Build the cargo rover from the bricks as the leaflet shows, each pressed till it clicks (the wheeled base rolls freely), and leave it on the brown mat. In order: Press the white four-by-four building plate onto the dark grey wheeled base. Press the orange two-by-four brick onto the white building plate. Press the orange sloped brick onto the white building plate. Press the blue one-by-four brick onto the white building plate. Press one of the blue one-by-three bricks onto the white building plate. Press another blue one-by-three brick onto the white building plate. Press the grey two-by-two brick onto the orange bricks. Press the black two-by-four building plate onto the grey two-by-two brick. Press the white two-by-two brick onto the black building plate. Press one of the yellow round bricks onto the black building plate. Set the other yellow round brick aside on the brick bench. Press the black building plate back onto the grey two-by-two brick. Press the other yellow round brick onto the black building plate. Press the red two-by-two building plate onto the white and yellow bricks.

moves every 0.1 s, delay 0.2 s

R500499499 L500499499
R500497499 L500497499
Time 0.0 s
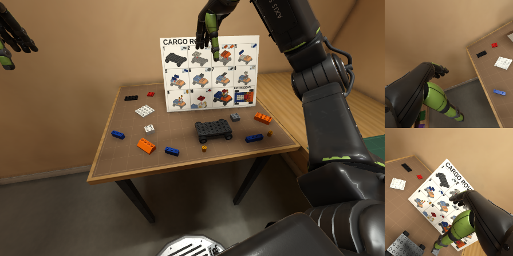C545 R514534368500600501462499593096t515488623i521606624m504606625r487607622l472604602e576538327 L407526334500600500537500407096t515512623i521394624m504394625r487393622l472396602e397536268

R500494499e499495500 L500493499e500495500
R500488498e500489500 L500488498e500490500
R500483498e500484500 L500483498e499485500
R500479499e500480500 L500480499e500481500
R500475499e498477500 L500475499e501477500
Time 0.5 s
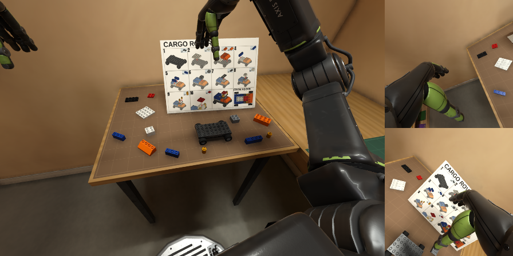C545 R514533368500600500462499593096t515488623i521606624m504606625r487607622l472604602e576538327 L407525334500600500537500407096t515512623i521394624m504394625r487393622l472396602e397536268

R500474499e497477500 L500474499e502476501
R500475499e498478500 L500475498e502477501
R500479499e499480500 L500479499e500481500
R500480498e500481500 L500480499e500481500
R500480498e500481500 L500481499e500482500
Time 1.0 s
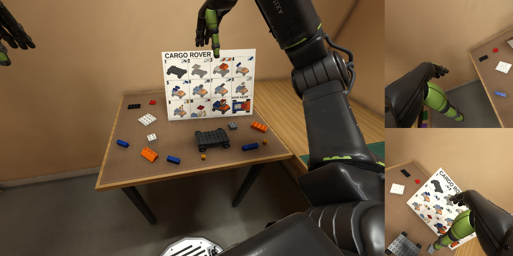C545 R514532368500600500462499593096t515488623i521606624m504606625r487607622l472604602e575537327 L407524334500600500537500407096t515512623i521394624m504394625r487393622l472396602e397535268

R500480499e500482500 L500481498e500482500
R500481499e499482501 L500481498e500482500
R500479499e499481501 L500479499e500481501
R500478498e499479500 L500478499e500479501
R500477498e500479500 L500478499e500479500
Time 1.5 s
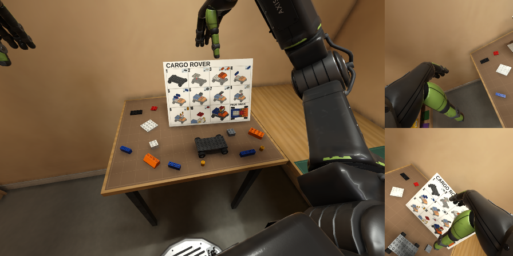C545 R514532368500600500463499593096t515488623i521606624m504606625r487607622l472604602e575537327 L407524334500600500537500407096t515512623i521394624m504394625r487393622l472396602e397535268

R500477499e500479500 L500478498e500479500
R500478499e499479500 L500478498e500479500
R500479498e499480500 L500479498e500480501
R500478498e499480500 L500478499e501480501
R500480499e500481500 L501480499e500481501
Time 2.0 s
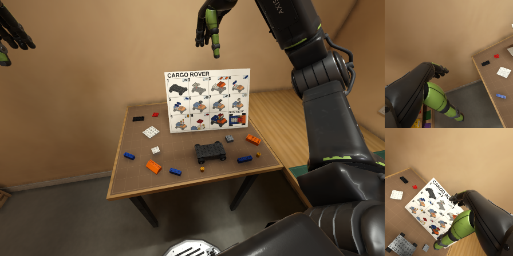C545 R514532368500600500462499593096t515488623i521606624m504606625r487607622l472604602e575537327 L407524334500600500537500407096t515512623i521394624m504394625r487393622l472396602e397535268

R500479499e500480500 L500479499e500480500
R500478498e499480500 L500478498e500479500
R500479498e499481500 L500479498e500481500
R500483498e501483501 L500483498e499484500
R500488499e502488500 L500489498e498489500
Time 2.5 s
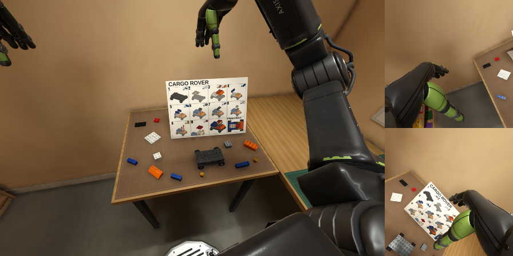C545 R514532368500600500463499593096t515488623i521606624m504606625r487607622l472604602e576537326 L408524334500600500537500407096t515512623i521394624m504394625r487393622l472396602e397535268

R500494499 L500495499
L500498499
hold
hold
hold
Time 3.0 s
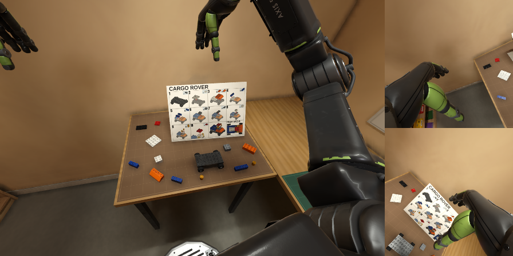C545 R514534368500600500463499593096t515488623i521606624m504606625r487607622l472604602e576537326 L408526334500600500537500407096t515512623i521394624m504394625r487393622l472396602e397536267

hold
Lm500503500
Li498500500m500520498r500513502l500503502
Li496500500m500547483r501546492l502524507
Li495500500m502555459r502561468l506556494
Lm502538455r502548450l507560465
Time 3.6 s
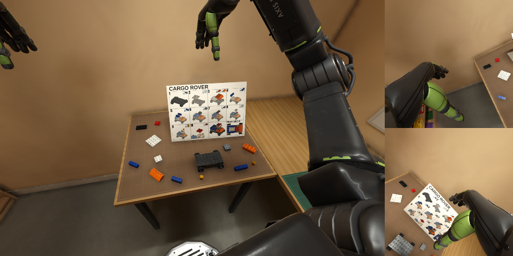C545 R514534368500600500462499593096t515488623i521606624m504606625r487607622l472604602e576537326 L408525334500600500537500407096t515512623i520394624m504408624r488402623l472398604e397535268

Li498500500m502514469r502520459l504536454
Ll501508468
Lm500500496l500499486
L500499498t500498501i500502501r500499494
L495505493500501500500t500488501i500511501e491504492
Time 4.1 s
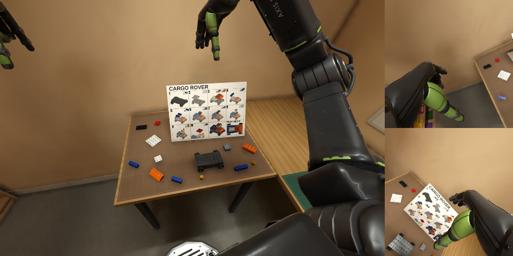C545 R514533368500600500462499593096t515488623i521606624m504606625r487607622l472604602e576537326 L408525334500600500537500407072t515512623i515395624m506456576r490460571l478461564e397535268

L489515485500502500500i500512501e478509479
L482528478500504500500t500487501i500511500e467515465
L479540474500505500500e463518454
L478547472500505499500t500502499i500503500e466524450
L478549472500505499500t500494501i500512500m500500498r500500499l500499498
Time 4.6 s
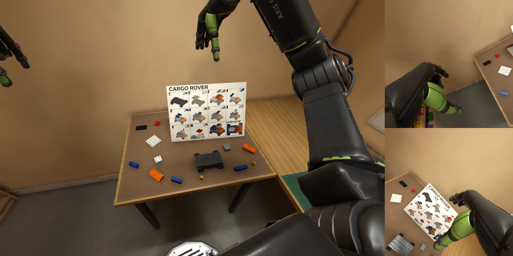C545 R514534368500600500462499593096t515488623i521606624m504606625r487607622l472604602e576538326 L403533329499600500534500406052t515499626i515408625m506456575r490459566l478461560e388539259

L479548472500505499500t500499499i500501500m500501500r500501500l500500499
L479547473500505499500t500492500i500506500m500500499r500500499l501500499
L480547474500504500500t500486499i500511499m500500497r500500497l501500497
L481545475500504500500t500502499i500495499m500500501r500500501l500500501
L483538478500504500500t500507499m500500502
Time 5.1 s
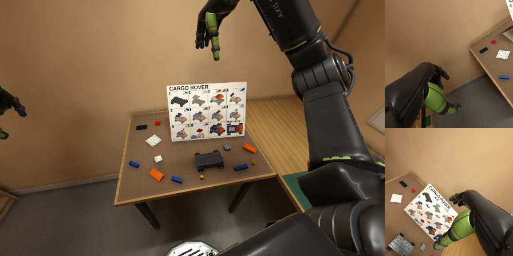C545 R514533368500600500462499593096t515488623i521606624m504606625r487607622l472604602e576537327 L390561314500600501525501403041t515492625i515417625m506456573r490460565l479461559e374554233

L487530482499503499500r500500502l500500502
L491521487499502499500
L494515491500501500500
L497508495
L500502497500501500500
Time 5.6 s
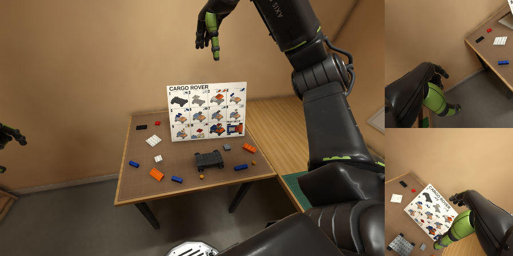C545 R514533368500600501463499593096t515488623i521606624m504606625r487607622l472604602e576537327 L382579304500600500520500402048t515496624i515410624m506456575r490460566l478461560e372560213

hold
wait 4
L502498499
hold
L501498499
hold
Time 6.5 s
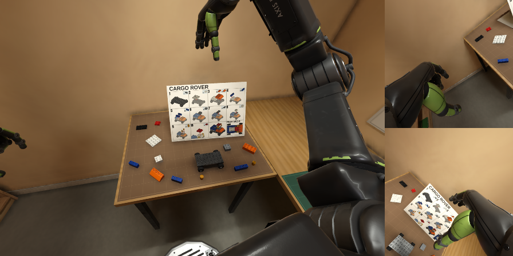C545 R514533368500600501462499593096t515488623i521606624m504606625r487607622l472604602e576537327 L382581303500600500519500402048t515496624i515410624m506456575r490460566l479461560e372560210

hold
B500499498
B502497487
B504493469
B506489452
B507486443
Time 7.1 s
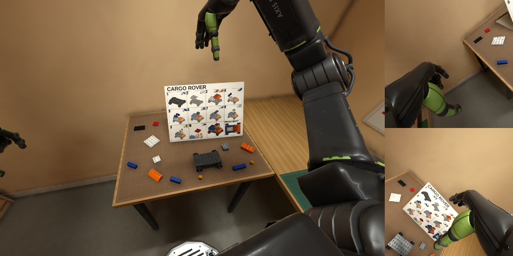C545 R514533368500600501462499593096t515488623i521606624m504606625r487607622l472604602e577537327 L382580303501600500519500402048t515496624i515410624m506456575r490460566l479461560e372560211

B507486443
B506487450
B505491464
B503496482
B502498488
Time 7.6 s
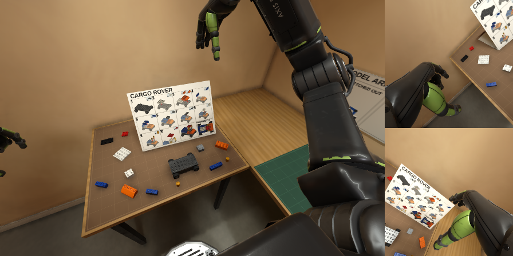C545 R514534368499600500463500593096t515488623i521606624m504606625r487607622l472604602e576537326 L382580303500600500518500402048t515496624i515410624m506456575r490460566l479461560e371560209

B504496477
B507492459
B509489446
B510487442
B510488446
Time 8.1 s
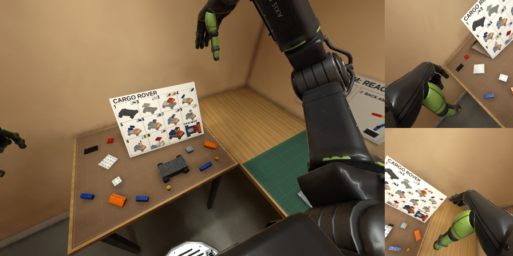C545 R514533368500600501462499593096t515488623i521606624m504606625r487607622l472604602e575537329 L382581304501600500519500402048t515496624i515410624m506456575r490460566l479461560e373560208

B508491458
B504496477
B502498488
B504498482
B508495465
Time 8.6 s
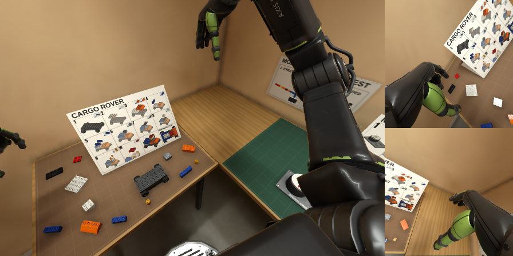C545 R514534367499600500462500593096t515488623i521606624m504606625r487607622l472604602e575537326 L382580303500600500519500402048t515496624i515410624m506456575r490460566l479461560e371560208

B511492450
B513490443
B513491444
B511493454
B507495469
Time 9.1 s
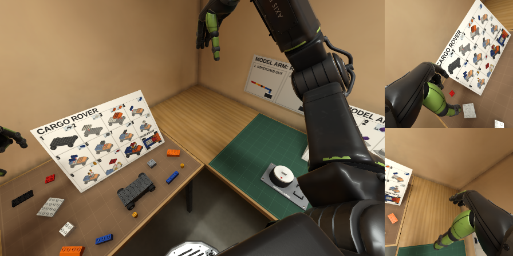C545 R514534369500600500463500593096t515488623i521606624m504606625r487607622l472604602e574537327 L382580304501600500518500402048t515496624i515410624m506456575r490460566l479461560e372560207

hold
hold
hold
hold
hold
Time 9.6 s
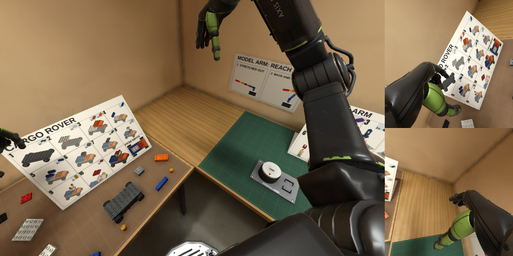C545 R514533368500600501462499593096t515488623i521606624m504606625r487607622l472604602e577537327 L382580303500600500519500402048t515496624i515410624m506456575r490460566l479461560e372560210

hold
hold
hold
hold
hold
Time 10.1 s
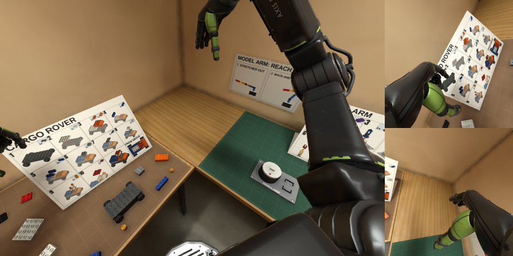C545 R514534368500600500462500593096t515488623i521606624m504606625r487607622l472604602e576537327 L382580303500600500518500402048t515496624i515410624m506456575r490460566l479461560e372560210

L494514492500501500500
L488529484500503500500
L484539477500504500500
L481543475500504500500
L480545474501504500500
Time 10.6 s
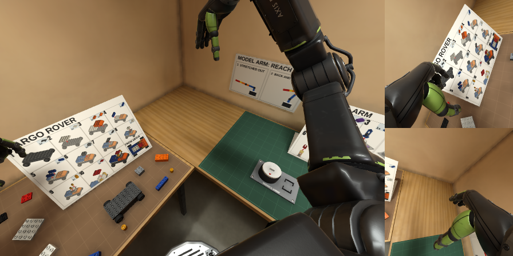C545 R514533368500600500462499593096t515488623i521606624m504606625r487607622l472604602e576537327 L378589299500600500516500401048t515496624i515410624m506456575r490460566l479461560e372560204

L480546474501504500500
L480546475500504500500
L481546475500504500500
L481545475500504500500
L481545475500504500500
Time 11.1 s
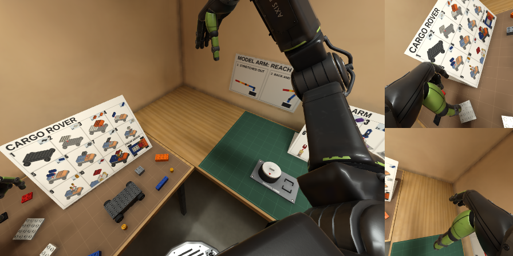C545 R514533368500600501462499593096t515488623i521606624m504606625r487607622l472604602e576537327 L367614286500600500508500400048t515496624i515410624m506456575r490460566l479461560e375554188

L483542478500504500500
L486537482501503500500
L490530487501502500500
L494522492500501501500
L498512497
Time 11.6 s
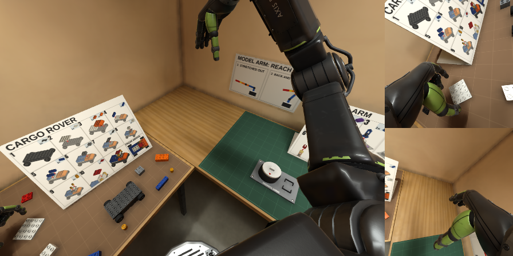C545 R514533368500600501462499593096t515488623i521606624m504606625r487607622l472604602e576537327 L357638274501600500501500400048t515496624i515410624m506456575r490460566l479461560e376554187

hold
hold
L502498499
hold
L501502503500501500500
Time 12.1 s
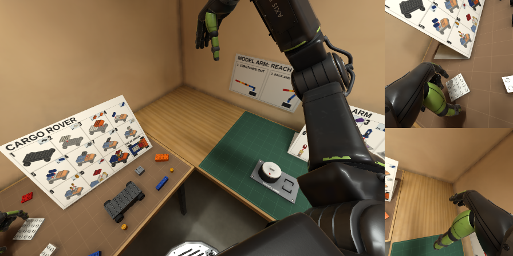C545 R514533368500600501462499593096t515488623i521606624m504606625r487607622l472604602e576537327 L356642273500600500501500400048t515496624i515410624m506456575r490460566l479461560e375556188

L501506508501501500500
L502511511
L502515509501501501500
L502516505
L501516501
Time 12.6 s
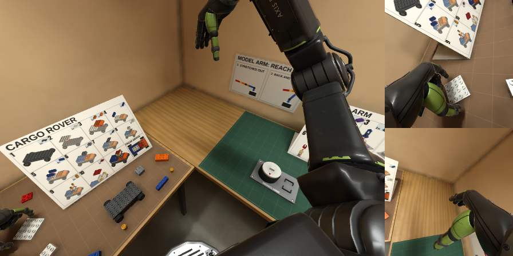C545 R514533368500600501463499593096t515488623i521606624m504606625r487607622l472604602e576537327 L356646277500600501499501400048t515496624i515410624m506456575r490460566l479461560e375560190

L501513499
L502508499
L502507498500500500500
hold
hold
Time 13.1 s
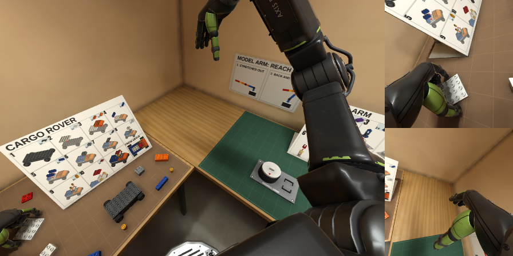C545 R514533368500600501462499593096t515488623i521606624m504606625r487607622l472604602e576537327 L356652278499600501499501400049t515497624i515410624m506456575r490460566l479461560e374564193

L502507498t500498501
Lt500497499i500504496
Lt499493493i499506493
Li499505492
Lt500494493i500503492
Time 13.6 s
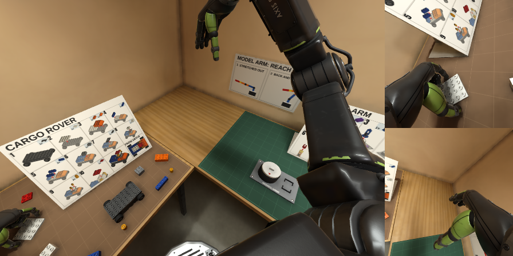C545 R513534368500600500463499593096t515488623i521606624m504606625r487607622l472604602e576537327 L355652278499600500499500400048t516498623i515413622m506456575r490460566l479461560e374565193

Lt500494494i500501497
Lt501492498i501505500m500500499r500500499l500500499
Lm500500497r500500497l500499498
L502497500t500495499i501506499l501500497
L502496499m500500497r500500497l501500497
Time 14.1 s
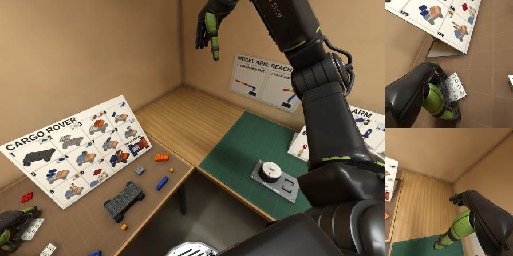C545 R514533368500600500462499593096t515488623i521606624m504606625r487607622l472604602e576537327 L356654277500600501499501400037t515489614i515418615m506456574r490460565l478461559e375565193

L501493499t500495499m500500497r500499498l500500498
L501490499l500499499
L501485500t500495499i500504499m500500498r500499498l500499499
L501484500t500494499i500505499m500500498l500499499
L501489500t501493499i501506499m500500497r500499498l500499498
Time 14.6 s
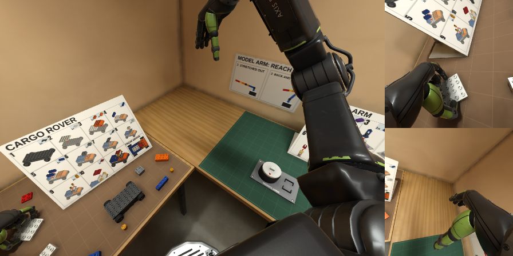C545 R514533368500600500462499593096t515488623i521606624m504606625r487607622l472604602e576537327 L356651277500600501499501400035t515488614i516420614m506456569r490459562l478460556e375564192

Lt501492499i501508498r500499498
Lt501491499m501500497r500499497l500499498
Ll500499498
L501497499m500499498r500499498
L502488499t500492499m500499498l500500499
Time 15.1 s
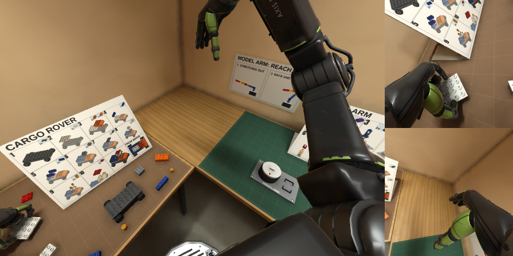C545 R514533368500600501463499593096t515488623i521606624m504606625r487607622l472604602e576537327 L356647277500600502499502400035t515488613i515420614m506456565r490458558l478459553e375562191

L506479500500501500500r499499499
L521481501500507500500
L539487502500513500500i501507499l501500499
L552493504500517500500
L558496505500520500500
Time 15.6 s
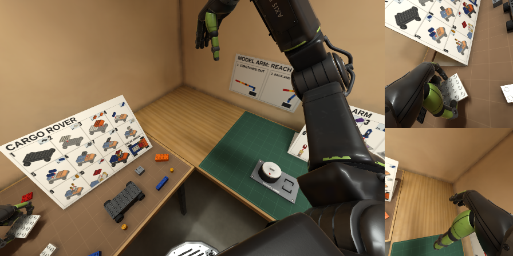C545 R514533368500600501462499593096t515488623i521606624m504606625r487607622l472604602e576537327 L363641278500600502492502400035t515488613i515420614m507455563r490457557l478458552e375558189

L561498506500520500500
L561498508500519500500
L560498513500517499500e497517518
L557497520500515499500
L551496530500509500500
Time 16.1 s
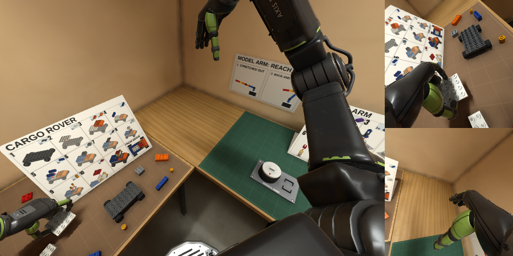C545 R514533368500600501462499593096t515488623i521606624m504606625r487607622l472604602e576537327 L394640282500600501458501409035t515487613i516419614m507455563r489457556l478458551e375561191

L546496538499504500500
L547494538500503500500
L550494532500504500500
L550494523500505500500
L546497516500506500500
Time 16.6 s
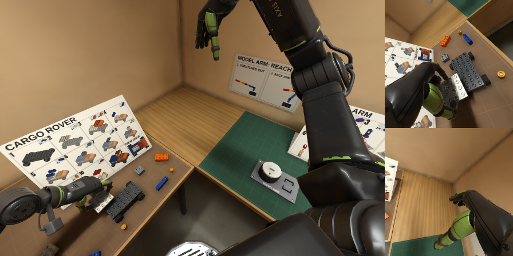C545 R514533368500600500462499593096t515488623i521606624m504606625r487607622l472604602e576537327 L421638299501600500446501416035t515487613i516419614m507455563r489457556l478458551e375576210

L535502510501506500500
L523507506501504500500
L511506502
hold
hold
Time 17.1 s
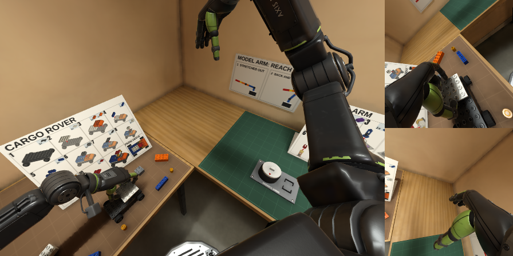C545 R514533368500600501462499593096t515488623i521606624m504606625r487607622l472604602e576537327 L440639307500600500438500421035t515487613i516419614m507455563r489457556l478458551e380586226

hold
hold
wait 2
L500500499
hold
L500499499
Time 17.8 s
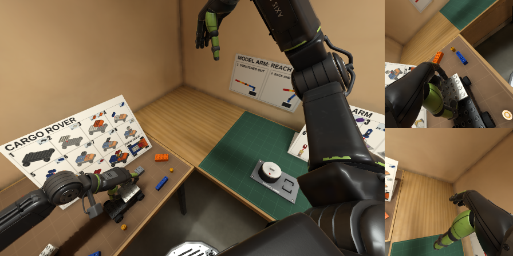C545 R514533368500600500463499593096t515488623i521606624m504606625r487607622l472604602e576537327 L440640307500600500438501421035t515487613i516419614m507455563r489457556l478458551e380587227

hold
L500499499499500500500
L499501501496501497500
L499504503494501494500
L499506502495500495500
L500508501497500497500
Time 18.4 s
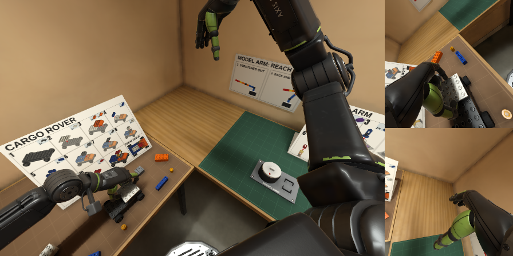C545 R514533368500600501462499593096t515488623i521606624m504606625r487607622l472604602e576537327 L439640307503600496438499422035t515487613i516419614m507455563r489457556l478458551e380587228

L500507500
L500504499
hold
hold
L501499499
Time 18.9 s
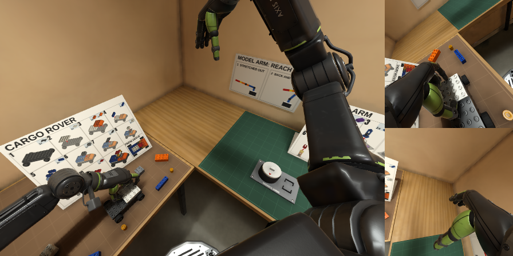C545 R514533368500600500462499593096t515488623i521606624m504606625r487607622l472604602e576537327 L439644307508599492438499422035t515487613i516419614m507455563r489457556l478458551e382588229

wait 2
L501499498
L502499498500499500500
L502501498
L501503499
L499503500
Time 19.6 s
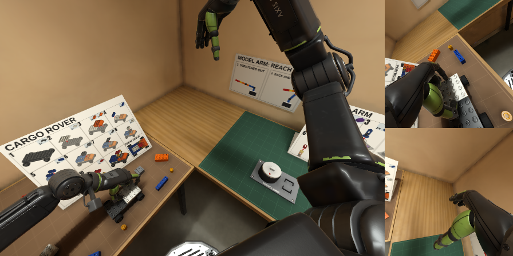C545 R514533368500600500463499593096t515488623i521606624m504606625r487607622l472604602e576537327 L440644307508599492438499421035t515487613i516419614m507455563r489457556l478458551e382588229

L498503500
L497503500
L496503500
L498504499
L499505498
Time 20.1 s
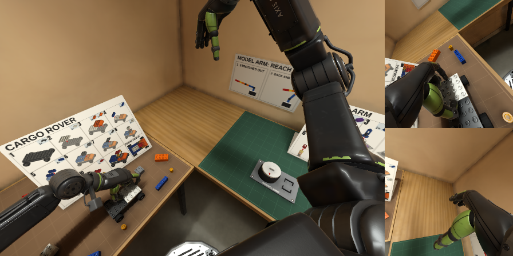C545 R514533368500600501463499593096t515488623i521606624m504606625r487607622l472604602e576537327 L440644308508599493438499421035t516487613i516419614m507455563r489457556l478458551e381589229

L500507497e500499500
L500511497t499493499i500507499r500500499
L499515497
L499518496t500494500i500506499
Lt500494501
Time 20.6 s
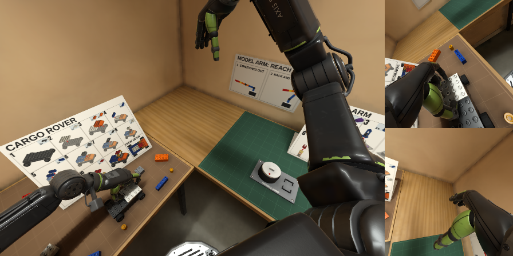C545 R514534368500600501462499593096t515488623i521606624m504606625r487607622l472604602e576537327 L440645309508599494438500421036t516488612i516419613m507455563r490457556l478458551e381588230

Lt500495501i500504501
Lt500497501i500503501m500500501r500500501l500500501
Li500502502m500501502r500501502l500501502
Lt500498502i500501502m500501503r500501503l501501503
L498513495t500499501i500501501l500500501
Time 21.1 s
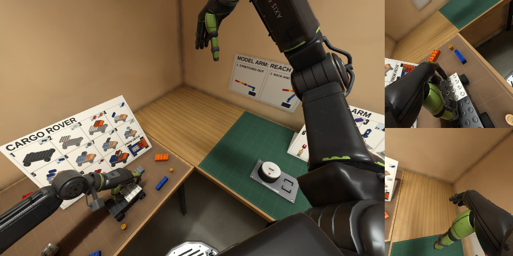C545 R513534369500600501463499593096t515488623i521606624m504606625r487607622l472604602e576538327 L440646309508599494438501421036t516488611i516419611m507455564r490457556l478458551e382589230

L498507495m500499499r500500499l500499499
L498501495t500501502i500499502m500499498
L498499496t500503505i500496506
L499498497t500506509i500494509
L500494498t499511511i500491512m500501505r500500503l501502502
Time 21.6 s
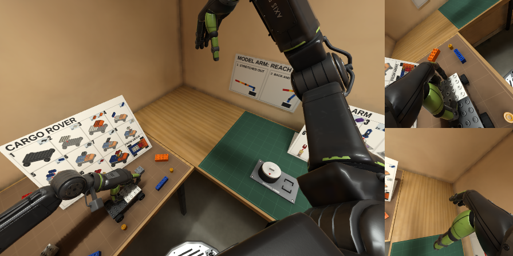C545 R514534368500600500463500593096t515488623i521606624m504606625r487607622l472604602e576537327 L440646308508599493438499421038t516489612i516418613m507455564r490458557l478458552e382588229

L501491498t498508509i500495508m500500506r500501504l500501503
L501487498t500502504i500496503m500500506r500501503l501502505
L502484500502500499500t500497501m500501505r500500502
L511486507508500498500t502498500m500501504r500500502l500500503
L521492513513499497500t500502500r500500502l500500502
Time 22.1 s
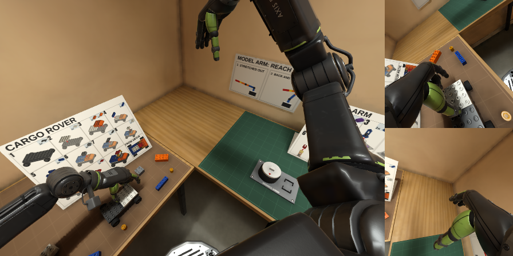C545 R514534368500600500463499593096t515488623i521606624m504606625r487607622l472604602e576537327 L440641307507599493438499421052t515499625i515408625m507456570r490459561l478460556e381587229

L526497516516499497500r500500502
L523499515515499497500r500500502l501500502
L514501509509500498500r500500502
L504504502m500500501
L500508499r500501501
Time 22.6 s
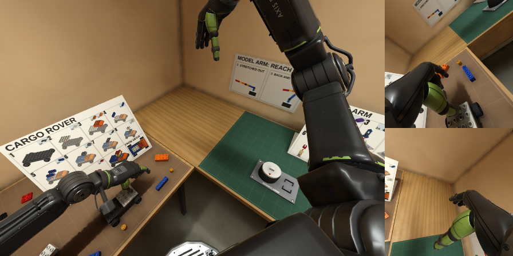C545 R514534368500600500462499593096t515488623i521606624m504606625r487607622l472604602e576537327 L450638315512598515439520423053t515500625i515407625m507457574r490459564l479461559e384592230

L499513498
L499518498t500501499r500501501
L499514499
L499505499
L500499498
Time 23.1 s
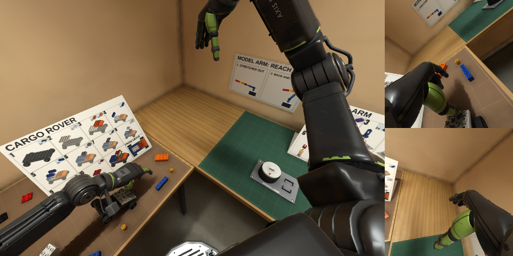C545 R514534368500600500463499593096t515488623i521606624m504606625r487607622l472604602e576537327 L451643316512598516439520423053t515500624i515407625m507457574r490460566l479460560e385594230

L501491498
L500486499
L500485499
L500487499
L500492499
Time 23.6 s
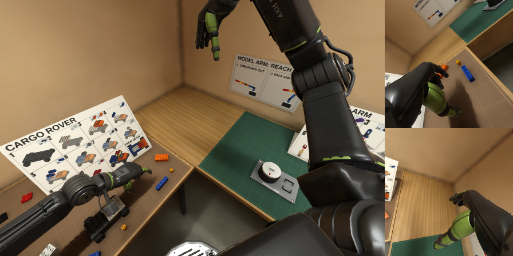C545 R514533368500600501462499593096t515488623i521606624m504606625r487607622l472604602e576537327 L451641316512598516439520423054t515500624i515407625m507457574r490460566l479460560e385594229

hold
hold
L499498498
L494497492
L488496484
L482496476
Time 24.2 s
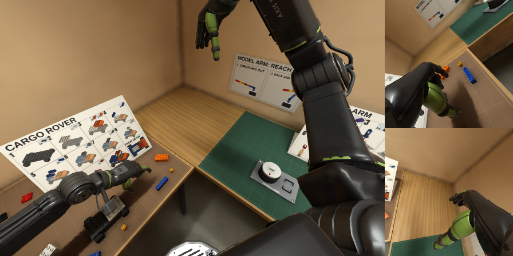C545 R514534368500600500462499593096t515488623i521606624m504606625r487607622l472604602e576537327 L450638316512598516439520423054t515500624i515407625m507457574r490460566l479460560e384592229

L480497472
L481500474
L484501479
L489501486
L495501492
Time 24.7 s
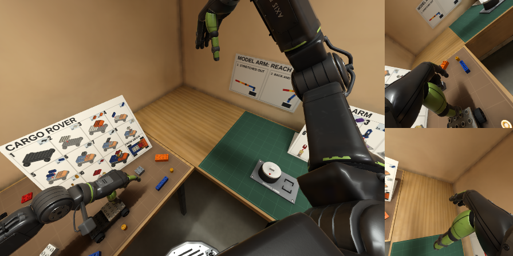C545 R514533368500600501462499593096t515488623i521606624m504606625r487607622l472604602e576537327 L442637304512598517439521423054t515500624i515407625m507457574r490460566l479460560e378585216

L498500496
hold
hold
hold
L502500498
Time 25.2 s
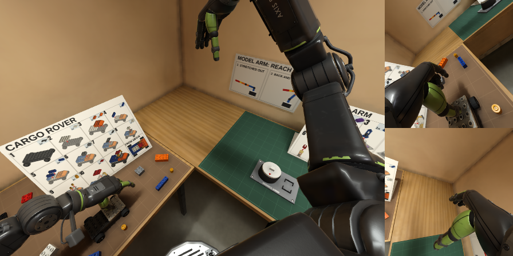C545 R514534368500600500462499593096t515488623i521606624m504606625r487607622l472604602e576537327 L438637300512598516439521423054t515500624i515407625m507457574r490460566l479460560e377582212

L503501496
L502503496
L501505498
L500508499
L500510499
L500513498t500500501
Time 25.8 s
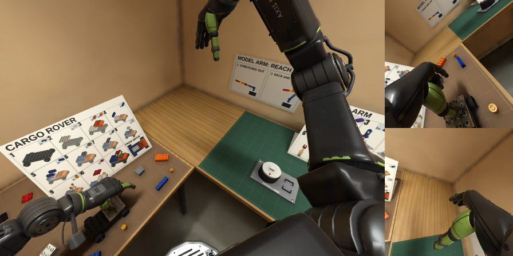C545 R514534368500600501462499593096t515488623i521606624m504606625r487607622l472604602e576537327 L439639299512598516439520423054t515500624i515407625m507457574r490460566l479460560e377583211

L500517498
Lt499501501
L499514497t499503500
L499508497
L499501497t499504500
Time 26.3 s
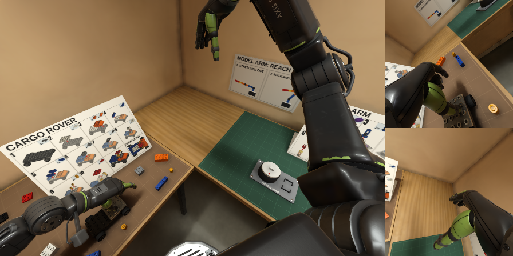C545 R513534369499600501463499593096t515488623i521606624m504606625r487607622l472604602e575538328 L438640300511598516439519423050t516497625i515407625m507457574r490460566l479460560e377584213

L499494498t499503500
L500490499
L501491498t500499500
hold
hold
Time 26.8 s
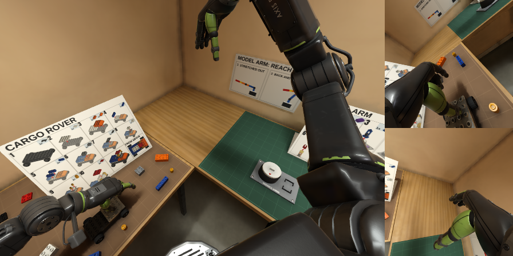C545 R514534368500600500462500593096t515488623i521606624m504606625r487607622l472604602e576537327 L439639299512598515439520423055t515501624i515407625m507457574r490460566l479460560e377583211

hold
hold
hold
hold
R499500498499500501500
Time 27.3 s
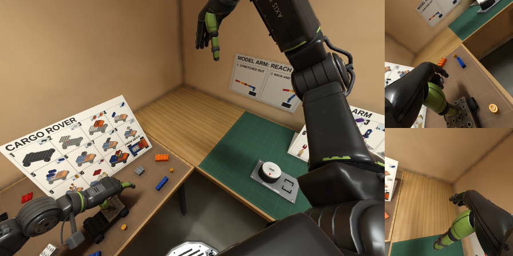C545 R514534368500600500463499593096t515488623i521606624m504606625r487607622l472604602e576537327 L439638299512598516439520423053t515500625i515407625m507457574r490460566l479460560e377582211

R496502497498500503500
R493504495498499506500e505503499
R490506493496499508500e507502498
R488508491494500510500e509503498 Le498497502
R486509488492500513500e511505497
R483510485489500515500e511506497
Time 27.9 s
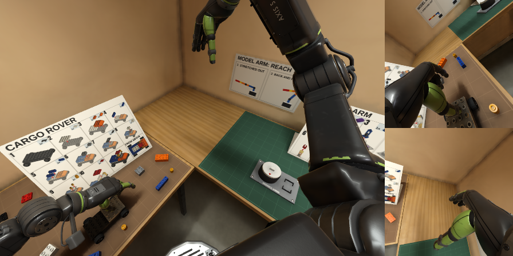C545 R510536366492600496462500592096t515488623i521606624m504606625r487607622l472604602e578538326 L439638299512598516439521423053t515500625i515407625m507457574r490460566l479460560e377582211

R482510481486501517500e513506496
R480510478483502519500e515508495
R480508474479503521500e516508494
R481506471474504521500e517508493
R482502470469506522500e518508492
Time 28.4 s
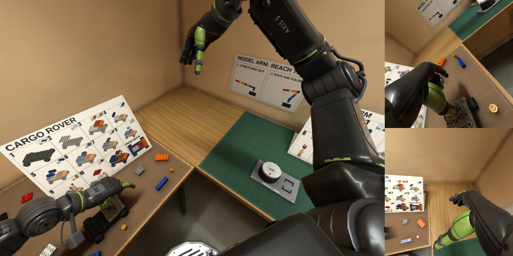C545 R499541357464590475461510592096t515488623i521606624m504606625r487607622l472604602e584541324 L439638299512598516439521423053t515500625i515407625m507457574r490460566l479460560e377581212

R484498470465509523500e518507491
R487495472460511523500e520508489
R491490476455512522500e521510488
R495487483451514521500e519509488
R499486492447516520500e520509486
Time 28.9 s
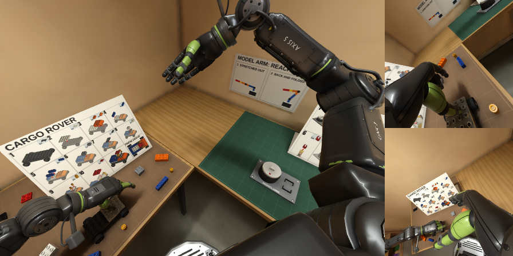C545 R488540340430540441461547579096t515488623i521606624m504606625r487607622l472604602e595545320 L439637299512598516439520423053t515500625i515407625m507457574r490460566l479460560e377581212

R503487501443517519500e521508484
R509490511440519518500e520507483
R514497521437520517500e519507482
R519507529435520516500e518508482
R523518534435521515500e518507482
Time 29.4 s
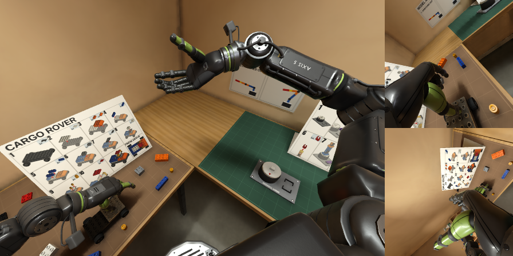C545 R488531339414458470451585519096t515488623i521606624m504606625r487607622l472604602e606550311 L439638299512598516439521423053t515500625i515407625m507457574r490460566l479460560e376581212

R528531535435522514500e518505481
R532543532435522514500e517504480
R535554526436523514500e516504480
R537561518437524514500
R539567507440525513500
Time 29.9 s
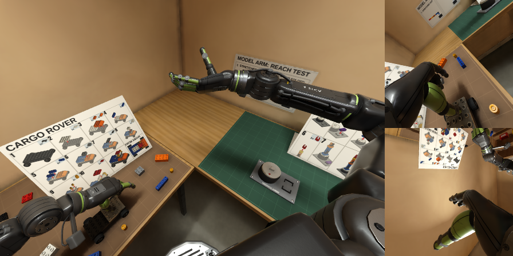C545 R502544361437459566423545454096t515488623i521606624m504606625r487607622l472604602e616553301 L438638299512598516439521423053t515500625i515407625m507457574r490460566l479460560e376582212

R538569496443525511500
R536569485446525509500
R534565475450525508500
R531559467453524507500
R528551462457523506500
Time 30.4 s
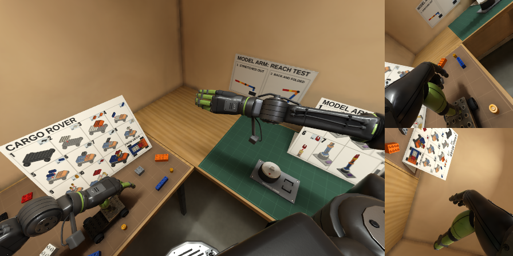C545 R523583365477545586403482484096t515488623i521606624m504606625r487607622l472604602e623554290 L438638299512598516439520423053t515500625i515407625m507457574r490460566l479460560e376582212

R524544460462521504500
R520536460466519502500
R516529462471517501500e504501490
R513522466476515501500e504503490 Le500502500
R510516470480512500500
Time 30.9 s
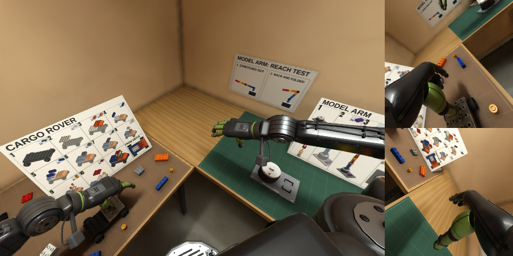C545 R539613344497594535411482541096t515488623i521606624m504606625r487607622l472604602e626553281 L438638299512598516439520423053t515500625i515407625m507457574r490460566l479460560e376582212

R507510477485509500500
R505507484490505500500
R503503492495503500500
R501500497498501500500
hold
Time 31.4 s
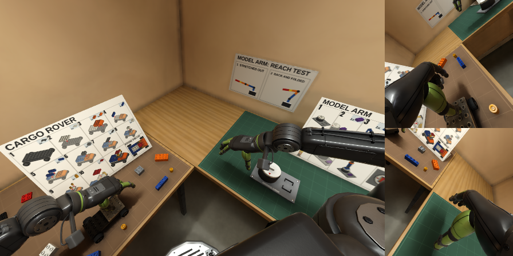C545 R544622328500600502421499562096t515488623i521606624m504606625r487607622l472604602e628552277 L438637299512598516439520423053t515500625i515407625m507457574r490460566l479460560e376581212

hold
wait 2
R499498500
hold
hold
R500499499
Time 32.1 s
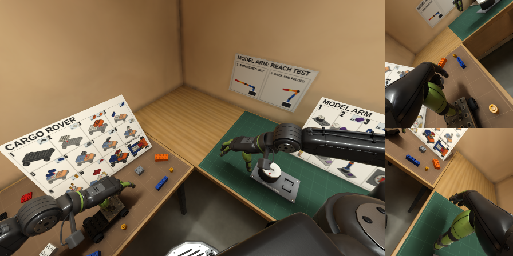C545 R545622328500600500422500562096t515488623i521606624m504606625r487607622l472604602e628552277 L438637299512598516439520423053t515500625i515407625m507457574r490460566l479460560e376581212

hold
Ri501500500r500487501l500497502
Ri502500500m501500500r500460494l502476507
Ri502500500m502500500r502440468l506444494
Rm502500500r503450451l507440465
Rr503477455l504464454
Rl501492468
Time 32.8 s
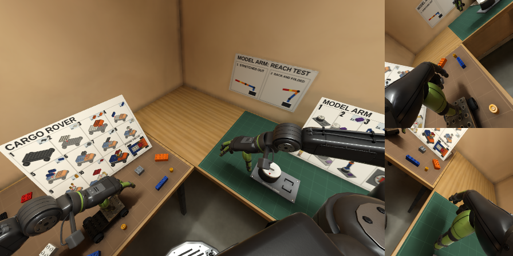C545 R545622328500600500422500562096t515488623i523605624m505606625r487563613l474574609e628552277 L438637299512598516439520423053t515500625i515407625m507457574r490460566l479460560e376581212

Rl500501486
Rt500502501i501497501m500498500r500500497 L500498499
R489497502500497500500t500512501i500487501m500488500 L497489497499497500500
R473496507500493500500t500511501i500487501m500488500 L494475495498492502500
R457500513500488500500t500506500i500496500m500490500 L488465490495485503500
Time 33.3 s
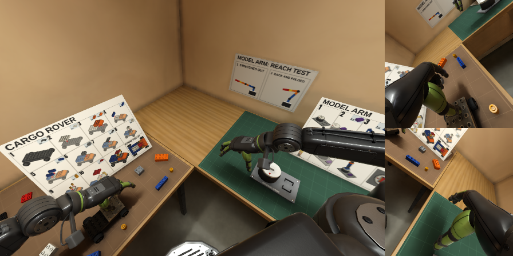C545 R545622328500600500422500562096t515488623i523605624m506606625r490540567l478539561e628552277 L438637299512598516439520423053t515500625i515407625m507457574r490460566l479460560e376581212

R445507517500485500500t500502500i500501500m500499500e465508563 L482461485492479504500
R439511519500484500500t500509501i500496500m500496500r500501499l500501498 L479461483491476504500
R438511520501483500500t500503500i500501500m500499500l500500499 L479464484491477504500
R438513518501483500500t500508501i500498501m500495500r500500499l501500499 L484476487492482503500
R438512518501483500500t500497500i500500499m500501500r500500501l501500501 L489491490494487501500
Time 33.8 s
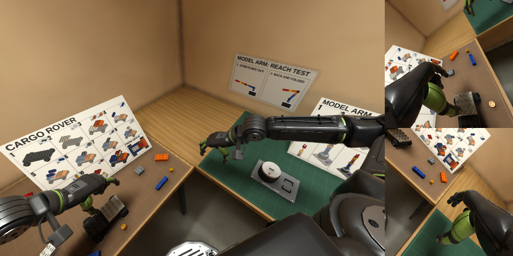C545 R521624335500600499410500543078t515501625i523593626m506594625r490540566l478539560e613557303 L431620293503600509465509407053t515500625i515407625m507457574r490460566l479460560e374573206

R438512519501483501500m500501500 L494499493497493501500
R438512519501483501500i500500499e438509530 L498500497499497501500
R442512518501484501500
R447512517501486501500
R459515513501489501500
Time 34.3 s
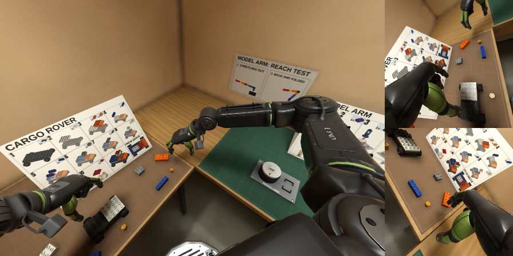C545 R487631345501600500401501512075t515502625i523592625m506592625r490540566l479539560e582562326 L426614289500600500485500401053t515500625i515407625m507457574r490460566l479460560e373570205

R472516508501492501500
R487512504500496501500
hold
L502499499
R502499500501500500500
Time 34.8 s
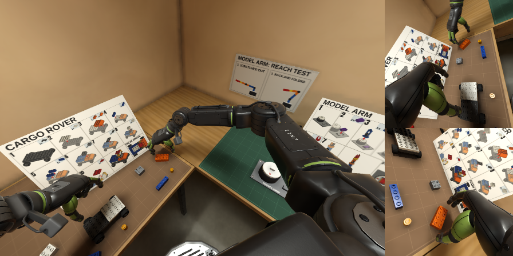C545 R468639351501600500400501494076t515501625i523592625m506592625r490540567l479539560e560570330 L426614288500600500485500401053t515500625i515407625m507457574r490460566l479460560e374570205

hold
hold
R499502499
R497505498
R495509498
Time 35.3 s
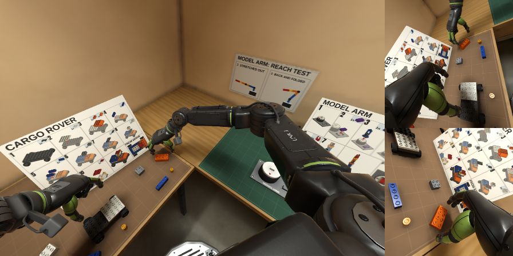C545 R467639351500600500400500494076t515501625i523592625m506592625r490540567l479539560e559570330 L426614288500600500485500401053t515500625i515407625m507457574r490460566l479460560e374570205

R494512498
R496514498
R500515499
R501513499e496505498
R501509500
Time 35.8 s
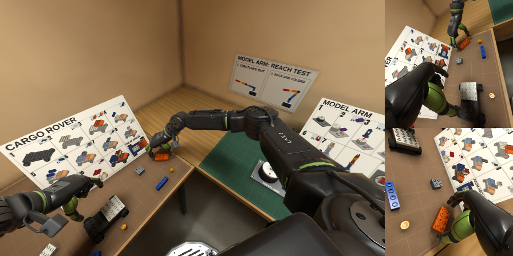C545 R464645351500600500400500494076t515501625i523592625m506592625r490540567l479539560e556574329 L426614288500600500485500401053t515500625i515407625m507457574r490460566l479460560e374570205

R501504500
hold
R501499499
hold
hold
hold
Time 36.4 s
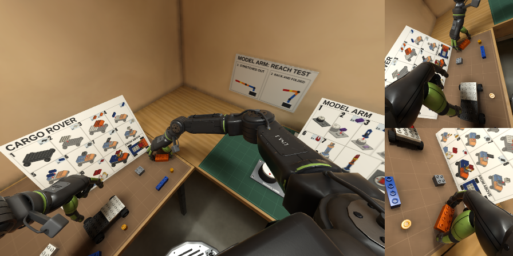C545 R464650351500600500400500494076t515501625i523592625m506592625r490540567l479539560e555576328 L426615288500600500485500401053t515500625i515407625m507457574r490460566l479460560e374570205

hold
R502498499
hold
R502499500
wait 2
Rt500503499i500494500m500495500
hold
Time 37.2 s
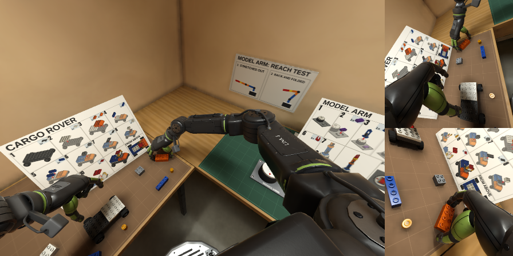C545 R464650351500600500400500494076t515501625i523592625m506592625r490540567l479539560e555576328 L426614288500600500485500401053t515500625i515407625m507457574r490460566l479460560e374570205

Rt500504500i500494500m500495500
Rt500506500i500494500m500495500
Rt500506500i500494500m500495500
Ri500495500m500495500
Rt500499500i500500501m500495500
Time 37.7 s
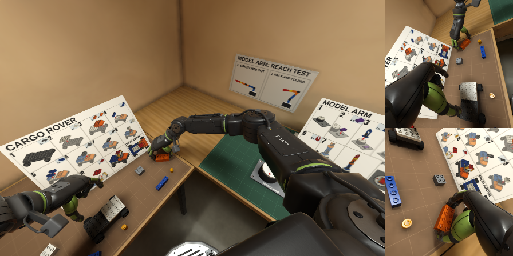C545 R465650351500600500400500494062t515507624i523584625m506585625r490540567l479539560e555576328 L426614288500600500485500401053t515500625i515407625m507457574r490460566l479460560e374570205

Rt500510500i500496500m500496499r500500499l500500499
Rt501525498i499489499m500491498r500500497l500500497
Rt502537493i499483497m500486496
R501496499t502536493i499483498m500484497r500500497l501500497
R501487499t503537492i499481497m500483496r500500497l501500497
R502478499500499500500
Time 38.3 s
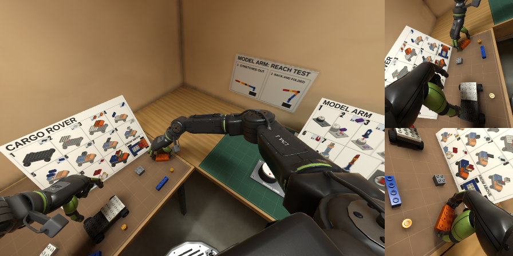C545 R465650351500600500400500494058t515509624i524582625m506582625r490540564l479539557e555576328 L426615288500600500485500401053t515500625i515407625m507457574r490460566l479460560e374570205

R504475498500497500500t503536492m499482496r500500497l500500498
R508476496500494500500r500500497l500500498
R517483492500486500500
R525489489499479500500r499501497l500501498
R530494486499475500500e515501498
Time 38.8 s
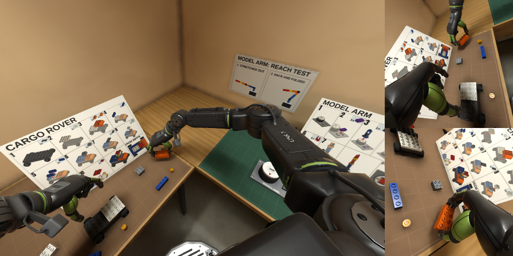C545 R466640350500600501401500489057t515510624i524582625m506583625r491540560l479539554e558572330 L426615288500600500485500401053t515500625i515407625m507457574r490460566l479460560e374570205

R531495485499473501500e514500498
R531496486499473500500
R530497487499475500500r500501499l500501499
R525497488499478500500
R520497491500483500500
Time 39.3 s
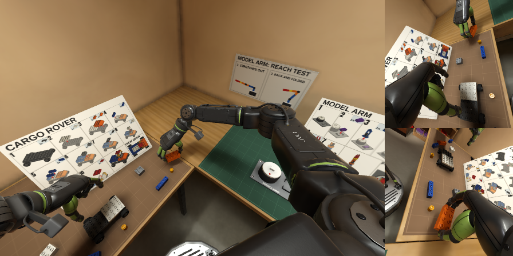C545 R481637343500600501416500446057t515510624i524582625m506583625r490541557l479540552e567572328 L426614288500600500485500401053t515500625i515407625m507457574r490460566l479460560e373570205

R514497493500488500500
R510498495499492499500r500502499
R506499497499496499500
hold
hold
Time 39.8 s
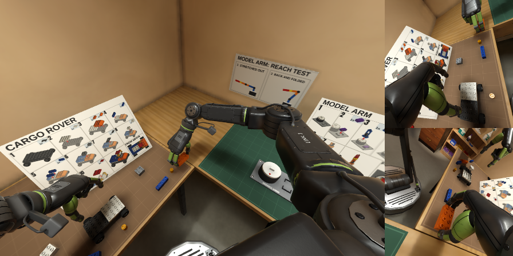C545 R491636339499600500435500424057t515510624i524582625m506583625r490542556l478541551e570572328 L426614288500600500485500401053t515500625i515407625m507457574r490460566l479460560e373570205

hold
B499502507
B498505522
B496509540
B495512553
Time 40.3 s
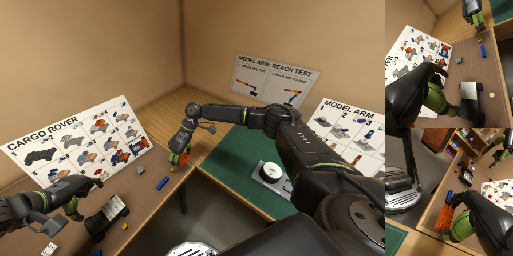C545 R491636339500600499435499424057t515510624i524582625m506583625r490543556l478541551e570572327 L426614288499600500485500401053t515500625i515407625m507457574r490460566l479460560e373570206

B494514560
B494513559
B495511550
B496508536
L503499501499500500500 B498504518
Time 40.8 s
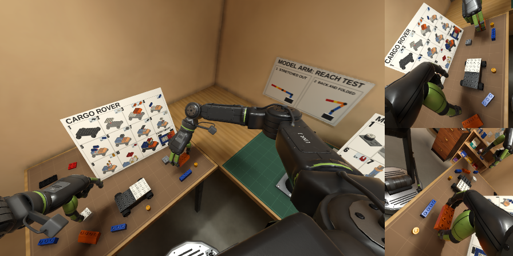C545 R491636339500600500435500424057t515510624i524582625m506583625r490543556l478541551e573572327 L426614288500600500485500401053t515500625i515407625m507457574r490460566l479460560e375570208

B500503512
B500505522
B499510540
B498513554
B497515560
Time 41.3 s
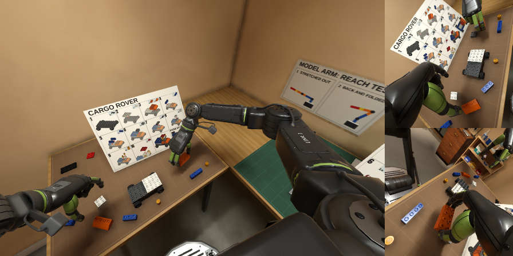C545 R491636339500600499435499424057t515510624i524582625m506583625r490543556l478541551e571572326 L426614288500600499485499401053t515500625i515407625m507457574r490460566l479460560e373570207

B497515558
B498513549
B499508534
B499504517
B500503512
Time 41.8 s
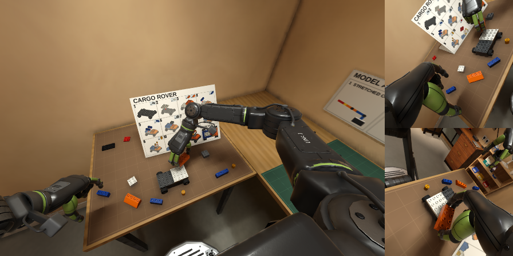C545 R491635339500600500435500424057t515510624i524582625m506583625r490543556l478541551e573572328 L426615289500600500485500401053t515500625i515407625m507457574r490460566l479460560e375570208

B501506524
B502510542
B502514555
B502515560
B501515558
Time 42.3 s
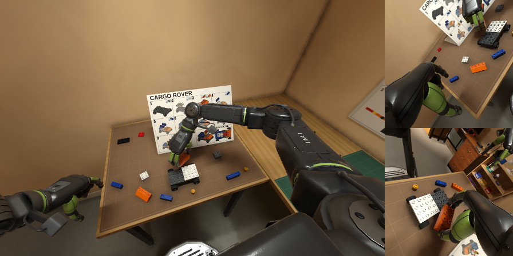C545 R490636339499600499435499424057t515510624i524582625m506583625r490543556l478541551e568572327 L425614288499600499485499401053t515500625i515407625m507457574r490460566l479460560e372570205

B501512548
B501508532
L504498500 B500503514
hold
hold
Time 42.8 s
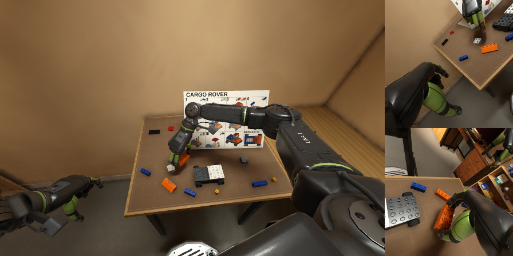C545 R492635339500600500435500424057t515510624i524582625m506583625r490543556l478541551e572572328 L426615289500600500485500401053t515500625i515407625m507457574r490460566l479460560e375570206

hold
hold
hold
hold
hold
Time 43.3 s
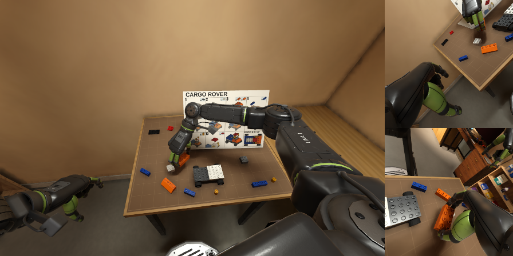C545 R491636339500600500435500424057t515510624i524582625m506583625r490543556l478541551e570572328 L426614288500600500485500401053t515500625i515407625m507457574r490460566l479460560e373570205

Rt504536492i498480497
hold
R502499499500499500500
R510498495500492500500
R518497491500484500500
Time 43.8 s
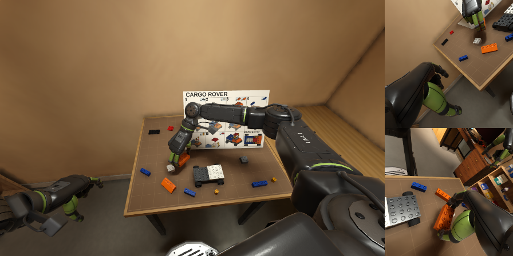C545 R491636339500600500435500424057t517510625i524582625m506582625r490543556l478541551e570572328 L426614288500600500485500401053t515500625i515407625m507457574r490460566l479460560e373570205

R525496488500478500500
R529496485500474500500
R531495485500473500500
R531496485499473500500e509492499
R528497486499475500500e506493500
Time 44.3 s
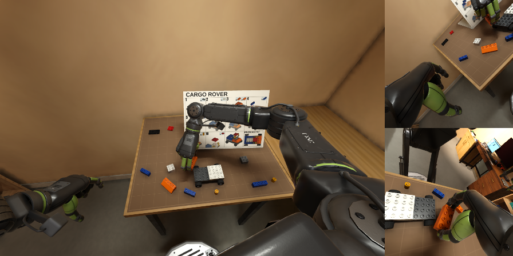C545 R501635334500600500462500408057t517510625i523582625m506582625r490543556l478541551e573571327 L426614288500600500485500401053t515500625i515407625m507457574r490460566l479460560e374570205

R525499488499478500500t501536492m500483496
R518505490500484499500
R512509493500489499500
R506507496
R502502498500498500500
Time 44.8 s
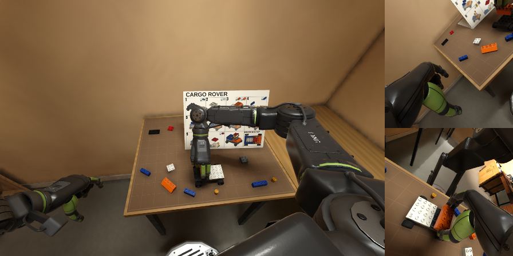C545 R515635328500600500505500400057t516510625i523582625m506582625r490543556l478541551e577569326 L426614288500600500485500401053t515500625i515407625m507457574r490460566l479460560e373570205

hold
hold
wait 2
R500501499501499500500
R499503498502498501500
R500506497
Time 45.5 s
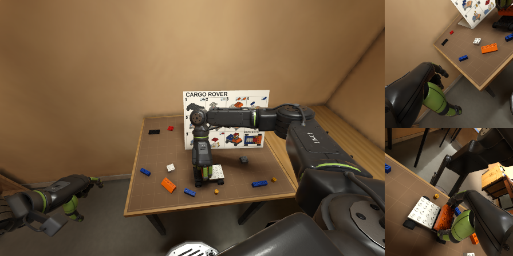C545 R516637327500600500509500400057t516510625i524582625m506582625r490543556l478541551e577570326 L426614288500600500485500401053t515500625i515407625m507457574r490460566l479460560e373570205

R501508498501500500500
R501506499
R500503500
hold
R501500499
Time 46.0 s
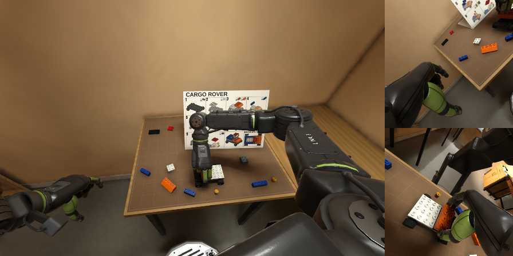C545 R516640327500600502511502401057t516510625i524582625m506582625r490543556l478541551e577571326 L426614288500600500485500401053t515500625i515407625m507457574r490460566l479460560e373570205

Rt500536492m500483496
hold
hold
R501500500
R502500501500499500500
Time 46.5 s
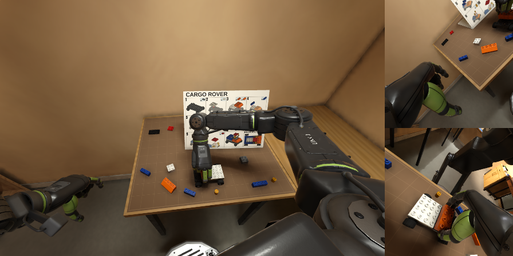C545 R516640327500600502511502401057t514510624i524582625m506582625r490543556l478541551e577572326 L426614288500600500485500401053t515500625i515407625m507457574r490460566l479460560e373570205

R502501501
R502501500t504536492i498481497
R502501498
R503501497
R503501496
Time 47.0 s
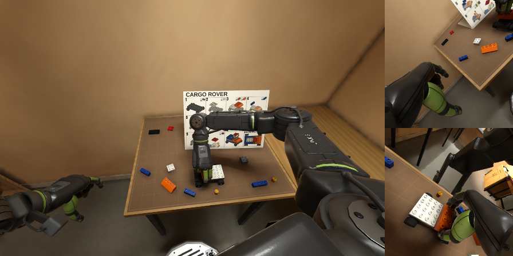C545 R516641327500600502511502401057t514510624i524582625m506582625r490543556l478541551e577572326 L426614288500600500485500401053t515500625i515407625m507457574r490460566l479460560e373570205

hold
R501501499
R500502501
R500505501
R501509500
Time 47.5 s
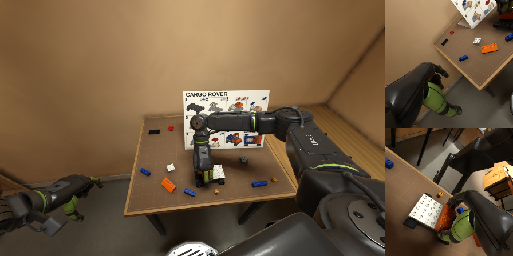C545 R517642326500600502511502401057t515510624i523582625m506582625r490543556l478541551e577572326 L426614288500600500485500401053t515500625i515407625m507457574r490460566l479460560e373570205

R502512500
R502514501
R502512501
hold
hold
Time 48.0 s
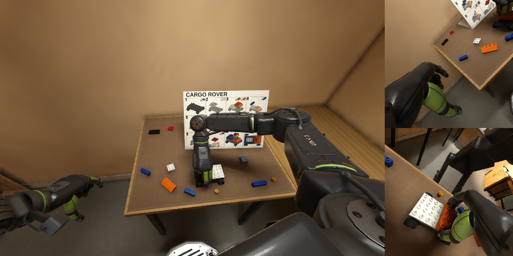C545 R516643327499600502511502401057t515510624i523582625m506582625r490543556l478541551e577573327 L426614289500600500485500401053t515500625i515407625m507457574r490460566l479460560e374570206

R502506501t501519498i500491499m500491499
R502502501t500501500i500500501m500499500
R502501501t500498500i500502500m500502500
R501498500t500496500i500504500m500503500
R501489500t500490499i500509499m500509500r500499502l500499501
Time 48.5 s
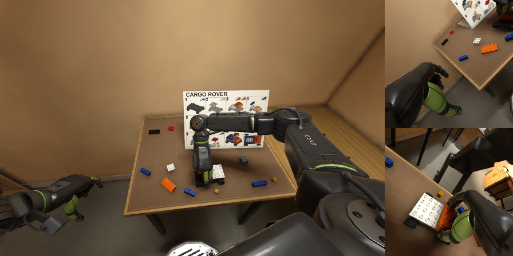C545 R517643327500600502511502401060t515508624i524584626m506584625r490543556l478541551e577573326 L426614289500600500485500401053t515500625i515407625m507457574r490460566l479460560e373570206

R499479499501499500500t500492500i500510500m500511500r500496504l501497503e502489502
R491476497500495500500t500496500i500505500m500506500r500499505l500498505e493488505
R481481495500490500500m500501500r500499503e479492508
R465490493499483500500t500502500m500498500r500501504l500500502e459499510
R451499491499476500500l501500502e437504510
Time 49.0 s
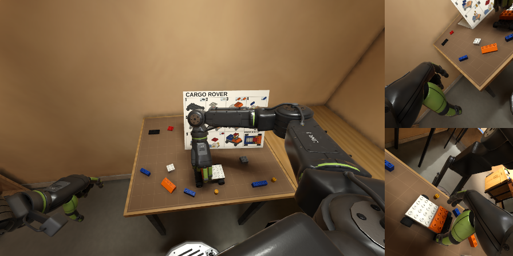C545 R514635326500600502517502401079t515500624i524593625m507594625r490541560l478539555e576570327 L426614288500600500485500401053t515500625i515407625m507457574r490460566l479460560e373570206

R443504490499472500500r500501503e427504505
R443504489500472500500r500500502l501500502
R447503489500474500500l500500502
R455505490500477500500r500499501
R468509493500483500500r500499501l500500501
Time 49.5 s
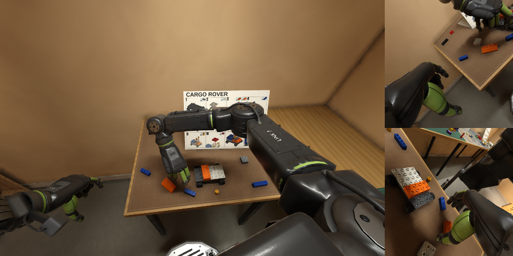C545 R487635321500600500559500419076t515501624i524593625m506592625r490542564l479539558e545571329 L426614288500600500485500401053t515500625i515407625m507457574r490460566l479460560e374570205

R481513496501489500500l500500501
R492509498501495501500r500499501
hold
R501499500500500500500
R501499500500500500500
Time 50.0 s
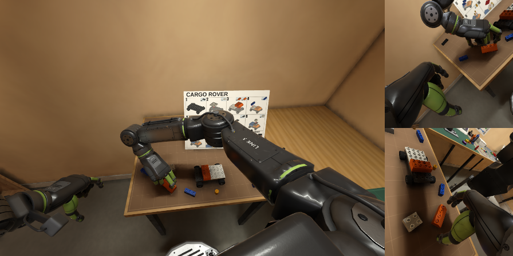C545 R474640319500600500576500435076t515501624i524593625m506592625r490540566l478539560e524573324 L426614288500600500485500401053t515500625i515407625m507457574r490460566l479460560e374570206

hold
R502500499
R505502497500499500500
R509506495
R511510494500498500500
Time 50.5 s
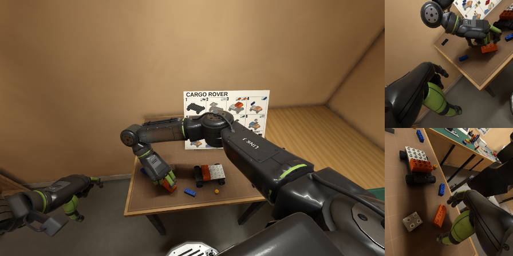C545 R474640318500600500576500435076t515501624i524593625m506592625r490540566l478539560e523573323 L426614288500600500485500401053t515500625i515407625m507457574r490460566l479460560e374570206

R510514494e505504500
R506516495
R503515498
R501511499
R501507500501499501500
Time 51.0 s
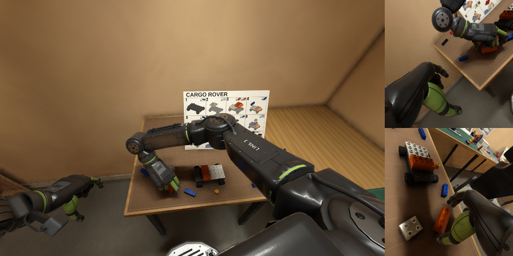C545 R477647316500600500578500437076t515501624i524593625m506592625r490540566l478539560e526576324 L426615288500600500485500401053t515500625i515407625m507457574r490460566l479460560e374570206

R501504500
R502501499500500500500
R501499499
hold
Rt500507500i500494500m500495500
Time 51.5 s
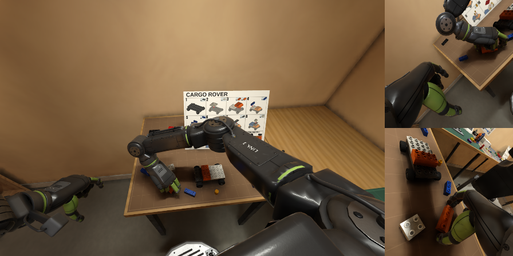C545 R478651316500600500578500437076t515501624i524593625m506592625r490540566l478539560e525578323 L426615288500600500485500401053t515500625i515407625m507457574r490460566l479460560e374570206

hold
Rt500507500i500494500m500495500
Rt500506500i500494500m500495500
Rt500505500i500494500m500495500
Rt500501500i500499500m500495500
Rt500508500i500497500m500498500
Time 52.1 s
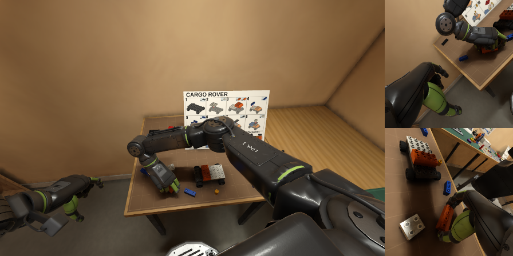C545 R477651316500600500578500437062t515509624i524586625m506586625r490540566l478539560e525578323 L426615288500600500485500401053t515500625i515407625m507457574r490460566l479460560e374570206

Rt501522498i499491500m500493499r500500498l501501498
Rt502534494i499484499m499486498r500500497
Rt503536492i499482498m499483496r500500497l501500497
R501497499i499480497m499482496r500500497l500500497
R501488499t503535492m500482496r500500497
R502478500r500500497l500500498
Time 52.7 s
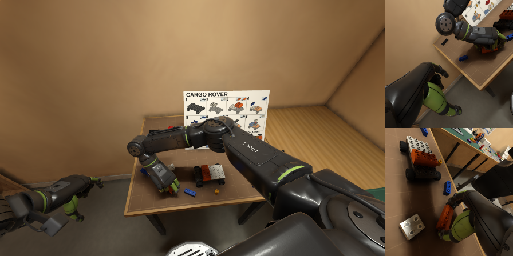C545 R477651316500600500578500437058t515512624i524584625m506584625r490540563l479540557e525578323 L426615288500600500485500401053t515500625i515407625m507457574r490460566l479460560e374570206

R506472501500503500500i498481498r500500497l500501498
R512472503500508500500
R524476506500516500500r500501497l500501498e532488513
R537481510500523500500e547489514
R545486513500528500500
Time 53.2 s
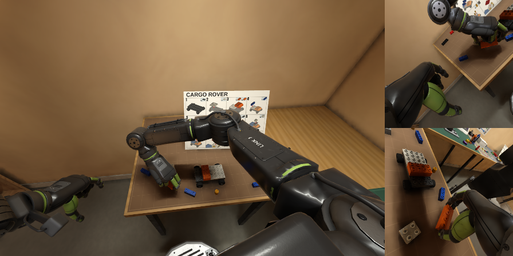C545 R480640317500600500574500433057t515511624i524584625m507584625r491540559l479540554e530574326 L426615288500600500485500401053t515500625i515407625m507457574r490460566l479460560e374570206

R548490514500530500500r499501499l500501498
R544492512499528500500
R537492509499525500500
R526499505500519500500r500502499
R517506503500513500500
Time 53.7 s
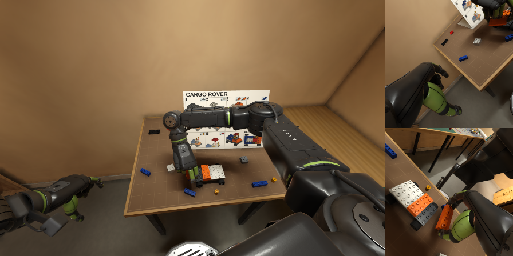C545 R502633324500600501534501406057t515511624i524584625m507584625r490541557l478542551e560570330 L426614288500600500485500401053t515500625i515407625m507457574r490460566l479460560e373570205

R509506502500506500500
hold
hold
hold
R500499499500500500500
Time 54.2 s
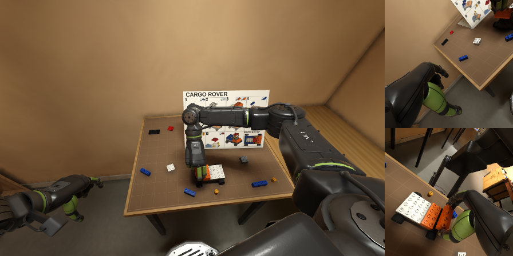C545 R510634326500600500513500401057t515511624i524584625m507584625r490543556l478542551e572570328 L426614288500600500485500401053t515500625i515407625m507457574r490460566l479460560e373570205

hold
R500501499
R499503499500501500500
R499508499e496500501
R500511500e497502500
R501511500
R501509499
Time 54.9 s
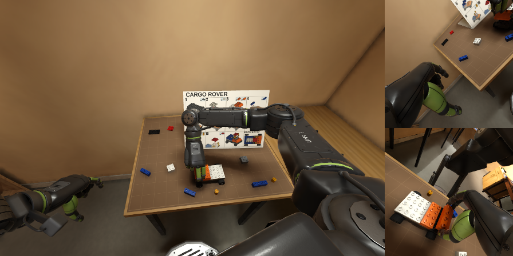C545 R509636326500600500512500401057t515511624i524584625m507584625r490543556l478542551e571571328 L426614288500600500485500401053t515500625i515407625m507457574r490460566l479460560e373570205

R501505499
R501503499
hold
hold
hold
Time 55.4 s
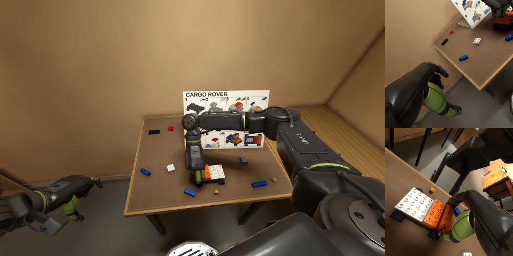C545 R509641326500600500512500401057t515511624i524584625m507584625r490543556l478542551e570573327 L426615288500600500485500401053t515500625i515407625m507457574r490460566l479460560e374570205

hold
R502500499
R503501499
R503501499
R503501500
R503501500
R502501501
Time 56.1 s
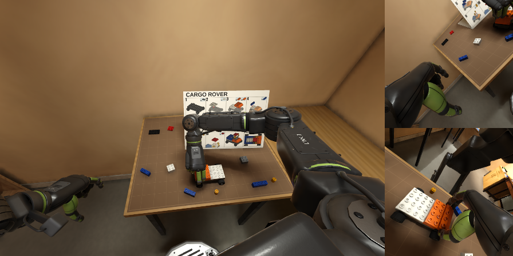C545 R510641326500600500512500401057t515511624i524584625m507584625r490543556l478542551e571573327 L426615288500600500485500401053t515500625i515407625m507457574r490460566l479460560e374570205

R502501501
R501501502
R501502503
R501502501
R501502499
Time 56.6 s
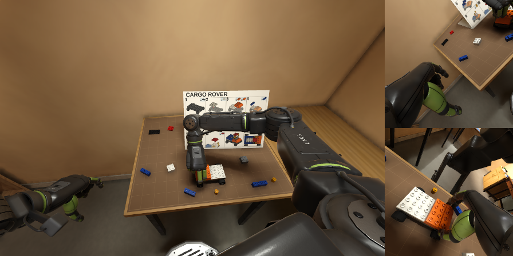C545 R510642326500600500512500401057t515512624i524584625m507584625r490543556l478542551e571573327 L426615289500600500485500401053t515500625i515407625m507457574r490460566l479460560e374570206

R501506499
R501509499
R502512499
R502514499
hold
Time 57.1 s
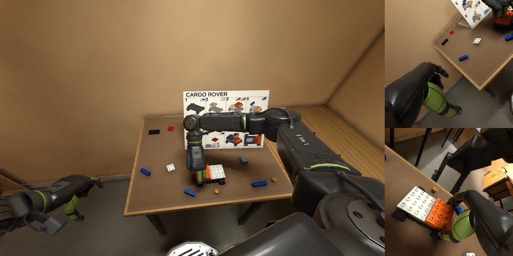C545 R510643327500600500512500401057t515512624i524584625m506584625r490543556l478542551e571574327 L426615289500600500485500401053t515500625i515407625m507457574r490460566l479460560e374570206

hold
hold
hold
Rt503534492i499482498m499484497
R503506500t501517498i500491499m500492499
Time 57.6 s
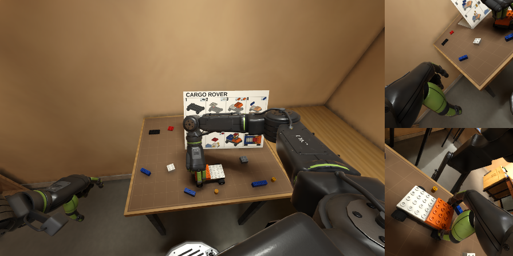C545 R510643327500600500512500401057t515511624i523584625m506584624r490543556l478542551e570575328 L426615289500600500485500401053t515500625i515407625m507457574r490460566l479460560e374570206

R503501500t500499500i500501500m501500500
R503500500t500498500i500503500m500502500
R502499500t500496500i500504500m500504500
R501494499t500488500i500510500m500510500r500498502l500499502
R500488499t500491500m500511500r500499504l500499503
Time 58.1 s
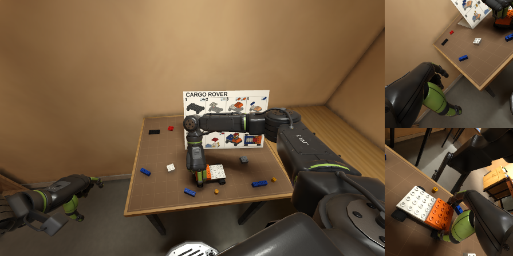C545 R511643326500600500512500401061t515509624i524586625m507586625r490543556l478542551e571574327 L426615289500600500485500401053t515500625i515407625m507457574r490460566l479460560e374570206

R500482499t500495500i500503500m500504500r500497505l501498506
R501481499t500501500m500498500r500499506l500499504e501488503
R501487499i500498500r500500504l500500502e501491502
Rr500501503l500500502
Rr500500502
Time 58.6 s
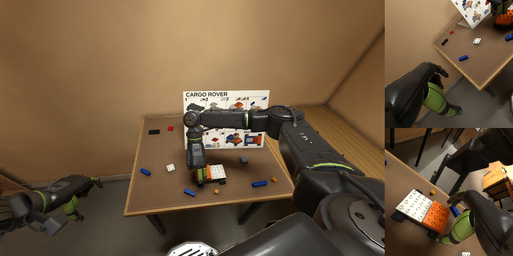C545 R511637326500600500512500401079t515500624i524593625m507594625r490540561l478540556e572571328 L426614288500600500485500401053t515500625i515407625m507457574r490460566l479460560e374570205

Rr500500502
Rl501500502
Rr500500501
hold
Rl500499501
R500500499
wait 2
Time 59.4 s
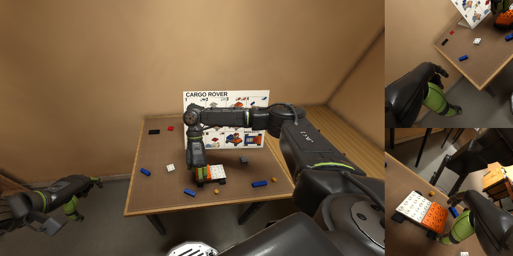C545 R511636326500600500512500401076t515501624i524593625m507592625r490541566l479539560e572570328 L426614288500600500485500401053t515500625i515407625m507457574r490460566l479460560e374570205

hold
R515494497t500513500i500487500m500488500
R531489495
R547492494500499500500t500512500i500488500m500488500
R558499493t500511500i500488500m500488500
R563502492t500510500i500488500m500489500
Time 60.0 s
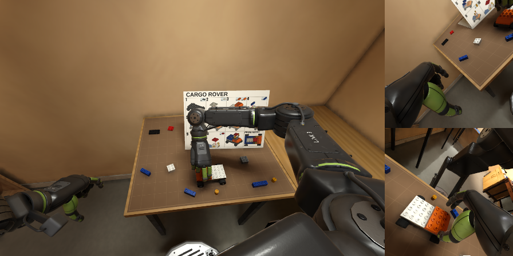C545 R517634325500600500512500401057t515510624i524583625m507583625r490541566l479539560e579569326 L426615288500600500485500401053t515500625i515407625m507457574r490460566l479460560e374570205

R563502491499499500500t500509500i500495500m500496500e547487473
R562501492t500502500i500496500m500496500
R561501492t500503500
R557503492500499500500t501505499i500496500m500497500l500500499
R551504493t500502500i500499500
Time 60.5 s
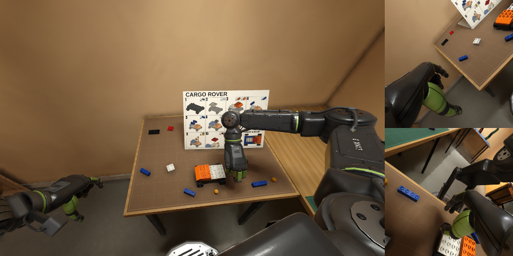C545 R549634322500600500514500401032t515523624i524570625m507571625r490541566l479539560e604563312 L426614288500600500485500401053t515500625i515407625m507457574r490460566l479460560e373570205

R538508495t500507498i499497499m500497499r500500499
R524511497t500499500i500501500m500500501r500499500
R511508498l501500500
Rr500500501
Rt500498501
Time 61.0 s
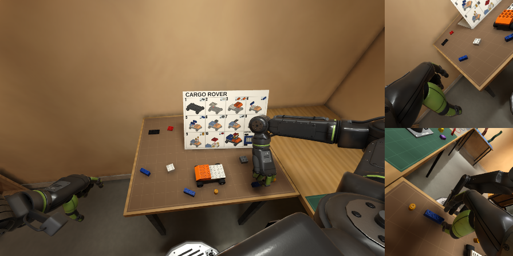C545 R573638319499600500515500401023t515529623i523566625m507567625r490540565l478539559e616560299 L426614289500600500485500401053t515500625i515407625m507457574r490460566l479460560e373570206

Rm500500499
hold
hold
R499499499
hold
R499499499
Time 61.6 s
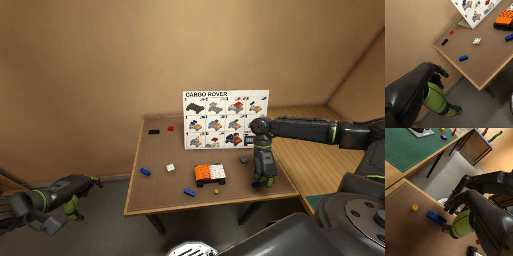C545 R574639319500600500515500401028t515525625i524568625m507568625r490540566l479539559e617560299 L426614289500600500485500401053t515500625i515407625m507457574r490460566l479460560e373570206

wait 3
R502502498
R504506497500499500500
R505511497
R505514497500499500500
R503516498
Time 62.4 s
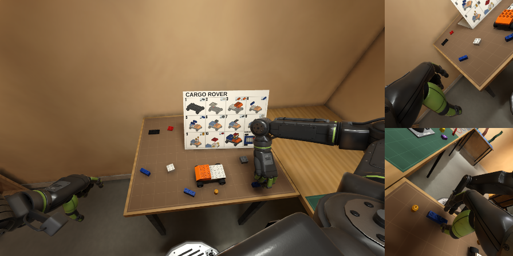C545 R574640319500600500515500401028t515525625i524568625m507568625r490540566l479539559e617561299 L426614289500600500485500401053t515500625i515407625m507457574r490460566l479460560e373570206

R501515499
R500512499
R500508499
hold
hold
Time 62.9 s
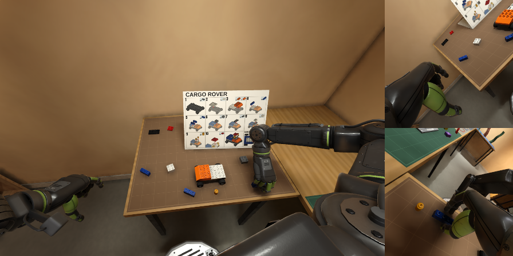C545 R575648318500600500516500401028t515525625i524568625m507568625r490540566l479539559e615563300 L426614289500600500485500401053t515500625i515407625m507457574r490460566l479460560e373570206

R500499499
hold
Rt500506500i500495500m500496500
hold
Rt500506500i500495500m500496501
Rt500505500i500495500m500496501
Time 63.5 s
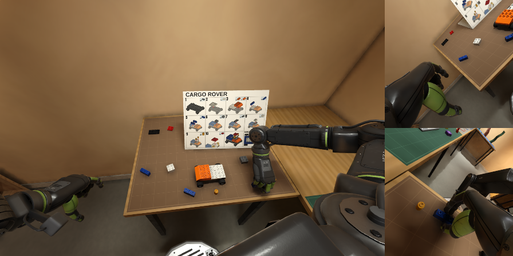C545 R575650318500600500517500401023t515528625i524565625m507566625r490540566l479539559e615563300 L426614289500600500485500401053t515500625i515407625m507457574r490460566l479460560e373570206

Rt500505500i500495500m500495500
Rt500505500i500495500m500494500
Rt500500499i500500499m500494500
Rt501508497i499496498m499496498r500500499
Rt501517494i498493497m499494496r500500497l500501498
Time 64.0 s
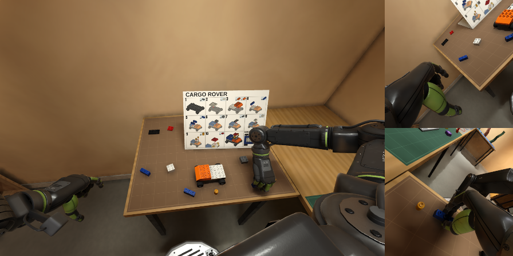C545 R575650318500600500517500401012t515533625i524560626m507561626r490540566l479539559e615563300 L426614289500600500485500401053t515500625i515407625m507457574r490460566l479460560e373570206

Rt502523492i498490497m499493495l500500497
R500497499m500492496r500500497l501500497
R500488499t502520493r500500497l501500498
R499478499i498489496r500500497l501501498
R497474499500502500500m499491496r500500497l500500498
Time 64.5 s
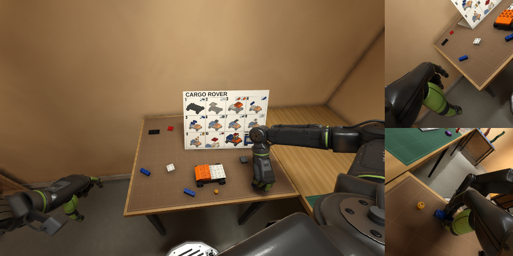C545 R575649318500600500517500401010t515535624i524560625m507560625r490540563l479539556e615563300 L426614289500600500485500401053t515500625i515407625m507457574r490460566l479460560e373570206

R494475501500506500500
R488481503500514499500r500500497l500500498
R480487505500522500500
R476491506500527500500
R475493506500529500500r499501499l500501499
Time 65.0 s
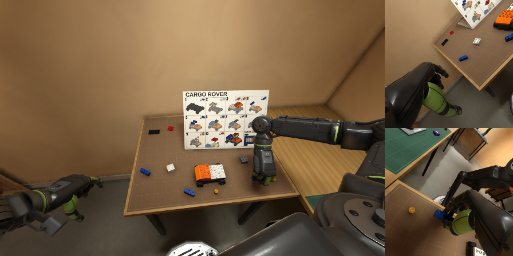C545 R572638319500600500501500400010t515534624i523559625m506560625r491540559l479539553e617560298 L426614289500600500485500401053t515500625i515407625m507457574r490460566l479460560e373570206

R475494506500529500500
R475494506501529500500e501495500
R475494506501529500500r500501499l500501499
R474493507500530500500
R475493506500530501500
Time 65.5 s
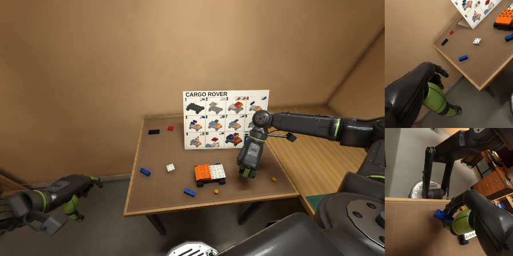C545 R559635323501600500454500411010t515534624i523559625m506560625r490541557l479540552e617559299 L426614289500600500485500401053t515500625i515407625m507457574r490460566l479460560e373570206

R475493506501529501500r500502499
R475494506501529500500
R475494506500529500500
R477495505500527500500
R479498505501524500500
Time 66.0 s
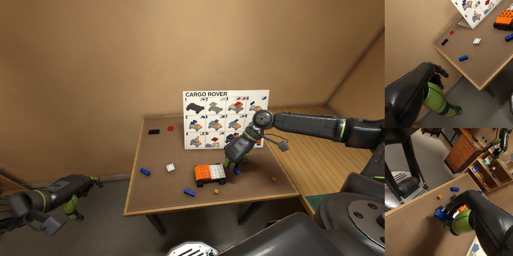C545 R544631327501600500411500454010t515534624i523559625m506560625r490543556l478541551e618558297 L426614289500600500485500401053t515500625i515407625m507457574r490460566l479460560e373570206

R484504503501519500500
R489507501501513501500
R495505500501506501500
R499502499500502500500
R500500499
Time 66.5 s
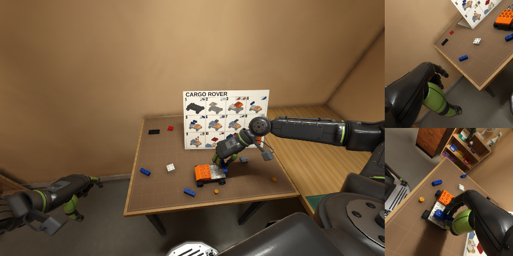C545 R535632329500600500401500487010t515534624i523559625m506560625r490543556l478541551e618559297 L426614289500600500485500401053t515500625i515407625m507457574r490460566l479460560e373570206

hold
hold
R502500499500501502500
R504503499499502504500
R503506499499501504500
R502509499
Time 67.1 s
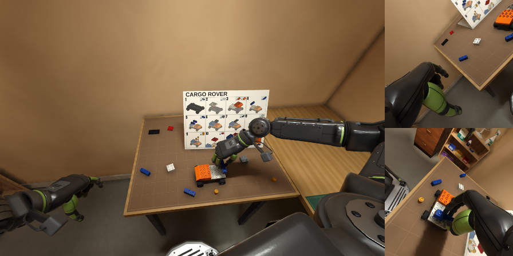C545 R535633329499600499401499489010t515534624i523559625m506560625r490543556l478541551e618559296 L426614289500600500485500401053t515500625i515407625m507457574r490460566l479460560e373570206

R501509499
R500507499500501500500
R500504499
R500502499
hold
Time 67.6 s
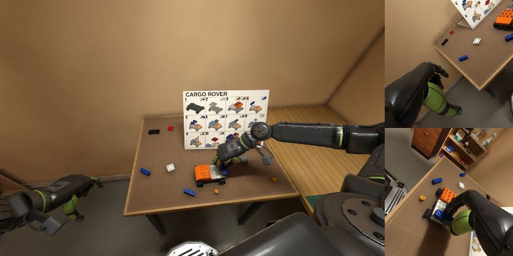C545 R536637329495600498401495490010t515534624i523559625m506560625r490543556l478541551e618560296 L426614289500600500485500401053t515500625i515407625m507457574r490460566l479460560e373570206

hold
hold
R500499498500499500500
R500500497
R500501498
R500502499
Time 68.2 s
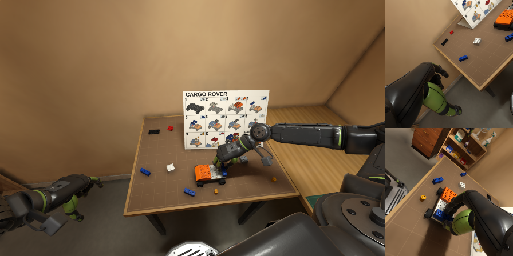C545 R536638329495600498401495490010t515534624i523559625m506560625r490543556l478541551e618560296 L426614289500600500485500401053t515500625i515407625m507457574r490460566l479460560e373570206

R500501500
R500501501
R500501502
R500501502
R499501500500500497500
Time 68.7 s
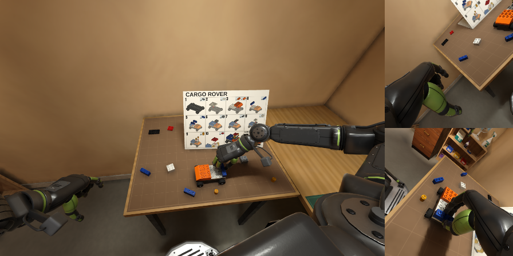C545 R536639329495600498401495490010t515534624i523559625m506560625r490543556l478541551e618561297 L426614289500600500485500401053t515500625i515407625m507457574r490460566l479460560e373570206

R499502499501500494500
R498503498501500493500
R498504499501500493500
R499505499501500495500
R500506499500500496500
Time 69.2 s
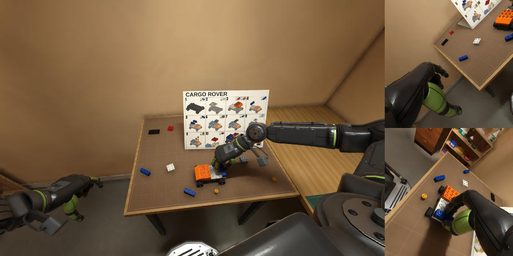C545 R535640329503600499401503490010t515534624i523559625m506560625r490543556l478541551e617561299 L426614289500600500485500401053t515500625i515407625m507457574r490460566l479460560e373570206

hold
hold
Rt501520493i499491497m500492497
hold
R502504499500500499500
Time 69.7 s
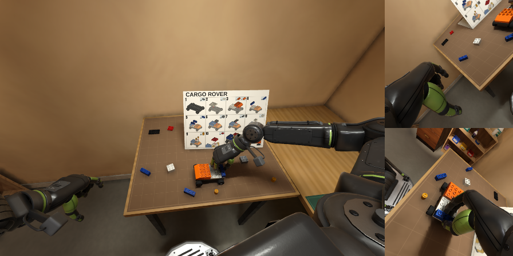C545 R535640329507600499401507490010t515534624i523559625m506559624r490543556l478541551e615562301 L426614289500600500485500401053t515500625i515407625m507457574r490460566l479460560e373570206

R502503499t501514495i499494498m499495498
R502502499t500504499i500498500m500498500
R502501499t500499500i500501500m500501500
R501500499t500497500i500504500m500504500
R501499499t500495500i500506500m500506500
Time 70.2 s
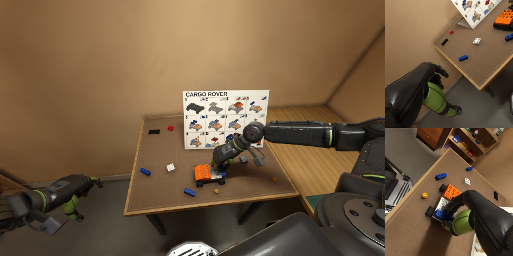C545 R535640329508600500401508490012t515533625i524559625m507560625r490543556l478541551e615561301 L426614289500600500485500401053t515500625i515407625m507457574r490460566l479460560e373570206

R500495499t500482499i500519500m500518500r500499502l501498503
R500491499i500516500r500498506l500498505
R500487499t500489500r500499504
R498486498m500503500r500497504
R491490498r500498504l501500502
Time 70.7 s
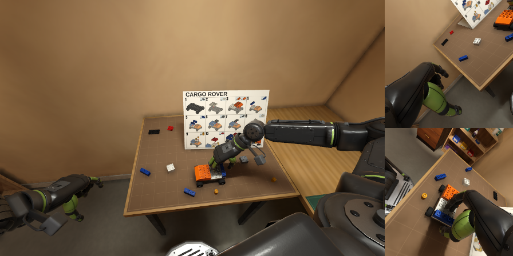C545 R535639329508600499401508490043t515518624i524576625m507576625r490542559l479540554e616561300 L426614289500600500485500401053t515500625i515407625m507457574r490460566l479460560e373570206

R484496498501499501500e492500510
R480500497501498501500l501500502e491501512
R482500498r500501501l500500502e490502512
R489500498r500501501
Rr500501501
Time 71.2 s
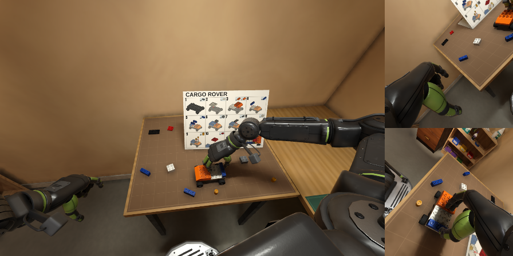C545 R529635329507600501401507488049t515514625i524579625m507579625r490539564l479539557e613561303 L426614289500600500485500401053t515500625i515407625m507457574r490460566l479460560e373570206

Rl500500501
hold
hold
hold
R501502499
R502506499
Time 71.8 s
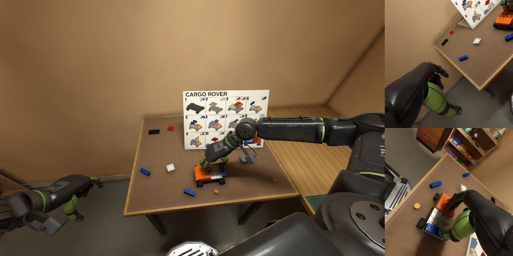C545 R526635328507600501401507488049t515514625i524579625m507579625r490540566l478539560e612561305 L426614289500600500485500401053t515500625i515407625m507457574r490460566l479460560e373570206

R502509499
R502510499
R502514499
R502518500t501502500
Rt502504500i500502501m499501501
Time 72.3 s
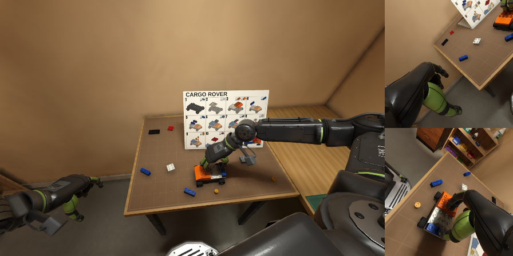C545 R527637329508600502401508488051t514512624i524578625m507578625r490540566l478539560e612562306 L426614289500600500485500401053t515500625i515407625m507457574r490460566l479460560e373570207

R505516500
R505511500t502506500i500504501
R505504500t502507501i500504501
R504499500t503507501
R502494499
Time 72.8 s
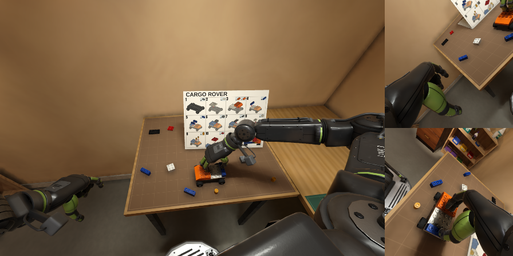C545 R526637329507600502401507488051t514512624i524578625m506579625r490540566l478539560e612562306 L426614289500600500485500401053t515500625i515407625m507457574r490460566l479460560e373570207

R500494498
R500496499t500498500i500499500m501500500
R500498499t499497500
Rt499497500
R499497499500499501500t499505500i500494500m500493500
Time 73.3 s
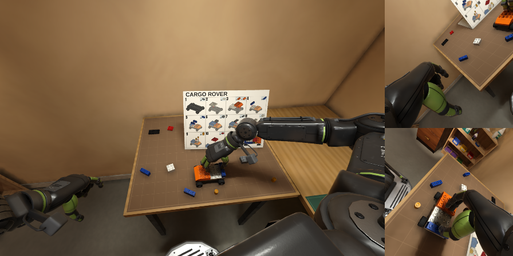C545 R527636328507600501401507488046t516518625i524580626m506579626r490540566l478539560e612561304 L426614289500600500485500401053t515500625i515407625m507457574r490460566l479460560e373570206

R495490496500495501500t499505500i500489500m500489500
R490484493500489501500t499505500i500494500m500494500
R483487488500480501500t500505499i500494499m500495499
R478494485500474501500t500502499
R474497483499471502500t501509498i499493499m500494498r500500499l501500499
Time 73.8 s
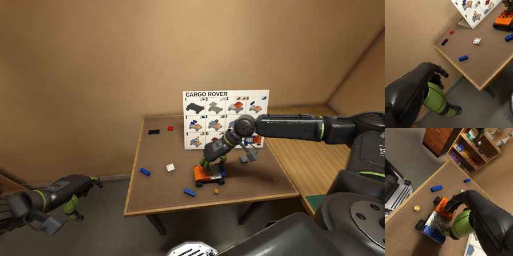C545 R524631326506600501403506476035t515521625i524571626m507571626r490540566l478539560e611561306 L426614289500600500485500401053t515500625i515407625m507457574r490460566l479460560e373570206

R473498482498470502500t500503500i500499500m500499500r499500500l501500500e469506525
R474498483498470502500t501510498i499496499m500496499r500500498l500500498e465505525
R474498483499471502500t499498501i500503500m500502501r500500501l500500501
R476499484499472501500l500500501
R479501485499475501500i501503501
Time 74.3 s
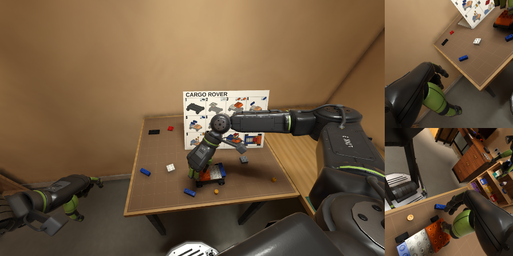C545 R510631317502600502430502429020t516530623i523565625m507566624r490540565l479539558e597565318 L426615289500600500485500401053t515500625i515407625m507457574r490460566l479460560e373570206

R484506489499481501500
R489511492499488500500t500499500
R495508496499494500500
hold
hold
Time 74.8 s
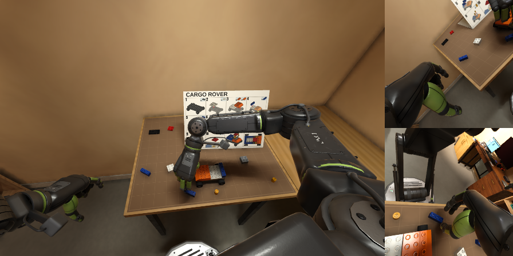C545 R500634311500600500460500408027t515526624i524568625m507568625r490540566l479539560e580569325 L426614288500600500485500401053t515500625i515407625m507457574r490460566l479460560e374570205

hold
hold
hold
R502500500
hold
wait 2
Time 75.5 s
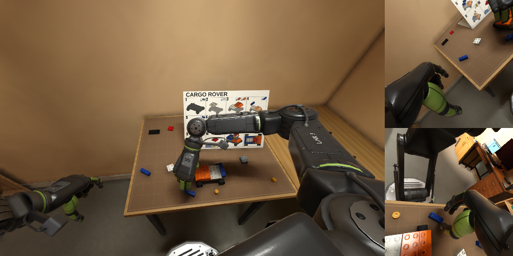C545 R500634311500600500460500408028t515526624i524568625m507568625r490540566l479539560e579570326 L426614288500600500485500401053t515500625i515407625m507457574r490460566l479460560e373570205

R499504496
R498509492501499500500
R499516491e496506500
R499521492500499500500e495507500
R500524495
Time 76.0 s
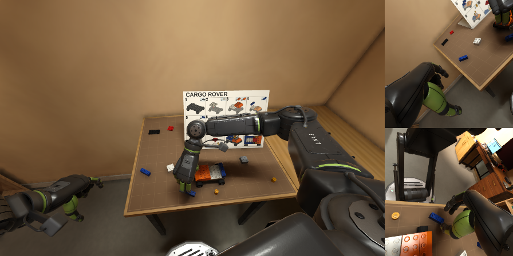C545 R500636310500600500461500408028t515526624i524568625m507568625r490540566l479539560e579571325 L426614288500600500485500401053t515500625i515407625m507457574r490460566l479460560e373570205

R501524498
R501518500
R501512499
R501506499
hold
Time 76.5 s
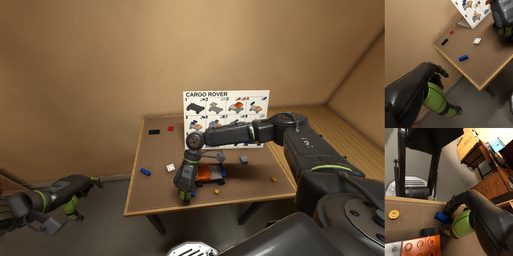C545 R500647308500600500462500408028t515526624i524568625m507568625r490540566l479539560e576576325 L426614288500600500485500401053t515500625i515407625m507457574r490460566l479460560e374570205

hold
Rt500505500i500495500m500495500
hold
Ri500494500m500495500
Rt500504500i500494500m500495500
Rt500504500i500494500m500495500
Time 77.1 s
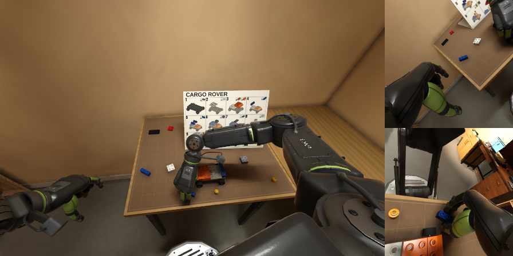C545 R500650308500600500462500408021t515529624i524565626m507564625r490540566l479539560e576577325 L426614288500600500485500401053t515500625i515407625m507457574r490460566l479460560e373570206

Rt500504500i500494500m500495500
Rt500501500i500498500m500499500
Rt501508497i499496498m499497498r500500499l500500499
Rt502516495i498493497m499494497r500500497l500500497
Rt502521493i498490496m499491496l501500497
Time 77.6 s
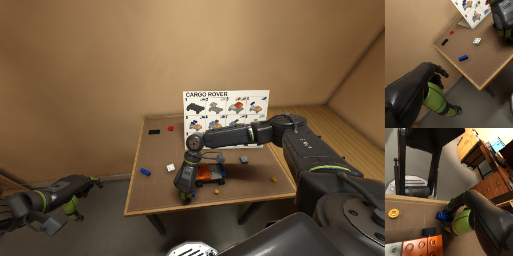C545 R500650308500600500462500408013t515531625i524559626m507559626r490540566l479539560e576577325 L426614289500600500485500401053t515500625i515407625m507457574r490460566l479460560e373570206

R500497499t502519493r500500497
R500488499t502519493i498489496m500491496r500500497l501501498
R500478499l501500498
R501473499r500500497l500500498
R502472500r500500497l500500498
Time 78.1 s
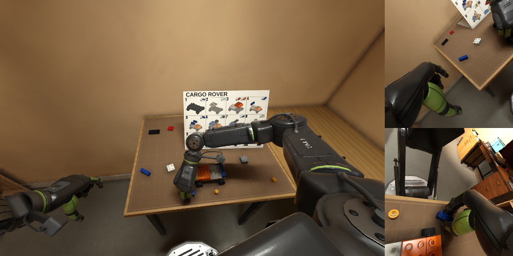C545 R500649308500600500462500408010t515534624i524559626m506559625r490540563l479539557e576576325 L426614288500600500485500401053t515500625i515407625m507457574r490460566l479460560e373570205

R506473503500497500500e505486502
R513474506500493500500r500501497l500501498e508485501
R530480513500484501500e513486498
R545486521499476500500e517488496
R550489524499474500500r499501499l500501499e517489495
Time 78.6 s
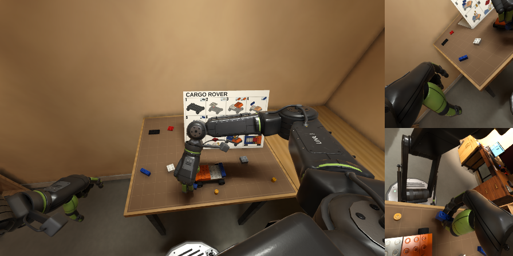C545 R502634310500600501466501406010t515534624i524558625m507559625r490540558l479540553e580569326 L426615288500600500485500401053t515500625i515407625m507457574r490460566l479460560e374570205

R547492522500476500500e514491495
R535500516500482499500
R523509509500488499500r500502499
R511508504500494499500
R503502501
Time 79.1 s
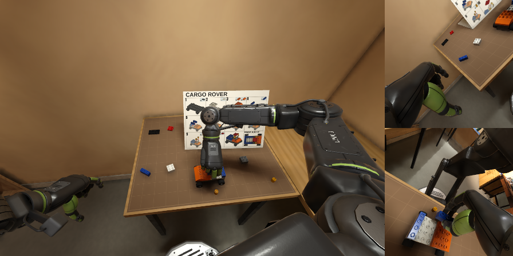C545 R523629320499600500505500400010t515534624i524558625m507559625r490542557l478541552e588564323 L426614288500600500485500401053t515500625i515407625m507457574r490460566l479460560e373570205

hold
hold
R501502499500501500500
R501504499499502501500
R501506499499502501500
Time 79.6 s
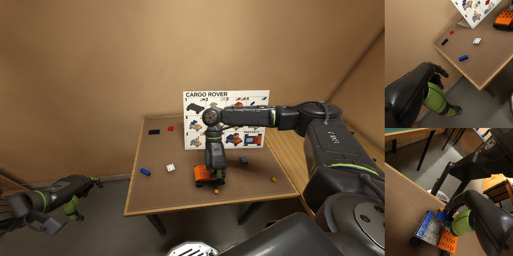C545 R528631322500600500512500401010t515534624i524558625m507559625r490543556l478542551e589565322 L426615288500600500485500401053t515500625i515407625m507457574r490460566l479460560e373570205

R500507500
R500507499
R500504499
hold
hold
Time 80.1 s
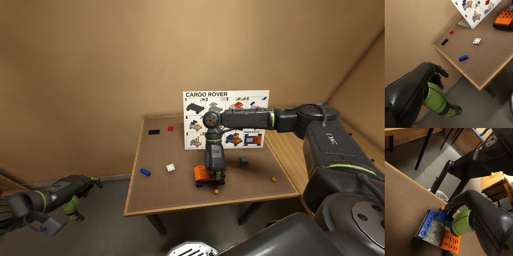C545 R527635322499600499510499401010t515534624i524558625m507559625r490543556l478542551e588567322 L426615288500600500485500401053t515500625i515407625m507457574r490460566l479460560e373570205

R501500499500501500500
R501501499500502500500
R501501499
R501502499
R501502499
R501501499
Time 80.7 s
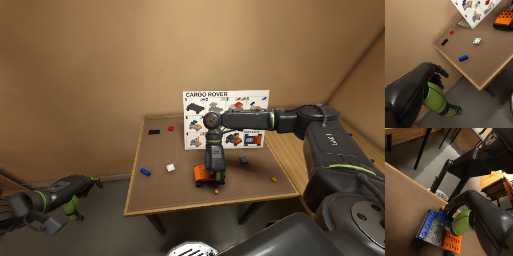C545 R528636322499600499508499400010t515534624i524558625m507559625r490543556l478542551e589567322 L426615288500600500485500401053t515500625i515407625m507457574r490460566l479460560e373570205

R501501499
R502501500
R502502500
R502503499
R501503499
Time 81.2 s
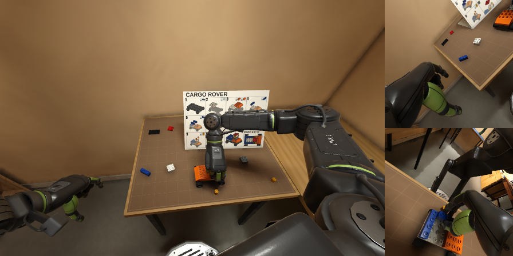C545 R528637322499600499508499400010t515534624i524558625m507559625r490543556l478542551e589568322 L426615288500600500485500401053t515500625i515407625m507457574r490460566l479460560e373570205

R501502499
hold
hold
hold
R500500500
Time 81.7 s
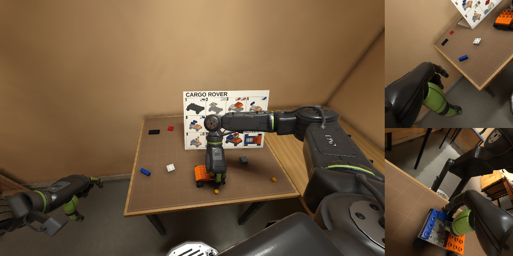C545 R528639322499600499508499400010t515534624i524558625m507559625r490543556l478542551e589568322 L426615288500600500485500401053t515500625i515407625m507457574r490460566l479460560e373570205

R499500501
R499501501
R500502500
R501502498
R501502497
R501502496
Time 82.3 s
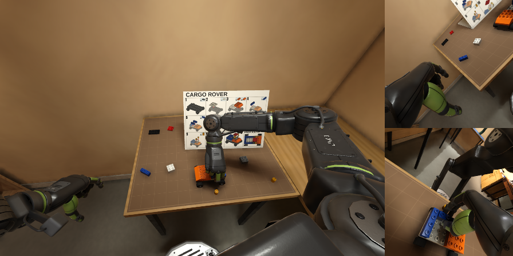C545 R528640323499600499508499400010t515534624i524558625m507559625r490543556l478542551e588569322 L426615288500600500485500401053t515500625i515407625m507457574r490460566l479460560e373570205

R502502496
R502502498
R501502500
R501505500
R501507500
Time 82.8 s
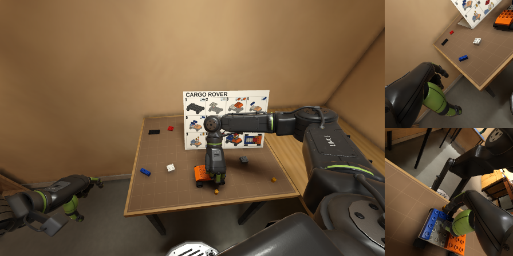C545 R528640322499600499508499400010t515533624i524558625m507559625r490543556l478542551e589569322 L426615288500600500485500401053t515500625i515407625m507457574r490460566l479460560e373570205

R501508500
R501509500
hold
R502508500
hold
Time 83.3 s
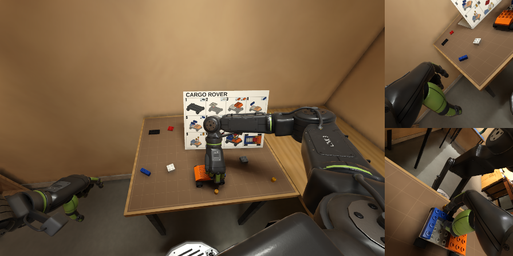C545 R528641323499600499508499400010t515533624i524558625m507559625r490543556l478542551e588570322 L426615289500600500485500401053t515500625i515407625m507457574r490460566l479460560e373570206

hold
R502504500t501510497i499495498m499495498
R501500499t500499500i500499500m500499500
R501499499t500498500i500502500m500502500
R501499500t500498500i500503500m500503500
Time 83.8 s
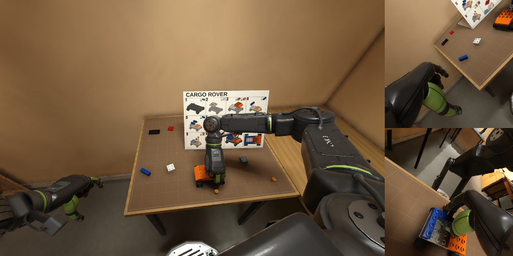C545 R528641322499600499508499400011t514533624i524558625m506559625r490543556l478542551e588570322 L426615289500600500485500401053t515500625i515407625m507457574r490460566l479460560e373570206

R501497500e500496501
R501496499m500501500e500496501
Ri500502500m500501500r500499501l500500501e499498501
R500498499i500502500r500498504
Rm500501500r500499503l501498505
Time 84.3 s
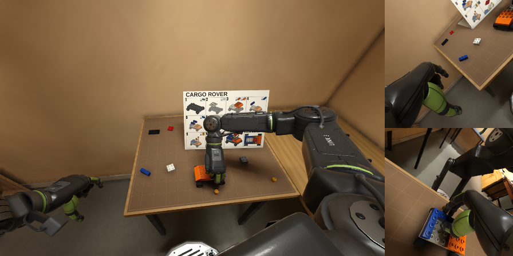C545 R528640322499600499508499400016t514531624i524561625m506562625r490543556l478542551e588568322 L426614288500600500485500401053t515500625i515407625m507457574r490460566l479460560e373570205

Rr500499506l500499503
Rt501504500i500495500m500496500r500499507l501498506
hold
Rt501503501i499495500m500496500
Rt501500500i499499500m500499500
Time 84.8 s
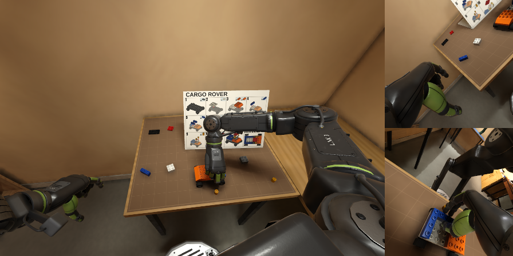C545 R528640322499600499508499400016t514531624i524562625m506562625r490541563l478540556e588568322 L426614288500600500485500401053t515500625i515407625m507457574r490460566l479460560e373570205

Rt501507497i499496498m500497498r500500499l500500499
Rt502515495i499493497m499494497r500500497l500500498
Rt502520493i498491496m499491496l501500497
R500502499t502518494i498491497r500500497
R501505499r500500497l501501497
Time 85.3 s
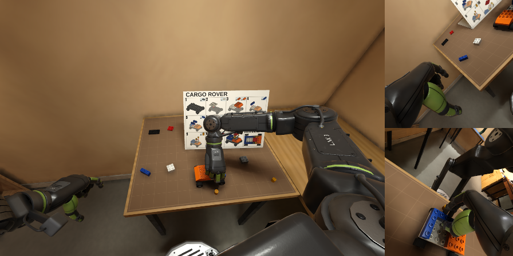C545 R528640322499600499508499400011t515533624i524559625m506560625r490540564l479539558e588568322 L426614288500600500485500401053t515500625i515407625m507457574r490460566l479460560e373570205

R501508499
R501510499r500500497l500500498
Ri499491497l500500498
R502509500r500501497l500500498
hold
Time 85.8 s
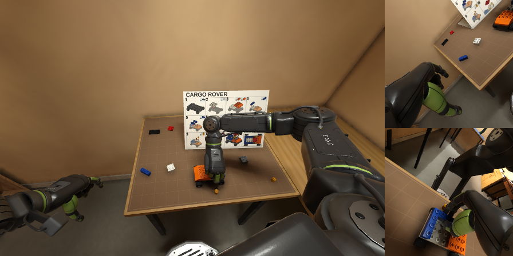C545 R528641323499600499508499400010t514534623i523558625m506559624r490540560l479540554e588569323 L426614289500600500485500401053t515500625i515407625m507457574r490460566l479460560e374570206

hold
Rr500501498l500501499
R502505499t501509498i499495499m500496499r500500499
R502502499t499500500i500499500m500499500r500500501l500500501
R502501499t500498500i500502500m500502500l500499501
R502500500t500496500i500504500m500504500
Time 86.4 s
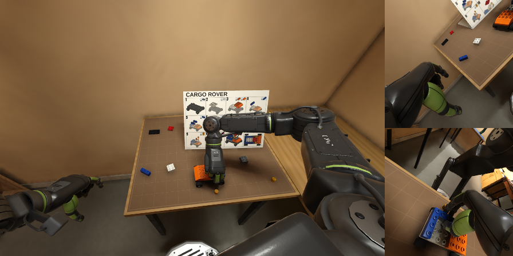C545 R528641322499600499508499400010t515533624i524558625m506559624r490542557l479540552e588569323 L426614289500600500485500401053t515500625i515407625m507457574r490460566l479460560e373570206

R501494500t501494500i500509500m500507500r500500502l500500502
R500484499t501492501i500508500m500507501
R499477502500503500500t501496501i500505500l500500504
R498478507500508500500t500499500r500500502
R496486515500514500500l500500503
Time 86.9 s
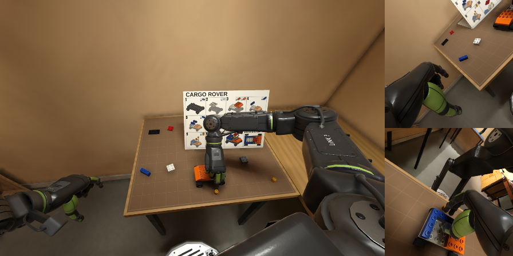C545 R528638322499600499508499400025t515527624i524567625m506566625r490541559l478540554e588568322 L426614288500600500485500401053t515500625i515407625m507457574r490460566l479460560e373570205

R494495524500521500500r500500502
R493501527501525499500r500500502l501500502e499498501
R493502525501523499500
R494501520501519500500r499500502
R496501514501514500500r499500502l500500501
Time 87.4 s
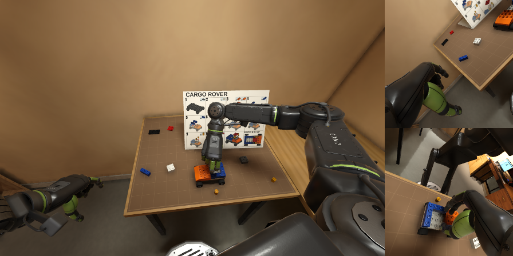C545 R525633332499600499478499403027t515526624i524568625m506568625r490541562l478539558e590565322 L426614288500600500485500401053t515500625i515407625m507457574r490460566l479460560e373570205

R498501508500508500500r500500502
R499500503500503501500
Rr500499501
R501499499501500500500
hold
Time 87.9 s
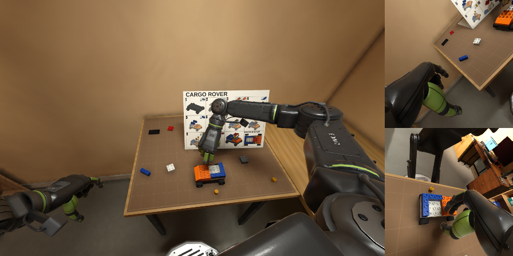C545 R523633339499600499457499410028t515526624i524568625m506568625r490541565l478539560e589566322 L426614288500600500485500401053t515500625i515407625m507457574r490460566l479460560e373570205

hold
hold
B500500501
B499501508
B498502521
B496504536
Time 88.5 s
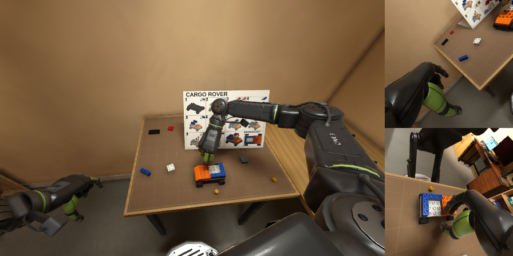C545 R523633339499600500457500410028t515526624i524568625m506568625r490540566l478539560e590566322 L426614288500600500485500401053t515500625i515407625m507457574r490460566l479460560e373570205

B495505548
B494506559
B493507567
B492507571
B492507572
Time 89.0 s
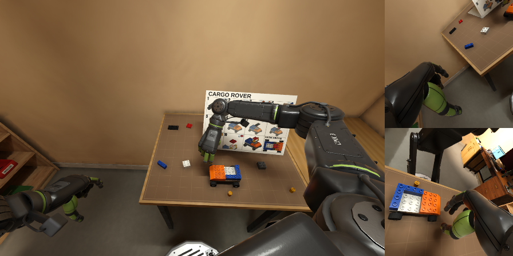C545 R523633339499600500457500410028t515526624i524568625m506568625r490540566l478539560e592566320 L426614288500600500485500401053t515500625i515407625m507457574r490460566l479460560e373570209

B492507570
B493506564
B494505555
B495504544
B497503531
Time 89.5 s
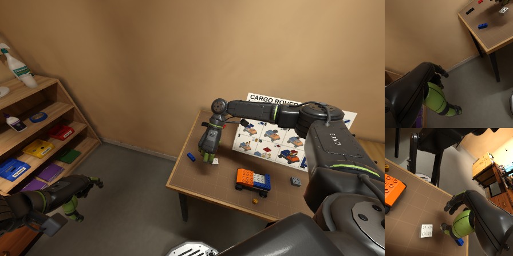C545 R523633339499600500457500410028t515526624i524568625m506568625r490540566l478539560e590566322 L426614288500600500485500401053t515500625i515407625m507457574r490460566l479460560e374570205

B498502516
hold
hold
hold
hold
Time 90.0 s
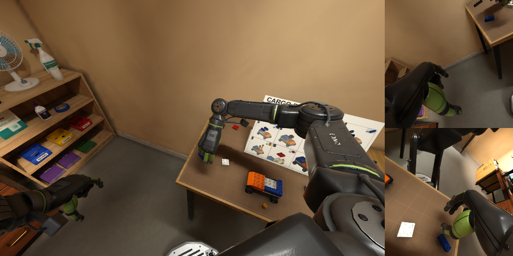C545 R523633339500600500457500410028t515526624i524568625m506568625r490540566l478539560e590566322 L426614289500600500485500401053t515500625i515407625m507457574r490460566l479460560e374570206

hold
R500499500500501500500
R498500507500507500500
R496501515500514500500
R494502522500520500500
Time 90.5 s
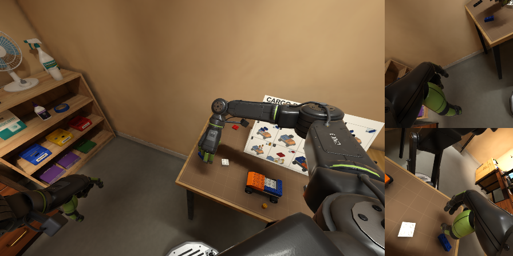C545 R523633340499600500455500411028t515526624i524568625m506568625r490540566l478539560e590566322 L426614288500600500485500401053t515500625i515407625m507457574r490460566l479460560e373570205

R492503525501524500500
R492503524501523499500
R493504521501520499500
R495509515501515500500
R497512509501510500500
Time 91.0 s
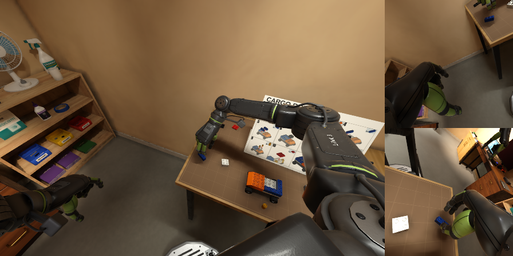C545 R519635352501600500425500434028t515526624i524568625m506568625r490540566l478539560e588568322 L426614288500600500485500401053t515500625i515407625m507457574r490460566l479460560e373570205

R499508504
R500502501500501501500e498499501
hold
hold
hold
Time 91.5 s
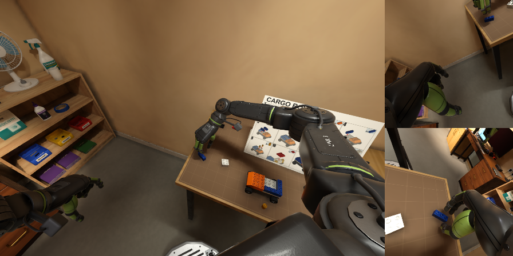C545 R518640356500600500417500444028t515526624i524568625m506568625r490540566l478539560e587570322 L426614288500600500485500401053t515500625i515407625m507457574r490460566l479460560e373570205

hold
R500499498
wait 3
R497502497
R494506495
R493511494500499499500
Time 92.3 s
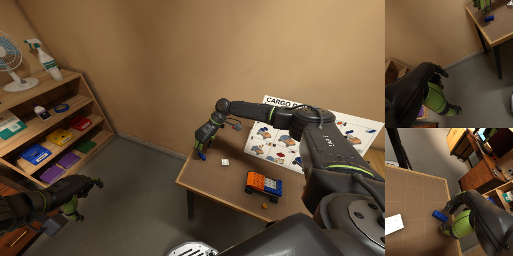C545 R517640356500600500417500444028t515526624i524568625m506568625r490540566l478539560e587569322 L426615288500600500485500401053t515500625i515407625m507457574r490460566l479460560e373570205

R494514495
R496515497
R499515499
R501511499
R501507499
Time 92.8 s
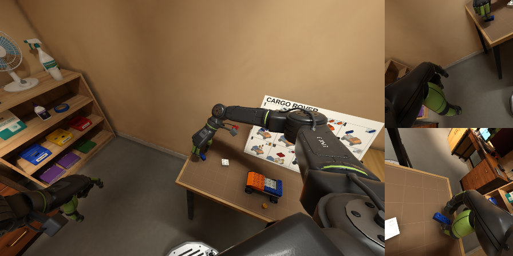C545 R514645354501600500417501444028t515526624i524568625m506568625r490540566l478539560e584573323 L426615288500600500485500401053t515500625i515407625m507457574r490460566l479460560e373570205

R500503499
hold
hold
hold
Rt500504500i500495500m500495500
hold
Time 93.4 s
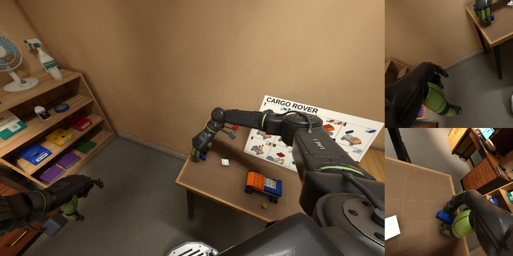C545 R514650354501600500417501444028t515526624i524568625m506568625r490540566l478539560e583575322 L426615288500600500485500401053t515500625i515407625m507457574r490460566l479460560e373570205

Ri500495500m500495500
Rt500503500i500495500m500495500
Rt500503500i500495500m500495500
Rt500503500i500495500m500495500
Rt500501500i500495500m500495500
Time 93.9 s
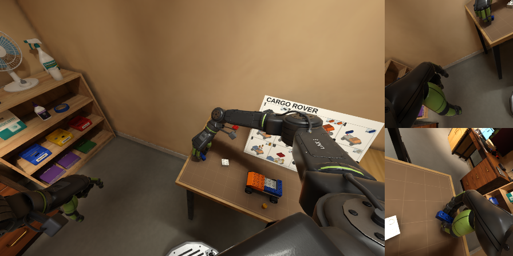C545 R514650353501600500417501444017t515530624i524562625m506562625r490540566l478539560e583575322 L426615288500600500485500401053t515500625i515407625m507457574r490460566l479460560e373570205

Rt500503499i499498499m500498499
Rt501511497i499496498m500496497r500500498l501500498
Rt502519494i498493497m500493496r500500497
R500493499t502520493i499492497m500492496r500500497l501500497
R500482499i498491497m499491496r500500497
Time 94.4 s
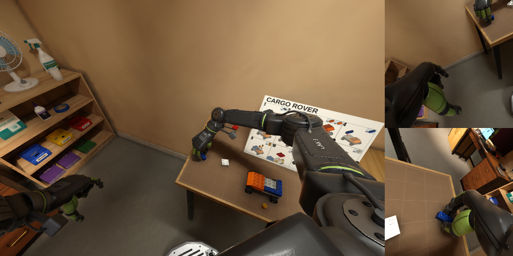C545 R514650354501600500417501444011t515532624i524558625m506558625r490540565l479539559e583575323 L426615288500600500485500401053t515500625i515407625m507457574r490460566l479460560e373570205

R503474498500499500500i498490497r500500497l501500498e508487500
R508473495t501518494r500500497l500500498e511486499
R520475489500497501500r500500497l500500498e522486492
R537478480500495501500e535486483
R551483473500495500500i499490496r500501497l500501498e543487475
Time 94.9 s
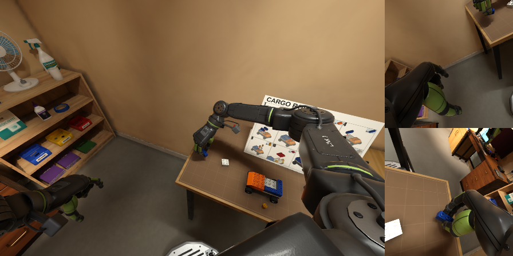C545 R517639352501600500418501442010t515533624i523558626m506558625r490540560l479540555e587570322 L426614288500600500485500401053t515500625i515407625m507457574r490460566l479460560e373570205

R557486472e545485469
R560490474499501500500
R561493476499504499500r500501499l500501498
R561496476500504498500
R560496475500499499500
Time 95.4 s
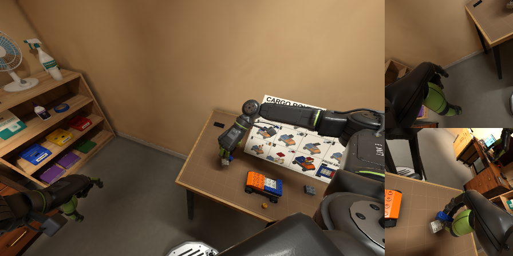C545 R545632339500600501420501440010t515533624i524558625m506558625r490541557l478541552e609562307 L426614288500600500485500401053t515500625i515407625m507457574r490460566l479460560e373570205

R555495473500489499500r499502499
R547493472499479500500
R538494472499473500500
R529496475499472500500
R522500480498476500500
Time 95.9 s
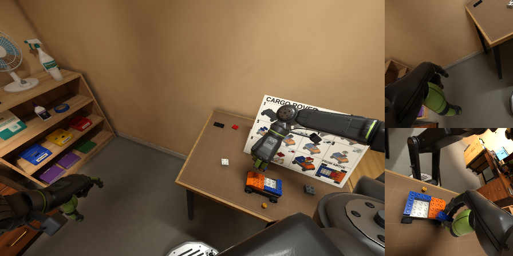C545 R575629326501600502433502426010t515533624i524558625m506558625r490543556l478541551e623555288 L426614289500600500485500401053t515500625i515407625m507457574r490460566l479460560e373570206

R515506486498482500500
R509507491499489500500
R503503496500495500500
hold
hold
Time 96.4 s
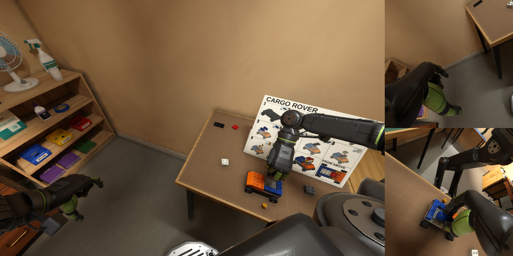C545 R584631318500600501461500408010t515533624i524558625m506558625r489543556l478541551e625553284 L426614289500600500485500401053t515500625i515407625m507457574r490460566l479460560e373570206

hold
hold
R499499500
hold
R499499500
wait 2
R500501499499500500500
R500503500497500500500
R499506500
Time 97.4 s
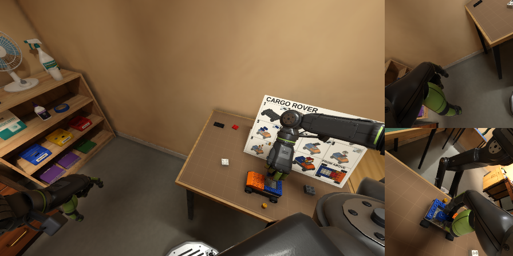C545 R584631318500600501461501408010t515533624i524558625m506558625r489543556l478541551e625554284 L426614289500600500485500401053t515500625i515407625m507457574r490460566l479460560e373570206

R499507499
R500506499
R500503499
R500501499
hold
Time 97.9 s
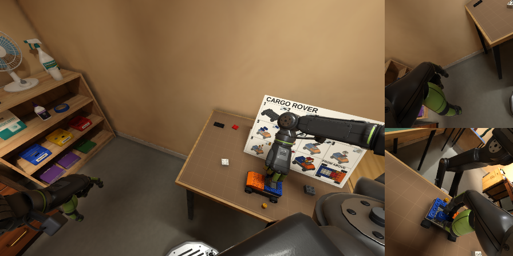C545 R584635318500600498461498408010t515533624i524558625m506558625r489543556l478541551e624555286 L426614289500600500485500401053t515500625i515407625m507457574r490460566l479460560e373570206

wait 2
R499499499500499500500
R499500499
R499501499
R500502499
R501502499
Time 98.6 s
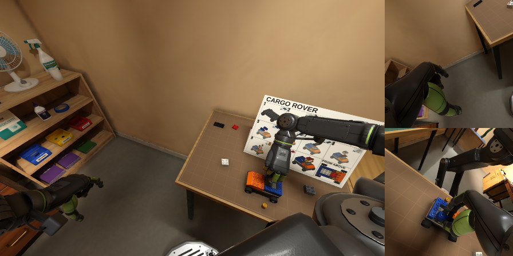C545 R584635318500600498462498407010t515533624i524558625m506558625r489543556l478541551e624555287 L426614289500600500485500401053t515500625i515407625m507457574r490460566l479460560e373570206

R501502499
R501501499
R501500499
R501501498
R501503498
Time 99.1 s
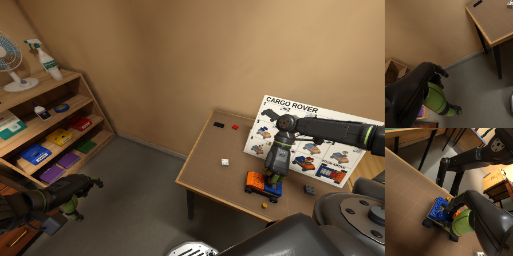C545 R584637318500600498462498407010t515533624i524558625m506558625r489543556l478541551e624555287 L426614289500600500485500401053t515500625i515407625m507457574r490460566l479460560e373570206

R500503499
R500502500
hold
hold
hold
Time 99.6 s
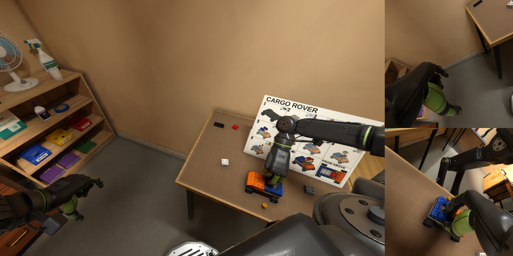C545 R584638318500600498462498407010t515533624i524558625m506558625r489543556l478541551e624556288 L426614289500600500485500401053t515500625i515407625m507457574r490460566l479460560e373570206

R499500499
R499501500500501500500
R499502500
R499502499
hold
R499500497
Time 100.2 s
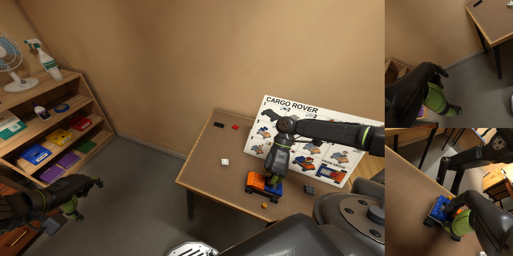C545 R584639318500600497461498408010t515533624i524558625m506558625r489543556l478541551e623556288 L426614289500600500485500401053t515500625i515407625m507457574r490460566l479460560e373570206

R499501496
Rt503519494i498490496m500492497
R500501498
R500502499
R500505499
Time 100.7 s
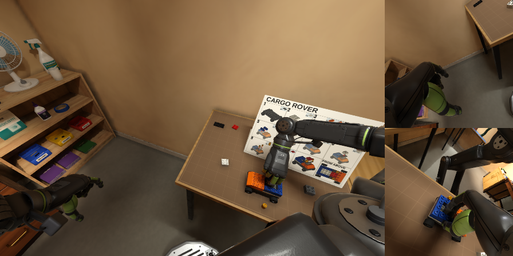C545 R584640318500600498461498408010t515532624i524557625m506558625r489543556l478541551e623556288 L426614289500600500485500401053t515500625i515407625m507457574r490460566l479460560e373570206

R500507499
R500508499
R501509499
hold
R501508498t502519494i498492497m499491496
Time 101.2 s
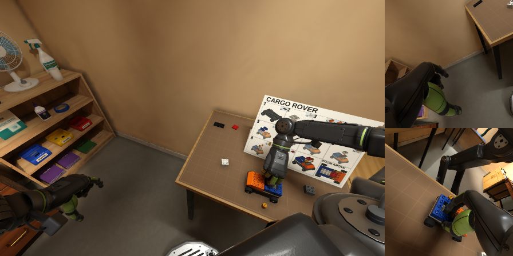C545 R584641318500600498461498408010t515532624i524557625m506558625r489543556l478541551e623556289 L426614289500600500485500401053t515500625i515407625m507457574r490460566l479460560e373570206

hold
hold
hold
R501503499t502514496i499494498m500494498
R500499499t500504499i500498499m500498499
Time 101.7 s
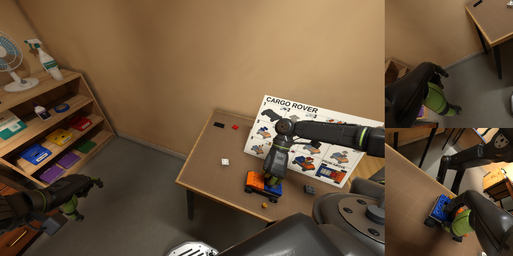C545 R584641318500600498461498408010t515532624i523557625m506557624r489543556l478541551e623557289 L426614289500600500485500401053t515500625i515407625m507457574r490460566l479460560e373570206

R500498499t500499500i500501500m500501500
R500498499t500497500i500503500m500503500
R500497499
R499496499
R499496499t500501500i500502500m500503500r500499502l500499501
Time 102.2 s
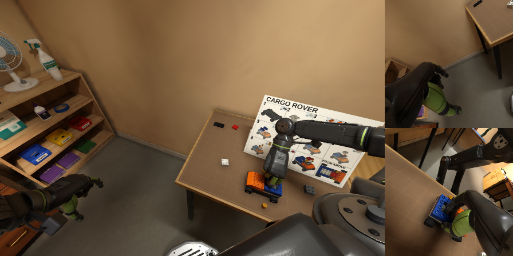C545 R584641318500600498462498408014t515529624i523559625m506559625r489543556l478541551e623556288 L426614289500600500485500401053t515500625i515407625m507457574r490460566l479460560e373570206

Ri500503500r500498504l500499504
Rr500499503l500499503
hold
Rt500506500i500497501m500496501r500499507l501499506
Ri500497501
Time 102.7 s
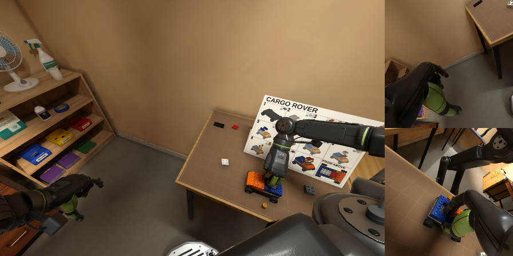C545 R584640318500600498461498408018t515529624i523562625m506563625r490541559l478540554e623556288 L426614289500600500485500401053t515500625i515407625m507457574r490460566l479460560e373570206

Rt501500500i500496500m500495500
Ri500494500m500499500
Rt501505499i500498499m500498499
Rt501514496i499496498m500495497r500500498l501500498
Rt502522493i499493497m500491496r500500497
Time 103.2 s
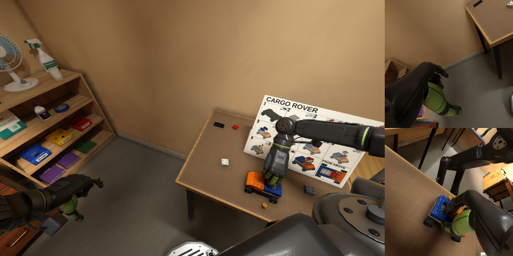C545 R584640318500600497462498408014t515531625i523560626m506559626r490540566l478539560e623556288 L426614289500600500485500401053t515500625i515407625m507457574r490460566l479460560e373570206

Rt502522493i499491497m499490496l501500497
R500499499r500500497
R500502499t501520493i498490496m499490495r500500497l501500497
R500505499
R500508499r500500497l500500498
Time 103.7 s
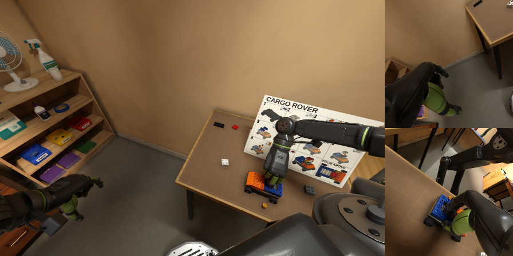C545 R584640318500600498462498408010t515534624i524559625m506559626r490540563l479539557e623556288 L426614289500600500485500401053t515500625i515407625m507457574r490460566l479460560e373570206

R500510499500500499500i498491497l500500498
hold
Rt502521493r500501498l500501498
hold
hold
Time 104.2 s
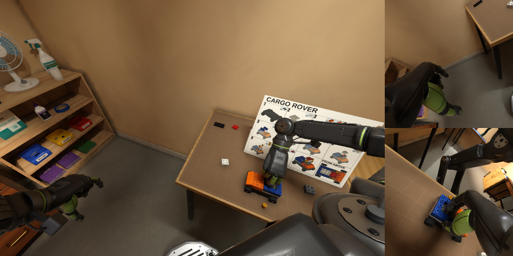C545 R584641318501600498461498408010t515533624i523558625m506558624r490540559l479539553e624557289 L426614289500600500485500401053t515500625i515407625m507457574r490460566l479460560e373570206

R502504499t501511497i499496499m500496499
R502501499t499500500i500499500m500499500r500499501l500499501
R501500499t500498500i500502500m500502500
R500499500t500496500i500504500m500504500
R500495500t500493500i500508500m500508500r500500502l501500502
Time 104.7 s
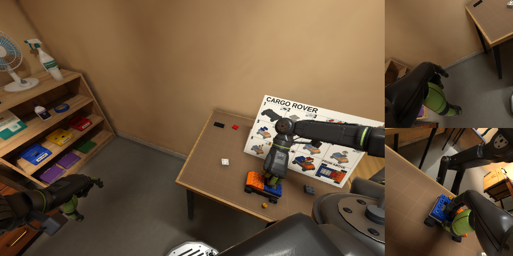C545 R584640318501600498461498408011t515532624i523559625m506558624r490541558l478540552e623556288 L426614289500600500485500401053t515500625i515407625m507457574r490460566l479460560e373570206

R499489499i500508500m500508501r500500503l501499502
R499484499t501497500r500499503l501500505
R500483499r500500502
R500489499r500500502
Ri501500500r500500502l500500502
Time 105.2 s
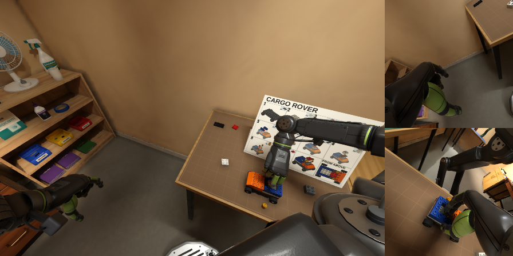C545 R584637318501600498462498408028t514525625i523568625m506568625r490540561l479539556e624555287 L426614289500600500485500401053t515500625i515407625m507457574r490460566l479460560e373570206

Rr500500502
Rr500500502
R501497499500501500500t500494500i500506500m500506500
R505491499500507500500t500492500i500508500m500508500r500501501
R510484498501515500500r500501501
R516484497501523500500
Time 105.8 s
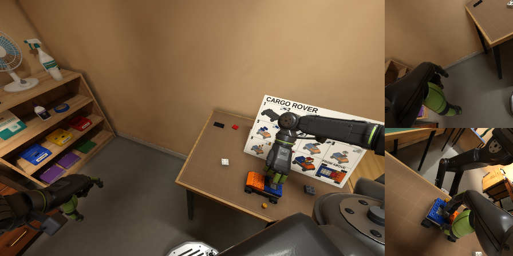C545 R584634318501600497461498408028t515525625i524569625m506568625r490540565l479539559e624554286 L426614289500600500485500401053t515500625i515407625m507457574r490460566l479460560e373570206

R520487496501528500500e511489470
R525492494500530500500e509491469
R527497493500530500500e508491467
R532503492501530500500e506491468
R535508491501530500500e504491471
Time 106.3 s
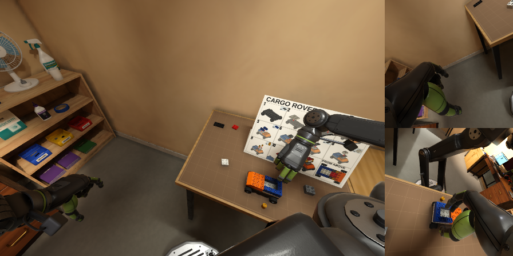C545 R593627316500600498426499432044t515517625i524576625m506576625r490540566l479539559e629549272 L426614289500600500485500401053t515500625i515407625m507457574r490460566l479460560e373570206

R537512489500530500500e502490475
R538513489501530499500e501492476
R535511490501530499500e501496477
R531508491500529499500
R526505494500527499500
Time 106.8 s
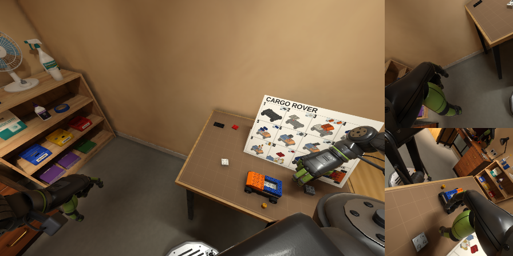C545 R613632312499600499401499483044t515517625i524576625m506576625r490540566l479539559e631544258 L426614289500600500485500401053t515500625i515407625m507457574r490460566l479460560e373570206

R521505495501525499500
R515508497501520499500e500506484
R509511498500513499500e500511488
R504507499500506500500
R501502499500502500500
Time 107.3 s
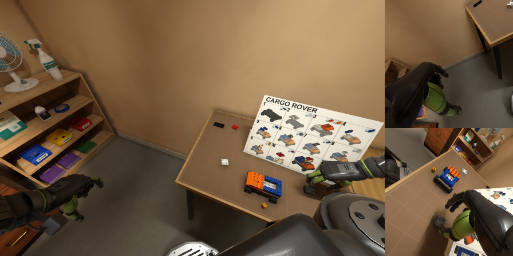C545 R626637309500600500405500532044t515517625i524576625m506576625r490540566l479539559e631545248 L425614289500600500485500401053t515500625i515407625m507457574r490460566l479460560e373570206

hold
hold
hold
hold
R497502504
R495506507500499500500
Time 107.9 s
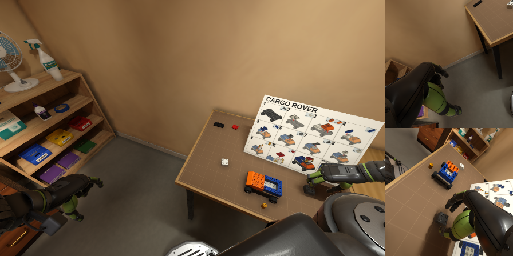C545 R628639308500600500407500537044t515517625i524576625m506576625r490540566l479539559e631547246 L426614289500600500485500401053t515500625i515407625m507457574r490460566l479460560e373570206

R495511508500498500500
R495514507
R497515505
R499515501
R499512500
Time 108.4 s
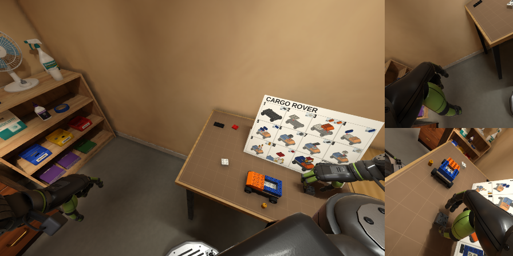C545 R626644311500600500406500535044t515517625i524576625m506576625r490540566l479539559e631550251 L426614289500600500485500401053t515500625i515407625m507457574r490460566l479460560e373570206

R499508500
hold
hold
hold
Rt500506500i500495500m500495500
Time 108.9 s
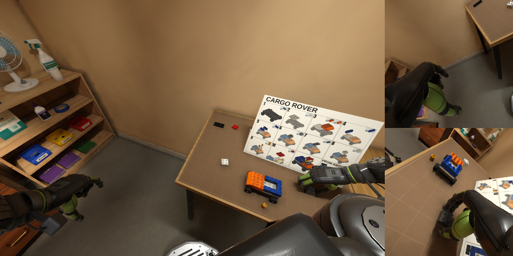C545 R626649312500600500406500535044t515517625i524576625m506576625r490540566l479539559e631552254 L425614289500600500485500401053t515500625i515407625m507457574r490460566l479460560e373570206

hold
Rt500506500m500495500
Rt500505500i500496500m500495500
Rt500504500i500496500m500495500
Rt500505500i500496500m500495500
Rt500500499i500498500m500501500
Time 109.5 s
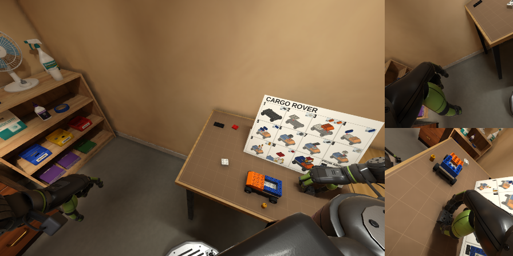C545 R626649312500600500406500535031t515524625i524571625m506570625r490540566l479539559e631552254 L425614289500600500485500401053t515500625i515407625m507457574r490460566l479460560e373570206

Rt501513497i499495499m500494498r500500499l500500499
Rt502526492i498489497m500488495r500500497l500500497
Rt503534487i498484495m500483493l501500497
R499494500r500500497
R499483500i498483495m499482493r500500497l501501498
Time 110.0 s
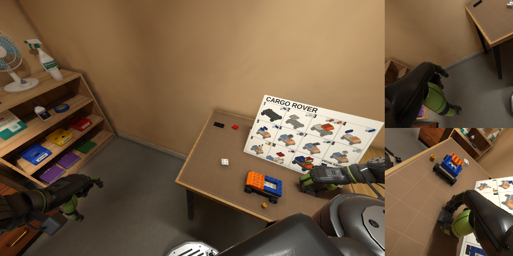C545 R626649312500600500406500535027t516527624i524568625m506568625r490540565l479539558e631552254 L426614289500600500485500401053t515500625i515407625m507457574r490460566l479460560e373570206

R497475500t503532487l500500498
R494473500r500500497l500500498
R483473501l500500498
R467475504500502500500r500501497l500501498
R453479507
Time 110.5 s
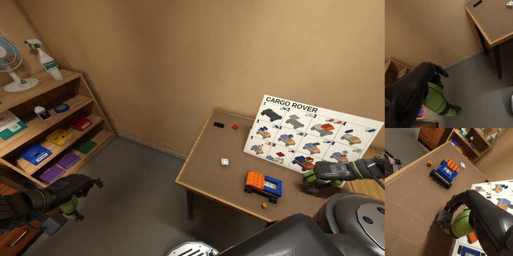C545 R625641312500600500406500535025t515528624i524568625m506568625r490540560l479539554e631548249 L425614289500600500485500401053t515500625i515407625m507457574r490460566l479460560e373570206

R444484507500502500500
R440488507500503500500r499501498l500501499
R439491507
R441493506
R446494505500501500500
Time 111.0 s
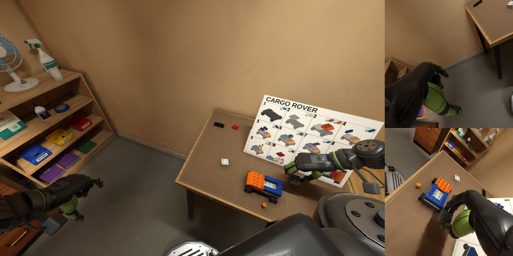C545 R600631315501600500408501539025t515528624i524568625m506568625r490541557l479541552e630541247 L426614289500600500485500401053t515500625i515407625m507457574r490460566l479460560e373570206

R456498503
R468504502
R481506501
R492503500
hold
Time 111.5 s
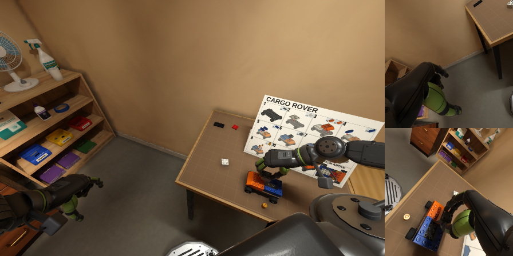C545 R574630317501600500408501540025t515528624i524568625m506568625r490542556l478541552e630537259 L426614289500600500485500401053t515500625i515407625m507457574r490460566l479460560e373570206

hold
hold
hold
R501500500
hold
hold
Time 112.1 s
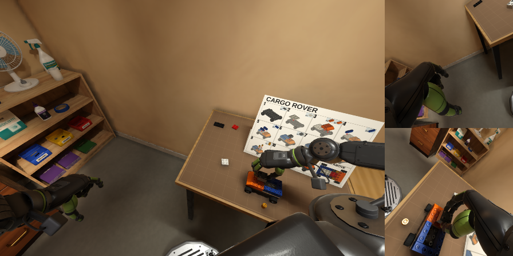C545 R572631317500600500408500540025t515528624i524568625m506568625r490542556l478541552e630538260 L426614289500600500485500401053t515500625i515407625m507457574r490460566l479460560e373570206

R500499500
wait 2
R500501498501500502500
R500504497502499503500
R501507498502499502500
R500508499501499501500
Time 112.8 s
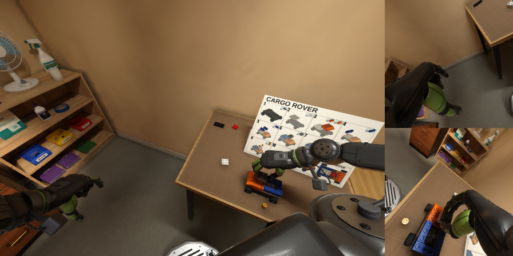C545 R572631317499600500408499540025t515528624i524568625m506568625r490542556l478541552e630538260 L426614289500600500485500401053t515500625i515407625m507457574r490460566l479460560e373570206

R499507499
R500504499
R500501500
hold
hold
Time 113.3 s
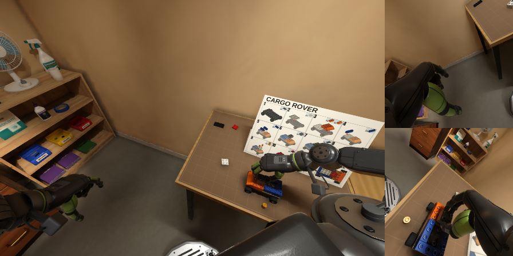C545 R573635317497600502408496539025t515528624i524568625m506568625r490542556l478541552e630541260 L426614289500600500485500401053t515500625i515407625m507457574r490460566l479460560e373570206

R499500498
R499501497
R500501498
R500502499
R500501501
R501501502
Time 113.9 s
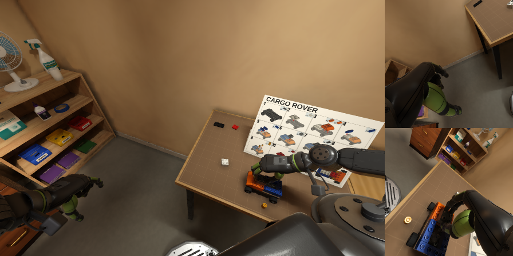C545 R572636316497600502408497539025t515528624i524568625m506568625r490542556l478541552e630541260 L426614289500600500485500401053t515500625i515407625m507457574r490460566l479460560e373570206

R501502503
hold
R500502501
R500503499
R500505499
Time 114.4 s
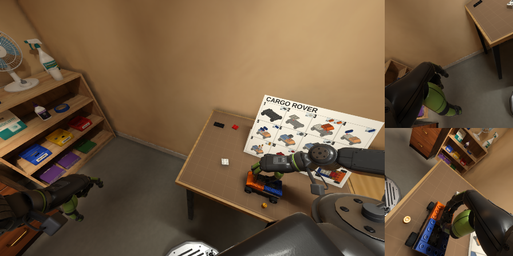C545 R573636317497600502408496539025t516528624i524568625m506568625r490542556l478541552e630541261 L426614289500600500485500401053t515500625i515407625m507457574r490460566l479460560e373570206

R500508499
R500511500
R500511499
R502511499
hold
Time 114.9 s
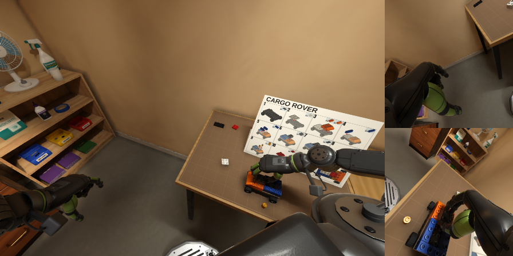C545 R572637317497600503408496539025t515528624i524568625m506568625r490542556l478541552e631542262 L426614289500600500485500401053t515500625i515407625m507457574r490460566l479460560e373570206

hold
R502506499t502525492i498488497m500487496r500501499l500501499
R502501499t501509498i499496499m500495499r500501500l500501500
R501501499t500499500i500501500m500501500r500499500l500500501
R500500500500499500500t500497500i500503500m500503500r500499500l500499501
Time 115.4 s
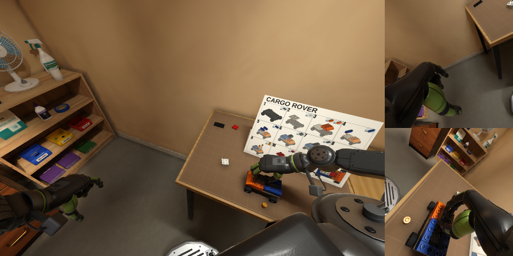C545 R573637317497600503408496539025t515528624i524568625m506568625r490542556l478541551e631542262 L426614289500600500485500401053t515500625i515407625m507457574r490460566l479460560e373570207

R499495500t500496500i500505500m500505500
R499490500t500490500i500509500m500509500r500500503l500500502
R499485499t500492500i500505500m500505500r500499504l501498505
R500483499t500495500r500499507l501499504
R500488500t500499500l500500503
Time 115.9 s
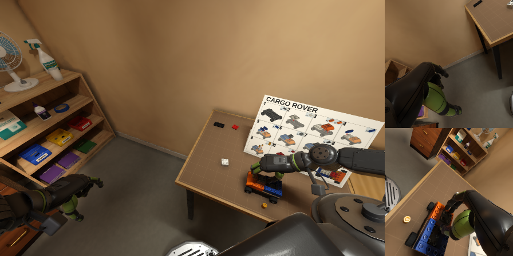C545 R572635316497600502408496538038t515522624i524574625m506574626r490541557l478541552e630541260 L426614289500600500485500401053t515500625i515407625m507457574r490460566l479460560e373570206

Rr500500504l500500502
Rt500501500
Rr500500502l501500501
Rl501500501
Rt500497501i499504501m500496498
Rt500488502i497514502m499482488
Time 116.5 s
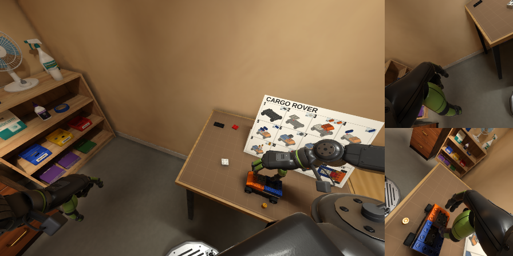C545 R573631316497600502408496538044t515517624i524577625m506576626r490540565l478540558e630539258 L426614289500600500485500401053t515500625i515407625m507457574r490460566l479460560e373570206

Rt500478500i495521500m499470468l500499501
Rt500476498i494520498m500474460
Rt500482497i494515497m501487468
Rt500491498
Rm500498493
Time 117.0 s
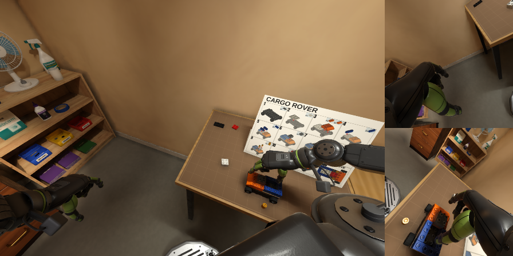C545 R573631317497600502408496538064t515493624i518600625m506545588r490540566l478539559e630539258 L426614289500600500485500401053t515500625i515407625m507457574r490460566l479460560e373570206

Ri500501500m500500495
hold
R498499502500502500500t500512502i500488502
R495496514500507500500t500516500i500488502
R492494526500513499500t500515498i500489501
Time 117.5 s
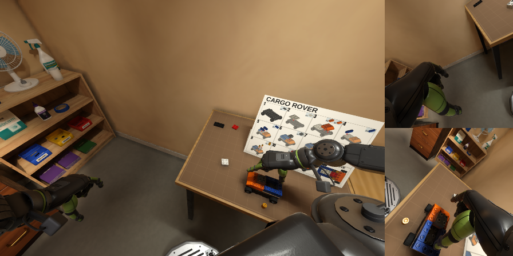C545 R573631317497600502408496538071t515488623i515606624m506543575r490540566l478539559e630539258 L426614289500600500485500401053t515500625i515407625m507457574r490460566l479460560e373570206

R491497532500515499500t500510492i500497498
R490501532500515500500t501512485
R489503531500515500500t501510486i500494489e493499532
R489503531500516500500t500505491i500489482e494505528
R489504531500516500500t500504496i501490484e497516521
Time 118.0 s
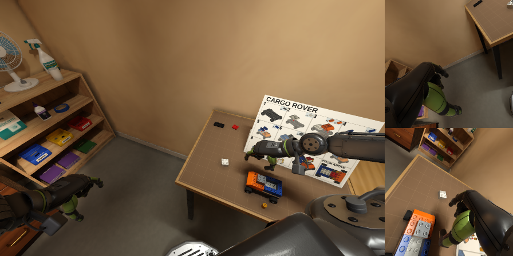C545 R568630331498600502420497559038t516513613i515589625m506543575r490540566l478539559e629538268 L426614289500600500485500401053t515500625i515407625m507457574r490460566l479460560e373570206

R490504532500517500500t500505498i500497499e497524519
R489504535500519499500t500501500i499506508
R487505545500523499500t500501500i500499499
R484507554500526499500t501507498i502489492m500500497r500500498l501501498
R482507557501528499500t501515496i503481489r500500497
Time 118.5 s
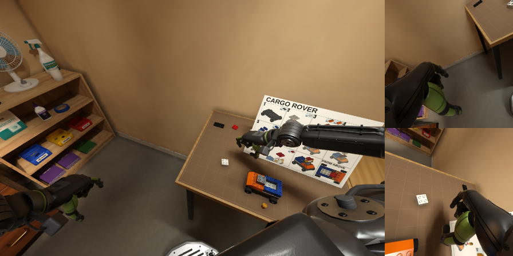C545 R562633350499600501443498582029t516519607i515582616m506543575r490540566l478539559e626548281 L426614289500600500485500401053t515500625i515407625m507457574r490460566l479460560e373570206

R482508557501528499500t500498500i500500498m500500501r500500501l500500501
R482508556500528499500m500500502r500500502
R482507555500528500500
R482506555501528500500e449530539
R483507554500528499500e442523538
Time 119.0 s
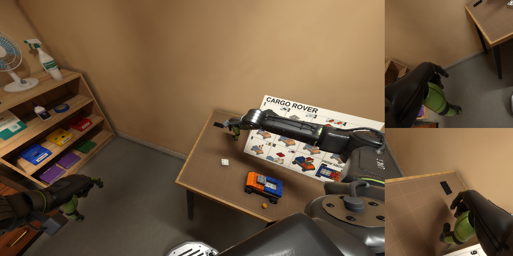C545 R554638377500600501486499599021t516522606i517573607m506543574r490540566l479539559e612572301 L426614289500600500485500401053t515500625i515407625m507457574r490460566l479460560e373570206

R484508550500525499500e439517534
R486510541501521499500
R490511529501515499500
R495511517501510499500
R499506507
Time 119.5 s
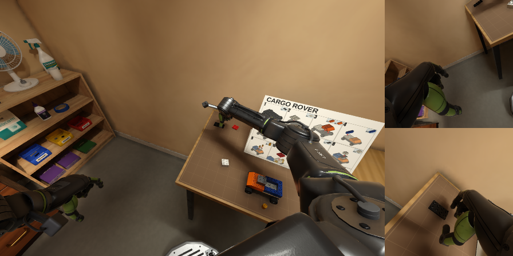C545 R544644406500600500536501593026t516518606i516575608m506543574r490540566l478539560e583584319 L426614288500600500485500401053t515500625i515407625m507457574r490460566l479460560e373570205

hold
R501499499500500500500
R501499499
hold
hold
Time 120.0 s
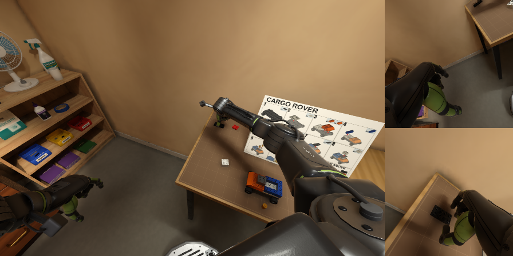C545 R544646410500600500542500591026t516518606i516575608m506543574r490540566l478539560e574585322 L426614288500600500485500401053t515500625i515407625m507457574r490460566l479460560e373570205

hold
R501498499
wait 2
R501502501
R502505504
R501510506501499500500
R501514506
R501516503
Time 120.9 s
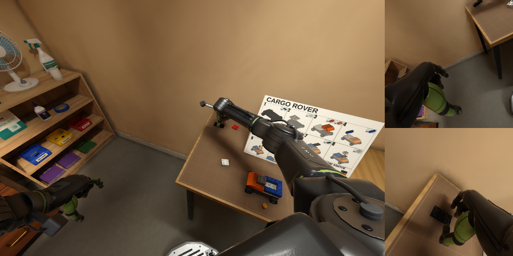C545 R544648411500600500541500591026t516518606i516575608m506543574r490540566l478539560e573585322 L426614288500600500485500401053t515500625i515407625m507457574r490460566l479460560e373570205

R501515500
R501511499
R500508499
hold
hold
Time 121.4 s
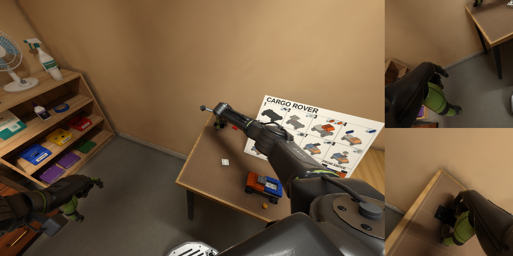C545 R544656413500600500541500591026t516518606i516575608m506543574r490540566l478539560e568588322 L426614288500600500485500401053t515500625i515407625m507457574r490460566l479460560e373570205

hold
Rt501505500i501495500
hold
hold
R500500498i500496501
Ri500496500
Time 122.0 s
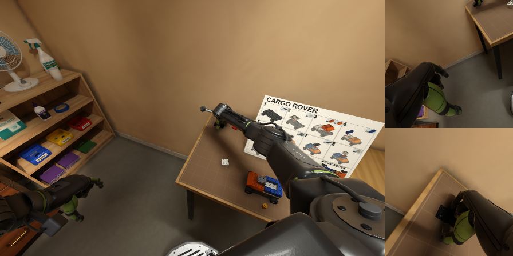C545 R544657413500600501541499591021t517522606i517572607m506543574r490540566l478539560e567588322 L426614288500600500485500401053t515500625i515407625m507457574r490460566l479460560e373570205

Rt500502500i500496500
Rt500503500i500495500
Rt500502499i500498499
Rt500507498i501493498m500500497r500500497l501500498
Rt501512496i502489495
Rt501513496i502488495m500500497r500500497l501500497
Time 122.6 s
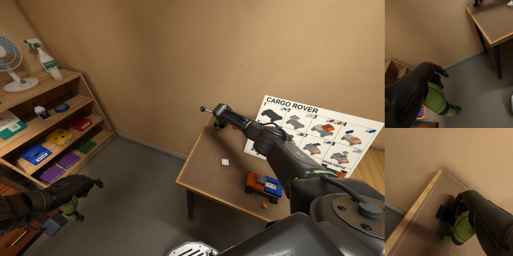C545 R544657413500600500541499591016t517524606i517567607m506543574r490540566l478539560e567588322 L426614288500600500485500401053t515500625i515407625m507457574r490460566l479460560e373570205

R501498499t501514495i502486494m500500497r500500497l501500497
R501496499m500500497r500500497
R501493499m500500497r500500497l500500498
R501489499m500500497r500500497l500500498
R501485499
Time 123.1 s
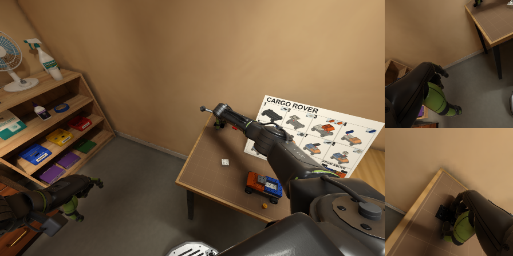C545 R544656412500600500541500591015t517525607i517567607m506543569r490540561l479539556e567588322 L426614288500600500485500401053t515500625i515407625m507457574r490460566l479460560e373570205

R500485499m500500497r500501497l500501498
R500490499
hold
Rm500501498r500501499l500501499
hold
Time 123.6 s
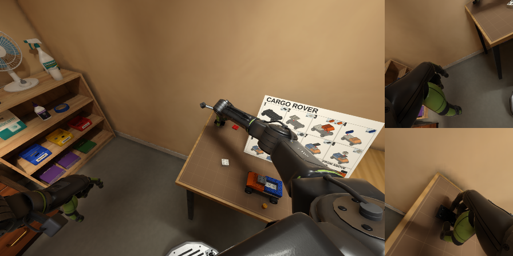C545 R544651413500600501541499591015t517525607i517567608m506544565r490541557l479540552e570586322 L426614288500600500485500401053t515500625i515407625m507457574r490460566l479460560e373570205

R500497499
R500488497500499500500r499501499l500501499
R502478494500497500500
R506475482500489501500e537490493
R510477467499481501500
R515480455499475500500
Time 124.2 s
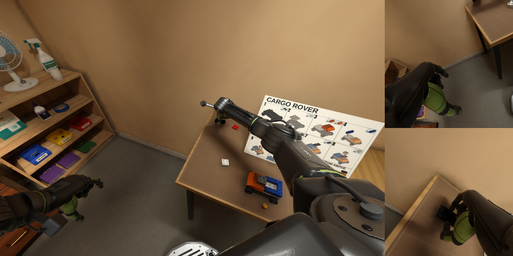C545 R545646411500600501539499592016t517525607i517567608m506545563r490542556l478542551e574585322 L426614288500600500485500401053t515500625i515407625m507457574r490460566l479460560e373570205

R516481449499472500500
R516482447499471501500
R516482448499470501500
R518483450499470501500
R519484450499470501500
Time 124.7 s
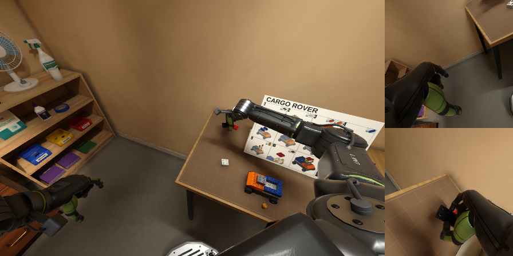C545 R552635389500600501495499600016t517525607i517567608m506545563r490542556l478542551e605576307 L426614288500600500485500401053t515500625i515407625m507457574r490460566l479460560e373570205

R520486447499470501500
R520488444499470501500
R519492442499472500500
R517497440499475500500
R514502438499478501500e509466466
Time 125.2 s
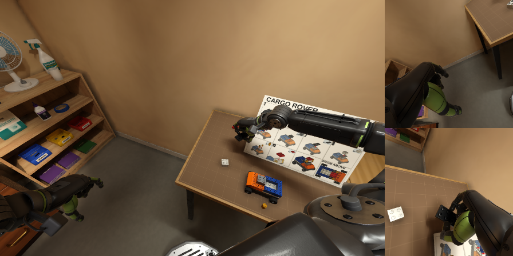C545 R562628361500600500443500582016t517525607i517567608m506545563r490542556l478542551e624555287 L426614289500600500485500401053t515500625i515407625m507457574r490460566l479460560e373570206

R512506438500480501500
R511508442500482501500
R510510447499484501500
R507512459499487501500
R504514473499491500500
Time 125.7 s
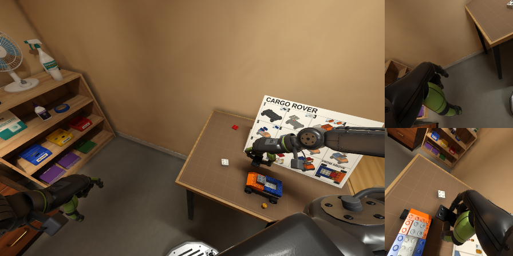C545 R569629332500600501416500555016t517525607i517567608m506545563r490542556l478542551e628537269 L426615289500600500485500401053t515500625i515407625m507457574r490460566l479460560e373570206

R502509486
R501503496500499500500
hold
R500499500
R499499499499500500500
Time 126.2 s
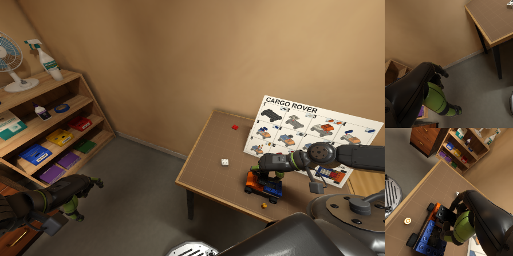C545 R572635316500600500408500540016t517525607i517567608m506545563r490542556l478542551e629537263 L426614289500600500485500401053t515500625i515407625m507457574r490460566l479460560e373570206

R500501500497499501500
R500502502496497502500
R499503502497497502500
R500505501498499502500
R500504500
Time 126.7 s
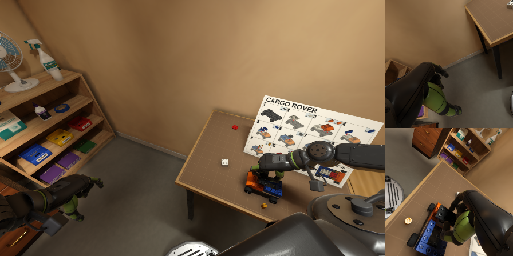C545 R572635316498600497408500538016t517525607i517567608m506545563r490542556l478542551e630539264 L426614289500600500485500401053t515500625i515407625m507457574r490460566l479460560e373570206

R500502500
hold
hold
Rt501515493r500501500
hold
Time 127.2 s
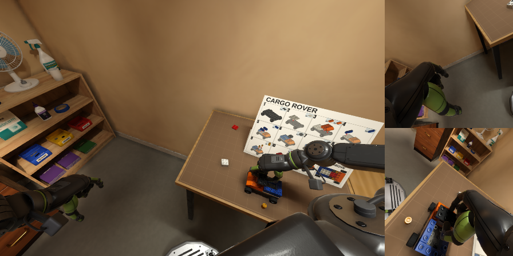C545 R572637317496600495407499537016t517525607i517567608m506545563r490542556l478542551e630541266 L426614289500600500485500401053t515500625i515407625m507457574r490460566l479460560e373570206

hold
hold
R499500500
hold
hold
hold
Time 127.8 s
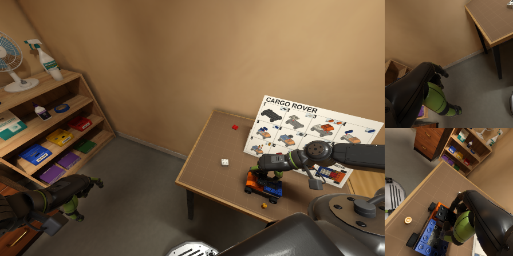C545 R572637317496600495407499537016t517525607i517567608m506545563r490543556l478542551e630541266 L426614289500600500485500401053t515500625i515407625m507457574r490460566l479460560e373570206

R499499498
R499499497
R500501498
R500502499
R500502501
R500501502
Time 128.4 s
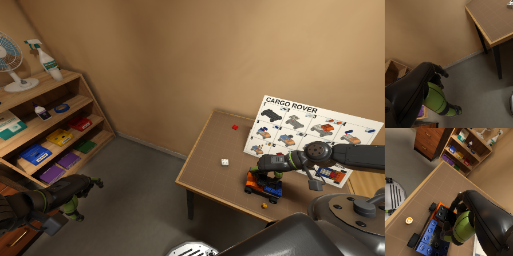C545 R572638316497600495407499537016t517525607i517567608m506545563r490543556l478542551e630541266 L426614289500600500485500401053t515500625i515407625m507457574r490460566l479460560e373570206

R501501502
R501502503
R501502501
R500502499
R500505499
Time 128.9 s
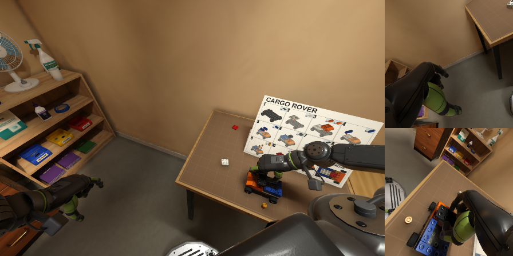C545 R572638317496600495407499537016t518525607i517567608m506545563r490543556l478542551e630541267 L426615289500600500485500401053t515500625i515407625m507457574r490460566l479460560e373570206

R500507499
R500506499
hold
R500503499
hold
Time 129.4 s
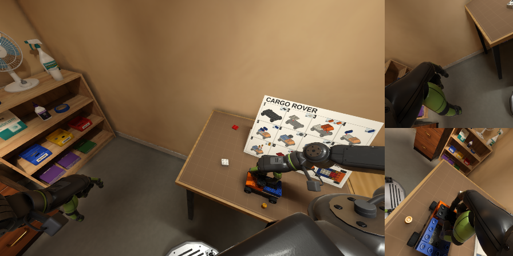C545 R572640317496600495407498537015t518526606i517567607m506545563r490543556l478542551e630542267 L426615289500600500485500401053t515500625i515407625m507457574r490460566l479460560e373570206

hold
R500502500
R501501501
R501501502500500500500
R501501503
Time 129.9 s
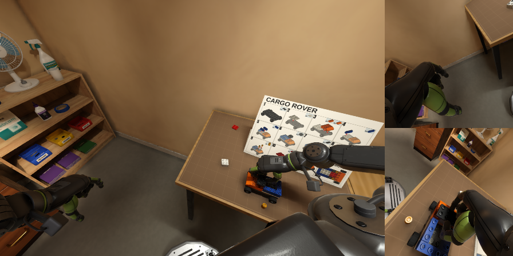C545 R572639317497600495407499537015t518526606i517567607m506545563r490543556l478542551e630542267 L426615289500600500485500401053t515500625i515407625m507457574r490460566l479460560e373570206

hold
hold
hold
hold
hold
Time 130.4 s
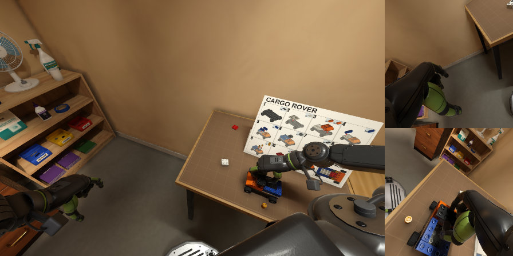C545 R572639317497600495407499537015t518526606i517567607m506545563r490543556l478542551e630542268 L426614289500600500485500401053t515500625i515407625m507457574r490460566l479460560e373570206

R500501500
R500501499t499513495
R500502498
R499503499500500500500
hold
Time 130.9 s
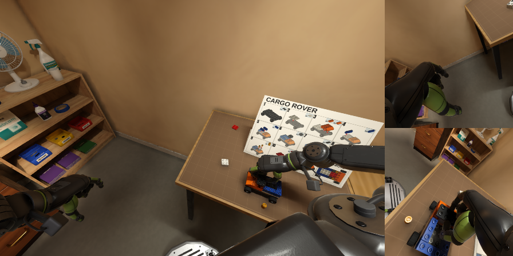C545 R572639317497600495407499538015t518526606i517567607m506545563r490543556l478542551e630542267 L426614289500600500485500401053t515500625i515407625m507457574r490460566l479460560e373570206

hold
hold
R500502499t500507498i501493498
R500501499t500500501i500499500
R500500499t500498500i500502500
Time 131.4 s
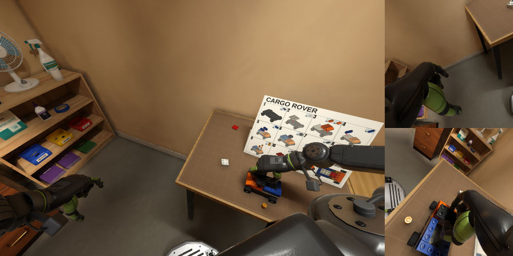C545 R572639317497600495408499538015t518526606i517567607m506545563r490543556l478542551e630542267 L426615289500600500485500401053t515500625i515407625m507457574r490460566l479460560e373570206

R500500499t500495501i500503500
R500499499t498492501i499507500m500499503r500499502l500499501
Rt498493500i499507500m500500506r500500504l500500503
R499496500t499497499i499504500m500499507r500499503l500499503
R499493500m500500506r500498506l501498506
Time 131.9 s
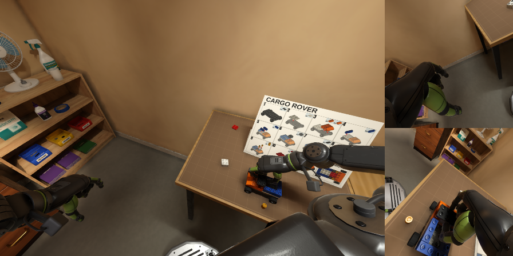C545 R572640316497600495407499538020t518522607i517570607m506544563r490543556l478542551e629542267 L426614289500600500485500401053t515500625i515407625m507457574r490460566l479460560e373570206

R500491500m500500505r500498505
R499490500r500499505l500500503
R493493501501500499500m500500502r500500502l500500502
R488496504503500498500r500500502
R486500505503500498500m500500501
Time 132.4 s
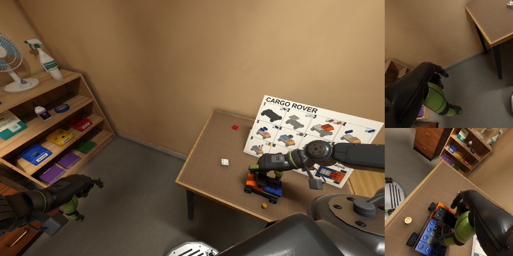C545 R572636317497600495407499538027t516518606i516576607m506544573r490540564l478540558e630540265 L426614289500600500485500401053t515500625i515407625m507457574r490460566l479460560e373570206

R487502505503500498500
R492503503
R497503501
R500505500
R500506499t501500500
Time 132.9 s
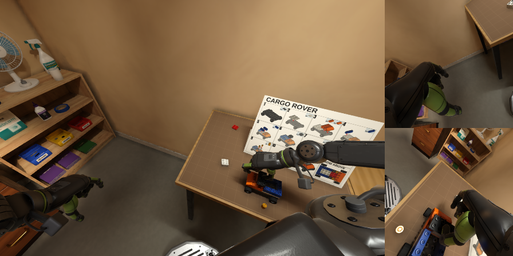C545 R566637319500600499407500538027t516518606i516576607m506544574r490540566l478539559e629540270 L426615289500600500485500401053t515500625i515407625m507457574r490460566l479460560e373570206

R500509499
R500511499t501499501
hold
hold
R500507498t500497502
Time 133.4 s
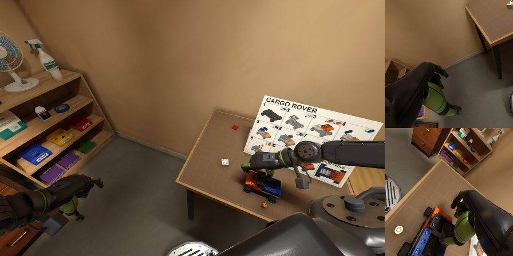C545 R566637320501600500407501538024t517520605i516576607m506544574r490540566l478539559e629541272 L426615289500600500485500401053t515500625i515407625m507457574r490460566l479460560e373570207

R500503498t499497502
R500498498t499496502
R499495499
R499495499t499499501
R499496499t500501499
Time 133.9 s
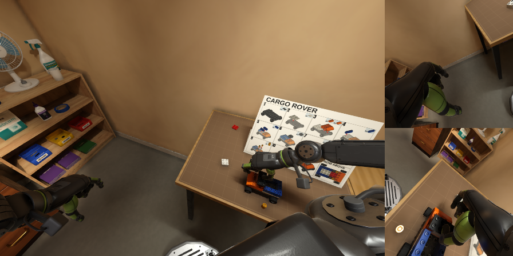C545 R567637319501600499407501538027t517518607i516576607m506544574r490540566l478539559e629540270 L426615289500600500485500401053t515500625i515407625m507457574r490460566l479460560e373570206

Rt500502499
hold
R500497500
R500488500
R499479499
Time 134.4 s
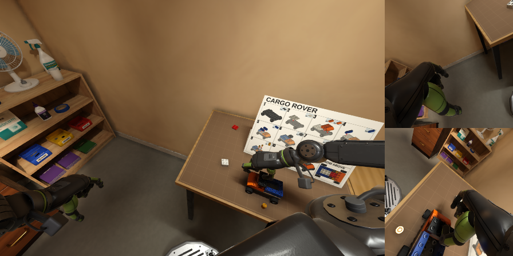C545 R566636319500600500407500538027t516518607i516576607m506544574r490540566l478539559e629540269 L426614289500600500485500401053t515500625i515407625m507457574r490460566l479460560e373570206

R499484499
hold
R500499500
hold
Ri500500501
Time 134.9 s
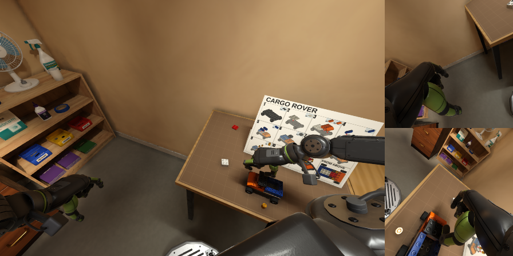C545 R566630319500600500407500538026t516518607i516576607m506544574r490540566l478539559e629537266 L426614289500600500485500401053t515500625i515407625m507457574r490460566l479460560e373570206

Rt501499504i500503506m500500504
Rt502491512i501512514m499505522
Rt501481516i503523515m499528543
Rt497474511i505523509m500551543
Rt499480504i505512503m501554525
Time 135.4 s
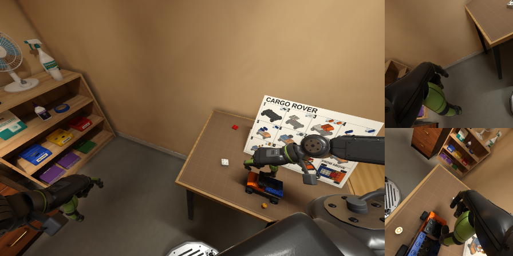C545 R566630319500600500407500538028t517517609i516578612m506543577r490540566l478539559e629537266 L426614289500600500485500401053t515500625i515407625m507457574r490460566l479460560e373570206

Rt500489500i505503501m501536507
Rt500496500i503503500m501516500
Rt499498500
hold
R497496501t499511501i500491501m500492500
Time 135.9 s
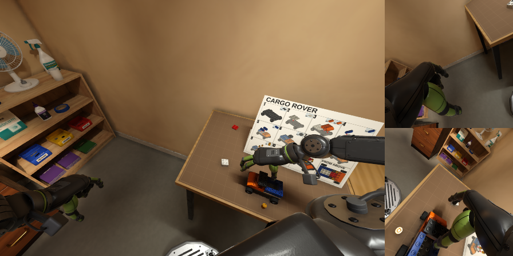C545 R566630319500600500407500538096t516488623i523604625m506605625r490540566l478539559e629537266 L426614289500600500485500401053t515500625i515407625m507457574r490460566l479460560e373570206

R489486509i500488501m500488500
R480480519500499500500t500514501i500487500m500488500
R473493532500496500500t500512500i500489500m500488500
R469510541500491500500t500512500i500488500m500488500
R467523542500486500500t500513500i500488500m500488500
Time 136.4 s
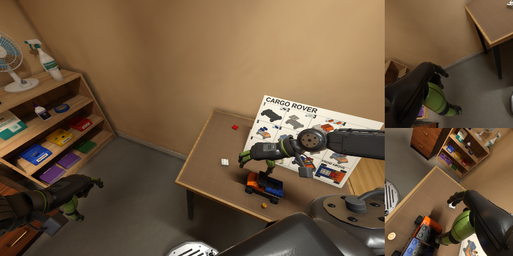C545 R562625323500600500407500537079t515500624i524593625m506595625r490540566l478539559e628538269 L426614289500600500485500401053t515500625i515407625m507457574r490460566l479460560e373570206

R470528536500483500500t500501500i500499500m500496500l501500500
R478527524501486500500t501511499i500496500m500496499r500500499l501500499
R487521513501491500500t500503500i500496500m500495500r501500500l501500500
R494511504t500503500r500500501
Rt500505500i500497500r499500500
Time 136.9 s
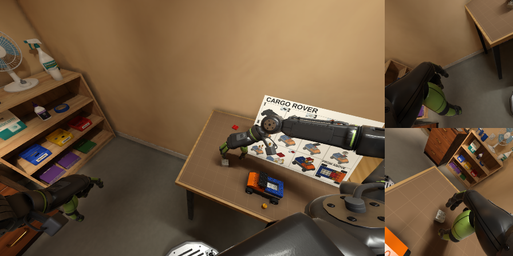C545 R546636342500600499401500515053t515513624i524582626m506581625r490540566l479539559e621561292 L426615288500600499485499401053t515500625i515407625m507457574r490460566l479460560e373570205

Rt501519496i499491498m500493498r500500497l500500498
R501500499t500506499i500496499m500497499r500500499l500499500
Rt500494501i500502501m500501501r500500501l500500501
R499500499t499488502i501505501
R496502499l500500501
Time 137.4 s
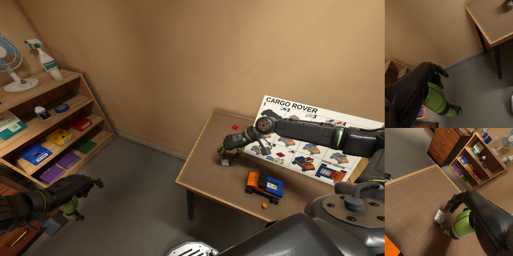C545 R545640344500600500401500511028t516529622i523571624m506573624r490540564l479539558e619564295 L426615289500600500485500401053t515500625i515407625m507457574r490460566l479460560e373570206

R494506499500499500500m500501500
R493510500
R493514500
R496516500501500500500
R499515499
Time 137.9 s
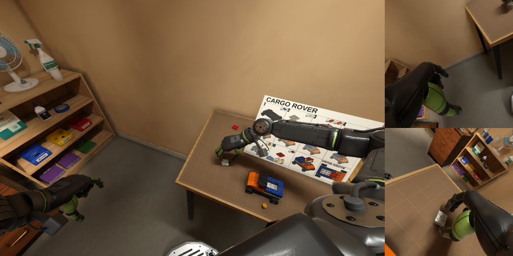C545 R543643344500600499401500510044t515517624i524576625m506576625r490540566l478539560e617566296 L426615289500600500485500401053t515500625i515407625m507457574r490460566l479460560e373570206

R501511499
R500507498
hold
R500500499
hold
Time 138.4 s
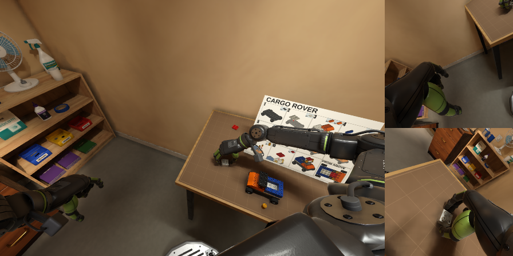C545 R542650344500600500401500510044t515517624i524576625m506576625r490540566l478539560e616570297 L426615289500600500485500401053t515500625i515407625m507457574r490460566l479460560e373570206

hold
Rt500506500i500495500m500495500
hold
Ri500495500m500495500
Rt500504500i500495500m500495500
Rt500504500i500496500m500495500
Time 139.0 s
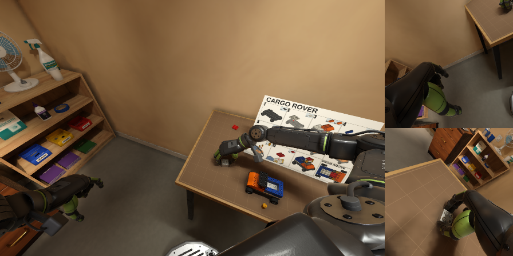C545 R542650344500600500401500510034t515522624i524572625m506572625r490540566l478539560e616570297 L426615289500600500485500401053t515500625i515407625m507457574r490460566l479460560e373570206

Rt500504500i500495500m500495500
Rt500501500i500499500m500499500
Rt501515496i499494498m500494497r500500498l500500498
Rt503528491i498488497m499488495r500500497l501500497
Rt504534487i498484495m499484493r500500497
R500497499t503532488r500500497l501501497
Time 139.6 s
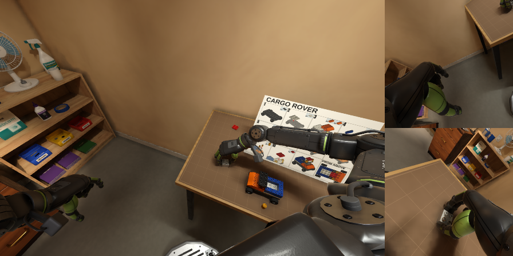C545 R542650344500600500401500510028t515525625i524568625m506568626r490540566l478539559e616570297 L426615289500600500485500401053t515500625i515407625m507457574r490460566l479460560e373570206

R500488499t503532487i498482494m500483493r500500497
R500478499r500500497l501501498
R500474499r500500497l500500498
R503472498
R511468493499501500500r500501497l500500498
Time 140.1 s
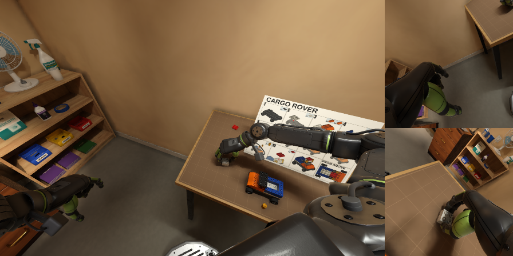C545 R542646344500600500401500510025t515527624i524567625m507568625r490540561l479540555e617568296 L426615289500600500485500401053t515500625i515407625m507457574r490460566l479460560e373570206

R522465487499503500500
R532469477500508500500
R538476468500513500500r500501499l500501499
R540484462500516500500e516453450
R539490461500517500500
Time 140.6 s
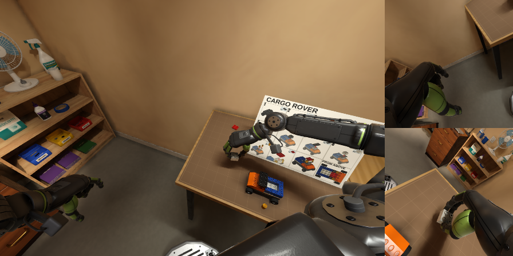C545 R551629338500600500401500516025t515527624i524567625m507568625r490541558l479540552e624555286 L426615288500600500485500401053t515500625i515407625m507457574r490460566l479460560e373570205

R534492463500513501500t504532487r500501499l500501499
R528495468500508500500
R519504478
R511510486499501500500
R504507494
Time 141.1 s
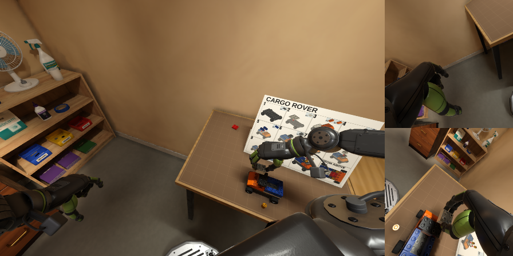C545 R569624321500600501408500539025t515527624i524567625m507568625r490542557l478542551e628533261 L426614289500600500485500401053t515500625i515407625m507457574r490460566l479460560e373570206

R501502499
hold
hold
R500501500500501500500
R500503500500501501500
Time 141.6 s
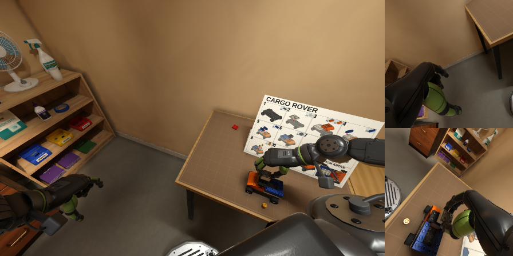C545 R573626316500600500409500541025t515527624i524567625m507568625r490542556l478542551e629532258 L426614289500600500485500401053t515500625i515407625m507457574r490460566l479460560e373570206

R500504500500501501500
R500505500
R500505500
R499503500
hold
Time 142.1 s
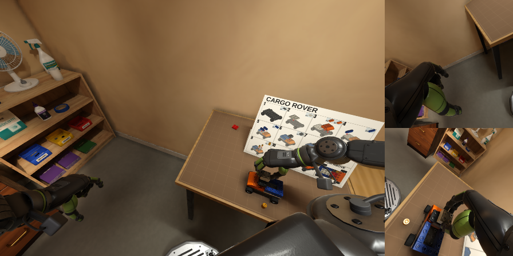C545 R573628316499600500409499542025t515527624i524567625m507568625r490542556l478542551e629534259 L426614289500600500485500401053t515500625i515407625m507457574r490460566l479460560e373570206

hold
hold
R500500499
R500500498500501500500
R499501499t505532487r499501499
R499502499
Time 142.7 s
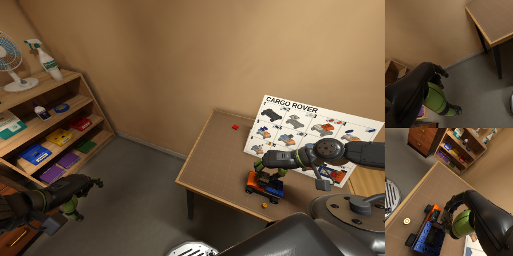C545 R573630316499600500409499542025t515527624i524567625m507568625r490542556l478542551e629534260 L426614289500600500485500401053t515500625i515407625m507457574r490460566l479460560e373570206

R500502501
R501502501
R501502502
R502502502
R501503501
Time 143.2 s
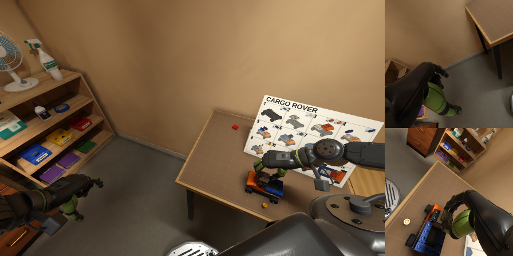C545 R573630316499600500410499543025t516527624i525567625m507567625r490543556l478542551e629534260 L426614289500600500485500401053t515500625i515407625m507457574r490460566l479460560e373570206

R500504499
R500506499
R501508499
R501510499
R501511499
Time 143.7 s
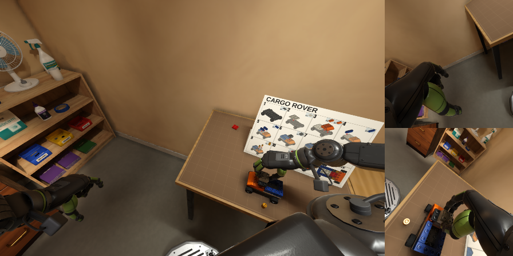C545 R573631317499600500410499543025t515527624i525567625m507567625r490543556l478542551e629535261 L426614289500600500485500401053t515500625i515407625m507457574r490460566l479460560e373570206

R501511499t503533487i497484495
R502511499
hold
hold
R502506499t502517495i499492498m499491497
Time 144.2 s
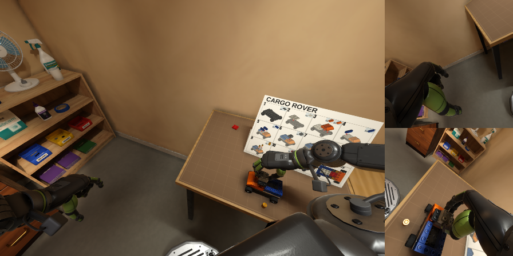C545 R573631317499600501410498543025t515527624i524567625m507567625r490543556l478542551e630535262 L426614289500600500485500401053t515500625i515407625m507457574r490460566l479460560e374570207

R502502499t501500500i500499500m500499500
R502501500t500498500i500502500m500502500
R501499500t500497500i500504500m500504500
R500494500t500492500i500509500m500509500r500499502l500499501
R499488499t500492500i500509500m500509500r501497503l501497503
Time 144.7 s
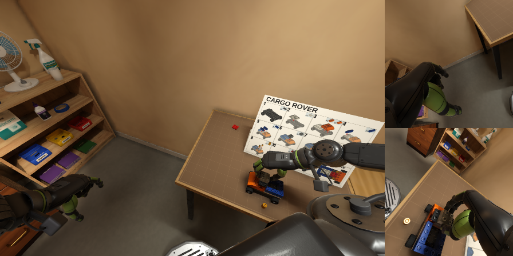C545 R573631316499600500410499543030t515524624i524568625m507569625r490543556l478542551e629535261 L426614289500600500485500401053t515500625i515407625m507457574r490460566l479460560e373570206

R499483499t500495500i500505500m500504500r500498506l500499504
R499482500t500499500r500499504l501499503
R500488500l500501504
Rr500500502l501499504
Rr500500502l501499504
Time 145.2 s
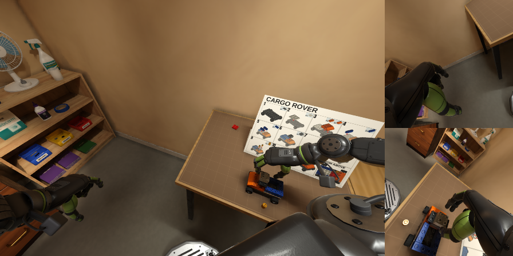C545 R573624316499600500410499543045t515517624i524577625m507576625r490540561l478540555e629532257 L426614289500600500485500401053t515500625i515407625m507457574r490460566l479460560e373570206

Rr500500502
Rm499500501r500500502l500500501
Rt500497501i499504501m499496499r500500501
Rt500489502i497514502m498480487
Rt500479501i495521501m499473471r500500501
Rt500476498i494519498m500475458
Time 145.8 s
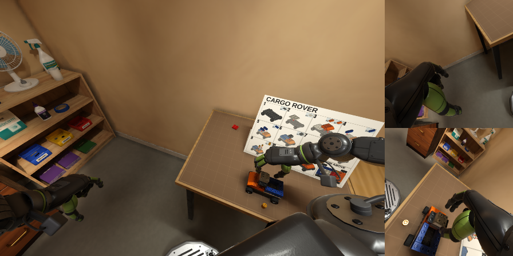C545 R573624316499600500410499543045t515516624i524578625m506575625r490540564l479539559e629532257 L426614289500600500485500401053t515500625i515407625m507457574r490460566l479460560e373570206

Ri494514496m501488465r500500501
Rt501491498m501496484r500500501
Rm501499494
Rm500500497
hold
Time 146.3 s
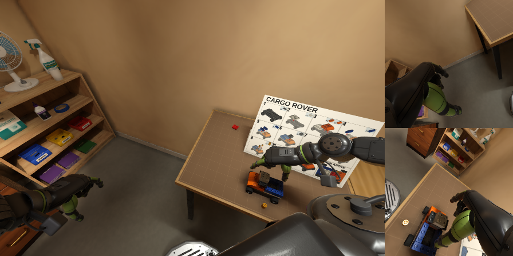C545 R573624316499600500410499543068t514490624i516603624m506544579r490540565l478539559e629532257 L426614289500600500485500401053t515500625i515407625m507457574r490460566l479460560e373570206

R501499499t500504501i500492502
R511495492500498500500t500516501i500481502
R523492484500495500500
R536494475501492500500t500512500i500487500
R546499468500489500500t500512500i500488500
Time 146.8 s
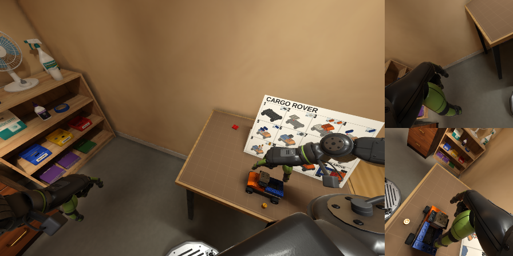C545 R574624315499600500410499543067t515490624i515600625m506544575r490540566l478539559e629532254 L426614289500600500485500401053t515500625i515407625m507457574r490460566l479460560e373570206

R550504466500487500500t500514500i500488500
R551508466500485500500t500513500i500488500e497506478
R552512467499480500500t500510500i500495500
R552516469498476499500t500509500i500495500
R551517470499475499500t500499500i500496500
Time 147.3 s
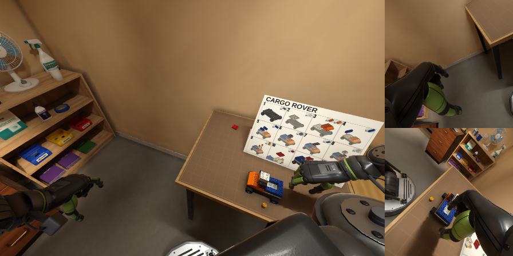C545 R597624301499600501403499525031t515514624i515576625m506544575r490540566l478539559e627534236 L426614289500600500485500401053t515500625i515407625m507457574r490460566l479460560e373570206

R551515469499475499500t500509498i501485497m500500498r500500498l500500499
R548514470500477499500t500502500i500497500m501500500r500500501l501500500
R543514473500480498500t501514497i501489497m500500498r500500499l501500499
R533515480499485498500t500500501i499505501m500500501r500500501l500500501
R522515487499490499500
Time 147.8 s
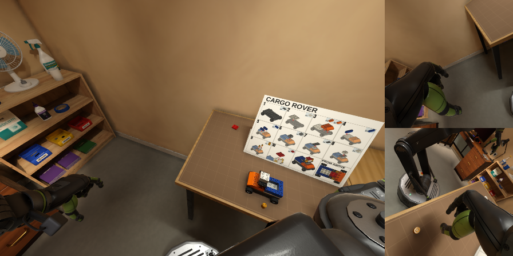C545 R627633282499600501402499478012t515526624i516563624m506544573r490540565l479539559e628540236 L425614289500600500485500401053t515500625i515407625m507457574r490460566l479460560e373570206

R511510494500494499500
hold
Rt500499500
hold
hold
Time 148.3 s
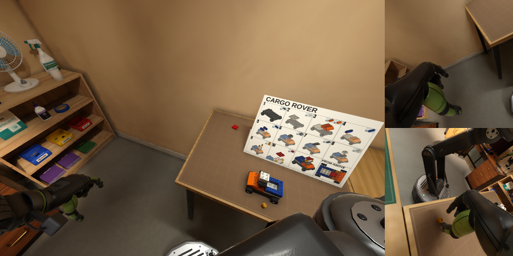C545 R638639276499600501407500462014t515526625i515567625m506544574r490540566l478539560e629544240 L425614289500600500485500401053t515500625i515407625m507457574r490460566l479460560e373570206

hold
R499499501
hold
R499499501
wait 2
R498502501
R497506501e501501505
R496511501e502504508
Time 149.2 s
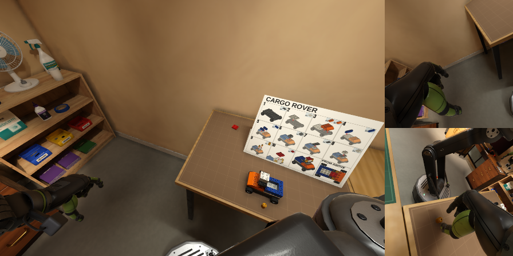C545 R638639276500600501407500462015t515526624i515568625m506544574r490540566l478539560e630544240 L426614289500600500485500401053t515500625i515407625m507457574r490460566l479460560e373570206

R496515501499500500500
R497516501
R499515501
R499511500
R499507500
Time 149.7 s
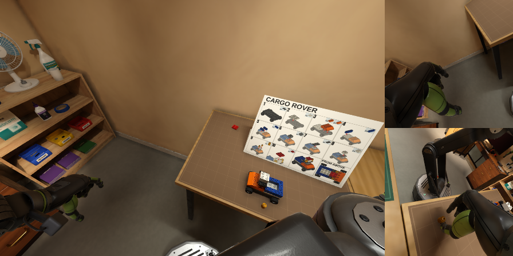C545 R636646276500600500407499462015t515526624i515568625m506544574r490540566l478539560e631547244 L426614289500600500485500401053t515500625i515407625m507457574r490460566l479460560e373570206

R499503500
hold
hold
R499499500
hold
Rt500505500i500496500
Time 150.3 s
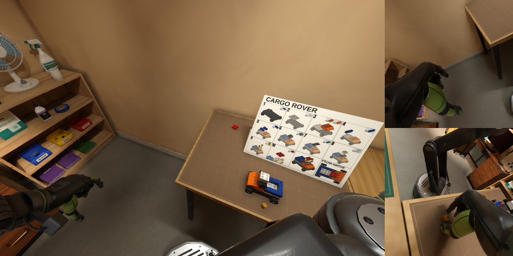C545 R636650276500600500407500462015t515526624i515568625m506544574r490540566l478539560e631549246 L425614289500600500485500401053t515500625i515407625m507457574r490460566l479460560e373570206

hold
Rt500505500i500496500
Rt500505500i500496500
Ri500496500
Rt500504500i501496500
Rt499500500i500499500
Rt500506498i501494498m500500499r500500499l501500499
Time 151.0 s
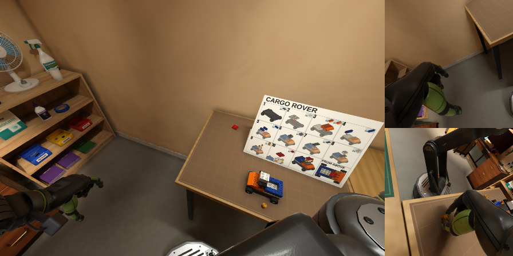C545 R636650276500600500407500462005t515533625i515562625m506544574r490540566l478539560e631549246 L425614289500600500485500401053t515500625i515407625m507457574r490460566l479460560e373570206

Rt501512496i502489496m500500497r500500497l501500497
Rt502516495i502485495
R500493500t502515495i502486495m500500497r500500497l501500497
R500483500t502515495m500500497r500500497l501500497
R498476501500501499500m500500497r500500497
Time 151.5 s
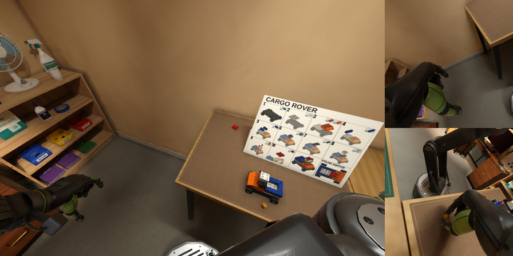C545 R636650276500600500407500462002t515534624i516560625m506544572r490540564l479539557e631549246 L425614289500600500485500401053t515500625i515407625m507457574r490460566l479460560e373570206

R494473503m500500497r500500497l500500498
R486473510500504500500m500500497r500501497l500500498
R473473520500508500500
R462473527500511500500m500500497r500501498l500501498
R457474532500513500500
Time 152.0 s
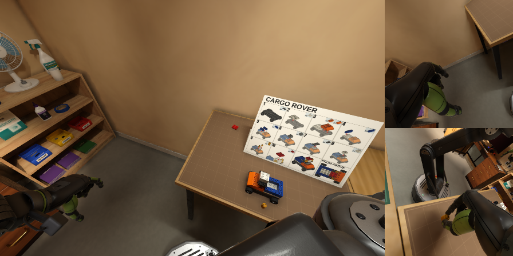C545 R634638278500600500406500465002t515535624i516560625m506544567r490540559l479539554e630543241 L425614289500600500485500401053t515500625i515407625m507457574r490460566l479460560e373570206

R454476534500515501500m500500497r499501498
R453478534500516501500
R453482535500516500500m500501498r500501499l500501499
R452487536501518500500
R451490537501519501500
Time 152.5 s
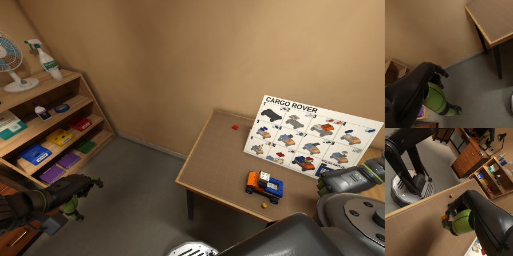C545 R611625295501600499401500489002t515535624i516560625m507544564r490541557l479540552e629537239 L426614289500600500485500401053t515500625i515407625m507457574r490460566l479460560e373570206

R450492537500518501500r499502499l500501500
R452494535500517500500
R456495532501516500500
R463499526501513500500
R473506519501509500500
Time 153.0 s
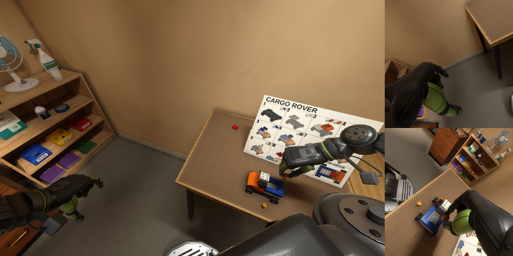C545 R585620314501600499402501522003t515535624i516560625m507545562r490543556l478542551e630537250 L426614289500600500485500401053t515500625i515407625m507457574r490460566l479460560e373570206

R485508511501505500500
R494504504
hold
hold
hold
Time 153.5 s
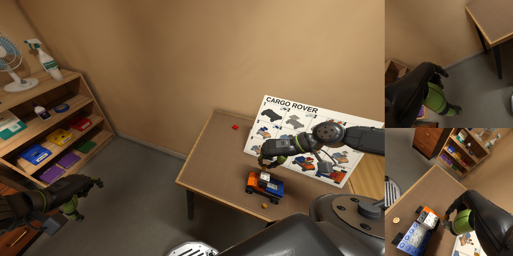C545 R573622322500600499407501536003t515535624i516560625m507545562r489543556l478542551e630538260 L426614289500600500485500401053t515500625i515407625m507457574r490460566l479460560e373570206

hold
R500499500
R501499500
hold
hold
hold
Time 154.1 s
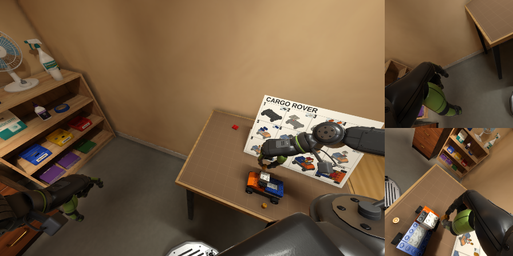C545 R573622323500600500407500536003t515535624i516560625m507545562r489543556l478542551e630538260 L426614289500600500485500401053t515500625i515407625m507457574r490460566l479460560e373570206

R502501500501500502500
R504504500502500503500
R504509500
R502512500500500501500
R500512500500500501500
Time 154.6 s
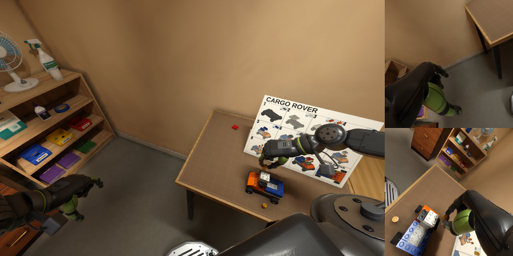C545 R574623323498600501407498536003t515535624i516560625m507545562r489543556l478542551e630538259 L426614289500600500485500401053t515500625i515407625m507457574r490460566l479460560e373570206

R500510499
R500506499
R499503500
hold
R500500499
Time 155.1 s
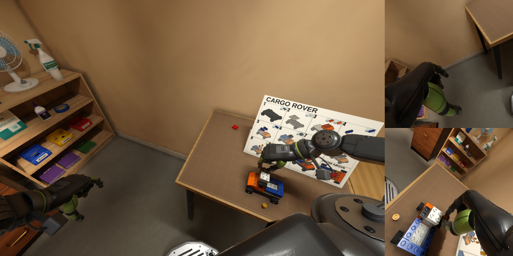C545 R575629323496600501407496536003t515535624i516560625m507545562r489543556l478542551e630540261 L426614289500600500485500401053t515500625i515407625m507457574r490460566l479460560e373570206

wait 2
R499499499
R498500499
R499501499
R499502499
R499501499
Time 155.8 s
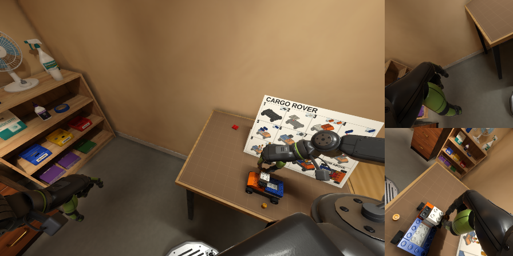C545 R574629323497600501407496536003t515535624i516560625m507545562r489543556l478542551e630541261 L426614289500600500485500401053t515500625i515407625m507457574r490460566l479460560e373570206

R499501498
hold
hold
R500501500t503515495
R500502500
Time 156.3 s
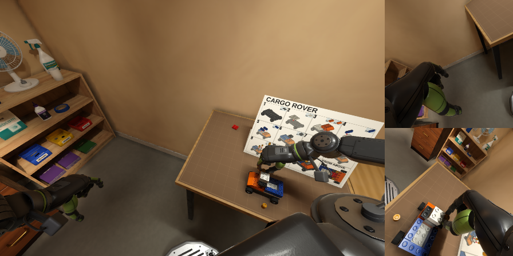C545 R574630322496600501407496536003t515535624i516560625m507545562r489543556l478542551e630541261 L426614289500600500485500401053t515500625i515407625m507457574r490460566l479460560e373570206

R500503500
R500504500
hold
hold
hold
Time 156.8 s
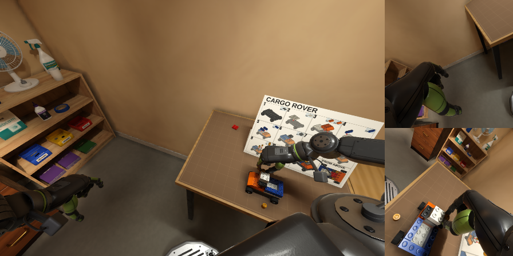C545 R574631323496600501407496536002t516535624i516560625m507545562r489543556l478542551e630541262 L426614289500600500485500401053t515500625i515407625m507457574r490460566l479460560e373570206

hold
R500503499
R500504499
R500504499
hold
hold
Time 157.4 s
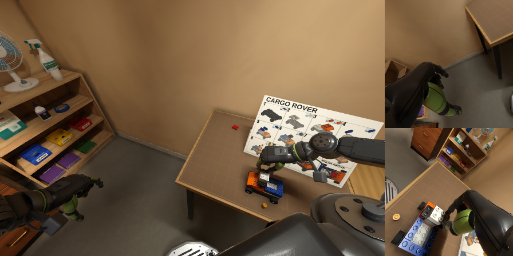C545 R574631323496600502407496536002t516535624i516560625m507545562r489543556l478542551e630541262 L426614289500600500485500401053t515500625i515407625m507457574r490460566l479460560e373570206

R500502499t501507498i501493498
R500501499t500499500i500499500
R500500499t500498500i500502500
R500498500t500496500i500504500
R500489500t500493500i500507500m500500502r500499502l500499501
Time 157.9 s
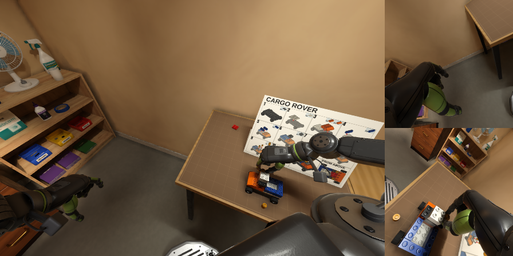C545 R574631323496600502407496536003t515534624i515561625m507545562r489543556l478542551e630541262 L426614289500600500485500401053t515500625i515407625m507457574r490460566l479460560e373570206

R500480498t500493500m500497504r501496504l501498505
R499477492500499500500m500500505r500499505l500499503
R499479483500497499500m500500506r500499503l501499505
R500486468500494499500m500500506r500501504l501499504
R500493454499492499500m500500503
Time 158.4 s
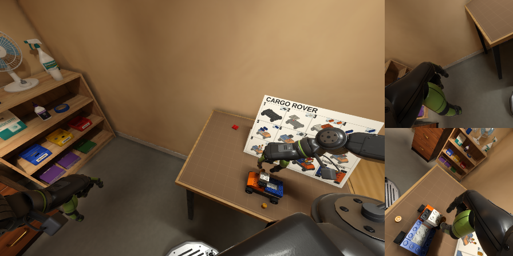C545 R574624320497600501406497535015t515526624i515568625m507544567r490541560l478540555e630539258 L426614289500600500485500401053t515500625i515407625m507457574r490460566l479460560e373570206

R499497451499492499500m500500502r500501503l500499502
R499499456499492499500m500500502r500500502
R500506469499494499500l500500501
R500511482499496499500m500500502r500499501
R500509492r500499501
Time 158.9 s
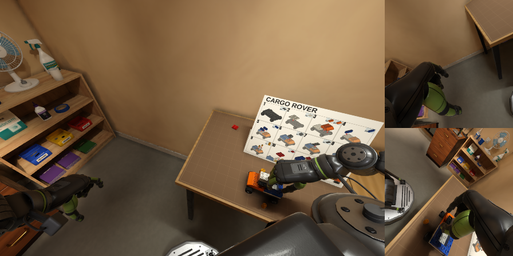C545 R575621298499600500402499522015t515526624i515569625m507544573r490541565l478539559e628532242 L426614289500600500485500401053t515500625i515407625m507457574r490460566l479460560e373570206

hold
hold
hold
R498504502
R496511503
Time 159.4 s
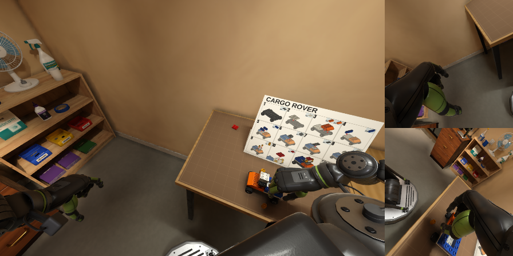C545 R575624294500600500402500519015t515526624i515569625m507544574r490540566l478539559e627531240 L426614289500600500485500401053t515500625i515407625m507457574r490460566l479460560e373570206

R496519504
R497526504
R498531503
R498532501
R499531500
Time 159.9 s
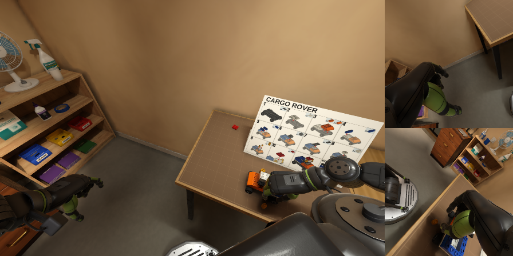C545 R573632296500600499402500519015t515526624i515569625m507544574r490540566l478539559e629535248 L426614289500600500485500401053t515500625i515407625m507457574r490460566l479460560e373570206

R500528500
R500521500
R501515500
R500507501
R500502501
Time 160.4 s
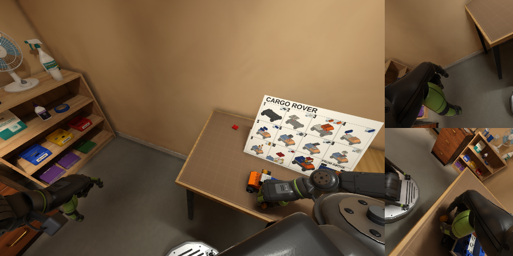C545 R573649296500600500402500519015t515526624i515569625m507544574r490540566l479539559e631544258 L426614289500600500485500401053t515500625i515407625m507457574r490460566l479460560e373570206

hold
hold
hold
Rt500504500i500496500
hold
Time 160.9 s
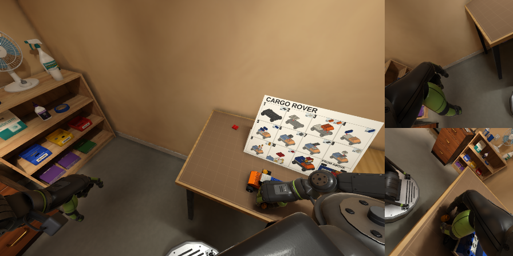C545 R573650296500600500402500519015t515526624i515569625m507544574r490540566l479539559e631545260 L426614289500600500485500401053t515500625i515407625m507457574r490460566l479460560e373570206

Ri500495500
Rt500503500i500495500
Rt500503500i500495500
Ri500495500
Rt499503500i500495500
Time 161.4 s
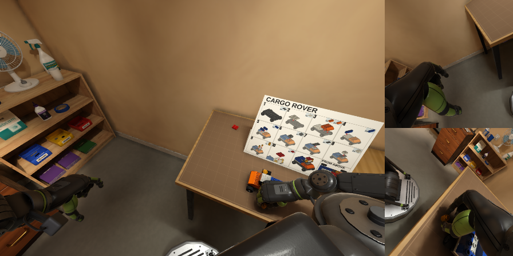C545 R573650296500600500402500519008t515530624i516562625m507544574r490540566l479539559e631545260 L426614289500600500485500401053t515500625i515407625m507457574r490460566l479460560e373570206

Rt499499500i500499500
Rt500505499i501494498m500500499
Rt501511497i502489496m500500497r500500497l501500497
Rt502516495i503486494
Rm500500497r500500497
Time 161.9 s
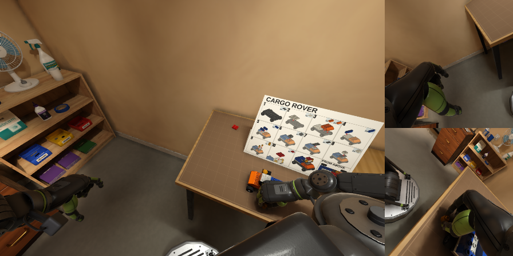C545 R573650296500600500402500519005t515531624i516559626m507544574r490540566l479539559e631545260 L426614289500600500485500401053t515500625i515407625m507457574r490460566l479460560e373570206

R500494500t502516495i502486495m500500497r500500497l501500498
R500484501m500500497l500500498
R499476500t502512496i501488496m500500497r500500497l500500498
R499473499t501510497i501490497m500500497r500500497l500500498e498481487
R499473499t501506498i501494498m500500497l500501498e497483487
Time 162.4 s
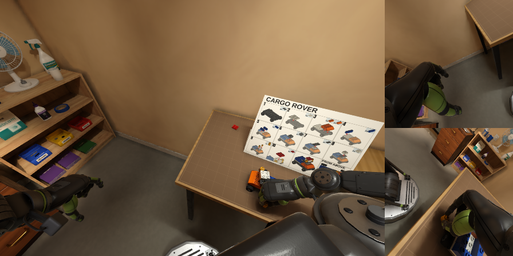C545 R573646296500600500402500519003t515533624i516558625m507544568r490540561l479539555e631543257 L426614289500600500485500401053t515500625i515407625m507457574r490460566l479460560e373570206

R499474500m500500497r500501498e497487485
R499474501i501493498m500501498l500501499e498488481
R499474500r499502499l500501499
R499474504500502500500
R497473510500505500500
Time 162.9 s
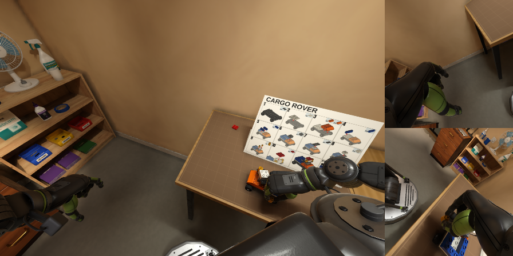C545 R573631296500600500402500519004t515532624i516559625m507545564r490541558l479540552e629535249 L426614289500600500485500401053t515500625i515407625m507457574r490460566l479460560e373570206

R494476521500511500500
R491482533500517500500
R491493534500517500500
R494504525500513500500
R496507513500507500500t501508498i501492497
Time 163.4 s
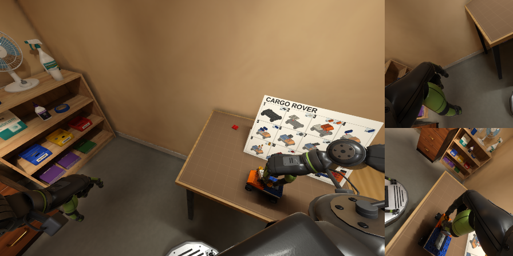C545 R570620307500600500407500538004t515532624i516559625m507545564r490542557l478541552e628529248 L426614289500600500485500401053t515500625i515407625m507457574r490460566l479460560e373570206

Rt502510498i502490497m500500499r500501499
Rt501506499i501493498
R500499499501500500500
Rm500500501
Rt501507498
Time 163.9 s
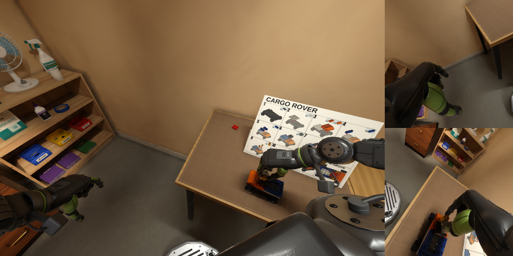C545 R569622312500600499411500546004t516532624i516559625m507545563r490543557l478541552e628529255 L426614289500600500485500401053t515500625i515407625m507457574r490460566l479460560e373570206

R501501501502503500500
R502503502505508501500
R502507502505508501500
R501511501504505500500
R500512501502503500500
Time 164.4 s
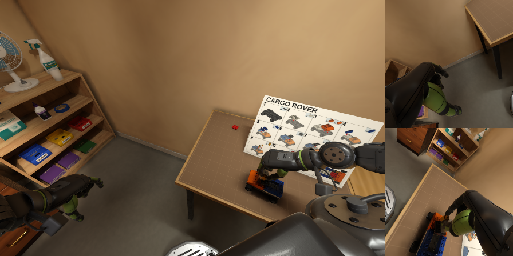C545 R569623312499600504415497552004t516532624i516559625m507545564r490543557l478541552e628528254 L426614289500600500485500401053t515500625i515407625m507457574r490460566l479460560e373570206

R500511500
R501509501t500507498
R501506501t499509497i501491497m500500499
R500502500t499503499i501496499
Rt499503499i500497499l500501499
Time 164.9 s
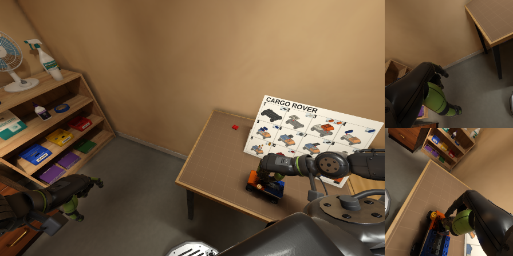C545 R569628313499600507417495555000t517537623i517554624m507545564r490543557l478541552e627528260 L426614289500600500485500401053t515500625i515407625m507457574r490460566l479460560e373570206

Rt500504499i501496499
R500500500t500506499i501494498
Rt499495502i499506502m499499502r500499502l501499502
Rt499499502i499502502m499499511r500497510l501497509
Rt499501502
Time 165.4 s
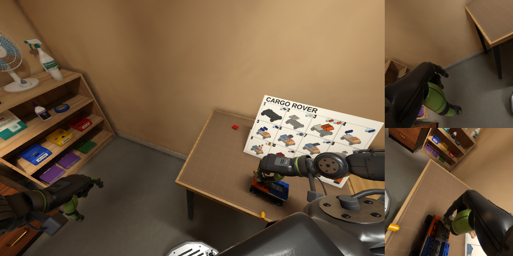C545 R569629313499600507417495555000t516539623i517551624m507545563r490543556l478542551e627528260 L426614289500600500485500401053t515500625i515407625m507457574r490460566l479460560e373570206

Rt500504501i500497501
Rt500505500i500497500m500500502l500500501
Rt501506498i501494498
Rt501512496i502488496m500500497r500500497l500500498
Rt501509497i502491497m500500497l501500497
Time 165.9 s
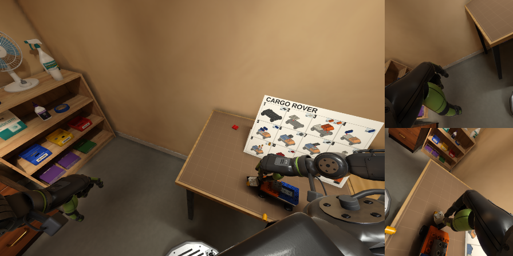C545 R569629313499600507417495555000t515540625i516553626m506544574r490540566l479539560e627528260 L426614289500600500485500401053t515500625i515407625m507457574r490460566l479460560e373570206

Rt501505498i501495498m500500497r500500497
Rm500500497r500500497l501501497
Rt500504498m500500497
R504499498i500496499r500501498l500501498
R508499496499500500500i501496499
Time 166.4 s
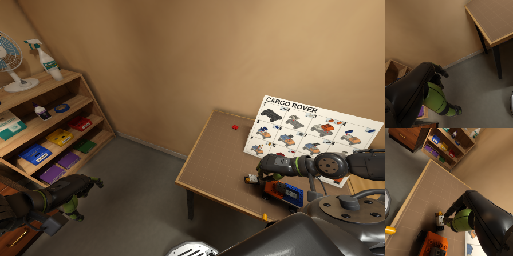C545 R569629313499600507417495555000t515541624i517552625m506544570r490540562l479540556e627528260 L426614289500600500485500401053t515500625i515407625m507457574r490460566l479460560e373570206

Rr500501499
Rr500501500
hold
hold
R490493500498496501500t501500500i500501500m500500501r500500501l500500501
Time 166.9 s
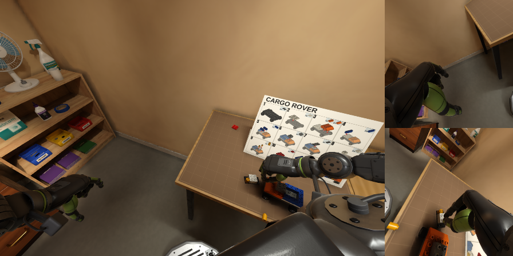C545 R571629312499600506417496555000t515540624i517552626m506544568r490541560l479540554e628530256 L426614289500600500485500401053t515500625i515407625m507457574r490460566l479460560e373570206

R478485499495490502500t500491500i498510501m500500503r500500502l501499502
R468487498492485503500t500484500i498517500m500500505l501498503
R462495498490483503500t500485500i498516500m500500505r500500502l500498503
R466501499491484503500m500500502r500500502l500500502
R474503499494488502500m500500501r500500502
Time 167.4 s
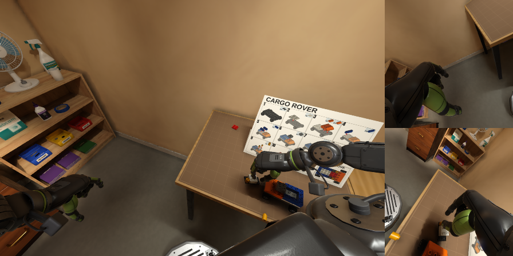C545 R561625311496600497409497541009t515530624i516563626m506544572r490541563l479539557e629533259 L426614289500600500485500401053t515500625i515407625m507457574r490460566l479460560e373570206

R485502498497493501500r500500502l500501501
R495500498l500500501
Rr500499501
hold
Rt500501500
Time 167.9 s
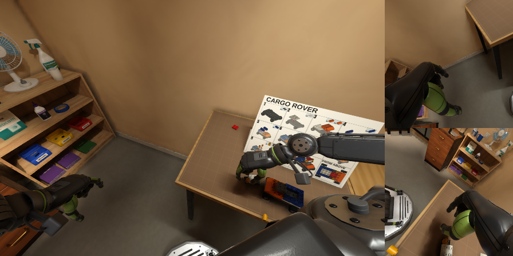C545 R552626310495599488404498526018t515523624i515570626m506544574r490541565l479539559e629541271 L426614289500600500485500401053t515500625i515407625m507457574r490460566l479460560e373570206

B500500494
B500500482
B500500468
B500501455
B500501443
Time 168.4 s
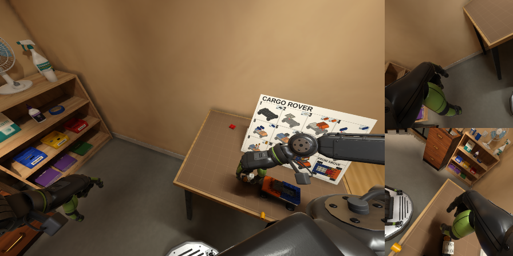C545 R552626310495599488404498527017t515524624i515570626m506544574r490540566l479539559e628541272 L426614289500600500485500401053t515500625i515407625m507457574r490460566l479460560e373570204

B500500434
B500500429
B500501427
B500501428
B499500433
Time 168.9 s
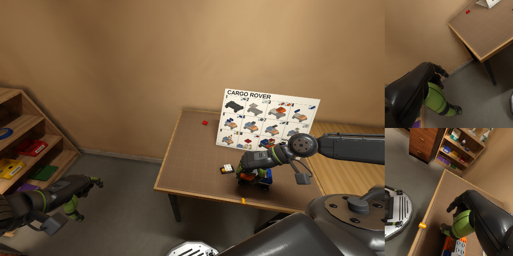C545 R552626310495599488404498527017t515524624i515570626m506544574r490540566l479539559e627541274 L426614289500600500485500401053t515500625i515407625m507457574r490460566l479460560e374570202

B499500440
B500501449
B500501462
B500500476
B500500490
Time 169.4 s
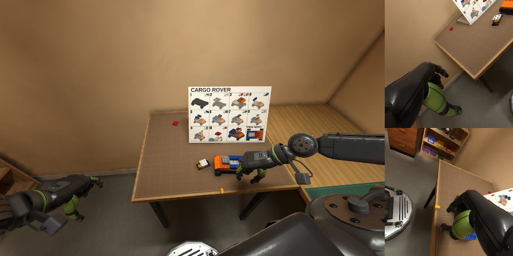C545 R552626310494599488404498527017t515524624i515570626m506544574r490540566l479539559e628541272 L425614289500600500485500401053t515500625i515407625m507457574r490460566l479460560e373570204

hold
hold
hold
R489506504495494501500
R477513509490487501500
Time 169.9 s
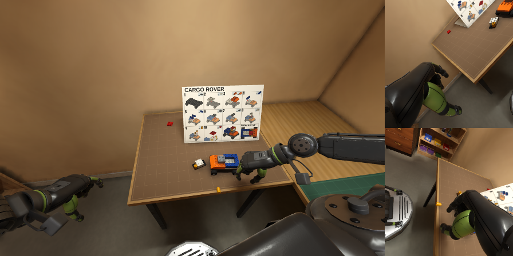C545 R552626310495599488404498527017t515524624i515570626m506544574r490540566l479539559e629541271 L426614289500600500485500401053t515500625i515407625m507457574r490460566l479460560e373570206

R467515510489482500500
R462513506490480500500
R468514503493483499500
R479515501497489499500
R490510499499494500500
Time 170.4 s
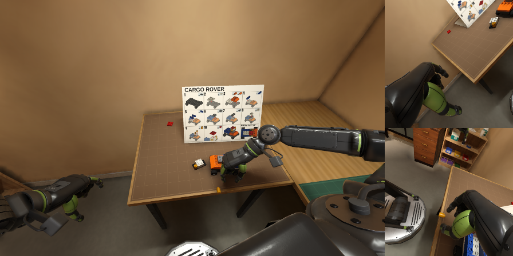C545 R539632313499596472400499503017t515524624i515570626m506544574r490540566l479539559e622558289 L426614289500600500485500401053t515500625i515407625m507457574r490460566l479460560e373570206

hold
hold
hold
R500499500
hold
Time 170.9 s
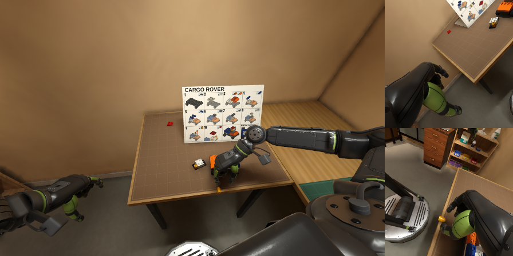C545 R534636313503595469400500491017t515524624i515570626m506544574r490540566l479539559e617565297 L426614289500600500485500401053t515500625i515407625m507457574r490460566l479460560e373570206

R497501499
R491506497500499500500
R489513496
R491519497500499500500
R495523498
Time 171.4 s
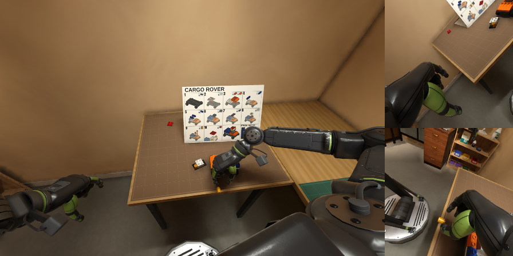C545 R531638313503595469400500491017t515524624i515570626m506544574r490540566l479539559e616567298 L426614289500600500485500401053t515500625i515407625m507457574r490460566l479460560e373570206

R498523499
R500519499500500500500
R501514499
R501509499
R500504499
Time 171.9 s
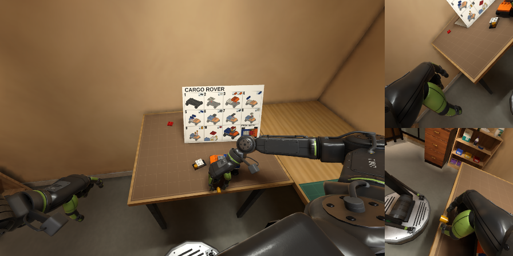C545 R529650312503595469400500490017t515524624i515570626m506544574r490540566l479539559e612573300 L426614289500600500485500401053t515500625i515407625m507457574r490460566l479460560e373570206

hold
R501501499
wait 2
Rt500504500i500495500
R501500499
Ri500494500
Rt500503500i500493499
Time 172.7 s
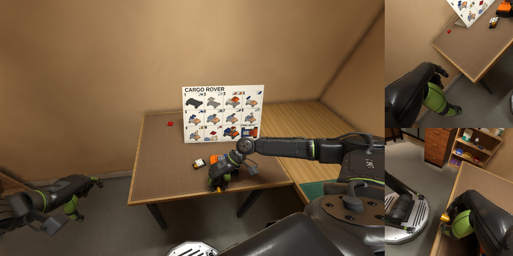C545 R529652312502595469400499490016t515525624i515569626m506544574r490540566l479539559e612574301 L426614289500600500485500401053t515500625i515407625m507457574r490460566l479460560e373570206

Rt500503500i500492499
Rt500503500i501493499
Rt500503500i501495500
Rt499501500
Rt500503499i500496498m500500499
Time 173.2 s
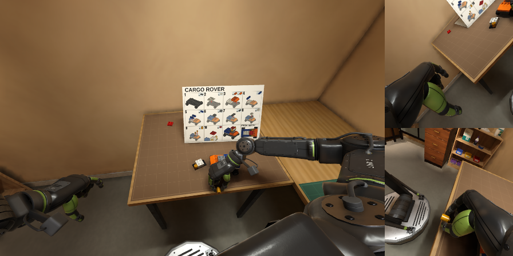C545 R529652312503595469400500490006t515530624i516559625m506544574r490540566l479539559e612574301 L426614289500600500485500401053t515500625i515407625m507457574r490460566l479460560e373570206

R500498501502500500500t500509497i501491496m500500497r500500497l500501498
R500495502503500500500t501513496i502488495l501500497
R498491504506500501500t501511497i502491497m500500497r500500497l501501497
R497488505509500501500t501506499i501495499m500500497r500500497l501501498
R495482506507500501500t501504499i500497499m500500497r500500497l500500498
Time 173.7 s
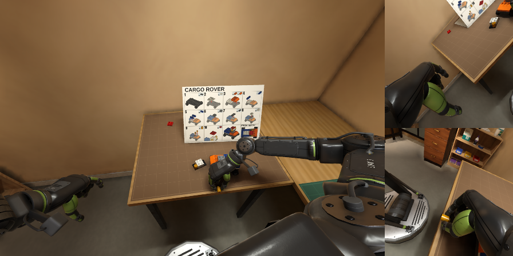C545 R529651313503596471400500490004t515531624i516557625m506544572r490540564l478539558e612574300 L426614289500600500485500401053t515500625i515407625m507457574r490460566l479460560e373570206

R493475506505500500500i500496499m500500497r500500497l500500498
R490471508506500500500m500500497r500501498l500500498
R486470511508502501500t501506499i501495499m500500497l500501498e499491504
R475474516515504501500e493495510
R464480521522505501500i501494498r499501499
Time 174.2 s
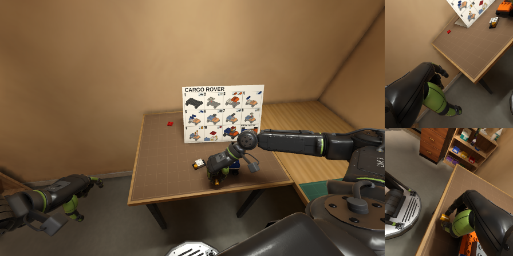C545 R526641317502599484400500490005t516531624i516558625m506544567r490540559l479540554e614570300 L426614289500600500485500401053t515500625i515407625m507457574r490460566l479460560e373570206

R458488520526503501500
R457495516527500502500t500508498i501492497m500501499r500501498l500501499
R458505508527495502500t500510497i501491497m500501498
R460513502527492502500t501511497i501490497r500501498l500501499
R459515499527493503500t502512496i502489496m500500498l500500499
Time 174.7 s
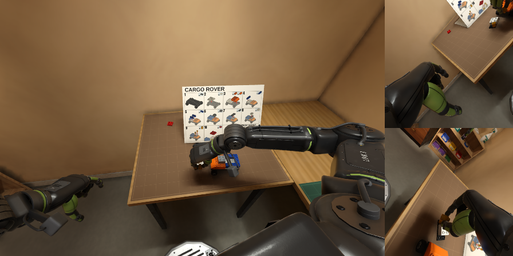C545 R510632328500598518400501496004t516531624i516558625m506544566r490542558l478541553e606573308 L426614289500600500485500401053t515500625i515407625m507457574r490460566l479460560e373570206

R457513498527496503500t502513496i502487495
R459511499526499503500
R463511499523501503500
R473514499517502502500
R482515499512501501500
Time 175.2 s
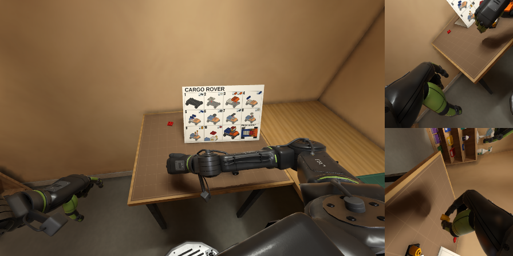C545 R484637332492575565401500488004t516532624i516557625m506545563r490543556l478542551e588594311 L426614289500600500485500401053t515500625i515407625m507457574r490460566l479460560e373570206

R492510499t501511497i502490497
R499504499t501510497i502491497
Rt501505499i501495499
Rm500500501
Ri500494498r500500501l501500501
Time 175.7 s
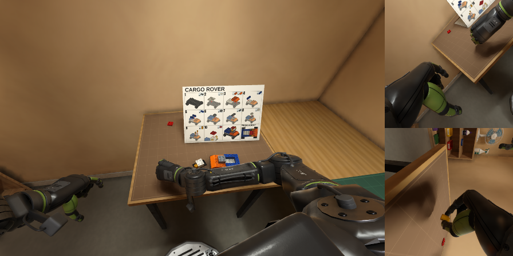C545 R476641332492562578401500490004t516532624i516557625m506545563r490543556l478542551e579604307 L426614289500600500485500401053t515500625i515407625m507457574r490460566l479460560e374570206

Rm500500502
R502499499
hold
hold
R501499499
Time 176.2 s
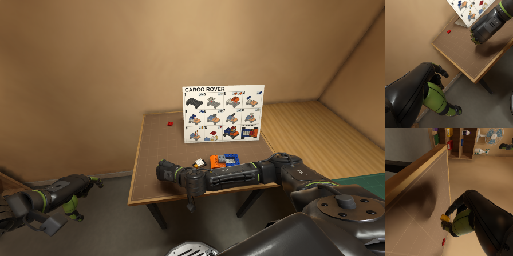C545 R476642332492562578401500490005t516531624i516557625m507545565r490542557l479542552e579604307 L426614289500600500485500401053t515500625i515407625m507457574r490460566l479460560e374570206

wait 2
R501505499504500500500
R501510499507500501500
R501513498508500501500
R501514498507500501500
R501513499505500501500
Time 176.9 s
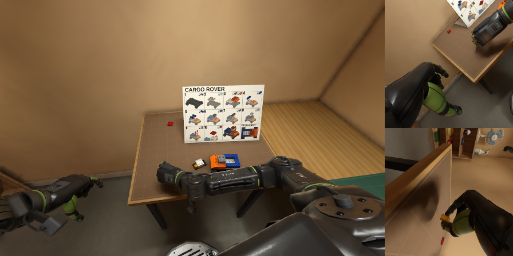C545 R476645332492557582400500490005t516531624i516557625m507545565r490542557l479542552e579606305 L426614289500600500485500401053t515500625i515407625m507457574r490460566l479460560e374570206

R501509499
R501505499501500500500
R501503500
hold
Rt501507498r500500501l500499501
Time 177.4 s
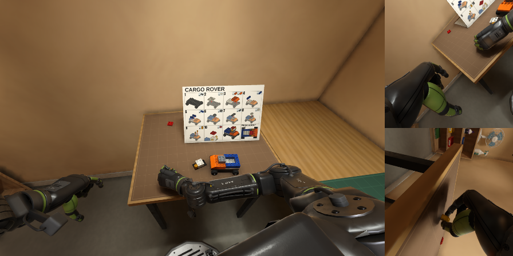C545 R476650332491551585400500490005t516531624i516557625m507545565r490542557l479542552e579610301 L426614289500600500485500401053t515500625i515407625m507457574r490460566l479460560e373570206

Rt501509498i501493498r499500500l500499500
Rt501510497i501491497m500500499r500500499l500500499
Rt501508498i501493498
Rt501502499i501497499r501500500l500501500
Rt501498500i500501500m500500501r500500501l500500501
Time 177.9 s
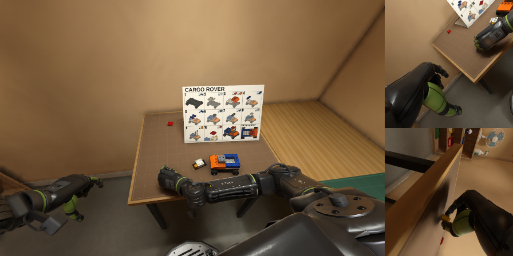C545 R476650332491551585400500490004t515532624i516558625m507545564r490542557l478541552e579610301 L426614289500600500485500401053t515500625i515407625m507457574r490460566l479460560e373570206

Rt501496500i500503500
Rt500495500i499505500
Rt500490500i499513500m500500502r500498503l500500502
R501499499t500494500i499511500m500497504r500497504l501498505
Rm500498505r500497504
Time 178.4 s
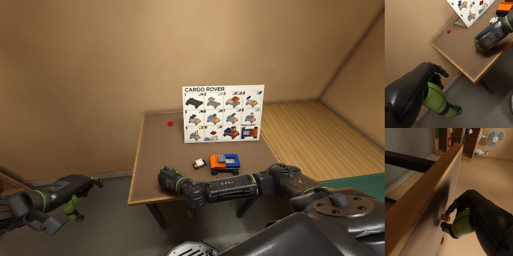C545 R476650332492552585400500490010t515528624i516561625m507545565r490542558l478541552e579610301 L426614289500600500485500401053t515500625i515407625m507457574r490460566l479460560e374570206

Rm500500503r500500502l500500503
Rm500501505r500500502l500500502
R501497500499500500500m500500502r500500502
R501486500495500500500m500500502r500500502l501499502e500489512
R501474501490500499500m500500502
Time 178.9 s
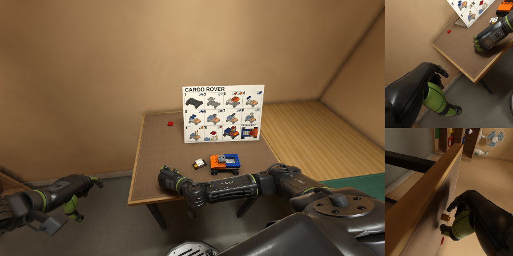C545 R476650332492552585400500490021t515522624i515572625m507543572r490539563l478540558e579610301 L426614289500600500485500401053t515500625i515407625m507457574r490460566l479460560e373570206

R500471501489500499500r500501501
R501475501490500499500r500501501
R501485500494500499500
Rr500500501
R501499499
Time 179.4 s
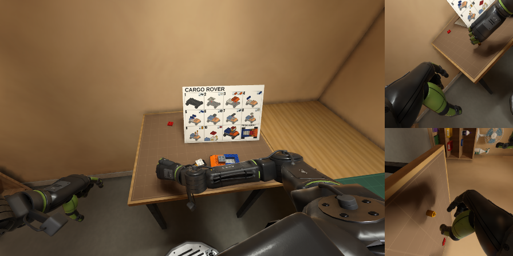C545 R476640332492564576401500490020t515522624i515572625m507543574r490540565l479539560e579603308 L426614289500600500485500401053t515500625i515407625m507457574r490460566l479460560e374570206

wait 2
Rt500497501i501505501m499500504
Rt499486502i502515502m498505523
Rt500475501i504525501m497528544
Rt500473498i504523498m500552543
Rt500480497i506517497m501551525
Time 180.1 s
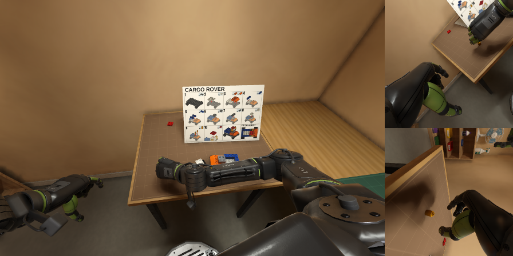C545 R476639332492565575401500490035t515513626i517583627m505544590r490540566l479539560e579602309 L426614289500600500485500401053t515500625i515407625m507457574r490460566l479460560e374570206

Rm501536506
Rt500495499m501517500
hold
hold
R505493501497494500500t500505501i500495500m500493500
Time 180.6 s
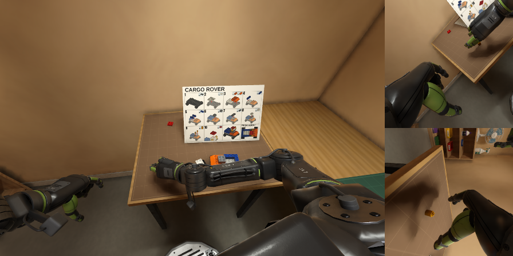C545 R476639332492565575401500490096t515488623i523604625m506605625r490540566l479539560e579602309 L426614289500600500485500401053t515500625i515407625m507457574r490460566l479460560e374570206

R511487504494486499500t500512501i500488500m500488500
R516487506491480498500t500515501m500488500
R518490507489477497500t500513500i501494498m500488500
R515492508490480498500t500512500i501491499m500488500
R512493506492484498500t500513500i500487500m500488500
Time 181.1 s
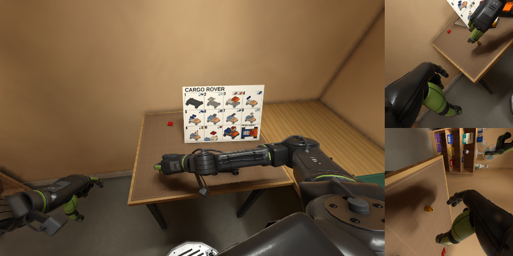C545 R480636333478573565405501467076t515501624i523591626m506593625r490540566l479539560e586591314 L426614289500600500485500401053t515500625i515407625m507457574r490460566l479460560e373570206

R510495504494486497500t500511500i500487500m500489500e499452516
R509495505495487497500t500505500i500499500m500498500e492451516
R509496506495489497500t500502500i500497500m500496500e491464511
R508496505496490497500t500501500m500498500
R507497503496490497500i500498500
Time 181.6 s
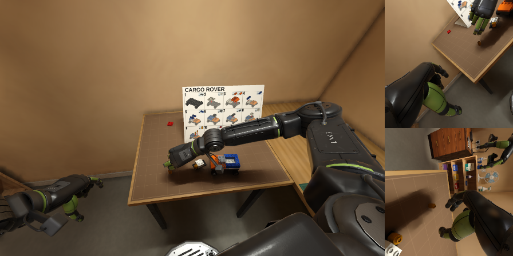C545 R485634336466581548419501441049t515516624i524580625m506579625r490540566l479539560e590565322 L426614289500600500485500401053t515500625i515407625m507457574r490460566l479460560e373570206

R506496502496490497500t500504500i500499500m500498500
R508497502496487497500t500501500m500499500
R512496505494481494500
R514494507493476492500
R514492507493474491500
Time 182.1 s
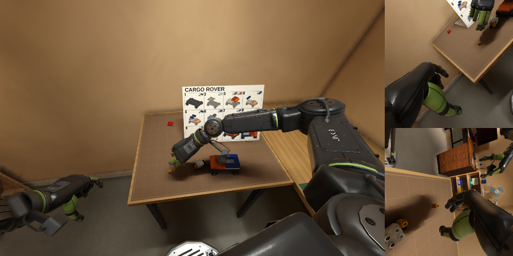C545 R489633337463586536431501427043t515518624i524577625m506576625r490540566l479539560e589562322 L426614288500600500485500401053t515500625i515407625m507457574r490460566l479460560e373570206

R515493507494474490500
R515494507496474489500e471493512
R515494507498473488500e466490513
R515494507499473488500
R515495507499474487500
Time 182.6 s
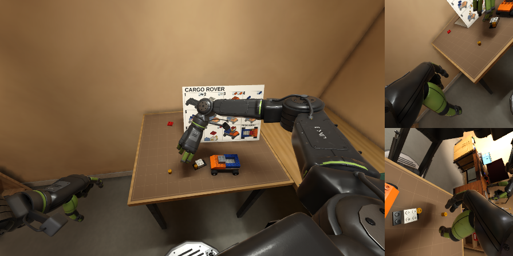C545 R498630340469595507477500403044t515518624i524577625m506576625r490540566l479539560e579563327 L426614288500600500485500401053t515500625i515407625m507457574r490460566l479460560e373570205

R515495506501474487500
R514496506502474488500e468488506
R513498506503476488500e471488504
R512500505504479490500e479492502
R510505503503484492500e486497500
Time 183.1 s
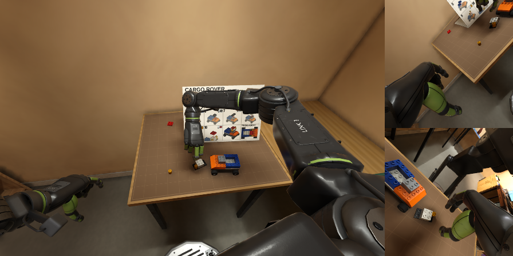C545 R505628343487599497521500402044t515518624i524577625m506576625r490540566l479539560e563558331 L426614288500600500485500401053t515500625i515407625m507457574r490460566l479460560e374570205

R507507502502490495500
R504505501502495497500
hold
R501499499
hold
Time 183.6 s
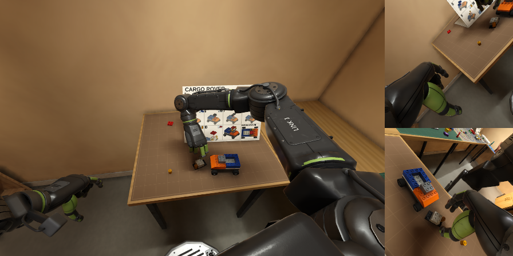C545 R510630345500600500545500411044t515518624i524577625m506576625r490540566l479539560e556556332 L426614288500600500485500401053t515500625i515407625m507457574r490460566l479460560e374570205

R501499499
hold
R502502497
R503505494
R504511493
R504516493500501501500
R504520494
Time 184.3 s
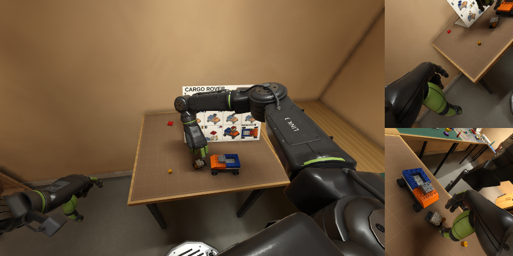C545 R510631344500600500545500411044t515518624i524577625m506576625r490540566l479539560e556557332 L426614288500600500485500401053t515500625i515407625m507457574r490460566l479460560e374570205

R503522495
R502522497
R501520499500500500500e492510499
R501516499e492507499
R501511499
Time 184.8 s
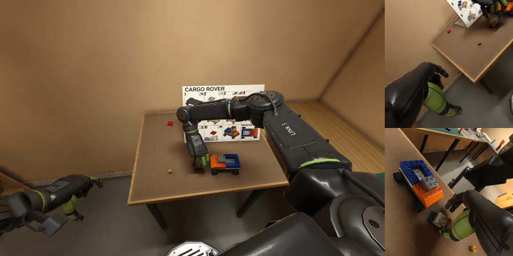C545 R511642342500600500544500410044t515518624i524577625m506576625r490540566l479539560e557563331 L426614288500600500485500401053t515500625i515407625m507457574r490460566l479460560e373570205

R501506499
hold
hold
hold
hold
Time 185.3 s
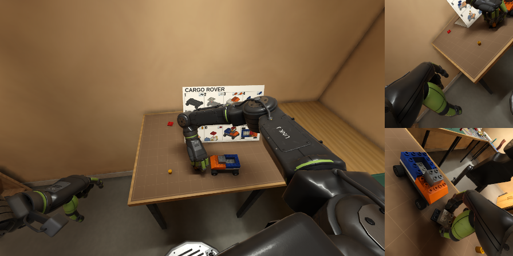C545 R511649342500600500544500410044t515518624i524577625m506576625r490540566l479539560e555566331 L426615288500600500485500401053t515500625i515407625m507457574r490460566l479460560e374570205

Rt500505500i500495500m500495500
hold
Ri500495500m500495500
Rt500504500i500495500m500495500
Rt500504500i500496500m500495500
Rt500504500i500495500m500495500
Rt500499500i500495500m501500500
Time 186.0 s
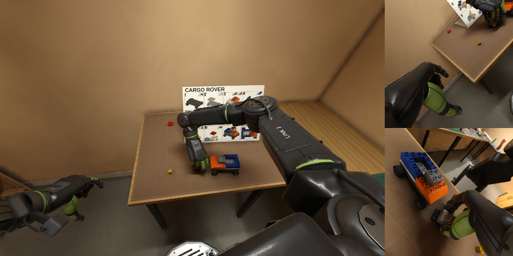C545 R511649342500600500544500410032t515523624i524570625m506570625r490540566l479539560e555566331 L426615288500600500485500401053t515500625i515407625m507457574r490460566l479460560e374570205

Rt500504499i500499500m500498499
Rt501518496i499494498m500493497r500501498l500500498
Rt503530490i498489496m499487495r500500497l500500497
R501496499t504534487i498484495m499484493l501500497
R501486499r500500497l501501497
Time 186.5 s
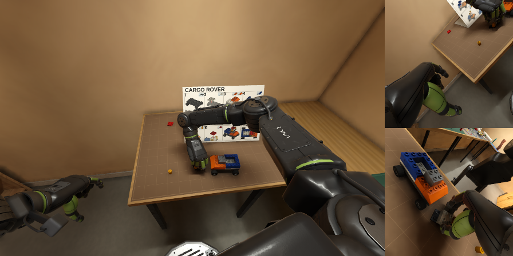C545 R511649342500600500544500410028t515524624i524567625m506567625r490540566l479539559e555566331 L426615288500600500485500401053t515500625i515407625m507457574r490460566l479460560e374570205

R501477500t503532488i498483495m500482493r500500497
R500474499r500500497l500500498
R500473499r500500497l500500498
R502473499499501500500e506486501
R504475499499505500500r500501497l500501498e507486501
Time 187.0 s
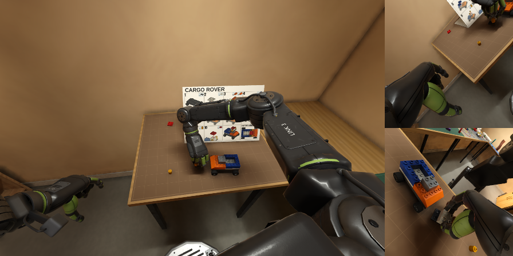C545 R511641342500600500544500410025t515526624i524567625m507567625r491540561l479540555e557562331 L426615288500600500485500401053t515500625i515407625m507457574r490460566l479460560e374570205

R508482499500513500500e516491499
R513487499500521500500e525495497
R517492499500526500500r499501499l500501499e530496495
R518493499500528500500
R517495498500529500500
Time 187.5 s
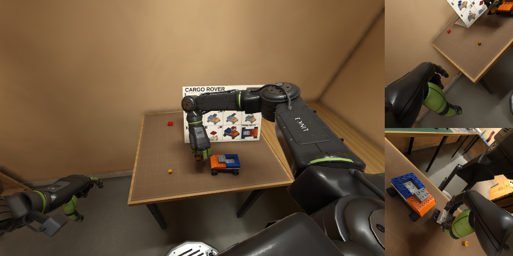C545 R515629342500600500527500404025t515526624i524567625m507567625r491541557l479541552e565556331 L426614288500600500485500401053t515500625i515407625m507457574r490460566l479460560e374570205

R516497498500529500500r500501499
R515496498500529500500
R513497498500529500500e530496488
R510498498500529501500
R507498499500529501500
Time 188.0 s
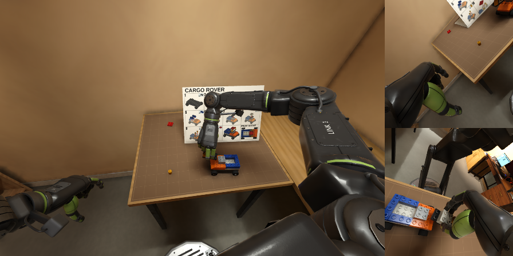C545 R522628341500600500479500402025t515526624i524567625m507567625r490542556l478541551e584556326 L426615288500600500485500401053t515500625i515407625m507457574r490460566l479460560e373570205

R506497499500528500500
R507498499500528500500
R509497499500529500500
R511496498500529500500e527495479
R512494498500529500500
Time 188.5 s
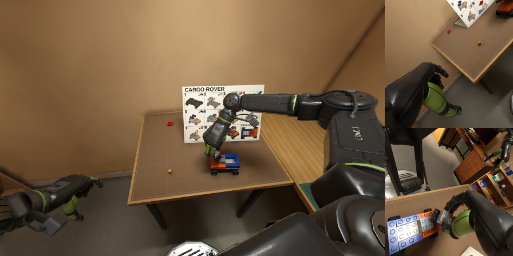C545 R526626341500600500431500428025t515526624i524567625m507567625r490542556l478541551e599554317 L426614288500600500485500401053t515500625i515407625m507457574r490460566l479460560e373570205

R512494498500528500500
R512497498500526500500
R511500498501523500500
R509504498501518500500
R505506498500512500500
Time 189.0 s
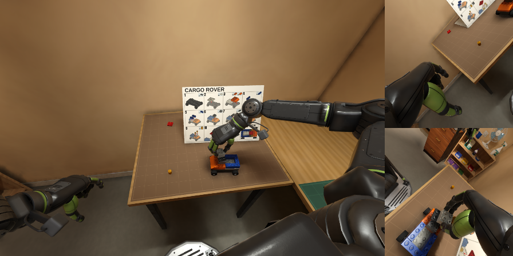C545 R532625341500600500404500474025t515526624i524567625m507567625r490542556l478541551e612553305 L426615289500600500485500401053t515500625i515407625m507457574r490460566l479460560e373570205

R502504499
R501501499
hold
hold
hold
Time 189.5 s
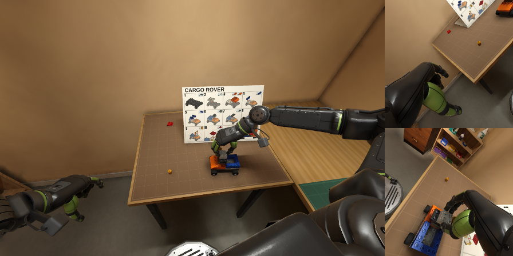C545 R536627341500600500400500497025t515526624i524567625m507567625r490542556l478541551e616554300 L426615289500600500485500401053t515500625i515407625m507457574r490460566l479460560e373570206

hold
hold
R499499499
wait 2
R500499498501501501500
R501501498501501502500
R501503498501501502500
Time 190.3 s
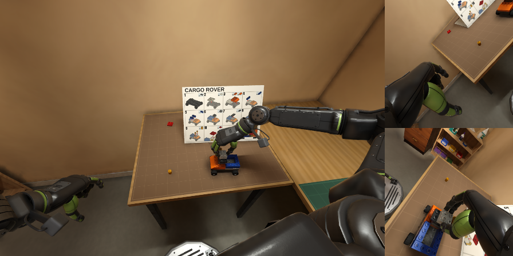C545 R535627341500600500400500497025t515526624i524567625m507567625r490542556l478541551e616554301 L426615289500600500485500401053t515500625i515407625m507457574r490460566l479460560e373570206

R500504499
R500503499
R500502499
hold
hold
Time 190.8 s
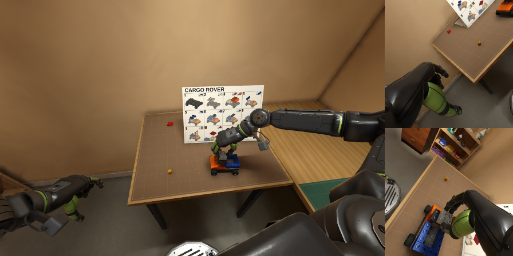C545 R536629340498600501400498498025t515526624i524567625m507567625r490542556l478541551e616555300 L426615289500600500485500401053t515500625i515407625m507457574r490460566l479460560e373570206

hold
R499499499
R499500499
R500501498
R500502499
R500501500
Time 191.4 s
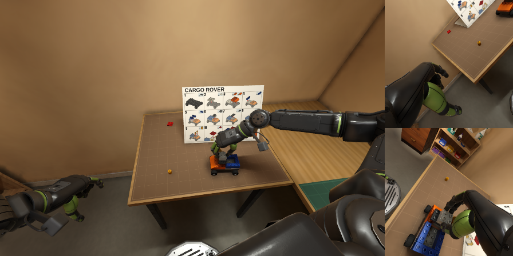C545 R535630340498600501400498498025t515526624i524567625m507567625r490542556l478541551e616555300 L426615289500600500485500401053t515500625i515407625m507457574r490460566l479460560e373570206

R501501501
R501501502
R500501502
R500501500
R501502498
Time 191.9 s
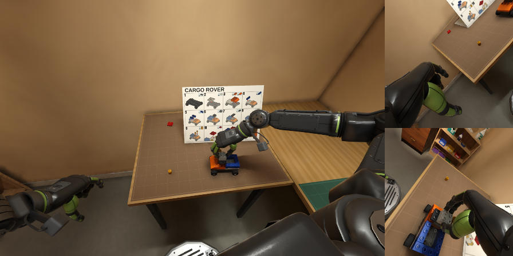C545 R535630341498600501400498498025t515526624i524567625m507567625r490542556l478541551e616555301 L426615289500600500485500401053t515500625i515407625m507457574r490460566l479460560e373570206

R501505499
R501508499
R501510499
R502510499
R502511499t504532488r500501500
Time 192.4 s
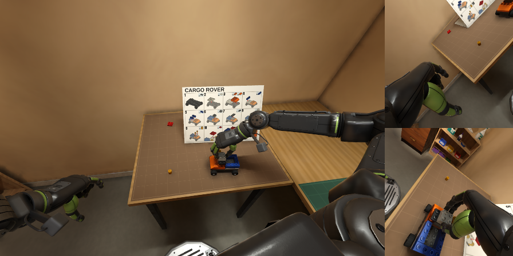C545 R535631341497600502400497498025t515526624i524567625m507567625r490542556l478541551e616555301 L426615289500600500485500401053t515500625i515407625m507457574r490460566l479460560e373570206

Rt503533487m498483493
hold
hold
hold
R504505500t502517495i499492498m500491497
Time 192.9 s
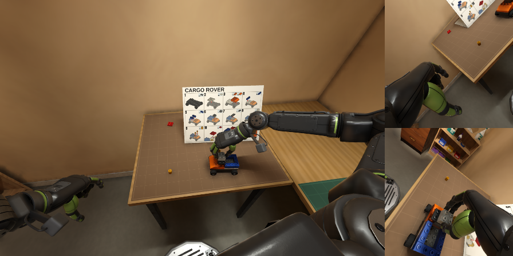C545 R535632341497600502400497498025t515527624i524567625m506567625r490543556l478542551e616555302 L426615289500600500485500401053t515500625i515407625m507457574r490460566l479460560e373570207

R503501500t501500500i500499500m500499500
R502500500t500498500i500502500m500502500
R501499500500500500500t500497500i500504500m500504500
R500494500t500492500i500510500m500510500r500499502l500499501
R500489499t500492500r500500504l500499504
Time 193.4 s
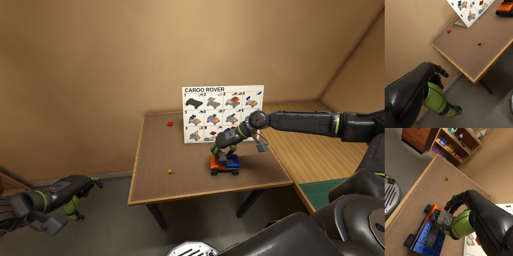C545 R535631340498600501400498498030t515524624i524568625m506568625r490543556l478542551e616555300 L426615289500600500485500401053t515500625i515407625m507457574r490460566l479460560e373570206

R500484498t500495500i500504500m500505500r500499504l500499503
R500483499t500499500l501499505
R500488499m501499500r500497504
Rt500501500r500498504l501499504
Rr500499504l500500502
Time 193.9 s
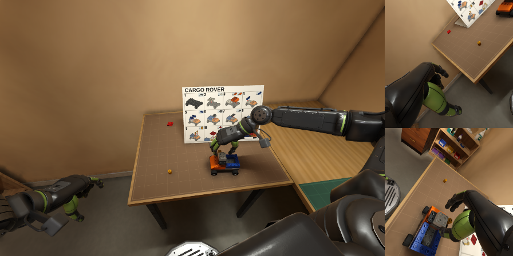C545 R535625341498600502400498498045t515517624i524576625m506577625r490542561l479540556e617554299 L426615289500600500485500401053t515500625i515407625m507457574r490460566l479460560e373570206

hold
Rl500500501
Rt500497501i499504501m499496498
Rt500488502i497514502m498480487
Rt500478500i495520500m499473471
Rt500476498i494523497m500474459
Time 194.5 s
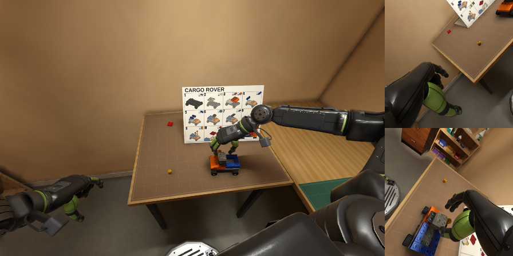C545 R535625341498600502400498498045t515517624i524577626m506575625r490540565l479539560e617554299 L426615289500600500485500401053t515500625i515407625m507457574r490460566l479460560e373570206

Rt500483497i494516496m502488465r500500501
Rm501496483
Rm500499494
Rm500500497
hold
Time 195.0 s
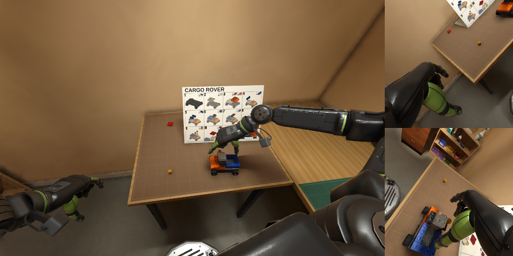C545 R535625341498600502400498498070t515489623i515605624m506544577r490540566l479539560e617554299 L426615289500600500485500401053t515500625i515407625m507457574r490460566l479460560e373570206

Rt500502501i500498501
R501497496500501500500t500517501i500481502
R501495492500503500500
R499496489500504500500
R496500489500503499500t500511500i500489500
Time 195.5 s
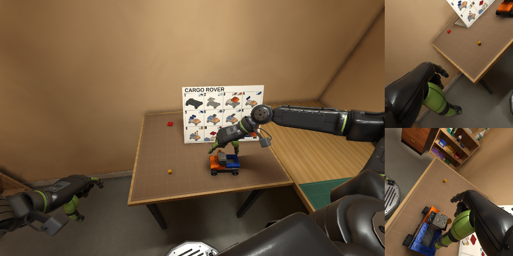C545 R536625340498600501400498499064t515493624i515600625m506544575r490540566l479539560e617554298 L426615289500600500485500401053t515500625i515407625m507457574r490460566l479460560e373570206

R495502492499502499500t500515500i500488500
R497501495t500515500i500488500
Rt500511500i500488500
Rt500508500i500495500
Rt500501500i500495500
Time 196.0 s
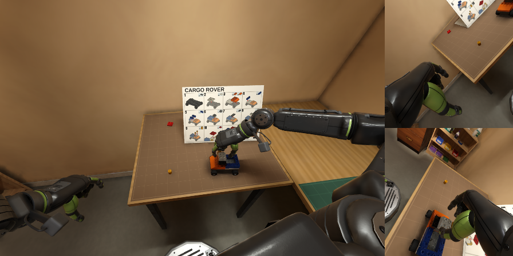C545 R534625336499600501400499504027t515517624i515576625m506544575r490540566l479539560e618554297 L426615289500600500485500401053t515500625i515407625m507457574r490460566l479460560e373570206

Rt500503500
Rt501502499i501494499m500500499r500500499l500500499 B500500504
Rt501510498i501488497m500500497r500500497l500500498 B500499514
Rt500501500i499500500m500500501r499500500l501500500 B500499529
Ri499504501m500500501r500500501l500500501 B500499543
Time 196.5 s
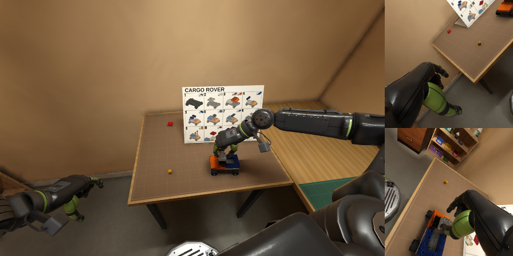C545 R534625336499600501400499504016t515525624i515568625m506544574r490540566l479539560e618554297 L426615289500600500485500401053t515500625i515407625m507457574r490460566l479460560e373570206

Rl500500501 B500498555
B500497564
Ri500501500 B501497570
B501498572
B500498573
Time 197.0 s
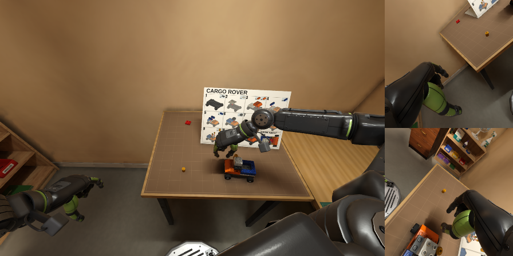C545 R534625336499600501400499503015t515526624i515567625m506544574r490540566l479539560e619554297 L426615289500600500485500401053t515500625i515407625m507457574r490460566l479460560e373570206

B500497570
B500497563
R501499499 B500498553
B500499542
B501499529
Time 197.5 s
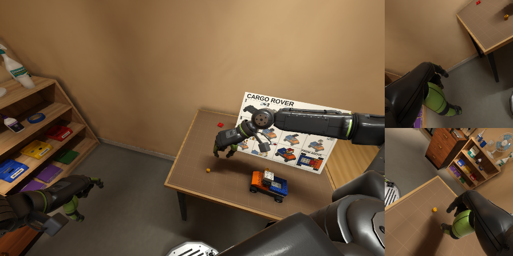C545 R534625336499600501400499503015t515526624i515568625m506544574r490540566l479539560e617554299 L426615289500600500485500401053t515500625i515407625m507457574r490460566l479460560e374570203

B501499514
hold
hold
hold
hold
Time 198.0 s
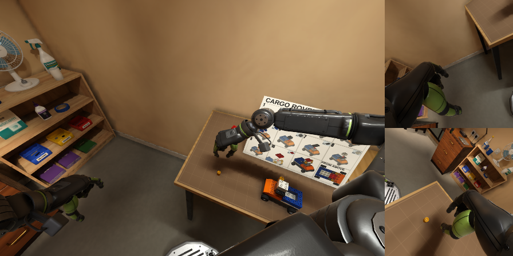C545 R534625336499600500400499503015t515526624i515568625m506544574r490540566l479539560e619554297 L426615289500600500485500401053t515500625i515407625m507457574r490460566l479460560e373570205

hold
R501510494500505500500
R502521489500509499500
R504525485500511499500
R505524484500511500500
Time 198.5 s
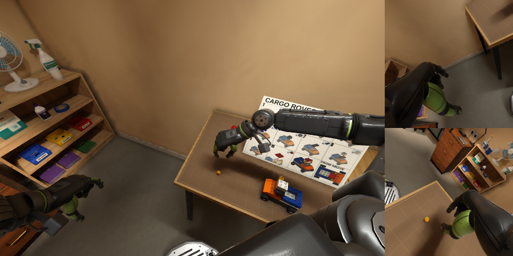C545 R534626335499600501400499506015t515526624i515568625m506544574r490540566l479539560e619554296 L426615289500600500485500401053t515500625i515407625m507457574r490460566l479460560e373570206

R503520487500507500500
R501515491
R501508495
hold
hold
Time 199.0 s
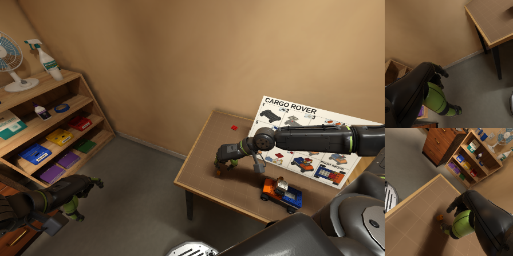C545 R536639329500600500402500521015t515526624i515568625m506544574r490540566l479539560e620556295 L426615289500600500485500401053t515500625i515407625m507457574r490460566l479460560e373570206

R500499499
R499500500
R496502502
R493506504
R492511505500500499500
R493514505
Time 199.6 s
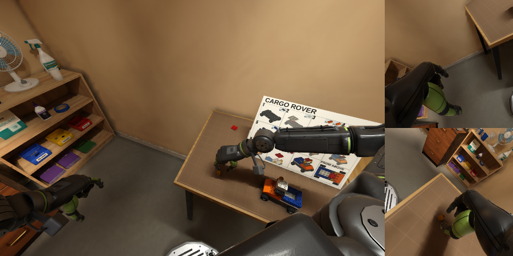C545 R536640329500600500402500521015t515526624i515568625m506544574r490540566l479539560e619557295 L426615289500600500485500401053t515500625i515407625m507457574r490460566l479460560e373570206

R496516502
R499515500
R500512499
R501508499
hold
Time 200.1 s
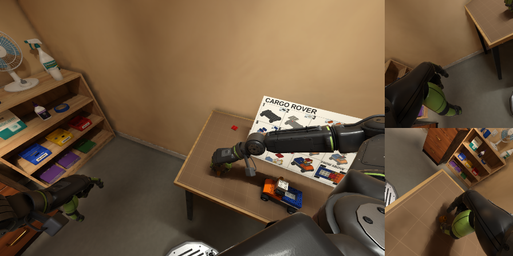C545 R532648331501600500402501521015t515526624i515568625m506544574r490540566l479539560e615559301 L426615289500600500485500401053t515500625i515407625m507457574r490460566l479460560e373570206

hold
hold
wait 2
R499499500
hold
hold
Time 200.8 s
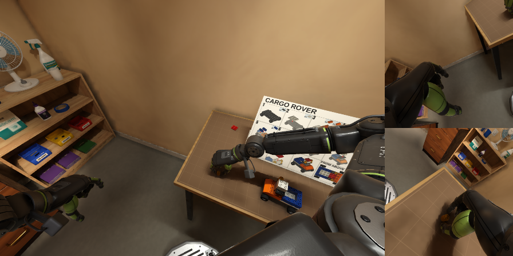C545 R533650331500600500402500521015t515526624i515568625m506544574r490540566l479539560e614560302 L426615289500600500485500401053t515500625i515407625m507457574r490460566l479460560e373570206

hold
Rt500505500i500496500
hold
Ri500495500
Rt500504500i500495500
Ri500495500
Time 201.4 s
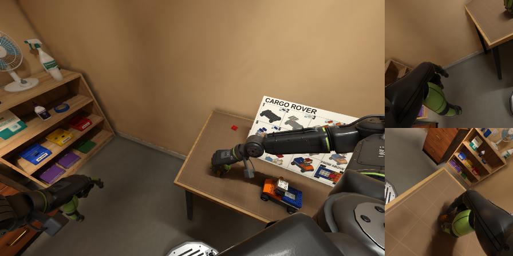C545 R532650331500600500402500521010t515529624i515565625m506544574r490540566l479539560e614560302 L426615289500600500485500401053t515500625i515407625m507457574r490460566l479460560e373570206

Rt500504500i501495500
Rt500502500i500499500
Rt501505498i501494498r500500499
Rt501511496i502489496m500500497r500500497l500500497
Rt501515495i502485494l501500497
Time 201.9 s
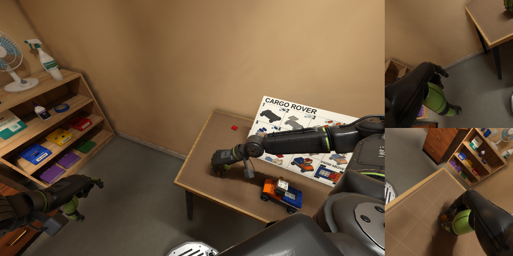C545 R532650331500600500402500521004t515532625i516561626m506544574r490540566l479539560e614560302 L426615289500600500485500401053t515500625i515407625m507457574r490460566l479460560e373570206

R500493499i502486495m500500497r500500497
R500482499m500500497r500500497l501501498
R503474498m500500497r500500497l501500498
R507471495t502514495m500500497r500500497l500500498
R518470489500501500500m500500497r500500497l500500498
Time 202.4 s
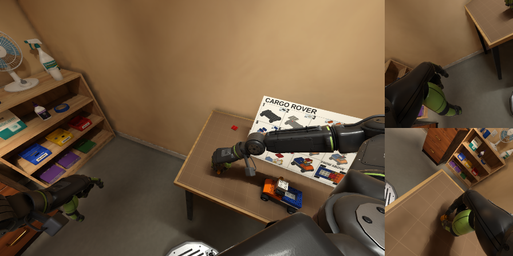C545 R532645331500600500402500521003t515534624i516559625m506544570r490540561l479540556e615559301 L426615289500600500485500401053t515500625i515407625m507457574r490460566l479460560e373570206

R533469482
R545469477499501501500m500500497r500501498l500501498
R550470474499502501500e525496428
R552473472500505500500t502514496m500500497l500501498e518500420
R552478470500509500500m500501498r499501499e510500418
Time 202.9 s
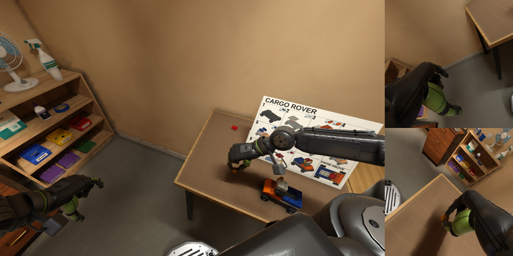C545 R549629323500600500403500523002t515534624i516559625m507544566r491540558l479540553e627554280 L426615289500600500485500401053t515500625i515407625m507457574r490460566l479460560e373570206

R550483469499514500500e500498420
R548489469498518500500
R540496473499518500500m500500499r500501499l500501499
R528505480499513499500
R516507489499507499500
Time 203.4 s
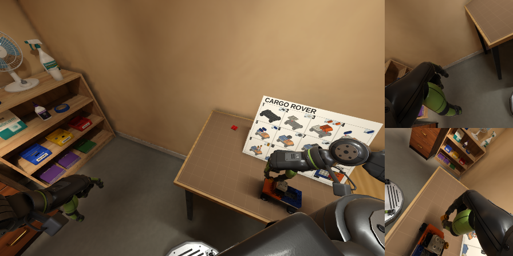C545 R576620308500600500411500545003t515534624i516559625m507545563r490541557l478541551e630553237 L426615289500600500485500401053t515500625i515407625m507457574r490460566l479460560e373570206

R507504497500503500500
R501501501500501500500
hold
hold
R501502500504501497500
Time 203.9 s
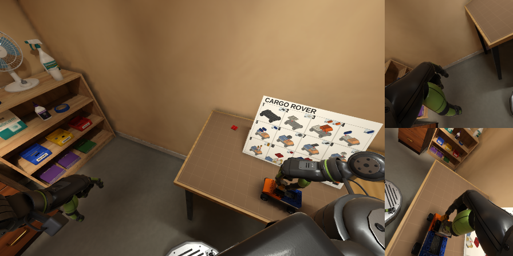C545 R582622304500600500416500554003t515534624i516559625m507545562r490542556l478542550e626552225 L426615289500600500485500401053t515500625i515407625m507457574r490460566l479460560e373570206

R502505500507503495500
R502509500506503496500
R501512500504502498500
R500512501
R500510501
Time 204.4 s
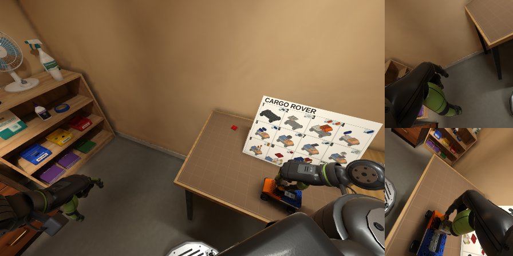C545 R583625304505600508417500556003t515534624i516559625m507545562r490542556l478542550e625551223 L426615289500600500485500401053t515500625i515407625m507457574r490460566l479460560e373570206

R500507501e503494506
R500504500e502493506
Re501496502
hold
hold
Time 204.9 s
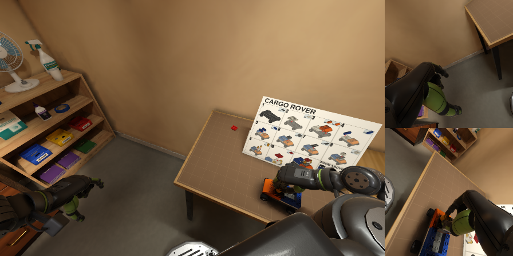C545 R583630304506599508418500557003t515534624i516559625m507545562r490542556l478542550e626551225 L426615289500600500485500401053t515500625i515407625m507457574r490460566l479460560e373570206

hold
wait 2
R499500501
hold
R499500501
hold
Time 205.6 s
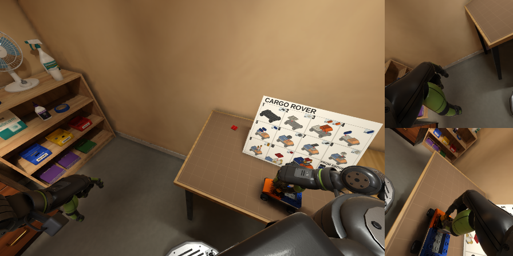C545 R583630304506599509418500557003t515534624i516559625m507545562r490542556l478542550e626550225 L426615289500600500485500401053t515500625i515407625m507457574r490460566l479460560e373570206

hold
R500499501
R501499501
R501501501
R500502500
R500502501
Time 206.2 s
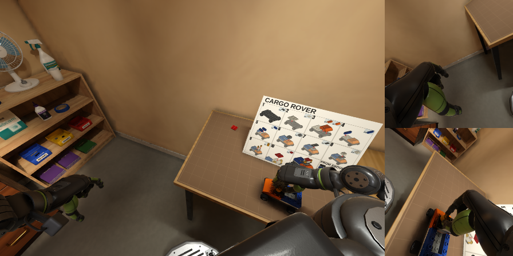C545 R583630305506599509418500557003t515534624i516559625m507545562r490542556l478542550e626550225 L426615289500600500485500401053t515500625i515407625m507457574r490460566l479460560e373570206

hold
hold
R500501501
R500502501
R499502500
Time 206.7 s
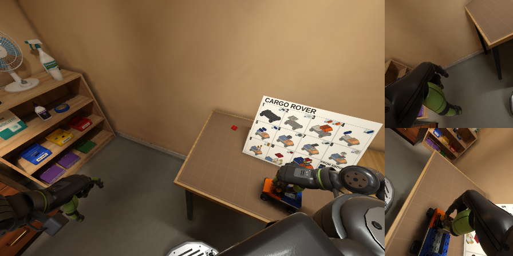C545 R584631305506599509418500557003t515534624i516559625m507545562r490542556l478542550e627551226 L426615289500600500485500401053t515500625i515407625m507457574r490460566l479460560e373570206

R499504500
R500504500
R500503500
hold
hold
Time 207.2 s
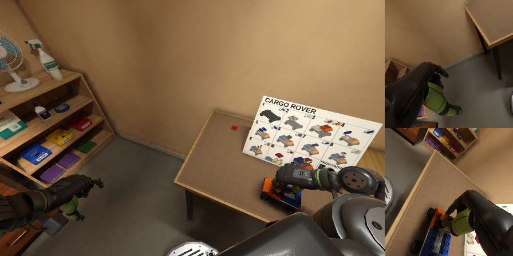C545 R583631305505599509418499557003t515534624i516559625m507545562r490542556l478542550e627551226 L426615289500600500485500401053t515500625i515407625m507457574r490460566l479460560e373570206

hold
R501503500499500500500
R501504501498500501500
R501504501497499501500
R501505501497499501500
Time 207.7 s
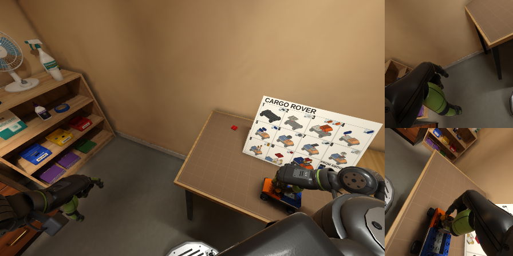C545 R583632305505599509418500557003t515534624i516559625m507545562r490542556l478542550e627551226 L426615289500600500485500401053t515500625i515407625m507457574r490460566l479460560e373570206

hold
hold
hold
R501503500t501507498i501493498
R501502500t501500500i500499500
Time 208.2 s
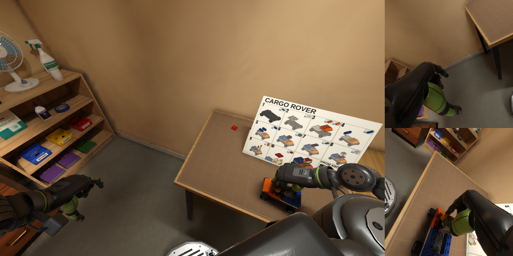C545 R583632305504600506417500556003t515534624i516559625m507545562r490542556l478542550e628551228 L426615289500600500485500401053t515500625i515407625m507457574r490460566l479460560e373570206

R501501500t500498500i500502500
R501500500t500496500i500504500
R500494500t500493500i500507500m500500502r500499502l500499501
R500487500t499492500i499507500m500497504r500497503l501498505
R499484500m500500505r500499506l500499504
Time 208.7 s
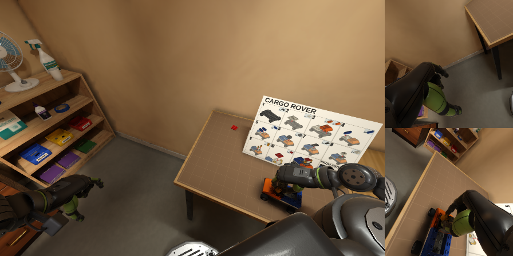C545 R584632305504600505417500556006t515532624i516561625m507545562r490542556l478542550e627551228 L426615289500600500485500401053t515500625i515407625m507457574r490460566l479460560e373570206

R499485500t500498500m500500506r500500504l501498504
R499491500t500501500m500500503r500499503l500499504
Rm500498504r500500502l501499504
R500499501m499499504r500500502l500500503
Rm499500502r500500502
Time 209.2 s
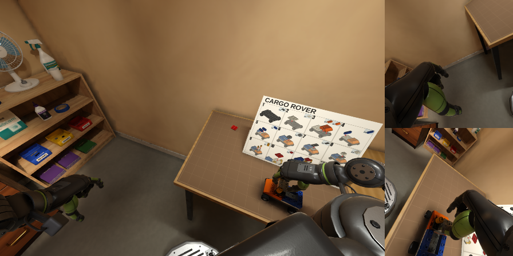C545 R584625305504600505417500556017t515524624i515569625m507544569r490540562l479539556e626549226 L426615289500600500485500401053t515500625i515407625m507457574r490460566l479460560e373570206

Rm500501502r500500502
Rt500496501i500505501
Rt500485502i500517502m500501502
Rt500472501i500527500
Rt500469498i500527498r500500501
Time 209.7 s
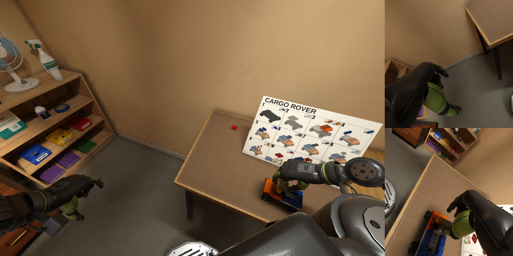C545 R584625305504600505417500556017t515525624i515570626m507543573r490540565l478539559e626549225 L426615289500600500485500401053t515500625i515407625m507457574r490460566l479460560e373570206

Rt500477497i500520497
hold
hold
hold
R495494514500504500500t500505501i500495501
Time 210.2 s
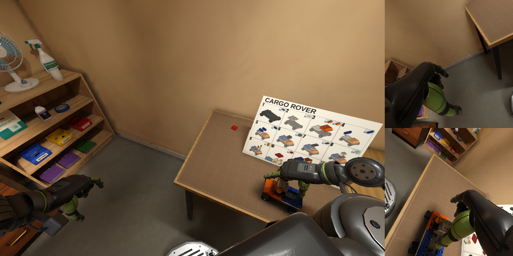C545 R584625305504600505417500556070t515489623i515604624m506544574r490540566l478539559e626549226 L426615289500600500485500401053t515500625i515407625m507457574r490460566l479460560e373570206

R491490530500509500500t500515501i500488501e509498527
R487492545500513500500t500515500i500488501e512500543
R484497555500516499500t500512495i500492498e511504558
R480500559500519499500t500510489i500492489e508511563
R477502559500521500500t501511484i501489483
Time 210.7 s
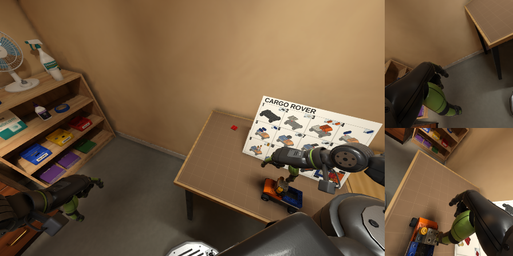C545 R579623320504600505426500568049t515503624i515591626m506544574r490540566l478539559e630549237 L426615289500600500485500401053t515500625i515407625m507457574r490460566l479460560e373570206

R475502558501524500500t501510487i501490485
R474502557501526499500i500497493
R473503557500527499500t500502498i500500499
R473504558500528500500t500502499i501497498r500501499
R476506557501528500500t500501500i501497499r500501500
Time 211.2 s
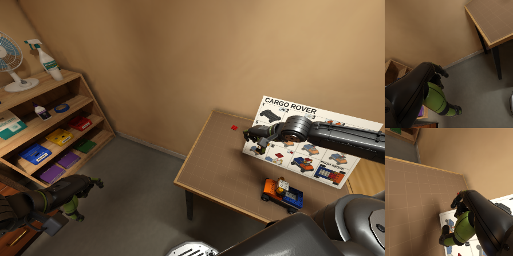C545 R566624351505600501461501592028t516517607i516578608m506544574r490540566l478539559e629554273 L426615289500600500485500401053t515500625i515407625m507457574r490460566l479460560e373570206

R481508555501529499500t500503499m500500499e460499561
R489511553501530499500t500499500m500500501
R497513551502530500500t500499500m500500501
R507519546501530501500
R516523543501529501500
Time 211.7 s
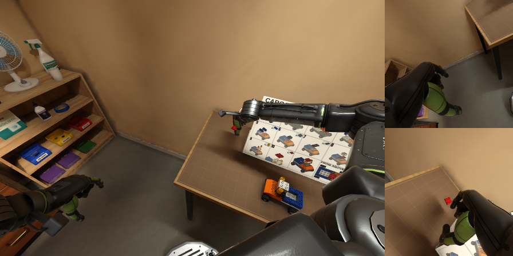C545 R556629380504600498514501599025t516519606i517575608m506543574r490541566l478539559e610555307 L426615289500600500485500401053t515500625i515407625m507457574r490460566l479460560e373570205

R521525538502528501500
R523526533502525501500
R519524523502518500500
R513520514502512500500
R507511506501506500500
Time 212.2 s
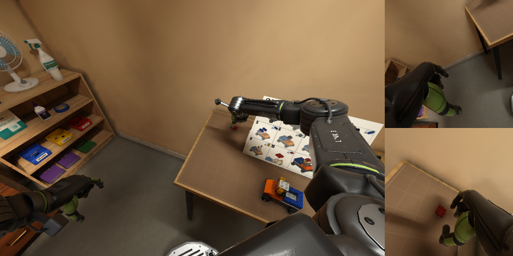C545 R564643402500600499559501580026t516518606i517575608m506544575r490541566l478539559e590563321 L426615288500600500485500401053t515500625i515407625m507457574r490460566l479460560e373570205

R503503501
hold
hold
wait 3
R501498498
hold
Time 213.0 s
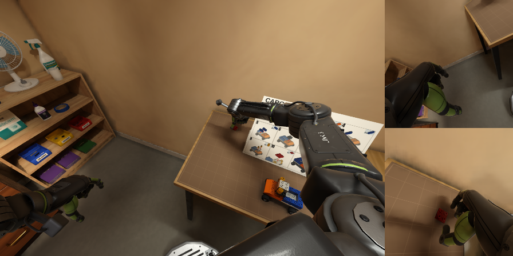C545 R566647405500600500565501576026t516518606i517575608m506544575r490541566l478539559e585567324 L426615288500600500485500401053t515500625i515407625m507457574r490460566l479460560e373570205

hold
hold
R501502502
R502506504
R502510505e489505504
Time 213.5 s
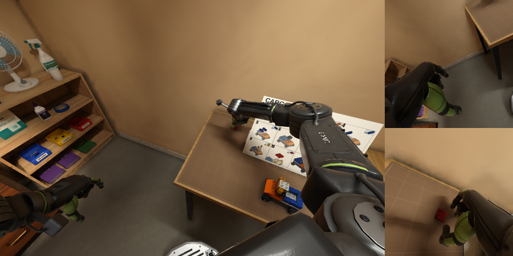C545 R566647404500600500565501576026t516518606i517575608m506544575r490541566l478539559e585567323 L426615288500600500485500401053t515500625i515407625m507457574r490460566l479460560e373570205

R502513505
R502514503501499499500
R501515500
R500512499
R500507499
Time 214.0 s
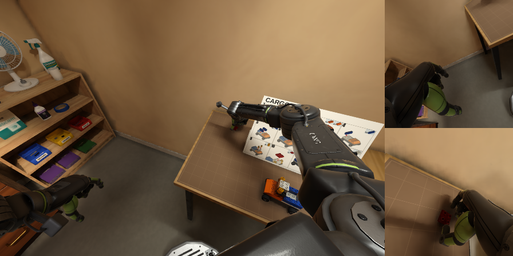C545 R567653407500600500565500576026t516518606i517575608m506544575r490541566l478539559e581570325 L426615288500600500485500401053t515500625i515407625m507457574r490460566l479460560e373570205

R500502499
hold
Ri499501500
hold
Rt500505500i500496500
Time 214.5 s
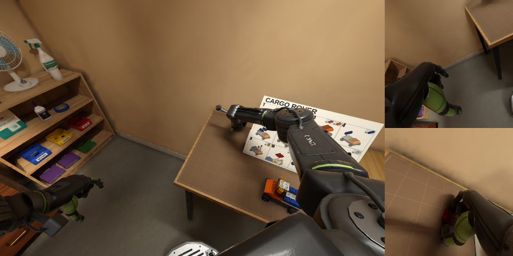C545 R567657407500600500565500576026t516518606i517575607m506544575r490541566l478539559e579572325 L426615288500600500485500401053t515500625i515407625m507457574r490460566l479460560e373570205

hold
Ri501495501
Rt501502500i501496501
Ri501496501
R500500499t501502500i500495500
Rt500503500i500495500
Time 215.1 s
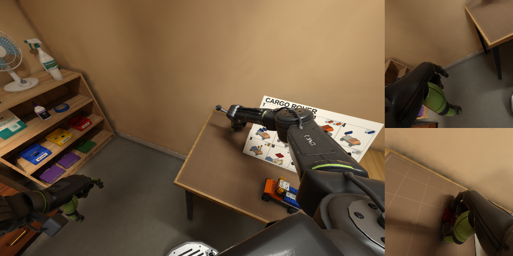C545 R567657407500600500565500576019t516523606i517570607m506544575r490541566l478539559e579572325 L426615288500600500485500401053t515500625i515407625m507457574r490460566l479460560e373570205

Rt500501499i500498499m500500499
Rt500506498i501494498m500500497r500500498l501500498
Rt501511496i502489495r500500497
Rt501513496i502488495m500500497l501500497
R500498499t501514495i502486494m500500497r500500497
R500496499m500500497r500500497l500500498
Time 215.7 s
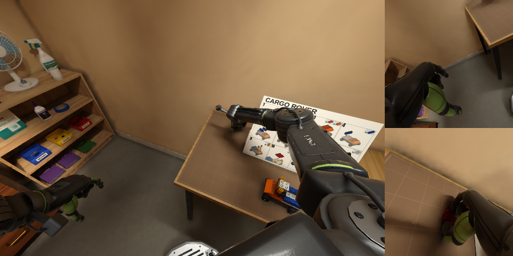C545 R567657407500600500565500576015t517525606i517567607m506544572r490541564l479539558e579572325 L426615288500600500485500401053t515500625i515407625m507457574r490460566l479460560e373570205

R500492499m500500497l500500498
R501489499t501514494m500500497r500500497l500501498
R501486499
R500485499m500500497r500501497l500501498
R500489499
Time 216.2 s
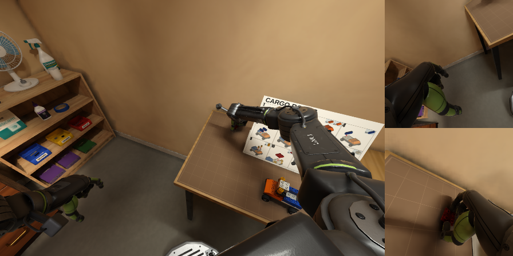C545 R567655407500600500565500576015t517525607i517567608m506544568r491540560l479540554e580571325 L426615288500600500485500401053t515500625i515407625m507457574r490460566l479460560e373570205

Rm500500497r499501498l500501498
hold
hold
R499487498m500501499r500501499l500501499
R497475495500497501500
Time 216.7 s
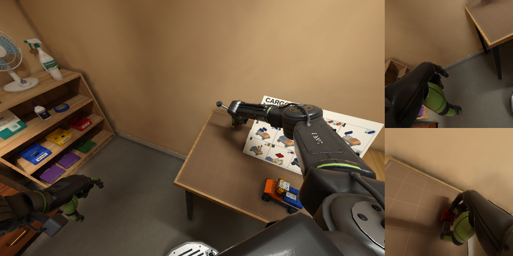C545 R567651407500600500565500576015t517525607i517567608m506544563r490542557l478541552e582569324 L426615288500600500485500401053t515500625i515407625m507457574r490460566l479460560e373570205

R491470485500488502500e526478492
R484470473499480502500
R480471465499474503500
R479473461498471503500
R483477460498470502500
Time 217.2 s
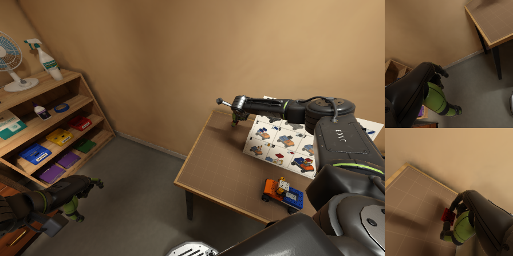C545 R563639401499600500551501586016t517525607i517567608m506545563r490542556l478542551e593561320 L426615288500600500485500401053t515500625i515407625m507457574r490460566l479460560e373570205

R488480459498469501500
R495485458498469500500
R501488456499469500500
R509491452499469500500
R516493446500470500500
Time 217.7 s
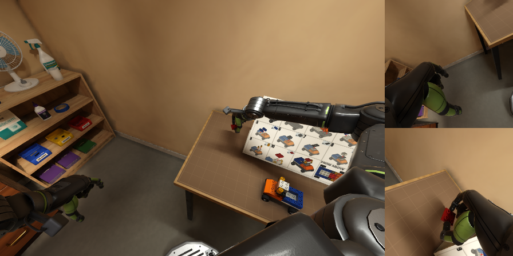C545 R556627378499600496493504600016t517525607i517567608m506545563r490542556l478542551e611555306 L426615288500600500485500401053t515500625i515407625m507457574r490460566l479460560e373570205

R522495442501472500500
R526497440501474500500e526499438
R528498440500477501500e521500433
R528499440500479501500e515501433
R529500440500480501500e509497433
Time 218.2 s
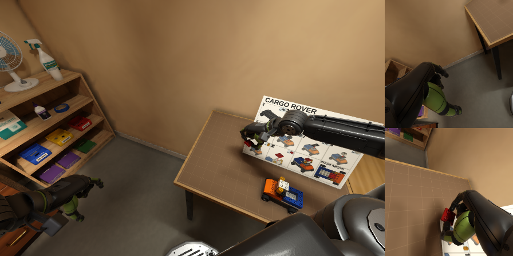C545 R567624348502600498444503583016t517525607i517567608m506545563r490542556l478542551e627554278 L426615289500600500485500401053t515500625i515407625m507457574r490460566l479460560e373570206

R530501442500481501500e502499435
R529502446500482502500e497501440
R526505450500484502500e493503447
R520508461500487501500e493503461
R514509474500491501500e494504476
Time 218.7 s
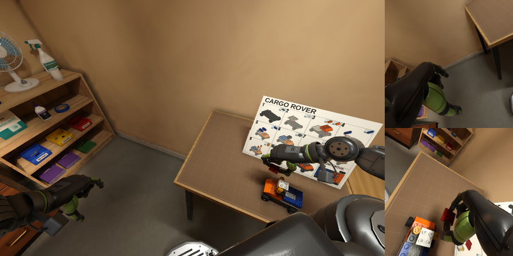C545 R583625318501600500419501559016t517525607i517567608m506545563r490542556l478542551e631554243 L426615289500600500485500401053t515500625i515407625m507457574r490460566l479460560e373570206

R508506487e497502488
R502502497499499500500e499501499
R500501500e500502502
Re500500502
hold
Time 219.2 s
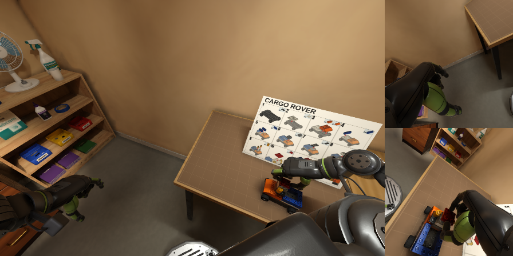C545 R588629309500600500413500549016t517525607i517567608m506545563r490542556l478542551e628557231 L425615289500600500485500401053t515500625i515407625m507457574r490460566l479460560e373571206

hold
R501500501498499501500
R502502501496498501500
R502503501497498501500
R501504501
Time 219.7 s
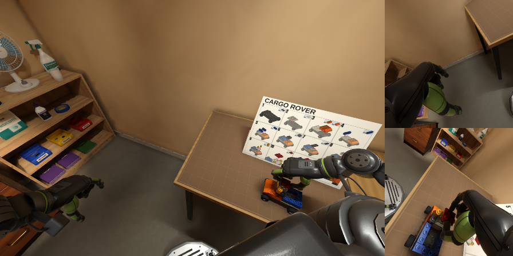C545 R588629309499600498413500549016t517525607i517567608m506545563r490542556l478542551e628557232 L426615289500600500485500401053t515500625i515407625m507457574r490460566l479460560e373570206

R500503500
R499502500
hold
hold
R500499500
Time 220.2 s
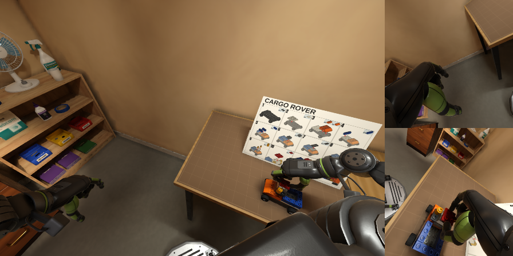C545 R589631309498600496412500547016t517525607i517567608m506545563r490542556l478542551e629557234 L426615289500600500485500401053t515500625i515407625m507457574r490460566l479460560e373570206

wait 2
R499500499
hold
R498501499
R499503499
R500503501
R501501502
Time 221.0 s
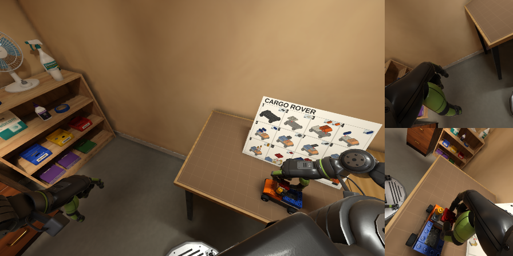C545 R589632308498600496412500547016t517525607i517567608m506545563r490542556l478542551e629557234 L426615289500600500485500401053t515500625i515407625m507457574r490460566l479460560e373570206

R501502503
Rt499514494r500501500
R501502501
R500502499
R500505499
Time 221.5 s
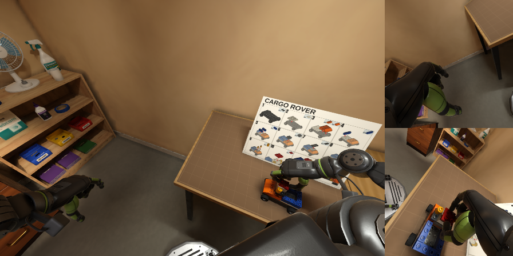C545 R589633309498600496412500547016t518525607i517567608m506545563r490543556l478542551e629557235 L426615289500600500485500401053t515500625i515407625m507457574r490460566l479460560e373570206

R500507499
R500506500
hold
R501503500
hold
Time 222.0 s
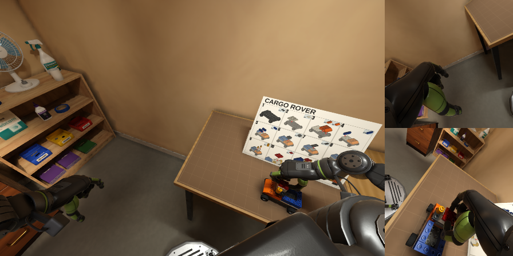C545 R589634309498600496412500547014t516526605i517567607m506545563r490543556l478542551e629558235 L426615289500600500485500401053t515500625i515407625m507457574r490460566l479460560e373570206

Rt500509497i502490497
R501502500t500503499i501496499
R501501500t500499500i500501500
R500500500t499496500i499502500
R500499500t499494502i499503500
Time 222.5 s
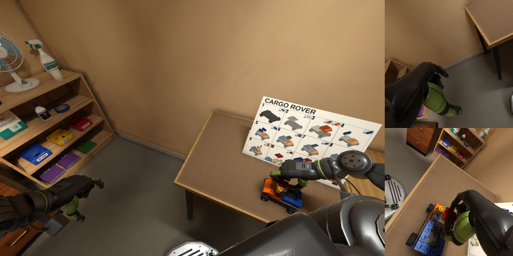C545 R589634309498600496412500547014t517527605i518568607m506545563r490543556l478542551e629558235 L426615289500600500485500401053t515500625i515407625m507457574r490460566l479460560e373570206

Rt499492501i499507500m500499505r500498503l500498503
R500498500t500495500m500498507r500499503l500499503
R499496500m500498507r500498507l501498505
R499493500i500501501m500500506r500500504l500499503
R500491500m500501504r500500504
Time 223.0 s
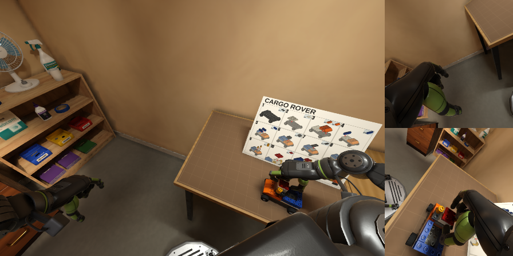C545 R589633309498600496412500547026t516518606i516575607m506543568r490542559l478541553e629557234 L426615289500600500485500401053t515500625i515407625m507457574r490460566l479460560e373570206

R499490500m500501503r500500502l500500502
R494493503501500499500r500500502
R489497505502500499500r500500502
R487500506502500499500r500499501l501500502
R488502506502500499500r500499501
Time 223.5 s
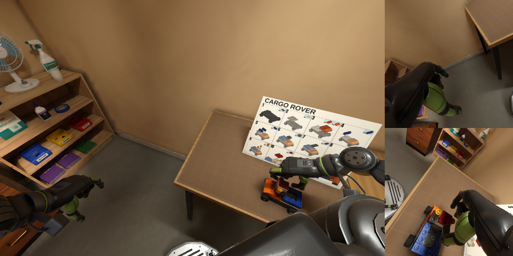C545 R588630309499600497412501547026t516518606i516576608m506543574r490541564l478540557e629556234 L426615289500600500485500401053t515500625i515407625m507457574r490460566l479460560e373570206

R492503504502500499500
R497503501
R499505500t501500501
R500507500l500499500
R501509500
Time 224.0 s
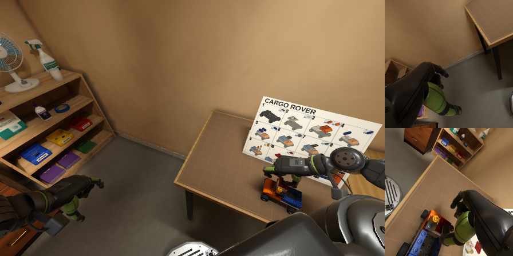C545 R583631312500600500412500548026t516518606i516576608m506544574r490540566l479540559e630556237 L426615289500600500485500401053t515500625i515407625m507457574r490460566l479460560e373570206

R501511499t500499501
hold
Rt499497502
R502506499
R502502499t499496502
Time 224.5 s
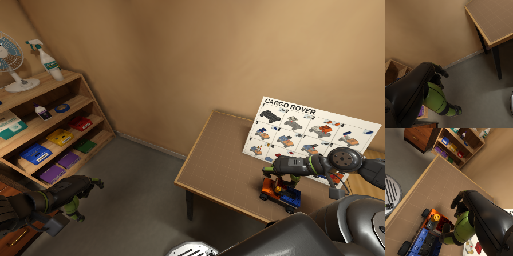C545 R583632312502600500412501548024t517521605i516576608m506543574r490540566l479539559e631555239 L426616289500600500485500401053t515500625i515407625m507457574r490460566l479460560e374570207

R501498500
R501494500
R500494500t499499501
Rt500501500
hold
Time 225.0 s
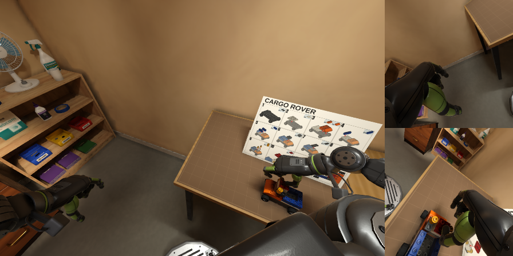C545 R583630311501600500412501548028t516517607i516576608m506543574r490540566l479539559e630555237 L426615289500600500485500401053t515500625i515407625m507457574r490460566l479460560e373570206

hold
Rt500501499
hold
R499500501
hold
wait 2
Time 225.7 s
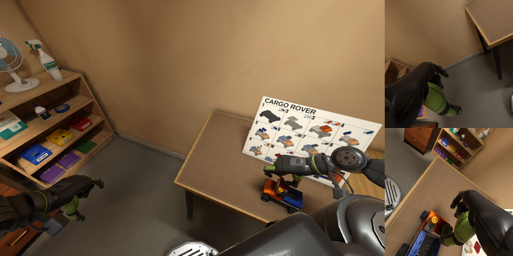C545 R583630312500600500412500548026t516518606i516576608m506543574r490540566l479539559e630555237 L426615289500600500485500401053t515500625i515407625m507457574r490460566l479460560e373570206

R500489500t499492508i499508509e499503494
R498478501t499491509
R491472504
R482471507
R470470513
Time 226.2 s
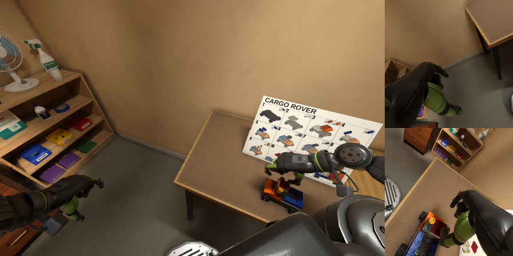C545 R583625312500600500412500548036t515512613i515583616m506543574r490540566l479539559e629555235 L426615289500600500485500401053t515500625i515407625m507457574r490460566l479460560e373570206

R460469518
R458472518
R463476516e503502537
R472487512
R482499507
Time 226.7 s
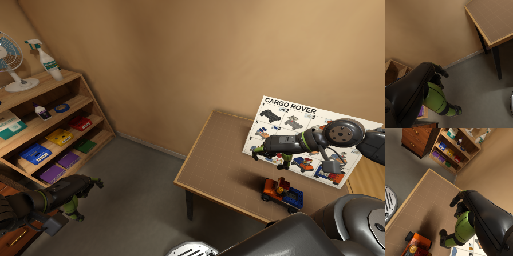C545 R567609319501600500412501547039t515509615i515584617m506543574r490540566l479539559e631552248 L426615289500600500485500401053t515500625i515407625m507457574r490460566l479460560e373570206

R491503503
hold
hold
hold
hold
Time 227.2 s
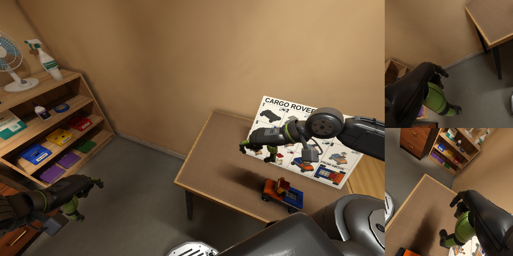C545 R558607322500600500412500548039t515509615i515584617m506543574r490540566l479539559e631552258 L426615289500600500485500401053t515500625i515407625m507457574r490460566l479460560e373570206

hold
hold
hold
hold
hold
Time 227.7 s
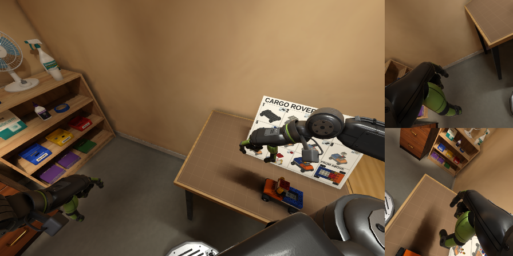C545 R558607322500600500412500548039t515509615i515584617m506544574r490540566l479539559e631552258 L426615289500600500485500401053t515500625i515407625m507457574r490460566l479460560e373570206

hold
hold
hold
hold
hold
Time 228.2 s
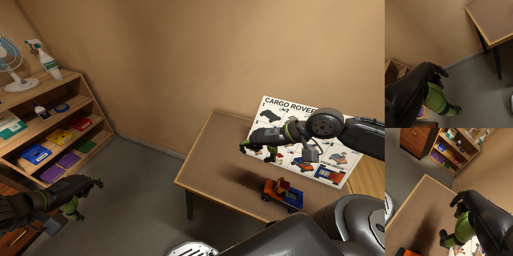C545 R558607322500600500412500548039t515509615i515584617m506543574r490540566l479539559e631552258 L426615289500600500485500401053t515500625i515407625m507457574r490460566l479460560e373570206

done
